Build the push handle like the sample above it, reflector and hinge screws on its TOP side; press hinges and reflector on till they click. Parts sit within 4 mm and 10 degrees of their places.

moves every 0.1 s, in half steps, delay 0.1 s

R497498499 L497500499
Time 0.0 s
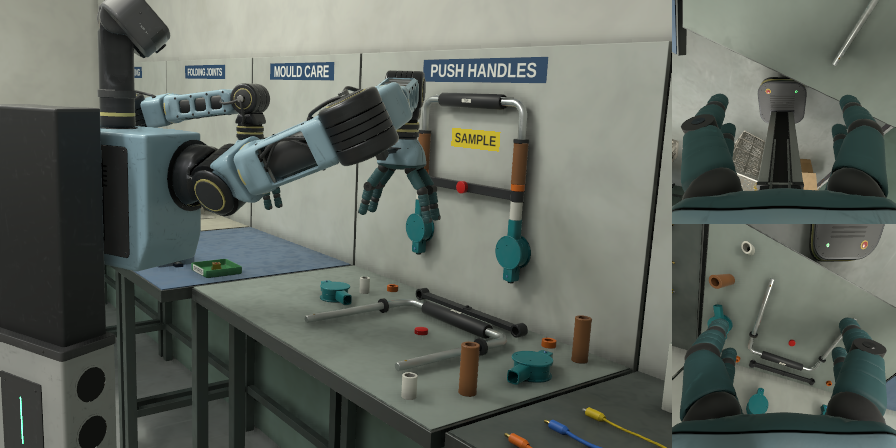C510 R531552581500600500416500554112t519434631i519566631m481566631r481434631e507510509 L455559649500600500584500446112t519566631i519434631m481434631r481566631e382516671

L498500496
L502504481492504497500
L508508458480512497500e508506498
L514512426465520493500e510504497
L520512393448524490500e513506495
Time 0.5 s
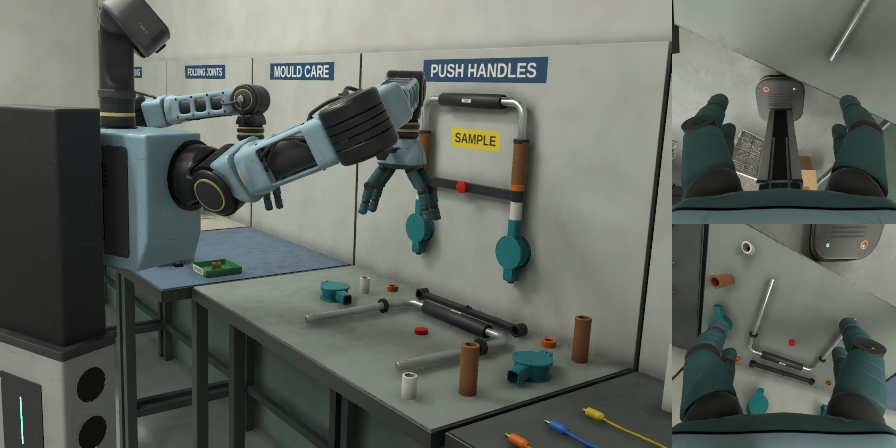C510 R531552581500600500416500554112t519434631i519566631m481566631r481434631e507510509 L455560646501600496583497444112t519566631i519434631m481434631r481566631e383517671

L527506363432526485500e513510495
L533492340418526479500e520516495
L541470324406520474500e521518494
L550444324397506469500e521518494
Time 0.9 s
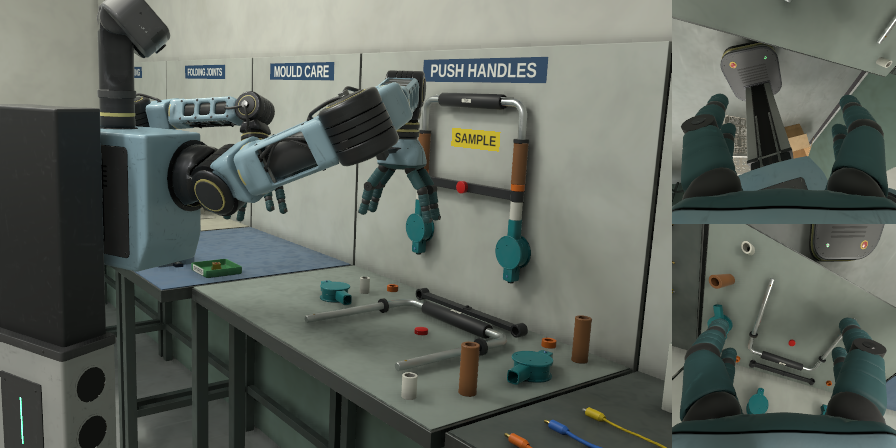C510 R531552581500600500416500554112t519434631i519566631m481566631r481434631e507510509 L461561624505592460572470438112t519566631i519434631m481434631r481566631e386518670

L565422337392490467500e523522493
L587406366393470469500e525526492
L609404405399448477500e529530490
L631414449408426491500e528528488
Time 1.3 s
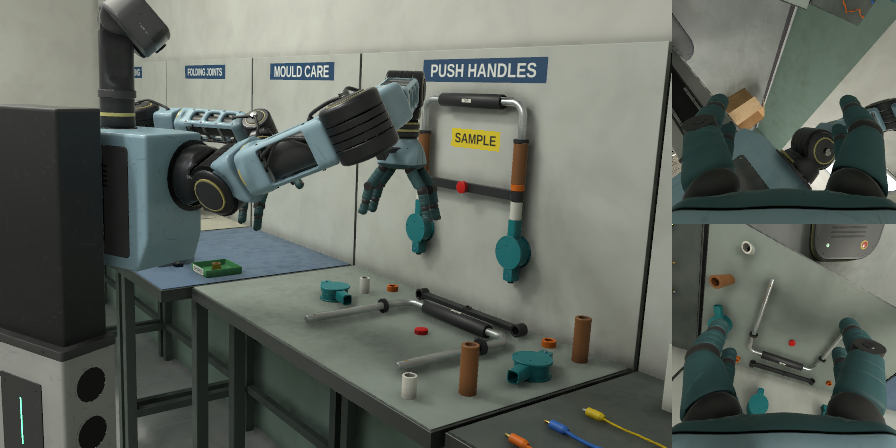C510 R531552581500600500416500554112t519434631i519566631m481566631r481434631e507510509 L470551596516557419563431464112t519566631i519434631m481434631r481566631e390521669

L640440489420410507500e529524486
L640484523435400526500e525526487
L620538547453398549500
L588594554470406569500e526526485
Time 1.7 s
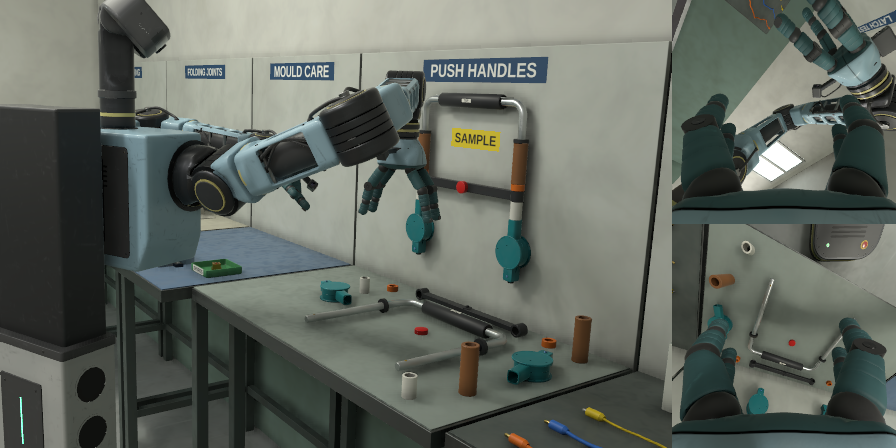C510 R531552581500600500416500554112t519434631i519566631m481566631r481434631e507510509 L497536588561508421559429539112t519566631i519434631m481434631r481566631e395524666

L544638547484418584500e525520483
L497662530497436596500e526514480
L454662510505454598500e524514481
L423642494508468595500e520510483
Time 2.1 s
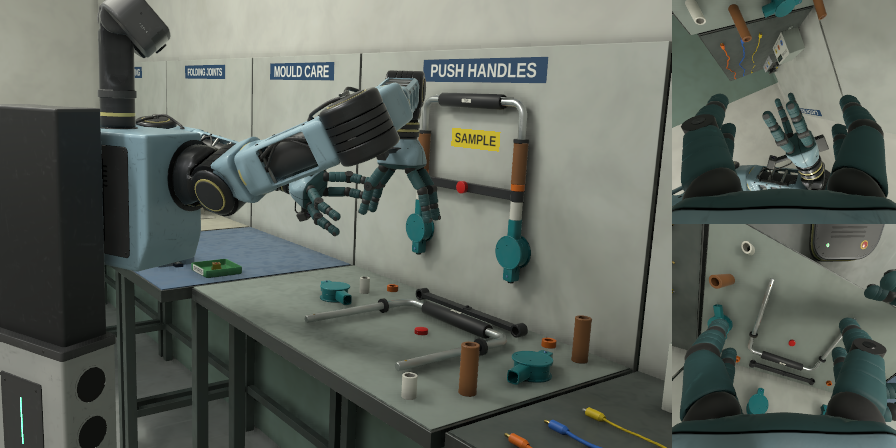C510 R531552581500600500416500554112t519434631i519566631m481566631r481434631e507510509 L509556598584533457554464576112t519566631i519434631m481434631r481566631e400528663

L405614481506480587500e519506484
L402584475506488573500e515500486
L411556475504496561500e515500486
L430536482505498545500e511502490
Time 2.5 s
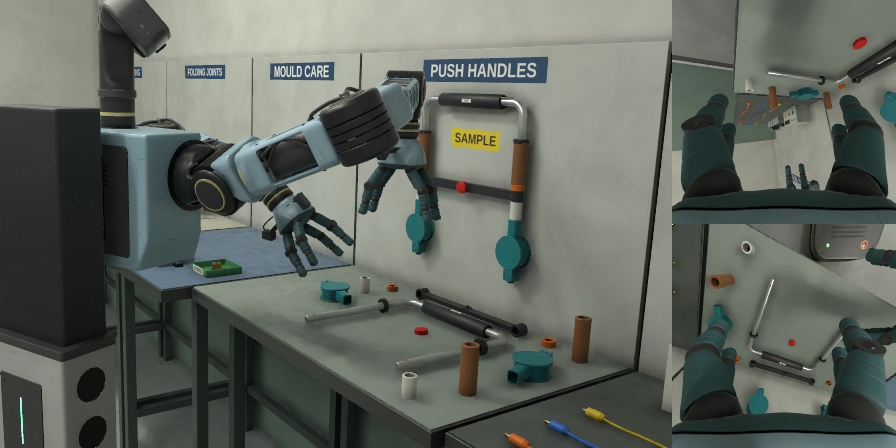C510 R531551581500600500416500554112t519434631i519566631m481566631r481434631e507510509 L495579596562573470553490584112t519566631i519434631m481434631r481566631e403530661

L453520488504500529500e509498491
L474510493e504500496
hold
hold
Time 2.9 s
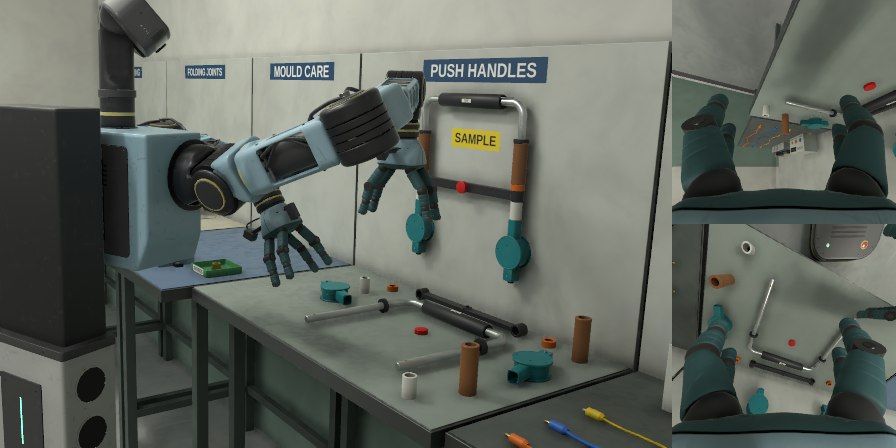C510 R531552581500600500416500554112t519434631i519566631m481566631r481434631e507510509 L486584594546584472554499584112t519566631i519434631m481434631r481566631e404529660

L497498499
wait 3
L496498500
L495498498
hold
hold
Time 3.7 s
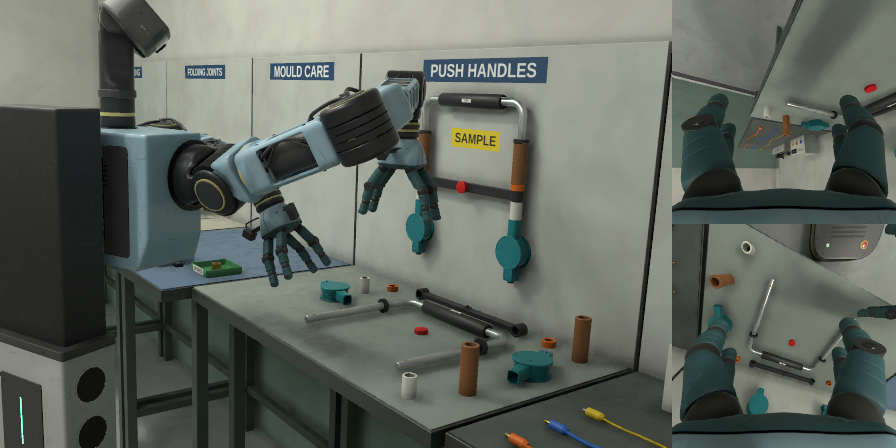C510 R531552581500600500416500554112t519434631i519566631m481566631r481434631e507510509 L485584593545585472554500584112t519566631i519434631m481434631r481566631e404529660

hold
hold
R493502504504498503500
R485506519513490507500e502506499
R472512541526480516500e503512496
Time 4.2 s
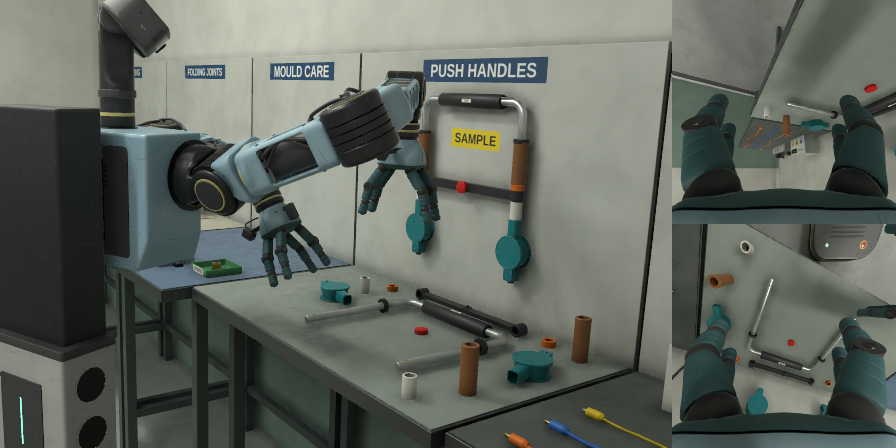C510 R531552581499600501415499553112t519434631i519566631m481566631r481434631e507510509 L485584593545585472554500584112t519566631i519434631m481434631r481566631e404529660

R457514566542470526500e507522496
R443510592562462534500e512534496
R433496617582456539500e514544497
R427474635601458541500e517554498
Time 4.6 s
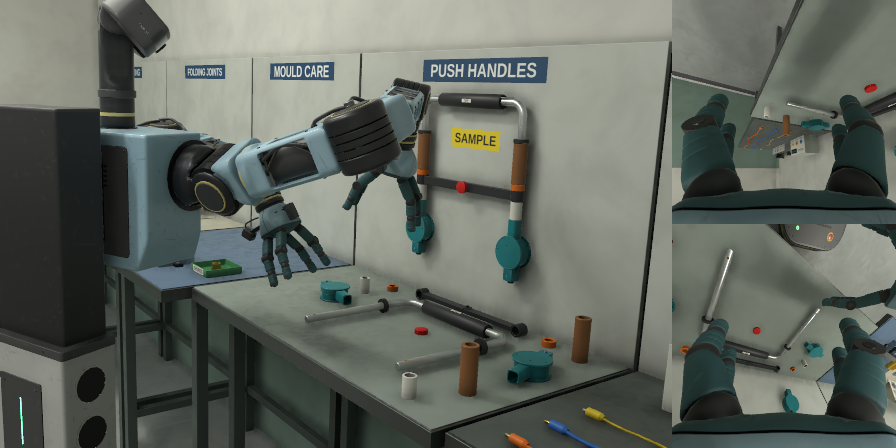C510 R523554594481595525410473533112t519434631i519566631m481566631r481434631e508514509 L485584593545585472554500584112t519566631i519434631m481434631r481566631e404529660

R430444650616466540500e520558503
R447412657627480534500
R477392653630502531500
R517388644623528525500
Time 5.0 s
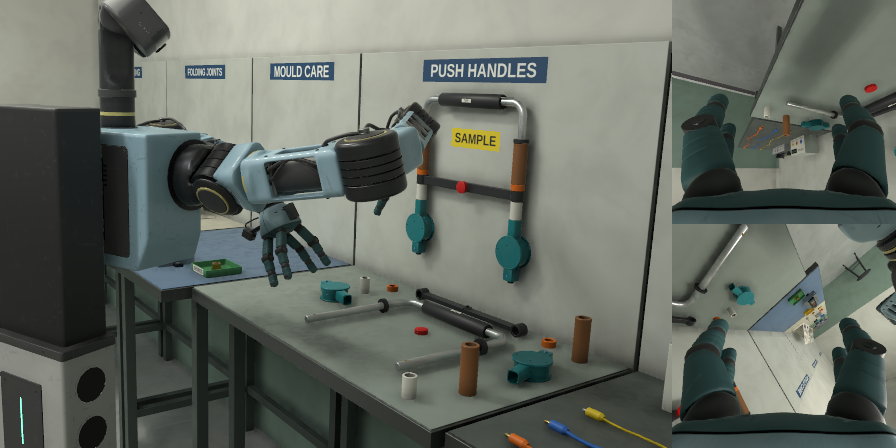C510 R511543621453552571417446485112t519434631i519566631m481566631r481434631e512523510 L485584593545585472554500584112t519566631i519434631m481434631r481566631e404529660

R555408631604552524500
R587452619574572518500
R602510608537584515500
R597576594498586510500e527540562 Le501502497
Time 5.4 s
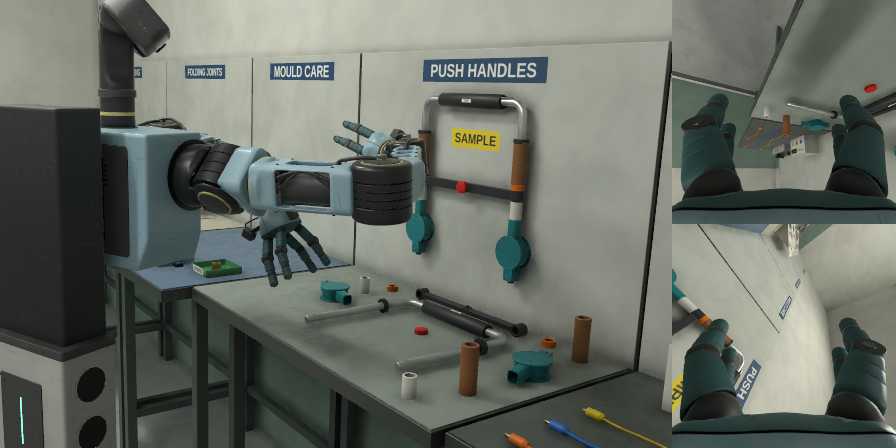C510 R519528642469500595419447474112t519434631i519566631m481566631r481434631e517534516 L485584593545585472554500584112t519566631i519434631m481434631r481566631e404529660

R571632578463576503500e527526567
R535680556428560494500
R506694529405538485500
R487668502399518477500
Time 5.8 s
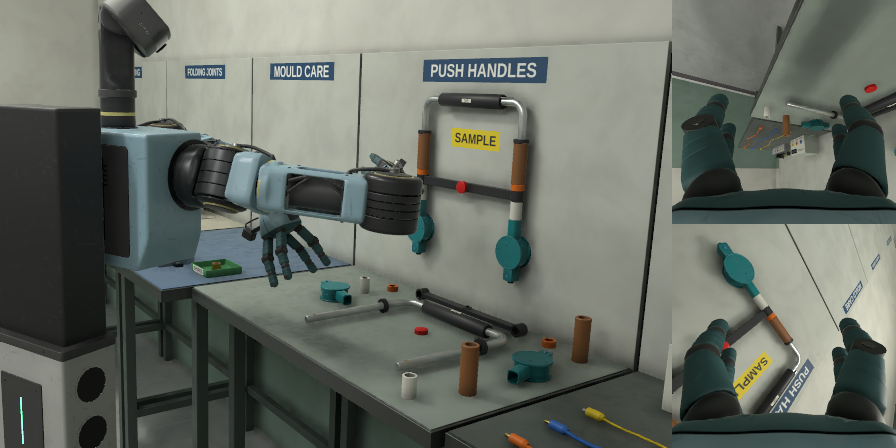C510 R535552658518518597418448525112t519434631i519566631m481566631r481434631e521539527 L485584593545585472554500584112t519566631i519434631m481434631r481566631e404529660

R479630481401498474500
R471594470410484476500 L497498499
R465568466419474483500e509480549
R462548465431470488500e507476546
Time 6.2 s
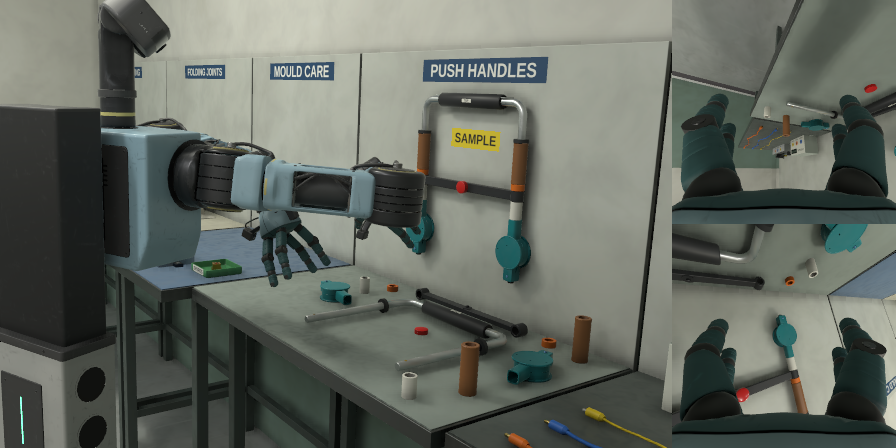C510 R532576655524564573412482545112t519434631i519566631m481566631r481434631e524539537 L485584593545585472554500584112t519566631i519434631m481434631r481566631e404529660

R463532467445470492500e506478535
R470520472460476496500e504486525
R479510481475484499500e502494517
Re501498511
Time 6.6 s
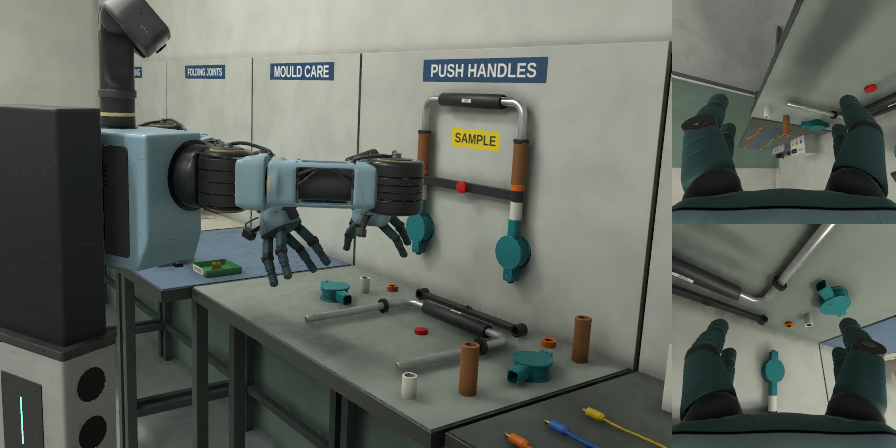C510 R526582649517583553405499532112t519434631i519566631m481566631r481434631e524535543 L485584593545585472554500584112t519566631i519434631m481434631r481566631e404530660

R495500498496498500500
hold
hold
hold
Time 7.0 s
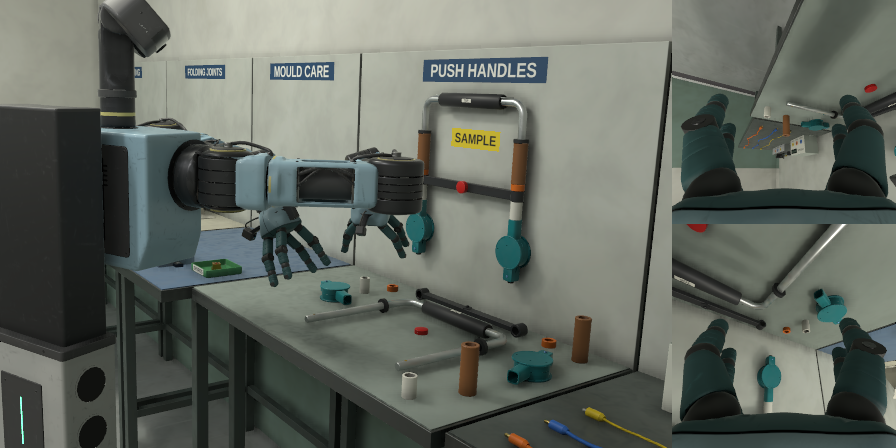C510 R525583648516585550405500530112t519434631i519566631m481566631r481434631e524535544 L485584593545585472554500584112t519566631i519434631m481434631r481566631e404529660

hold
hold
R496498497
hold
R495496498
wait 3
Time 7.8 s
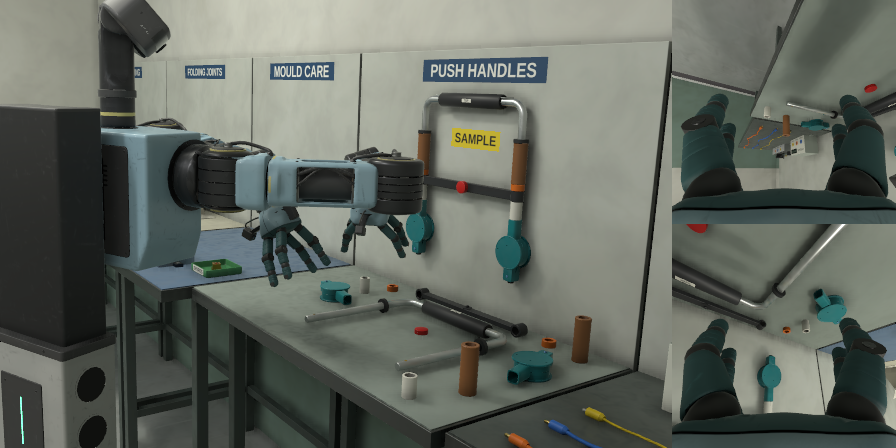C510 R525582648516585550405500531112t519434631i519566631m481566631r481434631e524535544 L485584593545585472554500584112t519566631i519434631m481434631r481566631e404529660

R513500509t500506500i500494500m500494500r500506500 L497532499t500494500i500506500m500506500r500494500
R527500518t500512500i500488500m500488500r500512500 L497564499t500488500i500512500m500512500r500488500
R527500518t500512500i500488500m500488500r500512500 L496586500498500501500t500488500i500512500m500512500r500488500
Rt500511500i500489500m500489500r500511500 L496580500t500489500i500511500m500511500r500489500
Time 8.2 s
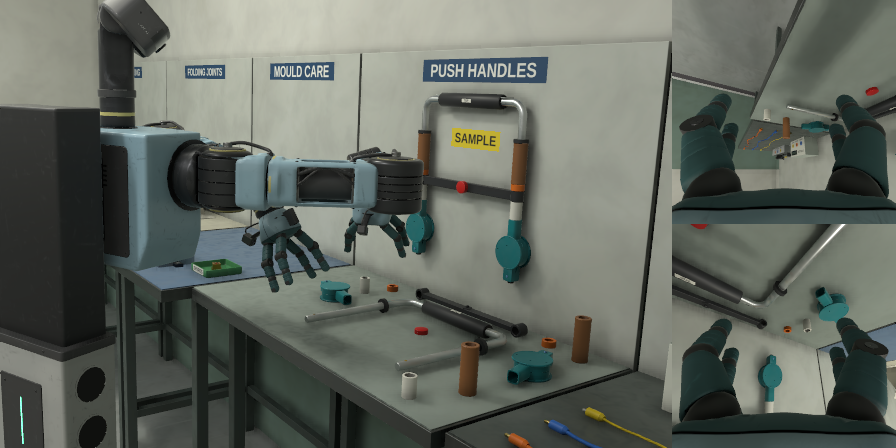C510 R527582649516585550405500531104t519440631i519561632m481561632r481439632e524535546 L485589593545585472554500584104t519560631i519439631m481439631r481561631e404532660

Rt500511500i500489500m500489500r500511500 L496554500t500489500i500511500m500511500r500489500
Rt500511500i500489500m500489500r500511500 Lt500489500i500511500m500511500r500489500
Rt500511500i500489500m500489500r500511500 Lt500489500i500511500m500511500r500489500
Rt500511500i500489500m500489500r500511500 L497500499t500489500i500511500m500511500r500489500
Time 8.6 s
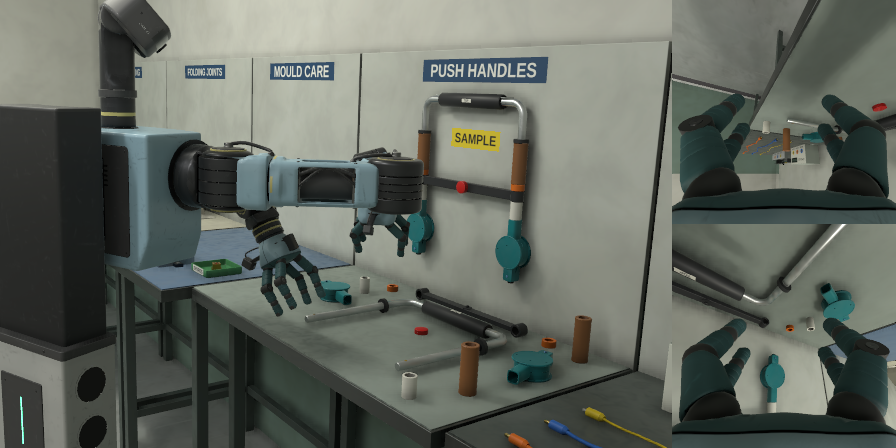C510 R529583651516585550405500530076t519455631i519547632m481547632r481453632e524535547 L485600593544585471554501584076t519545631i519453631m481453632r481547631e405537659

Rt500511500i500489500m500489500r500511500 Lt500489500i500511500m500511500r500489500
Rt500505500i500490500m500490500r500510500 Lt500495500i500510500m500510500r500490500
Rt500504500i500495500m500495500r500505500 Lt500496500i500504500m500504500r500495500 B502498498
B508492490
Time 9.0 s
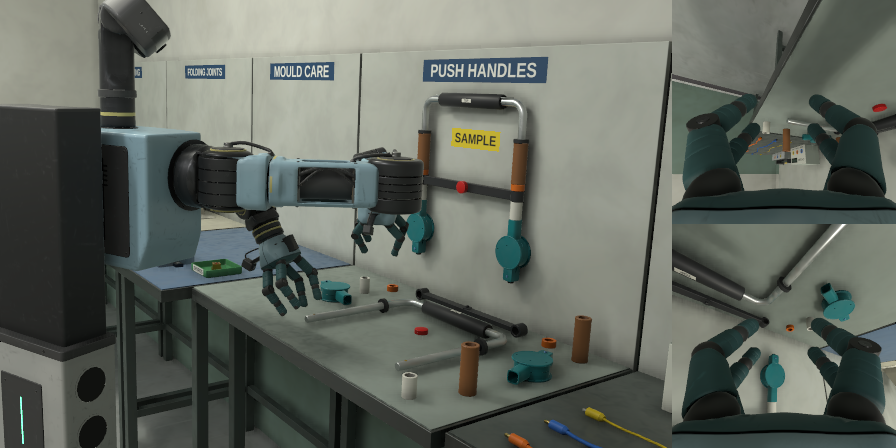C510 R529583651516585550405500531051t519467631i519535632m481535632r481465632e524535547 L485600593544585471554501584052t519533631i519465632m481465632r481535632e405538659

Rt500510498i500488497m500488497r500512497 Lt500490498i500513497m500513497r500487497 B516482480
Rt500501499i500498499m500498499r500502499 Lt500499499i500502499m500502499r500498499 B524473469
Lt500501500 B531465461
Rt500496501i500504501m500504501r500496501 Lt500504501i500496501m500496501r500504501 B536458453
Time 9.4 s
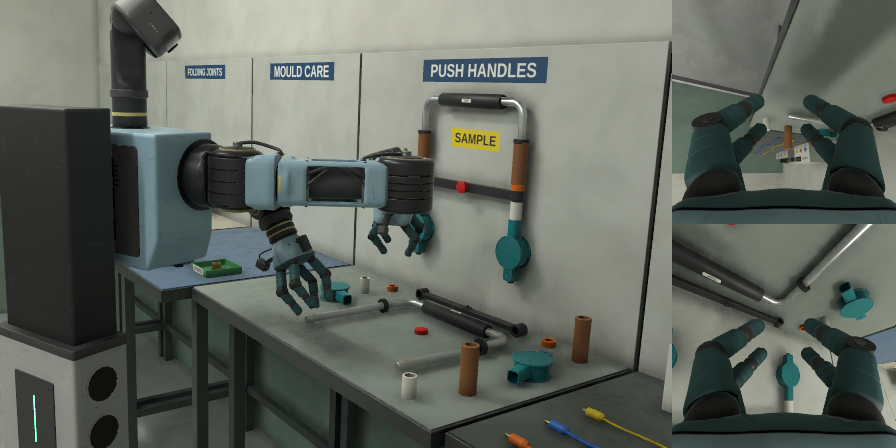C510 R542582645519585549407500536038t519473630i519527630m481527630r481473630e532535541 L495600590543585469558500581038t519527630i519473630m481473630r481527630e419538660

B540453448
B542451445
B542451445
B540452447
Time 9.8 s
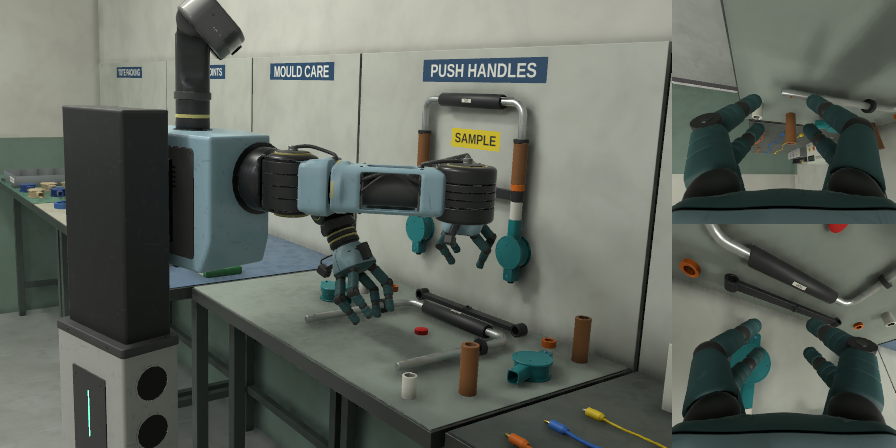C510 R574583628525585547412500548045t519469631i519531631m481531631r481469631e553535524 L520600580538585463568501573046t519531631i519469631m481469631r481531631e459538658

B538456450
B534461456
B528468463
B521476473
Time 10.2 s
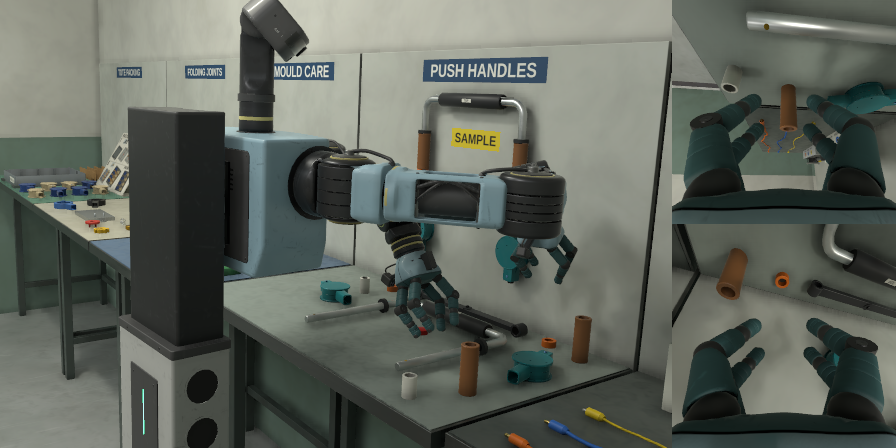C510 R611583600532585542421499562046t519469631i519531631m481531631r481469631e570535504 L550600561531585458580501560046t519531631i519469631m481469631r481531631e497537651

B513486483
hold
R493496504499500498500
hold
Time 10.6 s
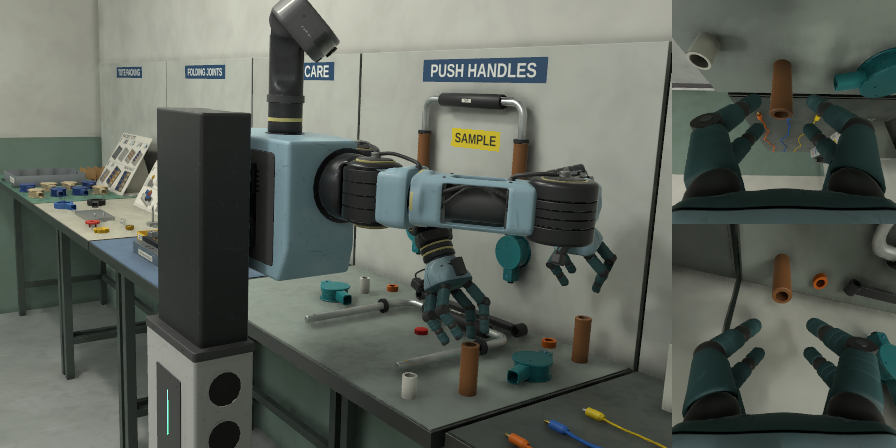C510 R622583589535585540425499566046t519469631i519531631m481531631r481469631e576535495 L559600554529585456583501555046t519531631i519469631m481469631r481531631e511537647

hold
R503502496
hold
hold
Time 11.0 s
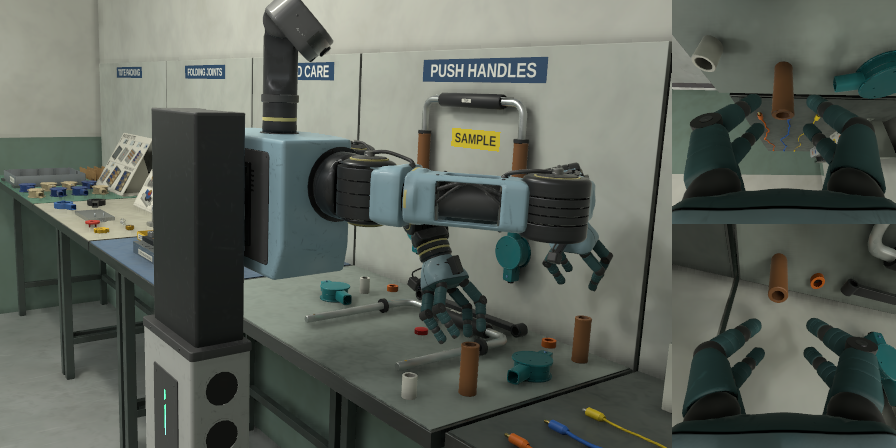C510 R621583589535585540425500566046t519469631i519531631m481531631r481469631e575535496 L558600554529585456583501556046t519531631i519469631m481469631r481531631e511538647

hold
hold
hold
hold
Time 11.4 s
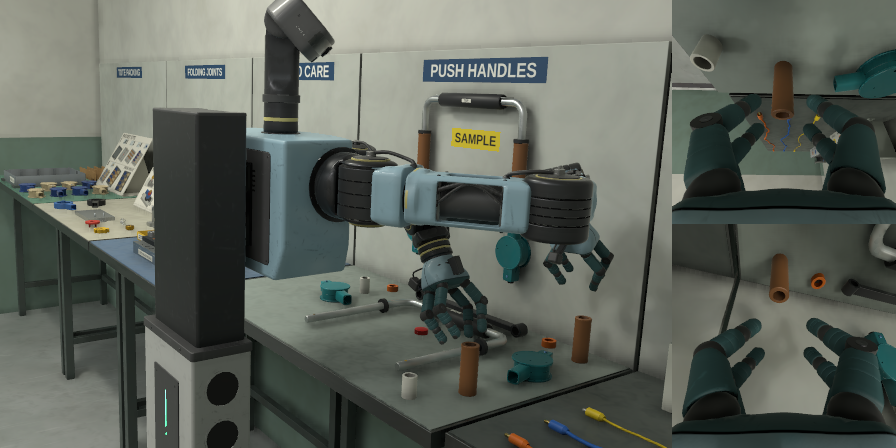C510 R621582589535585540425500566046t519469631i519531631m481531631r481469631e575535496 L558600554529585456583500556046t519531631i519469631m481469631r481531631e511538647

hold
R497504499
R498534496 L499498494500502500500
R499570494500502500500 L502498490500504500500
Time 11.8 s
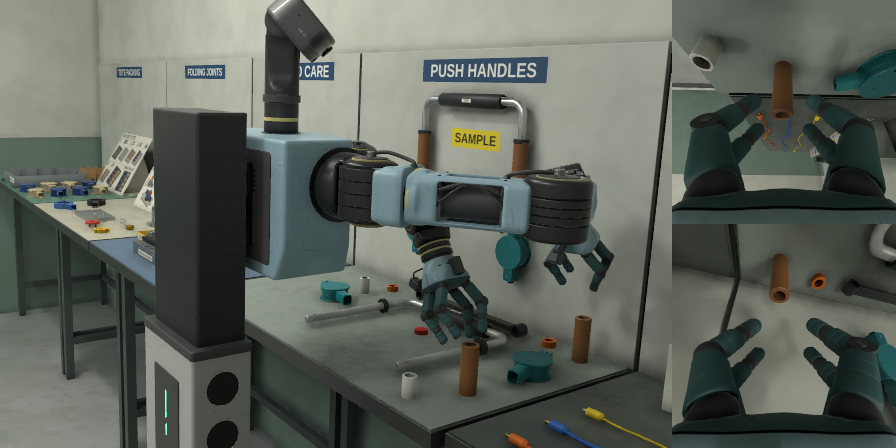C510 R622583589535585540425500566046t519469631i519531631m481531631r481469631e575535496 L558600554529585456583501556046t519531631i519469631m481469631r481531631e511538647

R500590491500504500500 L502500490
R500588491
R499558494
R496528497
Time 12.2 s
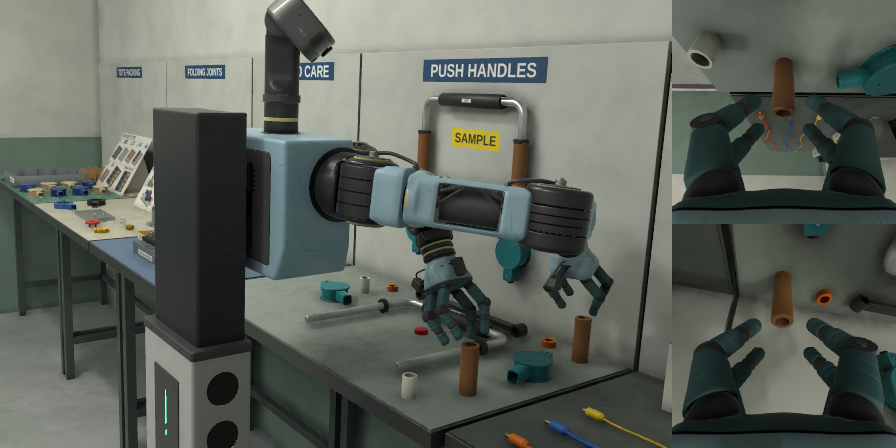C510 R622596588535585539426500567046t519469631i519531631m481531631r481469631e575539496 L559600553528585455584501554046t519531631i519469631m481469631r481531631e511538645

hold
hold
R498498501
R498502501 L497502499
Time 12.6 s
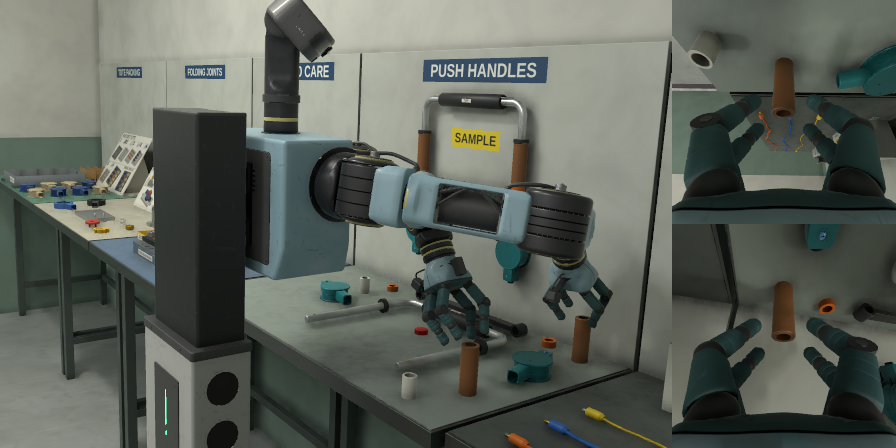C510 R622600588536585539426500567046t519469631i519531631m481531631r481469631e575540496 L559600553528585455584501554046t519531631i519469631m481469631r481531631e511538645

R498518501 L497518499501500497500
R498536501 L496536500
R498548501 L496548500
R498548501 L497548499
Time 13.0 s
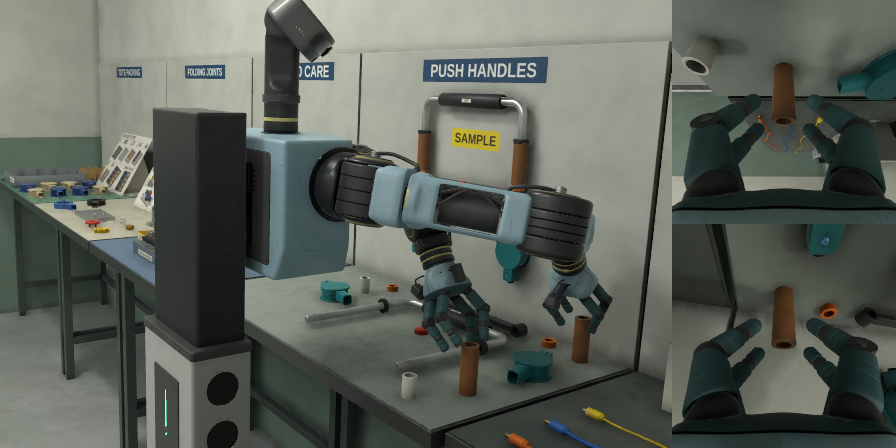C510 R622604588536585539426500567046t519469631i519531631m481531631r481469631e575541496 L559604553529585456584500554046t519531631i519469631m481469631r481531631e511539645

R496538502 L497540499
R496528500t500506500i500494500m500494500r500506500 L497528499t500494500i500506500m500506500r500494500
R496516500t500512500i500488500m500488500r500512500 L496516500t500488500i500512500m500512500r500488500
R497508499t500512500i500488500m500488500r500512500 L496508502t500488500i500512500m500512500r500488500
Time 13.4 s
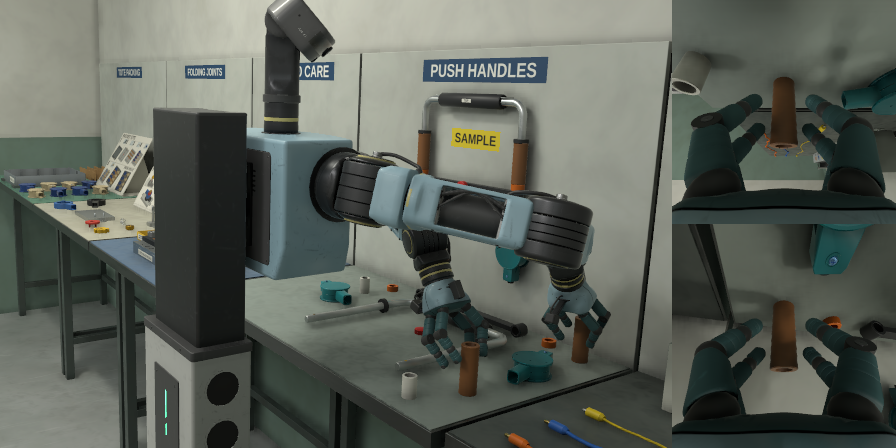C510 R622611588535585539426500567040t519472631i519529631m481529631r481471631e575544497 L559611552529585456584500554040t519528631i519471631m481471631r481528631e511543644

R498502501t500512500i500487500m500487500r500513500 L496504502t500487500i500513500m500513500r500488500
Rt500502499i500497499m500497499r500503499 Lt500499499i500502499m500503499r500497499
Rt500503498i500494497m500491496r500509496 Lt500498498i500506497m500509496r500491496
Rt500506496i500489494m500484493r500516493 Lt500495496i500511494m500516493r500484493
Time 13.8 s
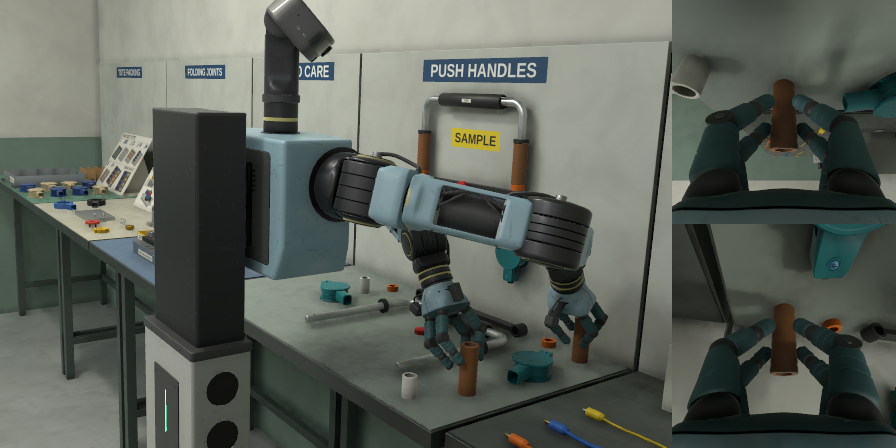C510 R622611588536585539426500567018t519483631i519517631m481522632r481478632e575544498 L558611553529585456584499554018t519517631i519482631m481478632r481522632e511544644

Rt500509496i500486494m500481492r500520492 Lt500491496i500514494m500519492r500481492
Lr500481493
Rt500503499i500495498r500519493 Lt500497499i500505498
Li500501500
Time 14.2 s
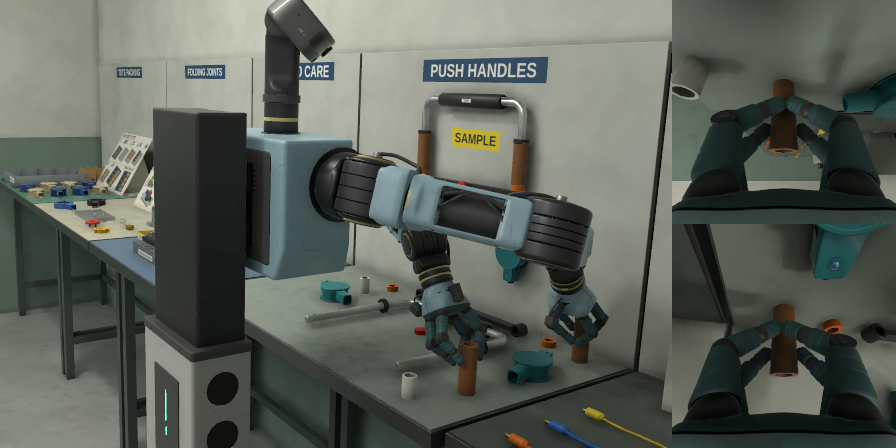C510 R622612588536585539426500567000t519491627i519505625m481521631r481479631e575544498 L559612553529585456584500554000t519509627i519495625m481479631r481521631e511544644

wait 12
R490462498498502501500 L493462504501498502500
R478428496494502505500e500468491 L486428512506494504500
R444414488481504516500 L464416531514482511500
R408426482470506529500e503474501 L441432552525468519500e496428513
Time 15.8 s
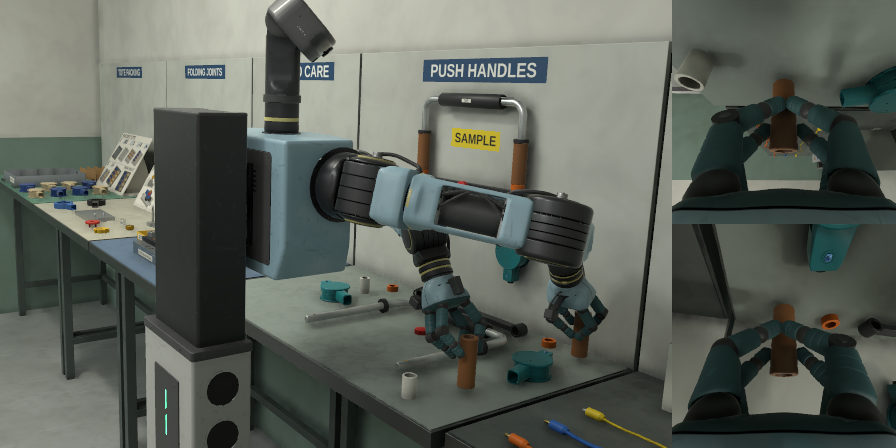C510 R621607587535586538427500568000t519491627i519505625m481521631r481479631e575542497 L558607553529586457583500555000t519509627i519495626m481479631r481521631e511541645

R379448474459508539500e511472521 L422458571532456528500e495436512
R366464469456510545500 L413480580536452536500e495448507
R360474468453510549500 L410492584536448540500e493460508
R358476467453510549500 L409498586535448543500
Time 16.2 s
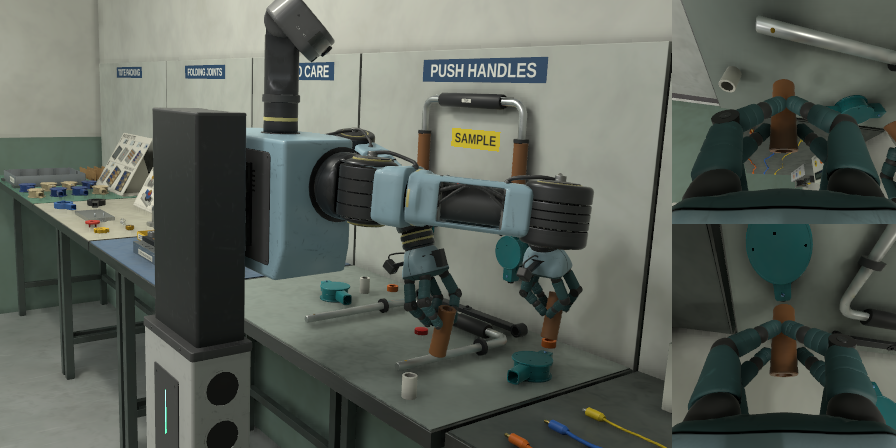C510 R603597583519597518430500571000t519491627i519505625m481521631r481479631e576537498 L546598564523595478569500573000t519509627i519495626m481479631r481521631e510530648

R356478468454510550500 L409498586531448547500
R356478468455508552500e515494544 L408498589527448549500
R358480467456510554500e513498543 L409498591524446551500
R358480467456510554500e511504539 L409500591520446553500
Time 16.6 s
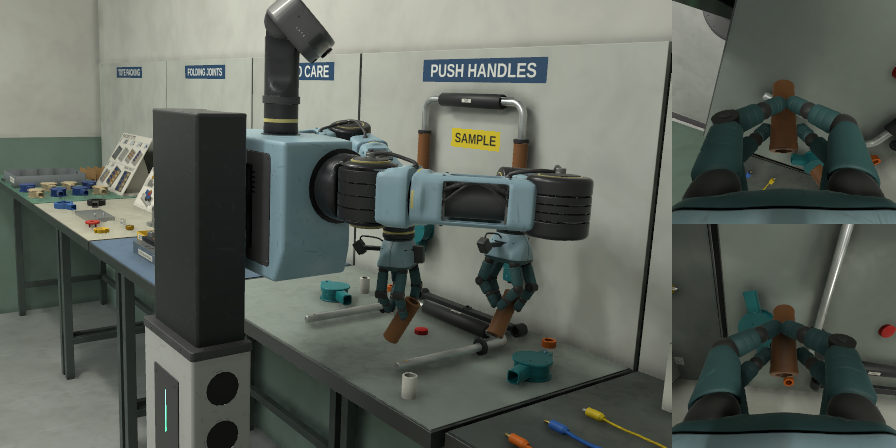C510 R578593576490599491434500575000t519491627i519505625m481521631r481479631e579535505 L530598580501600499543501590000t519509627i519495626m481479631r481521631e508526651

R357480465456510554500e509512536 L409502591514446554500
R357480465458510555500 L409502591510446555500
R358482467458510555500 L409500591506448555500
R359486466461510556500 L409500591501448555500e427524586
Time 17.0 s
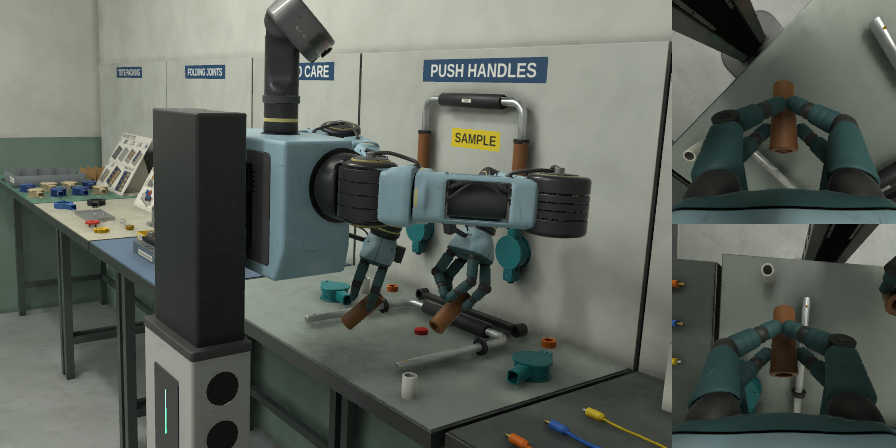C510 R553590569460586469439500579000t519491627i519505625m481521631r481479631e580537511 L514598595469595503511501599000t519509627i519495626m481479631r481521631e502528662

R365506468464510552500 L410502593497448555500e412526587
R380532471468510548500 L408504593492446555500e394528587
R415572478477506534500 L407504594490446555500e381530583
R452602489486504521500 L407506592484448553500
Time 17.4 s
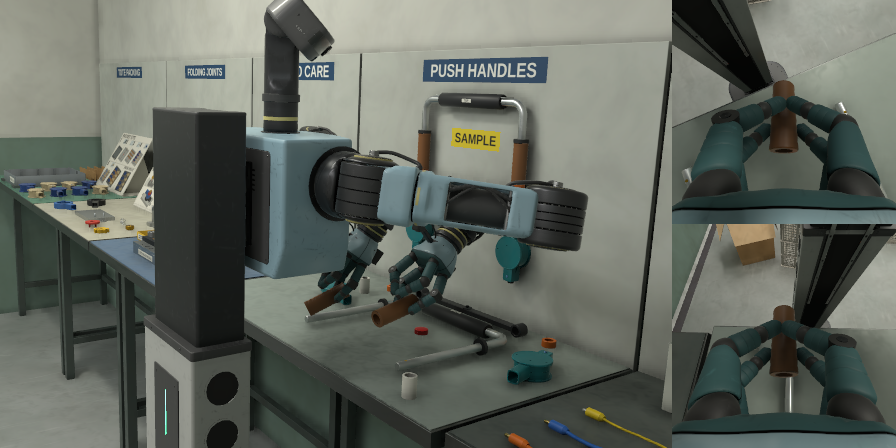C510 R530590563435562455443500582000t519491627i519505625m481521631r481479631e580543514 L498598611442581487479501598000t519509627i519495626m481479631r481521631e487533678

R479608495 L415522584483452547500
R492594497 L424542572482460540500
R496560497 L447562549487472527500
L469572527
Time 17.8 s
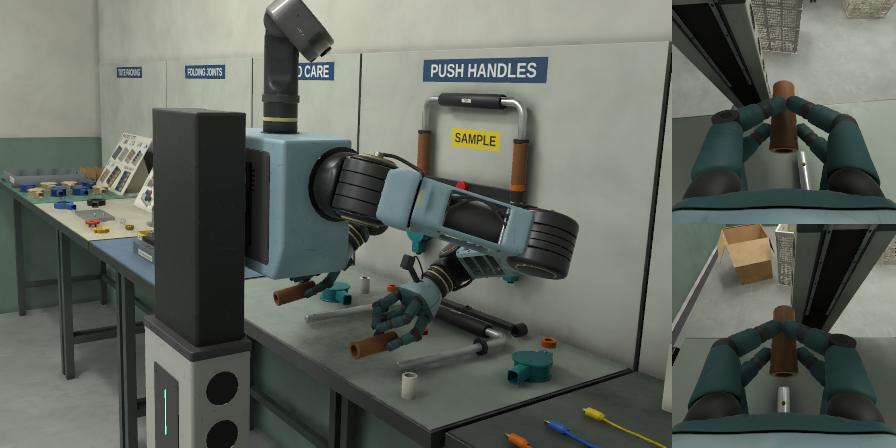C510 R524605562429552453445501583000t519491627i519505625m481521631r481479631e579553517 L485600624431562463454501589000t519509627i519495626m481479631r481521631e465539688

L487554509499494507500
L496528502
hold
L497502499
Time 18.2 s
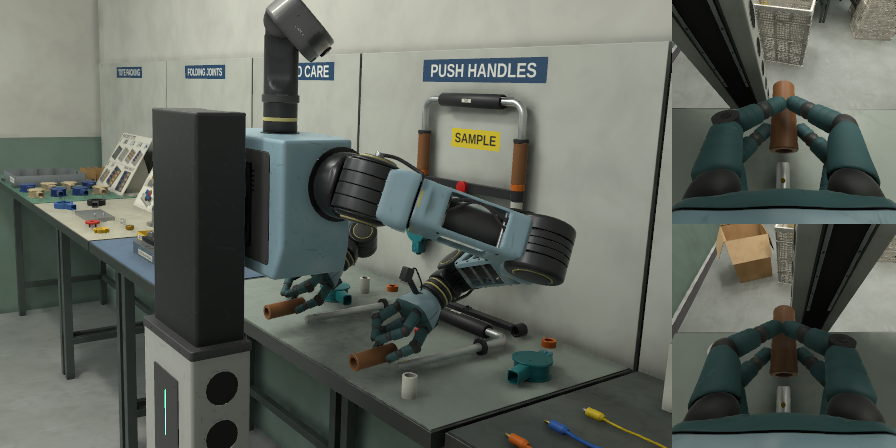C510 R524610562429553453445501583000t519491627i519505625m481521631r481479631e578555518 L480610629429553453445500584000t519509627i519495626m481479631r481521631e461544688

hold
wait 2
R499500498
L501500497
hold
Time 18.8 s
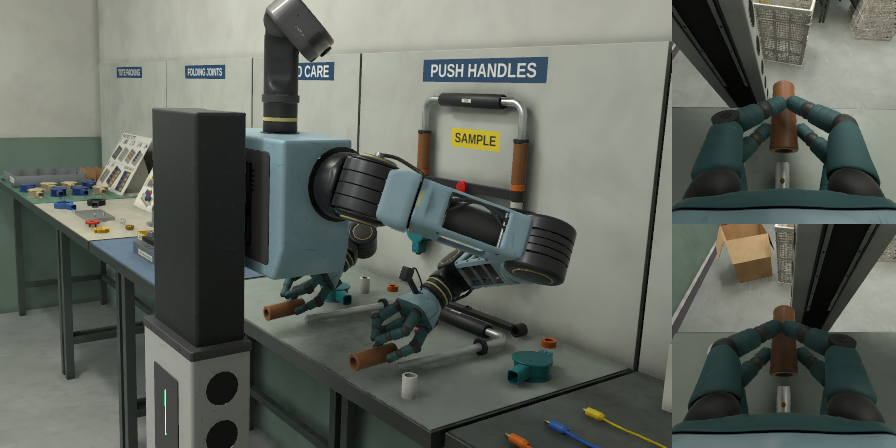C510 R524610562429553453445501583000t519491627i519505625m481521631r481479631e578555518 L480610629429553454445500584000t519509627i519495626m481479631r481521631e461544688

R499500498
L499498498
hold
hold
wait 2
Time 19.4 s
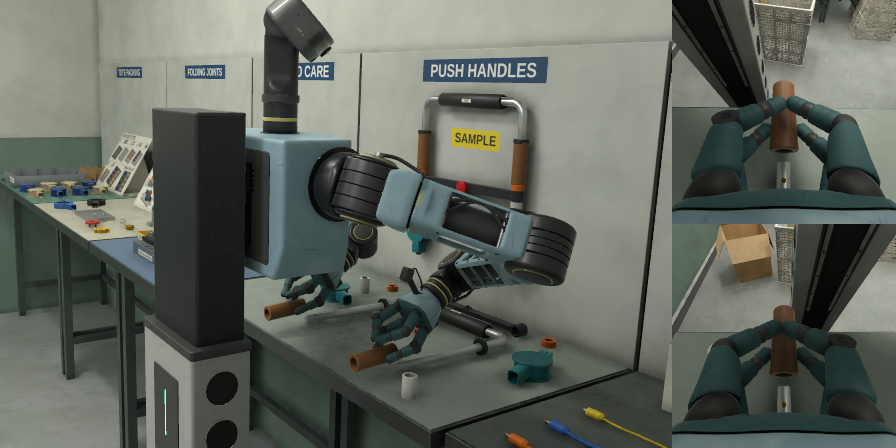C510 R524610562429553453445501583000t519491627i519505625m481521631r481479631e578555518 L480610628429553454445500584000t519509627i519495626m481479631r481521631e462544688

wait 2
R499518498 L497520499e512504496
R499534498503500501500 L497540499
R502542499 L500548500
R503538501 L503540501
R503524501 L503524501
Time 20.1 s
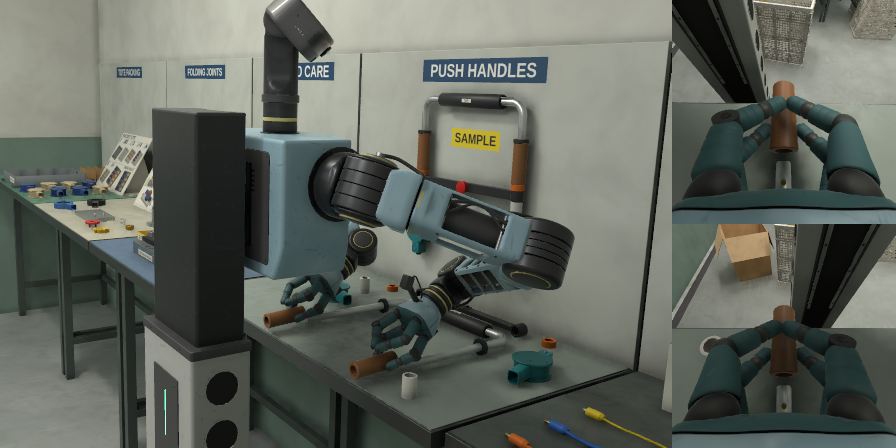C510 R524615562429553453445500583000t519491627i519505625m481521631r481479631e578557518 L480616628429553454445500584000t519509627i519495626m481479631r481521631e464546688

hold
hold
hold
hold
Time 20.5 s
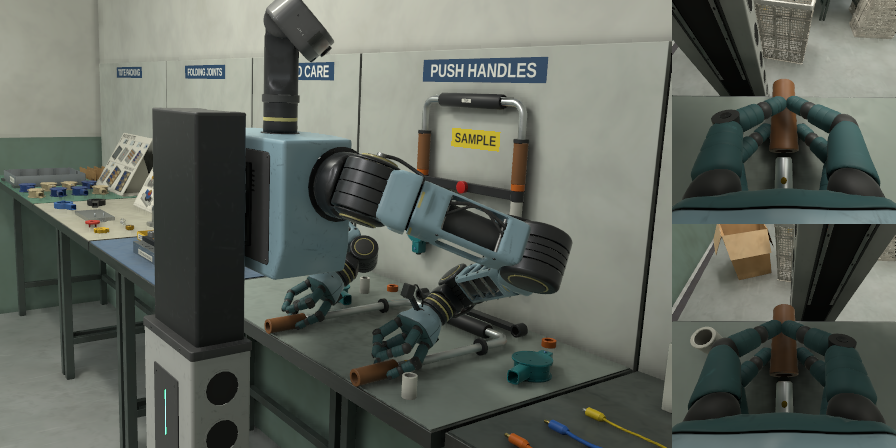C510 R524618562429553453445499583000t519491627i519505625m481520631r481479631e577558519 L480619629429553454445500584000t519509627i519495626m481479630r481521631e465548687

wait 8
R504500503 L504500503
R510500506e504492512 L510500506
R513500509e503494514 L513500509
R514498511 L515500508
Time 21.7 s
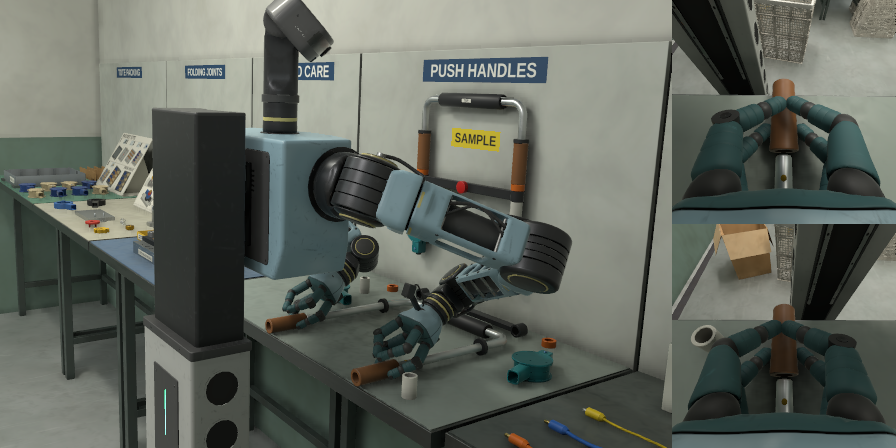C510 R525618562429553453445499583000t519491627i519505625m481520631r481479631e577558519 L481619629429553454445500584000t519509627i519495626m481479630r481521631e465548687

R513498509 L515500508
R513498509 L513500507
R509500504 L509500504
L504500503
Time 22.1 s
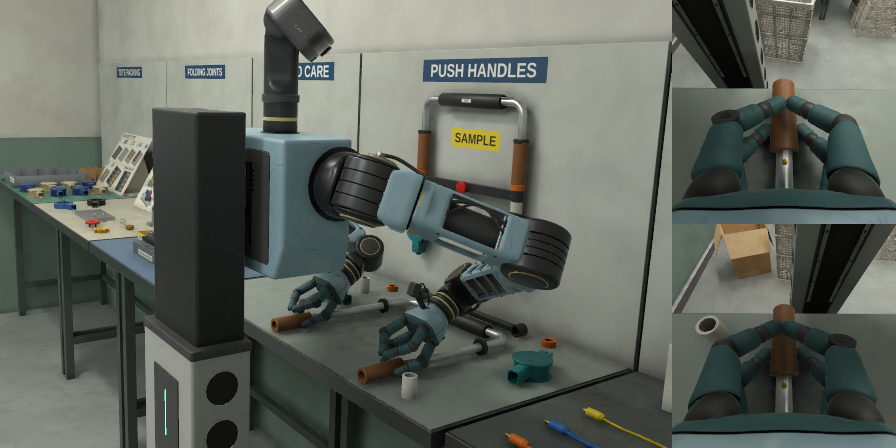C510 R528618564429553453445499583000t519491627i519505625m481520631r481479631e578557521 L484619631429553454445500584000t519509627i519495626m481479630r481521631e466548687

hold
hold
hold
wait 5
R510498506501500497500 L510500506501502497500
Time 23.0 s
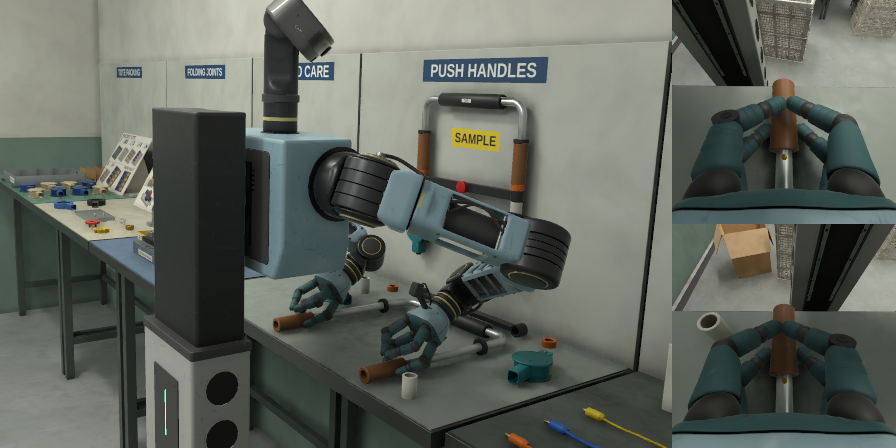C510 R529618565429553453445499583000t519491627i519505625m481520631r481479631e578557521 L485619631429553454445500584000t519509627i519495626m481479630r481521631e467548686

R522498516504500494500t500497501i500503501m500486495r500515495 L522502513504502494500t500503501i500497501m500514495r500486495
R538500526509500487500t500495502i500506503m500489497r500511497 L537502524509502487500t500505502i500494502m500510497r500489497
R550500533512500480500t500495502i500508503m500492497r500509497 L549500531511502481500t500506502i500492503m500508498r500492498
R560500539512500483500t500495502i500507503m500493498r500507498 L560500539512500483500t500505502i500492503m500506498r500493498e522482495
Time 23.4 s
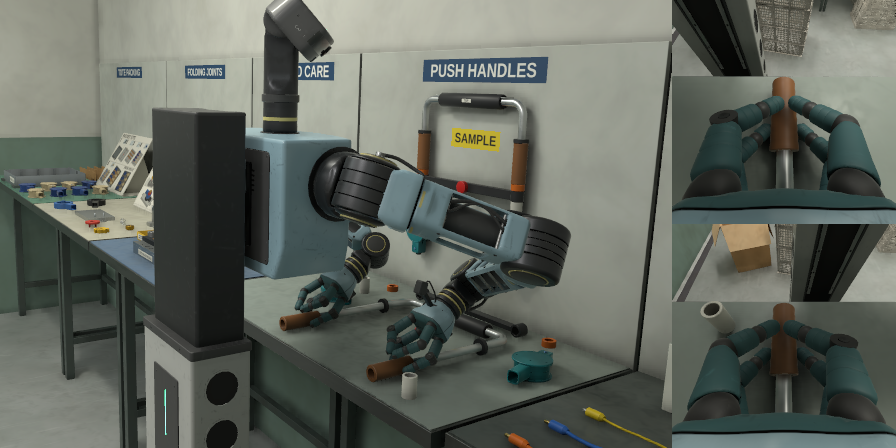C510 R533618568432558455445499583004t519488628i519508627m481521631r481479631e578556522 L489619634431558456446500584005t519513628i519491627m481479630r481521631e468547686

R566498543507500487500i500506502m500494498r500506498 L566498543507500487500i500494502m500505499r500494498
R570498545t500497501i500505502m500495499e502490544 L570500545t500503501i500495501m500504499r500495499
R573498546i500504501r500505499 L573498546m500504499r500496499
R573500546t500498500m500496499 L573500546i500497501m500504499
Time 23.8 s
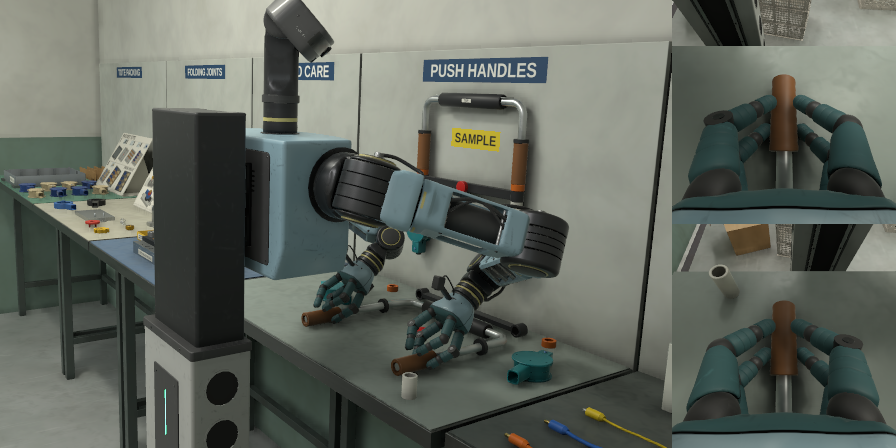C510 R543618575436564458445500583015t519484630i519515629m481521631r481478631e579555527 L499619641435564458446500584016t519517630i519485629m481479631r481521631e472545685

R573500546i500502500r500504499 L573500546t500501500m500503499r500497499
R570500545502500499500m500496499 L572498544
R570498545i500501500 L572498544t500501500e560512459
R566500543 L565500541i500499500e558512455
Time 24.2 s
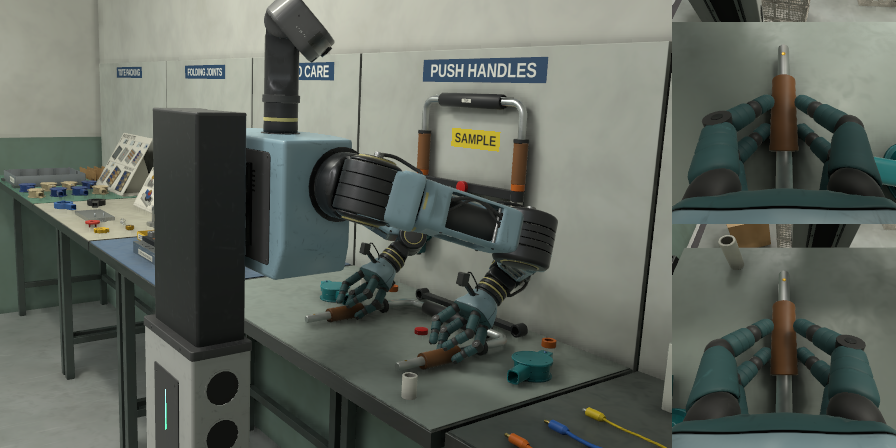C510 R558618584436564458445500583019t519482630i519518630m481522631r481478631e577555537 L514619651435564458446500584020t519519630i519482630m481478631r481522631e481547680

R557500538r500504499 L558500535e557514453
R538500526m500497499 L539500525
R520498512t500499500i500501500 L521498514m500503499r500497499
R509498504t500496501i500504501m500500499r500501500 L507498505t500503501i500496501m500499500r500501500
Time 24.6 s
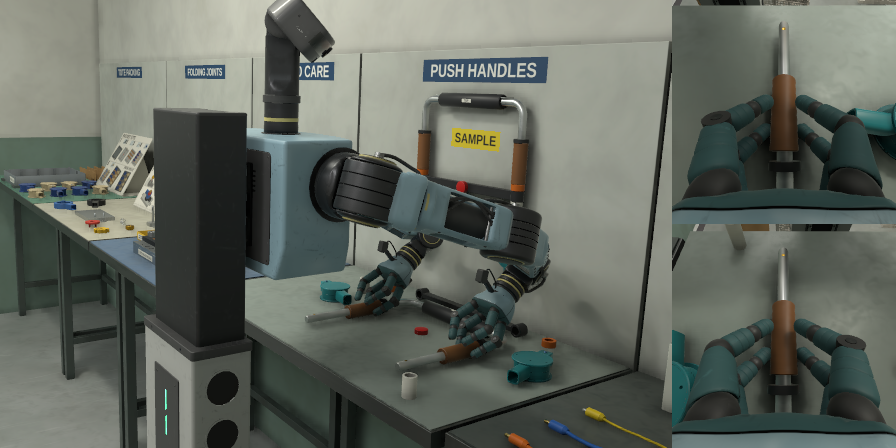C510 R567618590435564458445499583020t519482630i519518630m481522631r481478631e574555547 L523619657435564458446501584022t519519630i519481630m481478631r481522631e490549673

Rt500491501i500510501m500506500r500495500 L503500501t500509501i500491501m500494500r500506500
Rt500488501i500513501m500509500r500491500 Lt500512501i500488501m500490501r500510501
R500500500m500509501r500491500 L500500500i500490500r500509500
Rt500494500 Lm500494500
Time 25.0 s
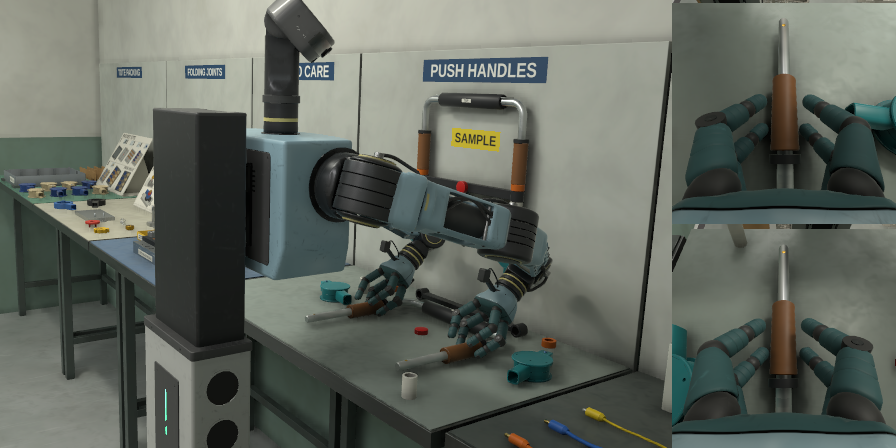C510 R568618591436564458445499583040t519472631i519528631m481528631r481472631e573555549 L525619658435564458446500584040t519529631i519473631m481472631r481528631e492550672

Ri500503500m500503500 Lt500502500i500497500
Rt500499500 Lr500501500
hold
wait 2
R491464491504496494500r500501500 L482464491503500496500
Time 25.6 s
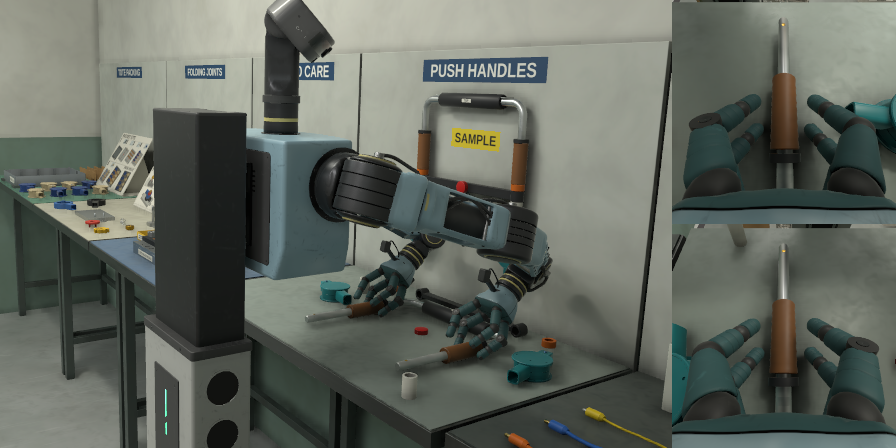C510 R569618591436564458445499583047t519468631i519532631m481532631r481468631e573555549 L525619658435564459446500584047t519532631i519469631m481468631r481532631e492550672

R494434488509492487500t500503499i500495499m500495499r500505499e528452454 L469432491505500493500t500499500
R526432498520480472500t500503500i500497500m500497500r500503500e527438464 L473420514516500474500t500497500i500504500m500505500r500495500
R566456516531470460500t500503500i500496500m500496500r500504500e515442486 L492430547528500457500i500502500m500503500r500497500
R599478533541464452500t500500501i500500501m500500501r500500501e509452500 L515456578535500442500t500497499i500505499m500505499r500495499
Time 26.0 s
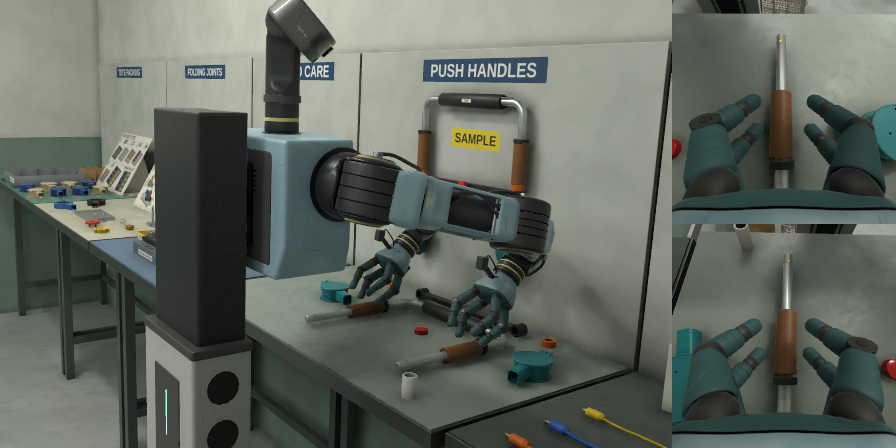C510 R570611590443571459441500580043t519470631i519529631m481529631r481471631e577549543 L522611658439569461446500584046t519531631i519469631m481469631r481531631e484543679

R615490541547462451500t500501500r500499500e508460494 L530476595538500438500t500499500i500501500m500501500r500499500
R620494542550462452500t500501500i500501500r500499500e508468485 L535490601539500435500
R621498540553462453500t500501500e509478469 L538494602541500435500
R617502537553462458500e509488469 L538496602543500434500
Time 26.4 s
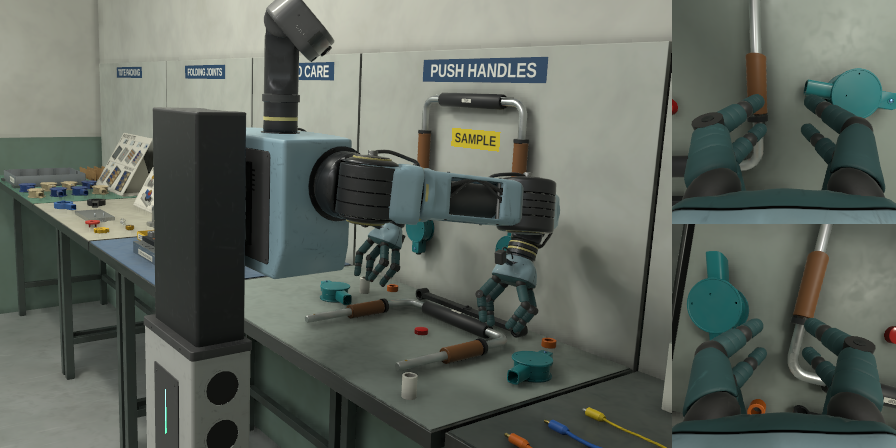C510 R589609597474592471424499565041t519471631i519529631m481529631r481471631e579541542 L526607673469593480446500584041t519529631i519472631m481472631r481528631e470532687

R608510535549466464500t500499500 L537498600543498434500
R591530533537476475500 L538498602543498434500
R568546528524486486500 L538500602543500434500
R540540518 L539504599542500436500
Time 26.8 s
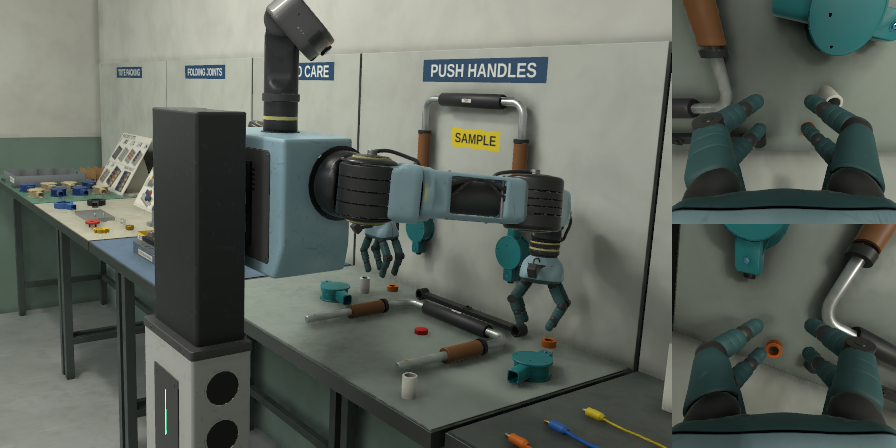C510 R608611604497600496413500549042t519471631i519529631m481530631r481471631e580541537 L534606692507600505446500584041t519529631i519471631m481471631r481529631e456530690

L540514592537500441500
R504508500503500496500 L539532572528500457500
L536546549518500473500
L524540526
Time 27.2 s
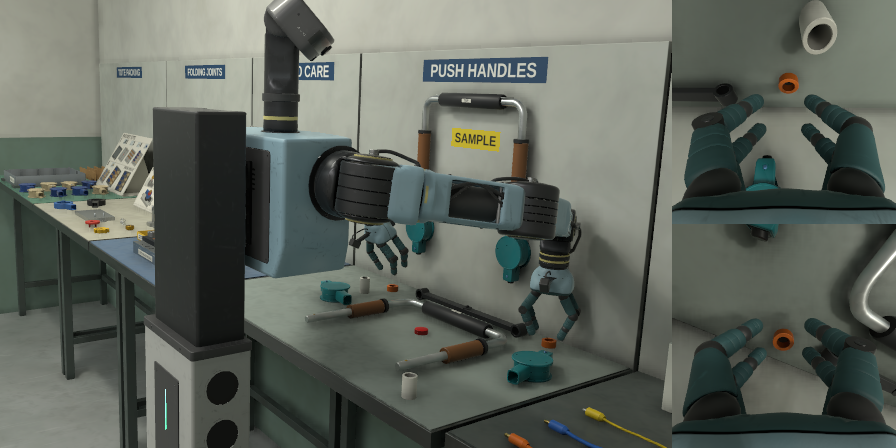C510 R614616607500600501411500546042t519471631i519529631m481530631r481471631e579544540 L541608708538589524446500584041t519529631i519471631m481471631r481529631e447534691

L513524512
hold
hold
hold
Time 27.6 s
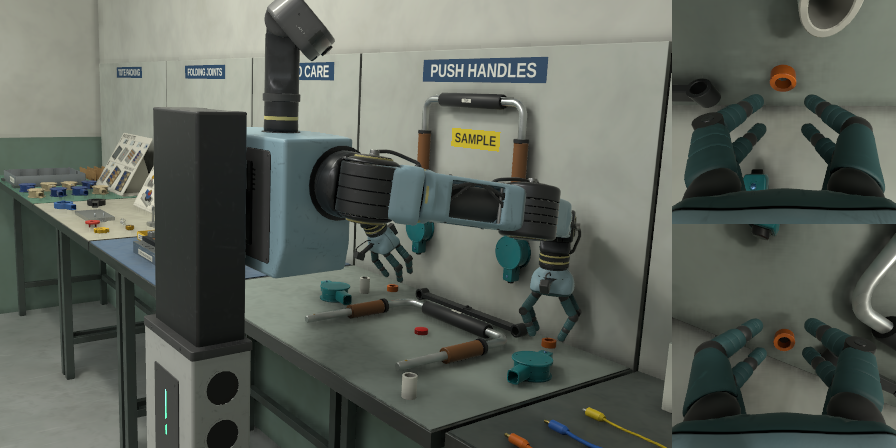C510 R614616607501600501411500546042t519471631i519529631m481530631r481471631e579544539 L545614713544585529446500584041t519529631i519471631m481471631r481529631e450537690

L498518496
L501534497e517508498
L501540497e521510498
L501530497t500494500i500506500m500506500r500494500
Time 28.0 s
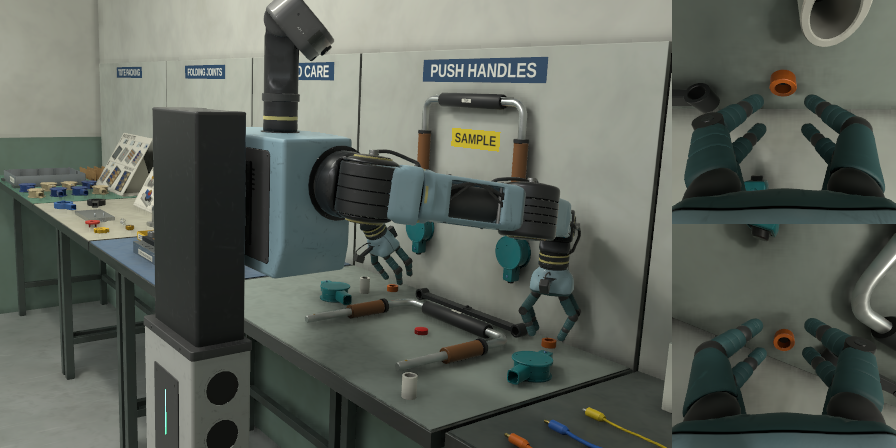C510 R614616607501600501411500546042t519471631i519529631m481530631r481471631e579544540 L545616713544585529445500584041t519529631i519471631m481471631r481529631e451538690

L498518496t500488500i500512500m500512500r500488500
L498508496t500488500i500512500m500512500r500488500
Lt500497500i500503500m500503500r500497500
Lt500496498i500505498m500504498r500496498
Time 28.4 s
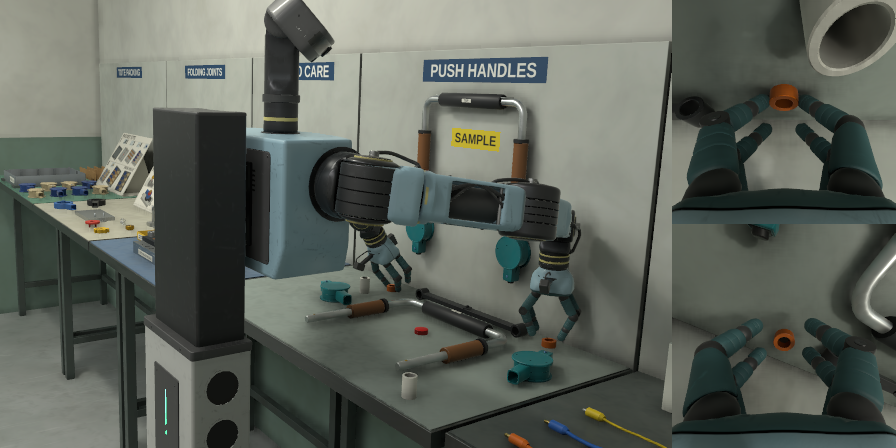C510 R614616607501600502411500546042t519471631i519529631m481530631r481471631e579544539 L545620713544585529445500584026t518521632i519479631m481480631r481520631e453539690

Li500506498
Lt500493498i500508498m500505498r500494498
hold
Lm500503500r500497500
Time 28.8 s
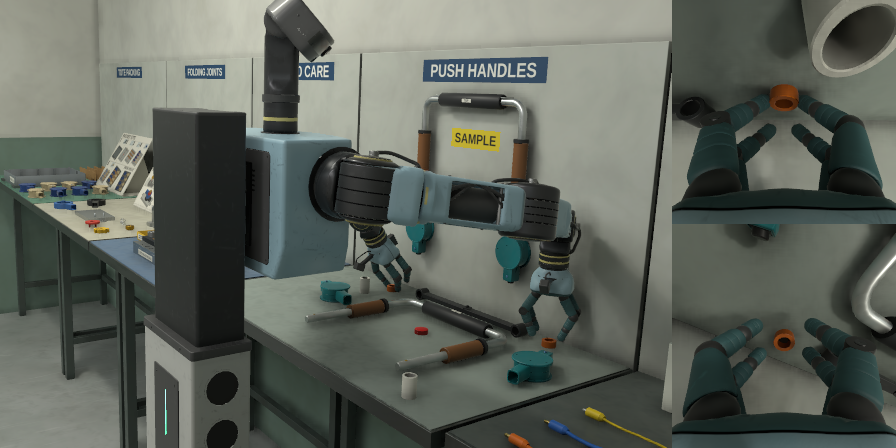C510 R614616607501600501411500546042t519471631i519529631m481530631r481471631e579544540 L546621713545585529445500584025t518520631i519479631m481484629r481516629e453539690

hold
hold
L484502508
L469502518
L455504527
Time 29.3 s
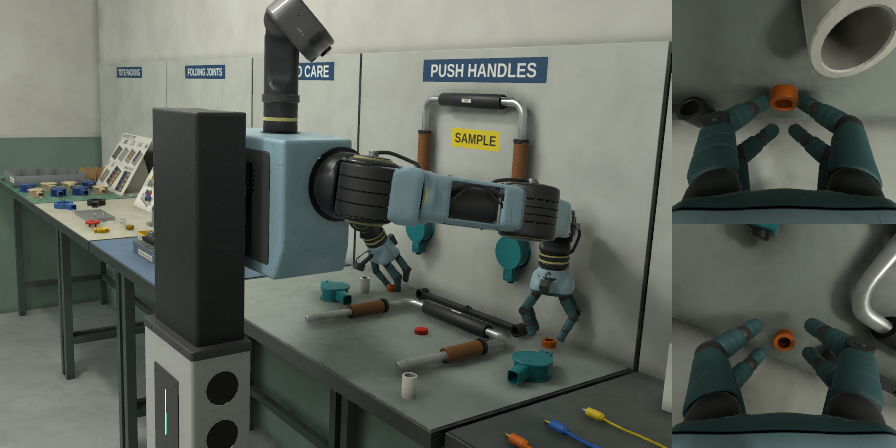C510 R614616607501600501411500546042t519471631i519529631m481530631r481471631e579544540 L545620713545585529446500584025t518519631i519479631m481487629r481513629e453539690

L452504529
L454504528
L457504526t500497499i500507498
L469504518t500499500i500502500
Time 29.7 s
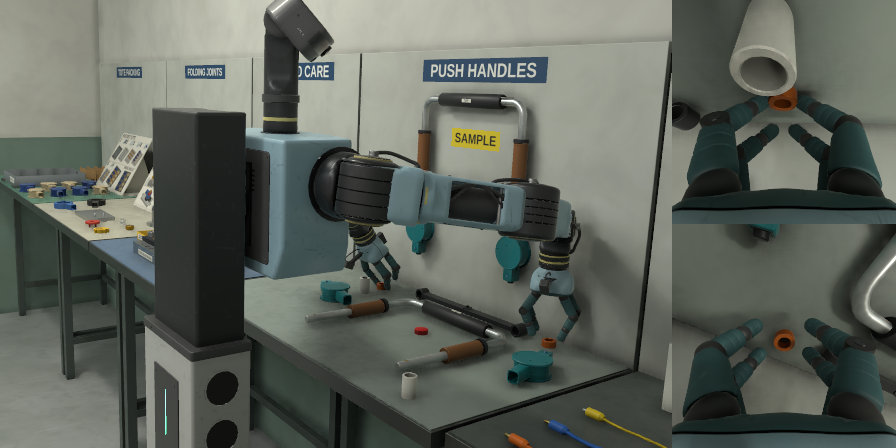C510 R614616607501600502411500546042t519471631i519529631m481530631r481471631e579544539 L538620717545585529446500584025t518519631i519478631m481487629r481513629e446538691

L481504512t500501500i500499500m500499500r500501500
L489504505t500504500i500497500m500496500r500504500
Lt500506500i500496500m500494500r500506500
Lt500509500i500492500m500488501r500513501
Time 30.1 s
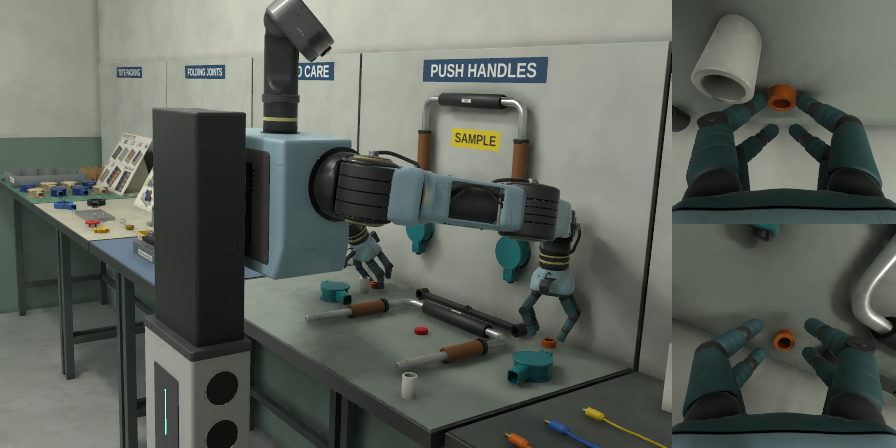C510 R614616607501600502411500546042t519471631i519529631m481530631r481471631e579544540 L534620720545585529446501584028t518520631i519475631m481486629r481513629e443538690

R497498499 Li500492499m500488501r500512501
Lt500506500i500492500m500491501r500509501
L498500496t501505500i500493500m500495501r500505501
L498484496497496504500i500494501m500497501
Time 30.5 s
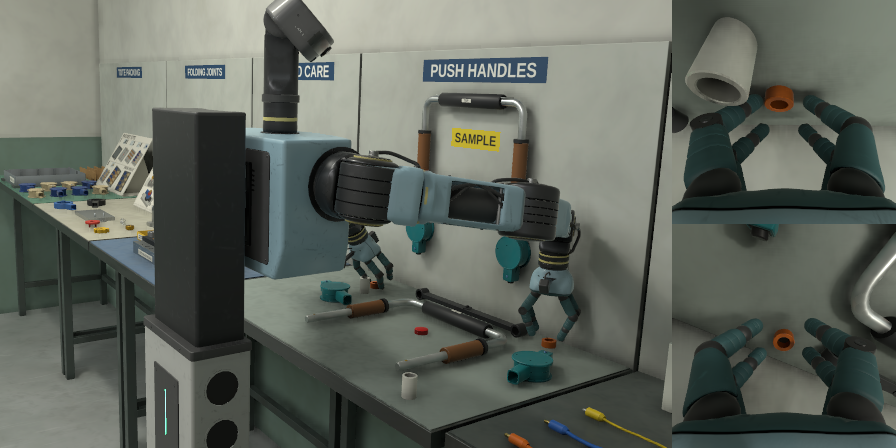C510 R614616607501600501411500546042t519471631i519529631m481530631r481471631e579544540 L534621720545585529445500584042t518528631i519469630m481474630r481526630e443538690

L497470495495492507500
L495468491488480517500t500500501i500501500r500501500
L490480485480470526500t500498500i500506500
L489490483473460531500
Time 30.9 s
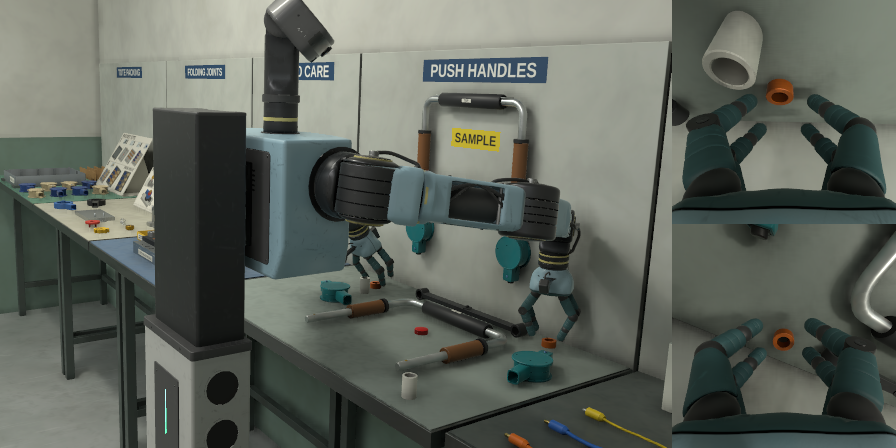C510 R614616607501600501411500546042t519471631i519529631m481530631r481471631e579544540 L533617720539587528441500581051t519532631i519465631m481472631r481528631e443537690

L488496481470458533500e564488499
L488496481467456532500e565490496
L488496481465458529500
L487496484465462524500
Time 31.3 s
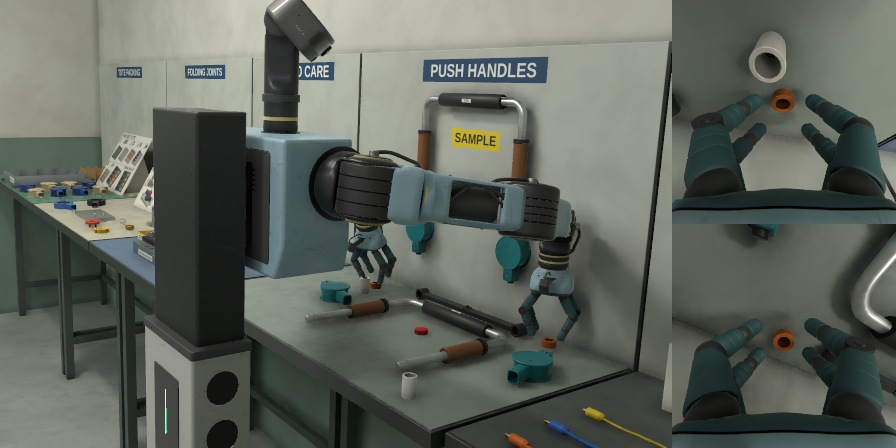C510 R614616607501600501411500546042t519471631i519529631m481530631r481471631e579544540 L531617717516597519423500564043t519530631i519470631m481471631r481529631e452535690

L488498486471468519500
L493498490481480512500
hold
hold
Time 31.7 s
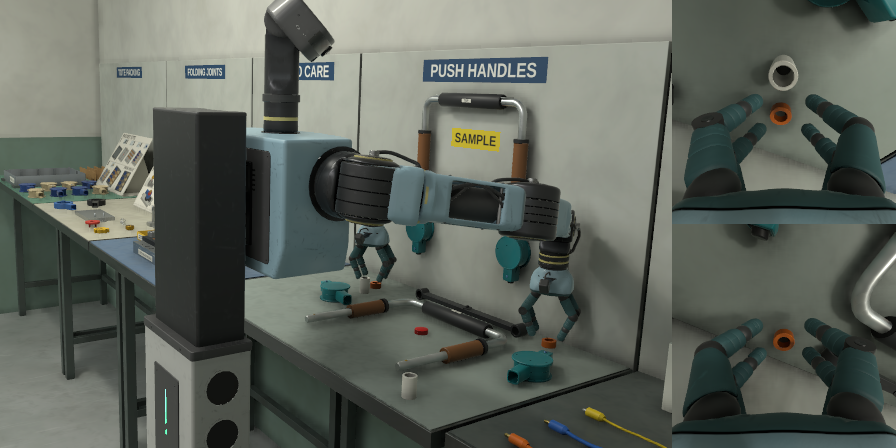C510 R614616607501600501411500546042t519471631i519529631m481530631r481471631e579544539 L529616715502600503412500547043t519530631i519470631m481471631r481529631e459536690

hold
R499516498500498500500 L502514495500498500500
R499532498 L504528491
R499538498 L504534491
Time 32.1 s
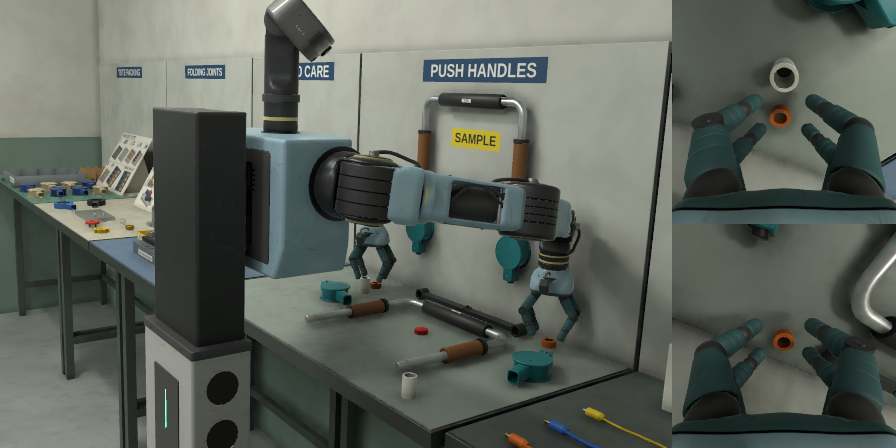C510 R614617607501600501411500546042t519471631i519529631m481530631r481471631e579544540 L529617714501600501411500546043t519530631i519470631m481471631r481529631e460536689

R498528496t500506500i500494500m500493500r500506500 L504528494t500494500i500506500m500506500r500494500
R498518496t500512500i500488500m500487500r500512500 L500516496t500488500i500512500m500512500r500488500
R498508496t500512500i500488500m500487500r500512500 L498508496t500488500i500512500m500512500r500488500
Rt500506500i500495500m500498499r500505500 Lt500494500i500506500m500505500r500495500
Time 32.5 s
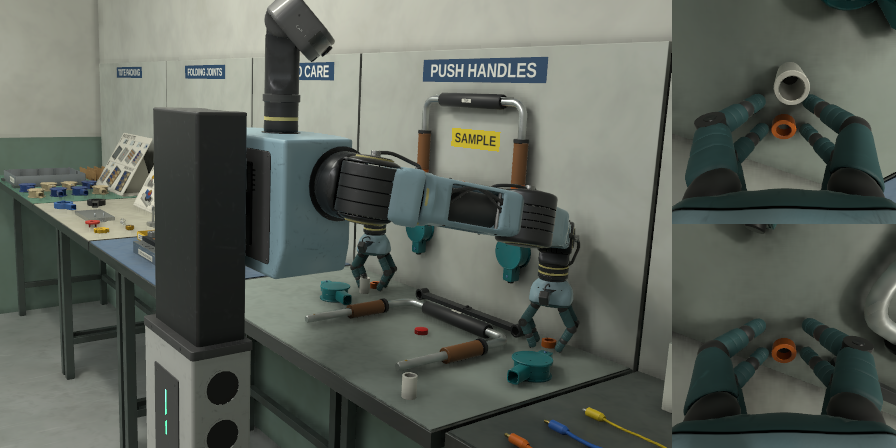C510 R614622607501600501411500546032t519476631i519524631m481524632r481476631e578547541 L530622713501600501411500546033t519524631i519475631m481476631r481524631e462539689

Rt500501499i500497499m500494498r500505498 Lt500499499i500504498m500505498r500495498
R499502498501500502500t500500498i500497498m500493497r500506497 Li500503498m500506497
Rt500504498i500494498m500489497r500509497 Lr500494498
Rr500509498
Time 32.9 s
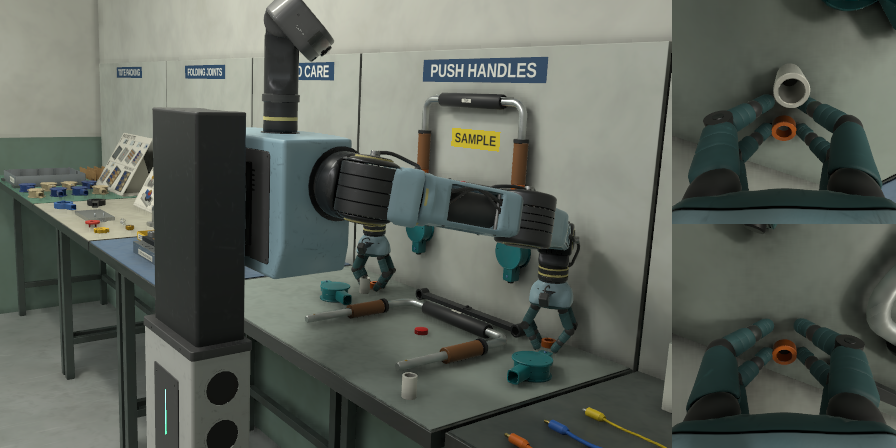C510 R614623607501600501411500546020t519482631i519518631m481521631r481479631e578547541 L530623713501600501411500546020t519518630i519482630m481479631r481521631e462539689

Rt500503500m500490498
hold
hold
hold
hold
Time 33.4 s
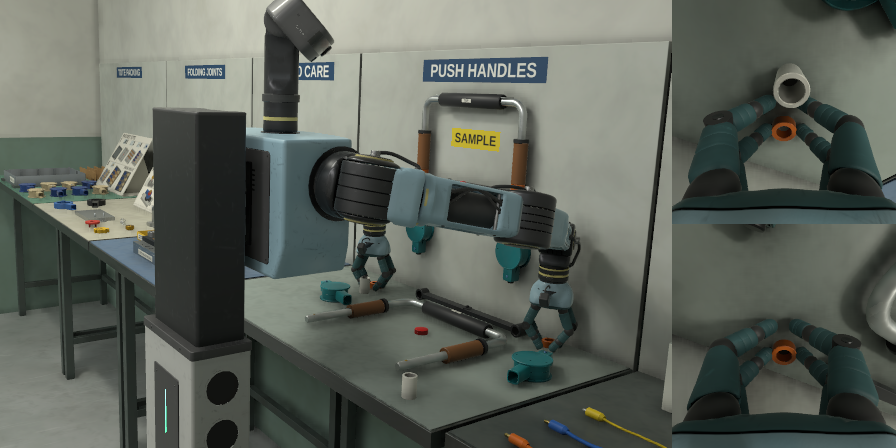C510 R614623607500600502411499546010t519486629i519513629m481520632r481480631e578547541 L530623713501600501411500546019t519519630i519484629m481479631r481521631e462539689

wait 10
R477468485498500501500 L482468487501500502500
R452438473495502503500e515460454 L464434473499502503500
R418418454488508506500e517452444 L445406449493504504500e432454507
R391424441478514514500e511456452 L432400427484508508500
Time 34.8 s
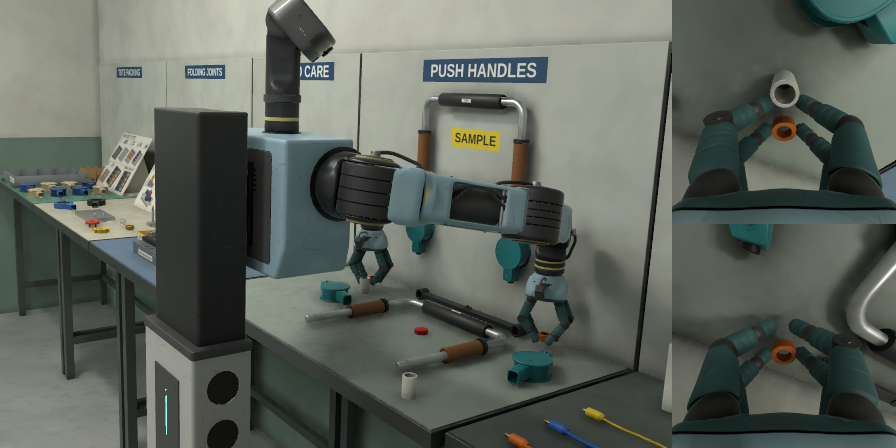C510 R609617605500600500411500546010t519486629i519513629m481520632r481479631e579545537 L526617711500600501411500546019t519519630i519484629m481479631r481521631e458537690

R373444434468520521500e506472468 L429412404474514515500
R366464434462522526500e503482483 L429432386466520522500
R363476433459524530500 L431446378462524526500
R361478434458524532500 L431450373459524530500
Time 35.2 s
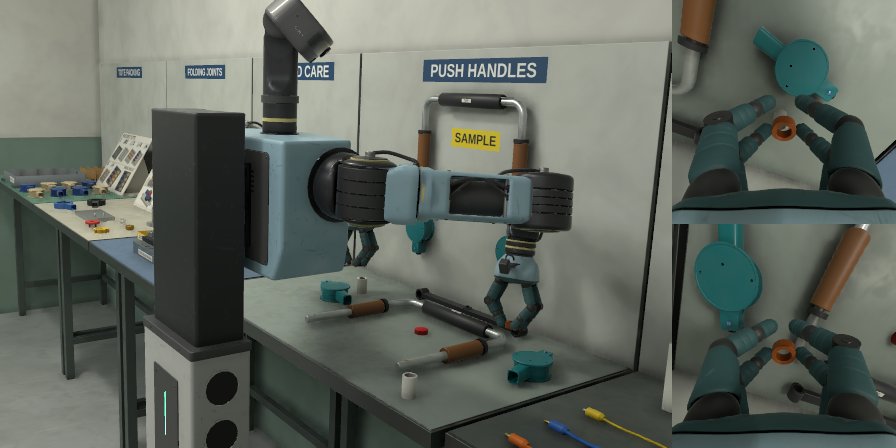C510 R587608593488598483417500556010t519486629i519513629m481520632r481479631e581538529 L514602694492599487416500554019t519519630i519484629m481479631r481521631e446531690

R359478430458524532500 L432450371460524532500
R359478430459524534500e500510487 L431450369460524532500e500494500
R359478430462526535500e500514482 L431450369461526533500e507494501
R359478430464526539500e498518479 L431452369462526535500e513492500
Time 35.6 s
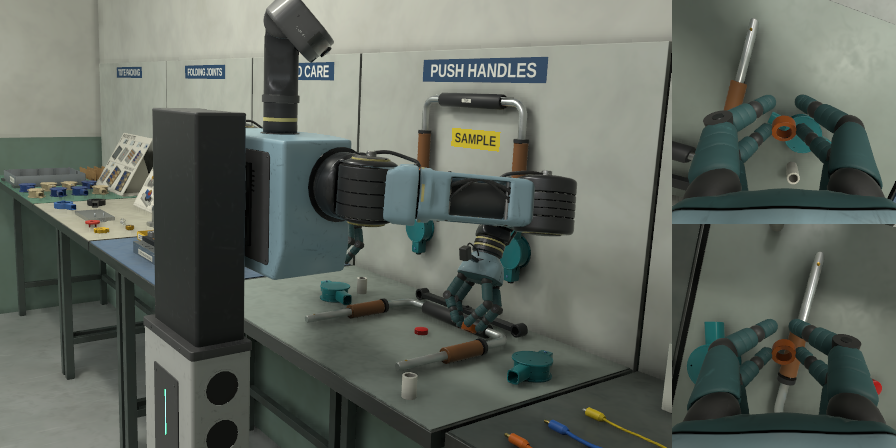C510 R563604581467587464426500568010t519486629i519513629m481520632r481479631e581539526 L502594671472591468424500565019t519519630i519484629m481479631r481521631e442530690

R359480430464526540500e497524472 L431452369463524537500e522496500
R361482429466524540500e497528468 L431452369465524538500e532500502
R367496433471524540500e494536467 L431454369466524540500e539500502
R380516440473522536500e492542471 L432466371468524539500e551506499
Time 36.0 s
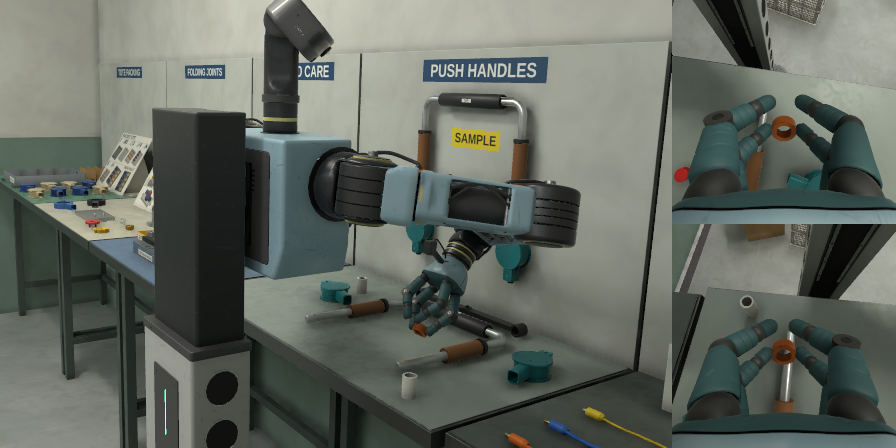C510 R538601569444569455437500578010t519486629i519513629m481520632r481479631e581542521 L490585648449575457435500576019t519519630i519484629m481479631r481521631e445529690

R415546456480516528500 L442510390474520533500e559518497
R451566473488510517500 L455560415480516528500
R478556488 L472606449487508518500
L486628476
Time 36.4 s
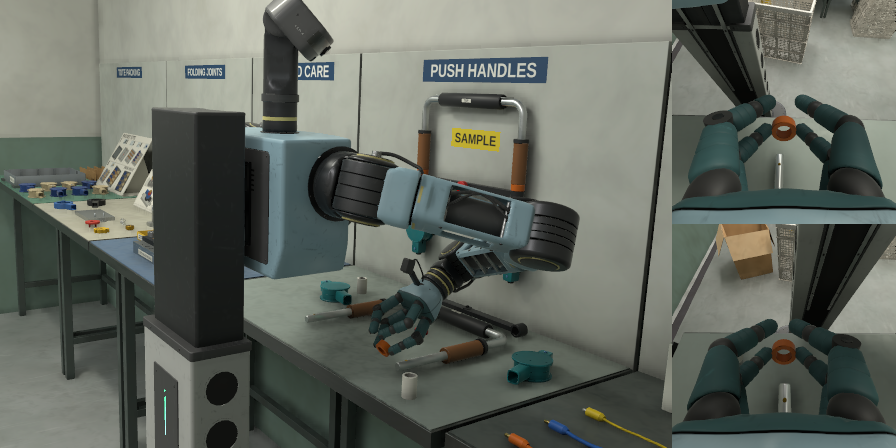C510 R524608562430555454444500583010t519486629i519513629m481520632r481479631e580550518 L481588630431557455445499583019t519519630i519484629m481479631r481521631e454532690

L494622492
L496600497e531538491
L497560499e521518494
Le512506496
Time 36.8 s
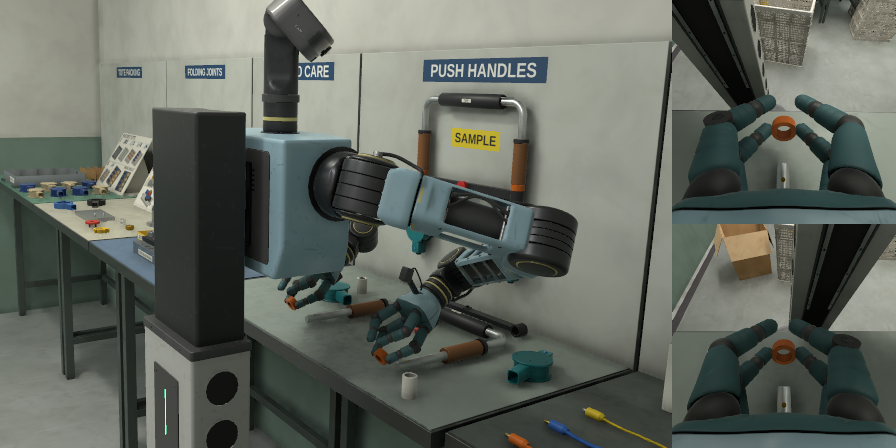C510 R524611562430554454445500583010t519486629i519513629m481520632r481479631e579552518 L480609628429553454445500584019t519519630i519484629m481479631r481521631e461542689

L500506500
hold
hold
hold
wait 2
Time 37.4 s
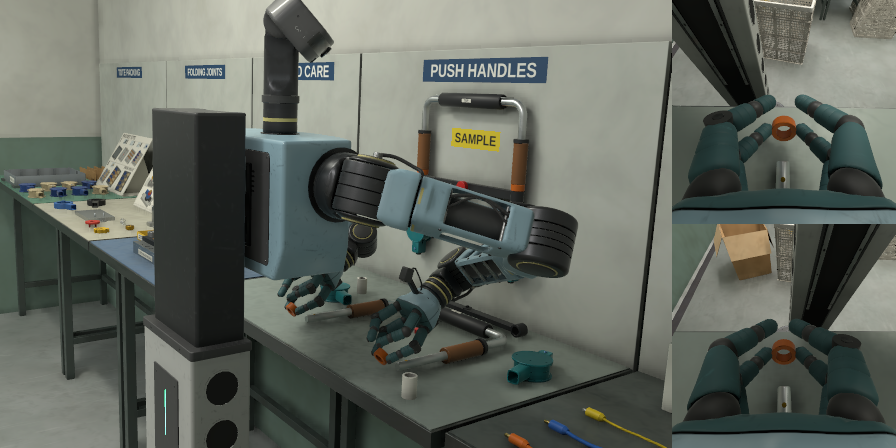C510 R524610562430554454445500583010t519486629i519513629m481520632r481479631e579552518 L480610629430554454445500583019t519519630i519484629m481479631r481521631e462542688

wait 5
R507522505 L505522502
R516542510 L513542507
R516546510 L513546507
R513532507 L509532504
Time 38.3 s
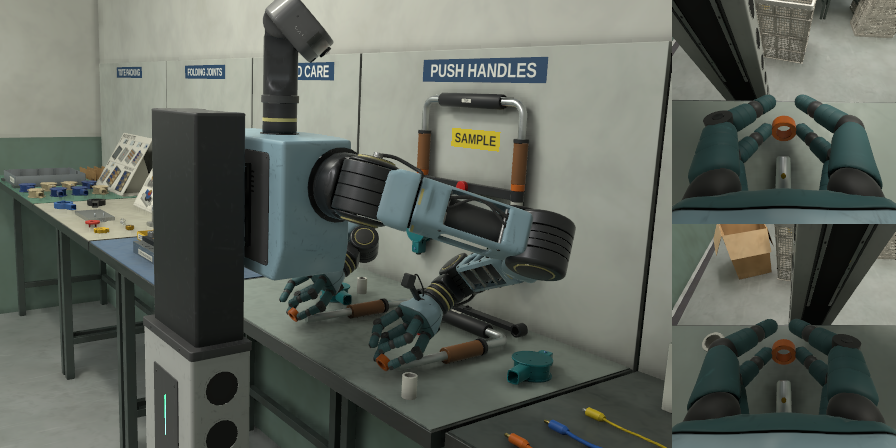C510 R525615563430554454445500583010t519486629i519513629m481520632r481479631e579553519 L481615629430554454445500583019t519519630i519484629m481479631r481521631e464544688

R507516505 L506516504
R507508505 L509508504
R510504506 L511504508
R513504507 L513504507
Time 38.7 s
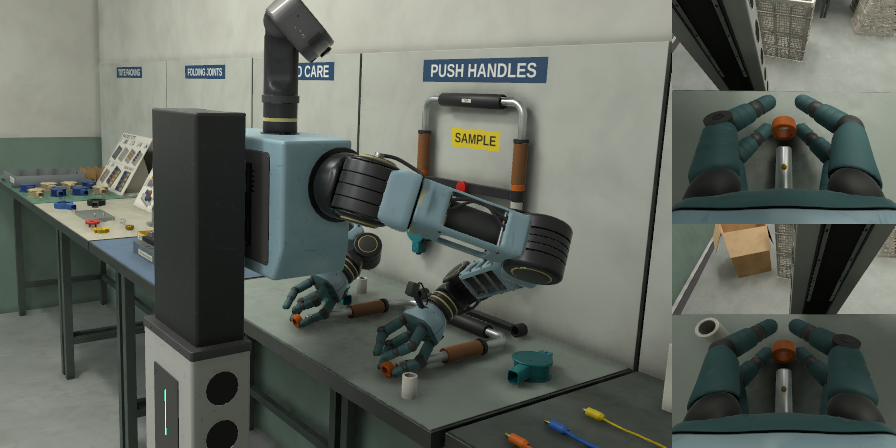C510 R527618564430554454445500583010t519486629i519513629m481520632r481479631e578555521 L483618630430554454445500583019t519519630i519484629m481479630r481521631e466546687

L507502505
R504502503
hold
hold
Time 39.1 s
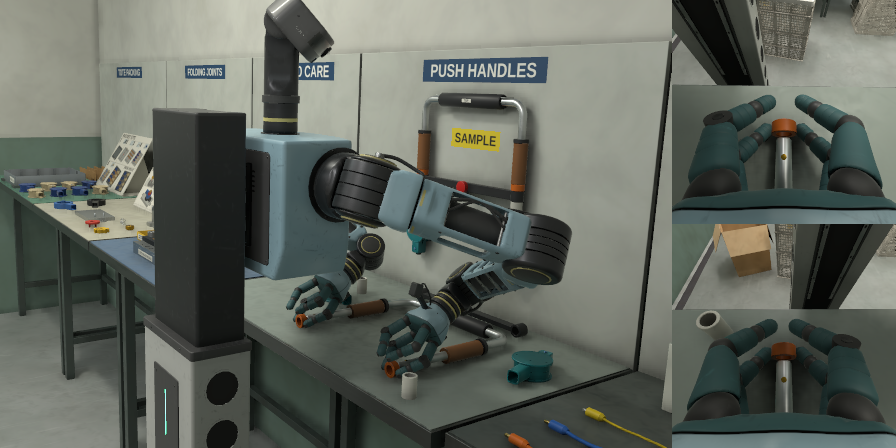C510 R529619565430554454445500583010t519486629i519513629m481520632r481479631e578556522 L485619631430554454445500583019t519519630i519484629m481480630r481521631e467547687

hold
hold
hold
hold
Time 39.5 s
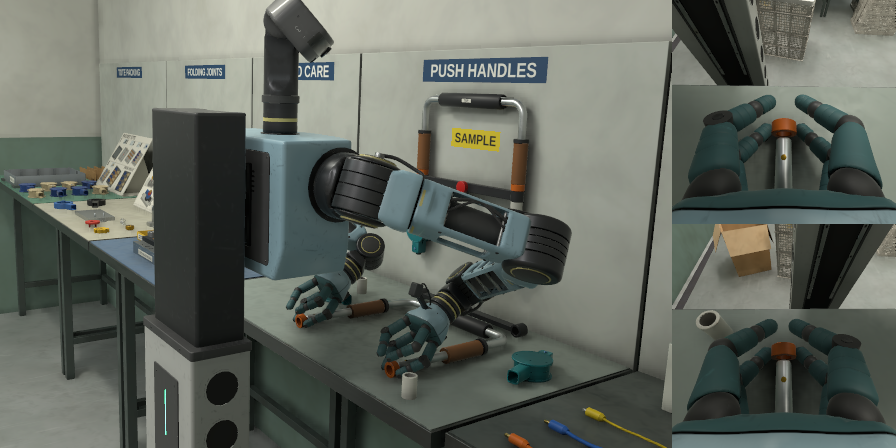C510 R529619565430554454445500583010t519486629i519513629m481520632r481479631e578556522 L485619631430554454445500583019t519519630i519484629m481480630r481521631e467546687

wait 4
R504500503 L505500502
R510498506 L510500506
R513498509 L513498509
R513498509 L513498509
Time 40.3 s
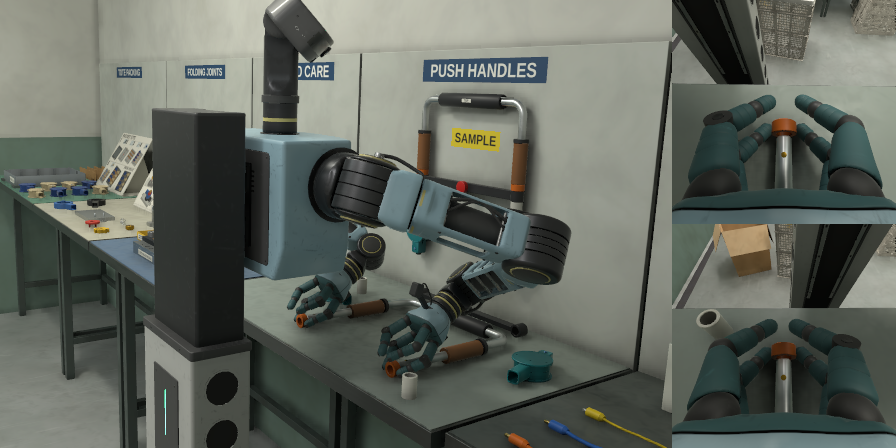C510 R530619565430554454445500583010t519486629i519513629m481520632r481479631e578556523 L485619632430554454445500583019t519519630i519484629m481480630r481521631e467547687

R513498509 L515498508
R513498507 L513500507
R509500504 L509500504
R504500503 L504500503
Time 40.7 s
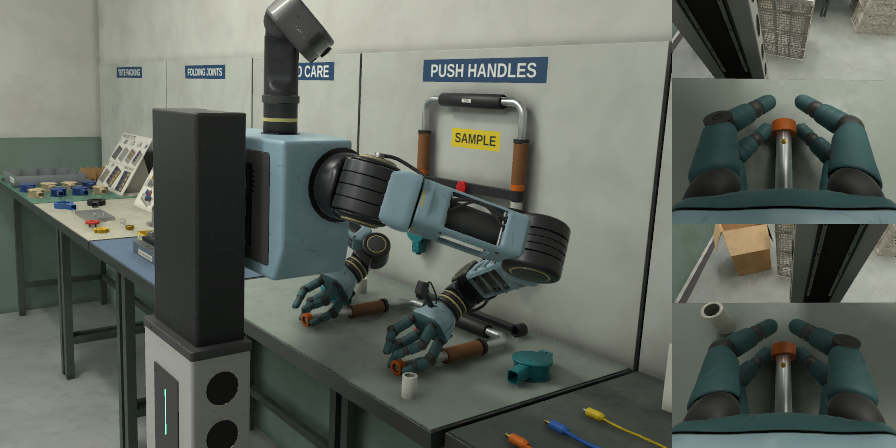C510 R532618567430554454445500583010t519486629i519513629m481520632r481479631e578556524 L488618634430554454445500583019t519519630i519484629m481480630r481521631e469547686

hold
hold
hold
hold
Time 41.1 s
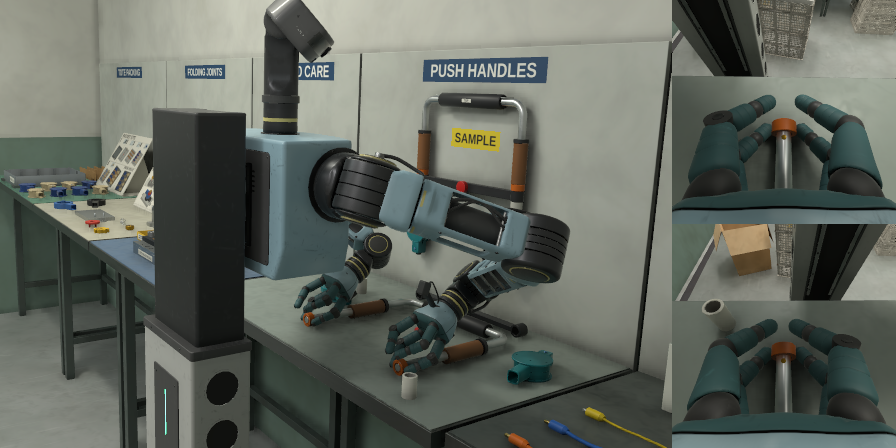C510 R533618568430554454445500583010t519486629i519513629m481520632r481479631e578556524 L489619634430554454445500583019t519519630i519484629m481479630r481521631e469547686

hold
hold
hold
R510500506e501494511 L510498506m500505499r500495499
R523498515t500499501i500501501m500492498r500508498e501494520 L523498515t500501500i500499500m500504499r500496499
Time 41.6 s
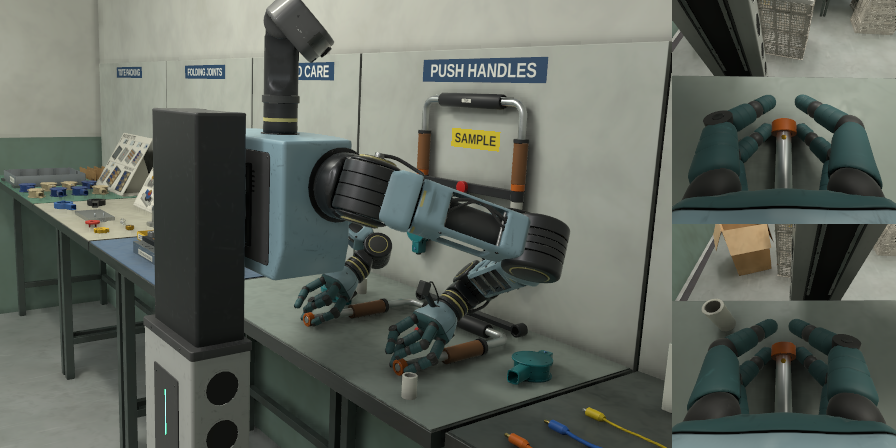C510 R533618568430554454445500583010t519486629i519513629m481520632r481479631e578556524 L489619634430554454445500583019t519519630i519484629m481479630r481521631e469547686

R540498527i500502501m500493498e501492529 L539498525i500498500
R553500534r500507498 L553500534i500498501m500503500r500497499
R563500540t500499500 L563500540
R569500543i500501500m500493498 L569500543t500501500e550504475
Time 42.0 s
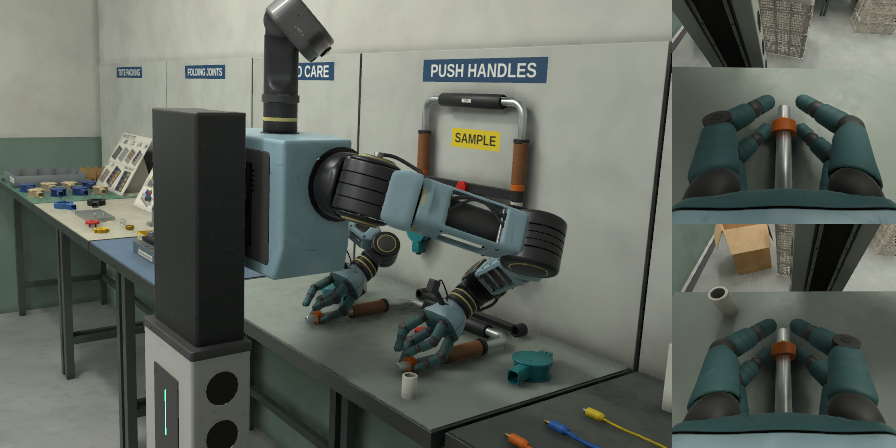C510 R539618572430554454445500583013t519485630i519514630m481520632r481479632e578555528 L495618638430554454445500583021t519519630i519483630m481479631r481521631e473547684

R569498543i500501500m500494498r500506498 L569498543i500499500m500503499
R563498540i500501500 L563498540r500498499
R543498528 L543498528
R523500515i500501500 L523500515
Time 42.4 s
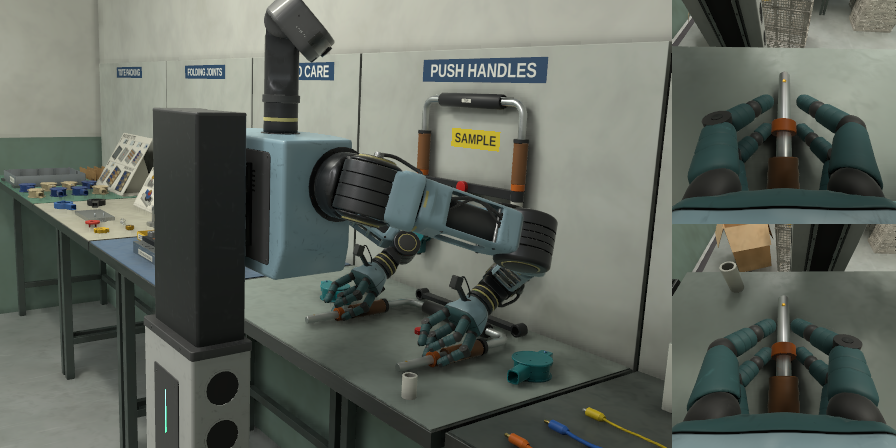C510 R551618580429554454445500584014t519484630i519515630m481520632r481479631e577555537 L507618646430554454445500583023t519520630i519481630m481479631r481521631e481548680

R510500506t500496501i500504501m500498499r500503499 L510500506t500503501i500497501m500500499r500500499
R504500503t500490501i500510501m500505500r500496500 L504498503t500507501i500492501m500495500r500505500
Rt500487501i500514501m500509500r500492500 Lt500509501i500490501m500491501r500508501
Rt500490500m500509500r500491500 Li500491501m500492501
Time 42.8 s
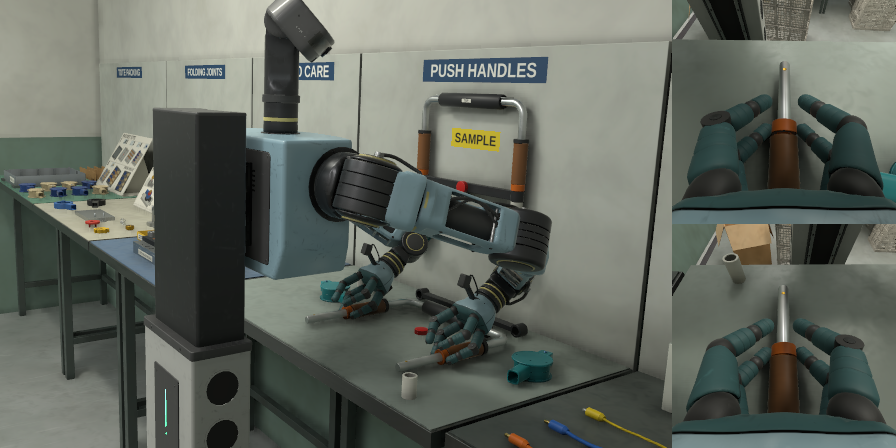C510 R554618582430554454445500583019t519482631i519517630m481521631r481478631e576556540 L510618648430554454445500583026t519522631i519480630m481479631r481522630e483549678

Rr500494500
R499498498 Li500497500r500502500
hold
hold
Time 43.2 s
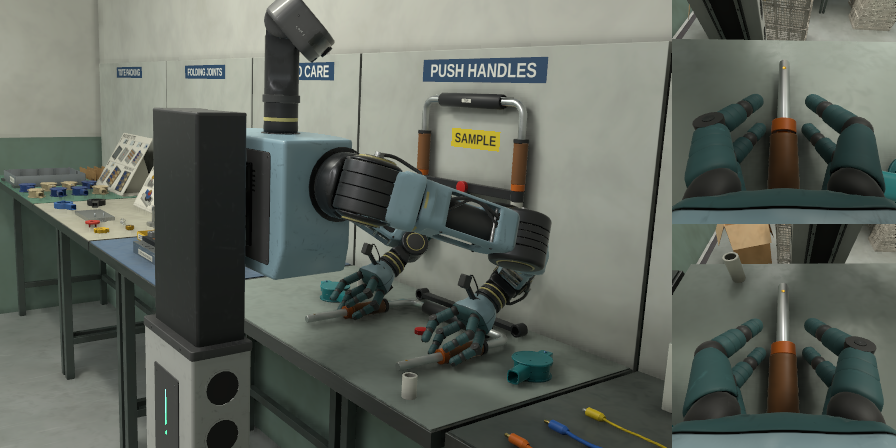C510 R555618582430554454445500583042t519470631i519529631m481530632r481470631e576556540 L511618649430554454445500583043t519530631i519470631m481471631r481529631e483549678

hold
hold
hold
hold
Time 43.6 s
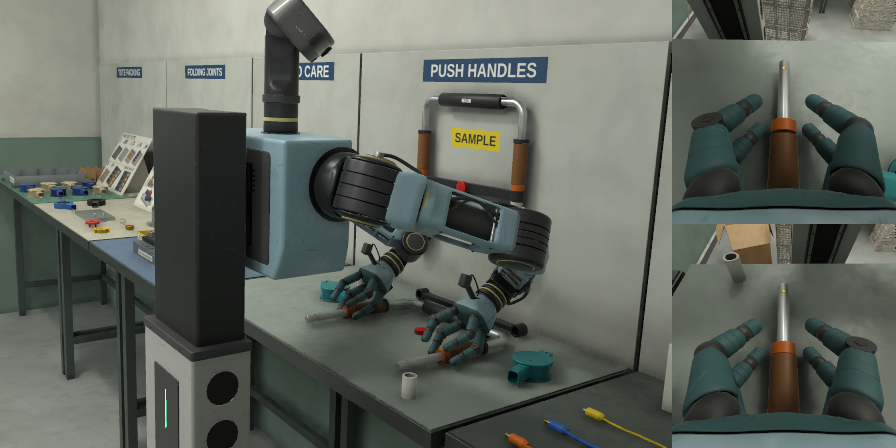C510 R555618582430554454445500583043t519470631i519530631m481530631r481470631e576556540 L510618649430554454445500583044t519530631i519470631m481470631r481530631e483549678

hold
hold
hold
hold
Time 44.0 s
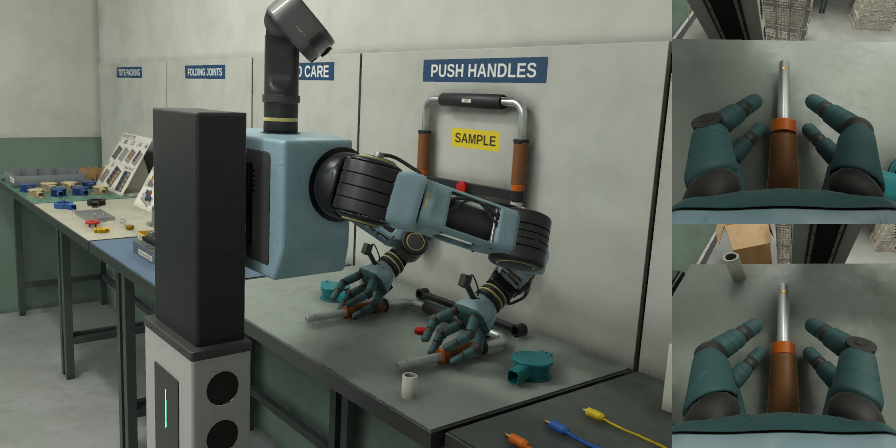C510 R555618582430554454445500583043t519470631i519530631m481530632r481470631e576556540 L510618649430554454445500583044t519530631i519470631m481470631r481530631e483549678

hold
hold
hold
hold
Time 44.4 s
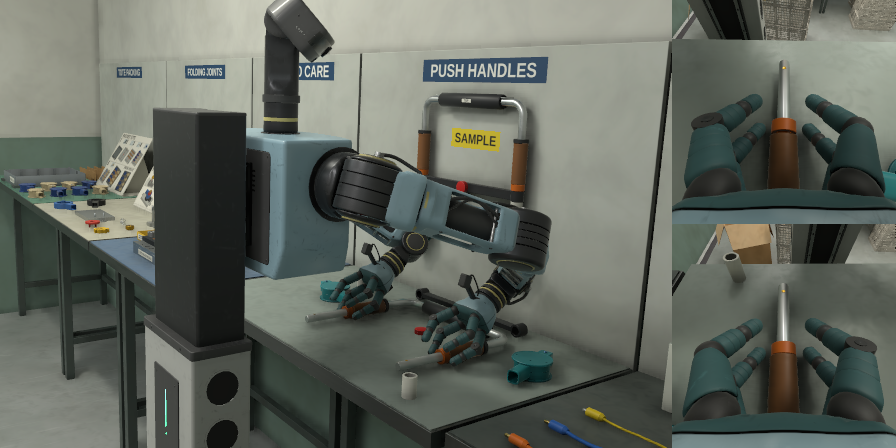C510 R555618582430554454445500583043t519470631i519530631m481530632r481470631e576556540 L510618649430554454445500583044t519530631i519470631m481470631r481530631e483549678

hold
hold
hold
hold
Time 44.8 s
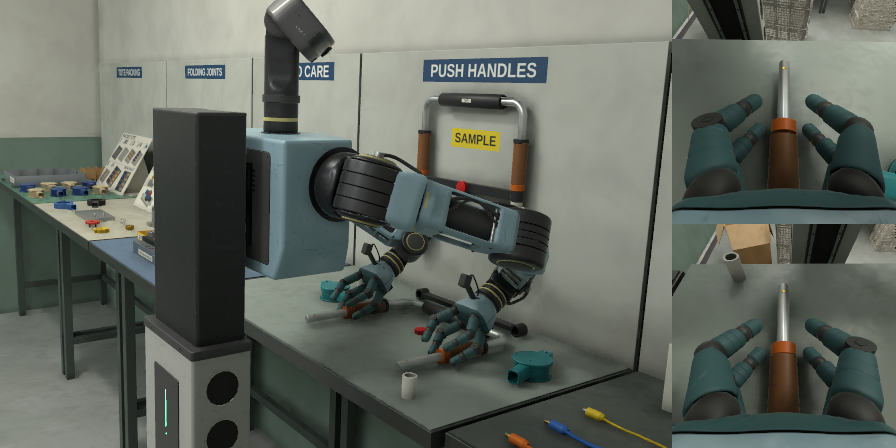C510 R555618582430554454445500583043t519470631i519530631m481530631r481470631e576556540 L510618649430554454445500583044t519530631i519470631m481470631r481530631e483549678

hold
hold
hold
hold
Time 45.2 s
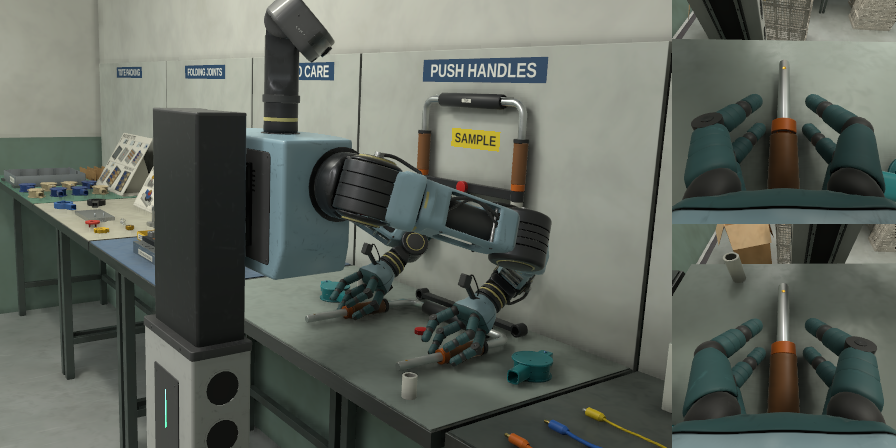C510 R555618582430554454445500583043t519470631i519530631m481530631r481470631e576556540 L510618649430554454445500583044t519530631i519470631m481470631r481530631e483549678

hold
hold
hold
hold
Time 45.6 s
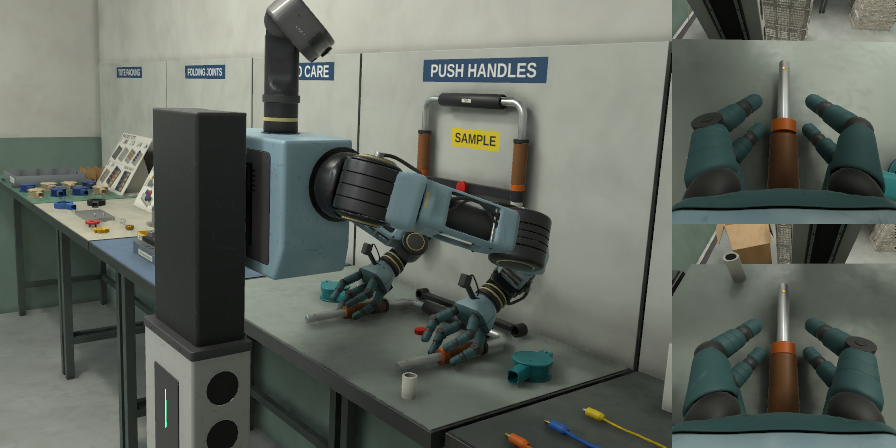C510 R555618582430554454445500583043t519470631i519530631m481530631r481470631e576556540 L510618649430554454445500583044t519530631i519470631m481470631r481530631e483549678

hold
hold
hold
hold
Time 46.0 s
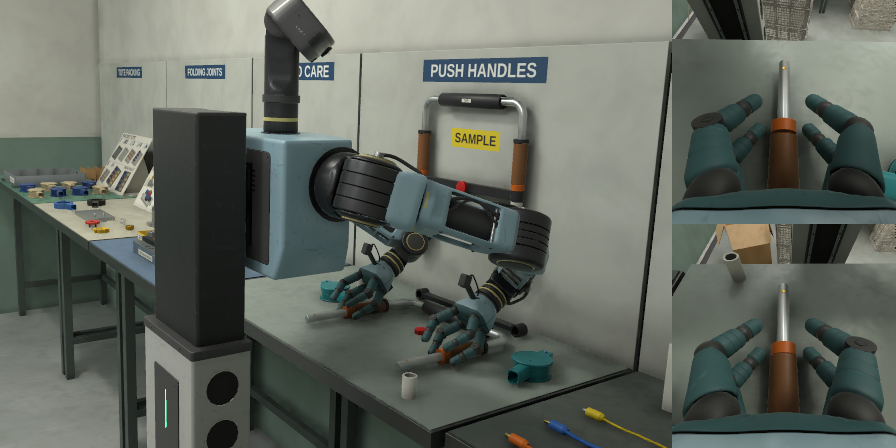C510 R555618582430554454445500583043t519470631i519530631m481530631r481470631e576556540 L510618649430554454445500583044t519530631i519470631m481470631r481530631e483549678

hold
hold
hold
hold
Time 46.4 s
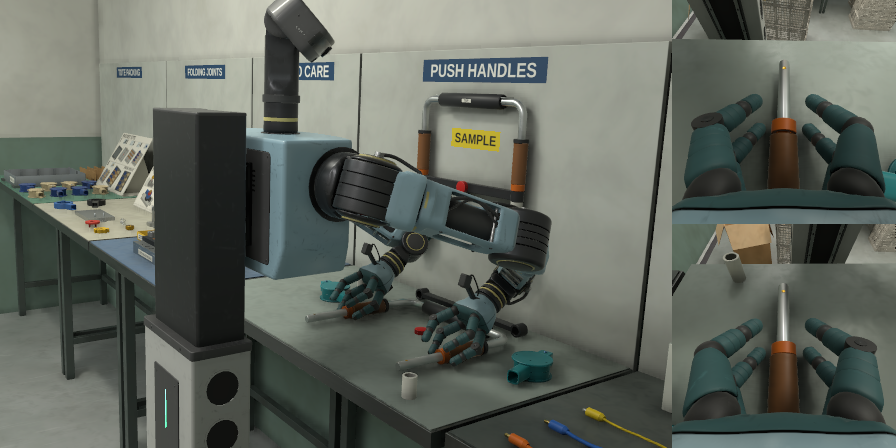C510 R555618582430554454445500583043t519470631i519530631m481530631r481470631e576556540 L510618649430554454445500583044t519530631i519470631m481470631r481530631e483549678

hold
hold
hold
hold
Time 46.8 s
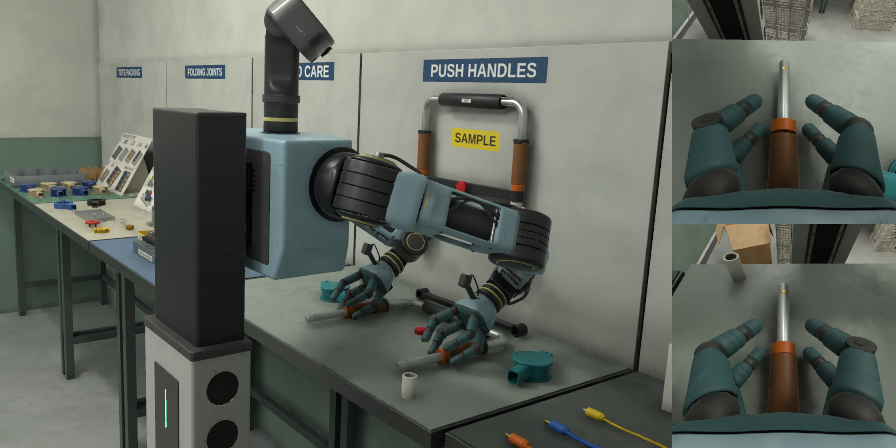C510 R555618582430554454445500583043t519470631i519530631m481530631r481470631e576556540 L510618649430554454445500583044t519530631i519470631m481470631r481530631e483549678

hold
hold
hold
hold
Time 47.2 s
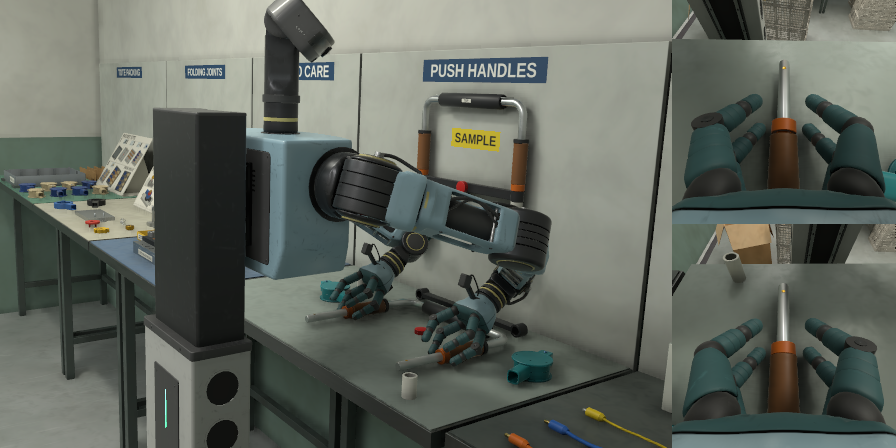C510 R555618582430554454445500583043t519470631i519530631m481530631r481470631e576556540 L510618649430554454445500583044t519530631i519470631m481470631r481530631e483549678

L504462498501504497500
L513430500504512494500t500496500i500504500m500504500r500496500
L538418501511530486500t500497499i500504499m500505499r500496499e529446490
L562436502516548478500t500497500i500504500m500503500r500497500e557450467
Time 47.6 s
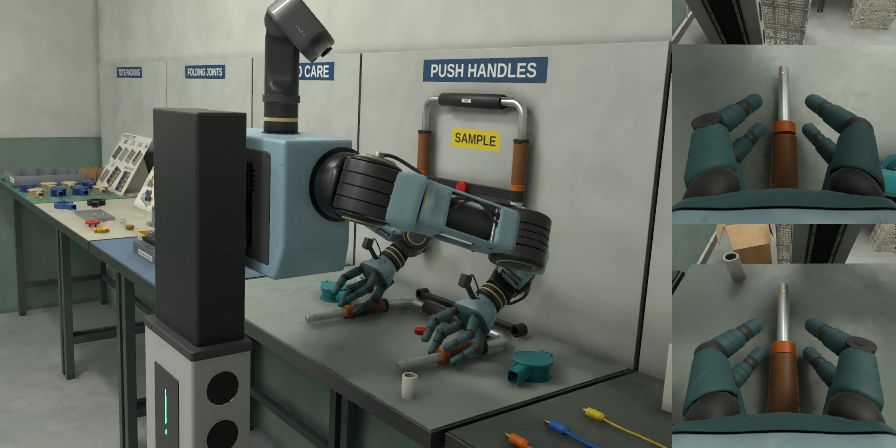C510 R555618582430554454445500583043t519470631i519530631m481530631r481470631e576556540 L511613649430556456447500585043t519529631i519470631m481471631r481529631e483546679

L581460501519560470500t500498499i500504499m500504499r500496499e573458450
R502494499t500505500i500495500m500494500r500505500e500494504 L590480501517566467500t500501500i500500501m500501500r500500501e568466443
R504466504503500496500e506476499 L590492501514568461500t499500500i500500501m500499500e558470446
R513438516507500487500t500505500i500495500m500494500r500506500 L589496504511570461500i500499500m500499500r500501500
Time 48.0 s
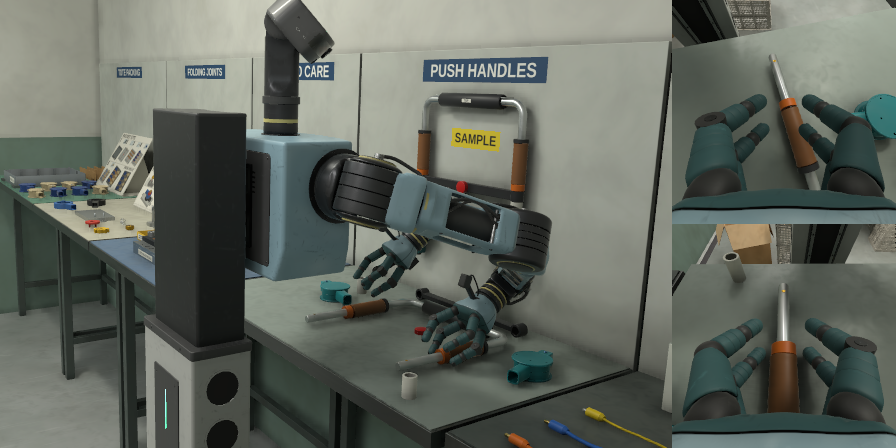C510 R555618582430554454445500583041t519471631i519529631m481529632r481471631e576556540 L524605650430570485476497597035t519526630i519475631m481475631r481525631e493538673

R532436537519500470500t500505500i500495500m500495500r500506500 L588498505508570458500
R553454561529500456500t500502500m500495499r500504499 L589498507505570457500
R570476577535500444500t500502500i500496500m500495499r500504499 L589498508501568457500
R576488587539500440500t500502499r500503499e503452519 L590498510498568456500t501500500e505476493
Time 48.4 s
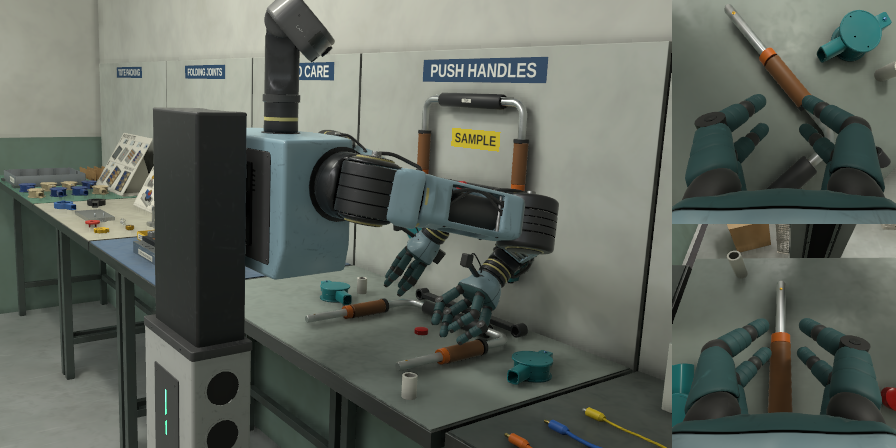C510 R560609588439568460445500583029t519477631i519523631m481523631r481477631e579548539 L540605652449584515517493598036t518526631i519474631m481474631r481526631e499533666

R578494588540500437500t500501500i500499500m500501500r500500501e501454515 L589498508494568456500e498480501
R577494586542500436500i500501500r500499500 L589498508489568456500e493484508
R572496580539500440500i500501500m500502500 L588498509485568458500
R564496573536500446500 L589500511482566460500
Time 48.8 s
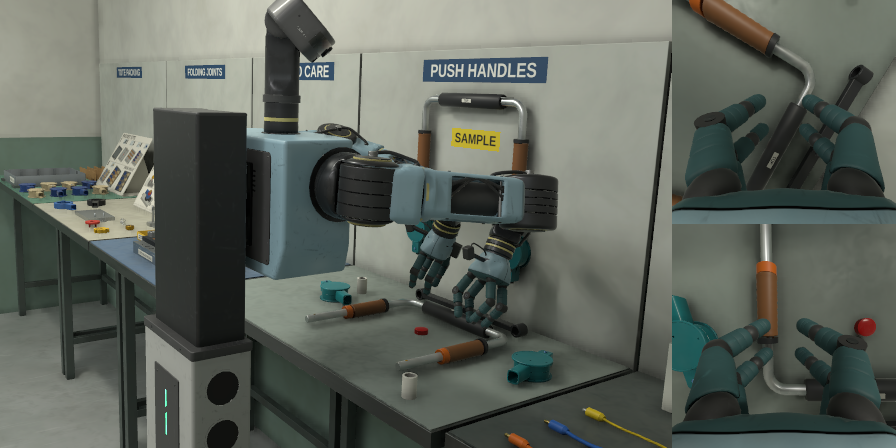C510 R575608604468592479445500583026t519479631i519521631m481521631r481479631e579540542 L557605654480594527552487584036t519526631i519474631m481474631r481526631e500530665

R553498561529500456500 L588506514479562463500
R541498546523500466500 L585516517479556468500
R525500528516500478500 L573532521484542477500
R511500512508500489500 L556546521490526485500
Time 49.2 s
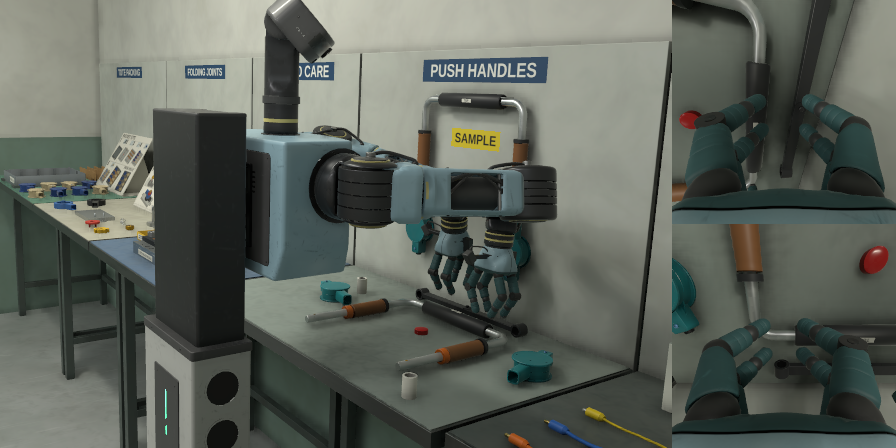C510 R584608614493600495445500583027t519478631i519522631m481522631r481478631e579537543 L572605656507598520574482564036t519526631i519474631m481474631r481526631e497532668

R501500502 L532540515494512492500
hold
hold
hold
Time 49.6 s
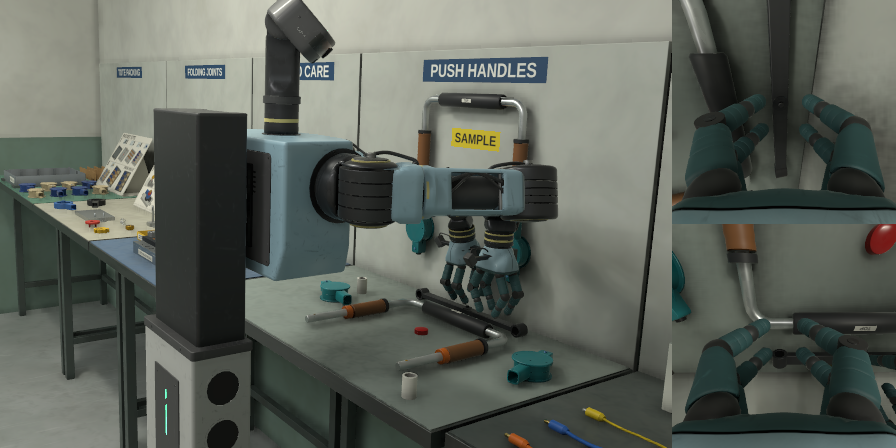C510 R587608617500600500445500583027t519478631i519522631m481522631r481478631e579537543 L582612659517598511582480553036t519526631i519474631m481474631r481526631e499538667

L498500501
hold
hold
hold
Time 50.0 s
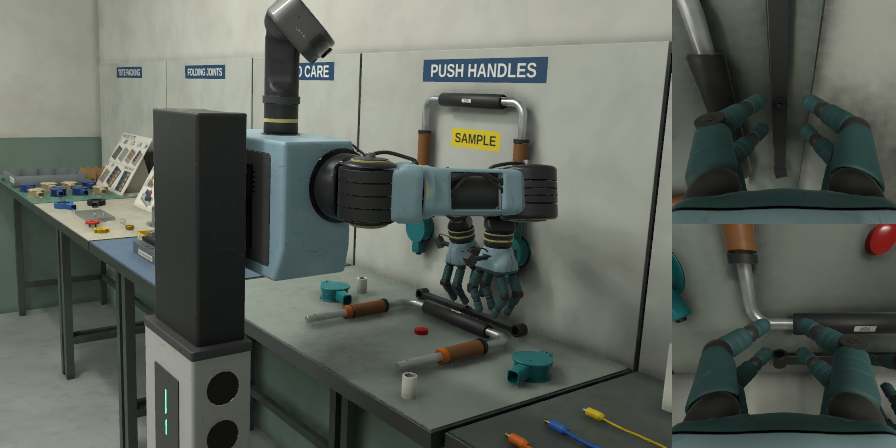C510 R587608617500600500445500583027t519478631i519522631m481522631r481478631e579537543 L582612659518598511582479553036t519526631i519474631m481474631r481526631e499538667

hold
hold
hold
L497522499
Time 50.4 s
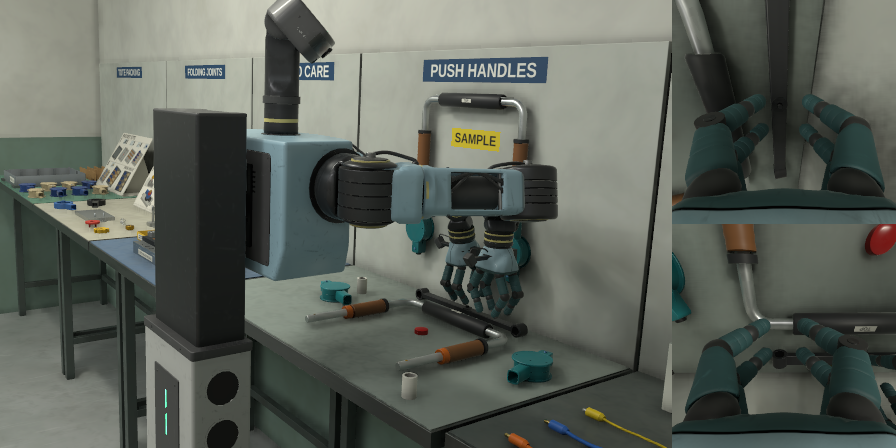C510 R587608617500600500445500583027t519478631i519522631m481522631r481478631e579537543 L582612659518598511582479553036t519526631i519474631m481474631r481526631e499538667

L499544498502502499500
L499550498e508522485
L497540499t500495500i500505500m500506500r500495500
L497524499500502500500t500489500i500512500m500512500r500489500
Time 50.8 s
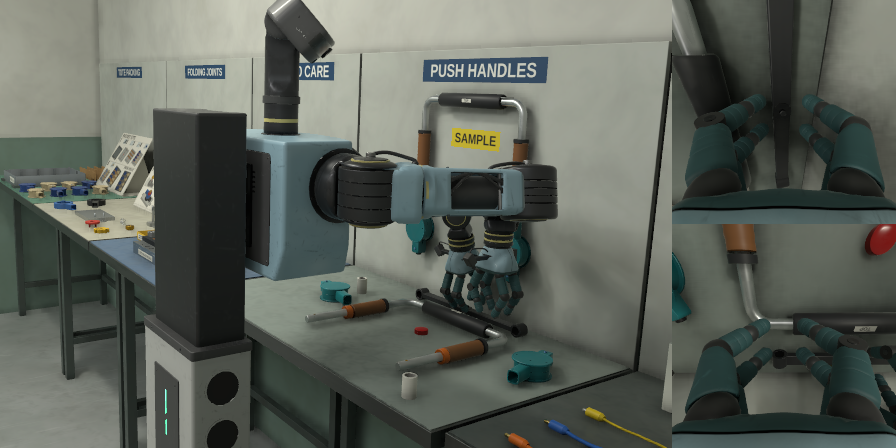C510 R587608617500600500445500583027t519478631i519522631m481522631r481478631e579537543 L582617659518598511582479553036t519526631i519474631m481474631r481526631e500541665

L497514499t500489500m500512500r500489500
Lt500499500i500503500m500503500r500497500
Lt500494497i500511495m500511495r500489495
Lt500486493i500522489m500522489r500477489
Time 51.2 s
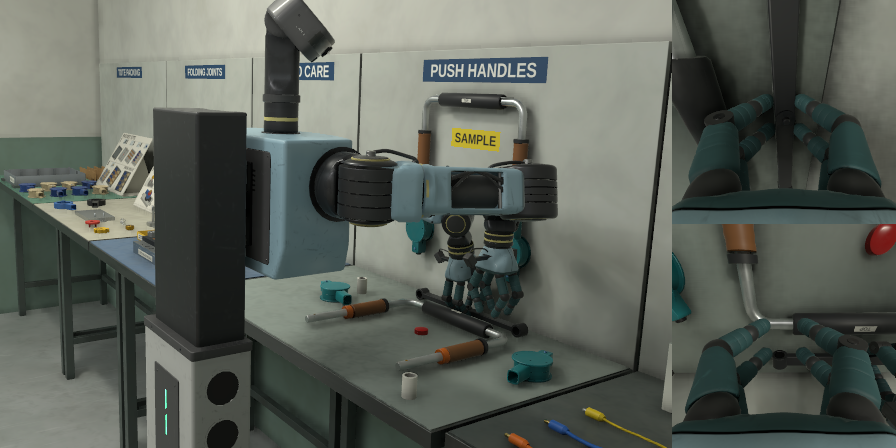C510 R587608617500600500445500583027t519478631i519522631m481522631r481478631e579536543 L582622659518598511583479552020t519518631i519482631m481483631r481519631e500542664

Lt500480491i500528485m500528484r500470484
Lt500482492i500527486m500527485
Lr500472486
hold
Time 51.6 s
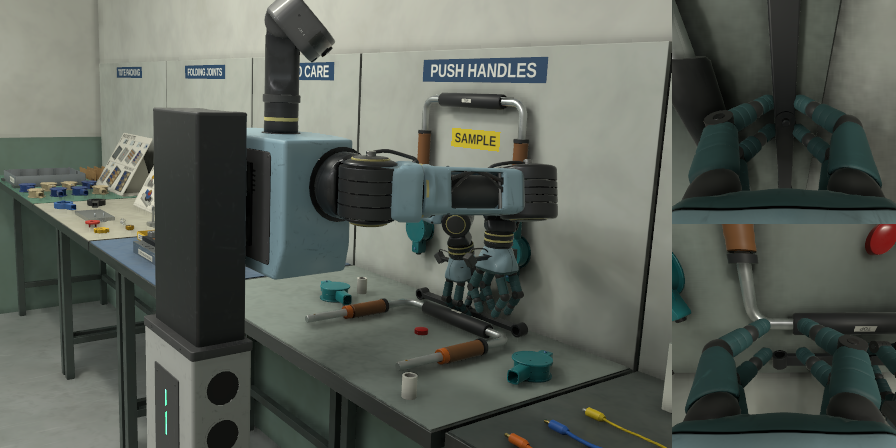C510 R587608617500600500445500583027t519478631i519522631m481522631r481478631e579536543 L582622659518598511583479552016t519516629i519484630m481485630r481517630e500543664

hold
hold
hold
L496498500
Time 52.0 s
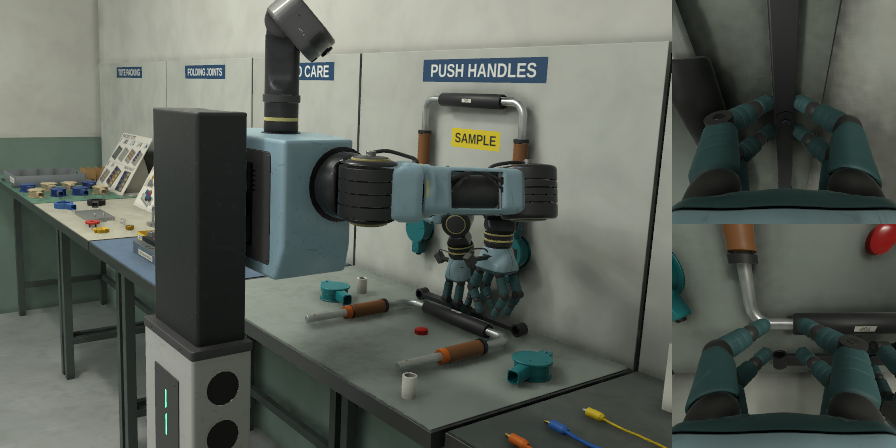C510 R587608617500600500445500583027t519478631i519522631m481522631r481478631e579536543 L582622659518598511583479552016t519516629i519484630m481485630r481517630e500543664

hold
hold
hold
hold
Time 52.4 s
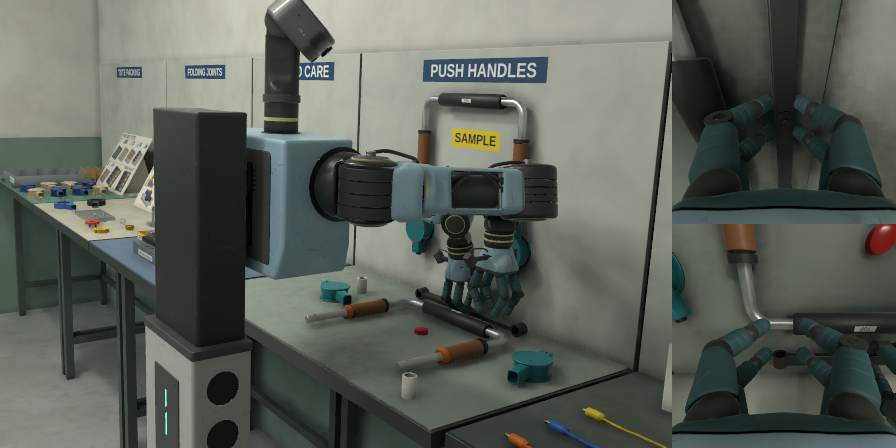C510 R587608617500600500445500583027t519478631i519522631m481522631r481478631e579536543 L582622659518598511583479552016t519516629i519484630m481485630r481517630e500542665

hold
hold
hold
hold
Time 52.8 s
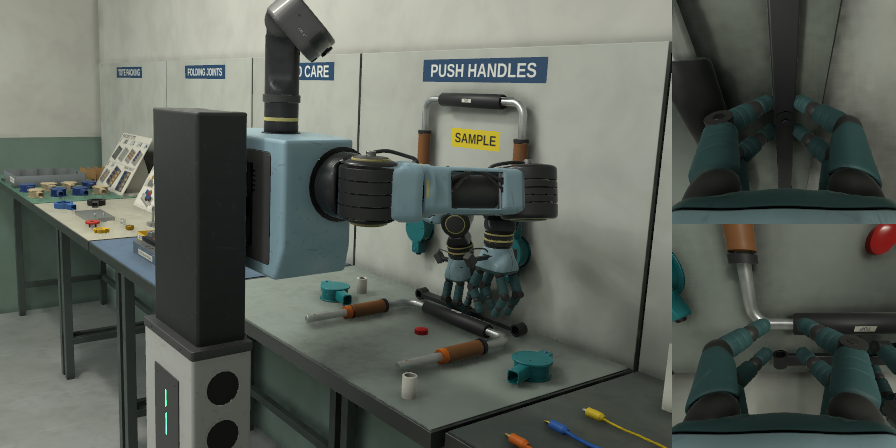C510 R587608617500600500445500583027t519478631i519522631m481522631r481478631e579536543 L582622659518598511583479552016t519516629i519484630m481485630r481517630e500542665

hold
hold
hold
hold
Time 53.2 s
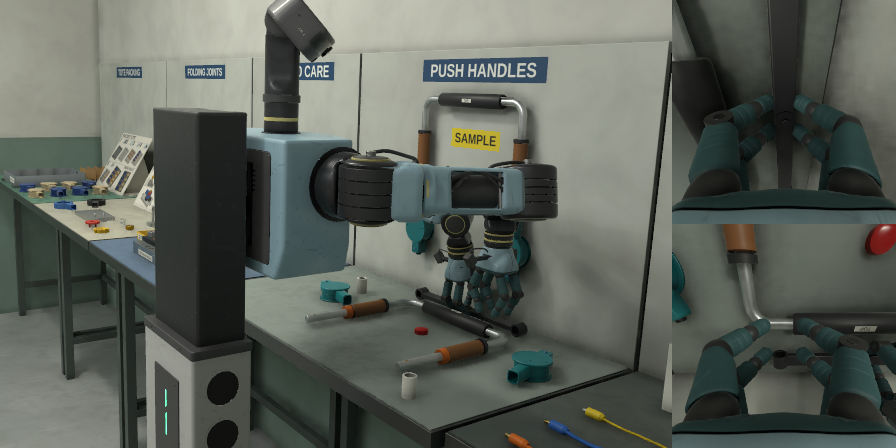C510 R587608617500600500445500583027t519478631i519522631m481522631r481478631e579536543 L582622659518598511583479552016t519516629i519484630m481485630r481517630e500542665

hold
hold
hold
hold
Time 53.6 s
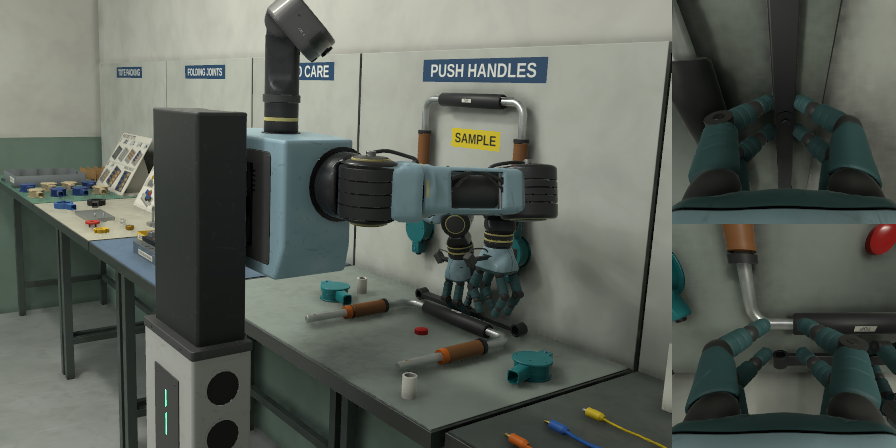C510 R587608617500600500445500583027t519478631i519522631m481522631r481478631e579536543 L582622659518598511583479552016t519516629i519484630m481485630r481517630e500542665

hold
hold
hold
hold
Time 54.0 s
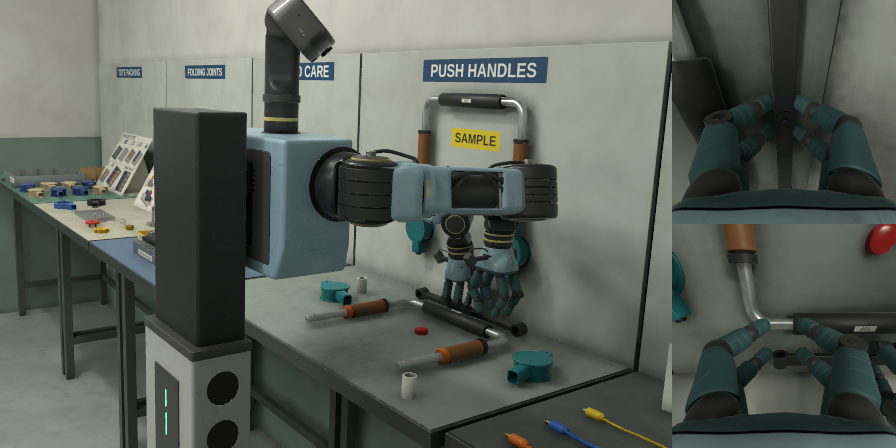C510 R587608617500600500445500583027t519478631i519522631m481522631r481478631e579536543 L582622659518598511583479552016t519516629i519484630m481485630r481517630e500542665

hold
Lt499484493m500527485
hold
hold
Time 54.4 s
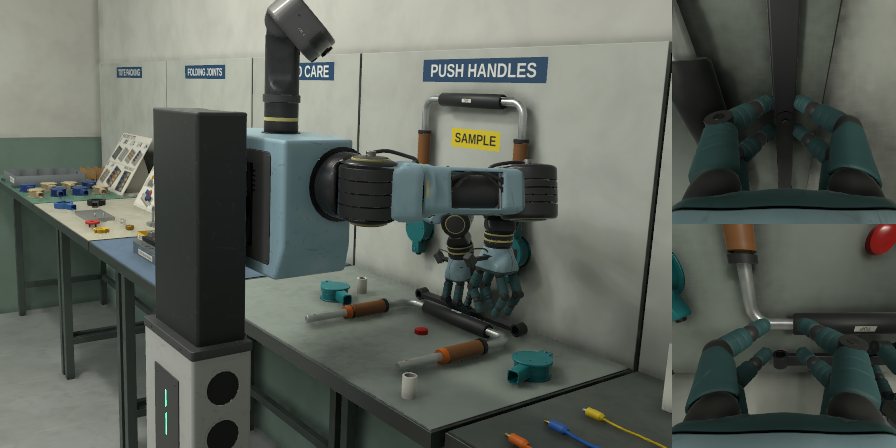C510 R587608617500600500445500583027t519478631i519522631m481522631r481478631e579536543 L582622659518598511583479552016t519516629i519484630m481485630r481517630e500542665

hold
hold
hold
hold
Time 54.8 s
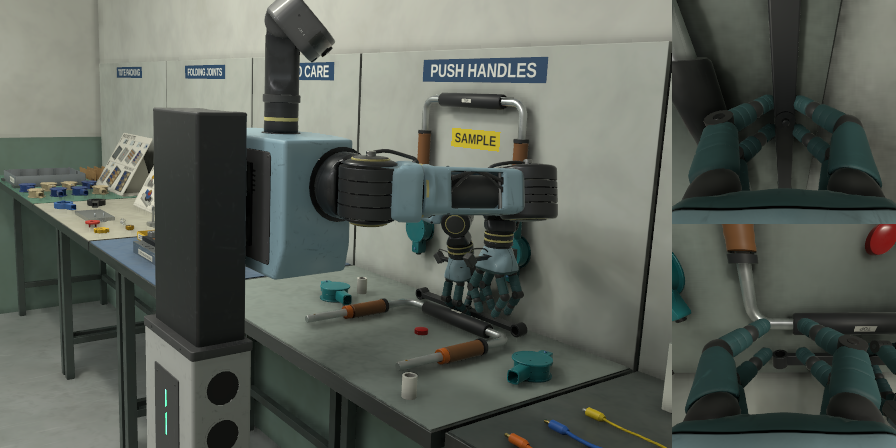C510 R587608617500600500445500583027t519478631i519522631m481522631r481478631e579536543 L582622659518598511583479552016t518516629i519484630m481484630r481517630e500542665

hold
hold
hold
hold
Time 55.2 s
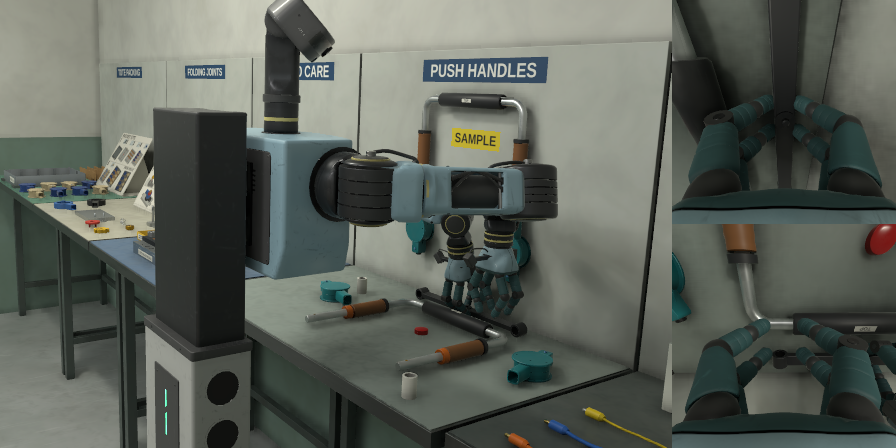C510 R587608617500600500445500583027t519478631i519522631m481522631r481478631e579536543 L582622659518598511583479552016t518516629i519484630m481484630r481517630e500542665

hold
hold
hold
hold
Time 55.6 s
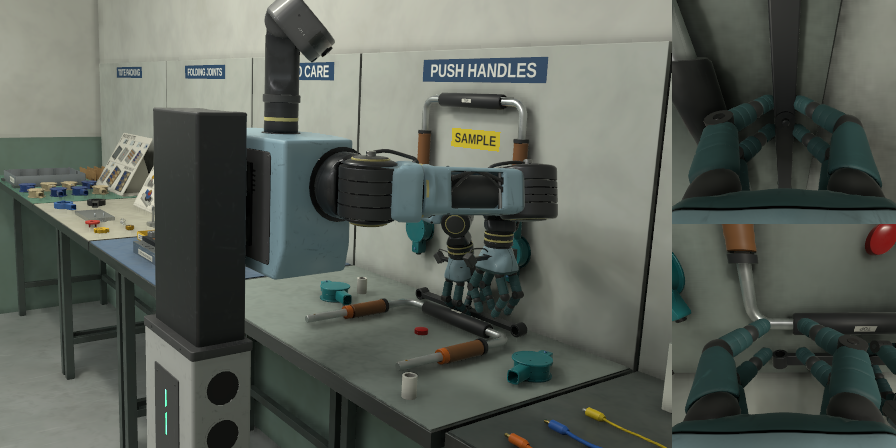C510 R587608617500600500445500583027t519478631i519522631m481522631r481478631e579536543 L582622659518598511583479552016t518516629i519484630m481484630r481517630e500542665

hold
hold
hold
hold
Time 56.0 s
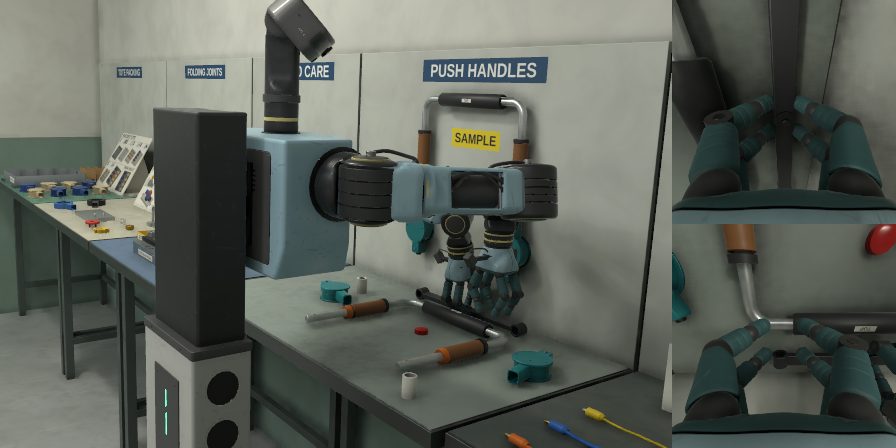C510 R587608617500600500445500583027t519478631i519522631m481522631r481478631e579536543 L582622659518598511583479552016t518516629i519484630m481484630r481517630e500542665

hold
hold
hold
hold
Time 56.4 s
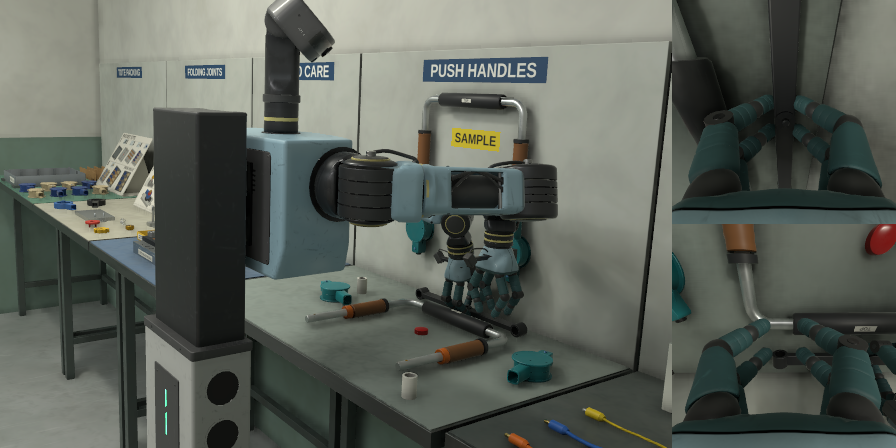C510 R587608617500600500445500583027t519478631i519522631m481522631r481478631e579536543 L582622659518598511583479552016t518516629i519484630m481484630r481517630e500542665

hold
hold
hold
hold
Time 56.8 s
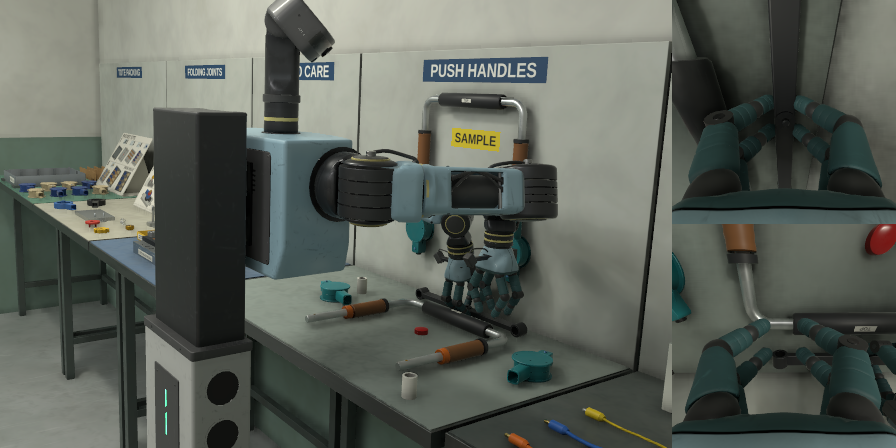C510 R587608617500600500445500583027t519478631i519522631m481522631r481478631e579536543 L582622659518598511583479552016t518516629i519484630m481484630r481517630e500542665

hold
hold
hold
hold
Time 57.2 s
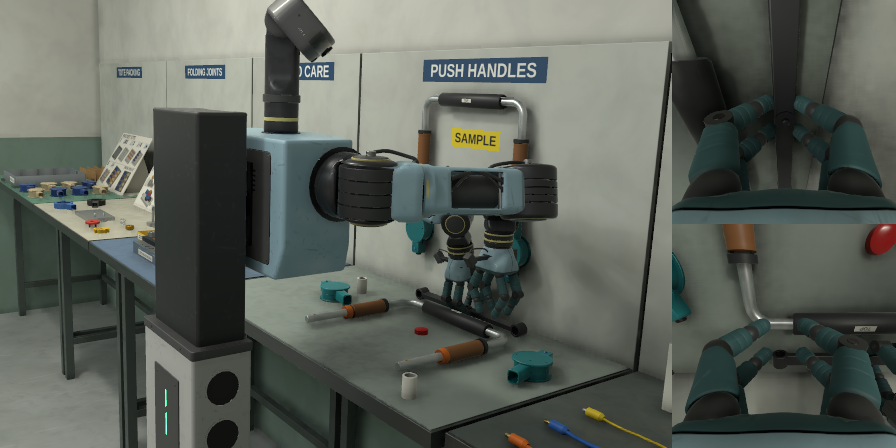C510 R587608617500600500445500583027t519478631i519522631m481522631r481478631e579536543 L582622659518598511583479552016t518516629i519484630m481484630r481517630e500542665

hold
Lt501484494i499527486m499528485r499473486
hold
hold
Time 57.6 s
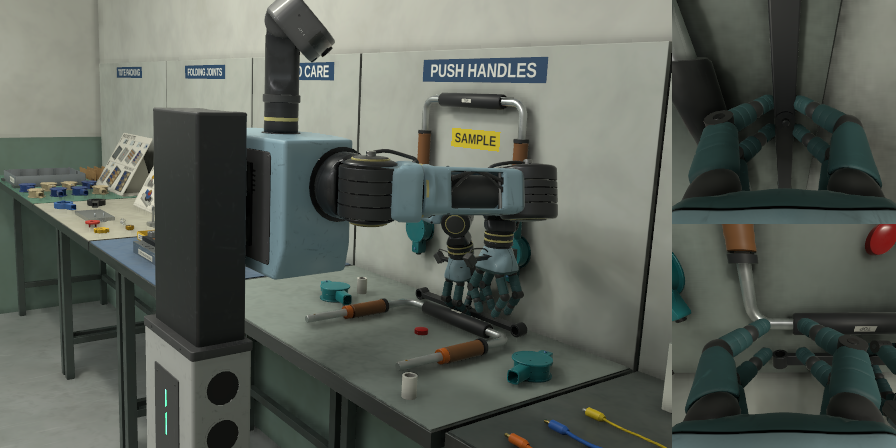C510 R587608617500600500445500583027t519478631i519522631m481522631r481478631e579536543 L582622659518598511583479552016t518516629i519484630m481484630r481517630e500542665

hold
hold
hold
hold
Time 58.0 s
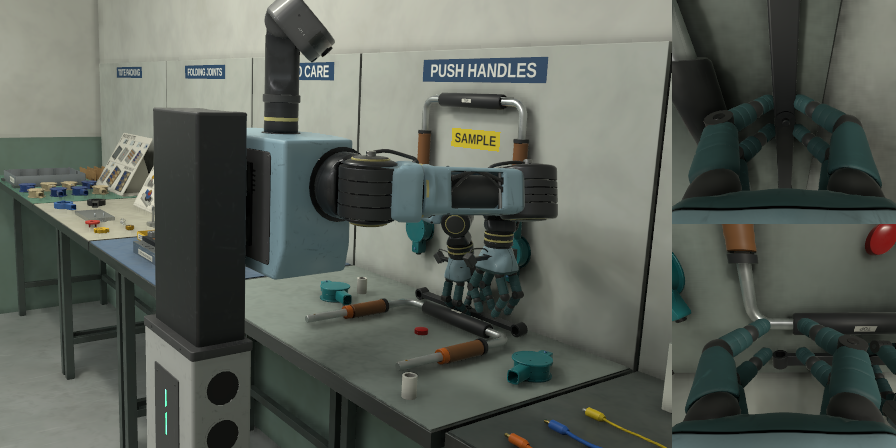C510 R587608617500600500445500583027t519478631i519522631m481522631r481478631e579536543 L582622659518598511583479552016t519516629i519484630m481485630r481517630e500542665

hold
hold
hold
hold
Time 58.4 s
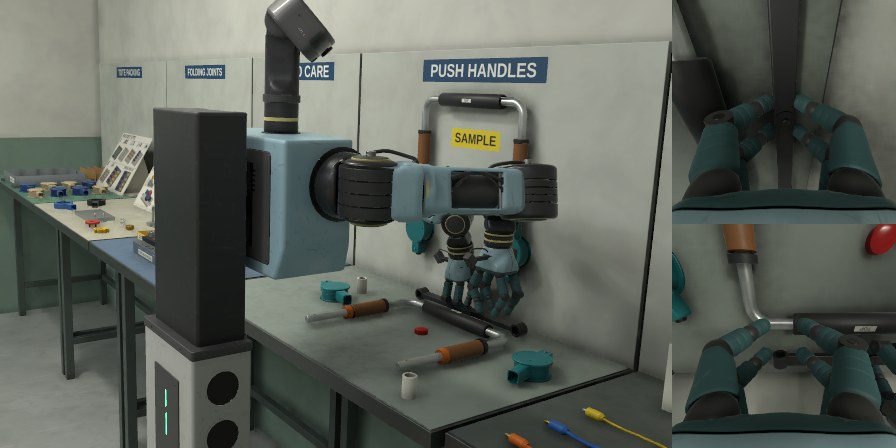C510 R587608617500600500445500583027t519478631i519522631m481522631r481478631e579536543 L582622659518598511583479552016t519516629i519484630m481485630r481517630e500542665

hold
hold
hold
hold
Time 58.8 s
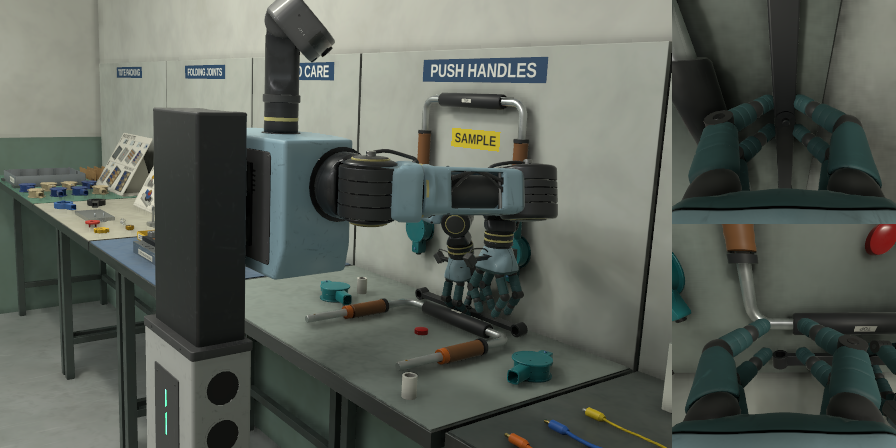C510 R587608617500600500445500583027t519478631i519522631m481522631r481478631e579536543 L582622659518598511583479552016t519516629i519484630m481485630r481517630e500542665

hold
hold
hold
hold
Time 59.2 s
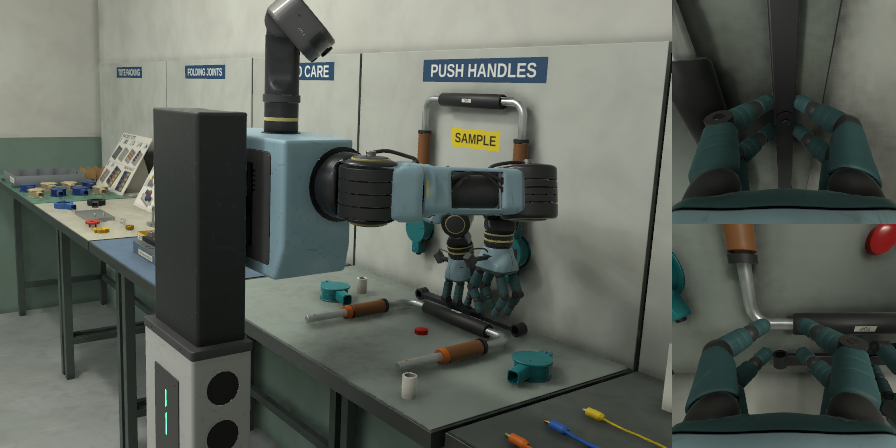C510 R587608617500600500445500583027t519478631i519522631m481522631r481478631e579536543 L582622659518598511583479552016t519516629i519484630m481485630r481517630e500542665

hold
hold
hold
R494492465497500504500 L481470485
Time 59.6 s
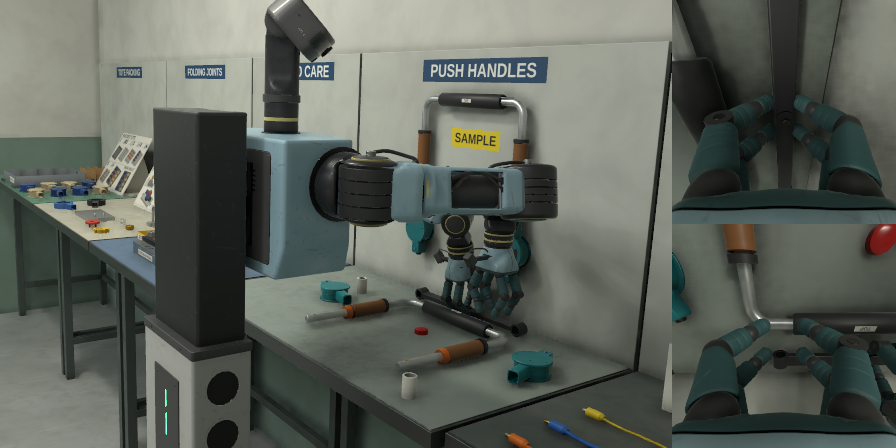C510 R587608617500600500445500583027t519478631i519522631m481522631r481478631e579536543 L582622659518598511583479552016t519516629i519484630m481485630r481517630e500542665

R489484429496500506500 L463442467
R482474390494500510500 L444426439
R478468368491500513500 L432430414500498500500
R478464354489500514500e503476382 L427450391e489456510
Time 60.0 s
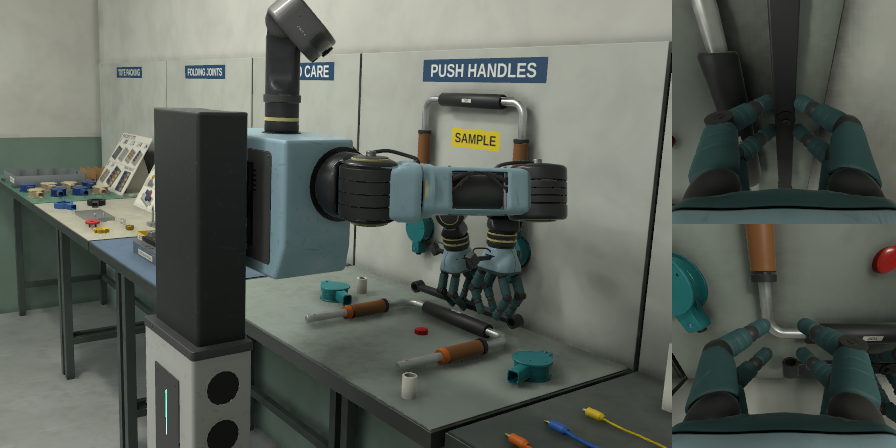C510 R586606608497600498445500583027t519478631i519522631m481522631r481478631e581535533 L577615655518598511583479552016t519516629i519484630m481485630r481517630e497537669

R479464352488500515500 L430472379
R479464352488500517500 L431486373
R477466353488500517500 L430492372499498503500
R476466351488500517500 L430494370
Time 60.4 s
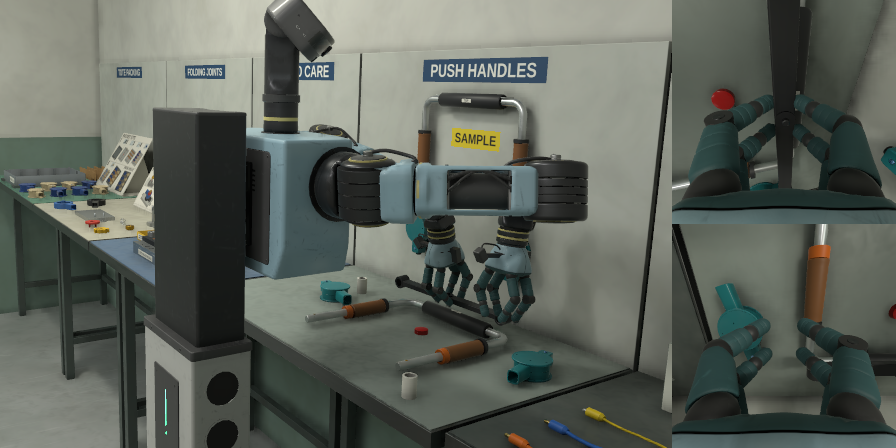C510 R582600582489599493445500583027t519478631i519522631m481522631r481478631e580532511 L565608635518598512582478553016t519516629i519484630m481485630r481517630e496531670

R476464351488500515500 L430494370e535492458
R476464351488500515500 L430494370e539492449
R476464351488498517500 L430492372498498501500
R477464353488498517500 L431492373
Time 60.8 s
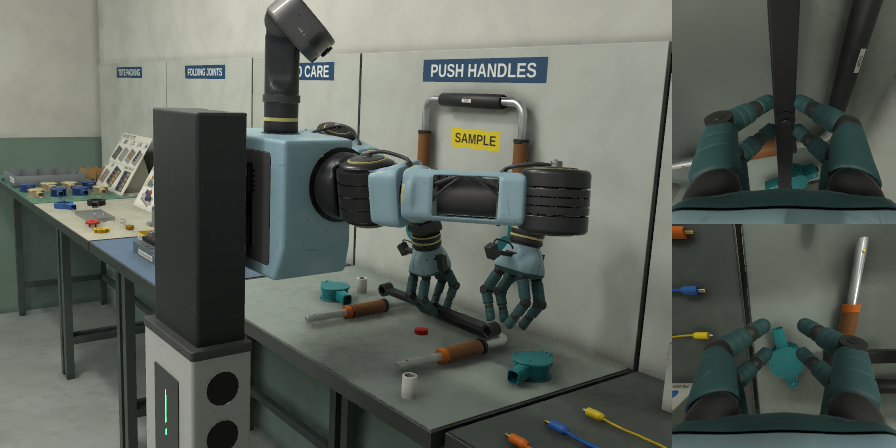C510 R579594556480597487445500584027t519478631i519522631m481522631r481478631e572532489 L554607612518598512582479554016t519516629i519484630m481485630r481517630e501529664

R475466353487498518500 L435496380
R477466357488500515500 L447510404
R478468363488500515500 L460522430
R482472384488500513500 L477522463
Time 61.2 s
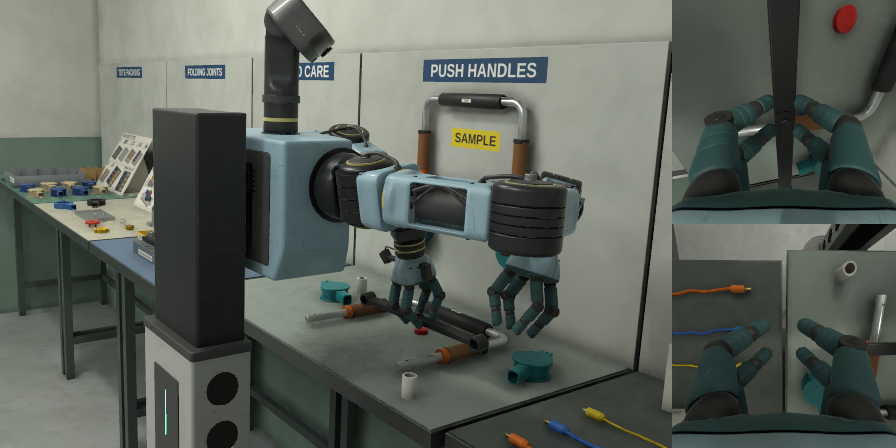C510 R575589530471594482445499583027t519478631i519522631m481522631r481478631e557535472 L543607591517598512581479555016t519516629i519484630m481485630r481517630e508530653

R483478408489498510500
R489484443
hold
hold
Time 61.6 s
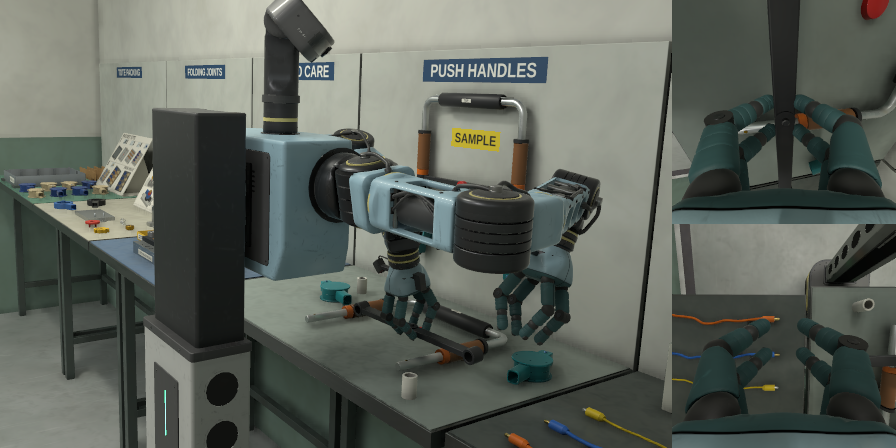C510 R573585512466591477444500583027t519478631i519522631m481522631r481478631e546537464 L540610586517598512581479555016t519516629i519484630m481485630r481517630e510532649

R497498499498500501500 L497498499
hold
hold
B498503500
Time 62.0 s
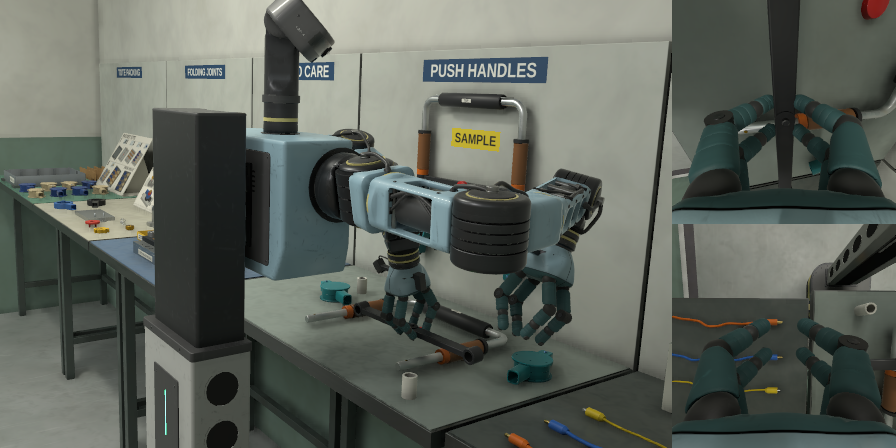C510 R573584511465591476444500583027t519478631i519522631m481522631r481478631e546537464 L541610586517598511581479555016t519516629i519484630m481485630r481517630e510532649

B491512499
B481523499
B472534498
B466541498
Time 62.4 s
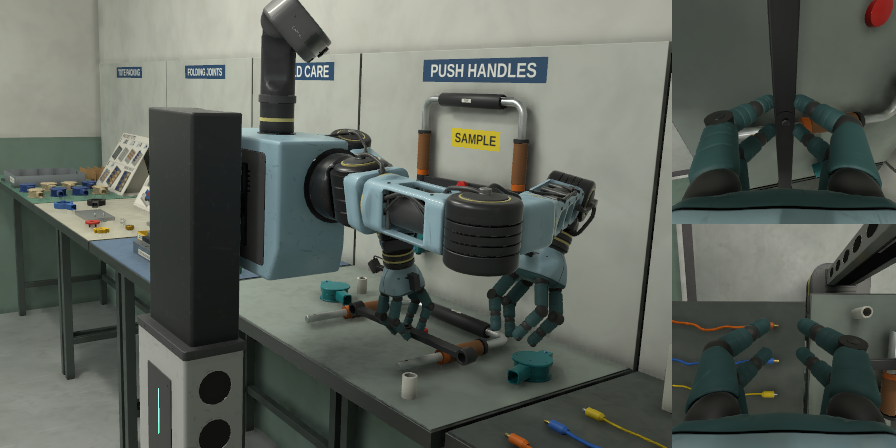C510 R568585513464590476445500583027t519478631i519522631m481522631r481478631e540537465 L536610587516598512582480554016t519516629i519484630m481485630r481517630e504532651

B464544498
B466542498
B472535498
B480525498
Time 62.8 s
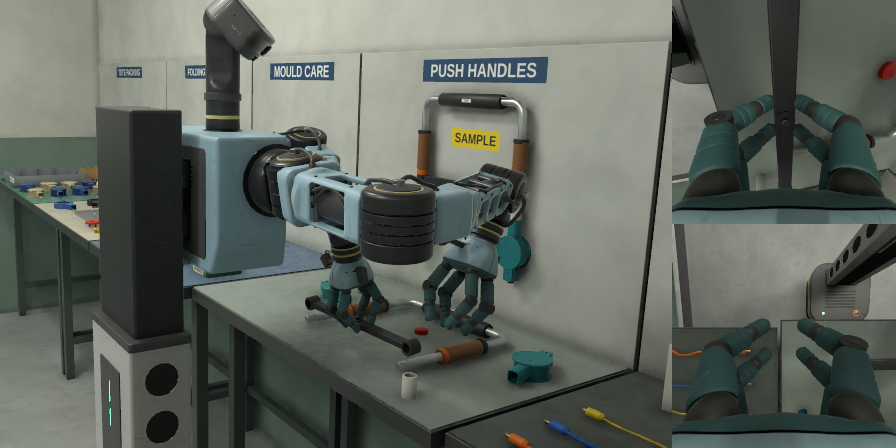C510 R543584519465591476445501584027t519478631i519522631m481522631r481478631e517537472 L512610594518598511582479554016t519516629i519484630m481485630r481517630e482532657

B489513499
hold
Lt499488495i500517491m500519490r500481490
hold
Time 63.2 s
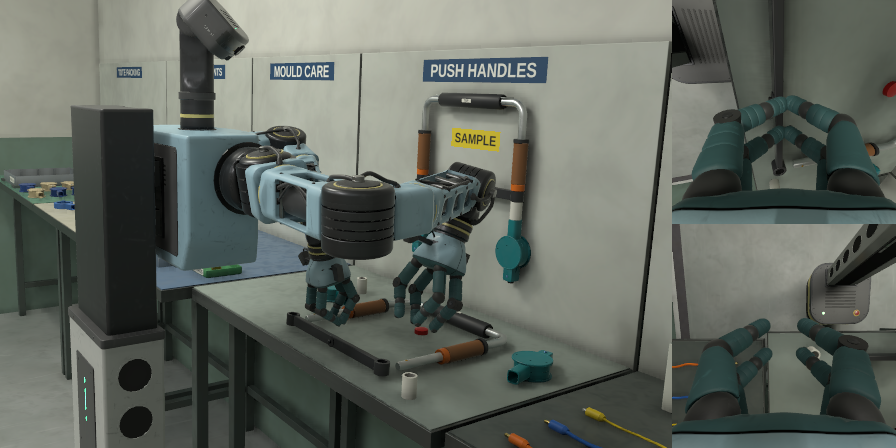C510 R534584522465591477445501584027t519478631i519522631m481522631r481478631e508537474 L503610597518598511582479554000t519508627i519497625m481496626r481506626e474532660

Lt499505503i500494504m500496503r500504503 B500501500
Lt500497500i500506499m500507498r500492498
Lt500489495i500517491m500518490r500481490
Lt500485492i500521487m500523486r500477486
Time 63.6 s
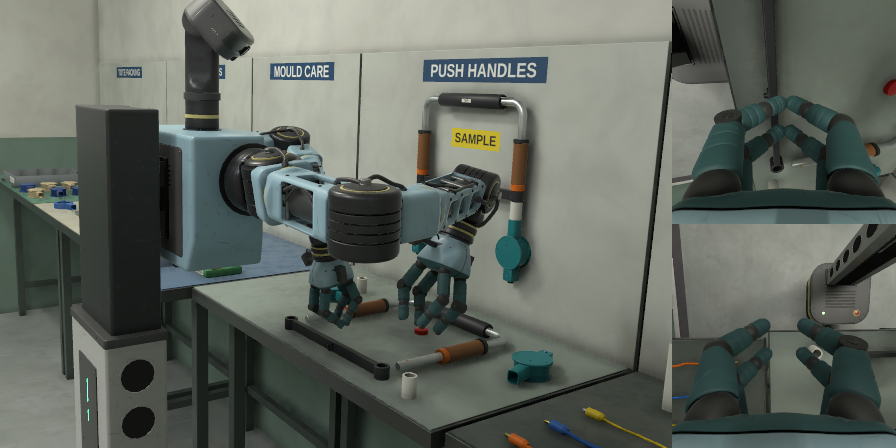C510 R536584521465591477445500584027t519478631i519522631m481522631r481478631e508537474 L504610596517598511582480554000t518509628i519495627m481494628r481507628e474532660

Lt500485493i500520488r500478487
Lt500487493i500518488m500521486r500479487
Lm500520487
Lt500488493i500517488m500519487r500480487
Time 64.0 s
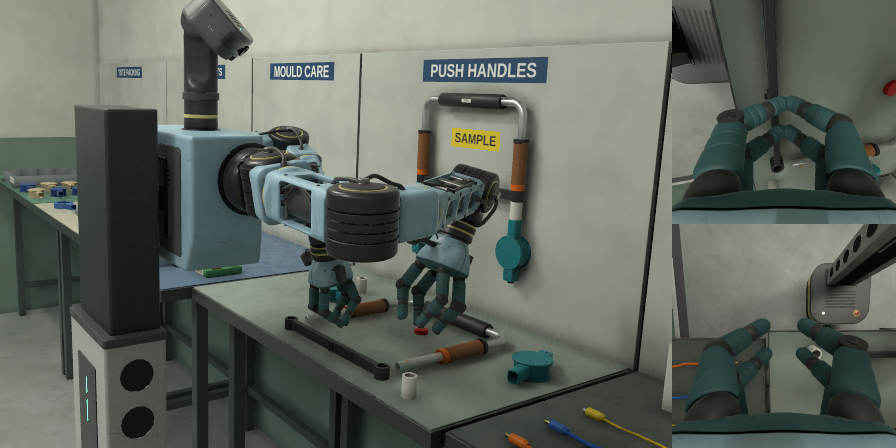C510 R535584522465591477445500584027t519478631i519522631m481522631r481478631e508537474 L504610596517598511582479554000t518508628i519498627m481496628r481506628e474532660

Lr500481487
Lt500489493i500516488m500518487
Li500515488r500482487
Lt500490494i500514489m500517487
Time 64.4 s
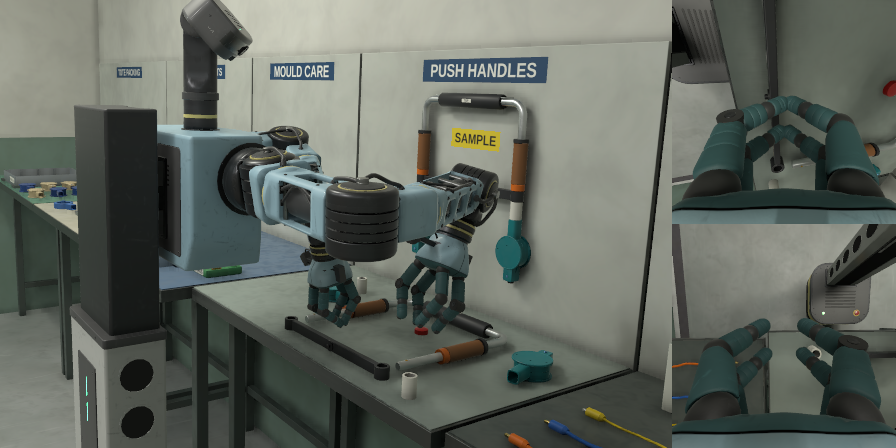C510 R535584522465591477445500584027t519478631i519522631m481522631r481478631e508537474 L504610597517598511582479554000t518508628i519498626m481496627r481506627e474532660

Lt500491494m500516487r500483488
Li500513490m500516488r500484488
Lt500492495m500515489r500485489
Lt500492495i500512491m500515489r500486489
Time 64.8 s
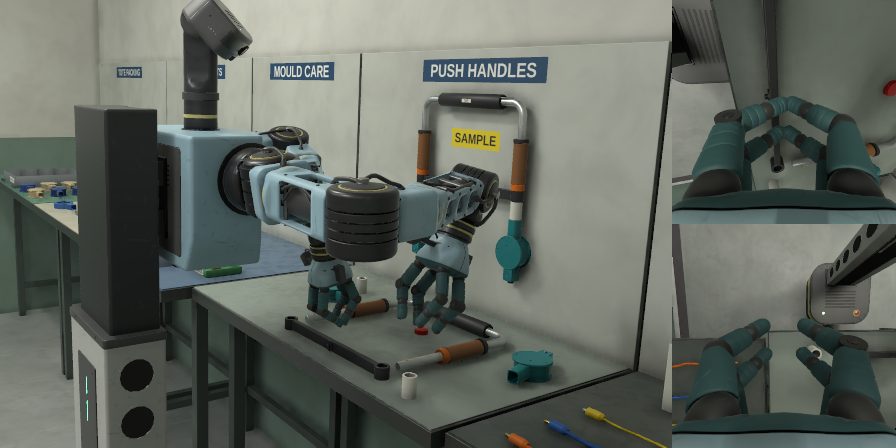C510 R535584522465591477445500584027t519478631i519522631m481522631r481478631e508537474 L504610596517598511582479554000t518508626i519498624m481495626r481505626e474532660

Lt500498498i500504496m500507495r500493495
Lt500504502i500496502m500498501r500502501
Lt500510505i500487506m500489505r500511505
Li500488505
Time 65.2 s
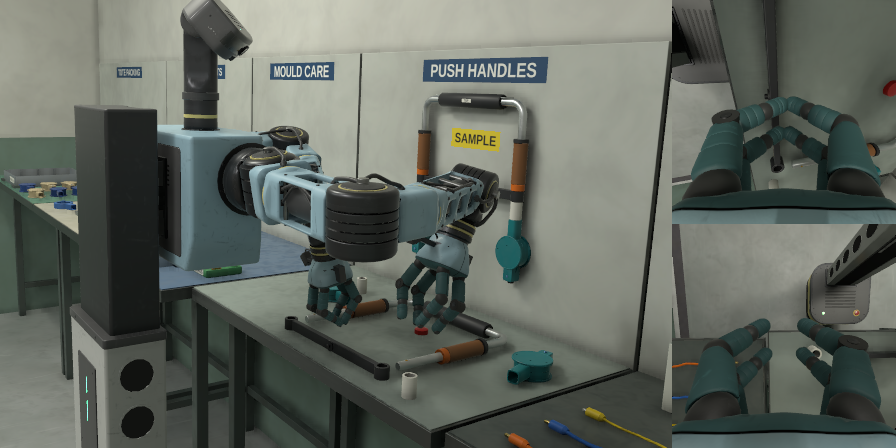C510 R535584522465591477445500584027t519478631i519522631m481522631r481478631e508537474 L504610596517598511582479554000t518509626i519496624m481494625r481507625e474532660

Lt500500501i500498501m500500501r500500501
Lt500487494i500516492m500516492r500484492
Lt500480490i500526485m500527484r500473485
Lt500484492i500522488m500522487r500478487
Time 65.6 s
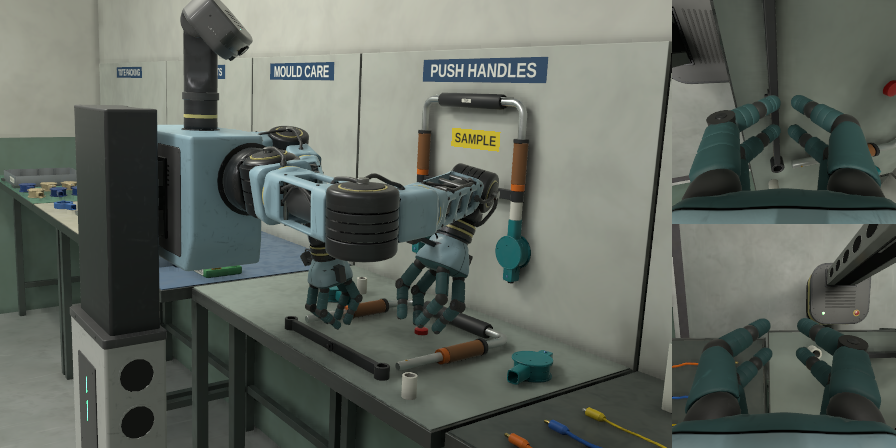C510 R535584522465591477445500584027t519478631i519522631m481522631r481478631e508537474 L504610596517598511582479554004t518512629i519492626m481492627r481509627e474532660

Lt500491496i500513493m500515491r500485491
Lt500497500i500504499m500507498r500494498
Lt500504502i500495503m500497502r500503502
Lt500507503i500490505m500492504r500508504
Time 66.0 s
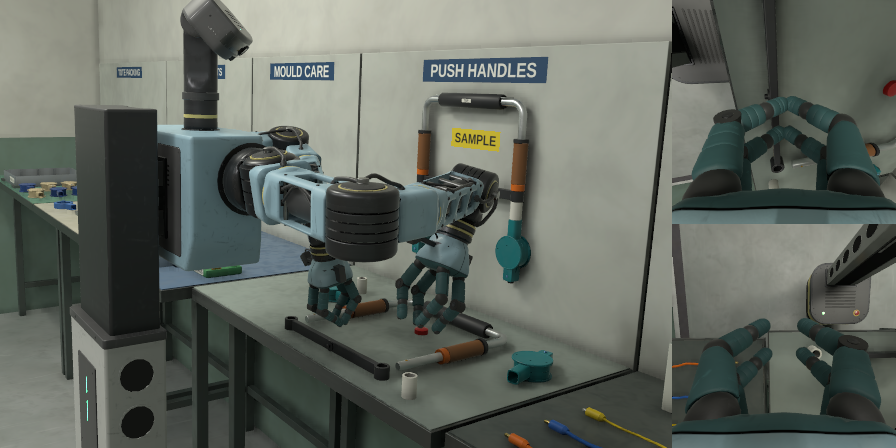C510 R535584522465591477445500584027t519478631i519522631m481522631r481478631e508537474 L504610596517598511582479554000t518508627i519497625m481495626r481506626e474532660

Li500491504m500493503
Lt500497499i500504498m500505498r500495498
Lt500486494i500519490m500519490r500481490
Lt500482491i500525485m500525485r500475485
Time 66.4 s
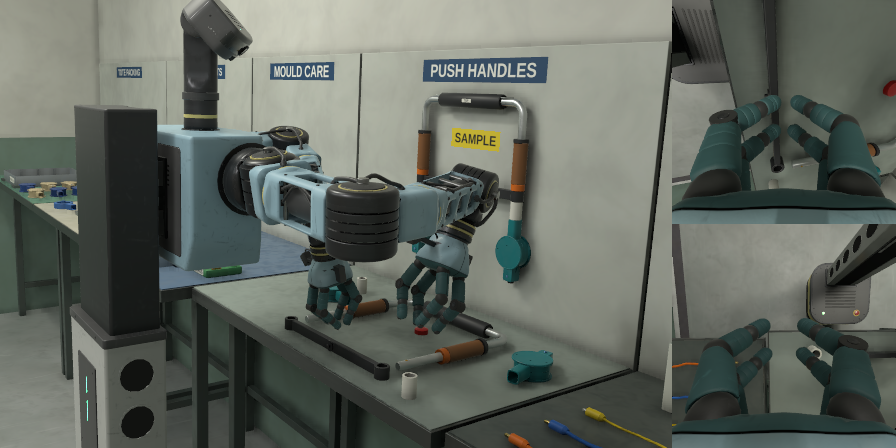C510 R535584522465591477445500584027t519478631i519522631m481522631r481478631e508537474 L504610596517598511582479554007t518513629i519490628m481490629r481511629e474532660

Lt500506503i500489505m500490504r500509504
Lt500508503i500490504m500492503r500508503
hold
Lt500497498i500506497m500507497r500494497
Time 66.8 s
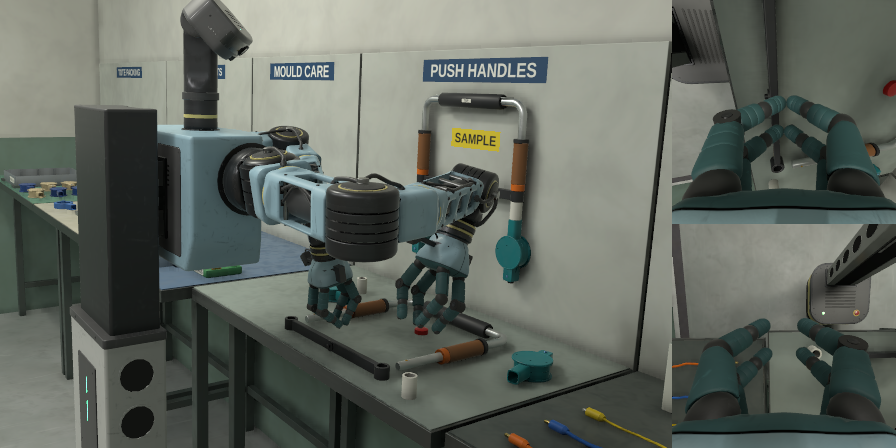C510 R535584522465591477445500584027t519478631i519522631m481522631r481478631e508537474 L504610596517598511582479554004t518512629i519492628m481490629r481510628e474532660

Lt500486493i500520489m500520489r500480489
Lt500482491i500525485m500525485r500475485
Lt500488494i500518489m500519488r500481489
Lt500494498i500509495m500511494r500489494
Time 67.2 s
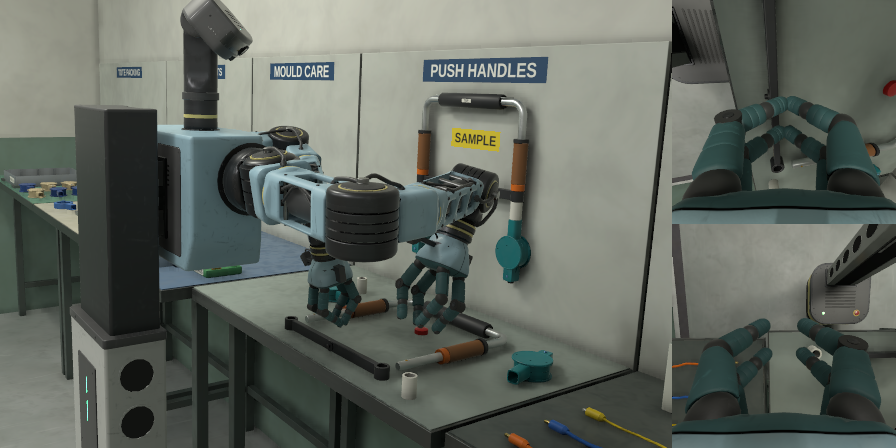C510 R535584522465591477445500584027t519478631i519522631m481522631r481478631e508537474 L504610596517598511582479554000t518508627i519497625m481495626r481506626e474532660

Lt500501501i500500501m500502499r500498499
Lt500507503i500491504m500493503r500508503
Li500491504m500492503r500508503
Lt500502501i500496501m500497501r500503501
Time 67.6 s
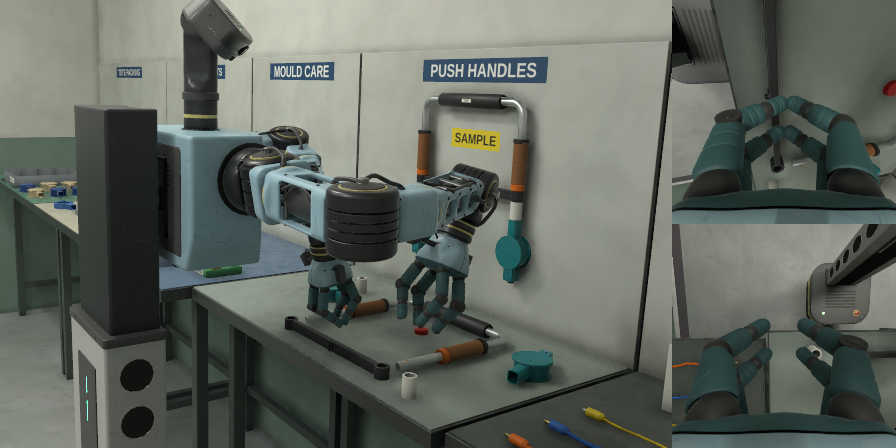C510 R535584522465591477445500584027t519478631i519522631m481522631r481478631e508537474 L504610596517598511582479554000t518511628i519495627m481493627r481508627e474532660

Lt500491496i500512494m500512494r500488494
Lt500483492i500524486m500524486r500476487
Lt500485492m500522487r500478487
Lt500490495i500514492m500516491r500484491
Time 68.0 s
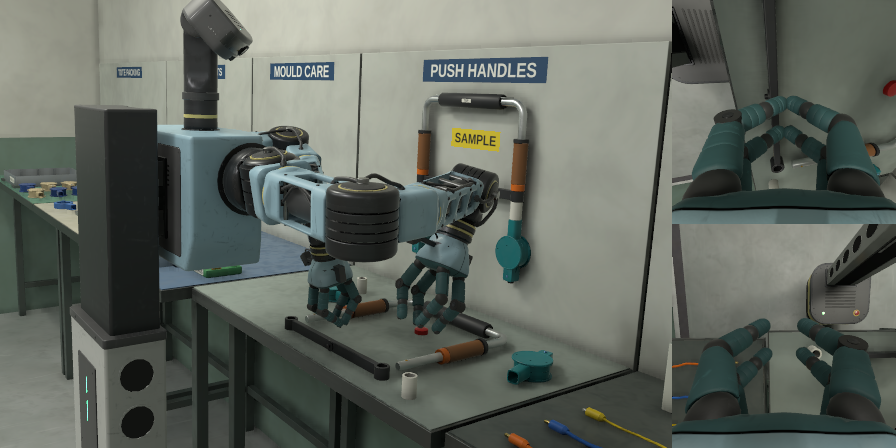C510 R535584522465591477445500584027t519478631i519522631m481522631r481478631e508537474 L504610596517598511582479554000t518508627i519497626m481495626r481506626e474532660

Lt500497499i500505498m500507497r500493497
Lt500504502i500495502m500497502r500503502
Lt500507503i500490504m500492503r500508503
Li500491503
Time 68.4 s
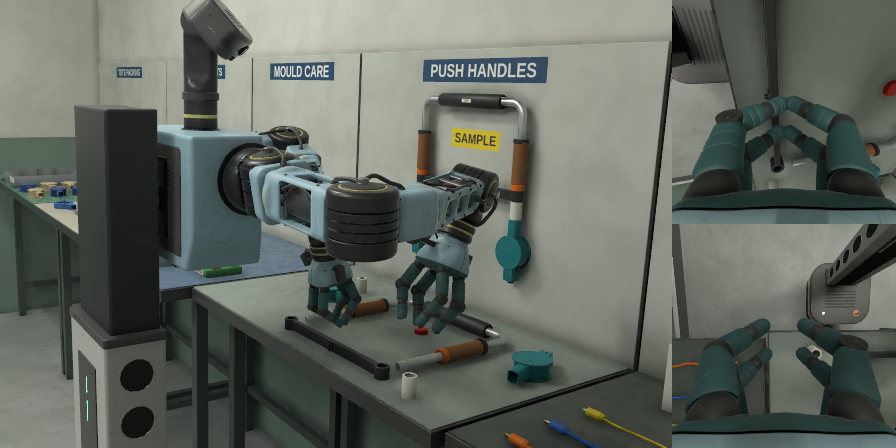C510 R535584522465591477445500584027t519478631i519522631m481522631r481478631e508537474 L504610596517598511582479554000t518510628i519497626m481494627r481507627e474532660

Lt500497499i500504498m500505498r500495498
Lt500487494i500518490m500519490r500481491
Lt500483491i500524485m500525485r500476486
Lt500488493i500518489m500519488r500481488
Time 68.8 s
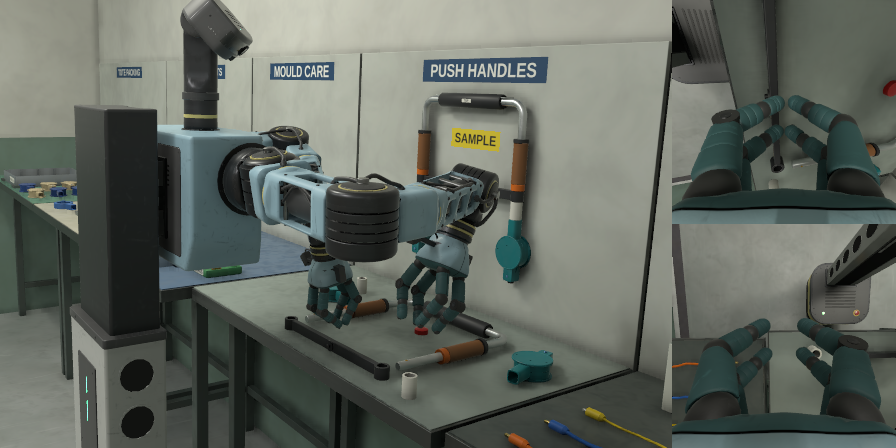C510 R535584522465591477445500584027t519478631i519522631m481522631r481478631e508537474 L504610596517598511582479554000t518509628i519496626m481494627r481506627e474532660

Lt500495498i500508497m500510495r500490495
Lt500502501i500498501m500501500r500500499
Lt500507503i500490504m500492503r500508503
Lr500508503
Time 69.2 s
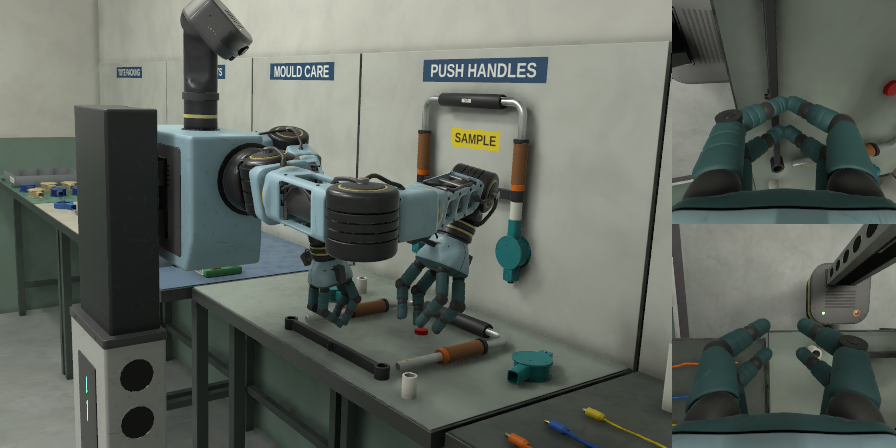C510 R535584522465591477445500584027t519478631i519522631m481522631r481478631e508537474 L504610596517598511582479554000t518509628i519497626m481495627r481506627e474532660

Lt500502501i500497502m500497501r500502501
Lt500491496i500513494m500513494r500487494
Lt500483492i500524486m500524486r500475486
Lt500485492i500522487m500522486
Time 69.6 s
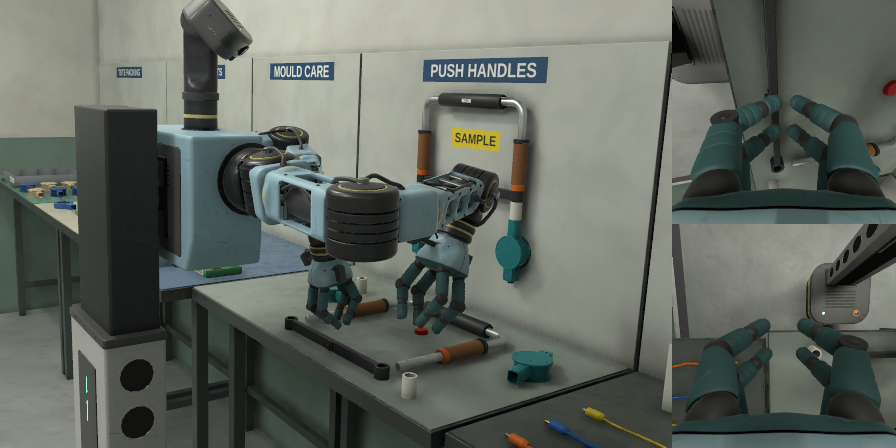C510 R535584522465591477445500584027t519478631i519522631m481522631r481478631e508537474 L504610596517598511582479554003t518512629i519493628m481492628r481509628e474532660

Lt500490495i500514491m500516490r500484490
Lt500497499i500505498m500507497r500493497
Lt500504502i500495502m500497501r500503501
Lt500507503i500490504m500492503r500508503
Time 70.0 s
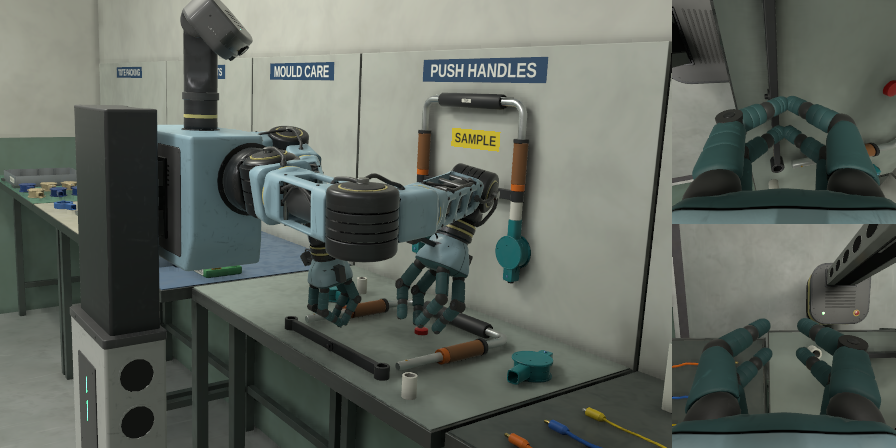C510 R535584522465591477445500584027t519478631i519522631m481522631r481478631e508537474 L504610596517598511582479554000t518508627i519498625m481495626r481506626e474532660

hold
Lt500497499i500504498m500505498r500496498
Lt500487494i500519490m500519490r500481491
Lt500483491i500524485m500525485r500476486
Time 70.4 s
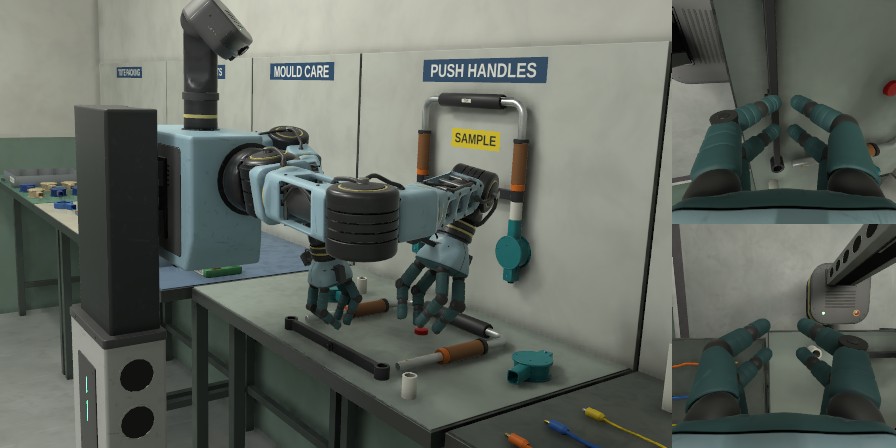C510 R535584522465591477445500584027t519478631i519522631m481522631r481478631e508537474 L504610596517598511582479554007t518514630i519490629m481490629r481511628e474532660

Lt500488493i500518489m500519488r500481488
Lt500508503i500489505m500490504r500510504
Lt500507503i500491504m500492503r500508503
hold
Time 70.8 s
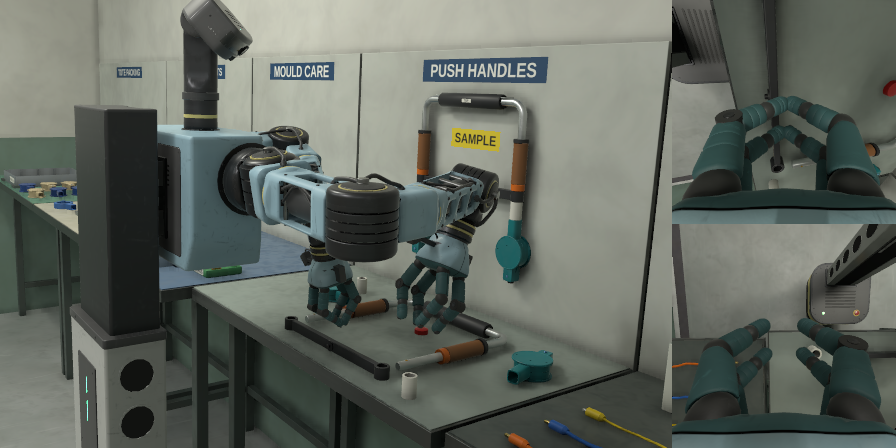C510 R535584522465591477445500584027t519478631i519522631m481522631r481478631e508537474 L504610596517598511582479554000t518508627i519498625m481495626r481506626e474532660

Lt500496498i500506497m500507497r500493497
Lt500486494i500519490m500520490r500480490
Lt500483492i500524486m500525486r500475486
Lt500488494i500518489m500519488r500481488
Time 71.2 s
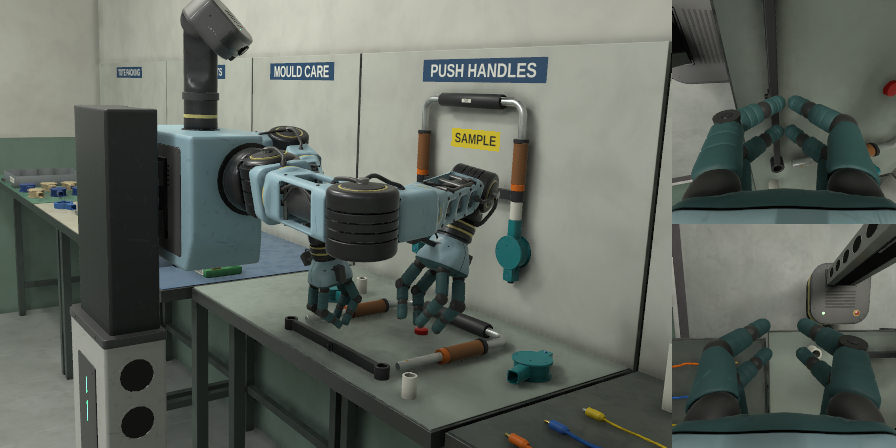C510 R535584522465591477445500584027t519478631i519522631m481522631r481478631e508537474 L504610596517598511582479554000t518509628i519497626m481495627r481506627e474532660

Lt500494497i500510494m500511493r500488493
Lt500501500i500501500m500502499r500498499
Lt500507503i500491504m500492503r500507503
Li500491504r500508503
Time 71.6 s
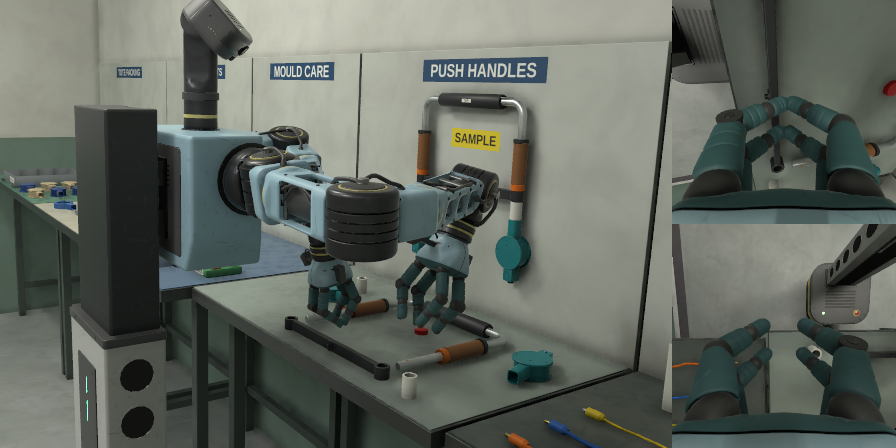C510 R535584522465591477445500584027t519478631i519522631m481522631r481478631e508537474 L504610596517598511582479554000t518509628i519498626m481495627r481506627e474532660

Lt500502501i500496501m500498501r500503501
Lt500491496i500511494m500512494r500488494
Lt500483491i500523486m500524486r500476486
Lt500485492i500521487m500522487r500478487
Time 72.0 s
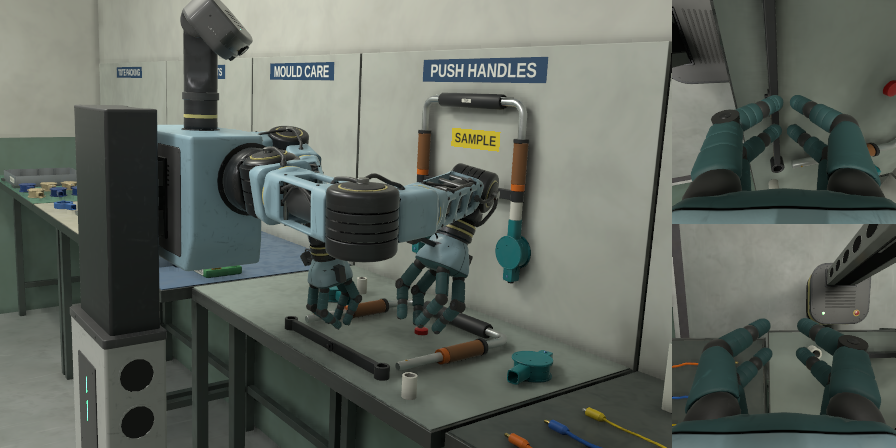C510 R535584522465591477445500584027t519478631i519522631m481522631r481478631e508537474 L504610596517598511582479554002t518512629i519493627m481492628r481509628e474532660

Lt500491496i500514492m500516491r500484491
Lt500497499i500505497m500507496r500493496
Lt500504502i500496502m500497501r500502501
Lt500507503i500491504m500492503r500508503
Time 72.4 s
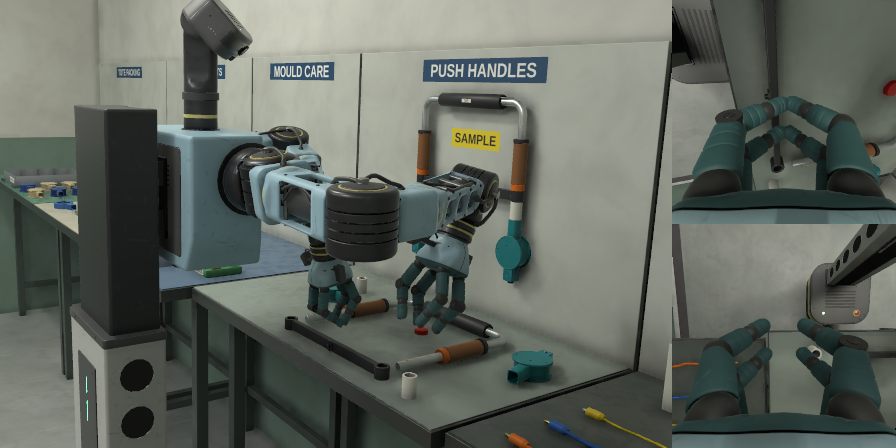C510 R535584522465591477445500584027t519478631i519522631m481522631r481478631e508537474 L504610596517598511582479554000t518509627i519498625m481495626r481506626e474532660

hold
Lt501500500i500499500m500500501r500500501
Lt500489495i500514493m500515493r500485493
Lt500482491i500525485m500525485r500474485
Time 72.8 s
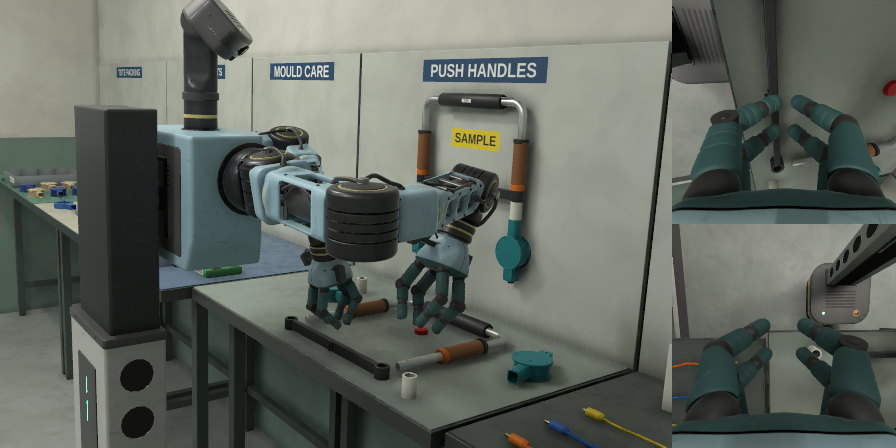C510 R535584522465591477445500584027t519478631i519522631m481522631r481478631e508537474 L504610596517598511582479554008t519514630i519491629m481489629r481512629e474532660

Li500521488m500521487r500478487
Lt500492496i500513493m500514492r500485492
Lt500498499i500503498m500505497r500495497
Lt500505502i500494503m500496502r500504502
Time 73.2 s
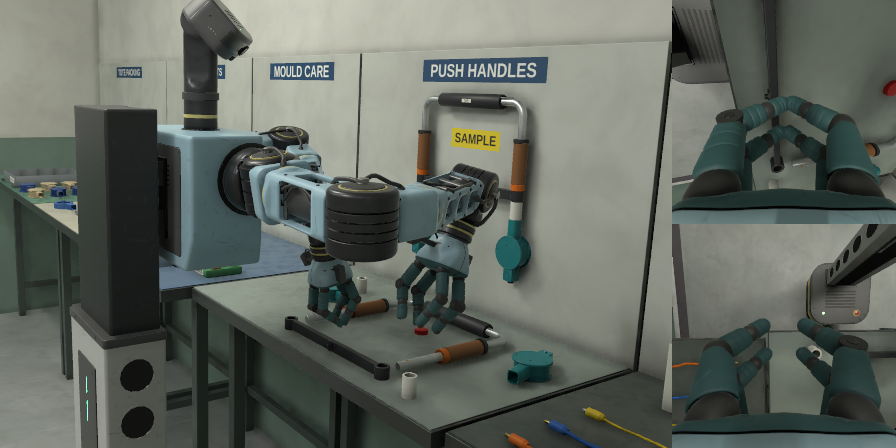C510 R535584522465591477445500584027t519478631i519522631m481522631r481478631e508537474 L504610596517598511582479554000t519508627i519498626m481495626r481506627e474532660

Lt500507503i500491504m500493503r500508503
Li500492503
Lt500495498i500507496m500508496r500492496
Lt500485493i500520488m500521488r500479488
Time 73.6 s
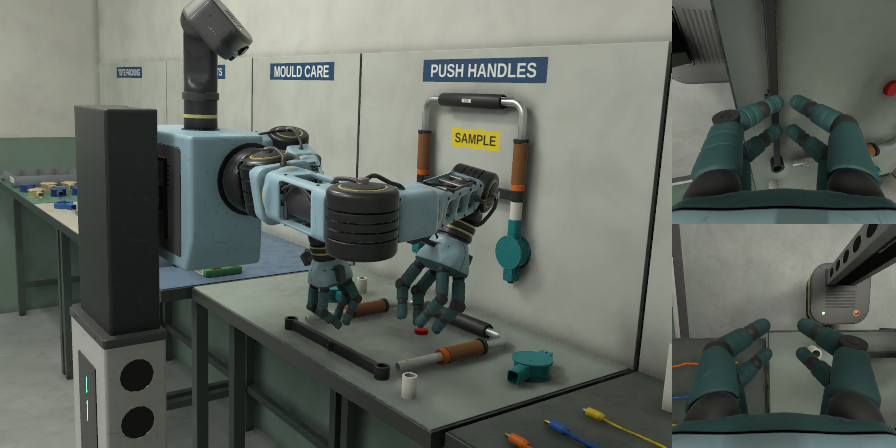C510 R535584522465591477445500584027t519478631i519522631m481522631r481478631e508537474 L504610596517598511582479554008t519515630i519491629m481490629r481512629e474532660

Lt500483492i500523486m500524486r500476486
Lt500488494i500517490m500518489r500481489
Lt500495498i500507496m500509495r500490495
Lt500501501i500498501m500500499r500499500
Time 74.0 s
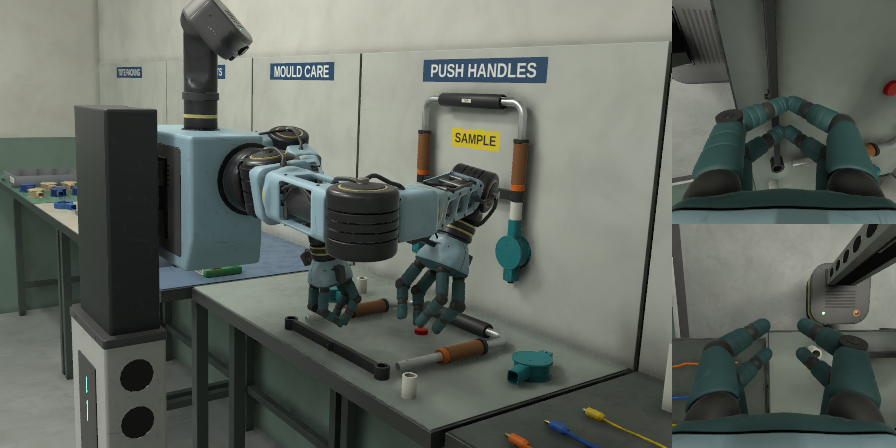C510 R535584522465591477445500584027t519478631i519522631m481522631r481478631e508537474 L504610596517598511582479554000t519508627i519498625m481496626r481506626e474532660

Lt500507503i500490504m500492503r500508503
hold
Lt500501500i500499501m500500501r500500499
Lt500489495i500515493m500515493r500485493
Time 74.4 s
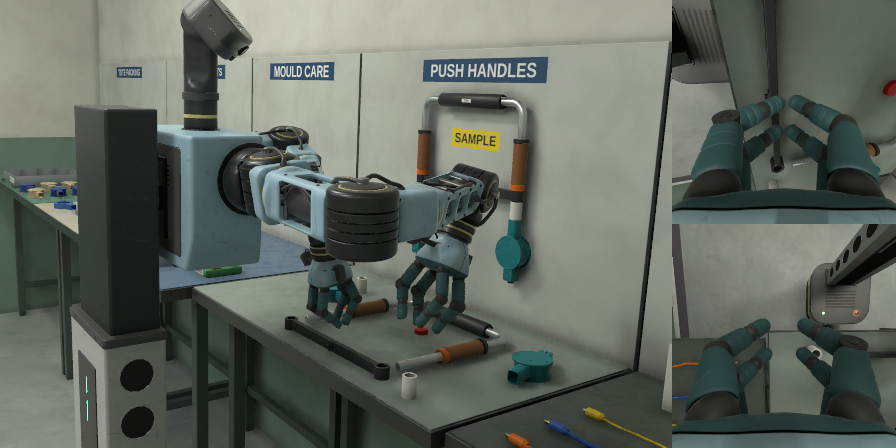C510 R535584522465591477445500584027t519478631i519522631m481522631r481478631e508537474 L504610596517598511582479554006t519514630i519491628m481490628r481511629e474532660

Lt500482491i500525485m500524485r500475485
Li500520488m500520487r500480488
Lt500492496i500512492m500514491r500486492
Lt500498499i500503498m500505497r500495498
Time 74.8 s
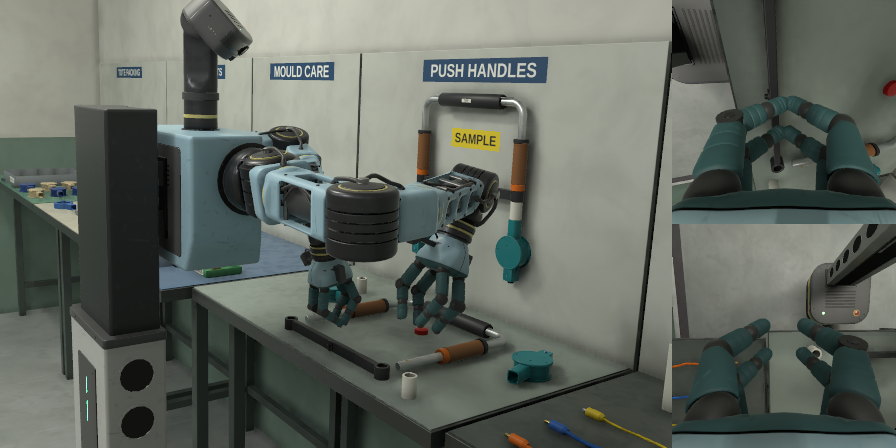C510 R535584522465591477445500584027t519478631i519522631m481522631r481478631e508537474 L504610596517598511582479554000t519508627i519498625m481495626r481506626e474532660

Lt500505502i500494503m500495502r500505502
Lt500507503i500491504m500492503r500508503
hold
Lt500495498i500507497m500508497r500493497
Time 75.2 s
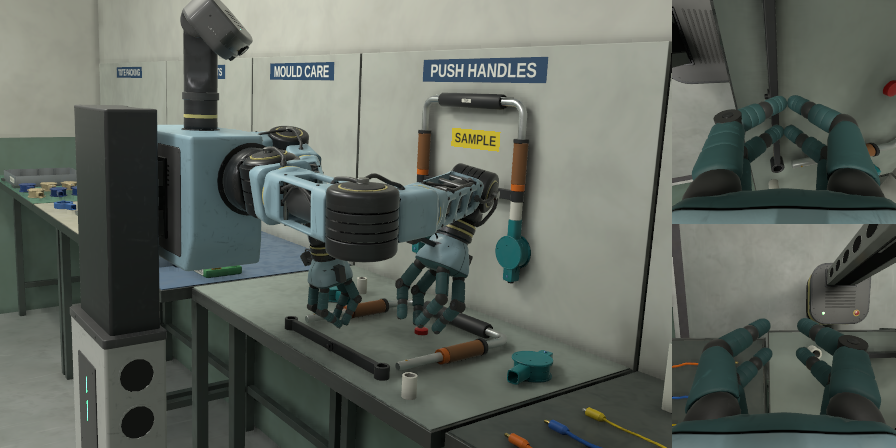C510 R535584522465591477445500584027t519478631i519522631m481522631r481478631e508537474 L504610596517598511582479554003t519512629i519494628m481491628r481509628e474532660

Lt500485493i500521488m500521488r500479489
Lt500483491i500524485m500525485r500476486
Lt500488494i500517489m500518488r500482489
Lt500495498i500508496m500509495r500491495
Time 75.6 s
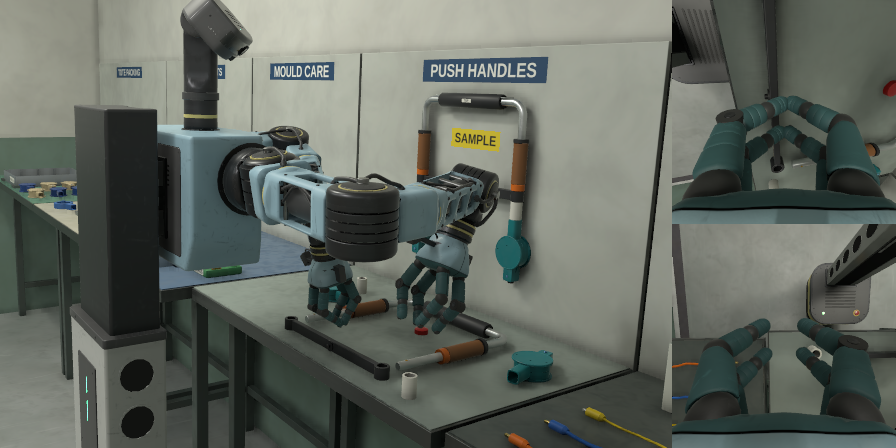C510 R535584522465591477445500584027t519478631i519522631m481522631r481478631e508537474 L504610596517598511582479554000t519509627i519498626m481495626r481506626e474532660

Lt500502501i500498501m500501500r500500501
Lt500507503i500490504m500492503r500508503
Lr500508503
Lt500501500i500498500m500499500r500501500
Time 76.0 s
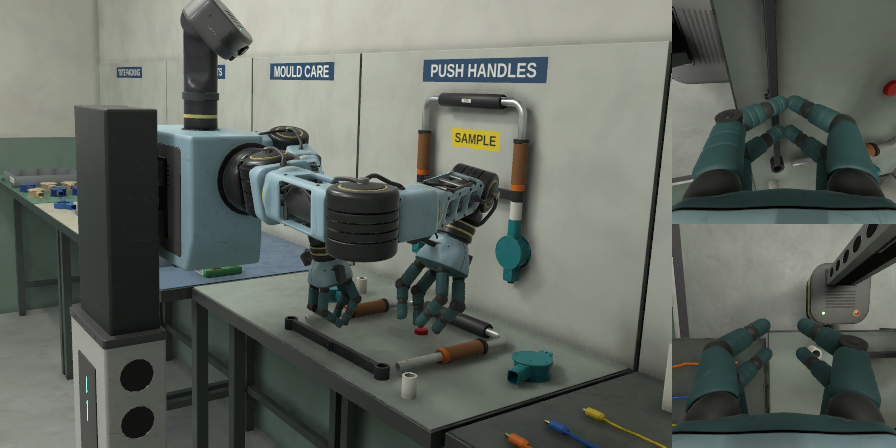C510 R535584522465591477445500584027t519478631i519522631m481522631r481478631e508537474 L504610596517598511582479554000t519511629i519495627m481493627r481508628e474532660

Lt500500499i500499500m500499500r500501500
Lt500505500i500493501m500493501r500506501
Lt500511502i500485503m500486503r500513503
Lt500511502i500485502m500486502r500513502
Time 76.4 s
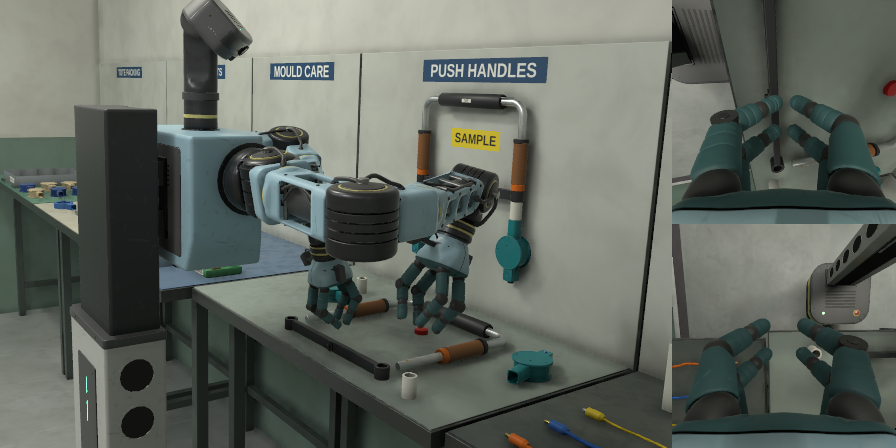C510 R535584522465591477445500584027t519478631i519522631m481522631r481478631e508537474 L504610596517598511582479554009t519515629i519490628m481489628r481512629e474532660

Lt500506501
Li500495501m500496501
L495506503
L491514505499500503500
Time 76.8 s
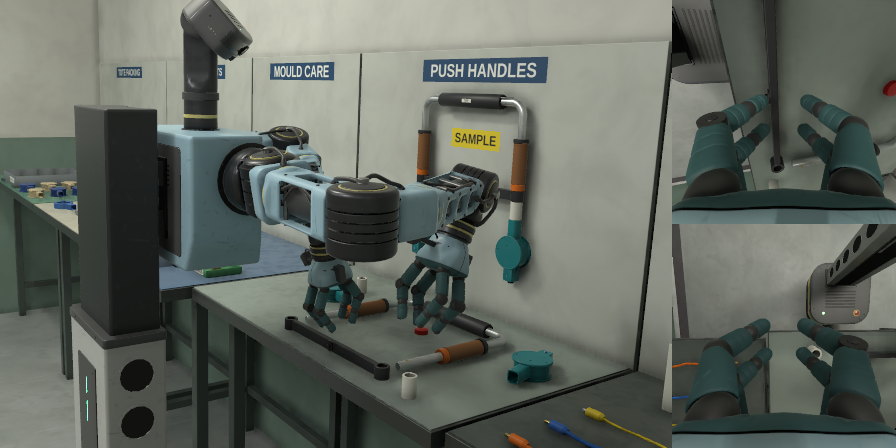C510 R535584522465591477445500584027t519478631i519522631m481522631r481478631e508537474 L504610596517598511582479554033t519525631i519476631m481476631r481525631e474532660

L488522506497500504500i500501500
L488526508497498504500m500501500r500499500
L490532507
L494538505498500501500
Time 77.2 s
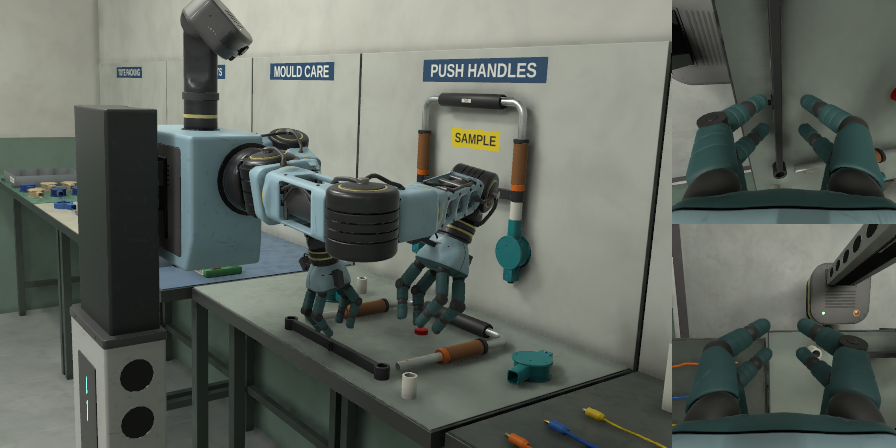C510 R535584522465591477445500584027t519478631i519522631m481522631r481478631e508537474 L502613597515598510582481554033t519525631i519475631m481475631r481525631e474534661

L495540503
L496538500
L497526499
hold
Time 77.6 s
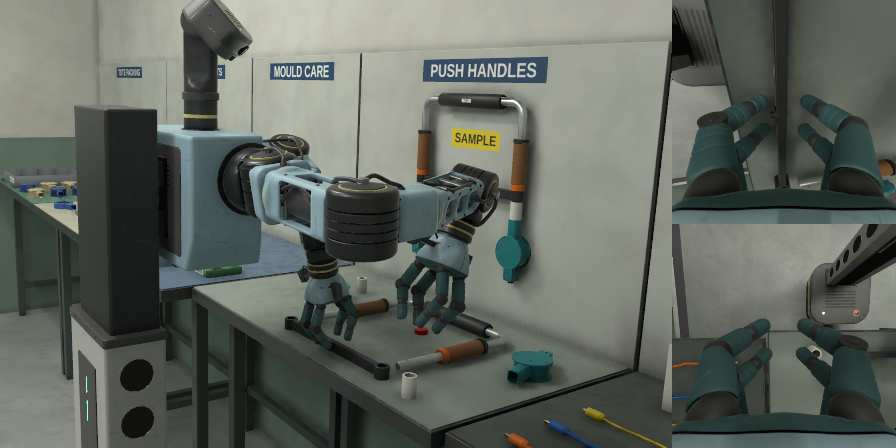C510 R535584522465591477445500584027t519478631i519522631m481522631r481478631e508537474 L502620598515598510582482554033t519525631i519476631m481476631r481524631e474537661

hold
Lt500498500i500503500m500503500r500498500
Lt500495500i500505500m500505500r500496500
Li500505500m500505500
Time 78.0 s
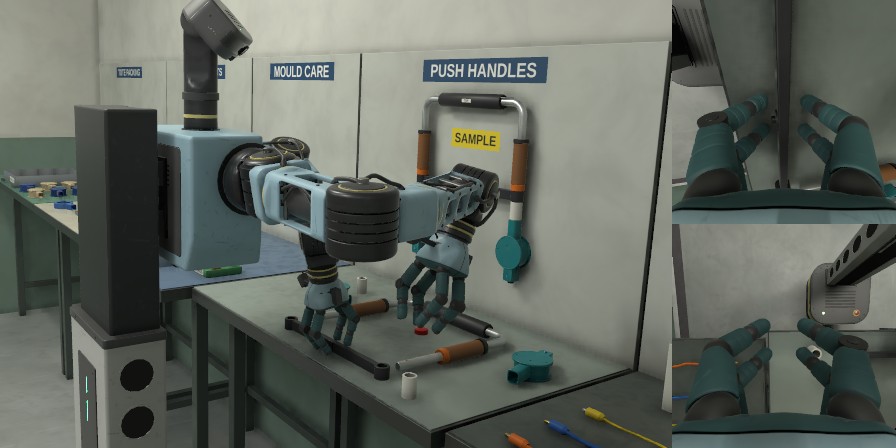C510 R535584522465591477445500584027t519478631i519522631m481522631r481478631e508537474 L502622598515598510582482554032t519524631i519476631m481476631r481524631e474538660

Lt500495500i500505500m500505500r500496500
Lt500495500i500505500m500505500r500496500
Lt500495500i500505500m500505500r500496500
Lt500495500i500505500m500505500r500496500
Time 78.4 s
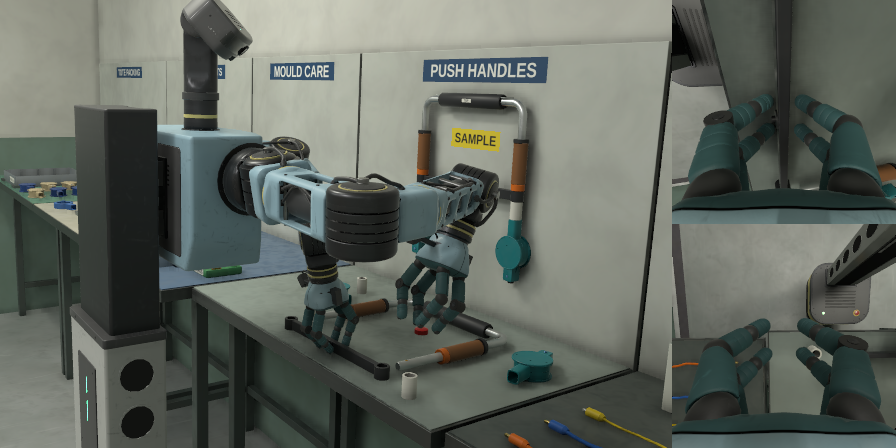C510 R535584522465591477445500584027t519478631i519522631m481522631r481478631e508537474 L502622598515598510582482554020t519518631i519482631m481482631r481519631e474538660

Lt500495500i500505500m500505500r500496500
Lt500495500i500505500m500506500r500496500
Lt500501500i500505500m500501500r500496501
Lt500501500i500500499r500496501
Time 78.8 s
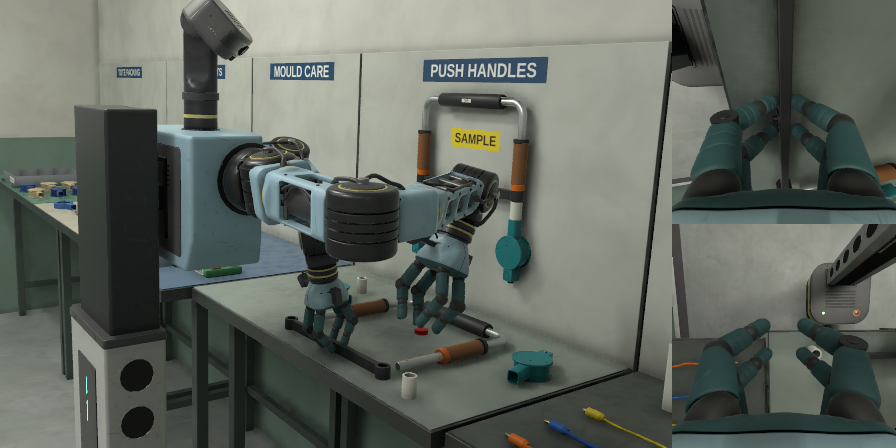C510 R535584522465591477445500584027t519478631i519522631m481522631r481478631e508537474 L502622598515598510582482554010t519513631i519487631m481487632r481515631e474538660

Lt500495498i500506497m500507497r500495498
Lt500488495i500515493m500517493r500487493
Lt500483492i500524488m500525487r500478488
Lt500484493i500524488m500525487r500478489
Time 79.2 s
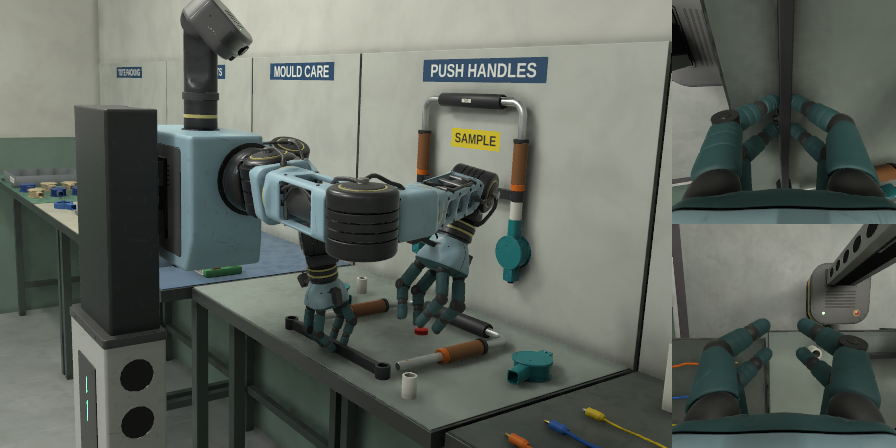C510 R535584522465591477445500584027t519478631i519522631m481522631r481478631e508537474 L502622598515598510582482554009t519513631i519488631m481488631r481513631e474538660

Lm500524487
hold
hold
hold
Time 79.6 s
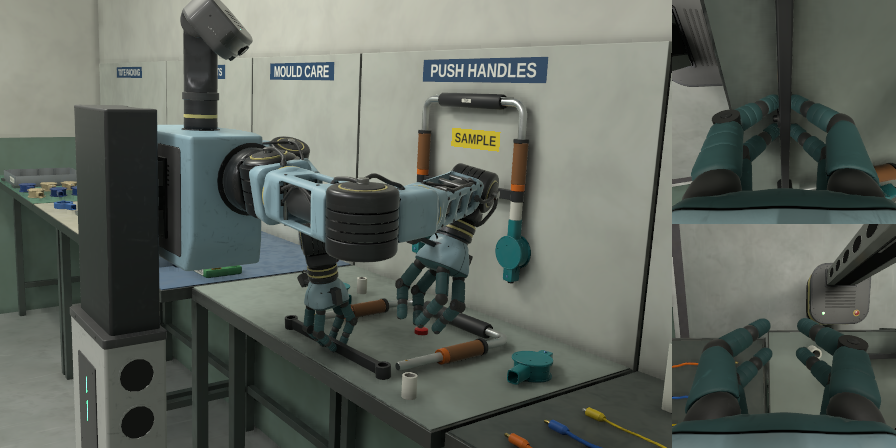C510 R535584522465591477445500584027t519478631i519522631m481522631r481478631e508537474 L502622598515598510582482554006t519511630i519489631m481490631r481512630e474538660

hold
hold
hold
L499492494491500513500
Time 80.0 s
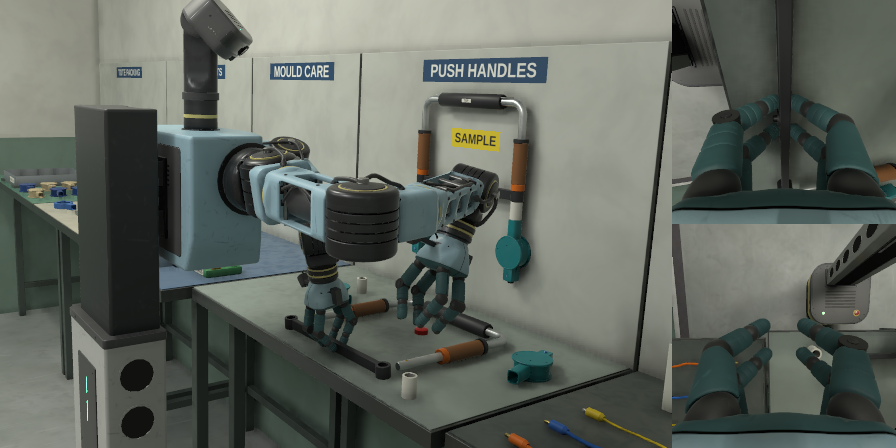C510 R535584522465591477445500584027t519478631i519522631m481522631r481478631e508537474 L502622598515598510582482554006t519511630i519489631m481490631r481512630e474538660

L501486488482502527500
L504482489473502540500
L504486496468502548500
L507490501463500555500
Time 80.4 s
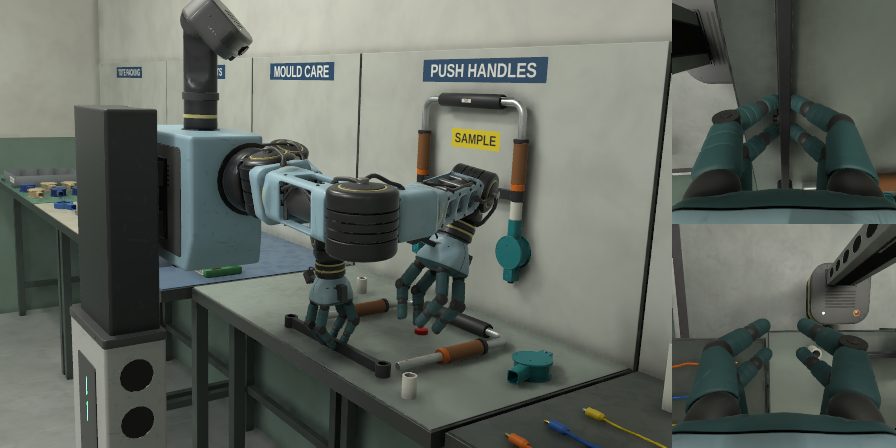C510 R535584522465591477445500584027t519478631i519522631m481522631r481478631e508537474 L502620596502600501584498554006t519511630i519489631m481490631r481512630e473540662

L506494504460500558500
L507498505459500561500
L505502506457500562500i500524487r500480490
L505506506458500564500
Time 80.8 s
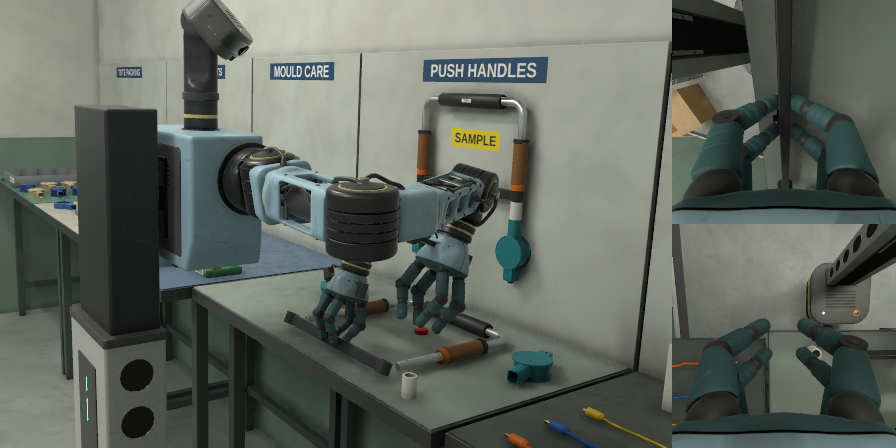C510 R535584522465591477445500584027t519478631i519522631m481522631r481478631e508537474 L503619596472594482579533551006t519511630i519489631m481490631r481512630e471550663

L504508504459500561500
L504508504464500554500
L502506504472500543500
L499502503482500527500
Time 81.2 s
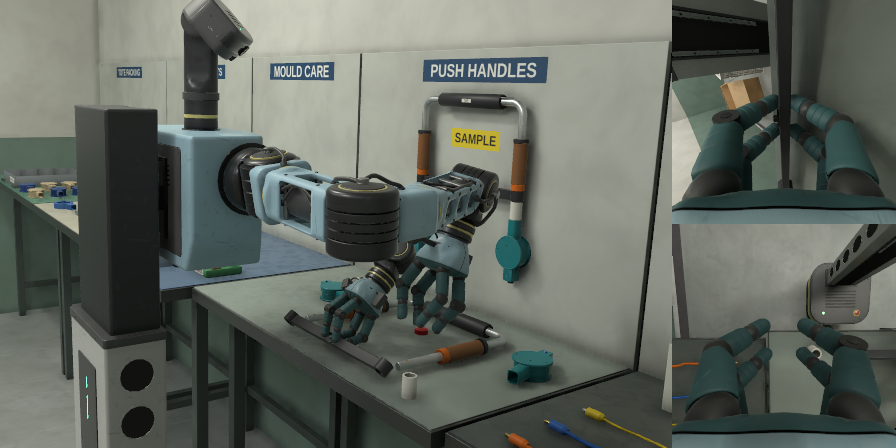C510 R535584522465591477445500584027t519478631i519522631m481522631r481478631e508537474 L504619596437566459556575536006t519511630i519489631m481490631r481512630e472561651

hold
hold
hold
hold
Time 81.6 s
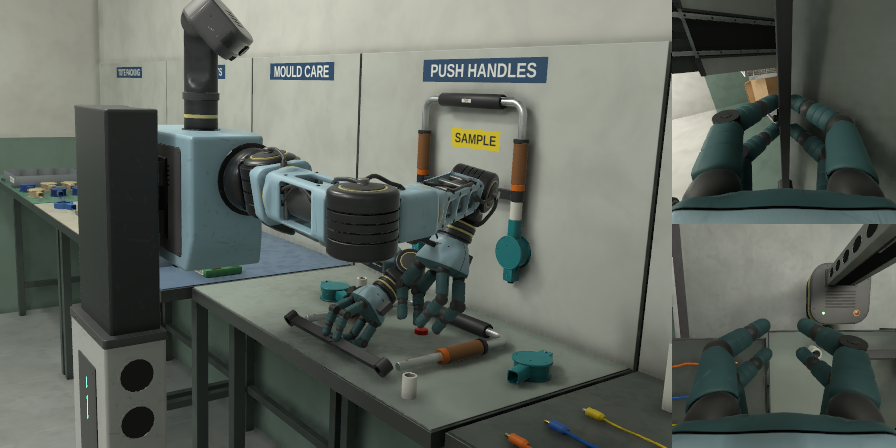C510 R535584522465591477445500584027t519478631i519522631m481522631r481478631e508537474 L504619596430554454546584529006t519511630i519489631m481490631r481512630e473563642

hold
hold
hold
hold
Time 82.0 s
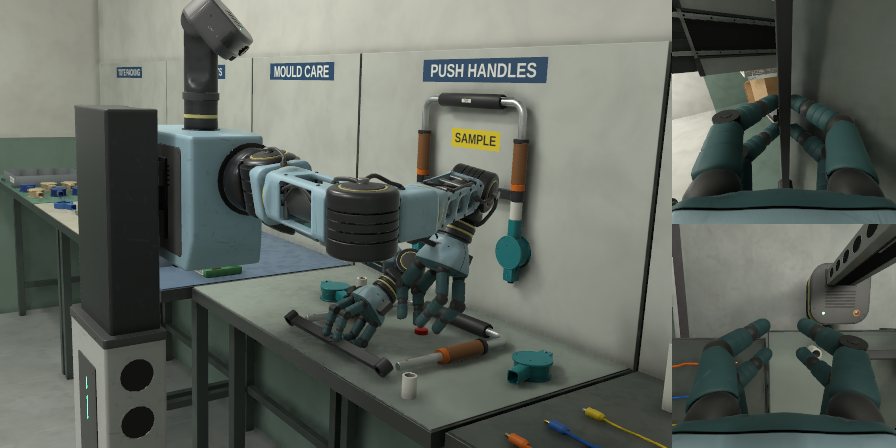C510 R535584522465591477445500584027t519478631i519522631m481522631r481478631e508537474 L504619596430555454546584529006t519511630i519489631m481490631r481512630e473563642

hold
hold
hold
hold
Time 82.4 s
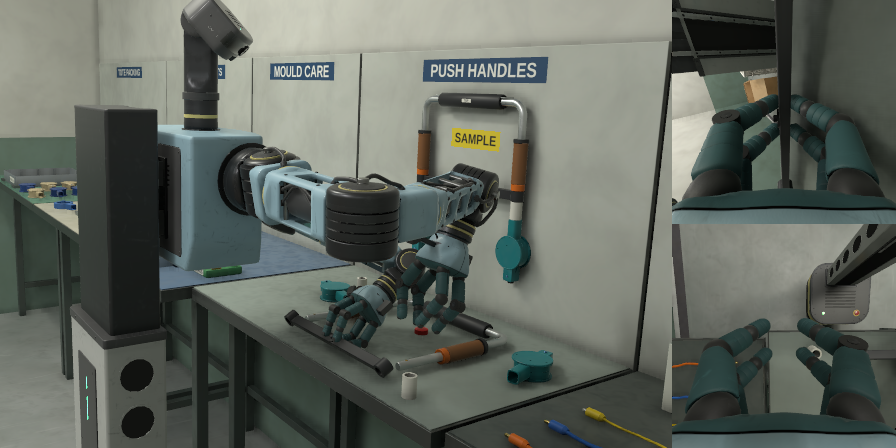C510 R535584522465591477445500584027t519478631i519522631m481522631r481478631e508537474 L504619596430555454546584529006t519511630i519489631m481490631r481512630e473563642

hold
L496504497502500499500
L496508497504500498500t500489496i500519491m500519491r500485494
Lt500496498i500507497m500507497r500495498
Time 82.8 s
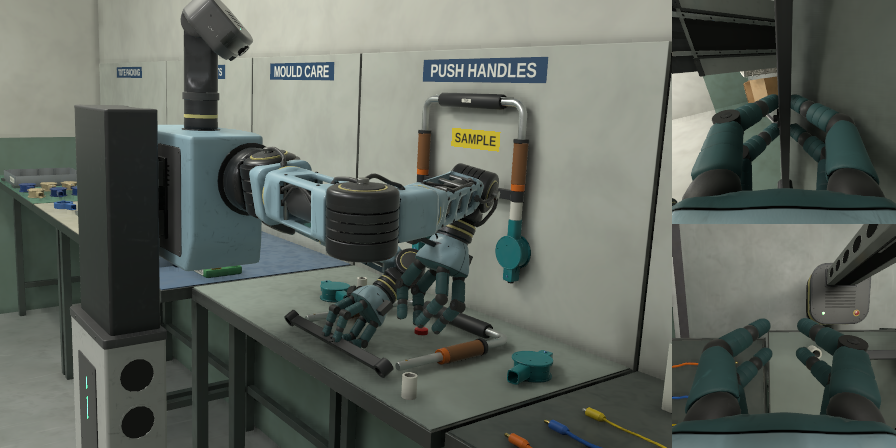C510 R535584522465591477445500584027t519478631i519522631m481522631r481478631e508537474 L504620596430555454547583530006t519511630i519489631m481490631r481512630e473563642

Lt500501500i500499500m500499500r500501500
Lt500503500i500497500m500497500r500503500
L498498501i500497500
L505496506
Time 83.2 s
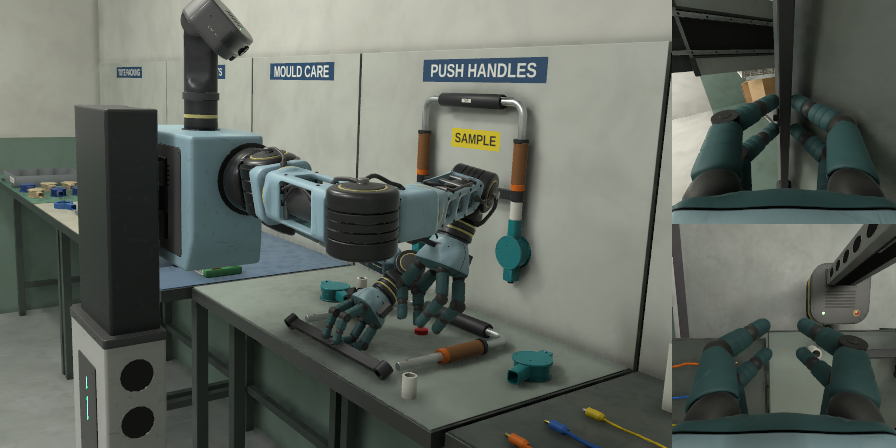C510 R535584522465591477445500584027t519478631i519522631m481522631r481478631e508537474 L504621596431556455547583531010t519514631i519487631m481487631r481514631e473563641

L509494509t500505500i500494500m500493500r500506500
L508494507t500510500i500489500m500488500r500514500
Lt500510500m500489500r500510500
Lt500508501i500493500r500509501
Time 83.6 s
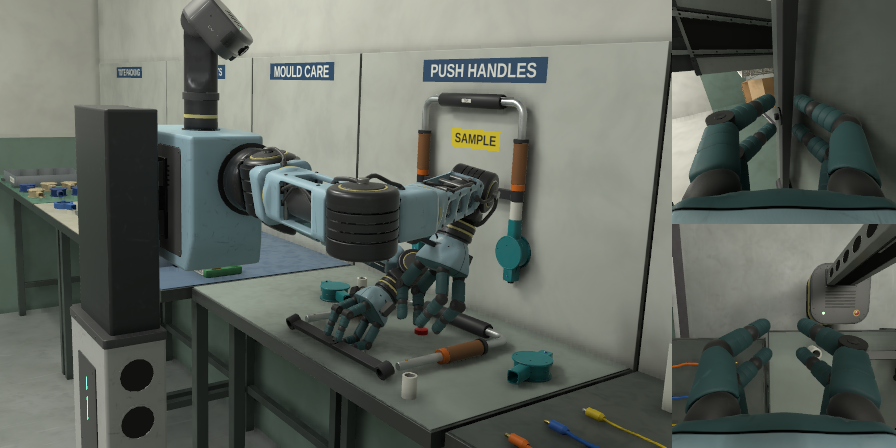C510 R535584522465591477445500584027t519478631i519522631m481522631r481478631e508537474 L506620597431556455547583531021t519519631i519481631m481481631r481519630e474562638

Lt500507501r500508501
Lt500508501i500498500r500509501
Lt500508501r500509501
Lt500509501r500510502
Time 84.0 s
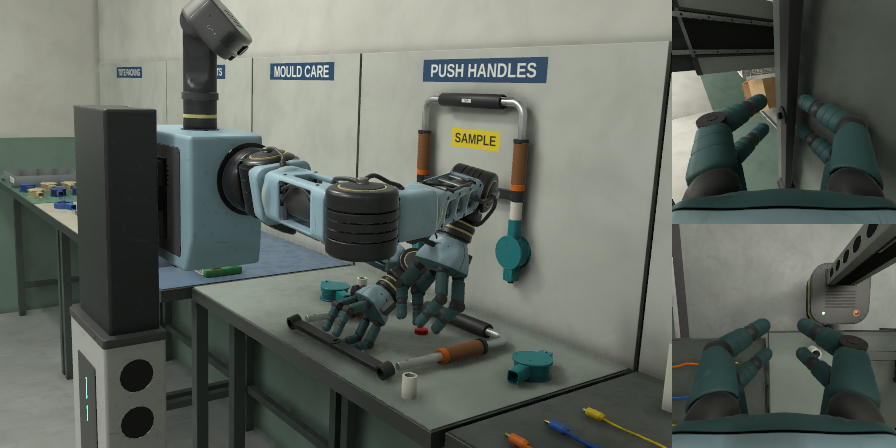C510 R535584522465591477445500584027t519478631i519522631m481522631r481478631e508537474 L506620597430556455547583530031t519522630i519475631m481475631r481522630e474562637

Lt500509501r500511502
Lt499510501r500511502
L497504504r500512502
Lt500510502
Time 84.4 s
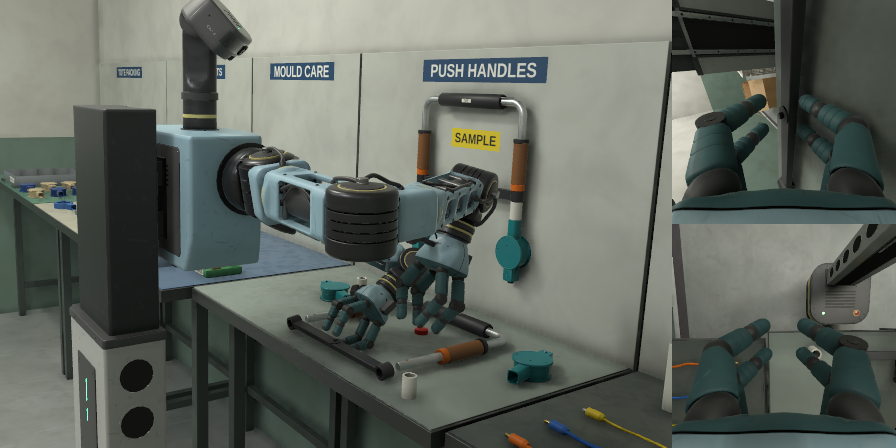C510 R535584522465591477445500584027t519478631i519522631m481522631r481478631e508537474 L506619597430556455547583530033t519523630i519474631m481474631r481523630e474562637

Lt500511502r500513502
hold
Lt500511502r500514502
Lt500512502
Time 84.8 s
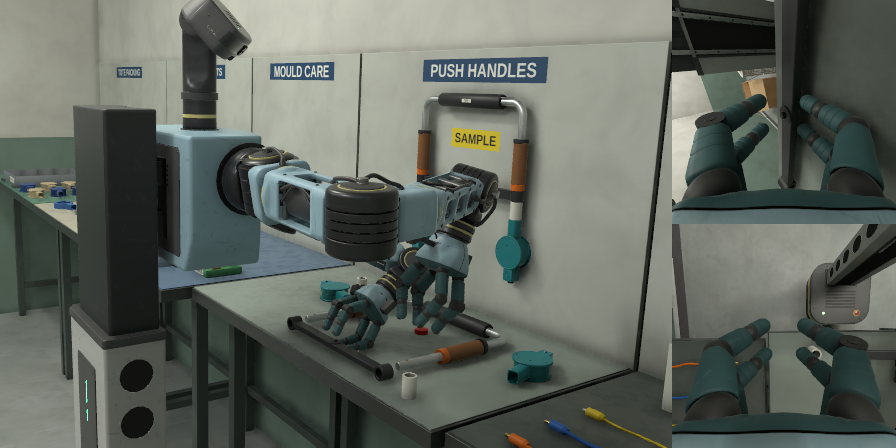C510 R535584522465591477445500584027t519478631i519522631m481522631r481478631e508537474 L506619597430556455547583530034t518524630i519474631m481474631r481524631e474562637

hold
Lt500512502r500515501
hold
Lt500513502r500515501
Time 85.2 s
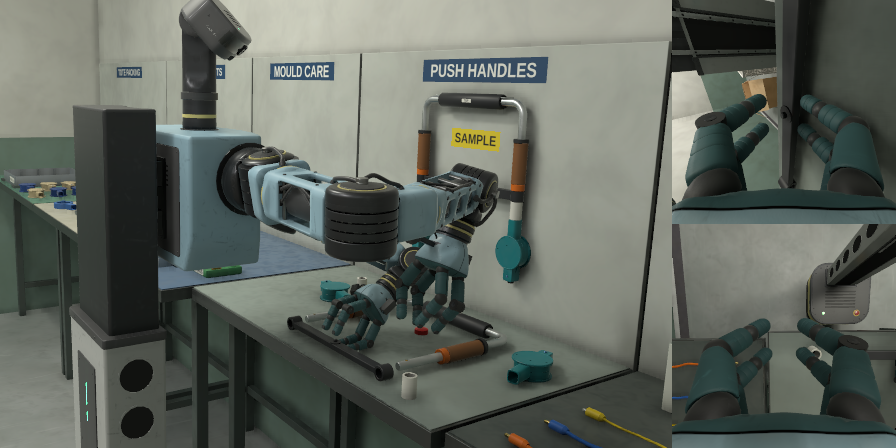C510 R535584522465591477445500584027t519478631i519522631m481522631r481478631e508537474 L506619597430556455547583530034t518525631i519474631m481474631r481524631e474562637

Lr500515501
Lr500516501
Lt500513501
Lt500514501
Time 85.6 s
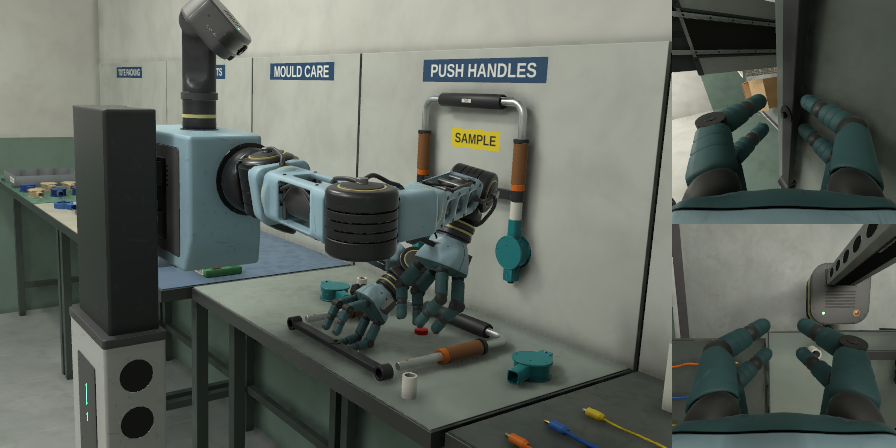C510 R535584522465591477445500584027t519478631i519522631m481522631r481478631e508537474 L506619597430556455547583530035t518525631i519474631m481474631r481525631e474562637

Lr500516501
hold
Lr500517502
Lt501514501
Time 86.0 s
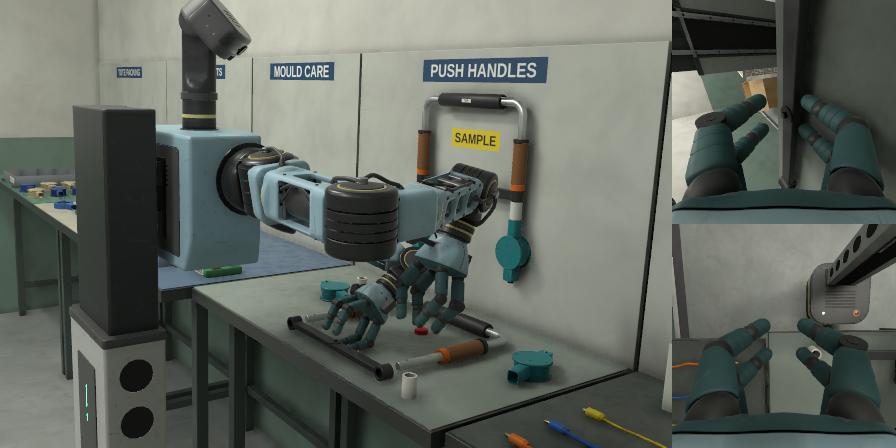C510 R535584522465591477445500584027t519478631i519522631m481522631r481478631e508537474 L506619597430556455547583530035t518525631i519474631m481474631r481525631e474562637

hold
hold
Lr500517501
Lt500514501
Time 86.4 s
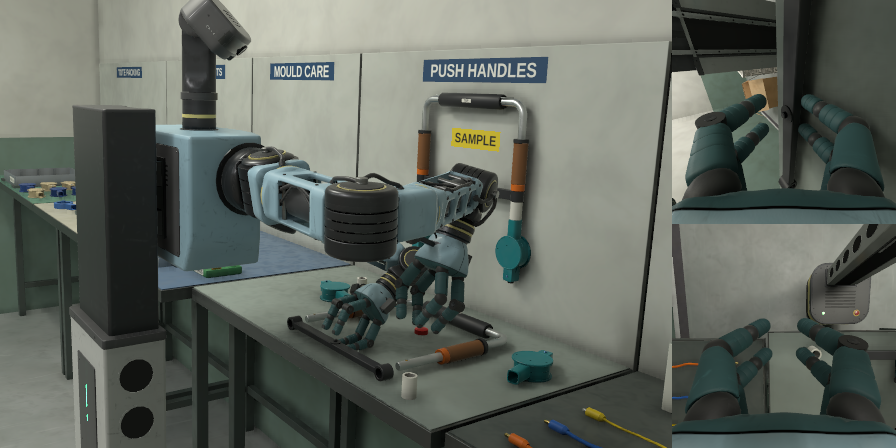C510 R535584522465591477445500584027t519478631i519522631m481522631r481478631e508537474 L506619597430556455547583530035t519526631i519474631m481474631r481526631e474562637

Lr500518501
hold
Lt500515501
hold
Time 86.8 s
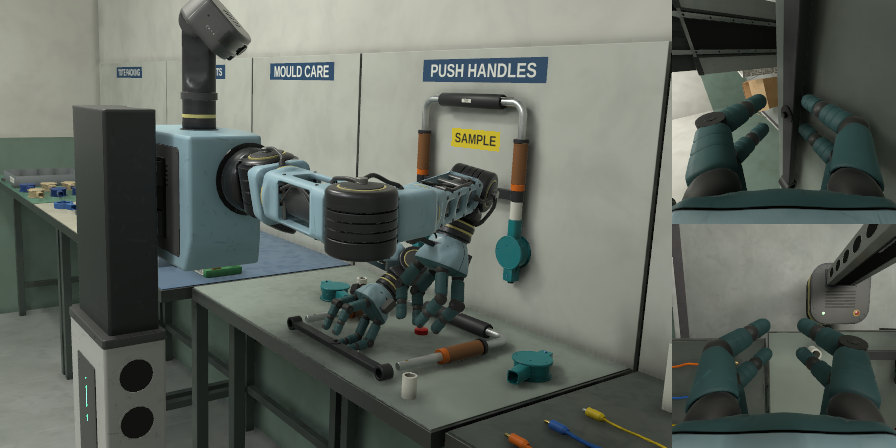C510 R535584522465591477445500584027t519478631i519522631m481522631r481478631e508537474 L506619597430556455547583530035t519526631i519474631m481474631r481526631e474562637

hold
Lr500518501
hold
Lr500519501
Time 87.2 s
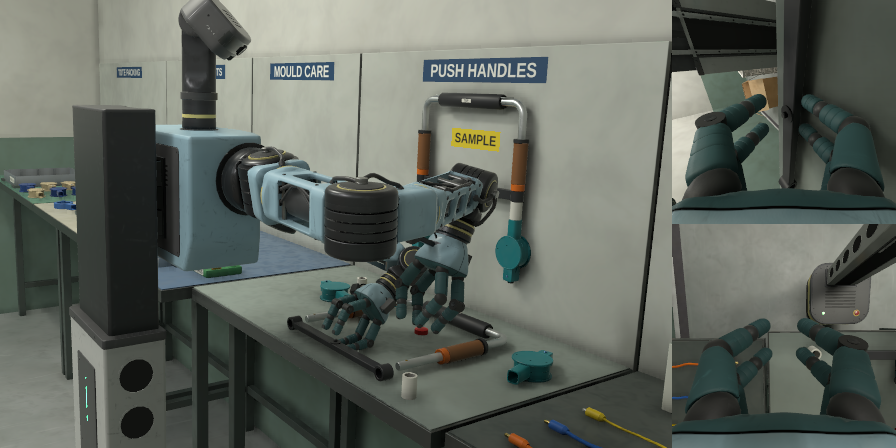C510 R535584522465591477445500584027t519478631i519522631m481522631r481478631e508537474 L506619597430556455547583530036t519526631i519474631m481474631r481526631e474562637

hold
hold
hold
hold
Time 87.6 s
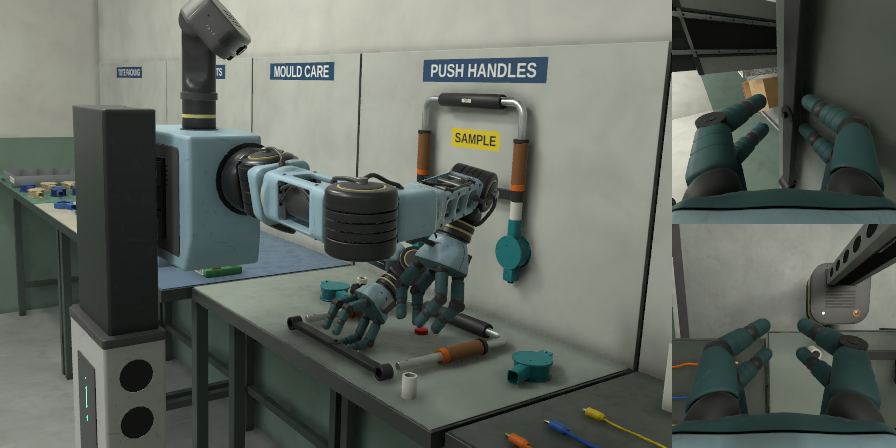C510 R535584522465591477445500584027t519478631i519522631m481522631r481478631e508537474 L506619597430556455547583530036t519526631i519474631m481474631r481526631e474562637

hold
hold
hold
Lt500515501r500520501
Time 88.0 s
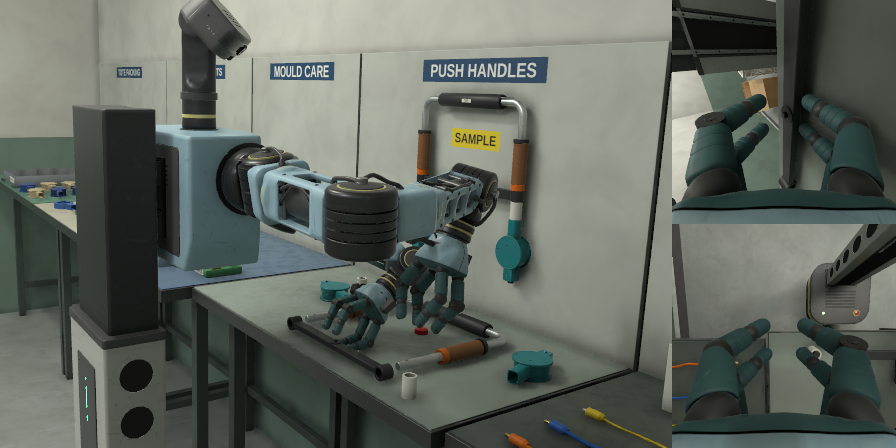C510 R535584522465591477445500584027t519478631i519522631m481522631r481478631e508537474 L506619597430556455547583530036t519526631i519474631m481474631r481526631e474562637

hold
hold
hold
hold
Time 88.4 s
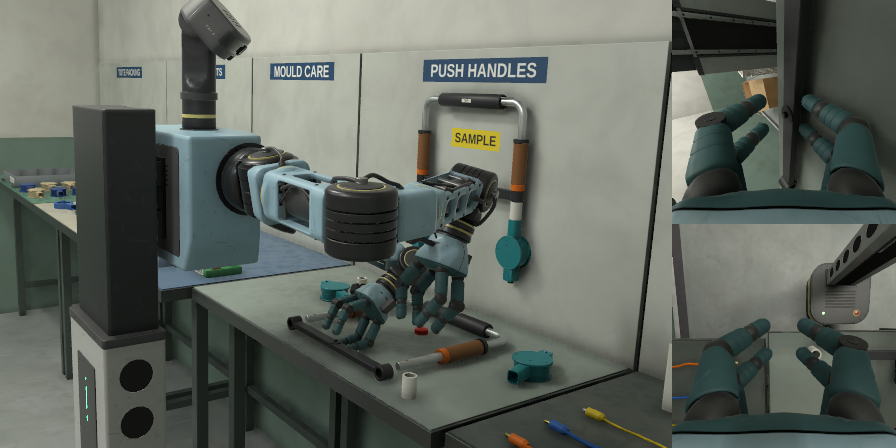C510 R535584522465591477445500584027t519478631i519522631m481522631r481478631e508537474 L506619597430556455547583530036t519526631i519474631m481474631r481526631e474562637

hold
hold
hold
hold
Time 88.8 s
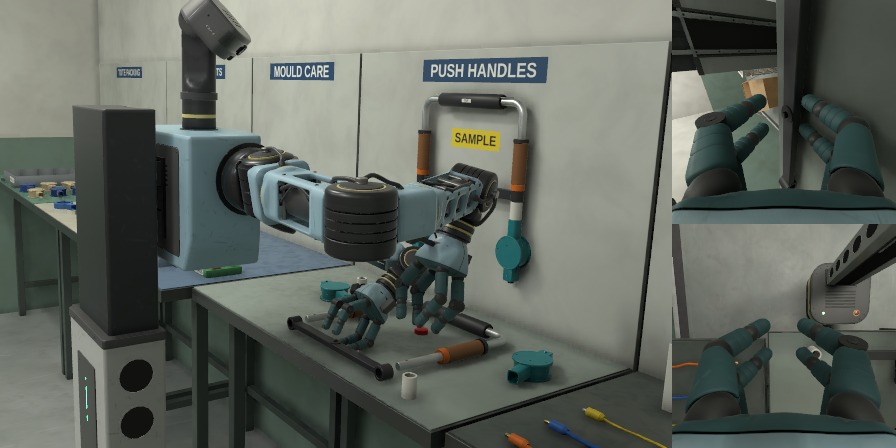C510 R535584522465591477445500584027t519478631i519522631m481522631r481478631e508537474 L506619597430556455547583530036t519526631i519474631m481474631r481526631e474562637

hold
Lr500521501
hold
hold
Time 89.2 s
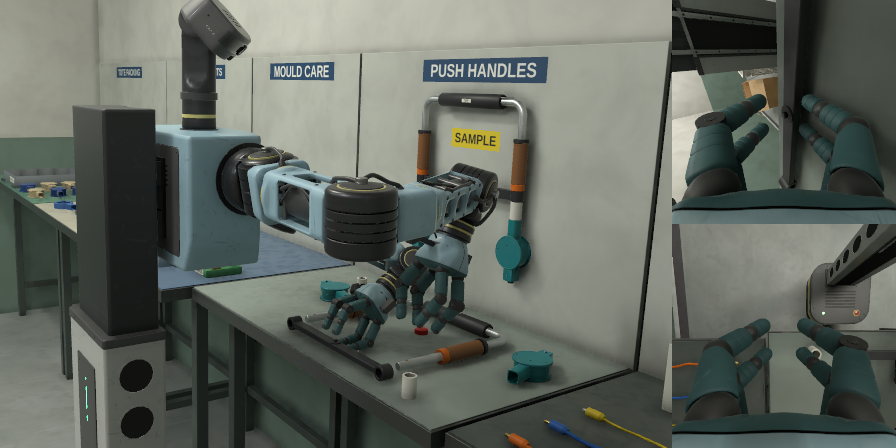C510 R535584522465591477445500584027t519478631i519522631m481522631r481478631e508537474 L506619597430556455547583530036t519526631i519474631m481474631r481526631e474562637

L497502504506500490500r500521500
L497488504515500477500e496478589
L494478501523500461500e493458615
L489470496531500451500t500507500i500501500m500501500r500511500
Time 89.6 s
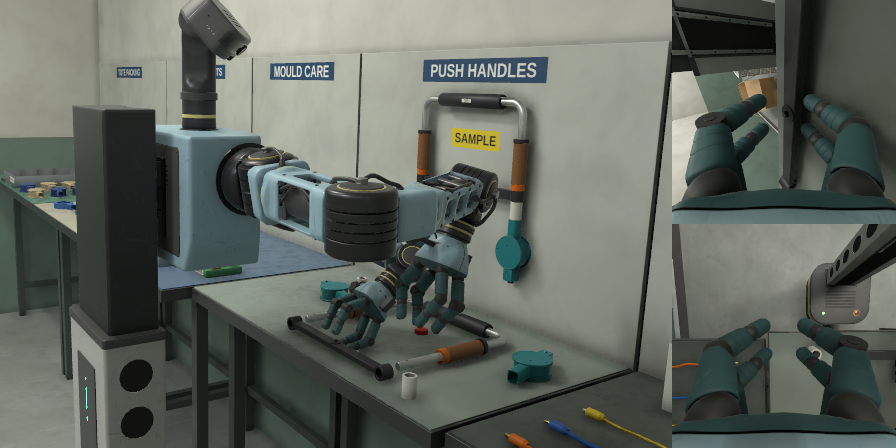C510 R535584521465591477445500584027t519478631i519522631m481522631r481478631e508537474 L506618597433561457551579533040t519530632i519474631m481474631r481530631e474561644

L483470493535500442500t500489498i500510497m500510497r500486498
L481474489538500438500t500478496i500520494m500520494r500469494
L482482491537500436500t500477494i500523491m500523491r500465491
L485488492537500436500t500500501i500492502m500491502r500500501e502428521
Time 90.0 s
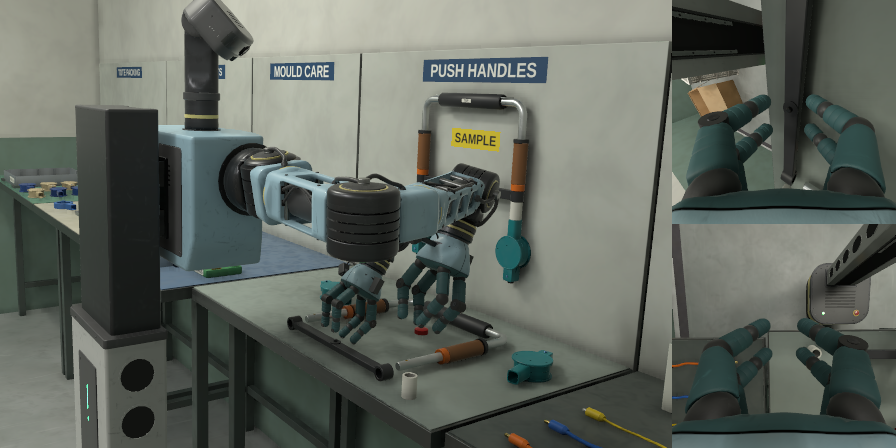C510 R535584522465591477445500584027t519478631i519522631m481522631r481478631e508537474 L505614596458587473573550547028t519526630i519482629m481483629r481526630e472550661

L487492493535500442500e506430504
L489494492531500451500e509440491
L492496493522500464500e510458484
hold
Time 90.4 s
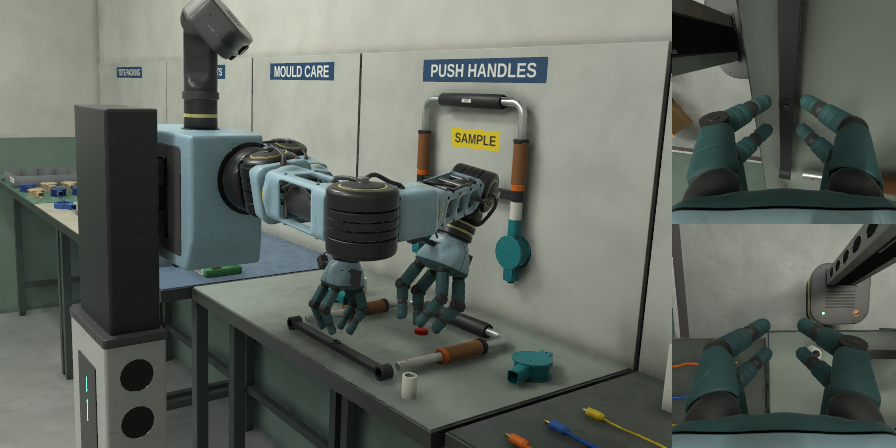C510 R535584522465591477445500584027t519478631i519522631m481522631r481478631e508537474 L504613595492600495584510554031t519525631i519478630m481477631r481524631e473538663

Lr500501500
L496500502501500497500
hold
hold
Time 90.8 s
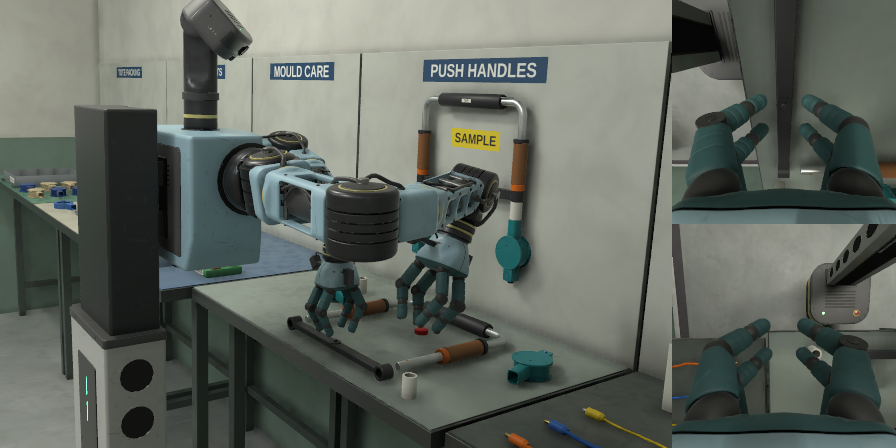C510 R535584522465591477445500584027t519478631i519522631m481522631r481478631e508537474 L504613595500600500584500554035t519526631i519475631m481474631r481526631e473535662

hold
hold
hold
hold
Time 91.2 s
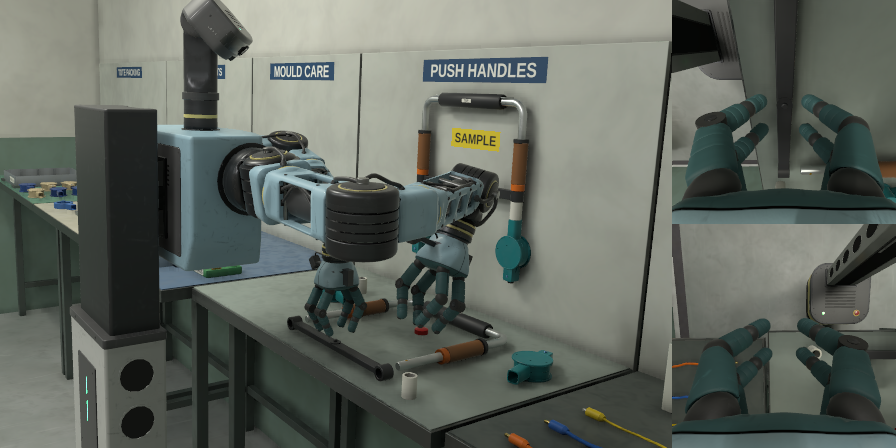C510 R535584522465591477445500584027t519478631i519522631m481522631r481478631e508537474 L503613595501600500584499554035t519526631i519475631m481474631r481526631e473535662

hold
hold
hold
hold
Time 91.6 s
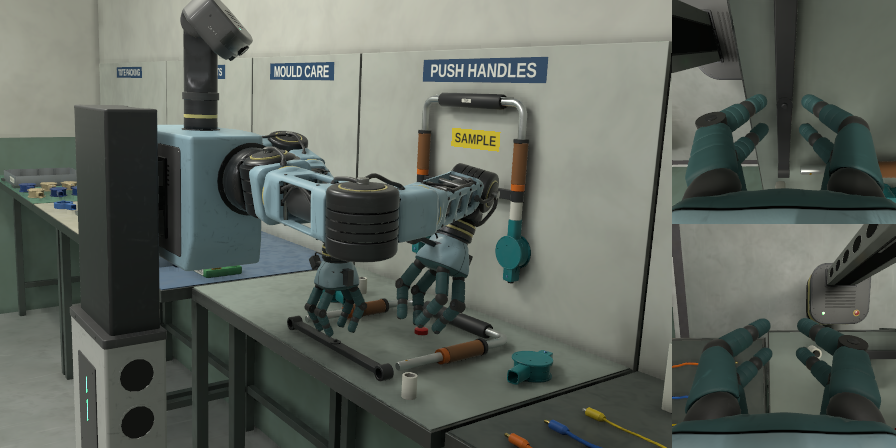C510 R535584522465591477445500584027t519478631i519522631m481522631r481478631e508537474 L503613595501600500584499554035t519526631i519475631m481474631r481526631e473535662

hold
hold
hold
hold
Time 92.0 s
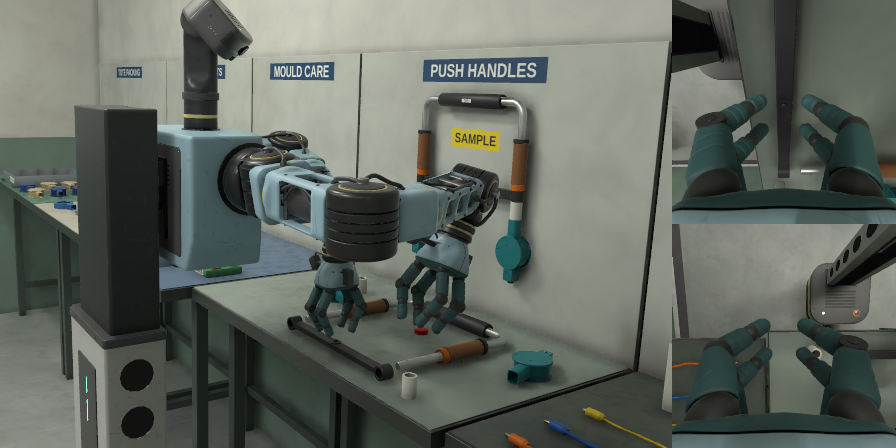C510 R535584522465591477445500584027t519478631i519522631m481522631r481478631e508537474 L503613595501600500584499554035t519526631i519475631m481474631r481526631e473535662

hold
hold
hold
hold
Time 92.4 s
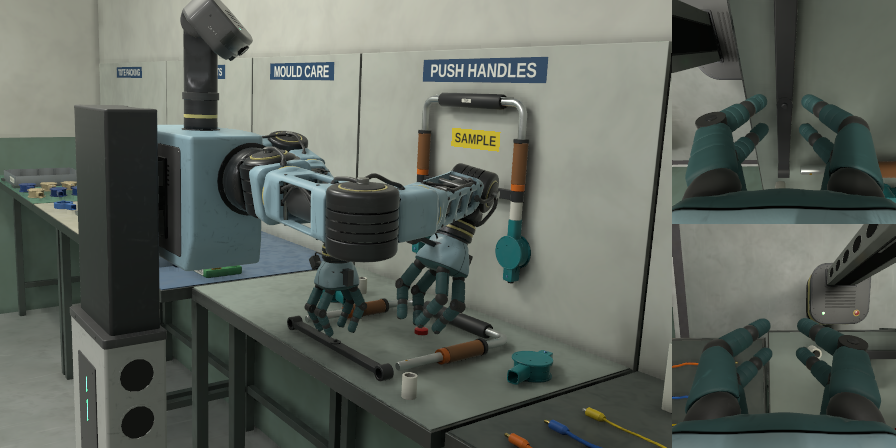C510 R535584522465591477445500584027t519478631i519522631m481522631r481478631e508537474 L503613595501600500584499554035t519526631i519475631m481474631r481526631e473535662

hold
hold
hold
hold
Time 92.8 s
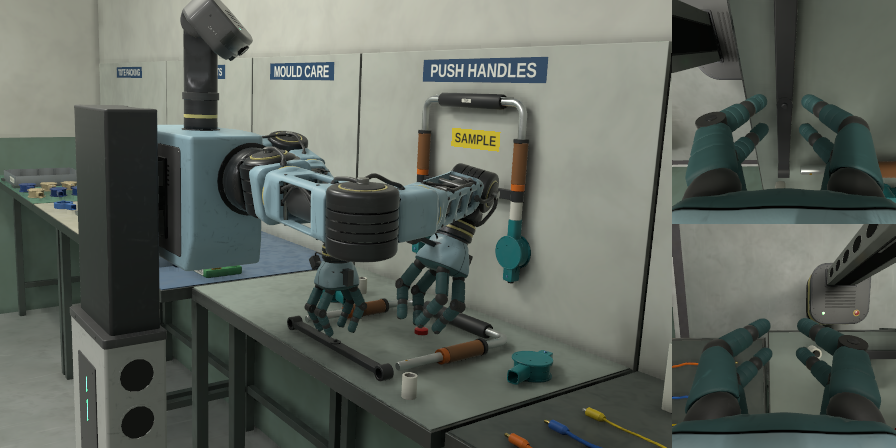C510 R535584522465591477445500584027t519478631i519522631m481522631r481478631e508537474 L503613595501600500584499554035t519526631i519475631m481474631r481526631e473535662

hold
hold
hold
hold
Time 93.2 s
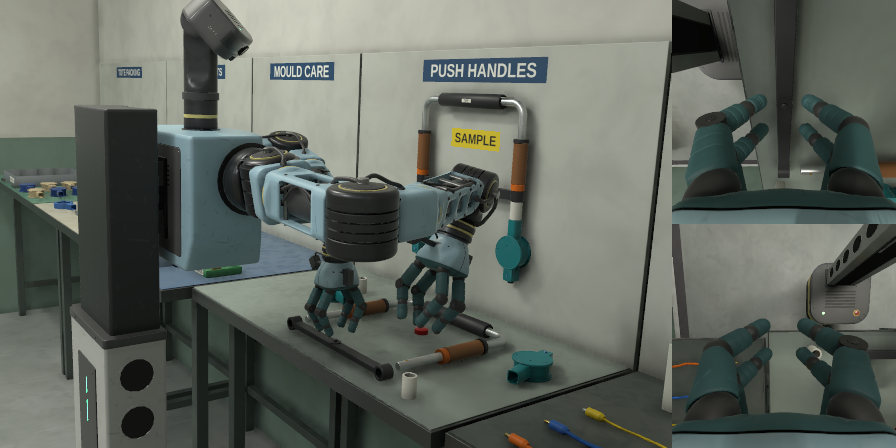C510 R535584522465591477445500584027t519478631i519522631m481522631r481478631e508537474 L503613595501600500584499554035t519526631i519475631m481474631r481526631e473535662

hold
hold
hold
hold
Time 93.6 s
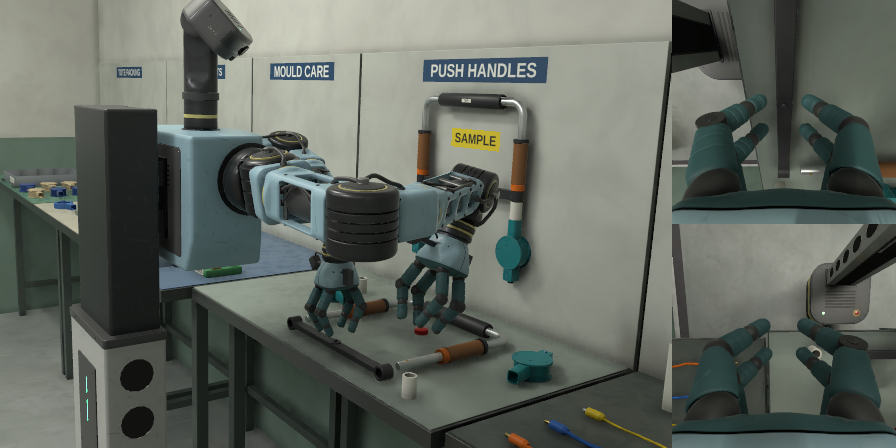C510 R535584522465591477445500584027t519478631i519522631m481522631r481478631e508537474 L503613595501600500584499554035t519526631i519475631m481474631r481526631e473535662

hold
hold
hold
hold
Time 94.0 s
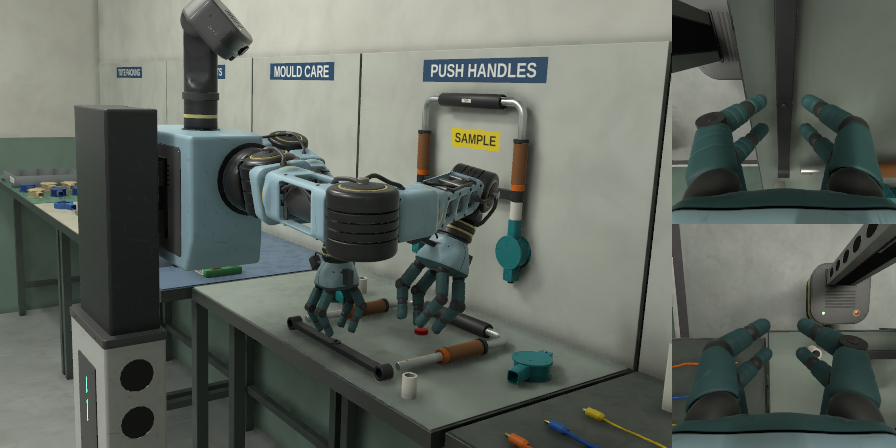C510 R535584522465591477445500584027t519478631i519522631m481522631r481478631e508537474 L503613595501600500584499554035t519526631i519475631m481474631r481526631e473535662

hold
hold
hold
hold
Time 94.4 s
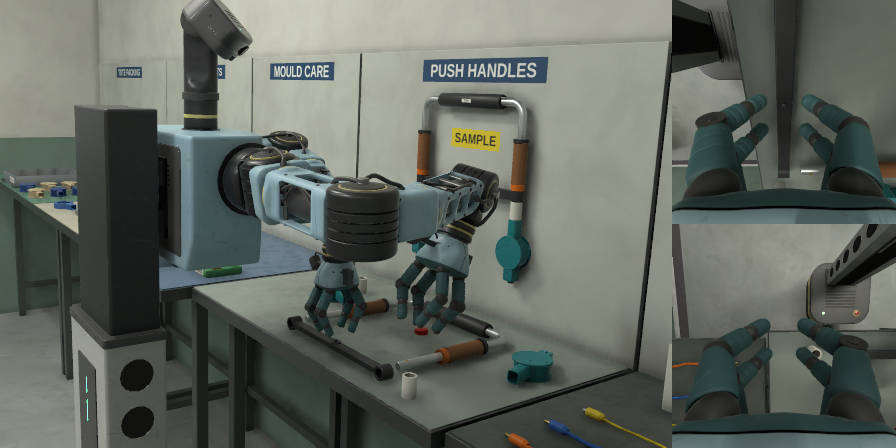C510 R535584522465591477445500584027t519478631i519522631m481522631r481478631e508537474 L503613595501600500584499554035t519526631i519475631m481474631r481526631e473535662

hold
hold
hold
L498504501
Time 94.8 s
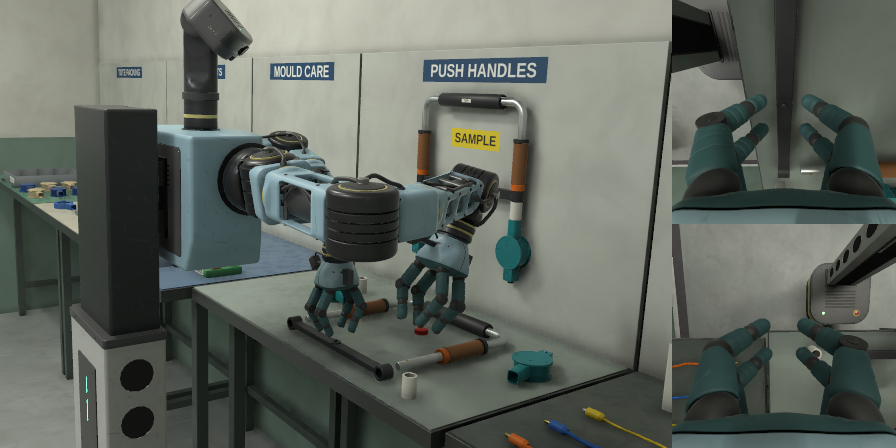C510 R535584522465591477445500584027t519478631i519522631m481522631r481478631e508537474 L503613595501600500584499554035t519526631i519475631m481474631r481526631e473535662

L498524501501500502500
L498542501
L498546501
L498538501t500494500i500505500m500506500r500494500
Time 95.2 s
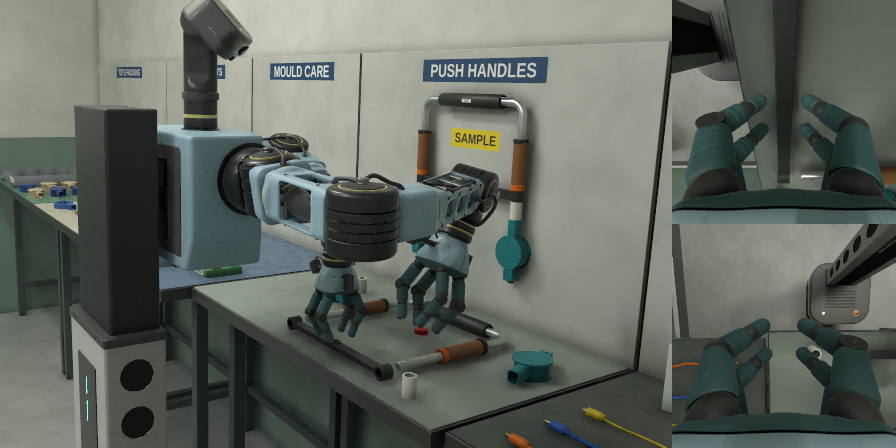C510 R535584522465591477445500584027t519478631i519522631m481522631r481478631e508537474 L504615595500600500584500554035t519526631i519475631m481474631r481526631e474537661

L498524501t500488500i500511500m500512500r500488500
Lt500488500i500512500m500512500r500488500
L497504499t500496499i500505499m500505499r500495499
Lt500491496i500514495m500514495r500487495
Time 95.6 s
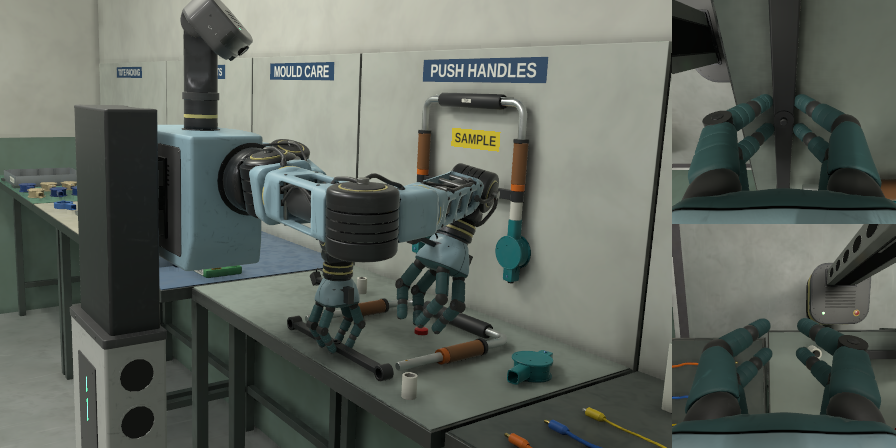C510 R535584522465591477445500584027t519478631i519522631m481522631r481478631e508537474 L504621595500600501584500554021t519518631i519481631m481481631r481519631e474540660

L498502501t500484492i500525488m500525488r500476488
Lt500480490i500530484m500530484r500471484
Lm500529484
hold
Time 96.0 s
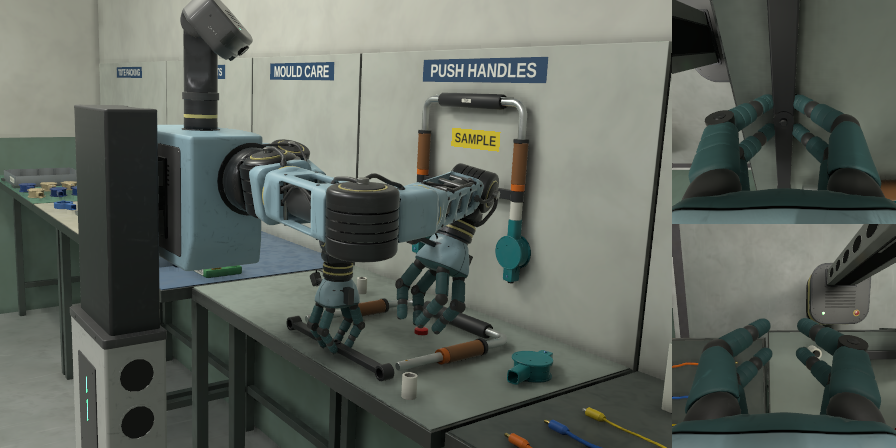C510 R535584522465591477445500584027t519478631i519522631m481522631r481478631e508537474 L504622595500600500584500554016t519515630i519483631m481484631r481516630e474540660

hold
hold
hold
L503488510
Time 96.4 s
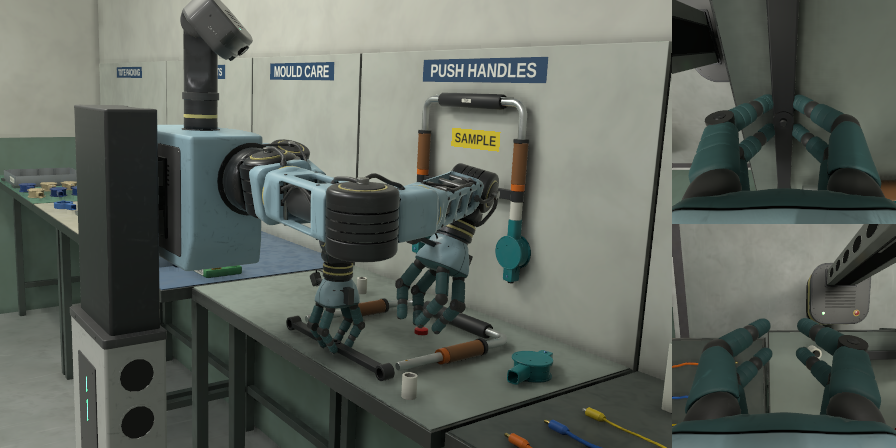C510 R535584522465591477445500584027t519478631i519522631m481522631r481478631e508537474 L504622595500600500584500554016t519515630i519483631m481484631r481516630e474540660

L508478516
L508480516
L503488510
hold
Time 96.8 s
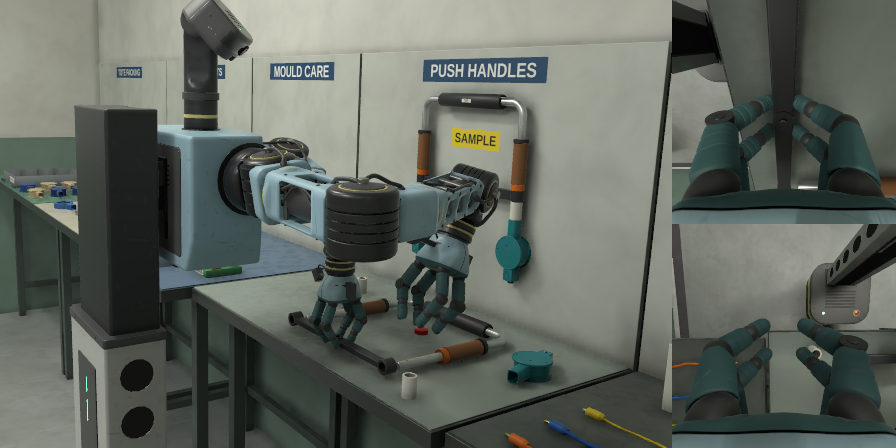C510 R535584522465591477445500584027t519478631i519522631m481522631r481478631e508537474 L505619597500600500584500554016t519515630i519483631m481484631r481516630e473539662

hold
hold
hold
hold
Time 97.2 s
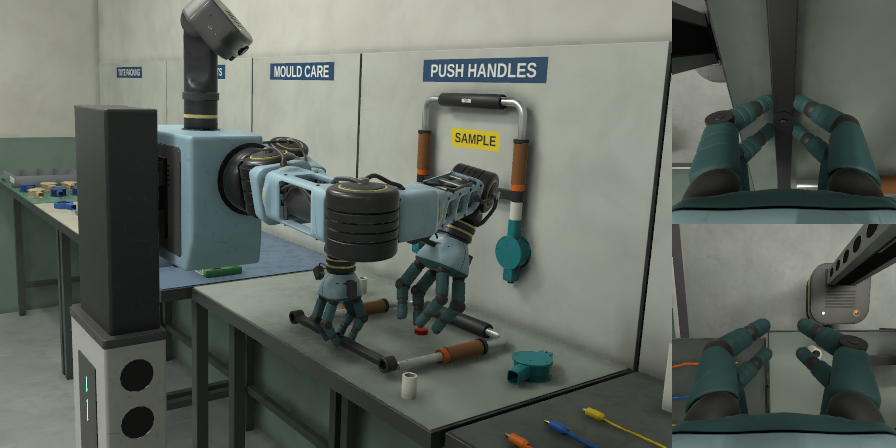C510 R535584522465591477445500584027t519478631i519522631m481522631r481478631e508537474 L505619598500600500584500554016t519515630i519483631m481484631r481516630e473538662

hold
hold
L501504502t500482492
L506512504500502500500
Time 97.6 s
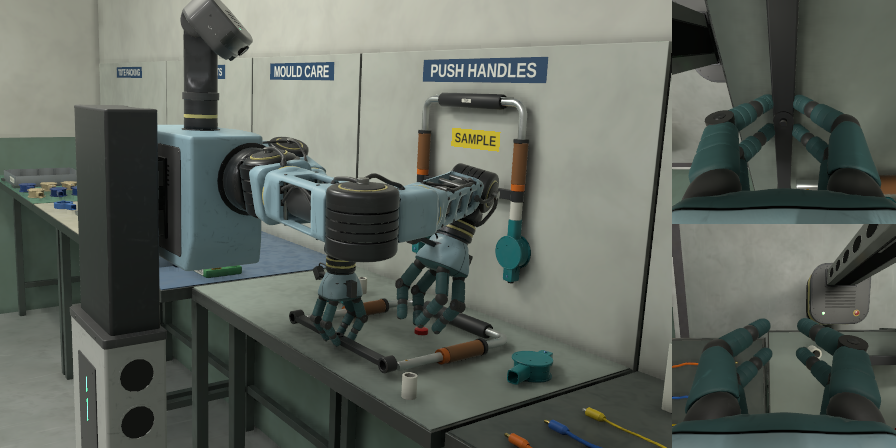C510 R535584522465591477445500584027t519478631i519522631m481522631r481478631e508537474 L505619598500600500584500554016t519515630i519483631m481484631r481516630e473538662

L506516504
L504516504
L501510502
hold
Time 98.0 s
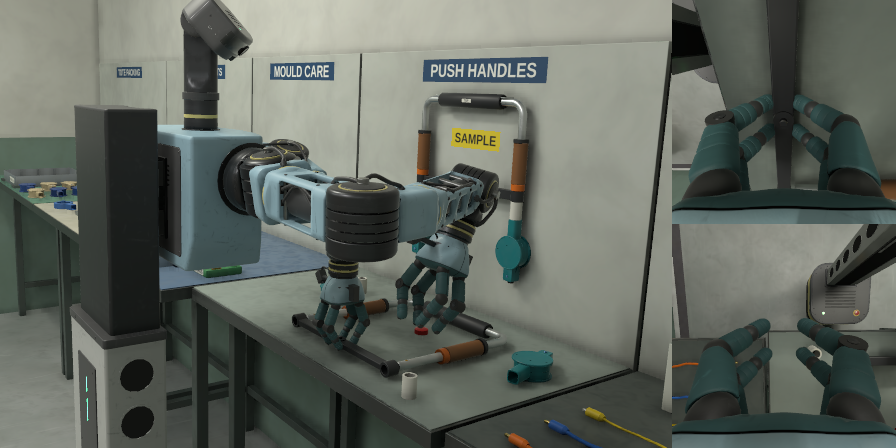C510 R535584522465591477445500584027t519478631i519522631m481522631r481478631e508537474 L506621598499600500585500553016t519515630i519483631m481484631r481516630e473540661

L498502501
hold
hold
hold
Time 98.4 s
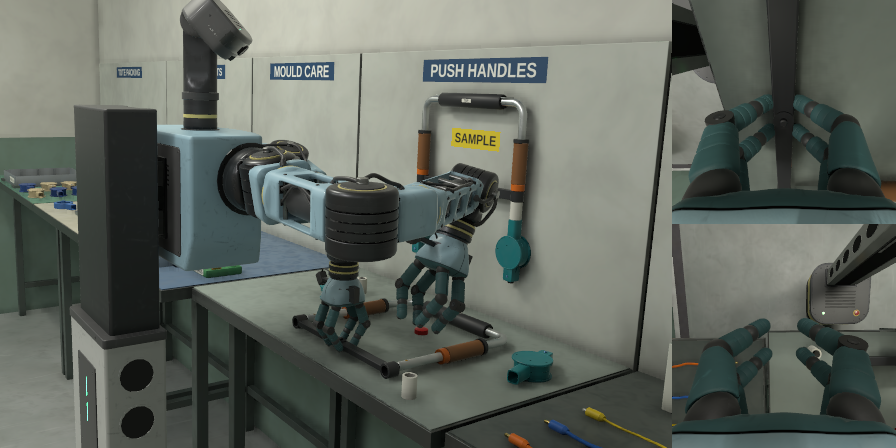C510 R535584522465591477445500584027t519478631i519522631m481522631r481478631e508537474 L507622598500600500585500553016t519515630i519484630m481484630r481516630e473540661

hold
hold
hold
hold
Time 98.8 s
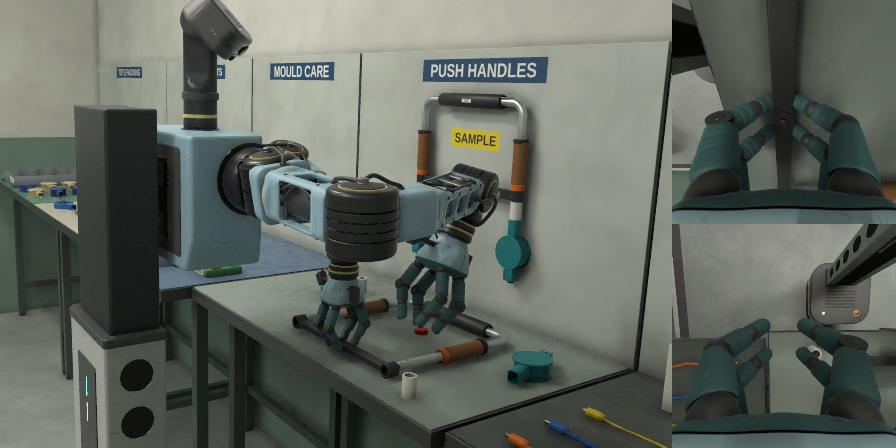C510 R535584522465591477445500584027t519478631i519522631m481522631r481478631e508537474 L507622598500600500585500553016t519515630i519483630m481484630r481516630e473540662

hold
hold
hold
hold
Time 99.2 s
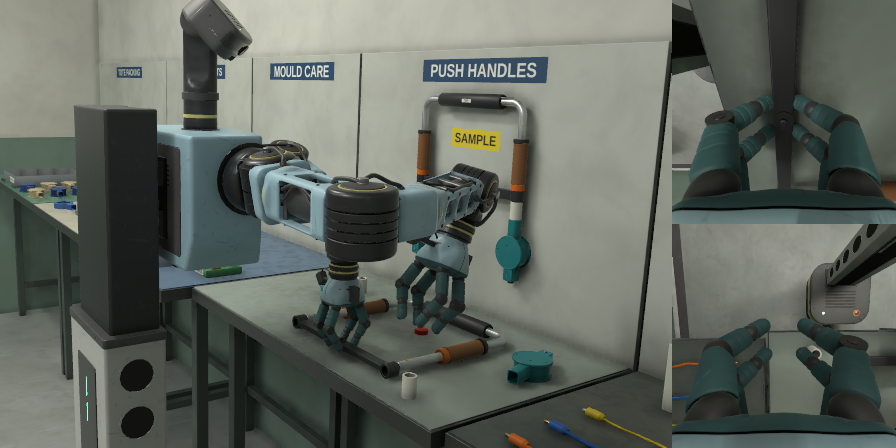C510 R535584522465591477445500584027t519478631i519522631m481522631r481478631e508537474 L507622598500600500585500553016t519515630i519483630m481484630r481516630e473540662

hold
Lt500483492i500530483
hold
hold
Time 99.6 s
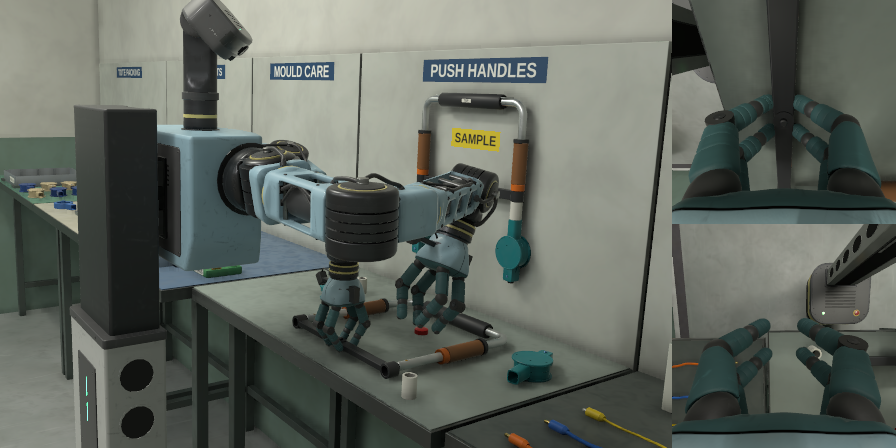C510 R535584522465591477445500584027t519478631i519522631m481522631r481478631e508537474 L507622598500600500585500553016t519515630i519484630m481484630r481516630e473540662

hold
L504498503
L508496507
L512496510
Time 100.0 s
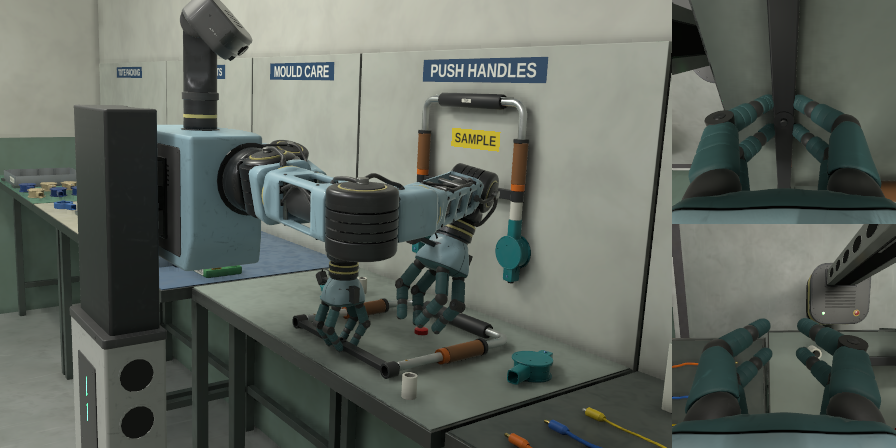C510 R535584522465591477445500584027t519478631i519522631m481522631r481478631e508537474 L507622598500600500585500553016t519516630i519484630m481484630r481516630e473540662

L514496511
L515498512
L515498512
hold
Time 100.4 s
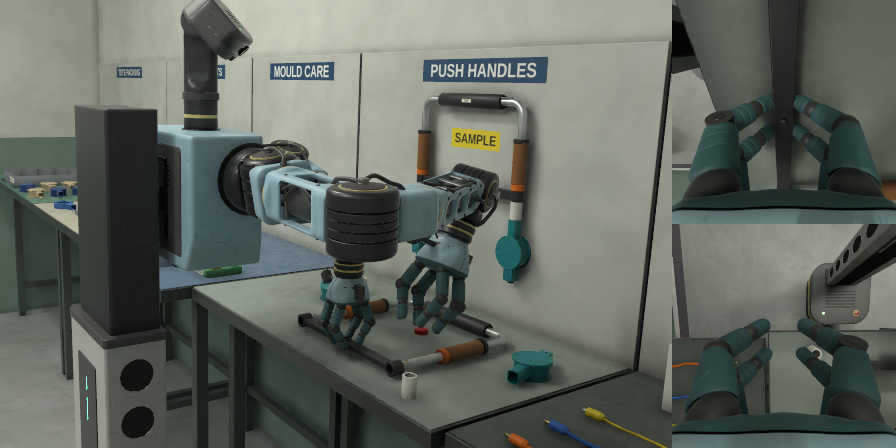C510 R535584522465591477445500584027t519478631i519522631m481522631r481478631e508537474 L510621600500600500585500553016t519516630i519484630m481484630r481516630e473540662

hold
hold
hold
hold
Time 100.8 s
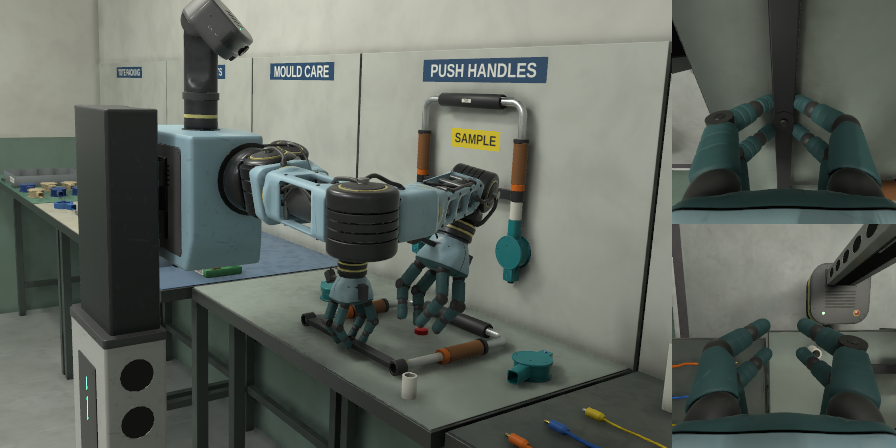C510 R535584522465591477445500584027t519478631i519522631m481522631r481478631e508537474 L511621601500600500585500553016t519516630i519484630m481484630r481516630e473540662

hold
hold
hold
hold
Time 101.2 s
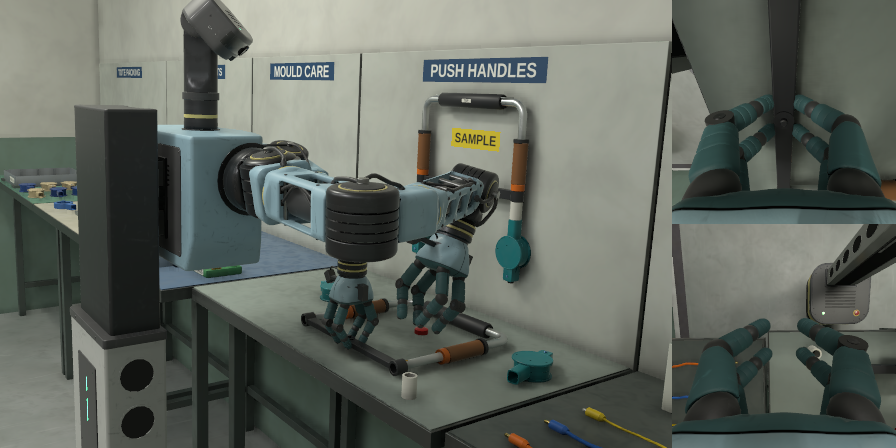C510 R535584522465591477445500584027t519478631i519522631m481522631r481478631e508537474 L511621601500600500585500553016t519516630i519484630m481484630r481516630e473540662

L508500507
L521500514500498500500
L534500523
L541498528e501500497
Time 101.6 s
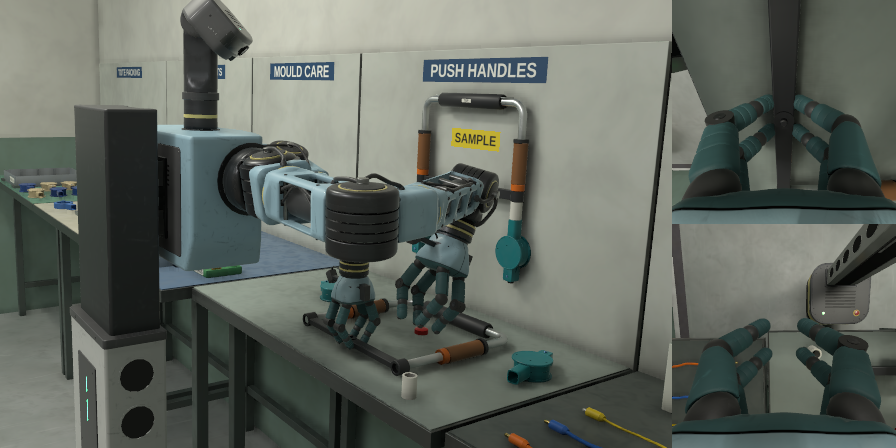C510 R535584522465591477445500584027t519478631i519522631m481522631r481478631e508537474 L513622602500600500584500554016t519516630i519484630m481484630r481516630e473541662

L552498536e502500495
L559498542e503502492
L558498540
L552498536
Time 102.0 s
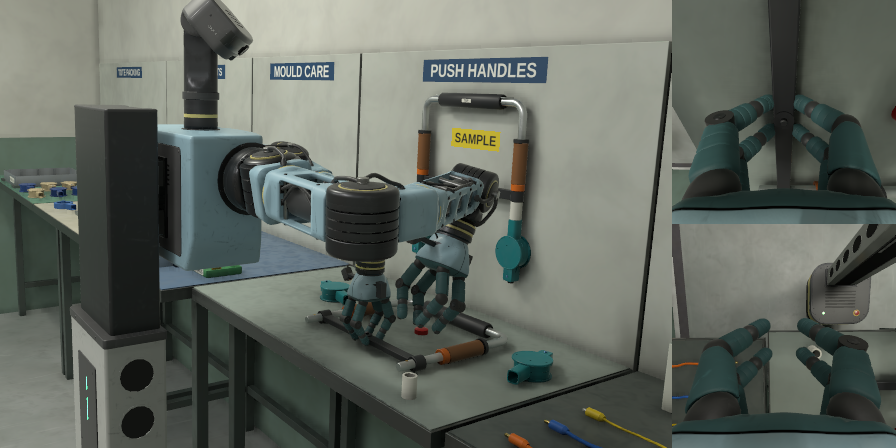C510 R535584522465591477445500584027t519478631i519522631m481522631r481478631e508537474 L522622608499600500584501554016t519516630i519484630m481484630r481516630e473541661

L535498525
L519498515t500487495i500523489m500522489r500479490
L508500507t500496498i500508497m500508497r500492497
L504500504t500501500i500499500m500499500r500501500
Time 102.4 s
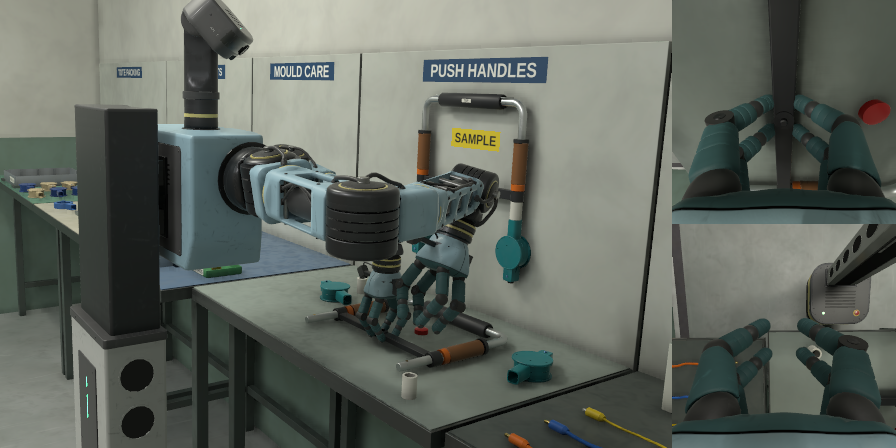C510 R535584522465591477445500584027t519478631i519522631m481522631r481478631e508537474 L529622613499600500584501554016t519516630i519484630m481484630r481516630e474542660

Lt500503500i500497500m500497500r500503500
Lt500504500i500495500m500495500r500505500
Lt500509500i500491500m500491500r500509500
hold
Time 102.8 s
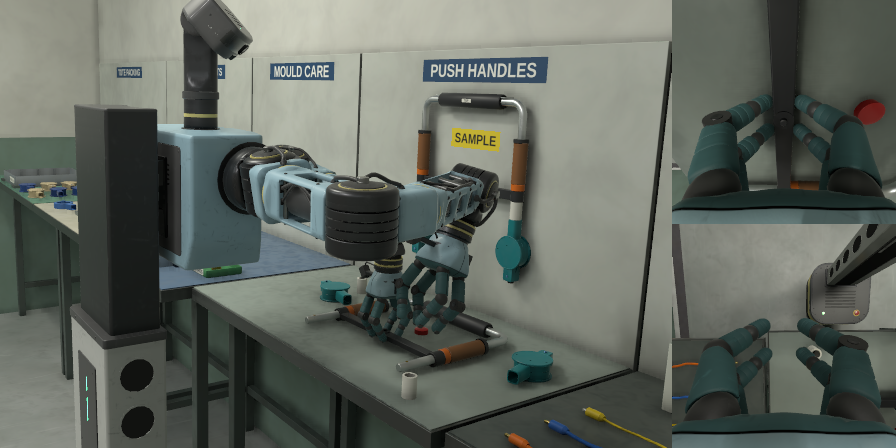C510 R535584522465591477445500584027t519478631i519522631m481522631r481478631e508537474 L530622613500600500584500554023t519519630i519480631m481481631r481519630e474542660

hold
Lt500502500i500498500
Lt500501500
R498500505 L496492502t500500501
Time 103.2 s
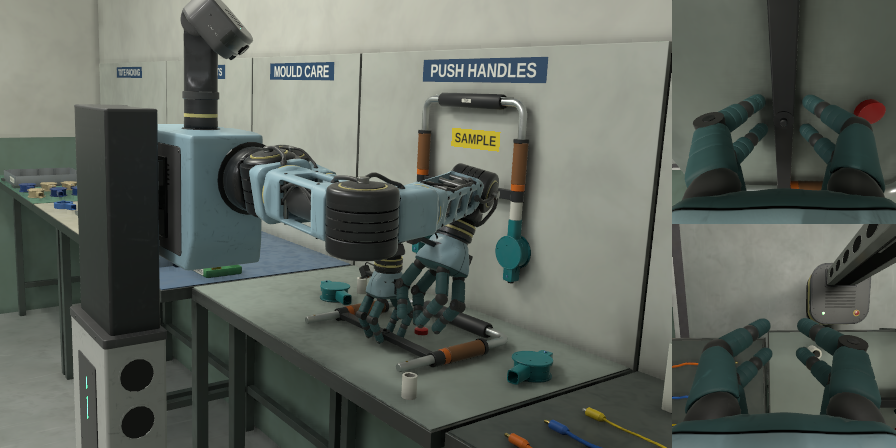C510 R535584522465591477445500584027t519478631i519522631m481522631r481478631e508537474 L530622613500600500584500554038t519527630i519473631m481473631r481527631e474542660

R502508535503500496500 L496462506497496499500t500500501
R507520568505500493500 L495430521496490497500
R513530605506500490500 L491424558492472493500t500501500e471456566
R517538631509500487500 L487440594488454490500e449462593
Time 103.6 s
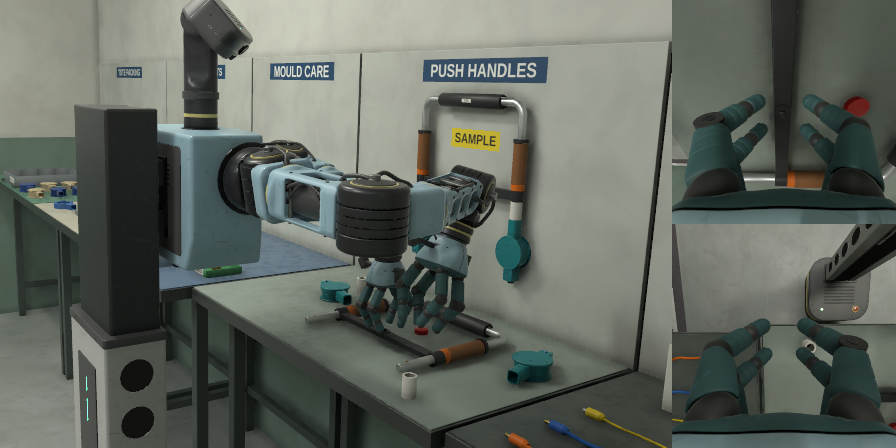C510 R536586529467592478445500584027t519478631i519522631m481522631r481478631e511536476 L530614615501600499582500557038t519527631i519473631m481473631r481527631e473540662

R518542646510500484500 L484464623484438486500e429474608
R518542650512500483500 L482482637482432482500e412486610
R517542648512500483500 L480490642486428480500
R517544648512500485500 L479494641487428479500
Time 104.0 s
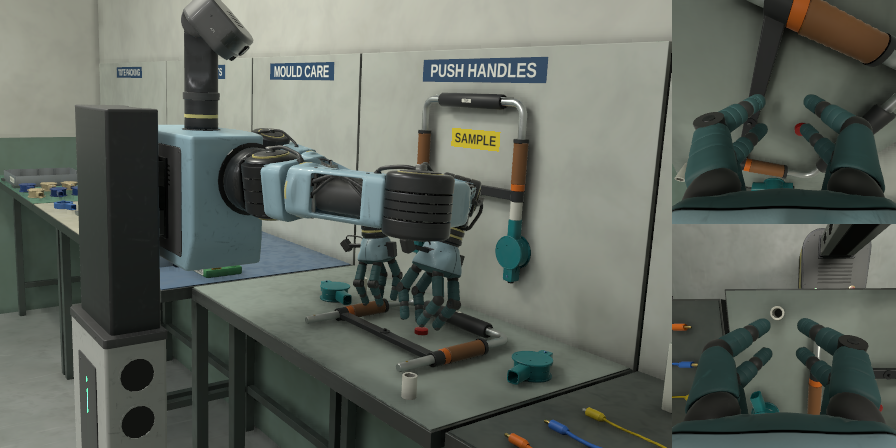C510 R540594554475595482445501583027t519478631i519522631m481522631r481478631e527534489 L527608636512599492556500583039t519528631i519473631m481473631r481527631e462534680

R519544647512502485500 L478494639491428478500
R519544647512502485500e558504623 L478494639493428477500
R520544649512500483500e548506626 L479494641496428475500
R520544649513500482500e538510629 L481494640498430474500
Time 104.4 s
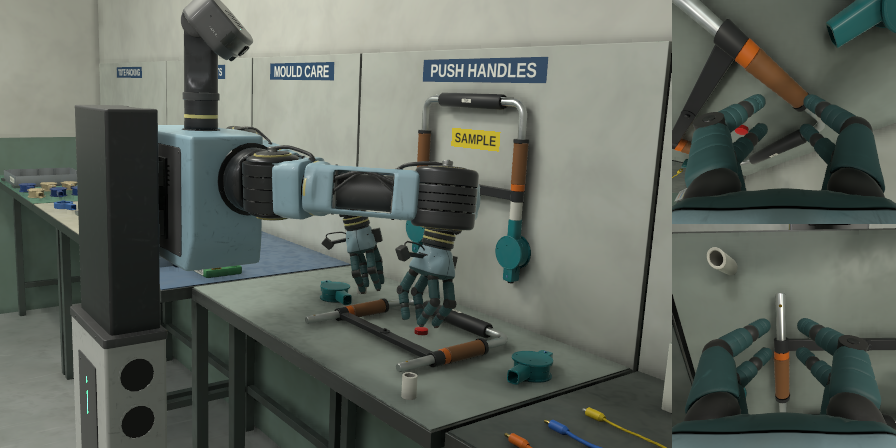C510 R544602579483598488445501584027t519478631i519522631m481522631r481478631e539535509 L524607661529596495515500599039t519528631i519473631m481473631r481527631e444534694

R520544649513500482500e517510583 L482496637503430474500e427500528
R519544647513500482500e512524631 L482496632505430475500e437498521
R520544645512500483500e502524633 L483494621507434478500
R519542639511500486500 L485494608508442480500
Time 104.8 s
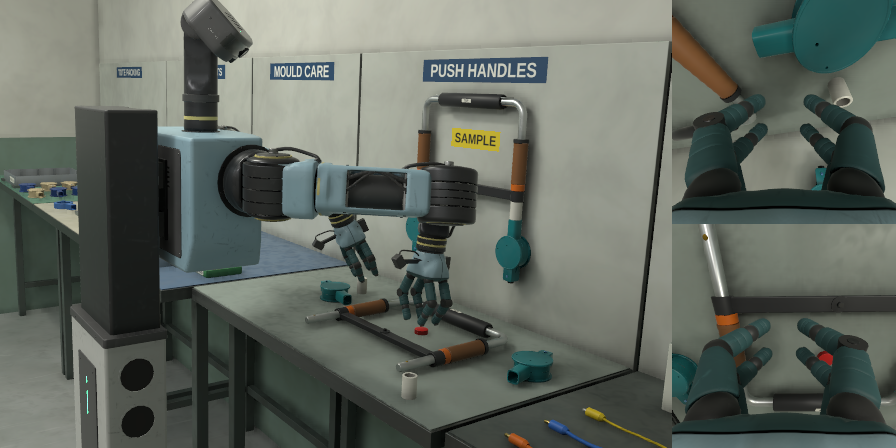C510 R547610605492600494445501584027t519478631i519522631m481522631r481478631e544537531 L522606685542590512473500596039t519528631i519473631m481473631r481527631e430534700

R515536618511500486500 L488496591508452485500
R511528593510500488500 L491496570507464487500
R507516557 L493496539505478493500
L496498515
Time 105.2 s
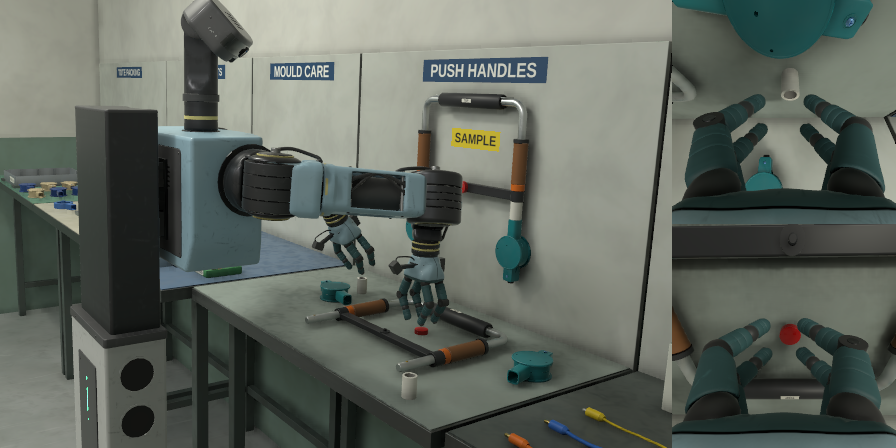C510 R550616626499600498445501584027t519478631i519522631m481522631r481478631e542541551 L520606701545585527448500585039t519528631i519473631m481473631r481527631e424535701

L498498501502496499500
hold
hold
R504514498
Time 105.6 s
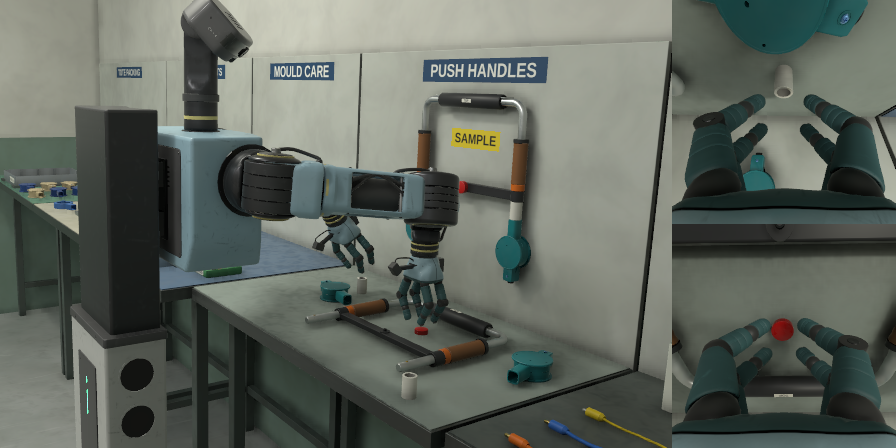C510 R550617627500600500445500584027t519478631i519522631m481522631r481478631e541542554 L519606702544585529445500583039t519528631i519473631m481473631r481527631e423535701

R505530497
R503536496
R501530497
R499518498
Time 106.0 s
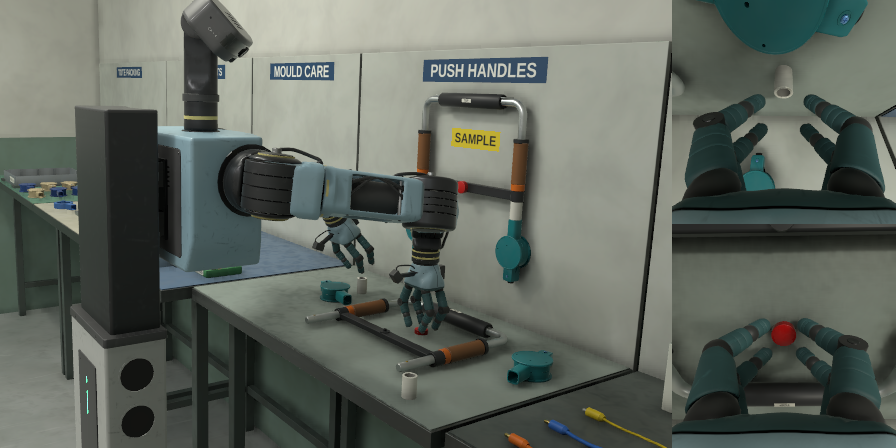C510 R551621627500600500445500584027t519478631i519522631m481522631r481478631e541544554 L519606702544585529445500583039t519528631i519473631m481473631r481527631e423535701

hold
hold
Rt500505500i500495500m500496500r500504500
hold
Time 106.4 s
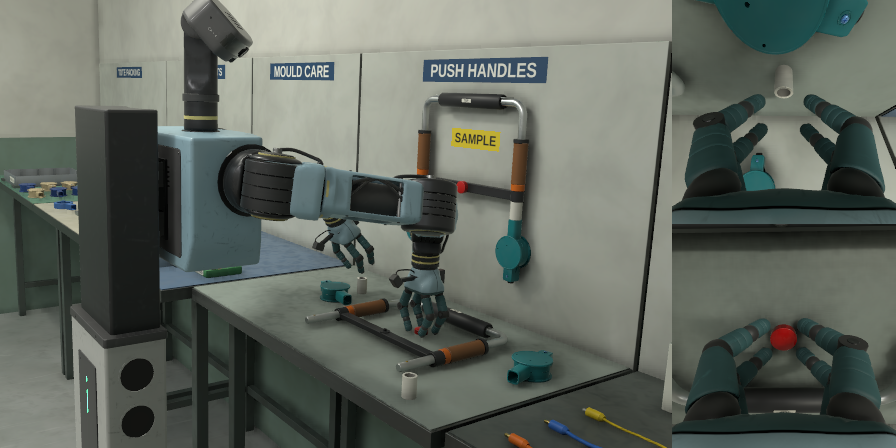C510 R551623628500600500445500584027t519478631i519522631m481522631r481478631e540545555 L519606702544585529445500584039t519528631i519473631m481473631r481527631e423535701

Rt500505500i500495500m500496500
Rt500505500i500495500m500496500r500504500
Rt500505500i500495500m500496500r500504500
Rt500505500i500495500m500496500
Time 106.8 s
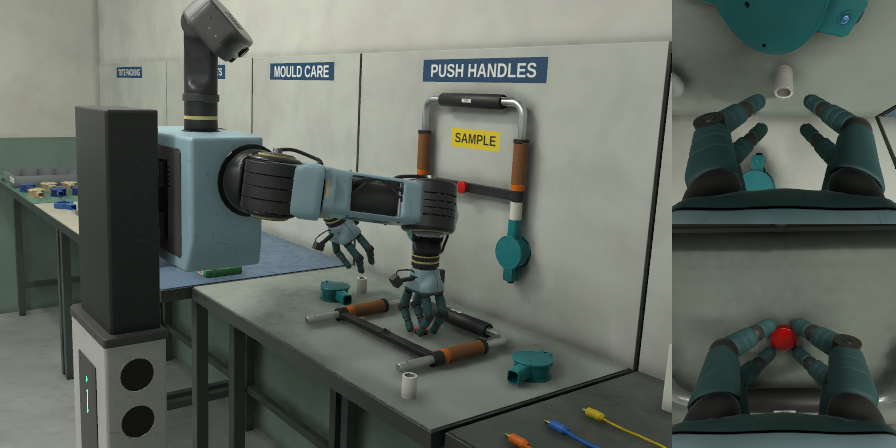C510 R551623628500600500445500584014t519485631i519515631m481517631r481483631e540545555 L520606702544585529445500584039t519528631i519473631m481473631r481527631e424535701

Rt500505500i500495500m500496500r500504500
Rt500505500i500495500m500496500r500504500
Rt500505500i500495500m500496500
Rt500505500i500495500m500501500r500504500
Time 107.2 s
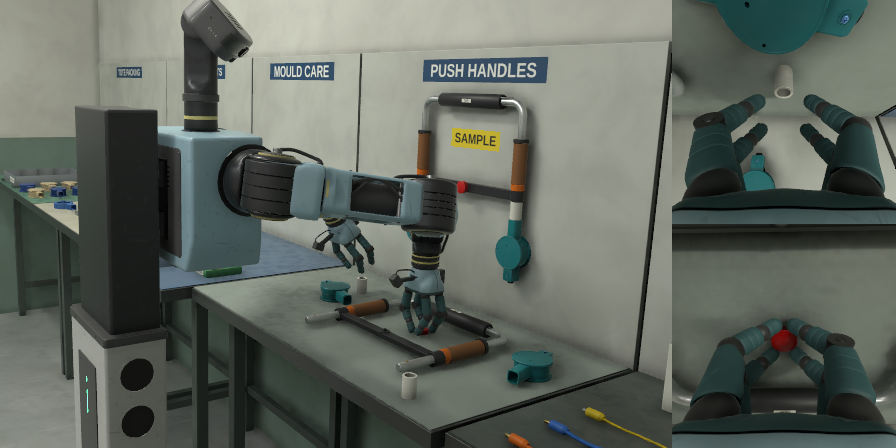C510 R551623628500600500445500584003t519491631i519510631m481513631r481487631e540545555 L519606702544585529445500584039t519528631i519473631m481473631r481527631e424535701

Rt500501500i500498500m500499500r500501500
Rt500503498i500495497m500495498r500504498
hold
Rt500504498i500494497m500493498r500505498
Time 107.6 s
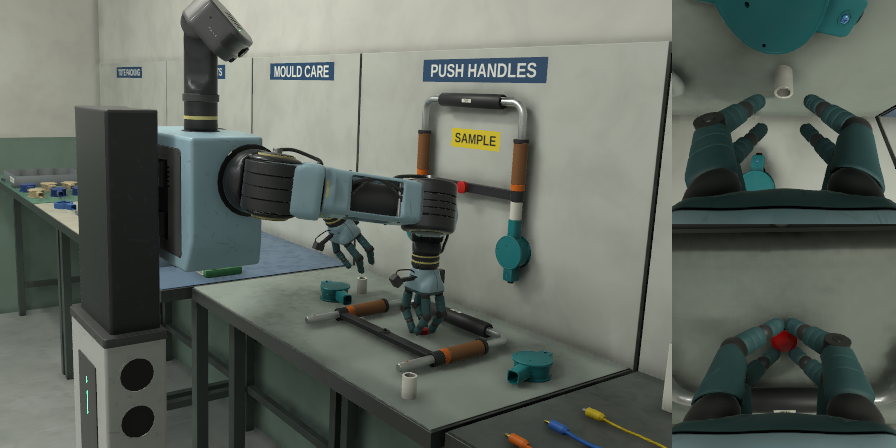C510 R551623628500600500445500584000t519493631i519508631m481512631r481488631e540545555 L519606702544585529445500584039t519528631i519473631m481473631r481527631e424535701

hold
Ri500495499
hold
hold
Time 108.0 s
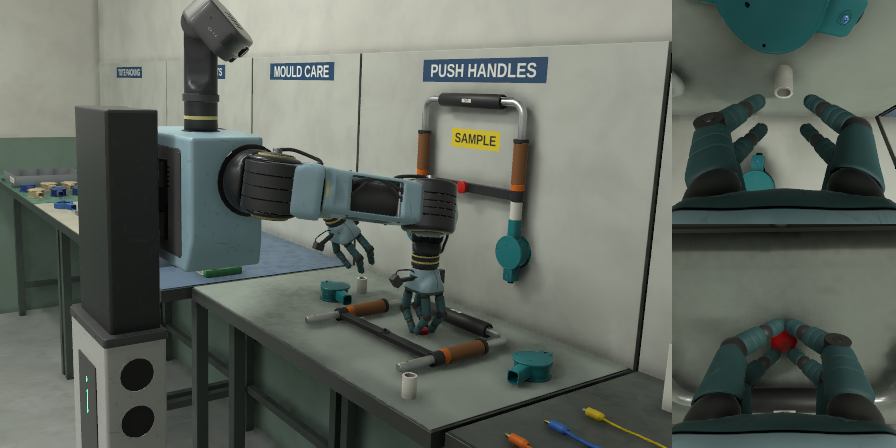C510 R551623628500600500445500584000t519494631i519507631m481511631r481489630e540545555 L519606702544585529445500584039t519528631i519473631m481473631r481527631e424535701

R495468494
R485438488e508468480
R459426472e513456460
R429436453500498500500e514458448
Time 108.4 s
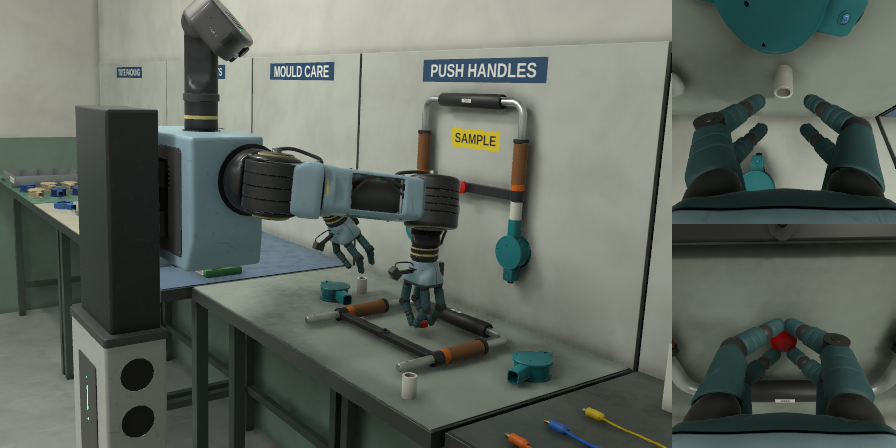C510 R550617626500600500445500584000t519494631i519507631m481511631r481489630e541543553 L520606702544585529445500584039t519528631i519473631m481473631r481527631e424535701

R409462441
R403484437
R419510447
R442524460
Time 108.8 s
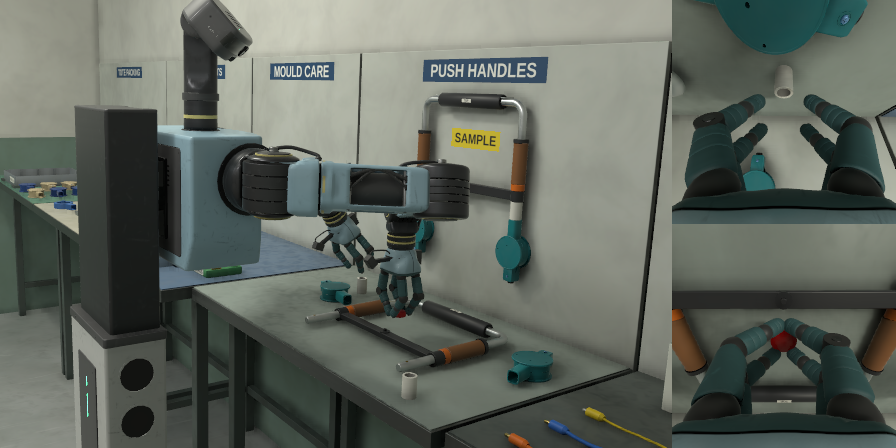C510 R535611617501600501445500583000t519494631i519507631m481511631r481489630e544538544 L519606702544585529445500584039t519528631i519473631m481473631r481527631e424535701

R466524477
hold
R494504496500500500500
hold
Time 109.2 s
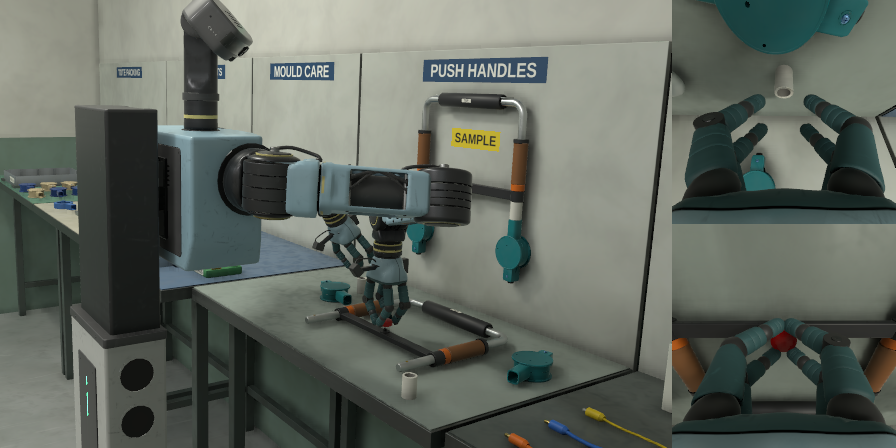C510 R529614613500600500445500583000t519494631i519507631m481511631r481489630e544539540 L520606702544585529445500584039t519528631i519473631m481473631r481527631e424535701

hold
R499500498
R501504497
R502508499
R502510499
R499508498
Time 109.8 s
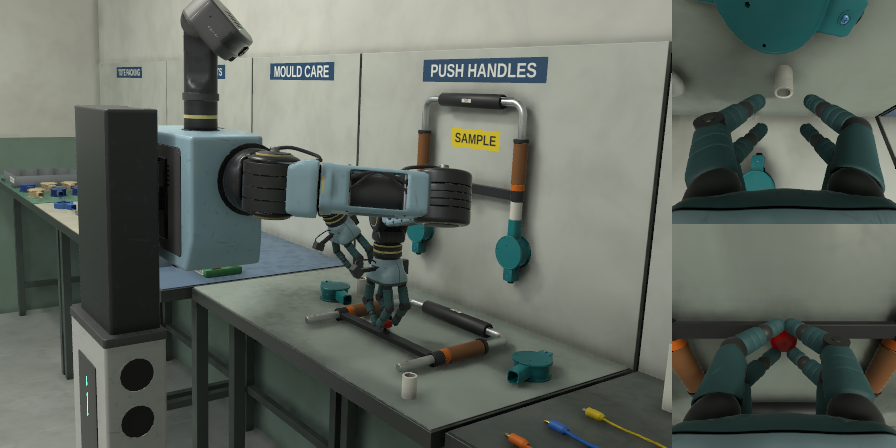C510 R530615613500600500445500583000t519494631i519507631m481511631r481489630e544539540 L520606702544585529445500584039t519528631i519473631m481473631r481527631e424535701

R499508498
R499506498
R499506498
R499506498
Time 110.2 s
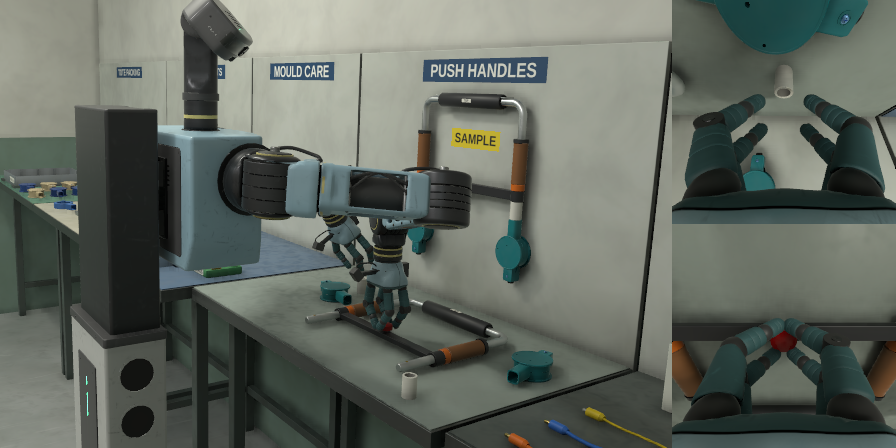C510 R530616613500600500445500583000t519494631i519507631m481511631r481489630e544540541 L519606702544585529445500584039t519528631i519473631m481473631r481527631e424535701

R499508498
R499506498
R499498498
hold
hold
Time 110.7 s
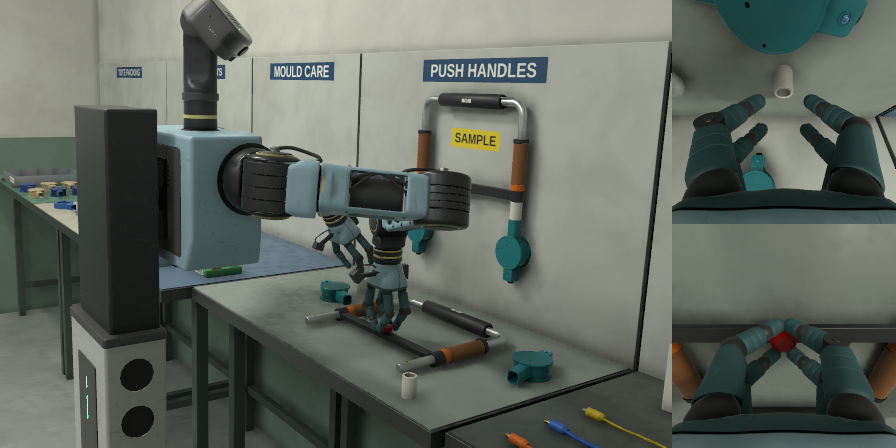C510 R530617613500600500445500583000t519494631i519507631m481511631r481489630e544541541 L519606702544585529445500584039t519528631i519473631m481473631r481527631e424535701

R499500498
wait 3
Rt500501499i500498498m500497499r500503499
Rt500495500i500504499m500503499r500498500
Rt500489500i500510500m500507500r500493500
R499500498499500503500t499488501i500511501m500508501r500493501
Rt499491501i500511501m500508501r500494501
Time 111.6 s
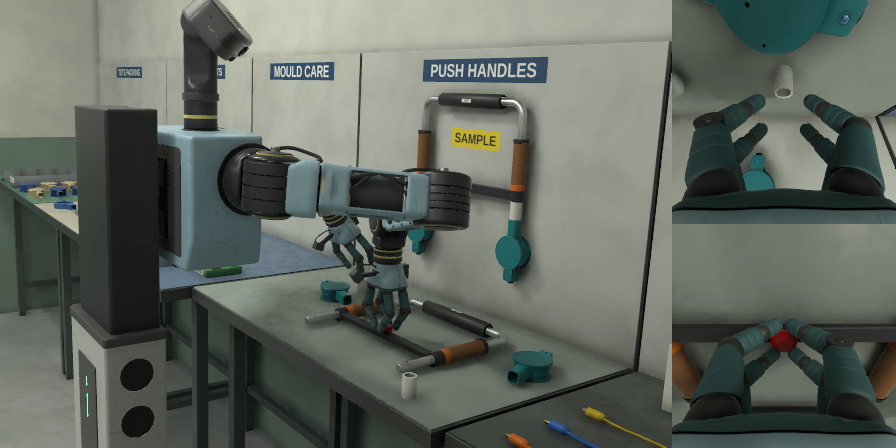C510 R530617613500600500445500583005t519489630i519511630m481513630r481487630e544541541 L520606702544585529445500584039t519528631i519473631m481473631r481527631e424535701

Rt500496500i500505500m500504500
Rt500499500m500501500
hold
hold
R500482500501500497500t500505500i500495500m500495500r500505500
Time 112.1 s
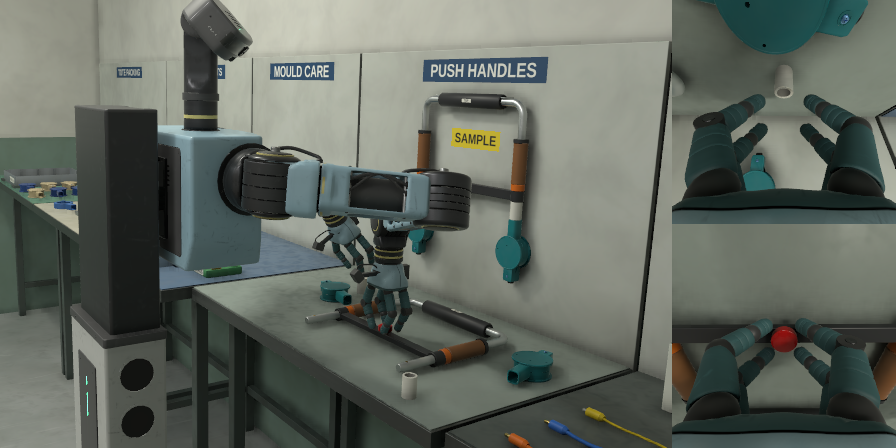C510 R530617613499600500445500583022t518481631i519520631m481519631r481481631e544541541 L520606702544585529445500584039t519528631i519473631m481473631r481527631e424535701

R504468503
R513470509t500505500m500495500r500506500
R523482515t500505500i500495500m500495500r500506500
R521494514t500505500i500495500m500495500r500505500
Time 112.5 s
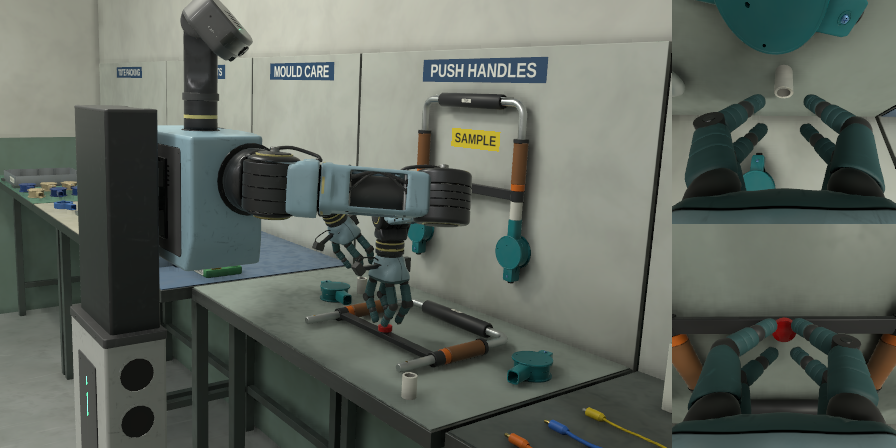C510 R531613614500600500445500583013t518486631i519515631m481514631r481486631e544539541 L519606702544585529445500584039t519528631i519473631m481473631r481527631e424535701

R513498509t500505500i500495500m500495500r500506500
Rt500505500i500495500m500495500r500506500
Rt500505500i500495500m500495500r500506500
Rt500504500i500495500m500495500
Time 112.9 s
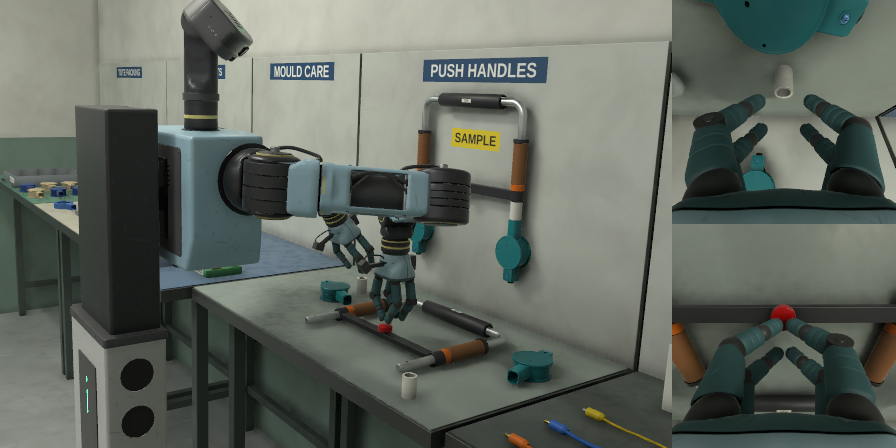C510 R534613616500600500445500583001t518492631i519509631m481509631r481493631e544539542 L520606702544585529445500584039t519528631i519473631m481473631r481527631e424535701

Rt500501500i500499500m500499500r500502500
Rt500505498i500492497m500492497r500509496
Ri500494497m500493497r500507497
Rr500507497
Ri500495498
hold
R499500498
R499506498t500503498i500495498m500494497r500506497
R501512497m500495497
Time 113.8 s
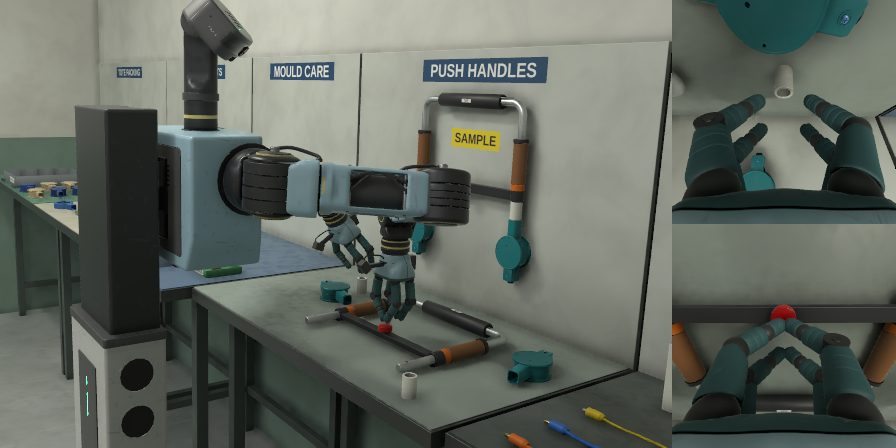C510 R534613616500600500445500583000t518495631i519507631m481507632r481495632e544539542 L520606702544585529445500584039t519528631i519473631m481473631r481527631e424535701

R499514498
R499514498r500505498
R499516498t500503499i500496498r500505498
R499520498t500508496i500488494m500487493r500513493
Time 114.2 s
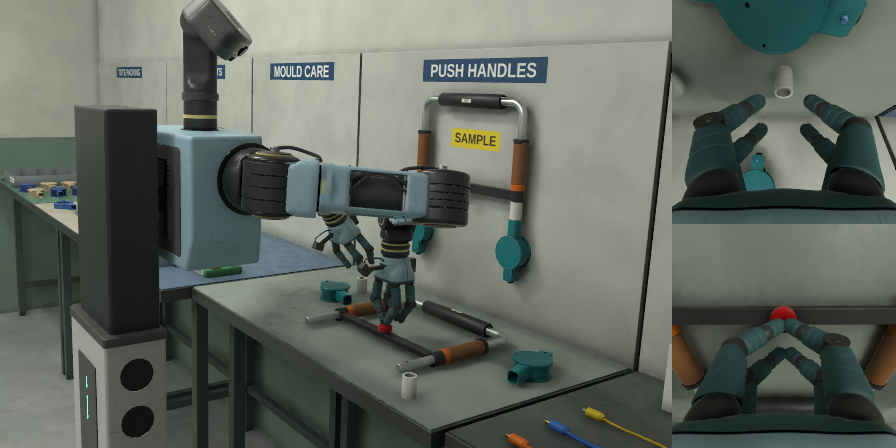C510 R534614616500600500445500583000t518494630i519507631m481508631r481495631e544540542 L519606702545585529445500584039t519528631i519473631m481473631r481527631e424535701

Rt500514493i500480489m500478488r500521487
Rt500515492i500477487m500476486r500524485
R500518496i500478488r500523486
Rt500515493
hold
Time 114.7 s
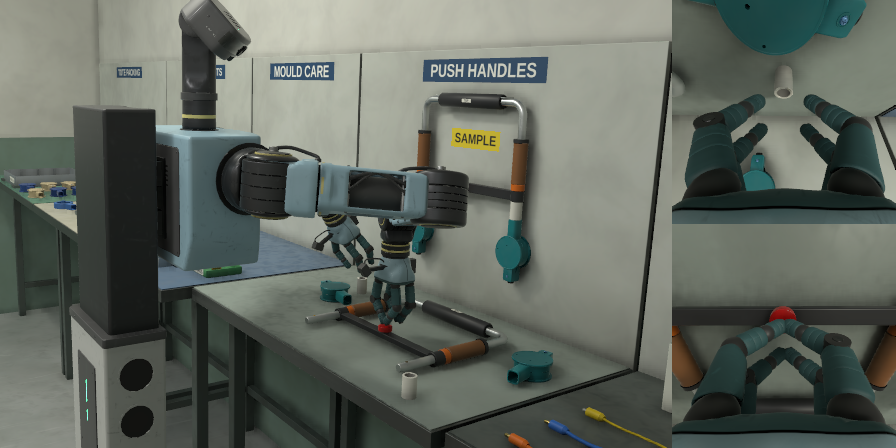C510 R534615616500600500445500583000t519496629i519506629m481506630r481496631e543541543 L519606702545585529445500584039t519528631i519473631m481473631r481527631e424535701

R500518496
R500522496
R500524496
R500526496501500497500
hold
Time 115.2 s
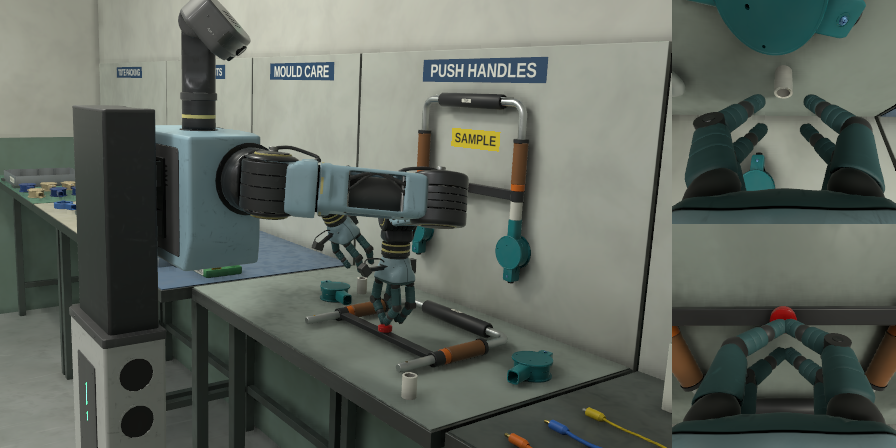C510 R534615616500600500445500583000t519496629i519506629m481506630r481496631e543541543 L519606702545585529445500584039t519528631i519473631m481473631r481527631e424535701

hold
hold
R500490491501508497500t500511494i500481490m500480489r500520488 L502524499
R500462482502518495500t500498499i500497497m500496496r500503496 L501546497
R501454466504538491500t500482501i500515501m500514500r500484500e504470460 L500542496
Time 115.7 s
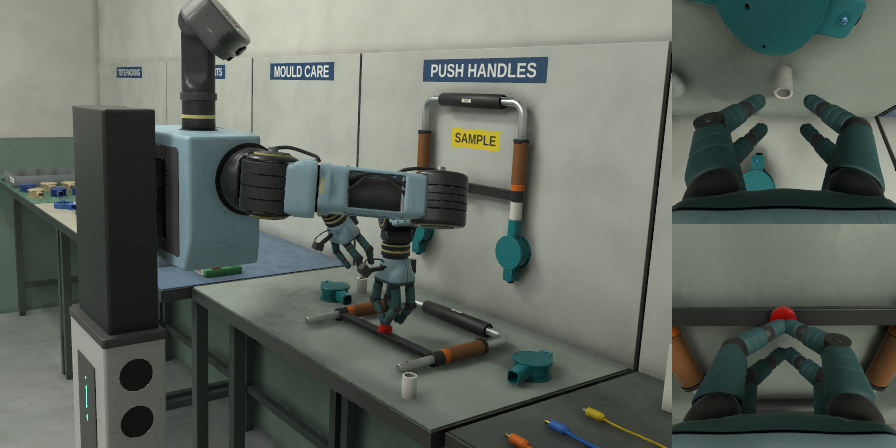C510 R534615616500600500445500584000t518496629i519506630m481506630r481496631e543541542 L519607702545585529445500583039t519528631i519473631m481473631r481527631e424536701

R499462449505556488500t500478502i500521502m500521501r500477501 L496520493
R498482438506568486500i500520502
R499494436504574485500
R501498436502576486500i500505500
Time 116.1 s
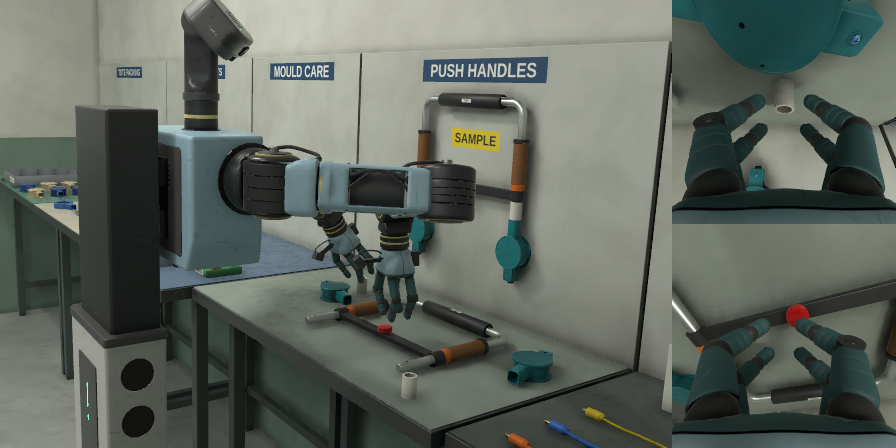C510 R534609609506600502472500596030t518476631i519522631m481522631r481478631e544537534 L519612702544585529445500584039t519528631i519473631m481473631r481527631e425538701

R502500438500576487500 L500500500
R501500439498574487500
R500500437495574487500e497494477
R500500437494574488500
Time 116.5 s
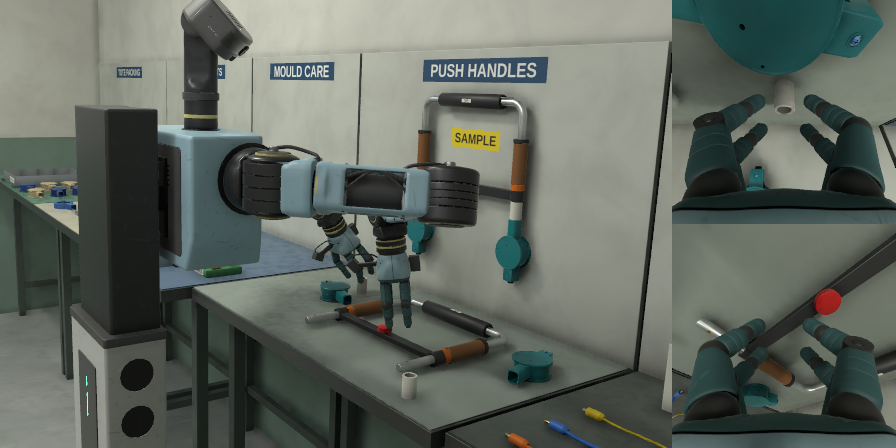C510 R535609599514599499512500599038t518473631i519527631m481527631r481473631e544537526 L519612702544585529445500584039t519528631i519473631m481473631r481527631e425538701

R501500439493576486500
R503500440491576487500
R502500438490576489500
R502500438488574490500
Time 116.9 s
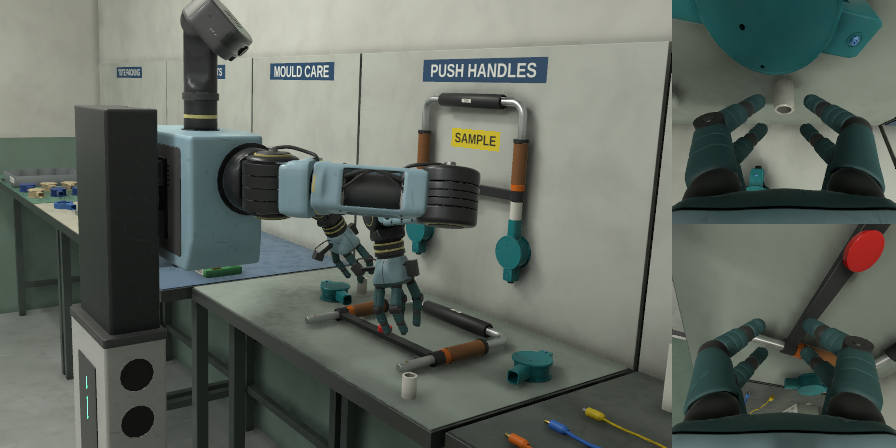C510 R536609587519597486559500581038t518473631i519527631m481527631r481473631e543537522 L519612702544585529445500584039t519528631i519473631m481473631r481527631e425538701

R502500438488574490500
R503500440487574491500
R503500440486574494500e495500482
R503500440485574496500
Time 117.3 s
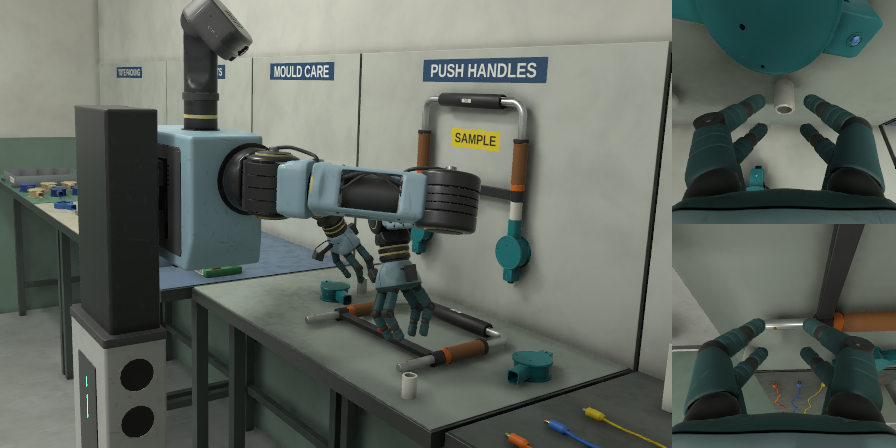C510 R536609576515595472588500547038t518473631i519527631m481527631r481473631e542538518 L519612702544585529445500584039t519528631i519473631m481473631r481527631e425538701

R502500438486574498500
R504500437486576498500
R504500437484574499500
R504500437485574501500
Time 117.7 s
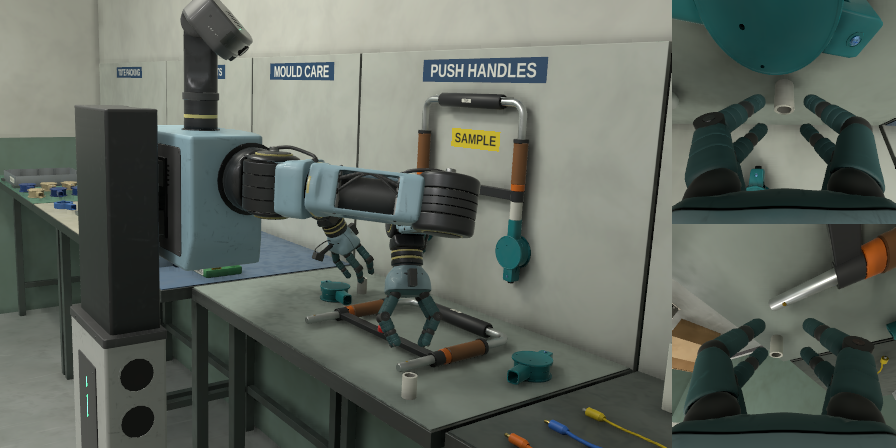C510 R537609566503592461600500509038t518473631i519527631m481527631r481473631e540538513 L519612702544585529445500584039t519528631i519473631m481473631r481527631e425538701

R504500437486574503500
R505498439487574505500
R505502439488570506500
R503514449489558505500
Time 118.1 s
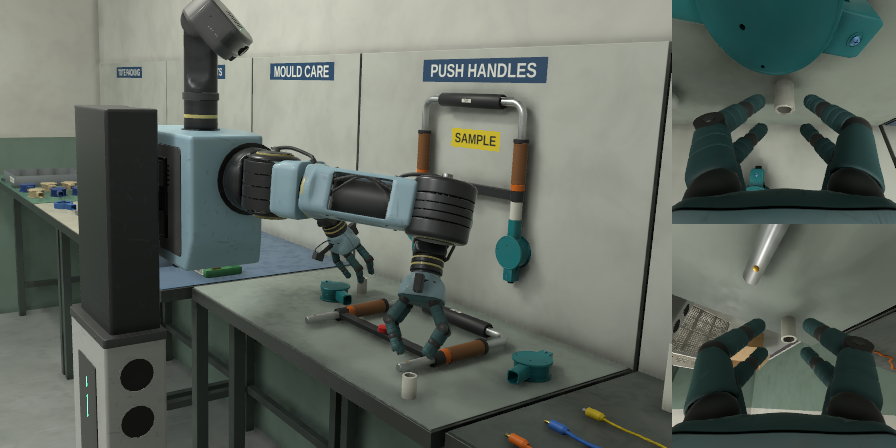C510 R538609554480588457591500458038t518473631i519527631m481527631r481473631e537539505 L519612702544585529445500584039t519528631i519473631m481473631r481527631e425538701

R502526463493542504500
R501522479495524503500
R500512491498510501500
hold
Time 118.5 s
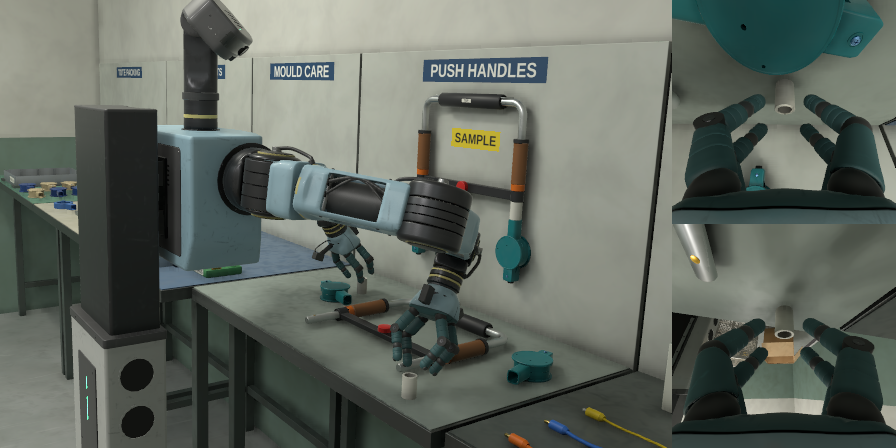C510 R538611547466585460576500435038t518473631i519527631m481527631r481473631e534540500 L519612702544585529445500584039t519528631i519473631m481473631r481527631e425538701

R497500499
hold
L497496499500498500500
L499484498500486500500
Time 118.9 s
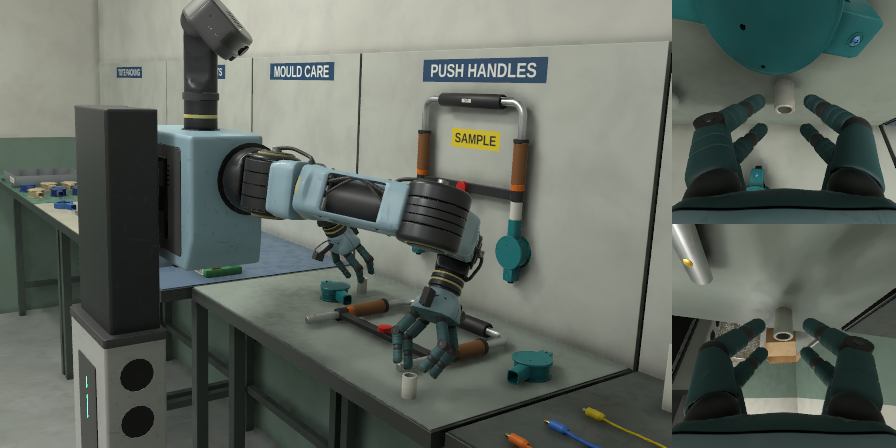C510 R538612547465585460574500433038t518473631i519527631m481527631r481473631e534540500 L519612702544585529445500584039t519528631i519473631m481473631r481527631e425538701

L503474496500470500500
L506476495500452500500
L509486495500438500500
L511494495500430500500
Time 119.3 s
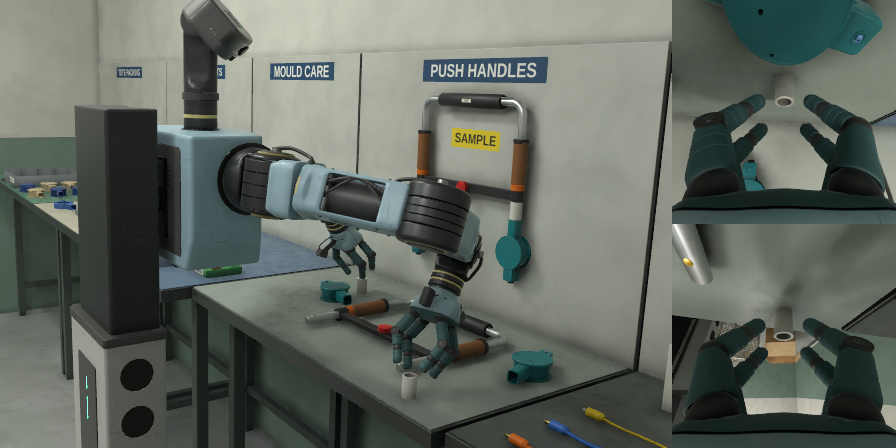C510 R538612547465585460574500433038t518473631i519527631m481527631r481473631e534540500 L520609702539585535433500574039t519528631i519473631m481473631r481527631e428537700

L511498495502426499500e579504469
Re502496504 L510498493502426499500
L508498494502426499500
L509498495500426500500
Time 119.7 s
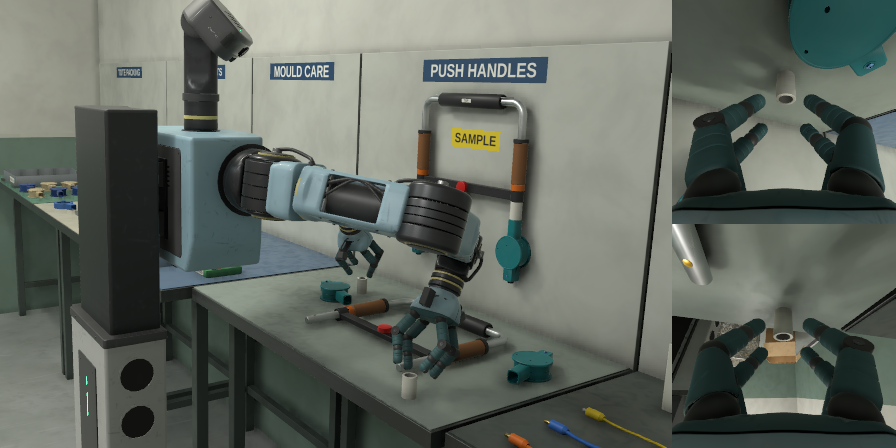C510 R538612547465585460574500433038t518473631i519527631m481527631r481473631e534541500 L522609701521585549408500539039t519528631i519473631m481473631r481527631e440538696

L509500495500426500500
L509500495500426500500
L509498495500426500500
L509498495500426500500
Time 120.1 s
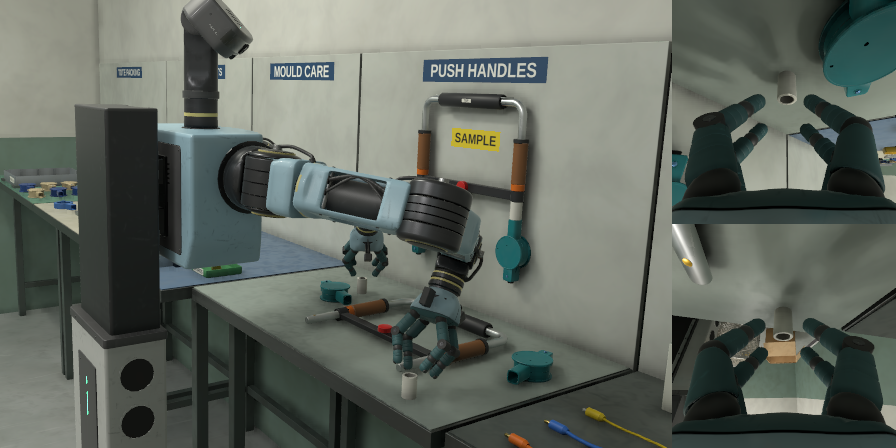C510 R538612546465585460574500433038t518473631i519527631m481527631r481473631e534540500 L523608701497585553400500495039t519528631i519473631m481473631r481527631e453540688

L507500496500430500500
L505514497502442499500
L502526499502458499500
L500524500502476499500
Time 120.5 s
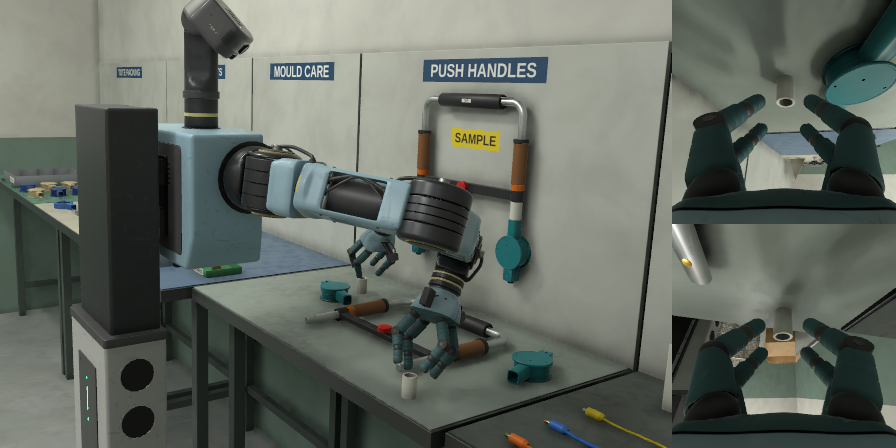C510 R538612546465585460574500433038t518473631i519527631m481527631r481473631e534540500 L525609700477585547410499457039t519528631i519473631m481473631r481527631e463544677

hold
hold
hold
hold
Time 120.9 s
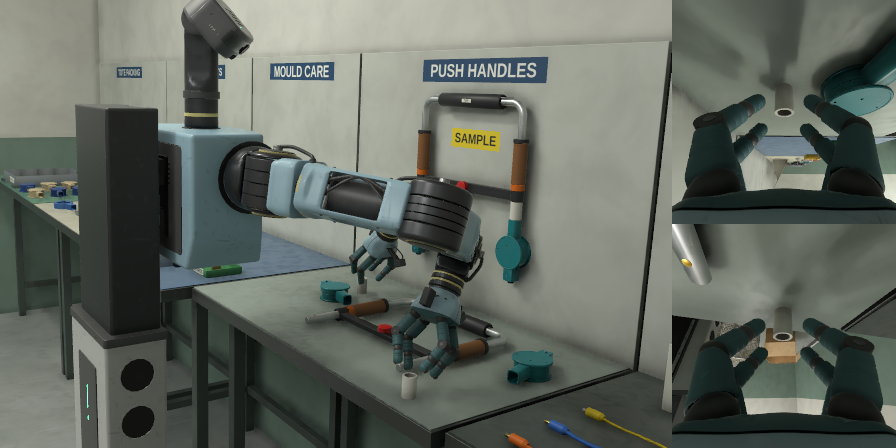C510 R538612546465585460574500433038t518473631i519527631m481527631r481473631e534540500 L525612700470585544417500444039t519528631i519473631m481473631r481527631e467547672

hold
R499518503 L497518499
R498536505500498500500 L497536499499502498500
R497542504 L497542499
R499532503t500507500i500494500m500494500r500507500 L496534500t500494500i500505500m500505500r500495500
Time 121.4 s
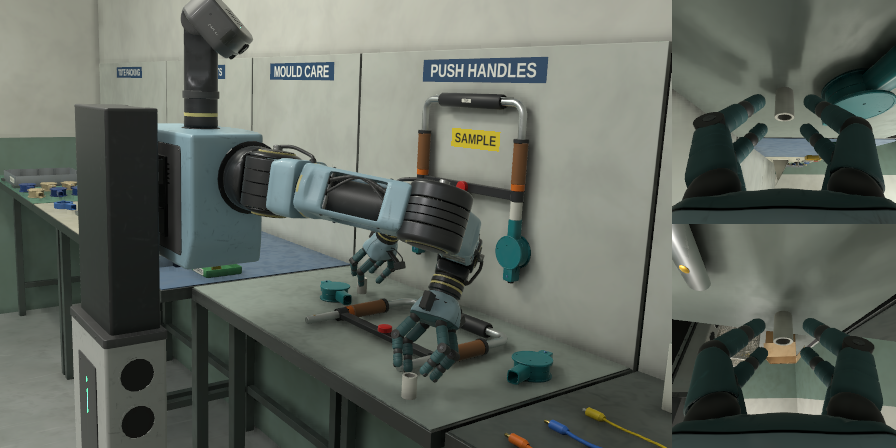C510 R538614547465585460574500433038t518473631i519527631m481527631r481473631e535541501 L525614700471585544417500445039t519528631i519473631m481473631r481527631e467548671

R498520501t500513500i500488500m500488500r500513500 L497520499t500488500i500511500m500511500r500489500
R498510501t500513500i500488500m500488500r500513500 L495510498t500488500i500511500m500511500
Rt500506500i500488500m500489500 Lt500489500i500511500m500511500r500489500
Rt500505499i500495500m500500499r500501499 L496500500t500500499i500501499m500502499r500499499
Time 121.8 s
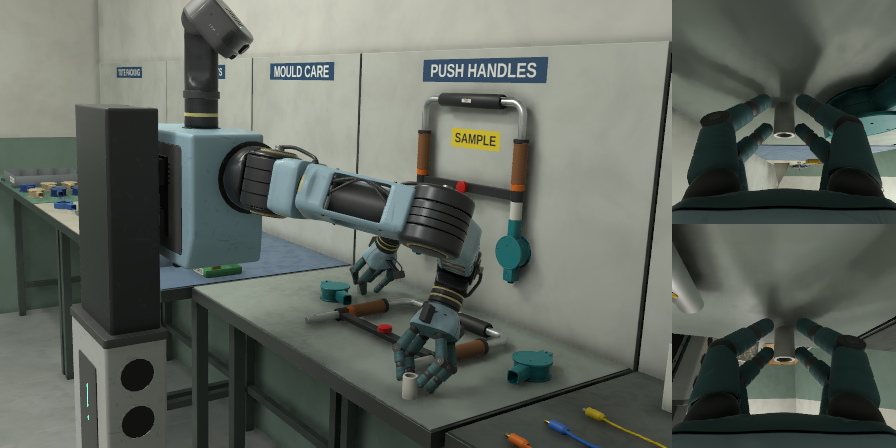C510 R539620547465585460575500434022t518482632i519520631m481520631r481480632e535542502 L525620700471585544416500445025t519520631i519479631m481479631r481521631e467551669

Rt500502499i500499499m500496498r500505498 Lt500499498i500503498m500506497r500494497
Rt500505498i500496498m500491497r500510496 Lt500499498i500504497m500508496r500492496
Rt500506498i500492497m500487496r500514496 Lt500495499i500507498m500510497r500489497
Rt500505498i500492497m500487496r500514496 Lm500510497
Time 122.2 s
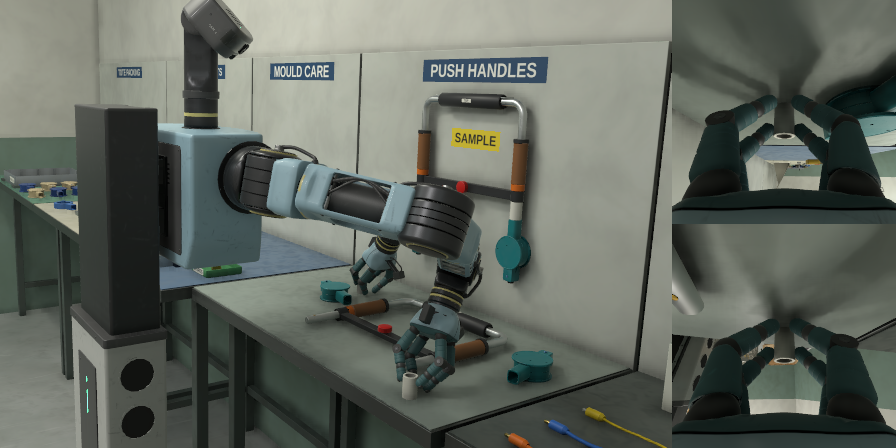C510 R539620547465585460575500434008t518489630i519513630m481519631r481482632e536542503 L525620700471585544416500445012t519515629i519486629m481482630r481519630e467551669

Ri500495498m500487496
Li500501500
Rr500513495
hold
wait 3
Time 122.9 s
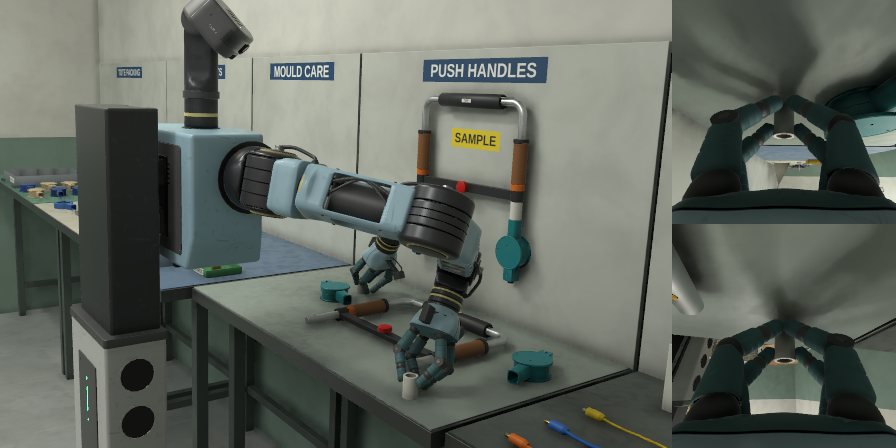C510 R539620547465585460575500434000t518493629i519507628m481519632r481483632e536542503 L525620700471585544416500445003t519511629i519491628m481482631r481518631e467551669

R496500502
hold
hold
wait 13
R498462501502496499500 L494464496497502499500
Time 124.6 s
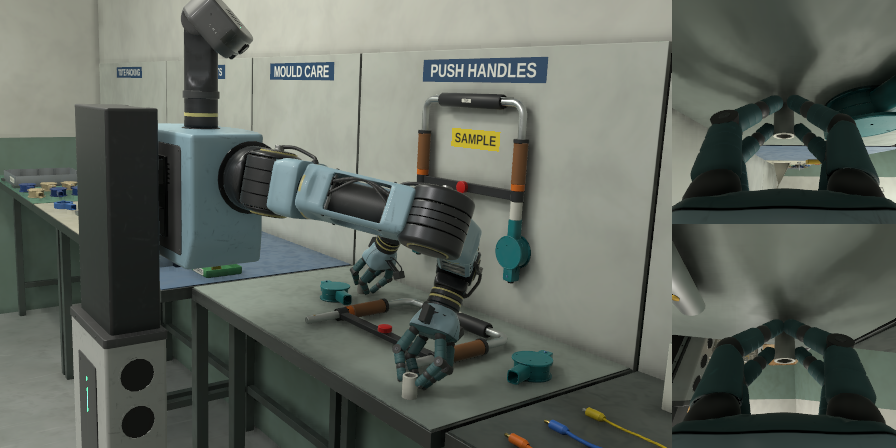C510 R538620547465585460575500434000t518493629i519507628m481519632r481483632e536542503 L525620700471585544416500445003t519511629i519491628m481482631r481518631e467551669

R499428503505490497500 L490432489494508496500
R504418504513472491500 L477420471481520489500e445448591
R507438505520454486500e486476473 L460432451470534484500
R513464507528440484500e483478471 L447454435460544482500
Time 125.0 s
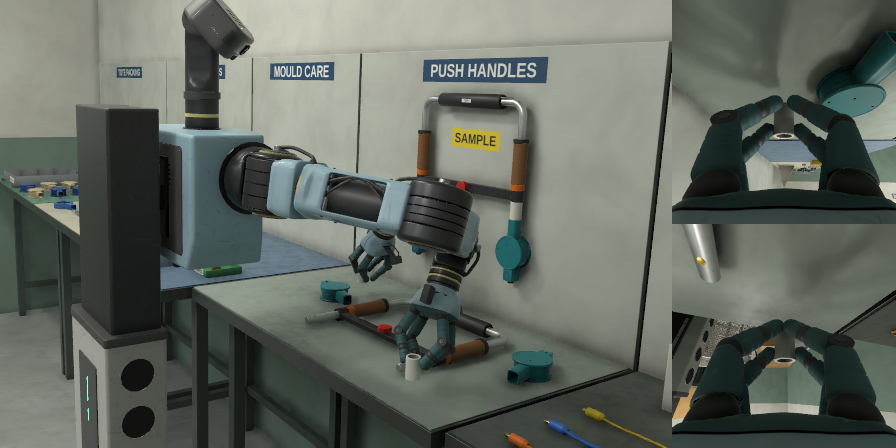C510 R540610548471588462581501442000t518493629i519507628m481519632r481483632e534540499 L524610697478589541413501452003t519511629i519491628m481482631r481518631e463546677

R516482510530434485500 L445470427453548483500
R519494511534432487500 L446482424449550488500
R521498510536432491500 L448488423446550491500
R520498508538432494500 L448488423445552494500
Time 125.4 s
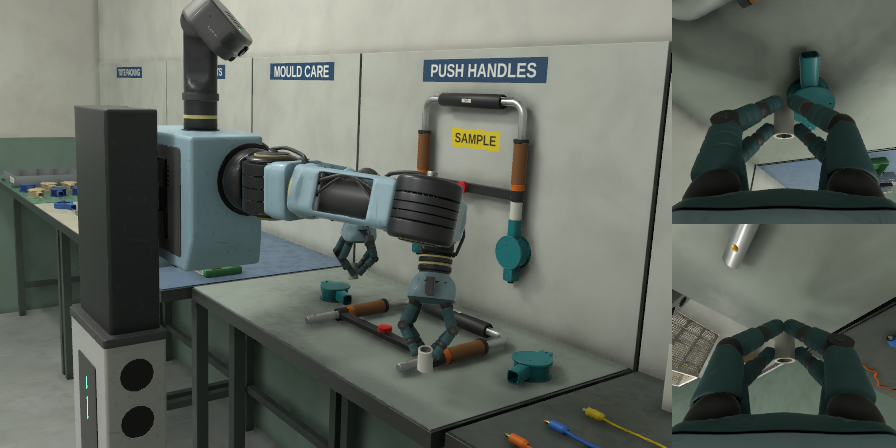C510 R543607550493596472598501478000t518493629i519507628m481519632r481483632e530537493 L515605684496598519402501479003t519511629i519491628m481482631r481518631e446542692

R520498508539432498500 L448488423445552498500
R517498507539430502500 L449490425445552503500
R515500508538430505500 L450490424445552507500
R511500508537430511500 L452490423446552509500
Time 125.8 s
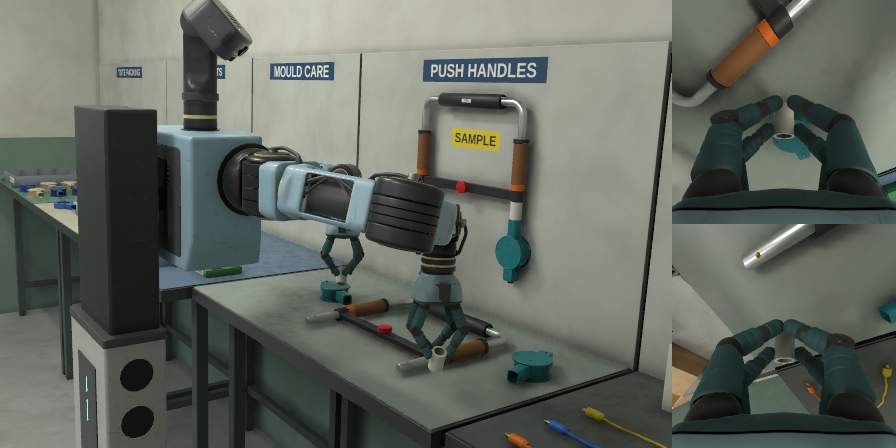C510 R547607552500600494598501520000t518493629i519507628m481519632r481483632e523537485 L507603670499599488400500510003t519511629i519491628m481482631r481518631e435544697

R507500510536430513500 L452490423446552514500
R501498511534430519500 L452492423448552517500
R497498513533430521500 L452492423451552523500
R493500513531430525500 L453492421453552526500e542526477
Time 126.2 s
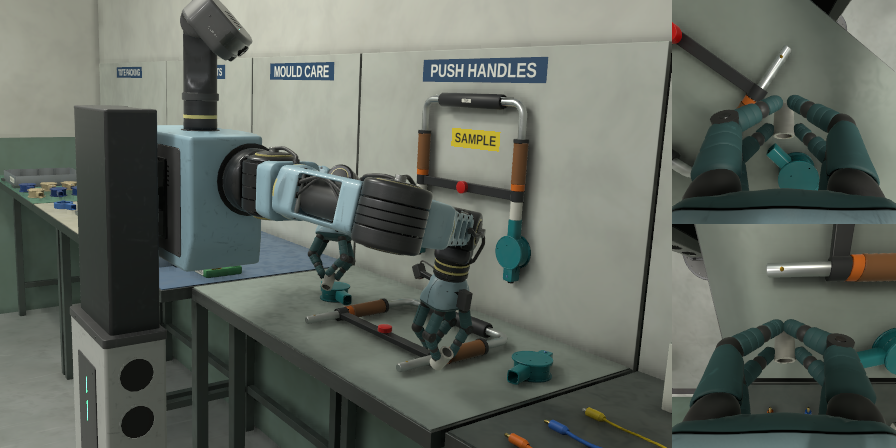C510 R548607554489598514581501559000t518493629i519507628m481519632r481483632e518537481 L498602656483591462408500540003t519511629i519491628m481482631r481518631e433548697

R487500513528428528500 L455492420455552530500e550526470
R480500514524428530500 L455492420456552533500e562526462
R477500516521428532500 L454496422459552534500
R473500518515430535500 L456512426464548536500
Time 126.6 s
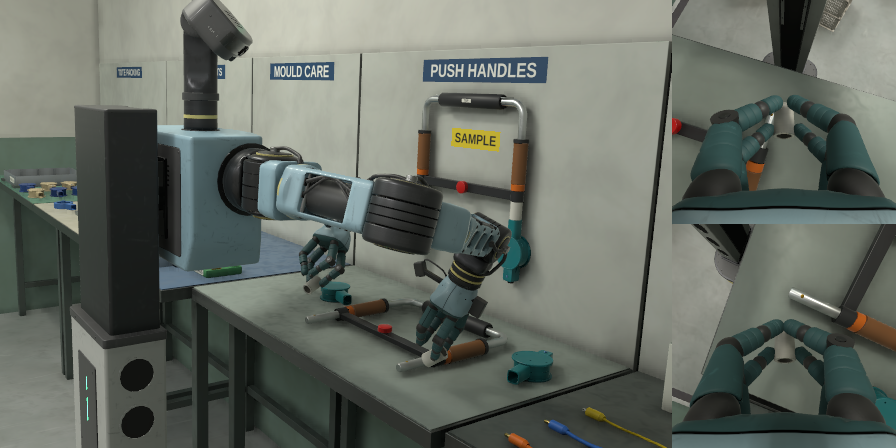C510 R546607556468593520553501585000t518493629i519507628m481519632r481483632e522537484 L491600643458576450423499564003t519511629i519491628m481482631r481518631e441553693

R467500519512430537500e559506569 L460532435470544533500e561532444
R463500519507430537500e559506578 L472556454480530523500e550524452
R459500521504430538500 L483566475490516512500e531524464
R457500522499432538500 L491552491497506504500
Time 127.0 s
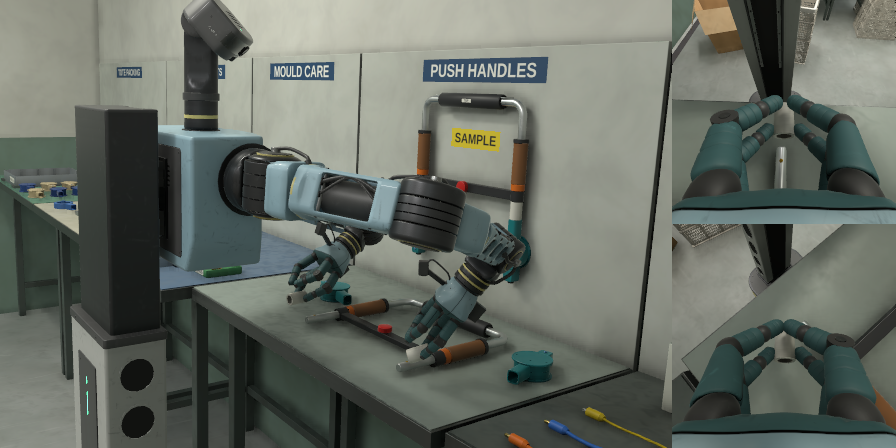C510 R539607559440580504508501600000t518493629i519507628m481519632r481483632e531539495 L484606631430554453444500583003t519511629i519491628m481482631r481518631e451558684

R455500523497432538500
R455500523491432536500
R457504522489434532500
R464516518489444528500 L497500499500500500500
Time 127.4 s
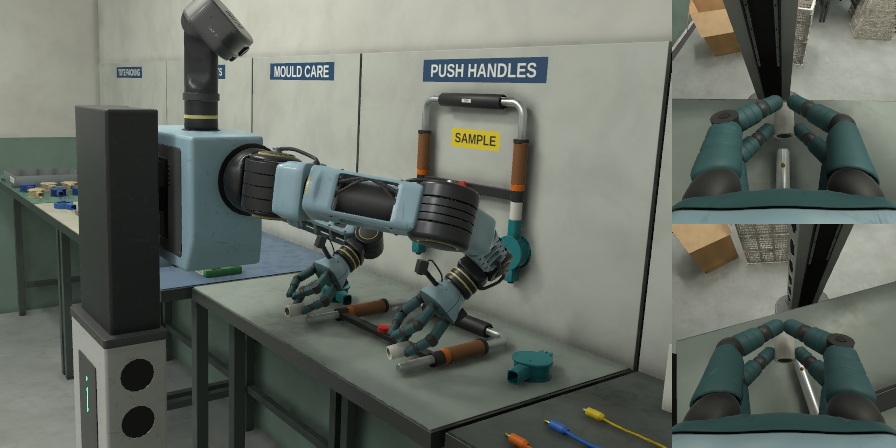C510 R532607562427564474467500594000t518493629i519507628m481519632r481483632e539542511 L483611631429553453445500583003t519511629i519491628m481482631r481518631e453561682

R472526512490458521500
R483522506495476512500
R490512503 L497498499
hold
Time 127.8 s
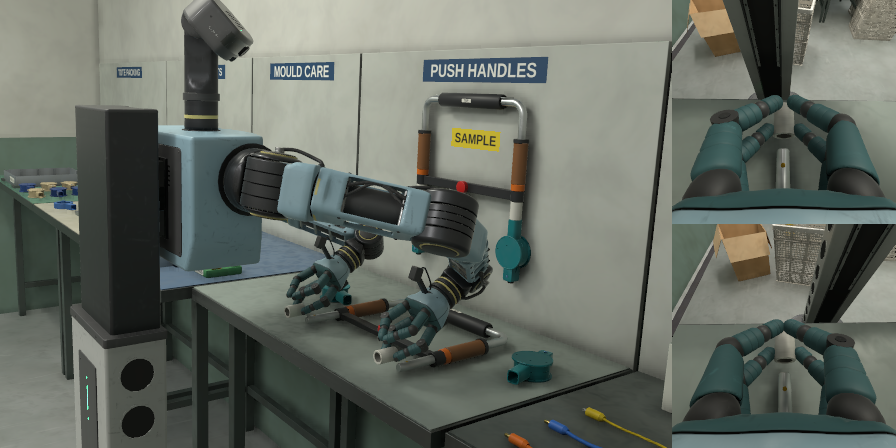C510 R528611564429553454445500584000t518493629i519507628m481519632r481483632e542547525 L483611631429553453445500584003t519511629i519491628m481482631r481518631e453561681

R497500499499500498500
hold
hold
hold
hold
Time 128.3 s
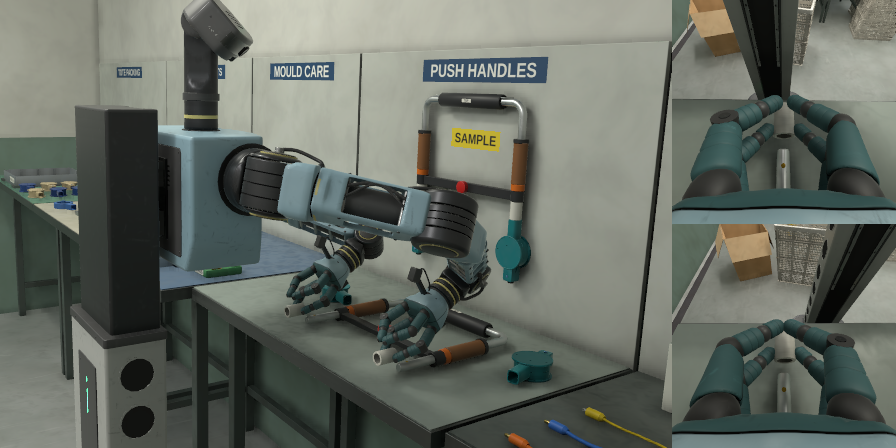C510 R528611564429553453445500583000t518493629i519507628m481519632r481483632e542547525 L483611631429553453445500583003t519511629i519491628m481482631r481518631e453561681

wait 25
R497502499 L498502501
R499516498 L498518501
R501532497500498500500 L500534500
R502540499e500514522 L501540502
R503536501 L502536504
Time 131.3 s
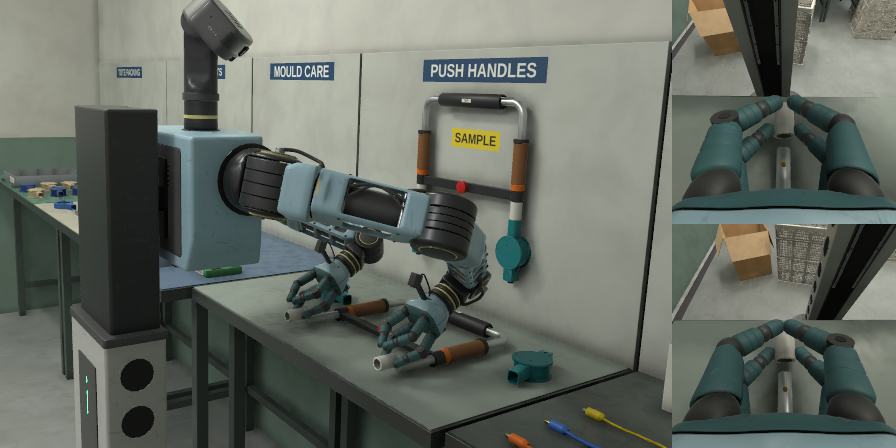C510 R528614564429553453445500583000t518493629i519507628m481519632r481483632e542548526 L484614631429553453445500584003t519511629i519491628m481482631r481518631e453562680

R502522504 L501522502
hold
L497502499
hold
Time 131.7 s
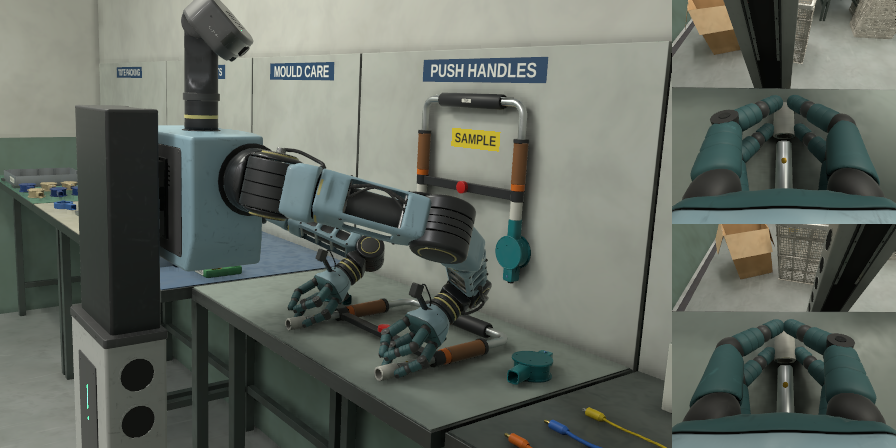C510 R528618564430553453444500583000t518493629i519507628m481519632r481483632e542550529 L484618631429553453445500584003t519511629i519491628m481482631r481518631e454564679

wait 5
R497500499
hold
hold
hold
hold
R504498503 L504500503
R508498507 L508500507
R512498510 L513500509
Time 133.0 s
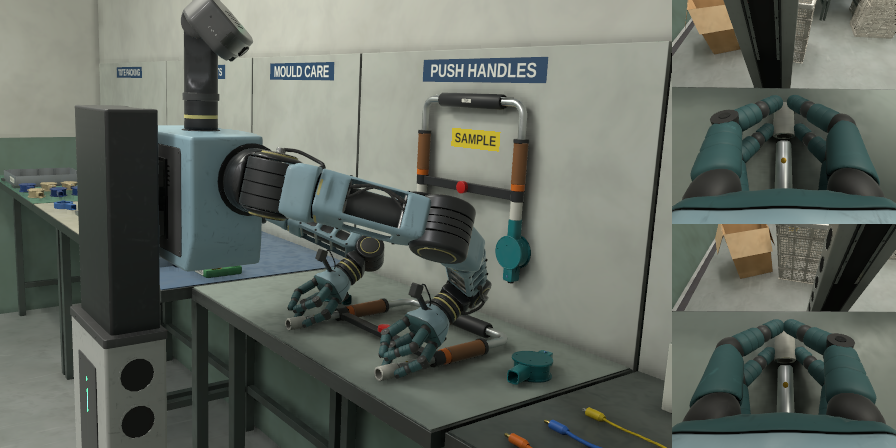C510 R529619564430553453444500583000t518493629i519507628m481519632r481483632e542550529 L484618631429553453445500583003t519511629i519491628m481482631r481518631e454564678

R514498511 L514500511
R514498511 L514500511
R513498512 L512498510
R508500507500502500500 L508498507
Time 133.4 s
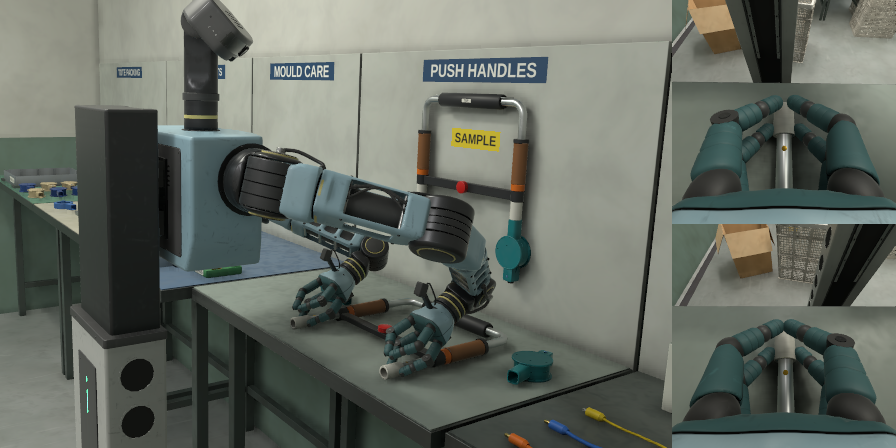C510 R531618566430553453444500583000t518493629i519507628m481519632r481483632e542550532 L487619633429553453445500584003t519511629i519491628m481482631r481518631e456564677

hold
hold
hold
hold
hold
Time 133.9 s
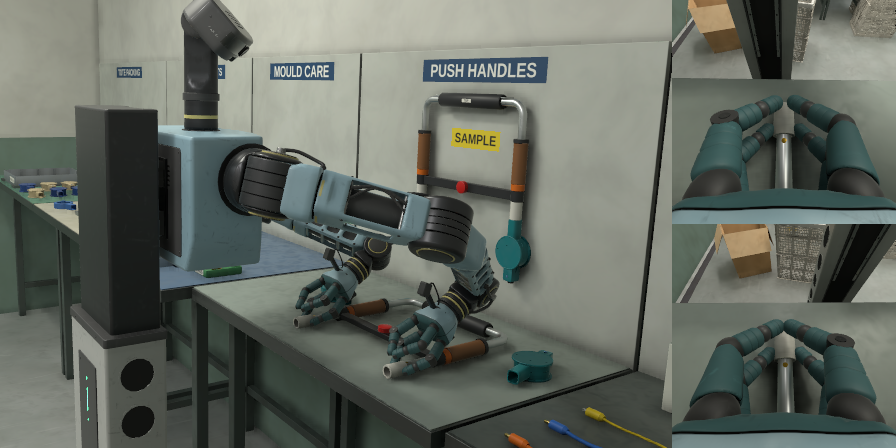C510 R533618567429553453445500583000t518493629i519507628m481519632r481483632e542551533 L488618634429553453445500583003t519511629i519491628m481482631r481518631e457563676

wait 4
R508498507503500496500i500499500m500488496r500512496 L508500507503500496500t500501500i500499500m500509497r500491497
R518498513506500490500t500499500i500501500m500489496r500510496 L518500513506500490500t500502500i500498501m500508498r500493498
R531498520512500483500t500499501i500502501m500490497r500509497 L531498520512500483500i500497501m500507498r500494498
R537498524513500478500t500499501m500491498 L536498527513500478500t500502500i500497501m500506498
R538498526513500478500t500499501i500502501r500509498 L536498527513500478500t500502501i500497501m500506499r500495499
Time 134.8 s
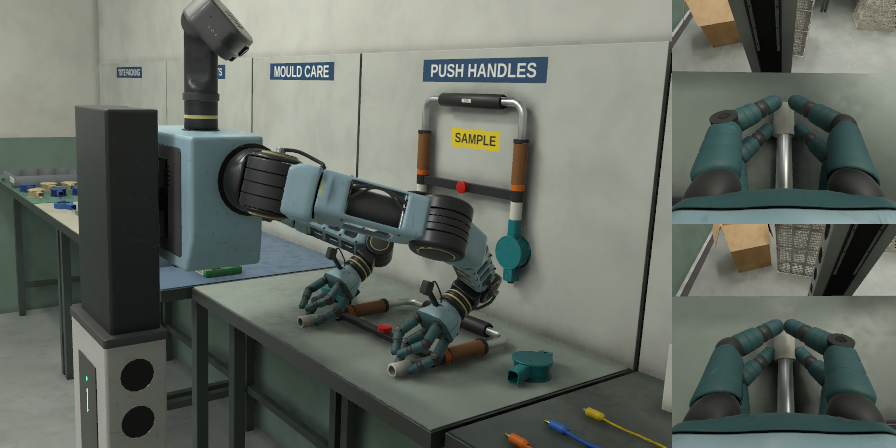C510 R536619569432558455445500583000t518492629i519508629m481519632r481482632e543550533 L491619636432558455445500584006t519512629i519490629m481481631r481519631e458562676

R531498522512500480500m500492498r500508498 L532500524512500480500m500505499
R522498516509498487500t500499500i500502500 L522500516509500487500i500498501r500495499
R512498510t500499500i500502500 L513500509m500505499r500495499
R505500506t500495501i500505501m500496498r500503498 Lt500504500i500495501m500501499r500499499
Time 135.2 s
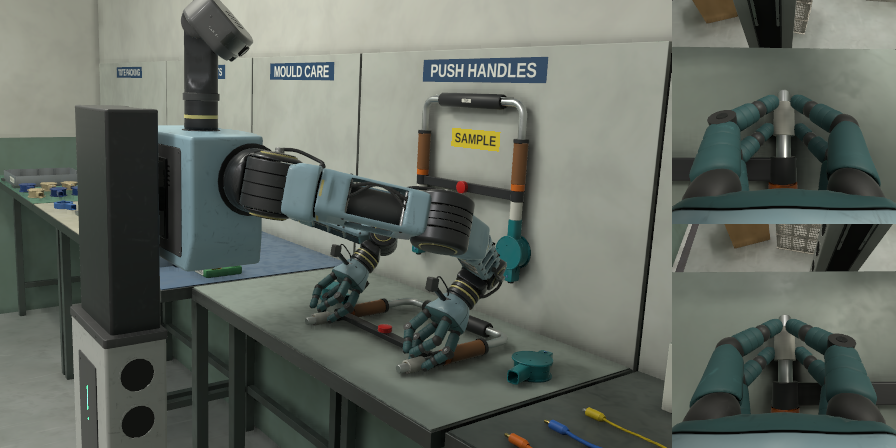C510 R542619573439568460445500583002t518491630i519510629m481519632r481482632e543548534 L498619640439568460445500584011t519514630i519487630m481481631r481519631e459559676

R502500504t500487501i500512502m500503499r500495499 L502498504t500510501i500490501m500495500r500505500
R501500502t500483501i500517501m500508499r500490499 Lt500513501i500486501m500491500r500509500
Rt500486501i500514501m500509500r500490500 Lt500510501m500491500r500509500
Rt500492500i500509500m500507500r500493500 Lt500506500m500494500r500506500
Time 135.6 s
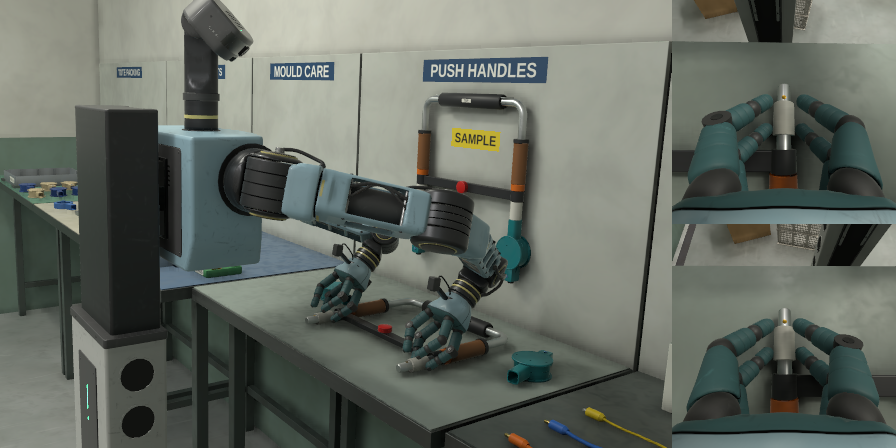C510 R543619574440569460444500583024t518479631i519520631m481522631r481478631e543548535 L499619641440569460445500584028t519523631i519479631m481477631r481523631e459559676

L497500499
Rm500501500
Li500499500
hold
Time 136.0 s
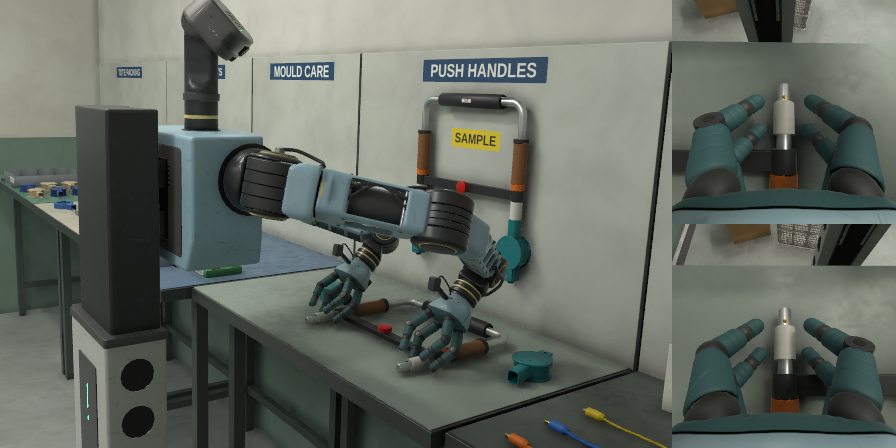C510 R543619574440569460444500583041t518472631i519528631m481529631r481472631e543548535 L499619641440569460445500584040t519529631i519472631m481472631r481529631e459559676

R497492499500502500500t500494500i500506500m500506500r500494500 L498492501t500496500i500503500m500503500r500496500e504490500
R502462499501508497500t500482500i500518500m500518500r500482500e504476489 L502464504504500496500t500497499i500505499m500505499r500495499
R508432498503516496500t500481500i500520500m500520500r500480500 L512436510507500487500t500497500i500503500m500503500r500497500
R521430496504534491500i500515500 L532432524517500471500t500498499i500504499m500504499r500496499
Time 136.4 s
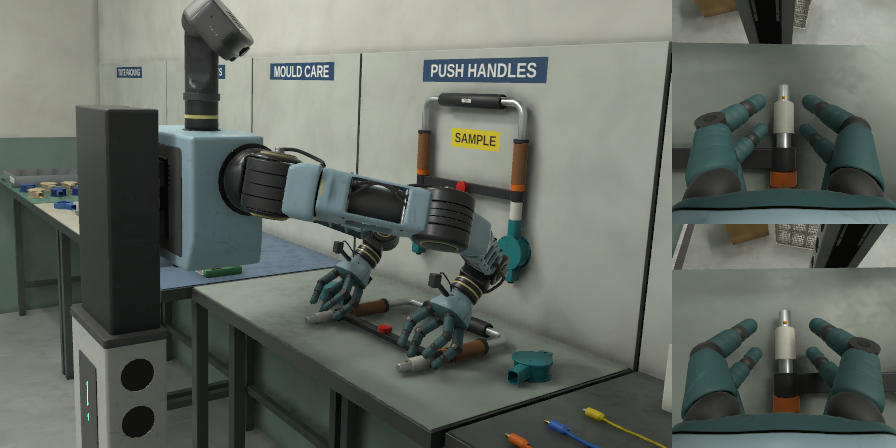C510 R544616574439570462446500584061t518460631i519538631m481538632r481462632e543547534 L499616641441571461445500584035t519526631i519475631m481474631r481526631e460557677

R530450494506554486500 L554450536528500457500t500501500i500499500m500499500r500500501
R538474492507568483500t500498500 L570472545536500446500t500500501i500499500m500500501
R543488492506572481500 L577486551539500440500t500500501i500499501m500499501
R544496494503574480500 L578492552540500437500
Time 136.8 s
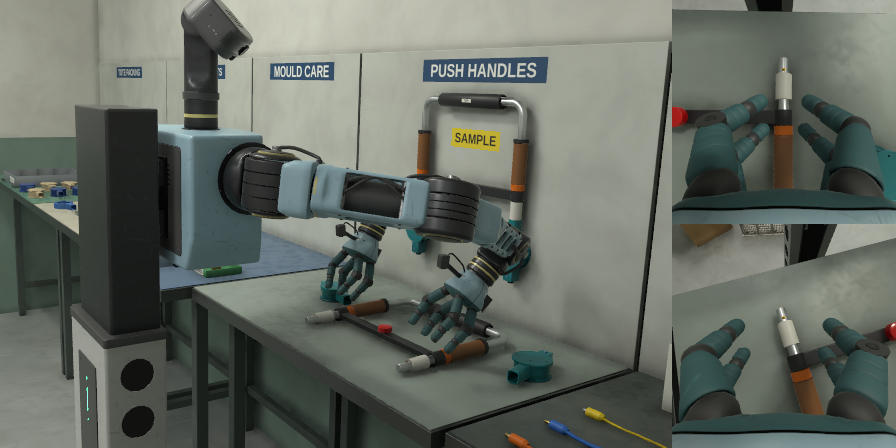C510 R548608573437575480470500596081t518452631i519548631m481549631r481451631e543542523 L508608647457586472445500583034t519526631i519475630m481475631r481525631e458549682

R544498494501574479500e482486437 L578496552542500436500
R542496494498576479500 L576498553541500435500r500500499
R542496494496576479500 L576498553540500437500
R542498494492574479500 L573500551538500438500e486484516
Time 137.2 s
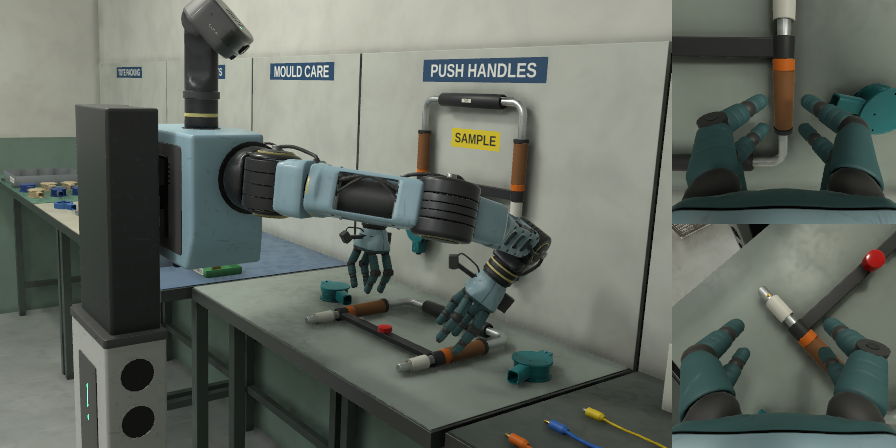C510 R558607573446584512521500598081t518451631i519549631m481549631r481451631e540539512 L524608658497600499445499583034t519525631i519475631m481475631r481525631e455543685

R542498494490574480500e478488453 L568500546536500443500
R543498496488574481500 L557500538529500452500
R541496497489574483500 L544498529523500461500
R541498497486574485500 L522502518515500477500
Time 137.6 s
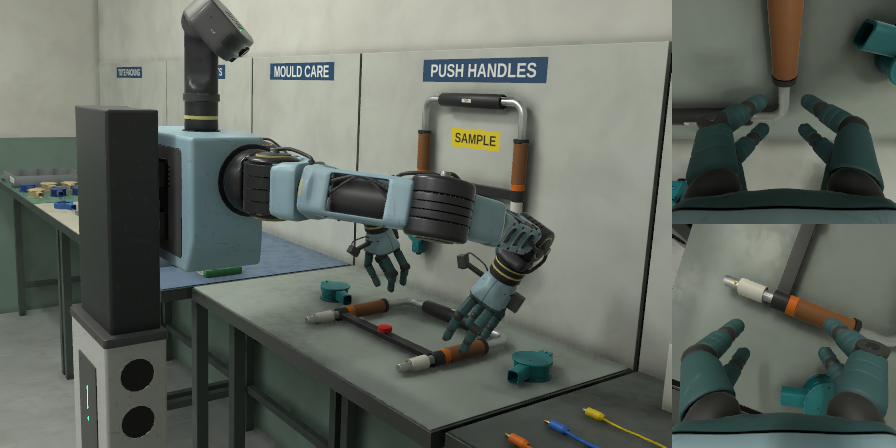C510 R566608572465590527562501579081t518451631i519549631m481549631r481451631e536538503 L537608666528594519445500583034t519525631i519475631m481475631r481525631e453540687

R541496497484574486500 L509500509
R541496497483576488500
R542496499481576489500 L498500501
R542498499480576492500
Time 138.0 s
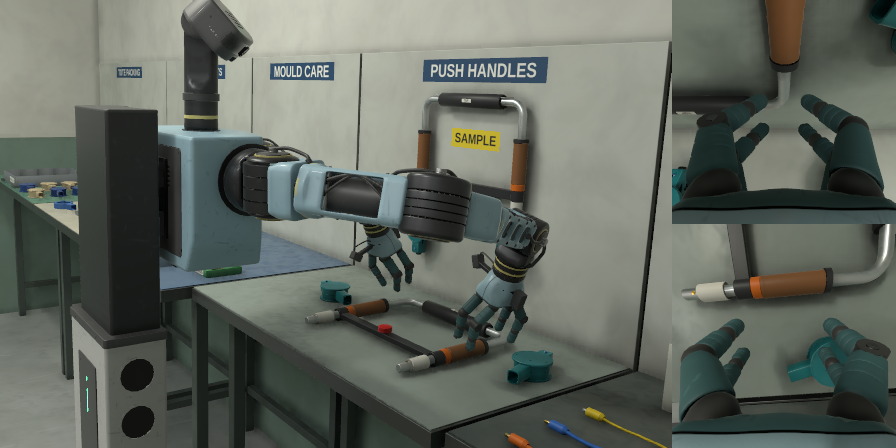C510 R574607572486595529590501543081t518451631i519549631m481549631r481451631e534537499 L540608668535591524445500583034t519525631i519475631m481475631r481525631e453540688

R541498502479574495500e515490521
R543498501480574497500e516488532
R543498501479574497500e520486539
R542498499479574502500
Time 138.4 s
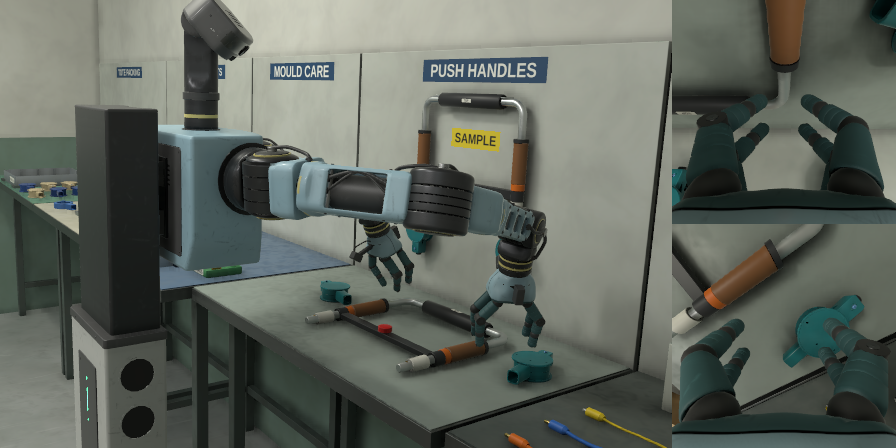C510 R583607572499598520600501499081t518451631i519549631m481549631r481451631e536535502 L540608668535591524445500583034t519525631i519475631m481475631r481525631e453540687

R545496500479576504500
R545496500480576505500
R543500501481572507500
R534512501485560505500
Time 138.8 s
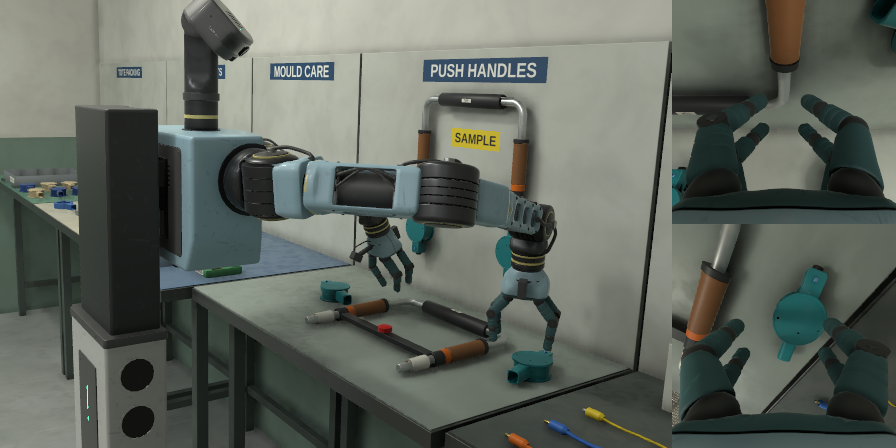C510 R591607571502600507589501455081t518451631i519549631m481549631r481451631e540534510 L540608668535591524445500583034t519525631i519475631m481475631r481525631e453540687

R525524501489544505500
R512522501493526504500
hold
R498502501499502498500
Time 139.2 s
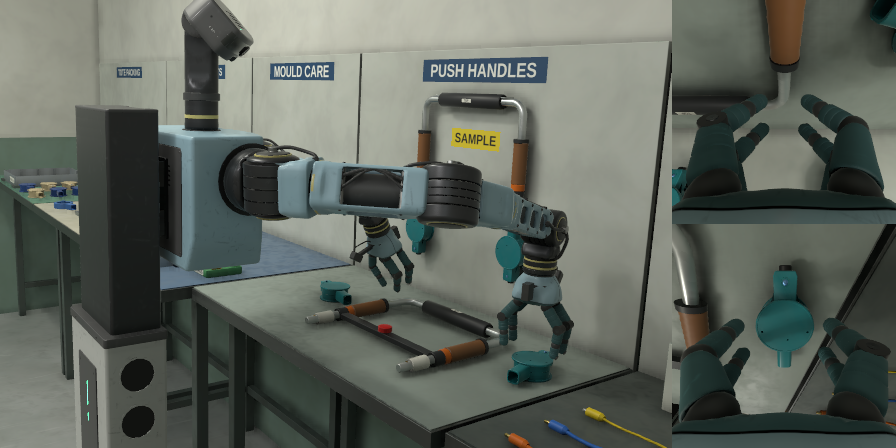C510 R595611571499600500575501434081t518451631i519549631m481549631r481451631e542535519 L540608668535591524445500583034t519525631i519475631m481475631r481525631e453540687

R497498499
hold
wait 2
L498500501
L497500504
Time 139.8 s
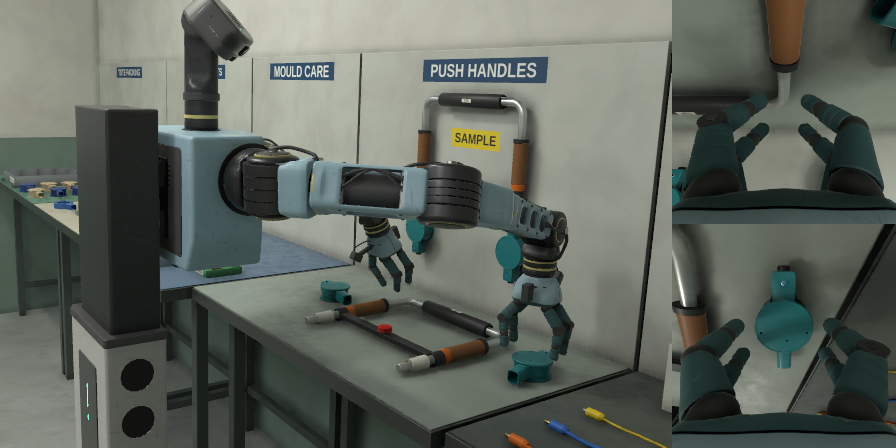C510 R596611571500600500575500434081t518451631i519549631m481549631r481451631e542536519 L540608668535591524445500583034t519525631i519475631m481475631r481525631e453540687

hold
L496500502
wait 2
R498522501
R498546501500502500500e503512519
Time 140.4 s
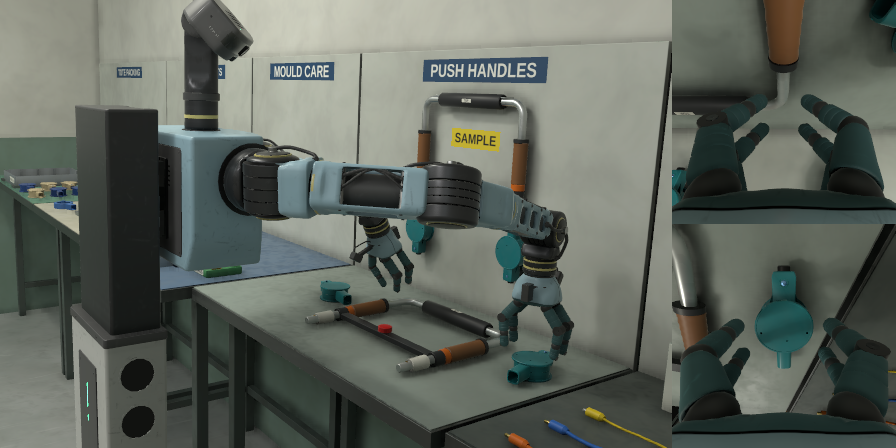C510 R595611571500600500575500434081t518451631i519549631m481549631r481451631e542536519 L540608668535591524445500583034t519525631i519475631m481475631r481525631e453541688

R498552501e505518522
R497540499t500505500i500495500m500495500r500505500
R497524499t500512500i500488500m500489500r500511500
R497512499m500489500r500511500
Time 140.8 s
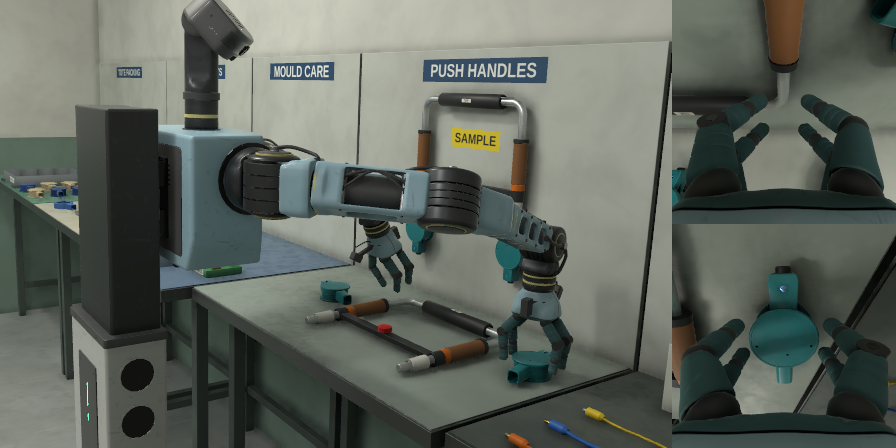C510 R596618572500600500574500433081t518451631i519549631m481549631r481451631e543538522 L540608668535591524445500583034t519525631i519475631m481475631r481525631e453541687

Rt500511500i500489500m500489500r500511500
Rt500512500i500488500m500489500r500512500
Rt500499500i500501500m500493500r500512500
Rt500508498i500487498m500487498r500512498
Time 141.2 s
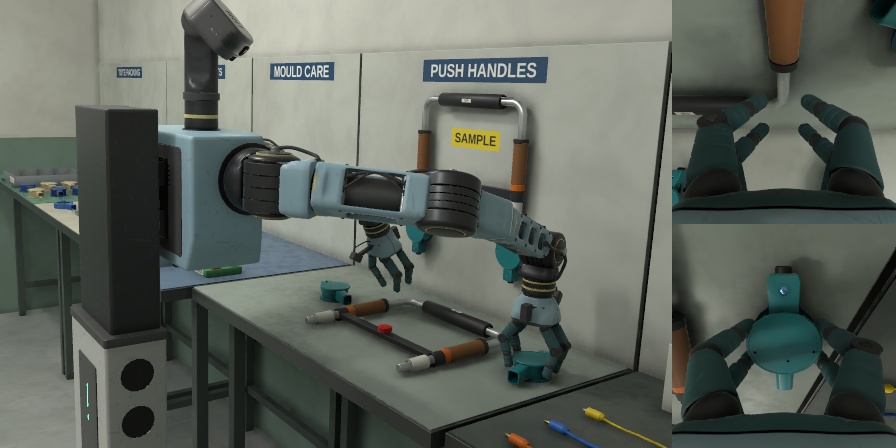C510 R596621571500600500574500433056t518465631i519537631m481537631r481464631e543539522 L540608668535591524445500583034t519525631i519475631m481475631r481525631e453541688

Rt500527492i500459486m500459486r500538487
Rt500542482i500440465m500441466r500556467
Rt500544478i500439458m500439458r500559459
Rm500440459
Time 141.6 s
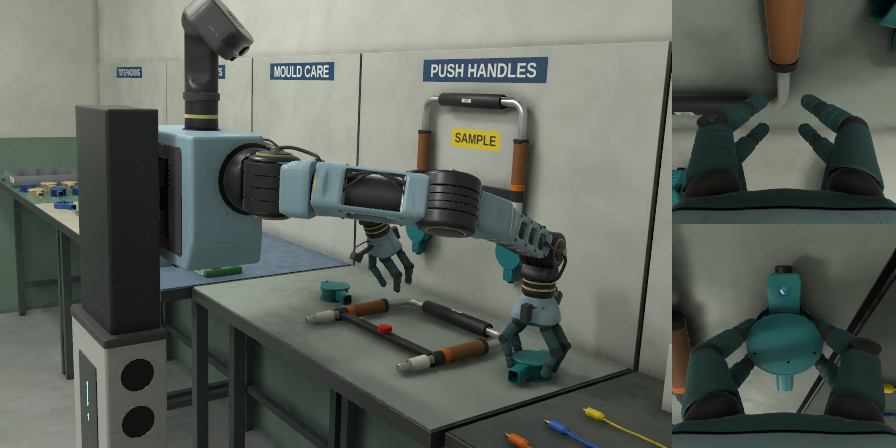C510 R596621571500600500574500433050t519468630i519534631m481534631r481467631e543539522 L540608668535591524445500583034t519525631i519475631m481475631r481525631e453541688

Rt499542480i500441459
Rt498541480
hold
R496492500
R488460504500496500500 L497504499
R477428507500488500500 L497510499499500498500
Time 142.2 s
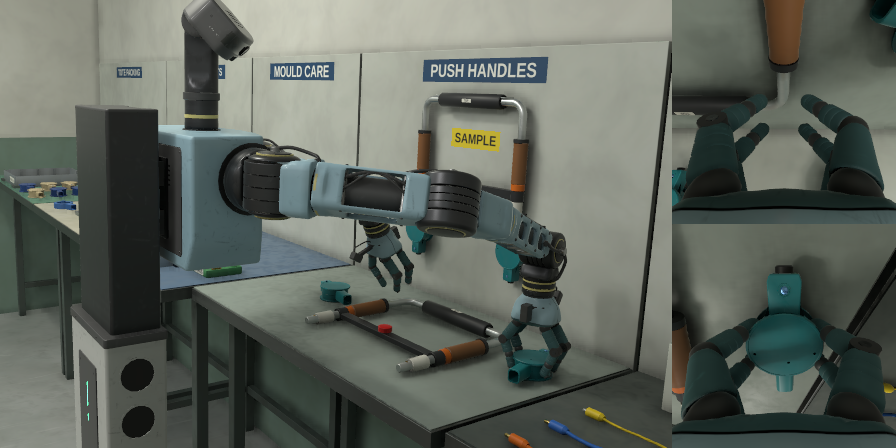C510 R596621571500600500574500433048t520469629i519533630m481533631r481468631e543539522 L540608668535591524445500583034t519525631i519475631m481475631r481525631e453541688

R447422520500466500500
R416440534500446500500
R392464543500430500500e492476475
R381482549498424501500
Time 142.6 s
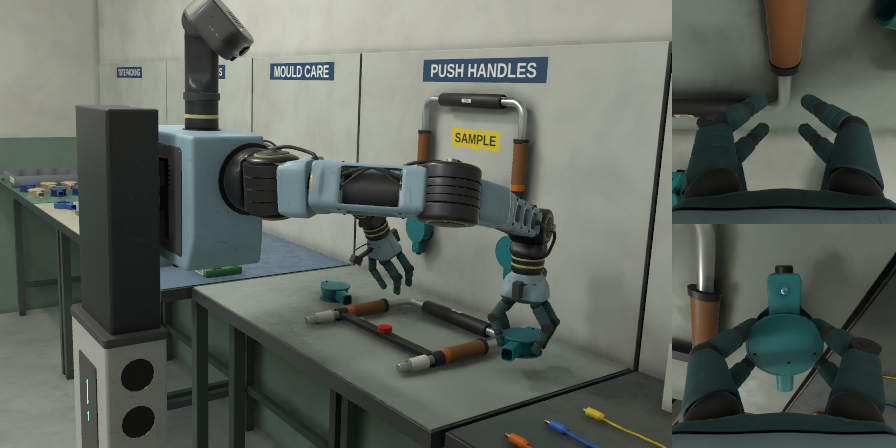C510 R588610574500600500584500446048t520469629i519533630m481533631r481468631e542534516 L540609668535591523445500583034t519525631i519475631m481475631r481525631e453541688

R377492549499420503500 L498500501
R377494549499420503500
R377494549501420502500
R377494549501420502500
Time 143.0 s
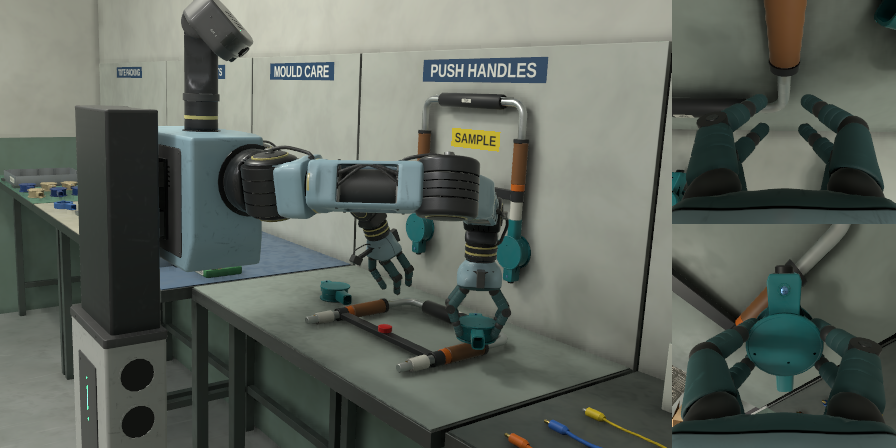C510 R568607582501600500600499490048t520469629i519533630m481533631r481468631e541532514 L540610668535591523445500583034t519525631i519475631m481475631r481525631e453542687

R377496549499420503500e509494531
R375496550499420503500e511490539
R375496550499420503500
R375496550501420502500
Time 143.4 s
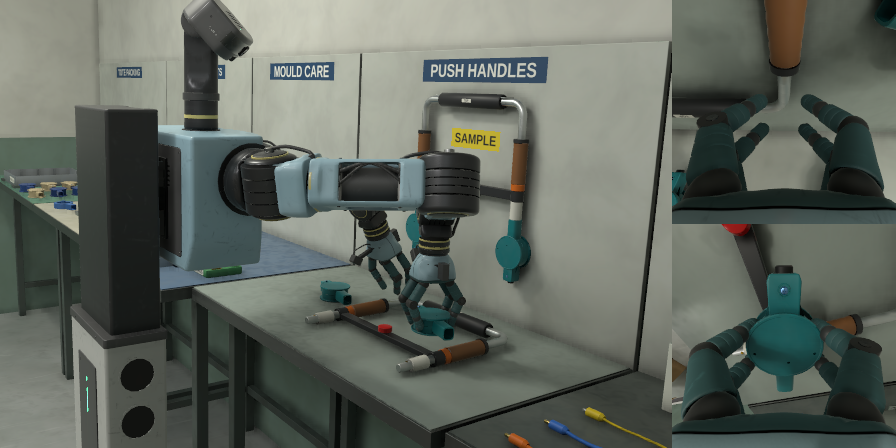C510 R547607591501600500593500537048t520469629i519533630m481533631r481468631e542531518 L540609668535591523445500583034t519525631i519475631m481475631r481525631e453541687

R376496547501420502500
R376496547501420502500
R379496548500420500500e506494587
R377496549500420500500e500492598
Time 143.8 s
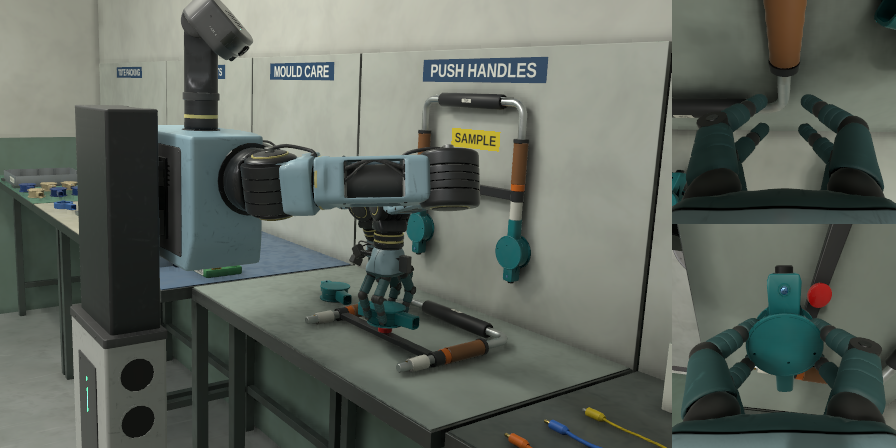C510 R529606598501600500570500572048t520469629i519533630m481533631r481468631e544530528 L540610668535591523445500583034t519525631i519475631m481475631r481525631e453541687

R379496548499420503500e494494604
R377494549499420503500
R379494548501422502500
R379494548501422502500
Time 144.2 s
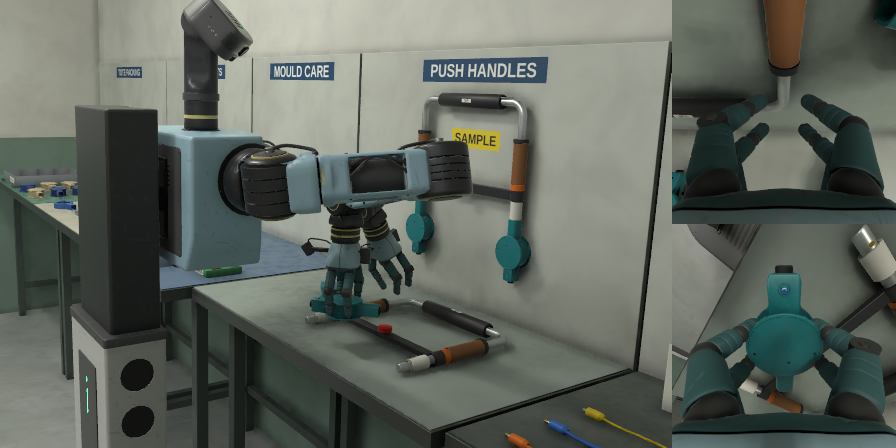C510 R505605608501600499522501598048t520469629i519533630m481533631r481468631e543529546 L540610668535591523445500583034t519525631i519475631m481475631r481525631e453541687

R378496546501422502500 L497498499
R379498548501422502500
R386512544501426502500e447510603
R399532540501434502500
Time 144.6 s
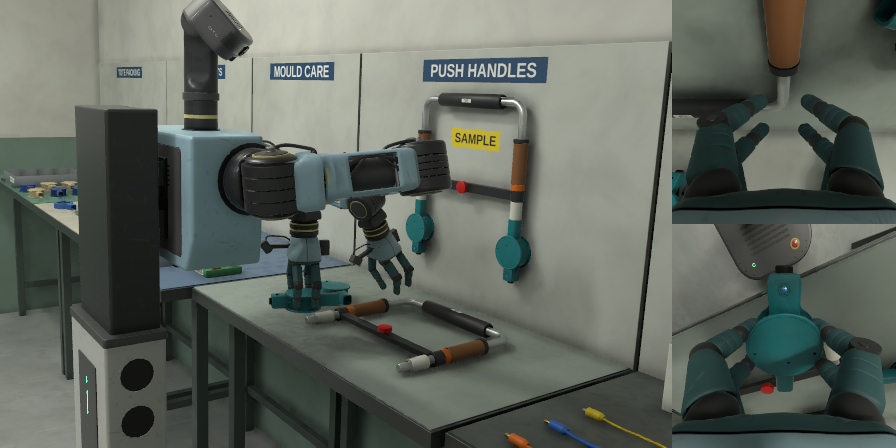C510 R484605616501600500475501597048t520469629i519533630m481533631r481468631e537530565 L539610668535591523445500583034t519525631i519475631m481475631r481525631e453541687

R430558526501454502500
R460570514501474502500
R484554504t499541481i501441459m501441459r501557460
R495528498503496501500i501441459m501441459r501557460
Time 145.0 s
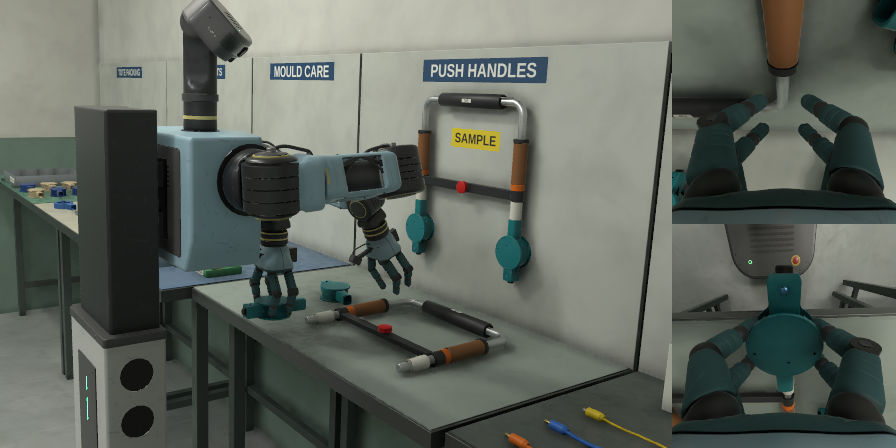C510 R470613622500600499446501584048t520469629i519533630m481533631r481468631e528535579 L539609668535591523445500583034t519525631i519475631m481475631r481525631e453542687

R499508498i501441459m501441459r501557460
Rt498541481i501441459m501441460r501558460
Ri501441459m501441460r501558460
Ri501441459m501441460r501558460
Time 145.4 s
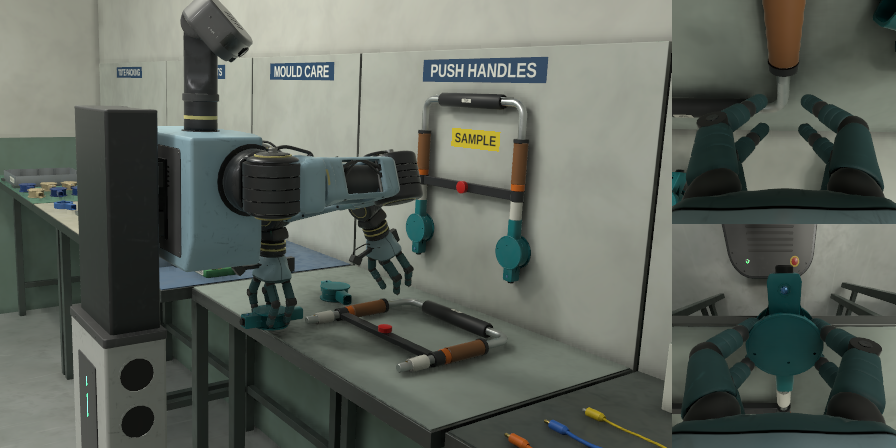C510 R469617622500600500445500583048t520469629i519533630m481533630r481468631e528537579 L539609668535591523445500583034t519525631i519475631m481475631r481525631e453542688

Ri501441459m501441459r501557459
R501500497i501441459m501441459r501557459
R503500496i501441459m501441460r501557460 L500498496
Ri501441459m501441459r502557460
Ri502441459m502441459r502557460
Ri502441459m502441460r502557460
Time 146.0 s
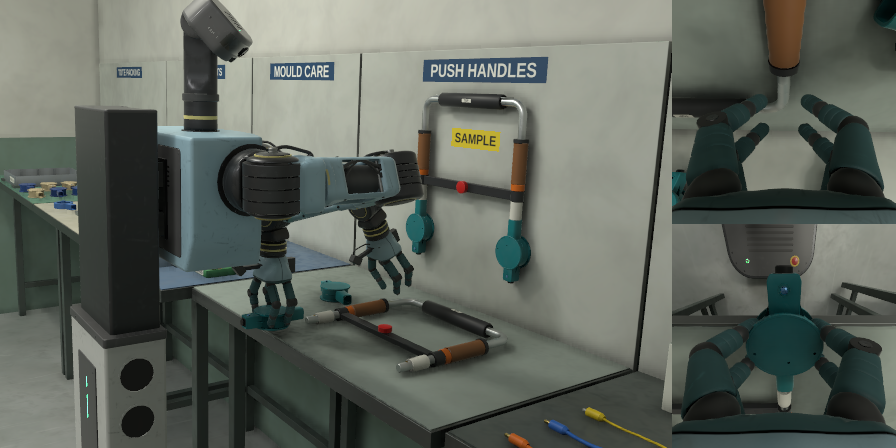C510 R470617622500600500445500583048t520469629i519533630m481533630r481468631e528537579 L540609668535591523445500583034t519525631i519475631m481475631r481525631e453542687

Ri502441459m502441459r502557459
Ri502441459m502441459r502557459
R500504500i502441459m502441459r502557459 L499512498
R503512501i502441459m502441459r502557459 L501538497
R505518502498502501500i502441459m502441459r502557459 L501552497
R508522503i502441459m502441459r502557459 L499550498
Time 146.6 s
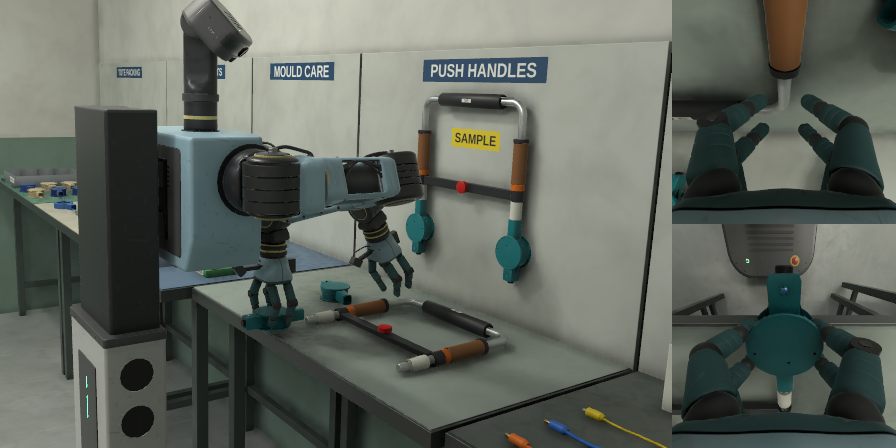C510 R470618622500600500445500583048t520469629i519533630m481533630r481468630e528537579 L540612668535591523445500583034t519525631i519475631m481475631r481525631e453543687

R505518502i502441459m502441459r502557459 L498534496502502499500t500488500i500512500m500512500r500489500
Ri502441459m502441459r502557459 L496520497m500513500
Ri502441459m502441459r502557459 Lt500494500i500508500m500508500r500489501
Ri502441459m502441459r502557459 L499502498t500498499i500505499m500505499r500495500
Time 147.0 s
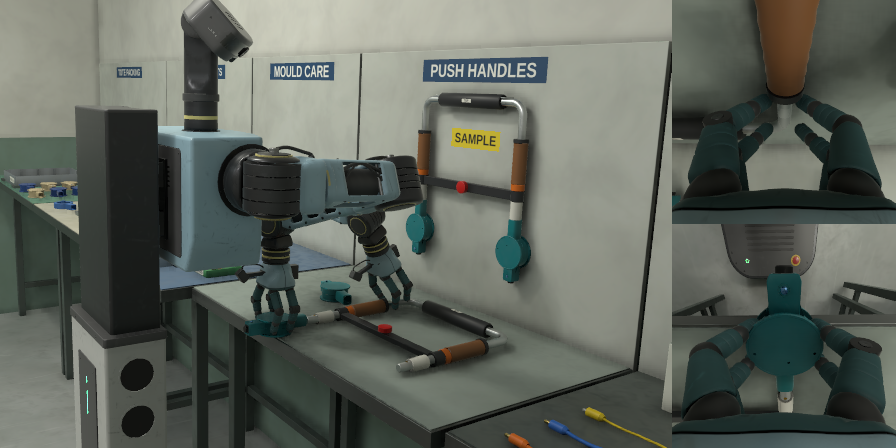C510 R471621622500600499446500584048t520469629i519533630m481533630r481468630e528539579 L540619668536590523445500584018t519517631i519482631m481482632r481518631e454547686

Ri502441459m502441459r502557459 Lt500493498i500509497m500509497r500493498
Ri502441459m502441459r502557459 Lt500481492i500526487m500525487r500478488
Ri502441459m502441459r502557459 Lt500473485i500538475m500536475r500465476
Ri502441459m502441459r502557459 Lt500473484i500538473m500530478
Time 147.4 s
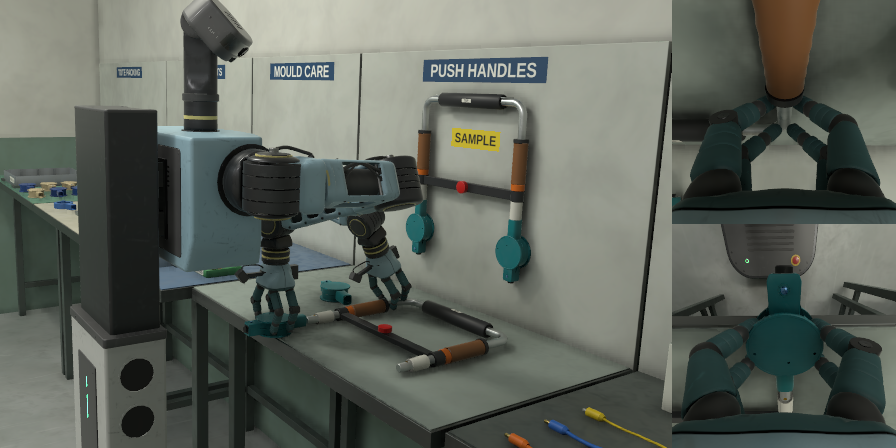C510 R471621622500600499445500584048t520469629i519533630m481533630r481468630e528539579 L540620668536590523445500584011t519514631i519487631m481494628r481508629e454547686

Ri502441459m502441459r502557459 L499498498499500503500t500476487i500534478m500525483r500477484
Ri502441459m502441459r502557459 L499498498497498504500t500478489i500532480m500523485r500479486
Ri502441459m502441459r502557459 L499500498496498504500i500531480
Ri502441459m502441459r502557459 Lt499479489i500531481m500522486r500480487
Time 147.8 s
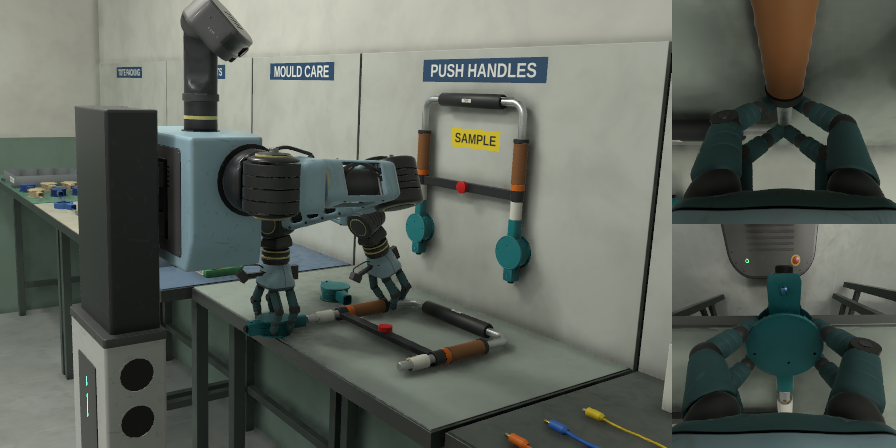C510 R471621622500600499446500584048t520469629i519533630m481533630r481468630e528539579 L540620668535591523446500584010t519513630i519487631m481495627r481505627e454547686

Ri502441459m502441459r502557459 Li500530481
Ri502441459m502441459r502557459 L499500498499500503500
Ri502441459m502441459r502557459 Li500530482m500521487r500481488
Ri502441459m502441459r502557459
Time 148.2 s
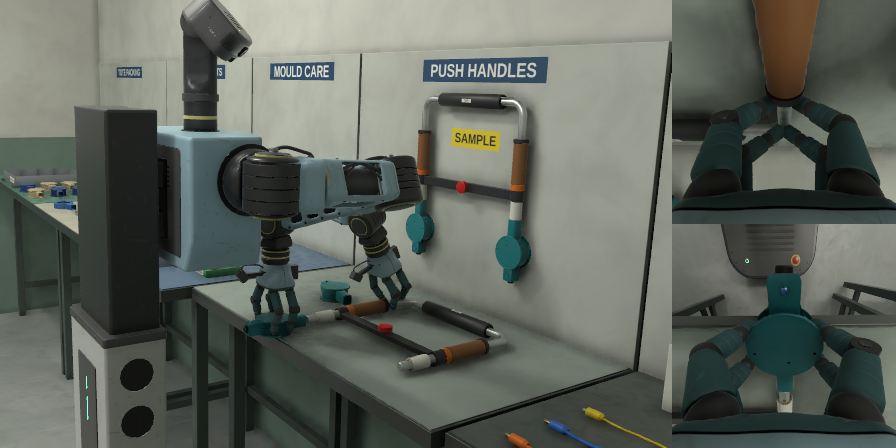C510 R471621622500600499445500584048t520469629i519533630m481533630r481468630e528539579 L540620668535591522445500584010t519514631i519487631m481495627r481505627e454547686

Ri502441459m502441459r502557459
Ri502441459m502441459r502557459
R502498499i502441459m502441459r502557459
R504498500i502441459m502441459r502557459
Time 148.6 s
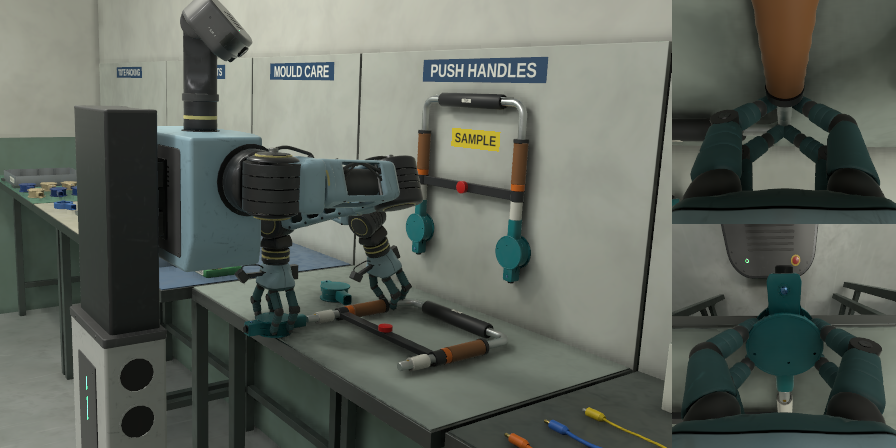C510 R471621622500600499446500584048t520469629i519533630m481533630r481468630e528539579 L540620668535591522445500584010t519514631i519487631m481495627r481505627e454547685

R507498501500498500500i502441459m502441459r502557459
R508500503i502441459m502441459r502557459
R509500504i502441458m502441459r502557459
R509500504i502441459m502441459r502557459
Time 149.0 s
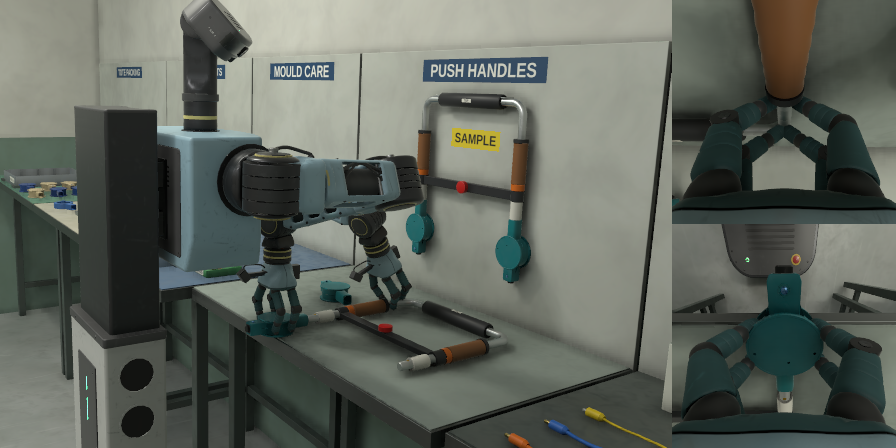C510 R472621623500600499445500583048t520469629i519533630m481533630r481468630e528539579 L540620668535591522445500584010t519514631i519487631m481495627r481505627e454547685

R509498504i502441459m502441459r502557459
R509498504i502441459m503441459r503557459
R509498504i503441459m503441459r503557459
Ri503441459m503441459r503557459
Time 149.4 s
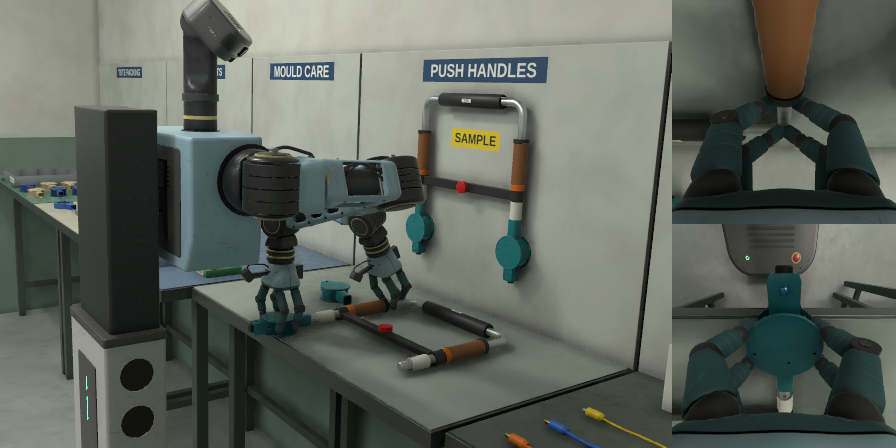C510 R474621624499600499445500583048t520469629i519533630m481533630r481468630e529539578 L540620668535591522445500584010t519514631i519487631m481495627r481505627e454547685

Rt498541482i503441459m503441459r503557459
Ri503441459m503441459r503557459
Ri503441459m503441459r503557459
Ri503441459m503441459r503557459
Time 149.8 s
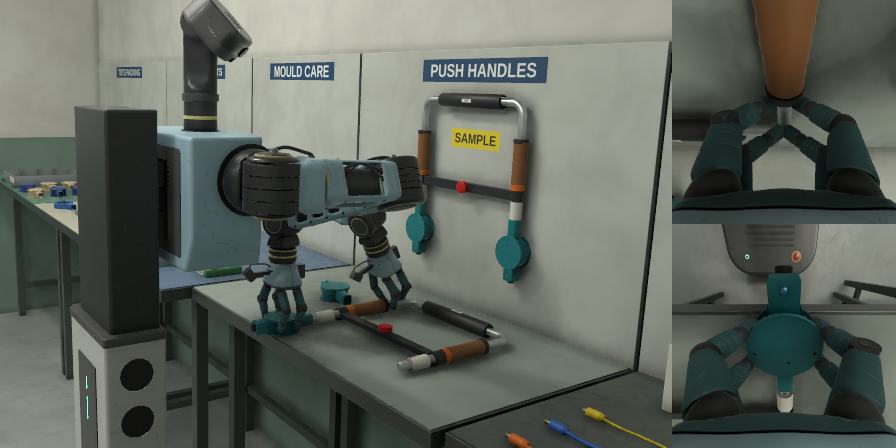C510 R475621624500600499445500583048t519469630i519533630m481533630r481468630e529539578 L540620668535591522445500584010t519514631i519487631m481495627r481505627e454547685

R502500499i503441459m503441459r503557459
R513500507i503441459m503441459r503557459
R523500515i503441459m503441459r503557459
R530498519502500499500i503441459m503441459r503557459
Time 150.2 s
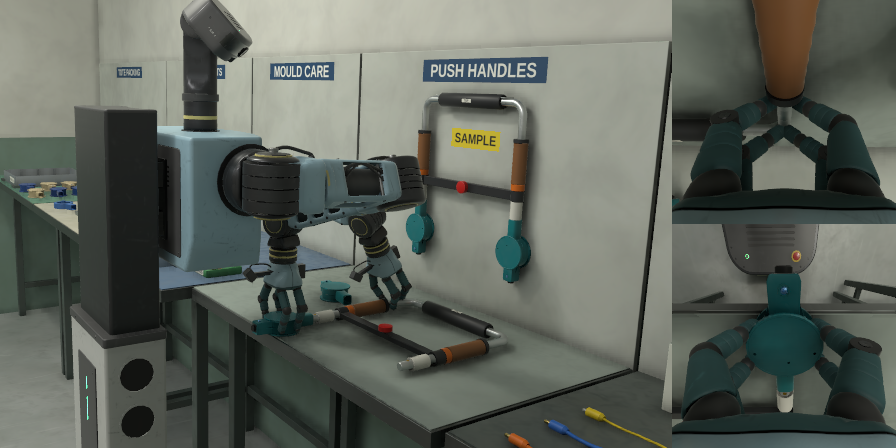C510 R475621625500600499445500583048t519468630i519533630m481533630r481468630e529539578 L540620668535591522445500584010t519514631i519487631m481495627r481505627e454547685

R532498520i503441459m503441459r503557459
R526498516i503441459m503441459r503557459
R522500513i503441459m503441459r503557459
R519500511i503441459m503441459r503557459
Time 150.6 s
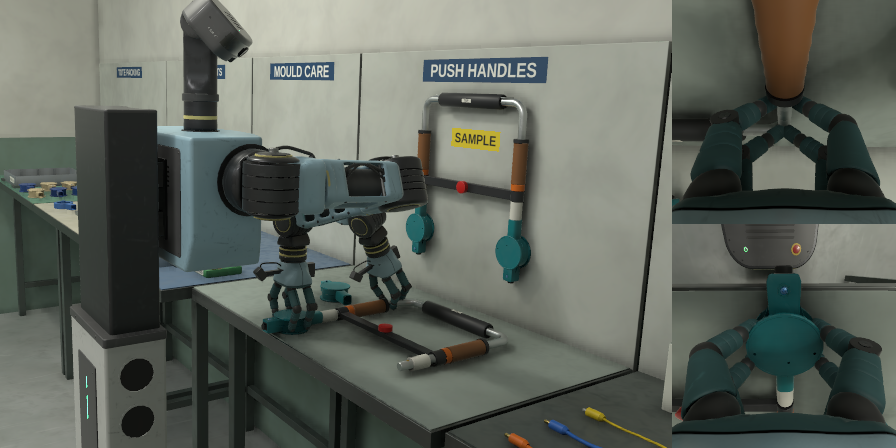C510 R480621628500600500445500583048t519468630i519533630m481533630r481468630e530539577 L540620668535591522445500584010t519514631i519487631m481495627r481505627e454547685

R519498511i503441459m503441459r503557459e500494500
R522498513i503441458m503441459r503557459
R522498513i503441458m503441459r503557459
R521498510t500542479i500441459m500441460r500557460
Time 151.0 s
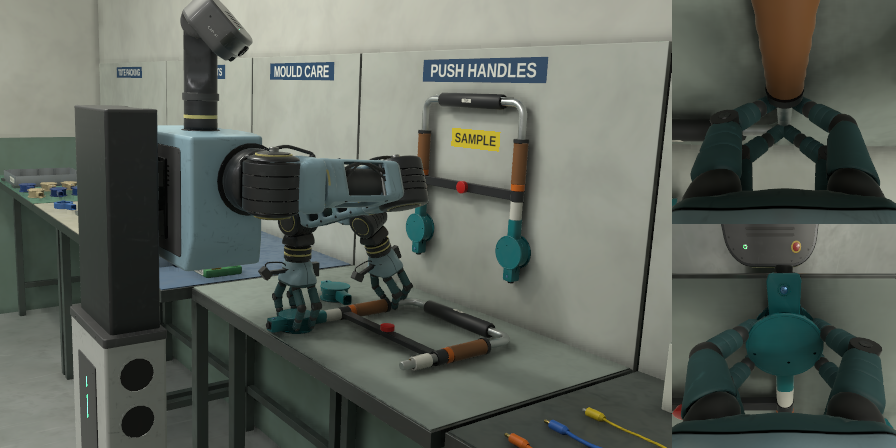C510 R483621630499600500445500583049t519468630i519533630m481533630r481468630e530538576 L541620668535591523445500584010t518514631i519487631m481495627r481505627e455547685

hold
hold
hold
R509498504
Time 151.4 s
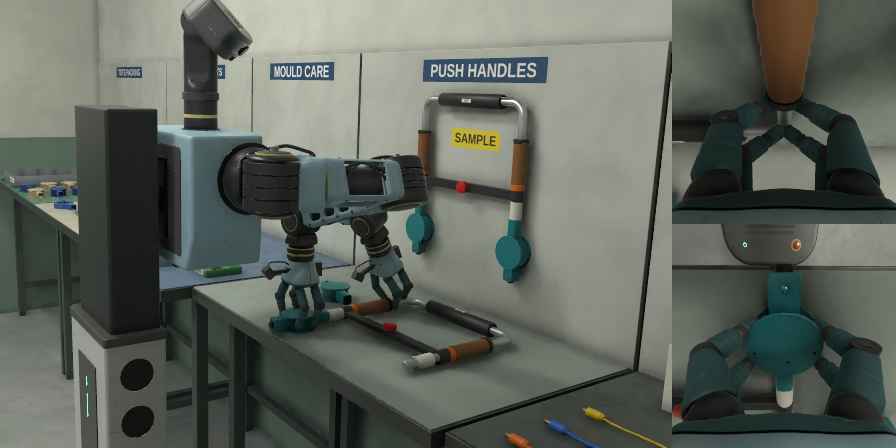C510 R484621631499600500444500583048t521469629i519534630m481533630r481468630e530538576 L541620669535591523445500584010t517514631i519487631m481495627r481505627e455547685

R502498499
R492498493
R484498486499502498500
R478498484
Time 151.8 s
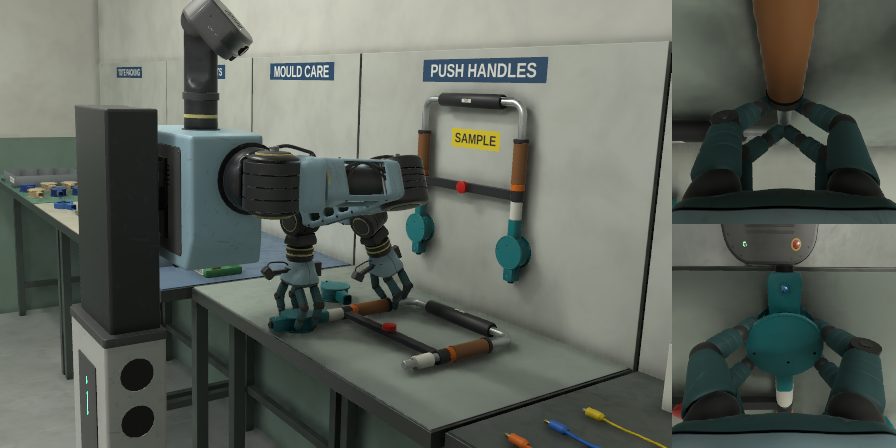C510 R484621630500600500444500583048t521469629i519533630m481533630r481468630e530538576 L541620668535591523445500584010t517514631i519487631m481495627r481505627e455547685

R481500485
R486500489
hold
hold
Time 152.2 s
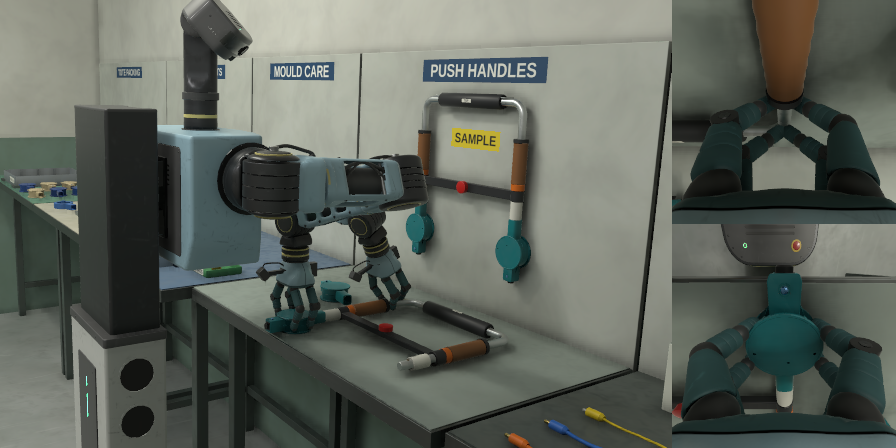C510 R482621629501600501444500583047t521470629i519533630m481533630r481468630e530538577 L539620667534591522446500584010t518514631i519487631m481495627r481505627e454547685

L499498498500500500500i500531481m500522486
hold
hold
hold
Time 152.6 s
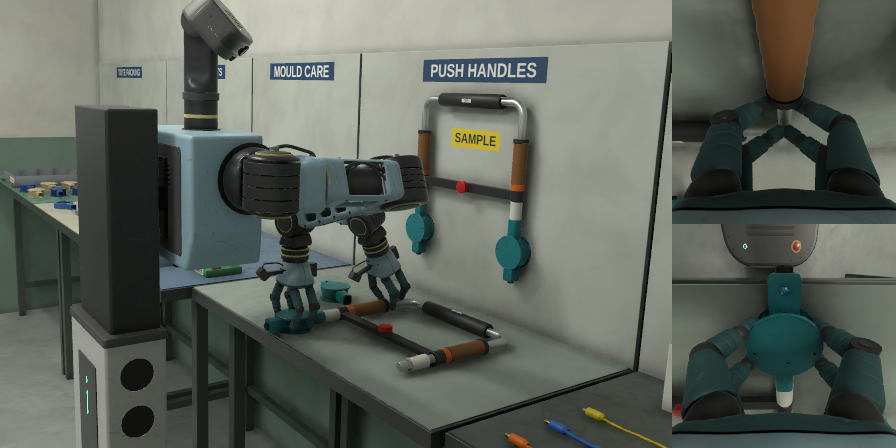C510 R481621629500600500445500583047t521469629i519533630m481533630r481468630e530538577 L539620667534591522446500584010t518514631i519487631m481495627r481505627e454546686

hold
L499498498500500500500
hold
Lm500521486r500482488
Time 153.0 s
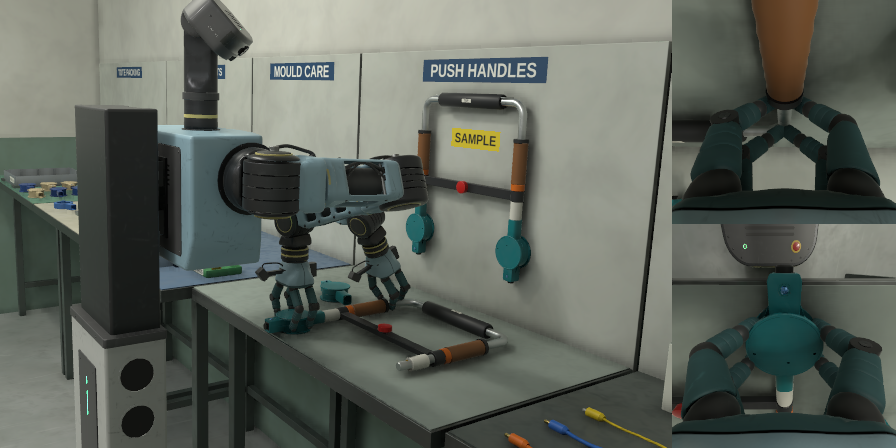C510 R481621629500600500445500583047t521469629i519533630m481533630r481468630e530538577 L539620667535591522446500584010t518514631i519487631m481495627r481505627e454546686

Lm500520486r500482487
L499498498500500500500
Lm500519487r500483488
Lm500518487r500484488
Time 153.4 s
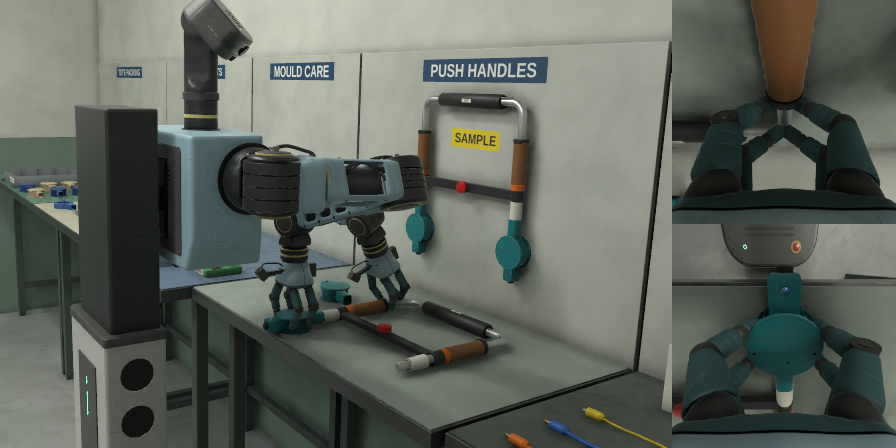C510 R481621629500600500445500583048t521469629i519533630m481533630r481468630e530538577 L539620666535591522446500584010t518514630i519487631m481495627r481505626e454547686

hold
Lm500517487r500485489
R499498498 Lt500488495i500518491m500507494r500493495
R503498501 Lt500499500i500502500m500495501r500504500
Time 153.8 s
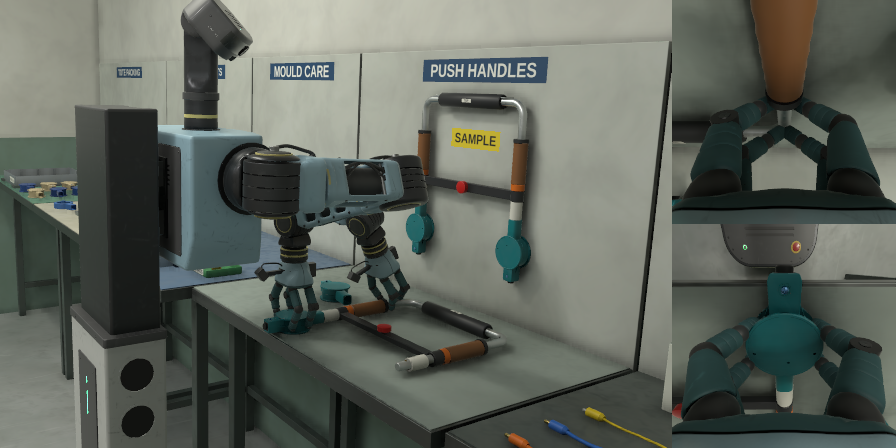C510 R481621628500600500445500583048t521469629i519533630m481533630r481468630e530538577 L539620666535591522446500584010t518513630i519487631m481495626r481506625e454547686

R506498504t498524493i500460485m500461485r500538485 Lt500502500i500498500m500492502r500507501
R508500503t500502500i500496500m500496500r500504500 L499498498t500504500i500496500m500491502r500509501
Rt500498500i500502500m500502500r500498500 Lt500509500i500490500m500486503r500513503
R504498500t500497500i500503500m500503500r500497500 Lt500512500i500488499m500485503r500513504
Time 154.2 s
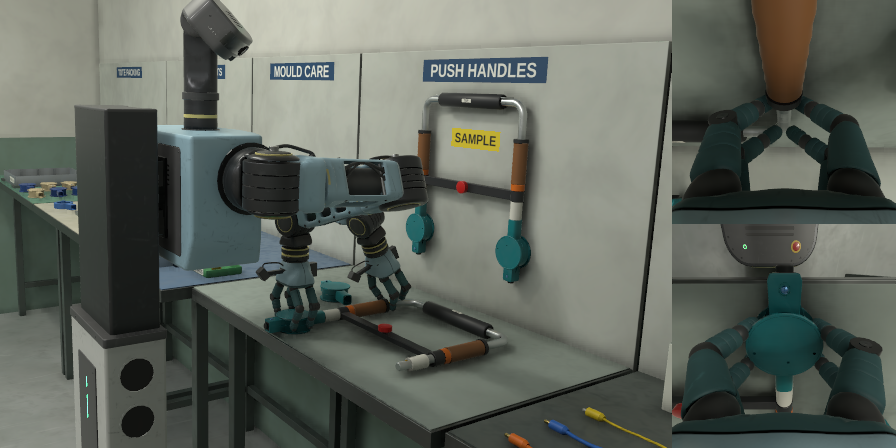C510 R482621629500600500445500583050t521468630i519534631m481534630r481467631e530539577 L539620667535591522446500584016t518516631i519484632m481489627r481512626e454547686

Rt499492500i500507500m500508500r500492500 Li500488499m500487503r500511504
Rt499484501i500514500m500515500r500484500 Lt500503500i500494499r500508503
Rt498485501i500515500m500514500r500486500 Li500499500m500496502
Rt498492501i500507500m500507500r500493500 Li500502500
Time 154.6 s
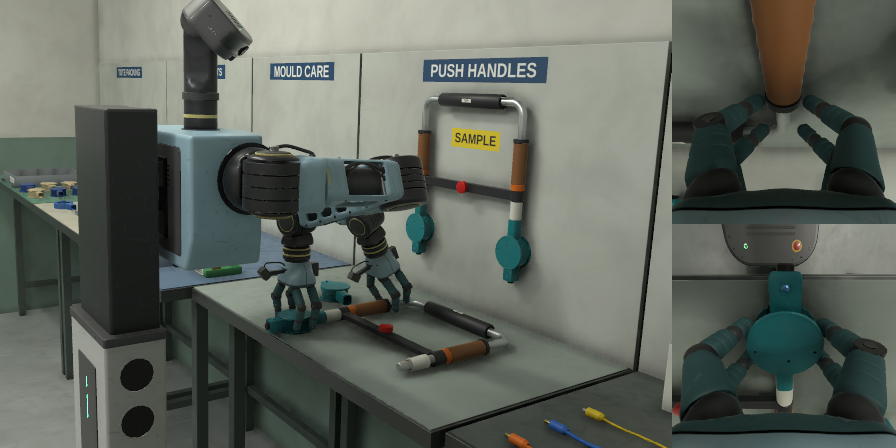C510 R482621629500600500445500583068t521459630i519542631m481542631r481459631e530539577 L539620666535591522446500584039t518527631i519472631m481475630r481525630e454547686

Rt499499500i500501500m500501500
Ri500498500m500498500
hold
Lm500501500
Lr500499500
hold
R499484498 L498484501499500503500
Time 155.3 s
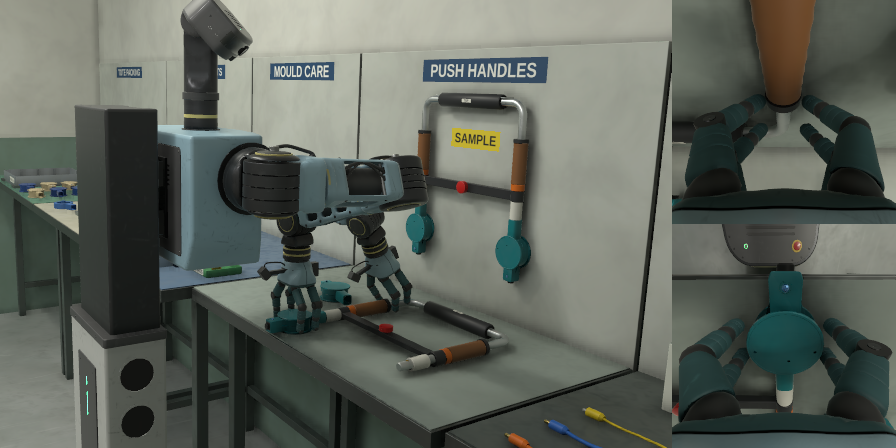C510 R482621629500600500445500583081t519451631i519549631m481548631r481452631e530539577 L539620666535591522446500584037t518526631i519473631m481473631r481527631e454547686

R499452498 L499452507499504503500
R505414502502500499500t499512500i500488500m500488500r500511500 L495428516498516505500t501511500i500489500m500489500r500511500
R519386502503500496500t499513500i500487500m500487500r500512500 L480424523496534509500t501523500i500478500m500478500r500523500
R541374506505500493500t500513500i500487500m500487500r500512500e514430470 L465442529496552513500t500521500i500479500m500479500
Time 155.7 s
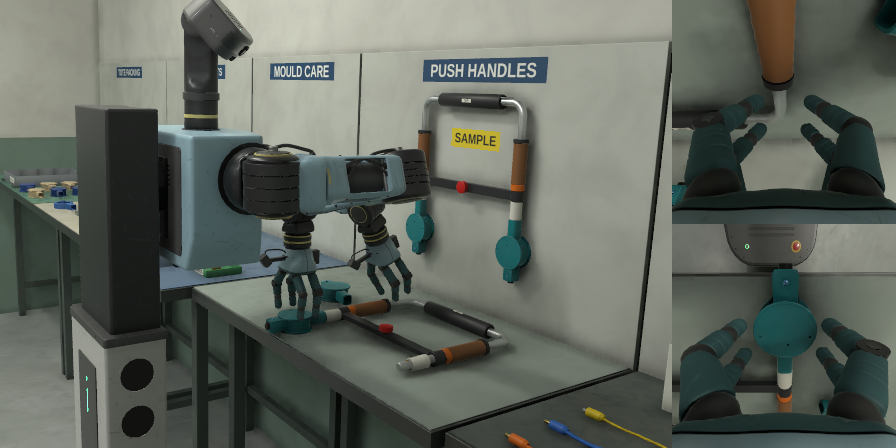C510 R483612630501600500445500583070t519458631i519544631m481543631r481456631e531535575 L538612668534592519451500587047t519532631i519469631m481469631r481531631e453544687

R566378511507500487500t500512500i500488500m500488500r500512500 L455462532494564514500
R586388515510500484500t500511500i500488500m500488500r500512500 L452476533496570515500
R600400516511500481500t500504500i500494500m500494500r500506500 L452484533497570517500t500501500
R611410516511502481500t500517495i500473492m500473492r500527492 L452486533500570518500
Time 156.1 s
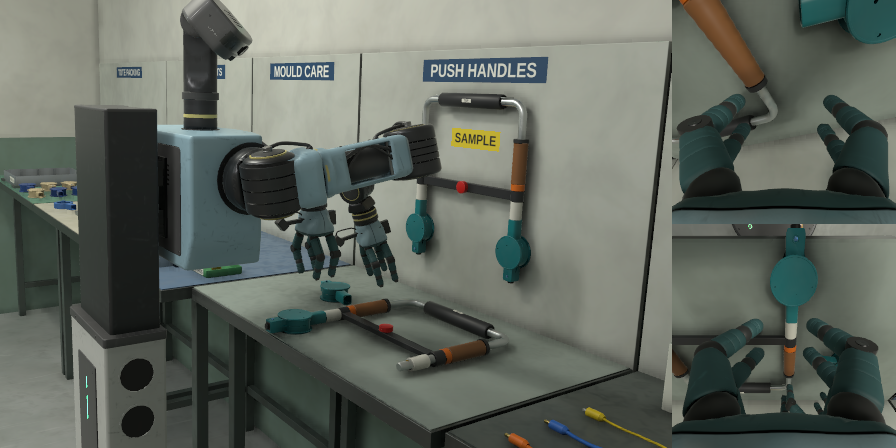C510 R493593632506600504445500583044t518471631i519531631m481531631r481468631e534523569 L532605673531595506481500598081t518549631i519452631m481452631r481548631e444540694

R620424516511502481500t500503500i500495499m500495499r500506499 L452488533503570519500
R628438514512500483500t500519494i500472489m500472489r500528489e513474451 L454486532505572518500e480488510
R634456513512500483500t500494502i500509503m500509503r500491503 L453486531505572518500e486486507
R640470510512500483500t500493502 L453486531506572517500
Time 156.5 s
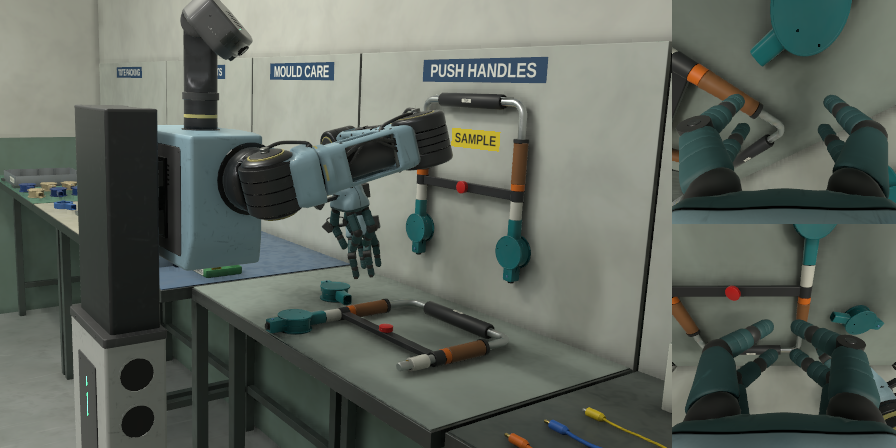C510 R516578636518598512445500583008t518486628i519510626m481509626r481490626e537517560 L522603680519598495529499596082t518549631i519451631m481451631r481549631e438538697

R642484506510500484500 L451486532508572516500
R644492506510500484500 L451486532512572514500
R644498506508500485500 L453486531513570513500
R644504506508502485500r500499500e508516485 L452496529513568513500
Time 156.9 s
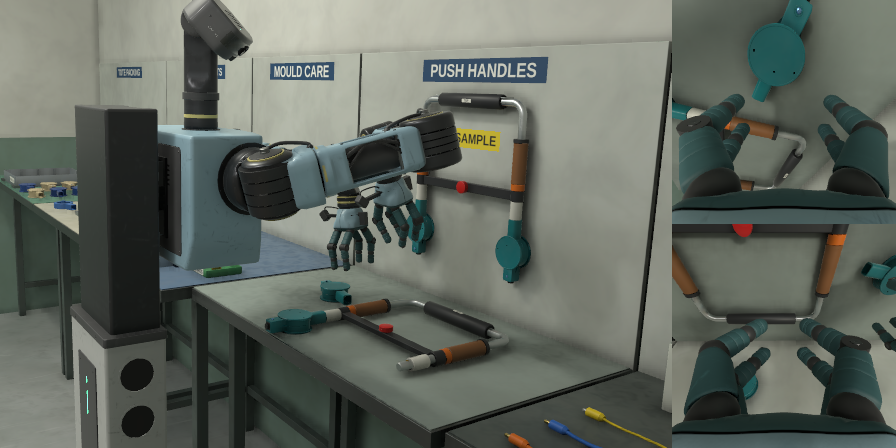C510 R538575638525595517445499583032t518475631i519524631m481523631r481476631e539517553 L515601685509599494563499578082t518549631i519451631m481451631r481549631e434536698

R642514506508502485500m500501500e505518493 L455516527513566512500
R628536505509500487500 L463540523511554508500
R596576503508500489500 L474560515509536504500
R561610501 L486560507505518502500
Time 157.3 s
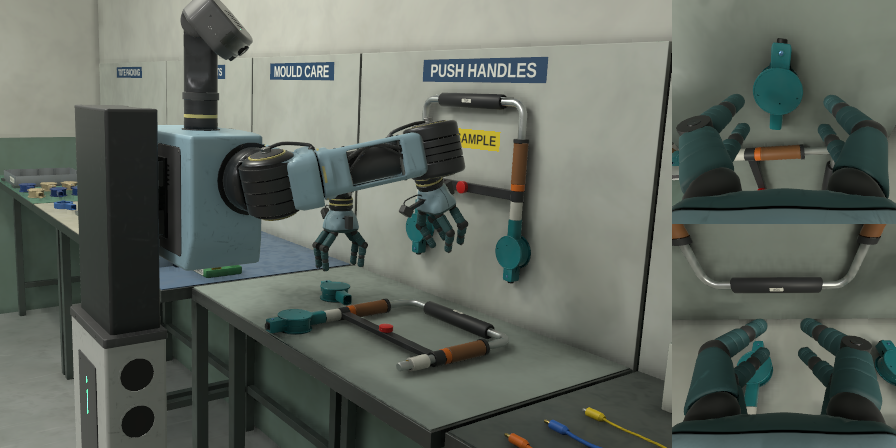C510 R566579639533592522445500584033t518475631i519525631m481525631r481475631e541521551 L506605690501600500589499545082t518549631i519451631m481451631r481549631e431536699

R529630499502500495500 L494540501
R508626498e501558520
R497610499e497544517
R495580498
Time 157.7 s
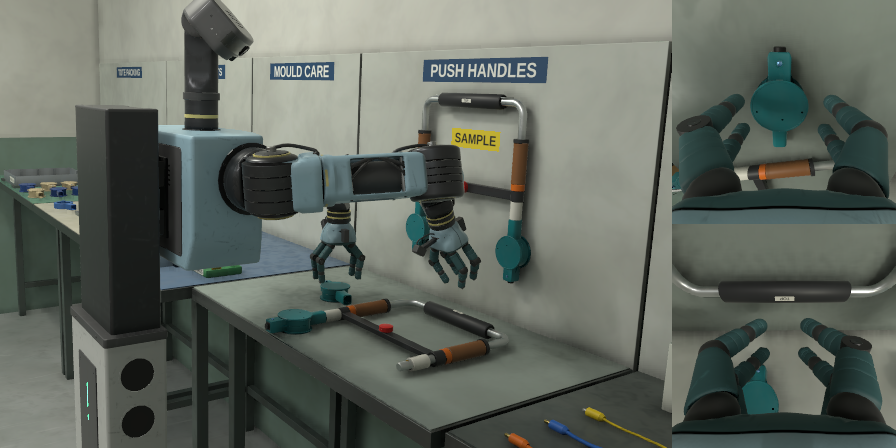C510 R572597640535591523445500584033t518475631i519525631m481525631r481475631e542531553 L505611691500600501592499540082t518549631i519451631m481451631r481549631e431539699

R495546498502500499500
L499500498
hold
hold
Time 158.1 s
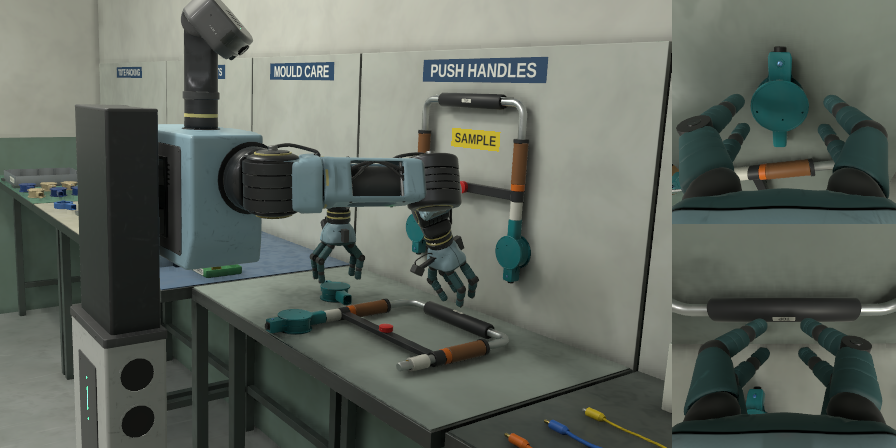C510 R571608640536591523445500584033t518475631i519525631m481525631r481475631e541535554 L505611691500600501591499540082t518549631i519451631m481451631r481549631e431539699

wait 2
L495522494498502501500
L492544488
L492550488498502501500e507516496
L495540494t500494500i500507500m500505500r500493500e507512496
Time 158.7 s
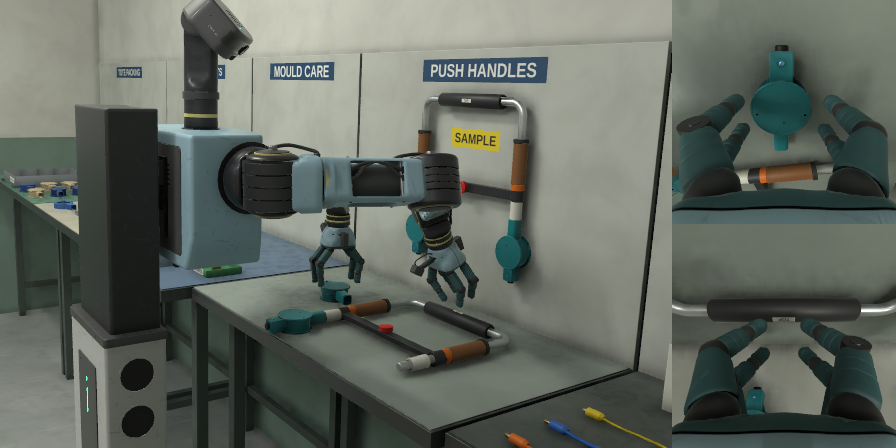C510 R571608640536591523445500584033t518475631i519525631m481525631r481475631e541535554 L505615690500600501592500540082t518549631i519451631m481451631r481549631e431541699

L496524497t500488500i500513500m500511500r500487500e505506497
L497514499t500488500m500511500r500487500
Lt500488500i500512500m500511500r500488500
Lt500488500i500512500m500512500r500488500
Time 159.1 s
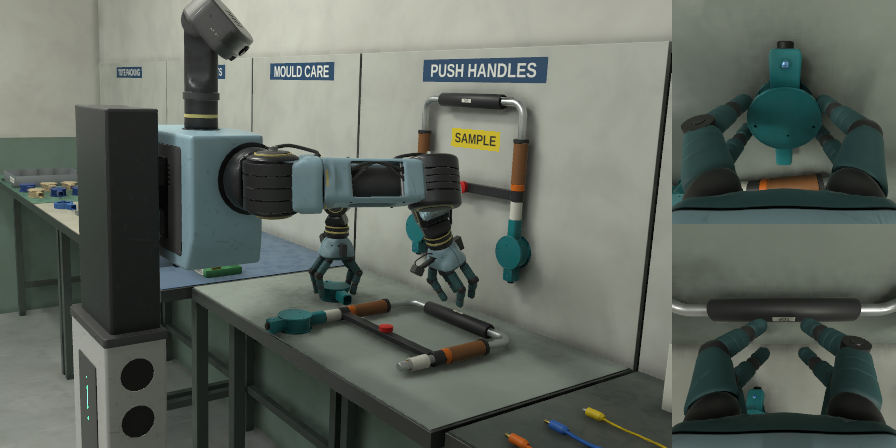C510 R571608640536591523445500584033t518475631i519525631m481525631r481475631e541535554 L504620690500600500592500539066t518541631i519459631m481457631r481541631e432542699

Lt500499500i500501500m500504500r500499500
L499498498t500484496i500528494m500527494r500474494
Lt500466487i500551476m500551477r500451476
Lt500455477i500562457m500562458r500439457
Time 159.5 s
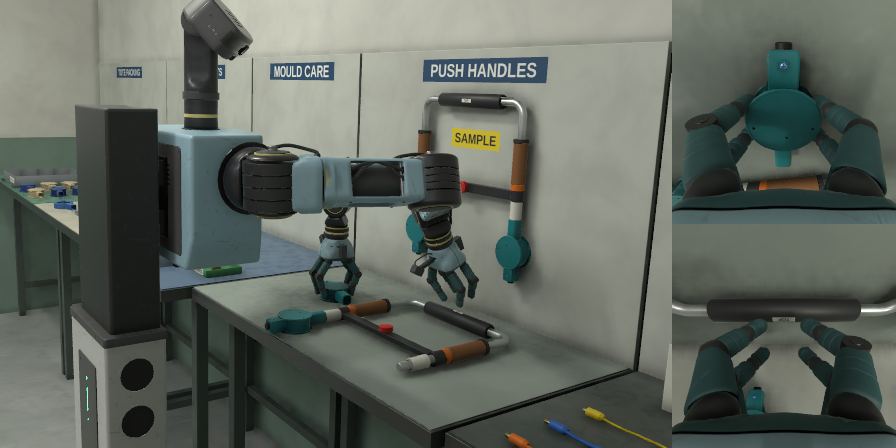C510 R571608640536591523445500584033t518475631i519525631m481525631r481475631e541535554 L504621690500600500592500539054t519534631i519464631m481464631r481535631e432542699

Lt500457478i500560458m500560459r500441458
Lt499459480m500559460r500441459
Li500559459
hold
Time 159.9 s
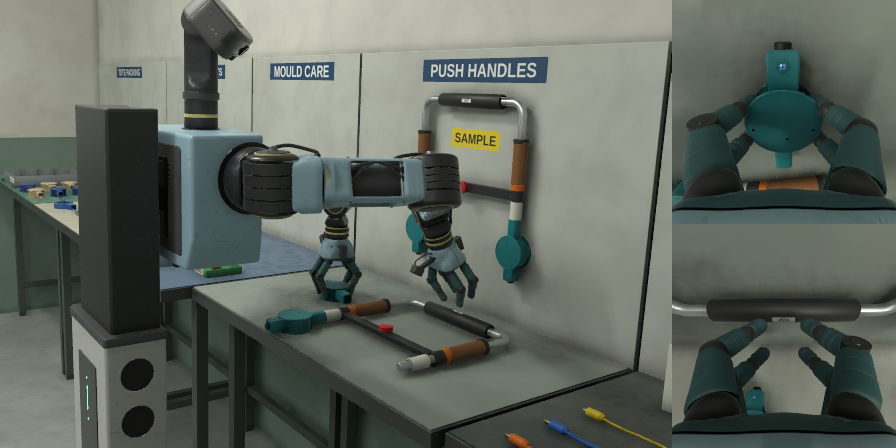C510 R571608640536591523445500584033t518475631i519525631m481525631r481475631e541535554 L504621690500600500592500539048t520531630i519467630m481467631r481532630e432542699

hold
R500496496 L497464495500498500500
R500492491500502500500 L497430486500494500500
L497414454499478498500
L495424420500460500500
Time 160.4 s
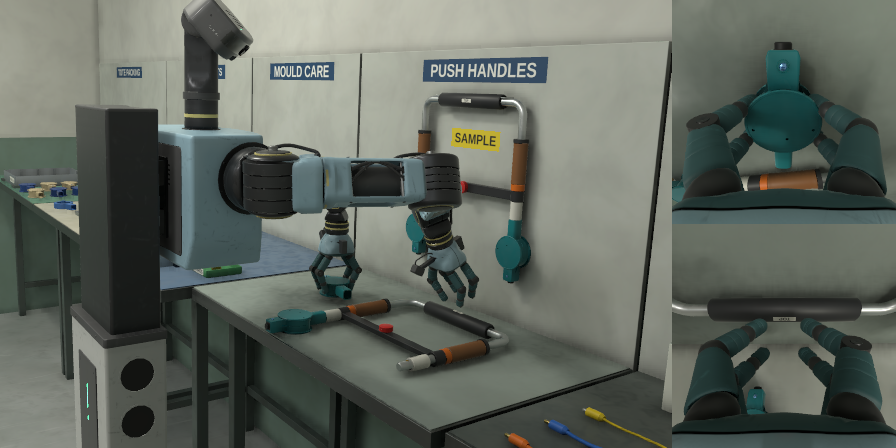C510 R572608639536591523446500584033t518475631i519525631m481525631r481475631e541535554 L504616689500600500591500541048t520531630i519467630m481467631r481532630e431541699

L495452388500444500500e521482494
L494476369498434501500e538488487
L493492358498428501500
L492498356498426501500
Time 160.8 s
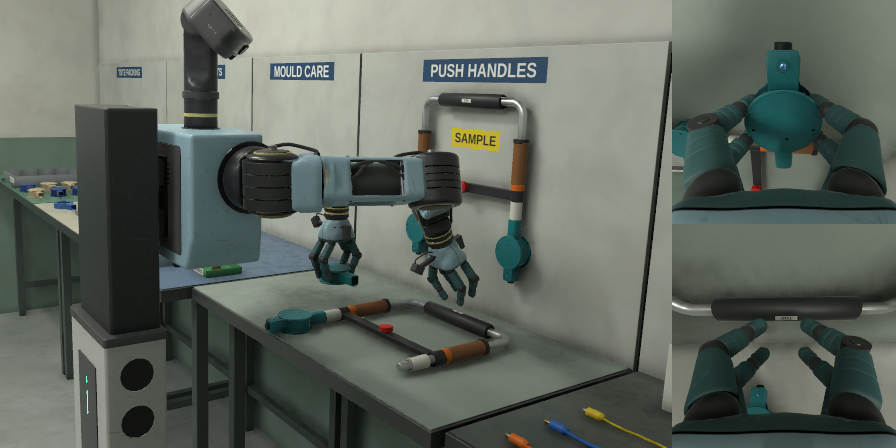C510 R572607639536591523446500584033t518475631i519525631m481525631r481475631e542534553 L504606673501600500576499565048t520531630i519467630m481467631r481532630e433537699

L492498356498426501500
L492500356498426501500
L492500356500426500500
L492500356500426500500
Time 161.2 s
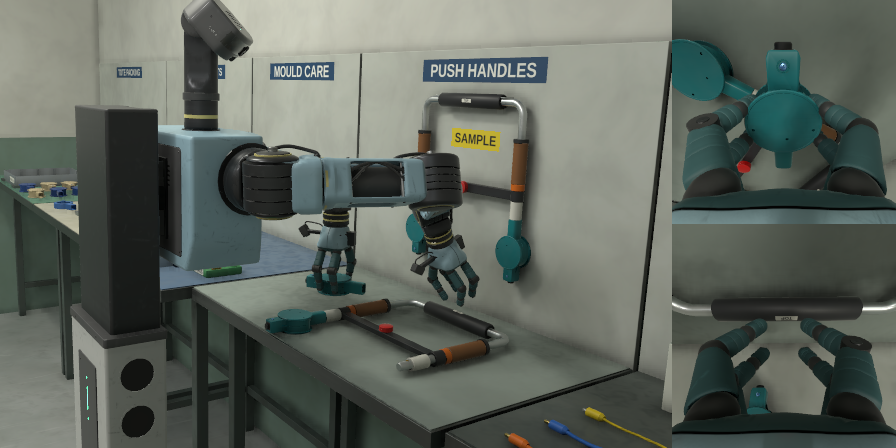C510 R572607639536591523446500584033t518475631i519525631m481525631r481475631e542535553 L503606648500600500540500592048t520531630i519467630m481467631r481532630e443538694

L490500357497426499500e580508437
L490498357497426499500
L490498357497428499500
L491500359497428499500
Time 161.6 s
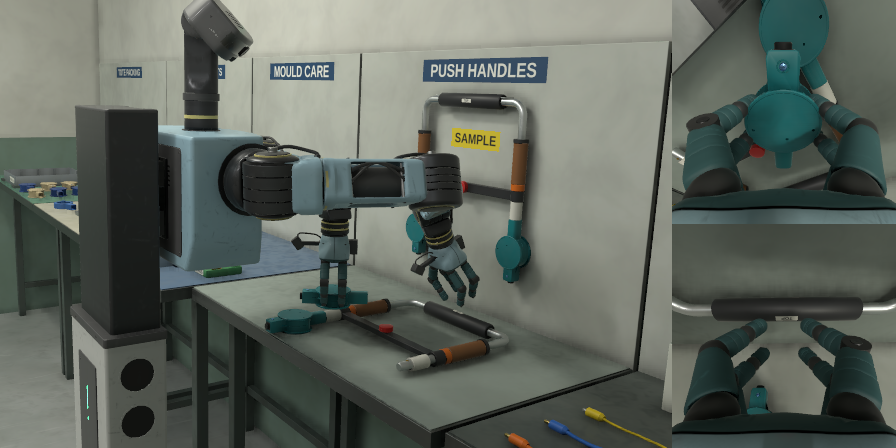C510 R572607639536591523446500584033t518475631i519525631m481525631r481475631e542535553 L502606626500600501502499600048t520531630i519467630m481467631r481532630e458539684

L492502369499434498500
L491510386499442498500
L494530418497458499500
L494548449497474499500
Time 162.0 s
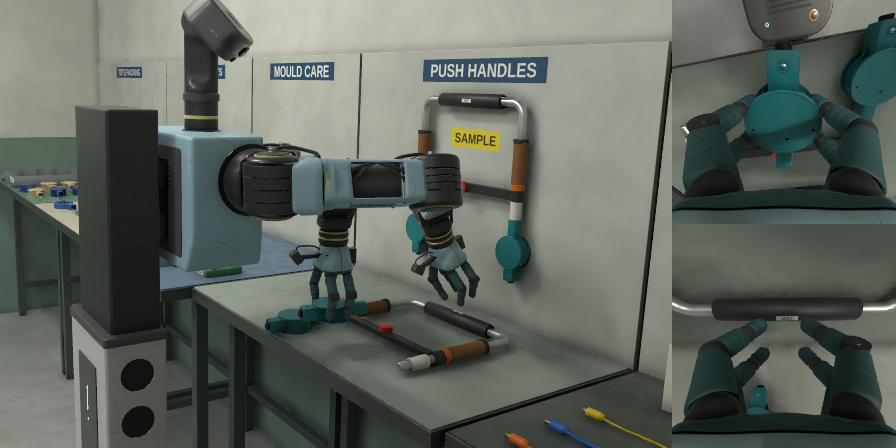C510 R572607639536591523446500584033t518475631i519525631m481525631r481475631e542535553 L501607600500600501457499590048t520531630i519467630m481467631r481532630e470542668

L497542477
hold
L499506498500498500500
Li501559459m501559460r501442459
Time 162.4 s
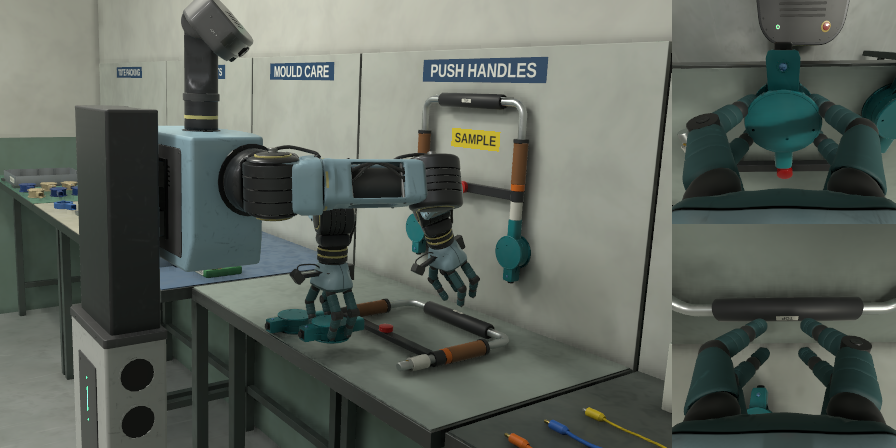C510 R572607639536591523446500584033t518475631i519525631m481525631r481475631e542535553 L501613594500600501447500585048t520531630i519467630m481467631r481532630e472547663

Li501559459m501559460r501442459
Li501559459m501559460r501442459
Li501559459m501559460r501442459
R496498502 L496500502i501559459m501559460r501442459
Li501559459m501559460r501442459
L496500502i501559459m502559460r501442459
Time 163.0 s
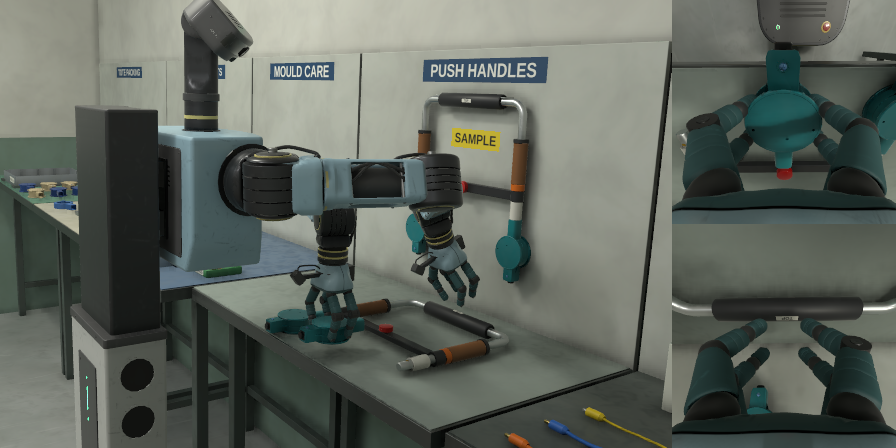C510 R572607639536591523446500584033t518475631i519525631m481525631r481475631e542535553 L501613594500600501446499584048t520531630i519467630m481467631r481532630e472547663

R496498500 L496498502i502559459m502559460r502442459
Li502559459m502559460r502442459
Li502559459m502559460r502442459
Li502559459m502559460r502442459
Li502559459m502559460r502442459 B499497500
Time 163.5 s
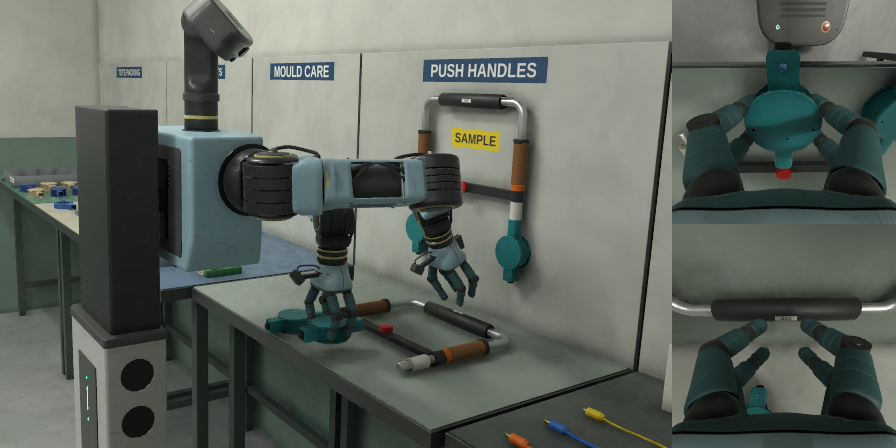C510 R571607639536591523446500584033t518475631i519525631m481525631r481475631e542535553 L501613594500600501446499584048t520531630i519467630m481467631r481532630e472547663

Li502559459m502559460r502442459 B496487500
Li502559459m502559460r502442459 B492472501
L501500493500500500500i502559459m502559460r502442459 B488459501
L503500487i502559459m502559460r502442459 B486451501
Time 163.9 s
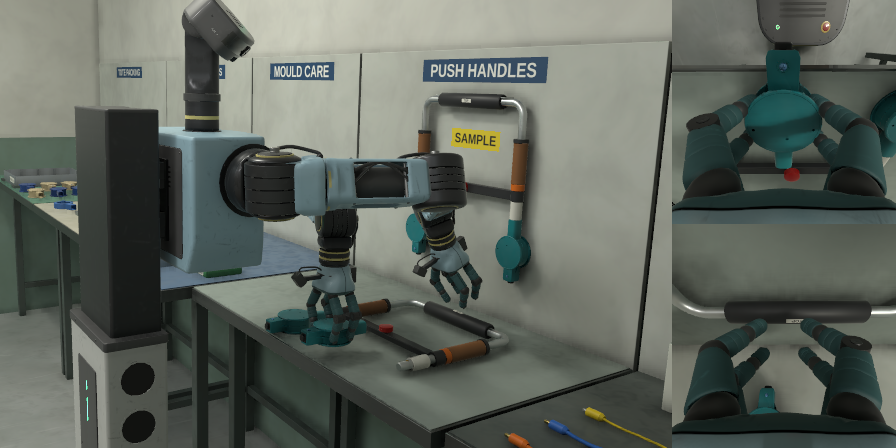C510 R573607633536591522446501584033t518475631i519525631m481525631r481475631e543535548 L503613588500600500446500584048t520531630i519467630m481467631r481532630e473547658

Li502559459m502559460r502442459 B485447501
Li502559459m502559460r502442459 B485447502
Lt498460481i502559459m502559460r502442459 B486452501
Li502559459m502559460r502442459 B489462501
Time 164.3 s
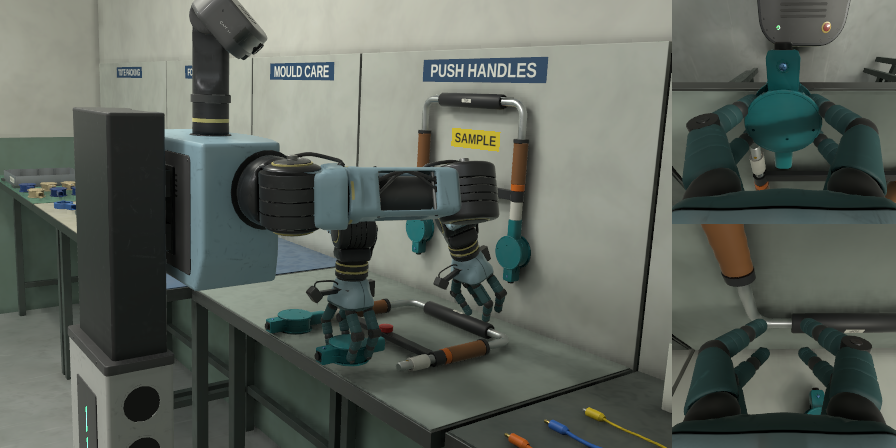C510 R581607609535591523446500584033t518475631i519525631m481525631r481475631e550535527 L510614564500600500446500584048t520531630i519467630m481467631r481532630e480547636

Li502559459m502559460r502442459 B493474501
Li502559459m502559460r502442459 B497488500
Li502559459m502559460r502442459
L496498506i502559459m502559460r502442459
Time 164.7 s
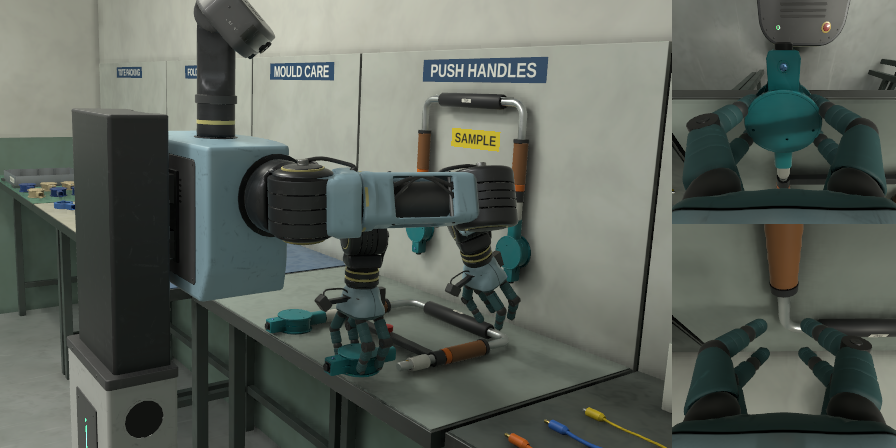C510 R583607600535591524445500584033t518475631i519525631m481525631r481475631e554535515 L513614554500600501446499584048t519531630i519467630m481466631r481532630e483547624

Li502559459m502559460r502442459
Li502559459m502559460r502442459
Li502559459m502559460r502442459
Li502559459m502559460r502442459
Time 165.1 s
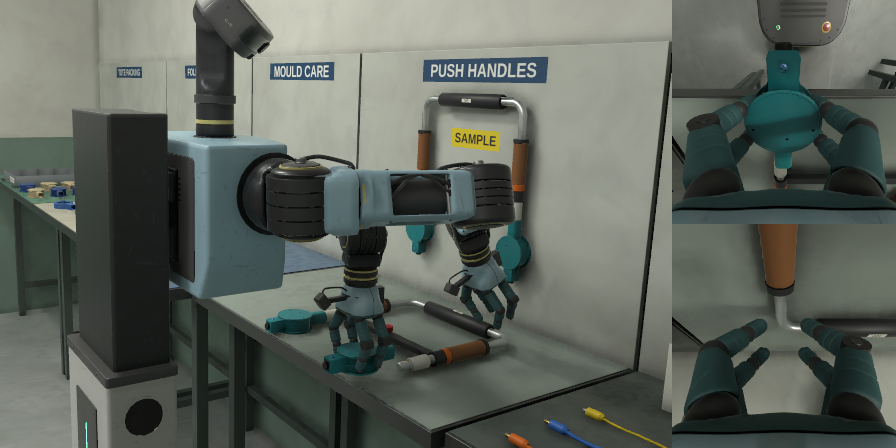C510 R583607601536591523446500584033t518475631i519525631m481525631r481475631e554535515 L513613555500600500446500584048t519531630i519467630m481466631r481532630e483547624

Li502559459m502559460r502442459
Li502559459m502559460r502442459
Li502559459m502559460r502442459
Li502559459m502559460r502442459
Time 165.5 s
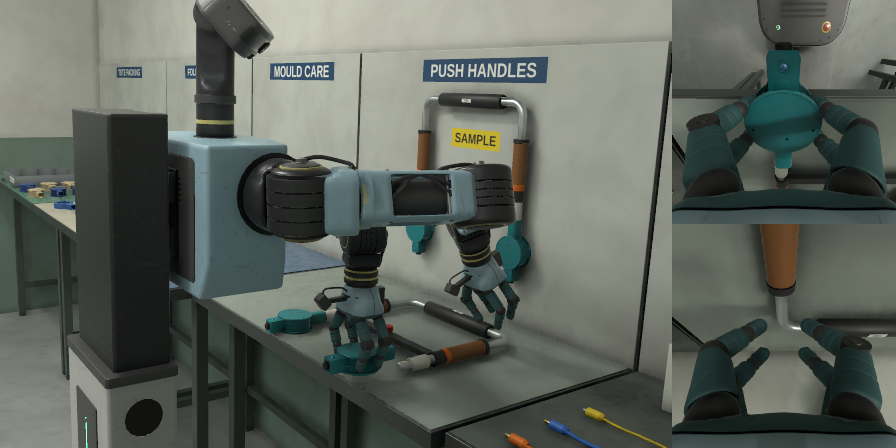C510 R583607601535591523446500584033t518475631i519525631m481525631r481475631e554535515 L513613555500600500446500584048t519531630i519467630m481466631r481532630e483547624

Li502559459m502559460r502442459
Li502559459m503559460r502442459
R498508501 L500508500i502559459m503559460r502442459
R503528501 L507526501499500503500i502559459m503559460r502442459
R504544500 L512538501497500504500i503559459m503559460r503442459
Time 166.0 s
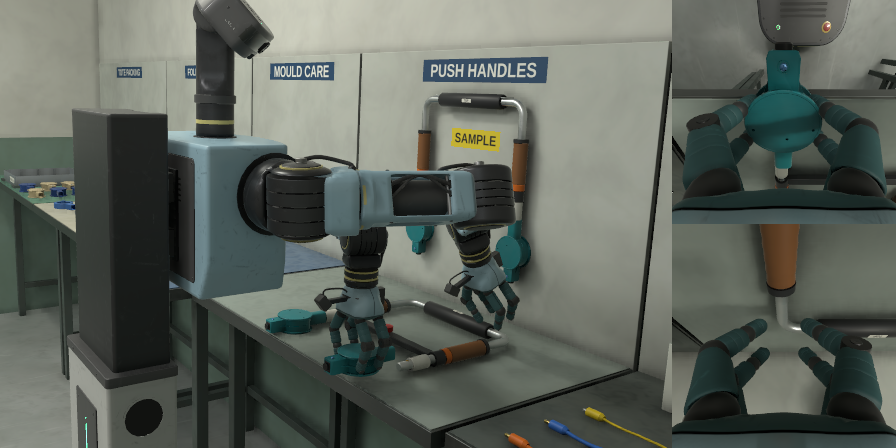C510 R583608601535591523446500584033t518475631i519525631m481525631r481475631e554535515 L513614555500600500446500584048t519531630i519467630m481466631r481532630e483547624

R504554498 L512540505i503559458m503559459r503442458
R499548498 L507532505i503559458m503559459r503442458
R497538499 Li503559459m503559460r503442459
R496524500t500510500i500489500m500490500r500510500 Li503559459m503559460r503442459
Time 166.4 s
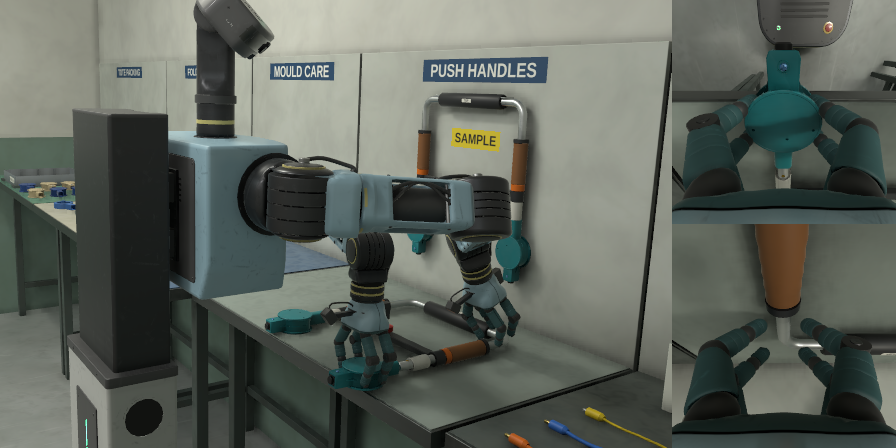C510 R584617601535591523446500584033t518475631i519525631m481525631r481475631e553540517 L515621556498600499446500584048t519531630i519467630m481467631r481532630e483550623

R497514499t500511500i500488500m500488500r500512500 Li503559459m503559460r503442459
Rt500506500i500494500m500494500r500506500 Li503559459m503559460r503442459
Rt500510496i500484494m500484494r500516494 Li503559459m503559460r503442459
Rt500523488i500466479m500466479r500535479 Li503559459m503559460r503442459
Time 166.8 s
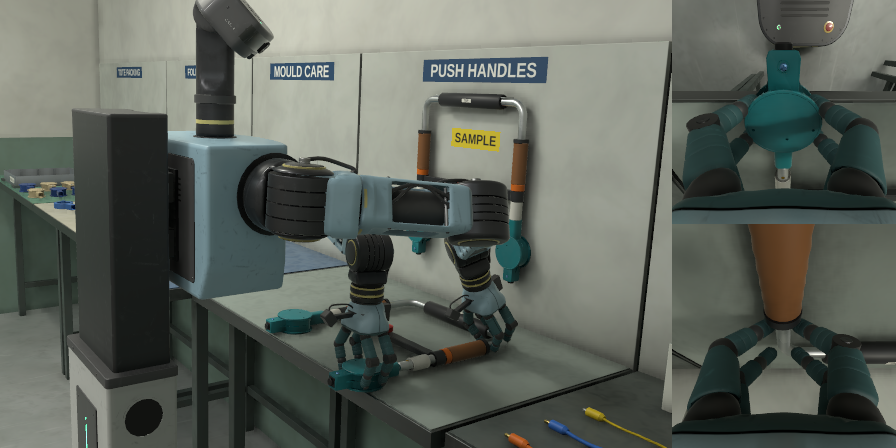C510 R584619600535591523446500584015t518484631i519516631m481516631r481484631e553542517 L515621556498600499446500584048t519531630i519467630m481466631r481532630e483551623

Rt500535476i500453457m500454458r500546458 Li503559459m503559460r503442459
Rt500537472i500452450m500460457r500540457 Li503559459m503559460r503442459
Ri500452450m500460458r500540458 Li503559458m503559459r503442458
R496498500 Li503559458m503559459r503442458
R496500500 Li503559459m503559460r503442459
R496500500500498500500i500452450 Li503559459m503559460r503442459
Li503559458m503559459r503442458
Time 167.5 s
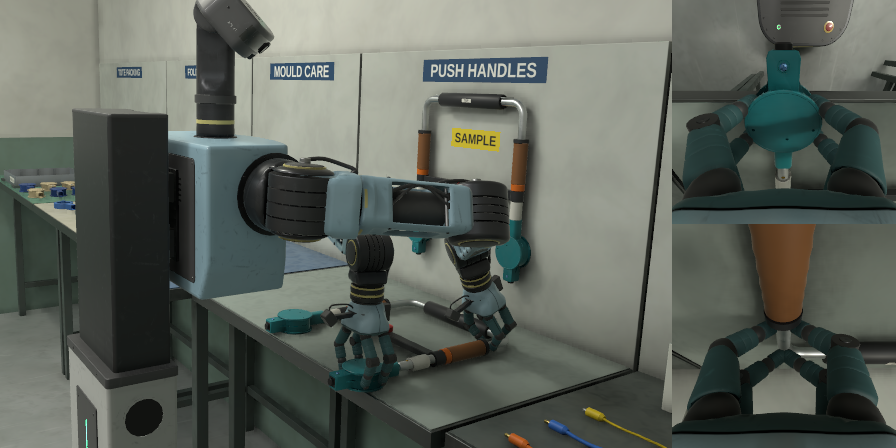C510 R584620600535591523445500584009t518487629i519512630m481504626r481496626e553542517 L515621556498600499446500584048t519531630i519467630m481467631r481532630e483551623

Li503559458m503559459r503442458
Li503559458m503559459r503442458
Lt499460482i503559459m503559460r503442459
Li503559459m503559460r503442459
L501500502i503559458m503559459r503442458
L504500504499500503500i503559458m503559459r503442458
L507498505i503559458m503559459r503442458
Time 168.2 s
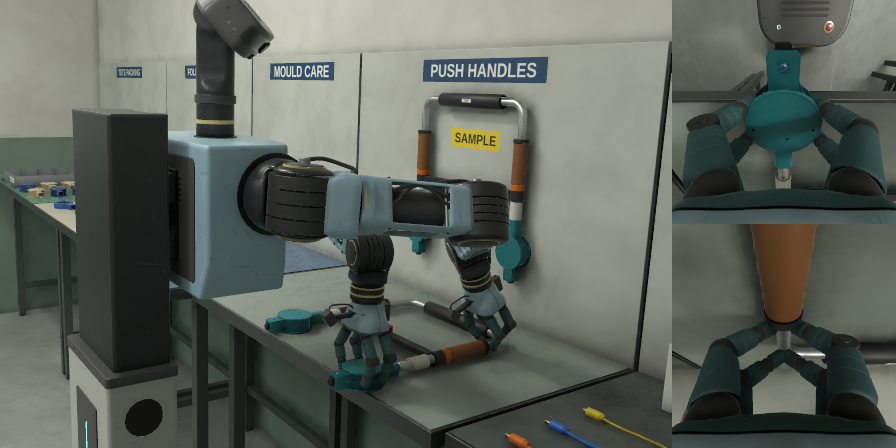C510 R584620600535591524445500583009t518487629i519512630m481504626r481496626e553542517 L516621556498600499446500584048t520531630i519467630m481467631r481532630e483551623

R498500501 L508498507i503559458m503559459r503442458
L511500508498500501500i503559458m503559459r503442458
L511500508i503559458m503559459r503442458
L511500508i503559458m503559459r503442458
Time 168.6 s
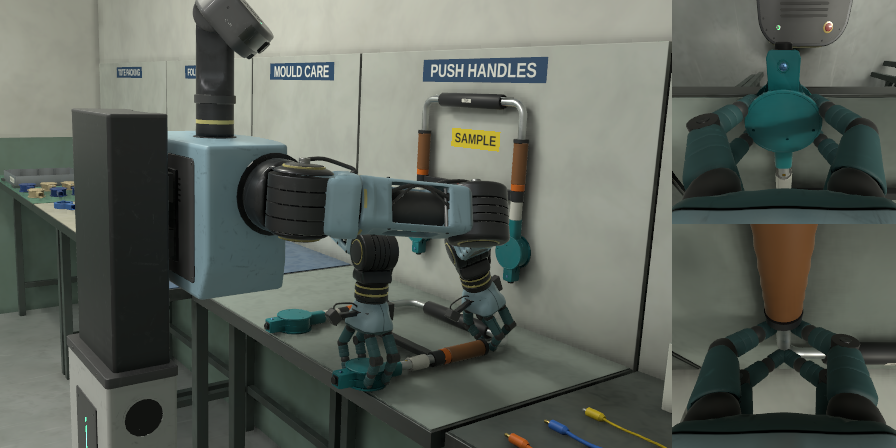C510 R584620600535591524445500583009t518487629i519513630m481504626r481496626e553542517 L517621557497600499446500584048t520531630i519467630m481467631r481532630e483551623

Li503559458m503559459r503442458
Li503559458m503559459r503442458
Li503559458m503559459r503442458
L498500501i503559458m504559459r503442458
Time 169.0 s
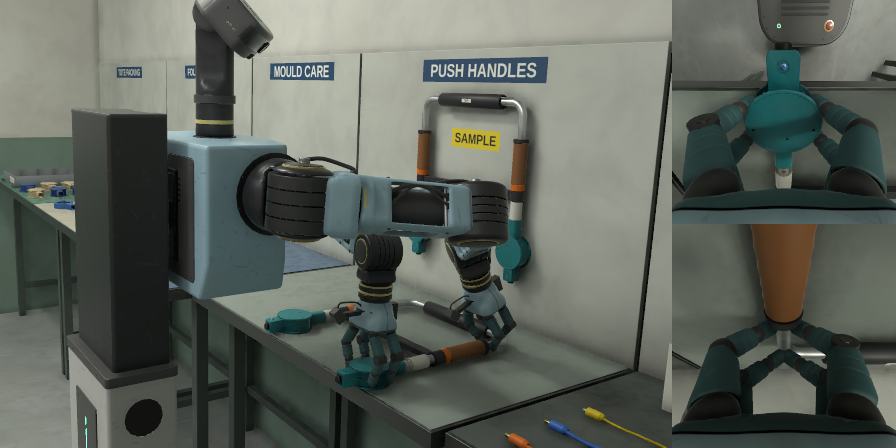C510 R584620601535591524445500583009t518487629i519513630m481504626r481496626e553542517 L519621558497600498446500584048t520531630i519467630m481467631r481532630e483551624

Li503559458m504559459r503442458
Li503559458m504559459r503442458
L507500505t498460482i503559458m504559459r503442458
L518500513502500499500i504559458m504559459r504442458
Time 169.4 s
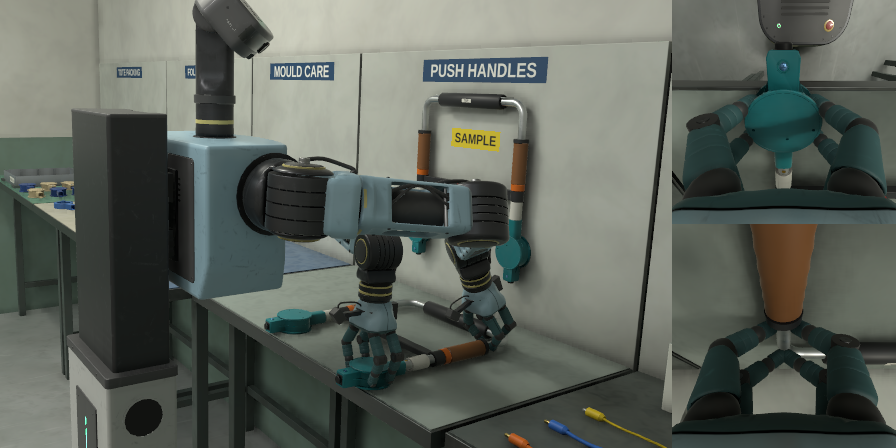C510 R584620601535591524445500583009t518487629i519513630m481504626r481496626e553542517 L519621558497600498446500584048t520531630i519467630m481467631r481532630e483551624

Rt500536474i500452449 L528500520i504559458m504559459r504442458
L531500522501500497500i504559458m504559459r504442458
L528500520i504559458m504559459r504442458
L522500516i504559458m504559459r504442458
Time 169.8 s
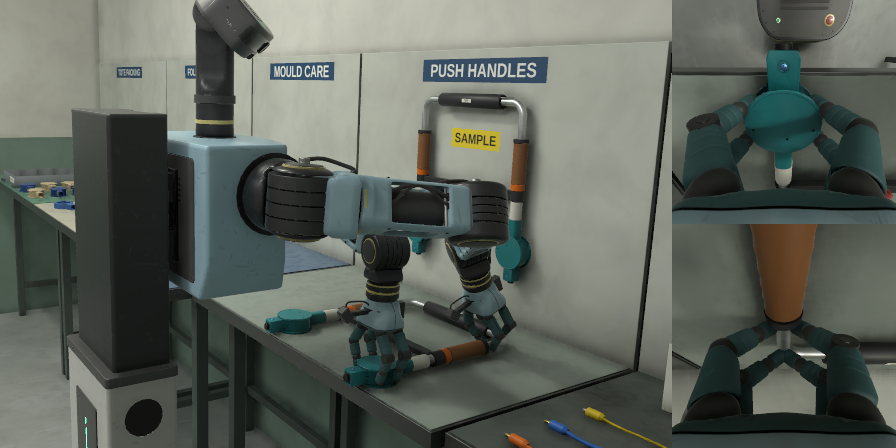C510 R584620601535591524445500583009t518487629i519513630m481504626r481496626e553542517 L523621561497600499446500584048t519531630i519467630m481467631r481532630e483551624

L518500513i504559458m504559459r504442458
L518500513i504559458m504559459r504442458
L521500514i504559458m504559460r504442459
L522500516i504559458m504559460r504442459
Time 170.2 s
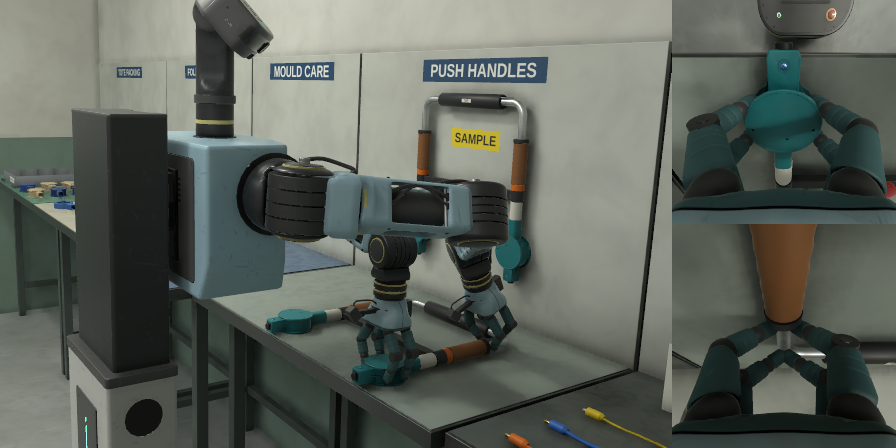C510 R585619601535590524445500583009t518487629i519513630m481504626r481496626e553542517 L526621563498600498446500584048t519531630i519467630m481467631r481532630e483551624

L520500517t499459479i500559459
hold
hold
hold
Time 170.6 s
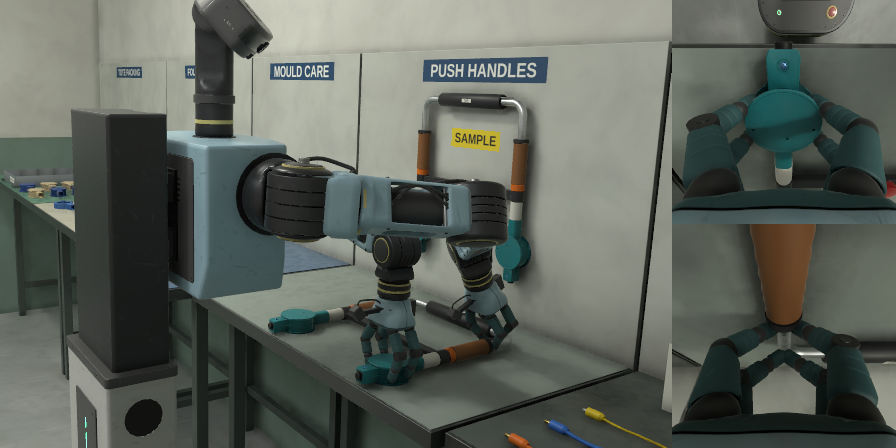C510 R585619601536590524445499583008t517488628i519513630m481504626r481496626e553542518 L528621563498600498446500584048t520531630i519467630m481467630r481532630e483551623

hold
L501500506
L491500500
L483500493e501494502
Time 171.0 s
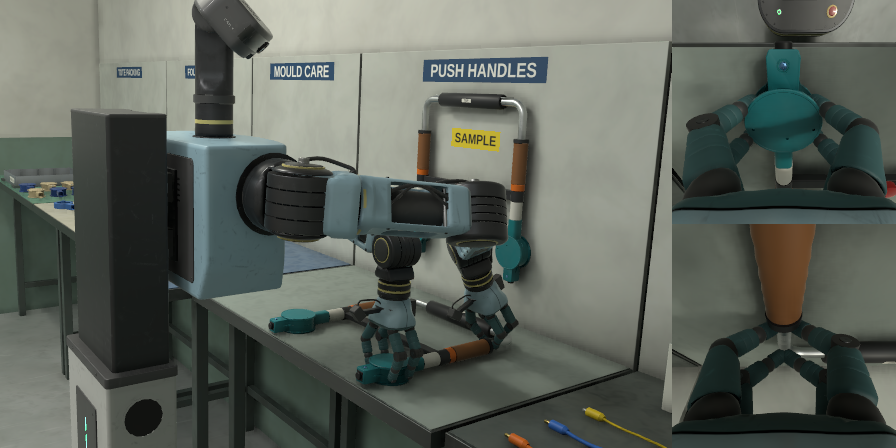C510 R585619601536590524445499584008t517488628i519512630m481504626r481496626e553542518 L528621563498600499446500584048t520531629i519467630m481467630r481532630e483551623

L477498489
L478498488
hold
hold
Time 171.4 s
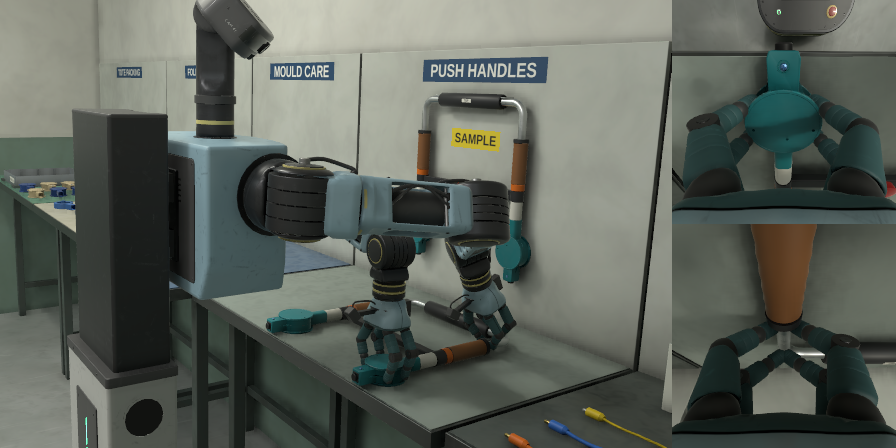C510 R584619601535591524445500583008t518488628i519512629m481504626r481496626e553542517 L526621563499600499446500584048t520531629i519467630m481467630r481532630e483550624

hold
R497498499500500500500
hold
hold
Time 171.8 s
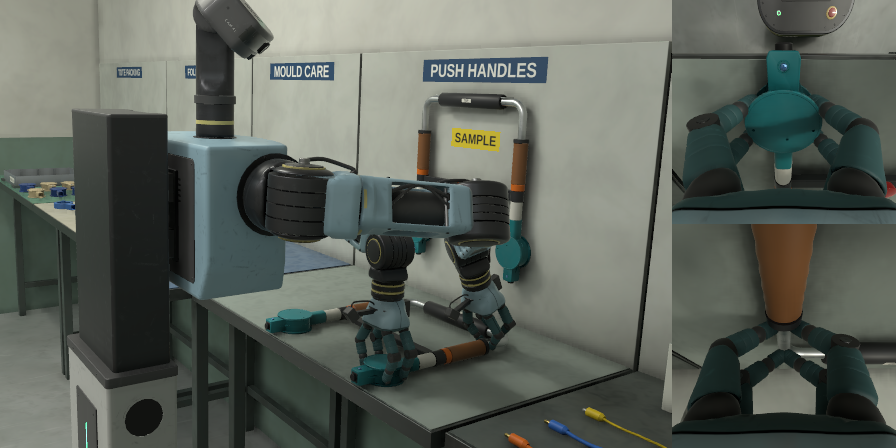C510 R584619600535591523445500583008t518488628i519512629m481504626r481496626e553542517 L525621562499600499446500584048t520531629i519467630m481467630r481532630e483550624

hold
R497498499500500500500
hold
Rm500461458r500539458
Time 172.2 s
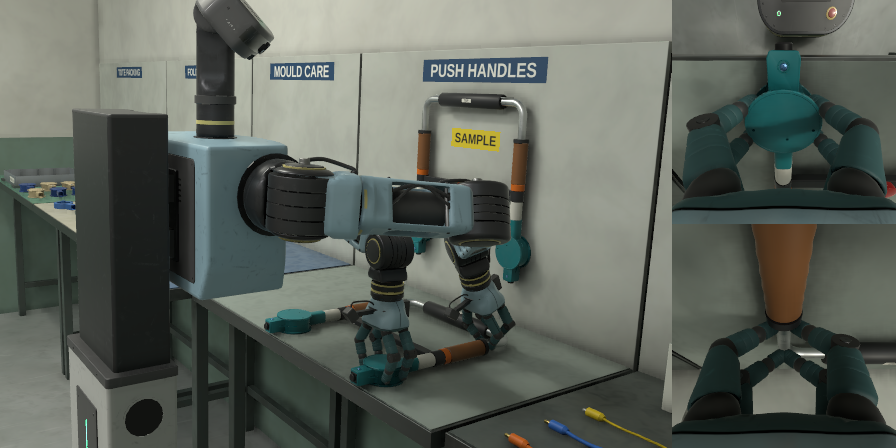C510 R583619600534591523445500583008t518488628i519512629m481504626r481496626e553541516 L525621562499600499446500584048t520531629i519467630m481467630r481532630e483550624

Rm500462458r500538458
R497498499i500452450m500463458
Rr500537458
Rm500464459r500536458
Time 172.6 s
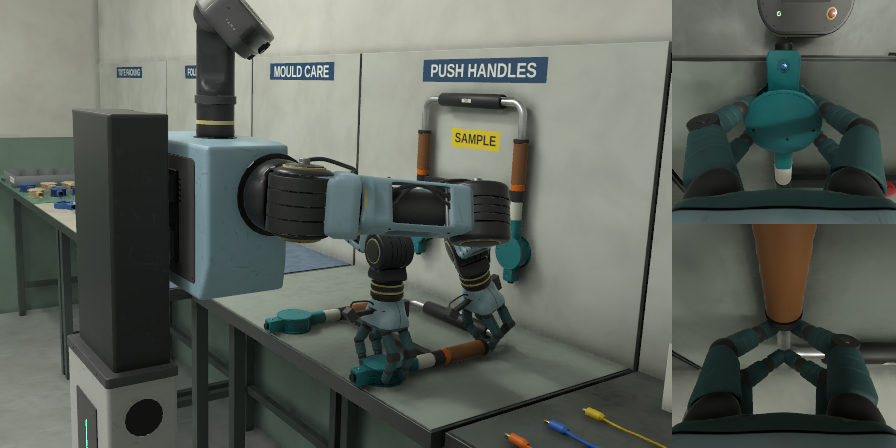C510 R583619600534591523445499583008t518488628i519512630m481504626r481496626e553541516 L525621562499600499446500584048t520531629i519467630m481467630r481532630e483550624

Rm500465459r500535458
Rm500466459
Rt500522488i500466478m500479481r500521481 L497498499
Rt500502500i500496499m500504500r500497500 L501498502
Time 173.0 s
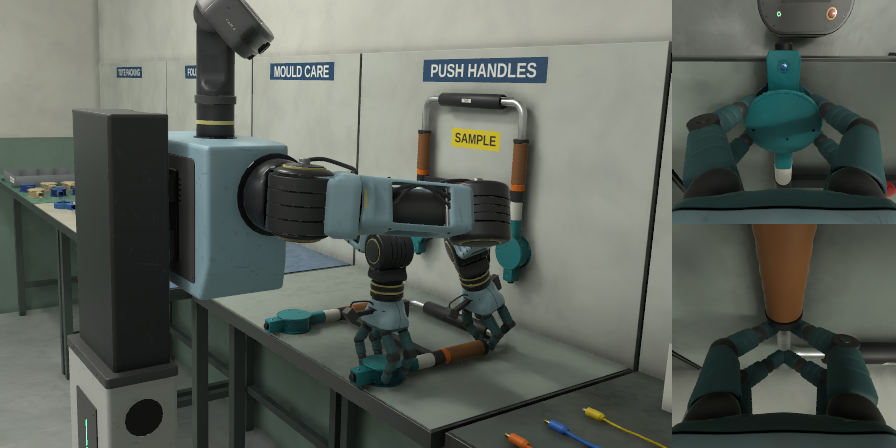C510 R583619600534591523445499583008t518488628i519512630m481504624r481496625e553541516 L525621562499600499446500584048t520531629i519467630m481467630r481532630e483550624

Rt500498500i500502500m500509502r500491502 L504498503t499475492i500539485m500539485r500461485
Rt500496500i500504500m500511502r500489502 L504498504t500498500i500504500m500504500r500496500
Rt500491500i500509499m500516503r500484503 Lt500502500i500498500m500498500r500502500
Rt501487501i500511500m500515504r500485504 Lt500503500i500497500m500497500r500504500
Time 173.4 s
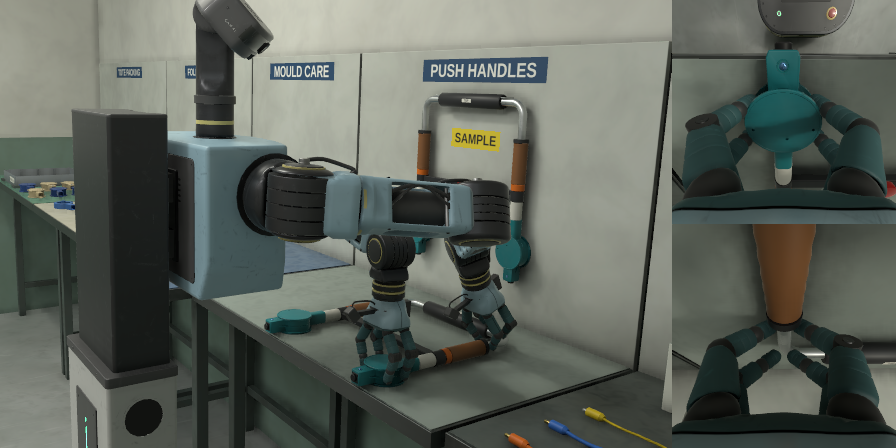C510 R583619600534591523445499583016t518484629i519517630m481513626r481487626e553541516 L526621562499600499446500584052t520533630i519465631m481465631r481534630e483550624

Rt501491502i500511501m500512504r500488504 Lt500508500i500493500m500492500r500508500
Rt501496501i500506501m500507503 Lt499516501i500486500m500486500r500515500
Rt500500501i500502501r500496502 Lt499515501i500485500m500486500r500512500
Ri500499500 Lt499507500i500493500m500494500r500507500
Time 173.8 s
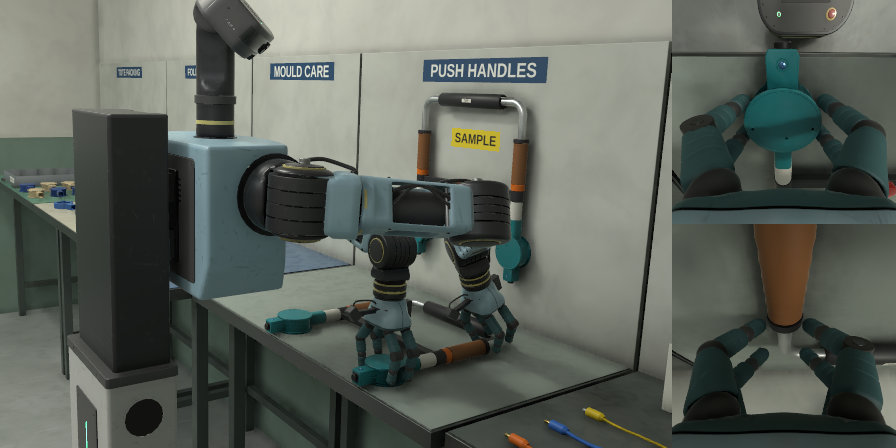C510 R583619600534591523445499583037t519474631i519527631m481526630r481474630e553541516 L526621563498600499446500584074t519545631i519455631m481455631r481544631e483550624

Lt499501500i500499500
Rm500500501 Li500502500m500502500
Rt500499500r500501500
Lt500499500
hold
Rm500499500r500501500
R498482501501500497500r500501500 L498486501
R502450504 L498456501
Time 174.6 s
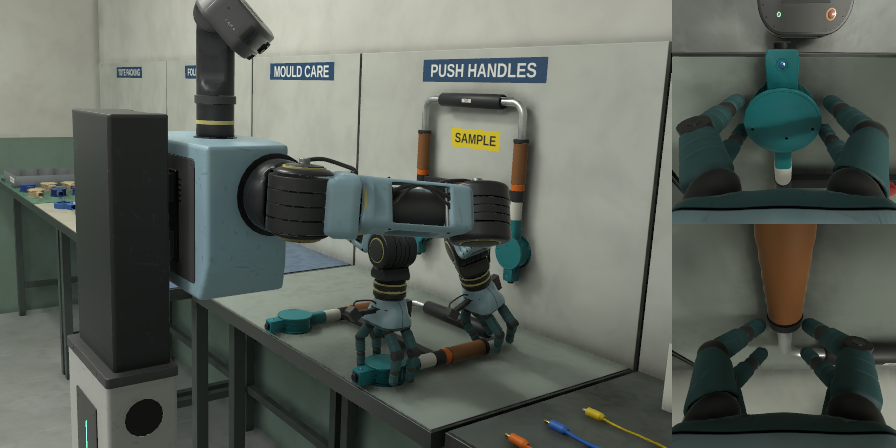C510 R583619600534591523445499583036t519474631i519526631m481527631r481473631e553541516 L526621563498600499446500584081t518548631i519451631m481452631r481548631e483550624

R501414497r500501500 L498422501
R492384479 L497392499
R476378449e512436436 L491382509
R458396413e511438407 L478388527
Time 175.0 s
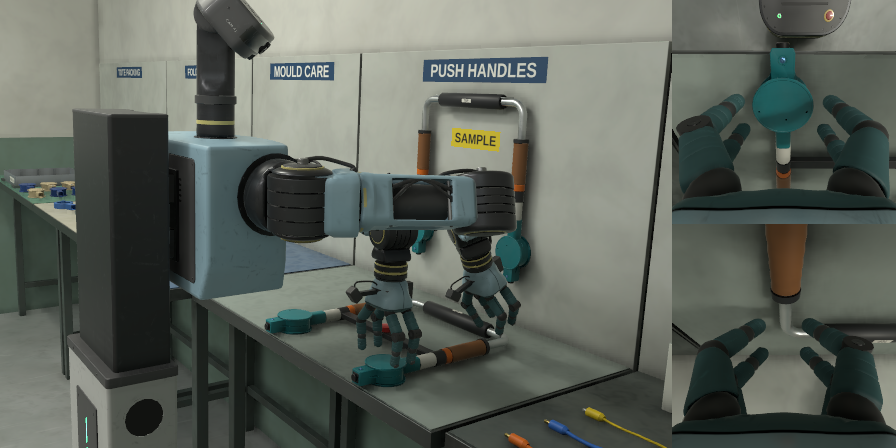C510 R583607599535591524445500583036t519474631i519526631m481527631r481474631e555536513 L526610563498600499446500584081t518548631i519451631m481452631r481548631e483545625

R445424387 L467410546
R437442371 L462440557
R434452365 L465466551
R436458364 L476486532
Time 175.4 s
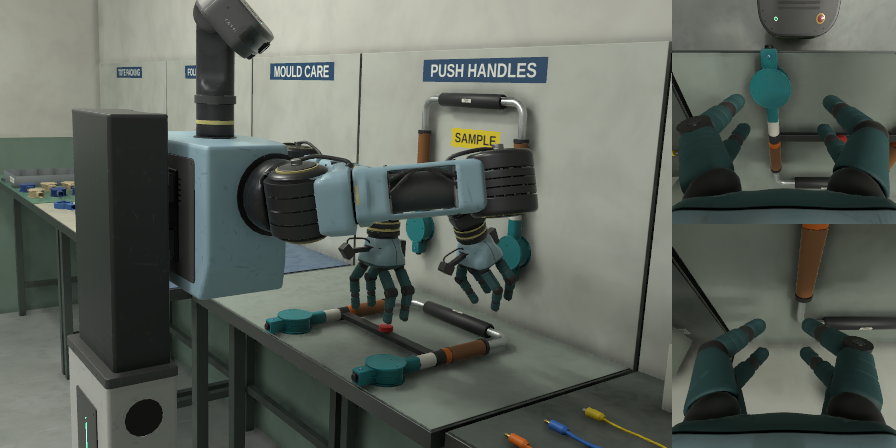C510 R576591582536590524445499583036t519474631i519526631m481527631r481474631e556527493 L522594569499600498446501584081t518548631i519451631m481452631r481548631e479538633

R442478381
R457512410
R472534445 L498500501
R485530474
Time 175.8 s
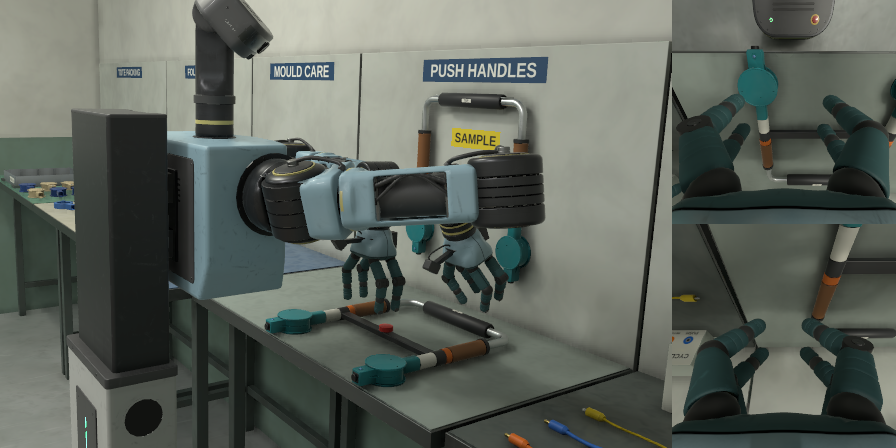C510 R566587561536590525445499583036t519474631i519526631m481527631r481474631e552527472 L519592573498600499446500584081t518548631i519451631m481452631r481548631e477537637

hold
hold
hold
hold
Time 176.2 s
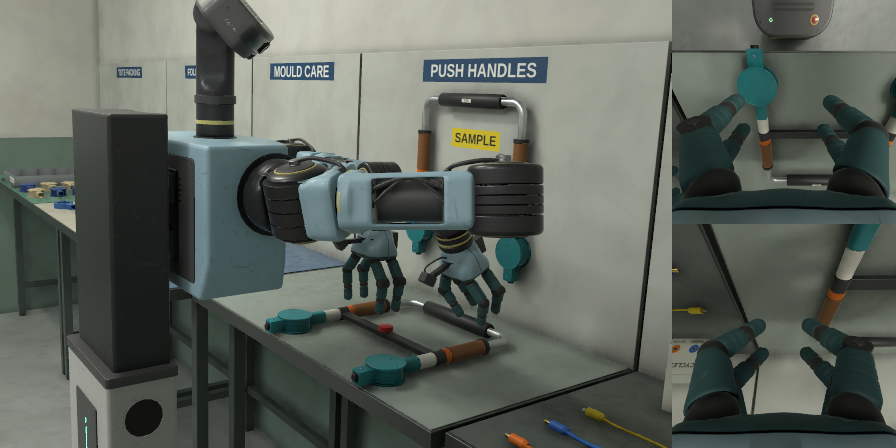C510 R565591558535590524445500583036t519474631i519526631m481527631r481474631e551529469 L519592573498600499446500584081t518548631i519451631m481452631r481548631e477537637

hold
R498500501
hold
hold
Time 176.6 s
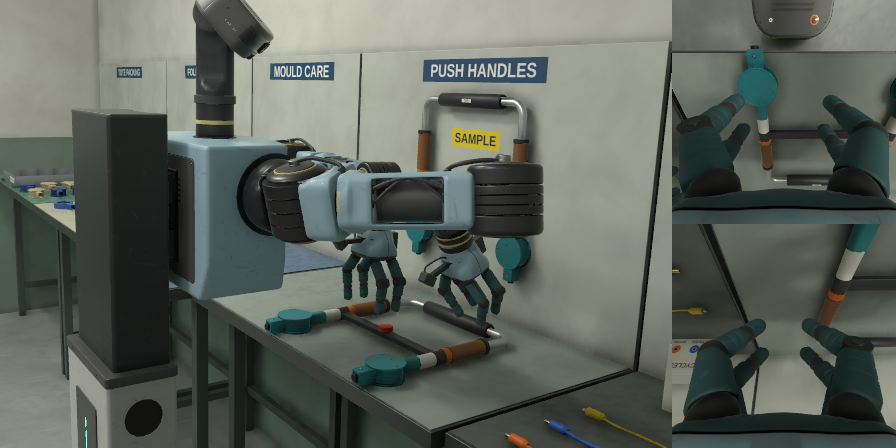C510 R565591557535591524445500583036t519474631i519526631m481527631r481474631e551529469 L519592573498600499446500584081t518548631i519451631m481452631r481548631e477537637

hold
hold
hold
hold
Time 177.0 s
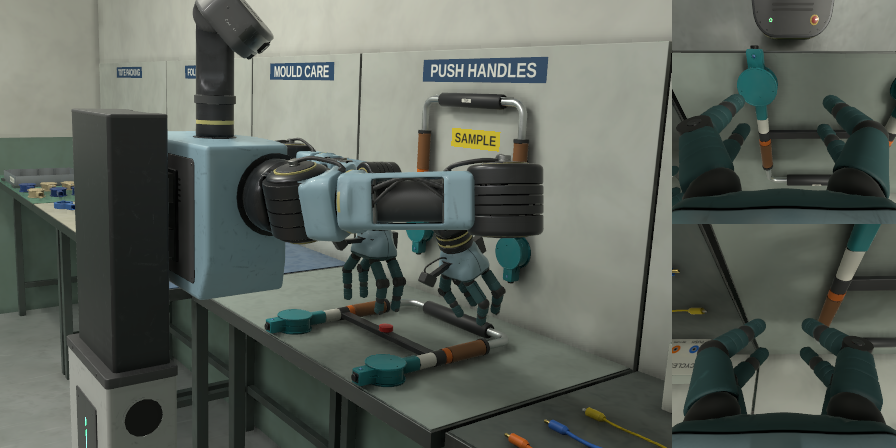C510 R565591558535591524445500583036t519474631i519526631m481527631r481474631e551529469 L519592573498600499446500584081t518548631i519451631m481452631r481548631e477537637

done
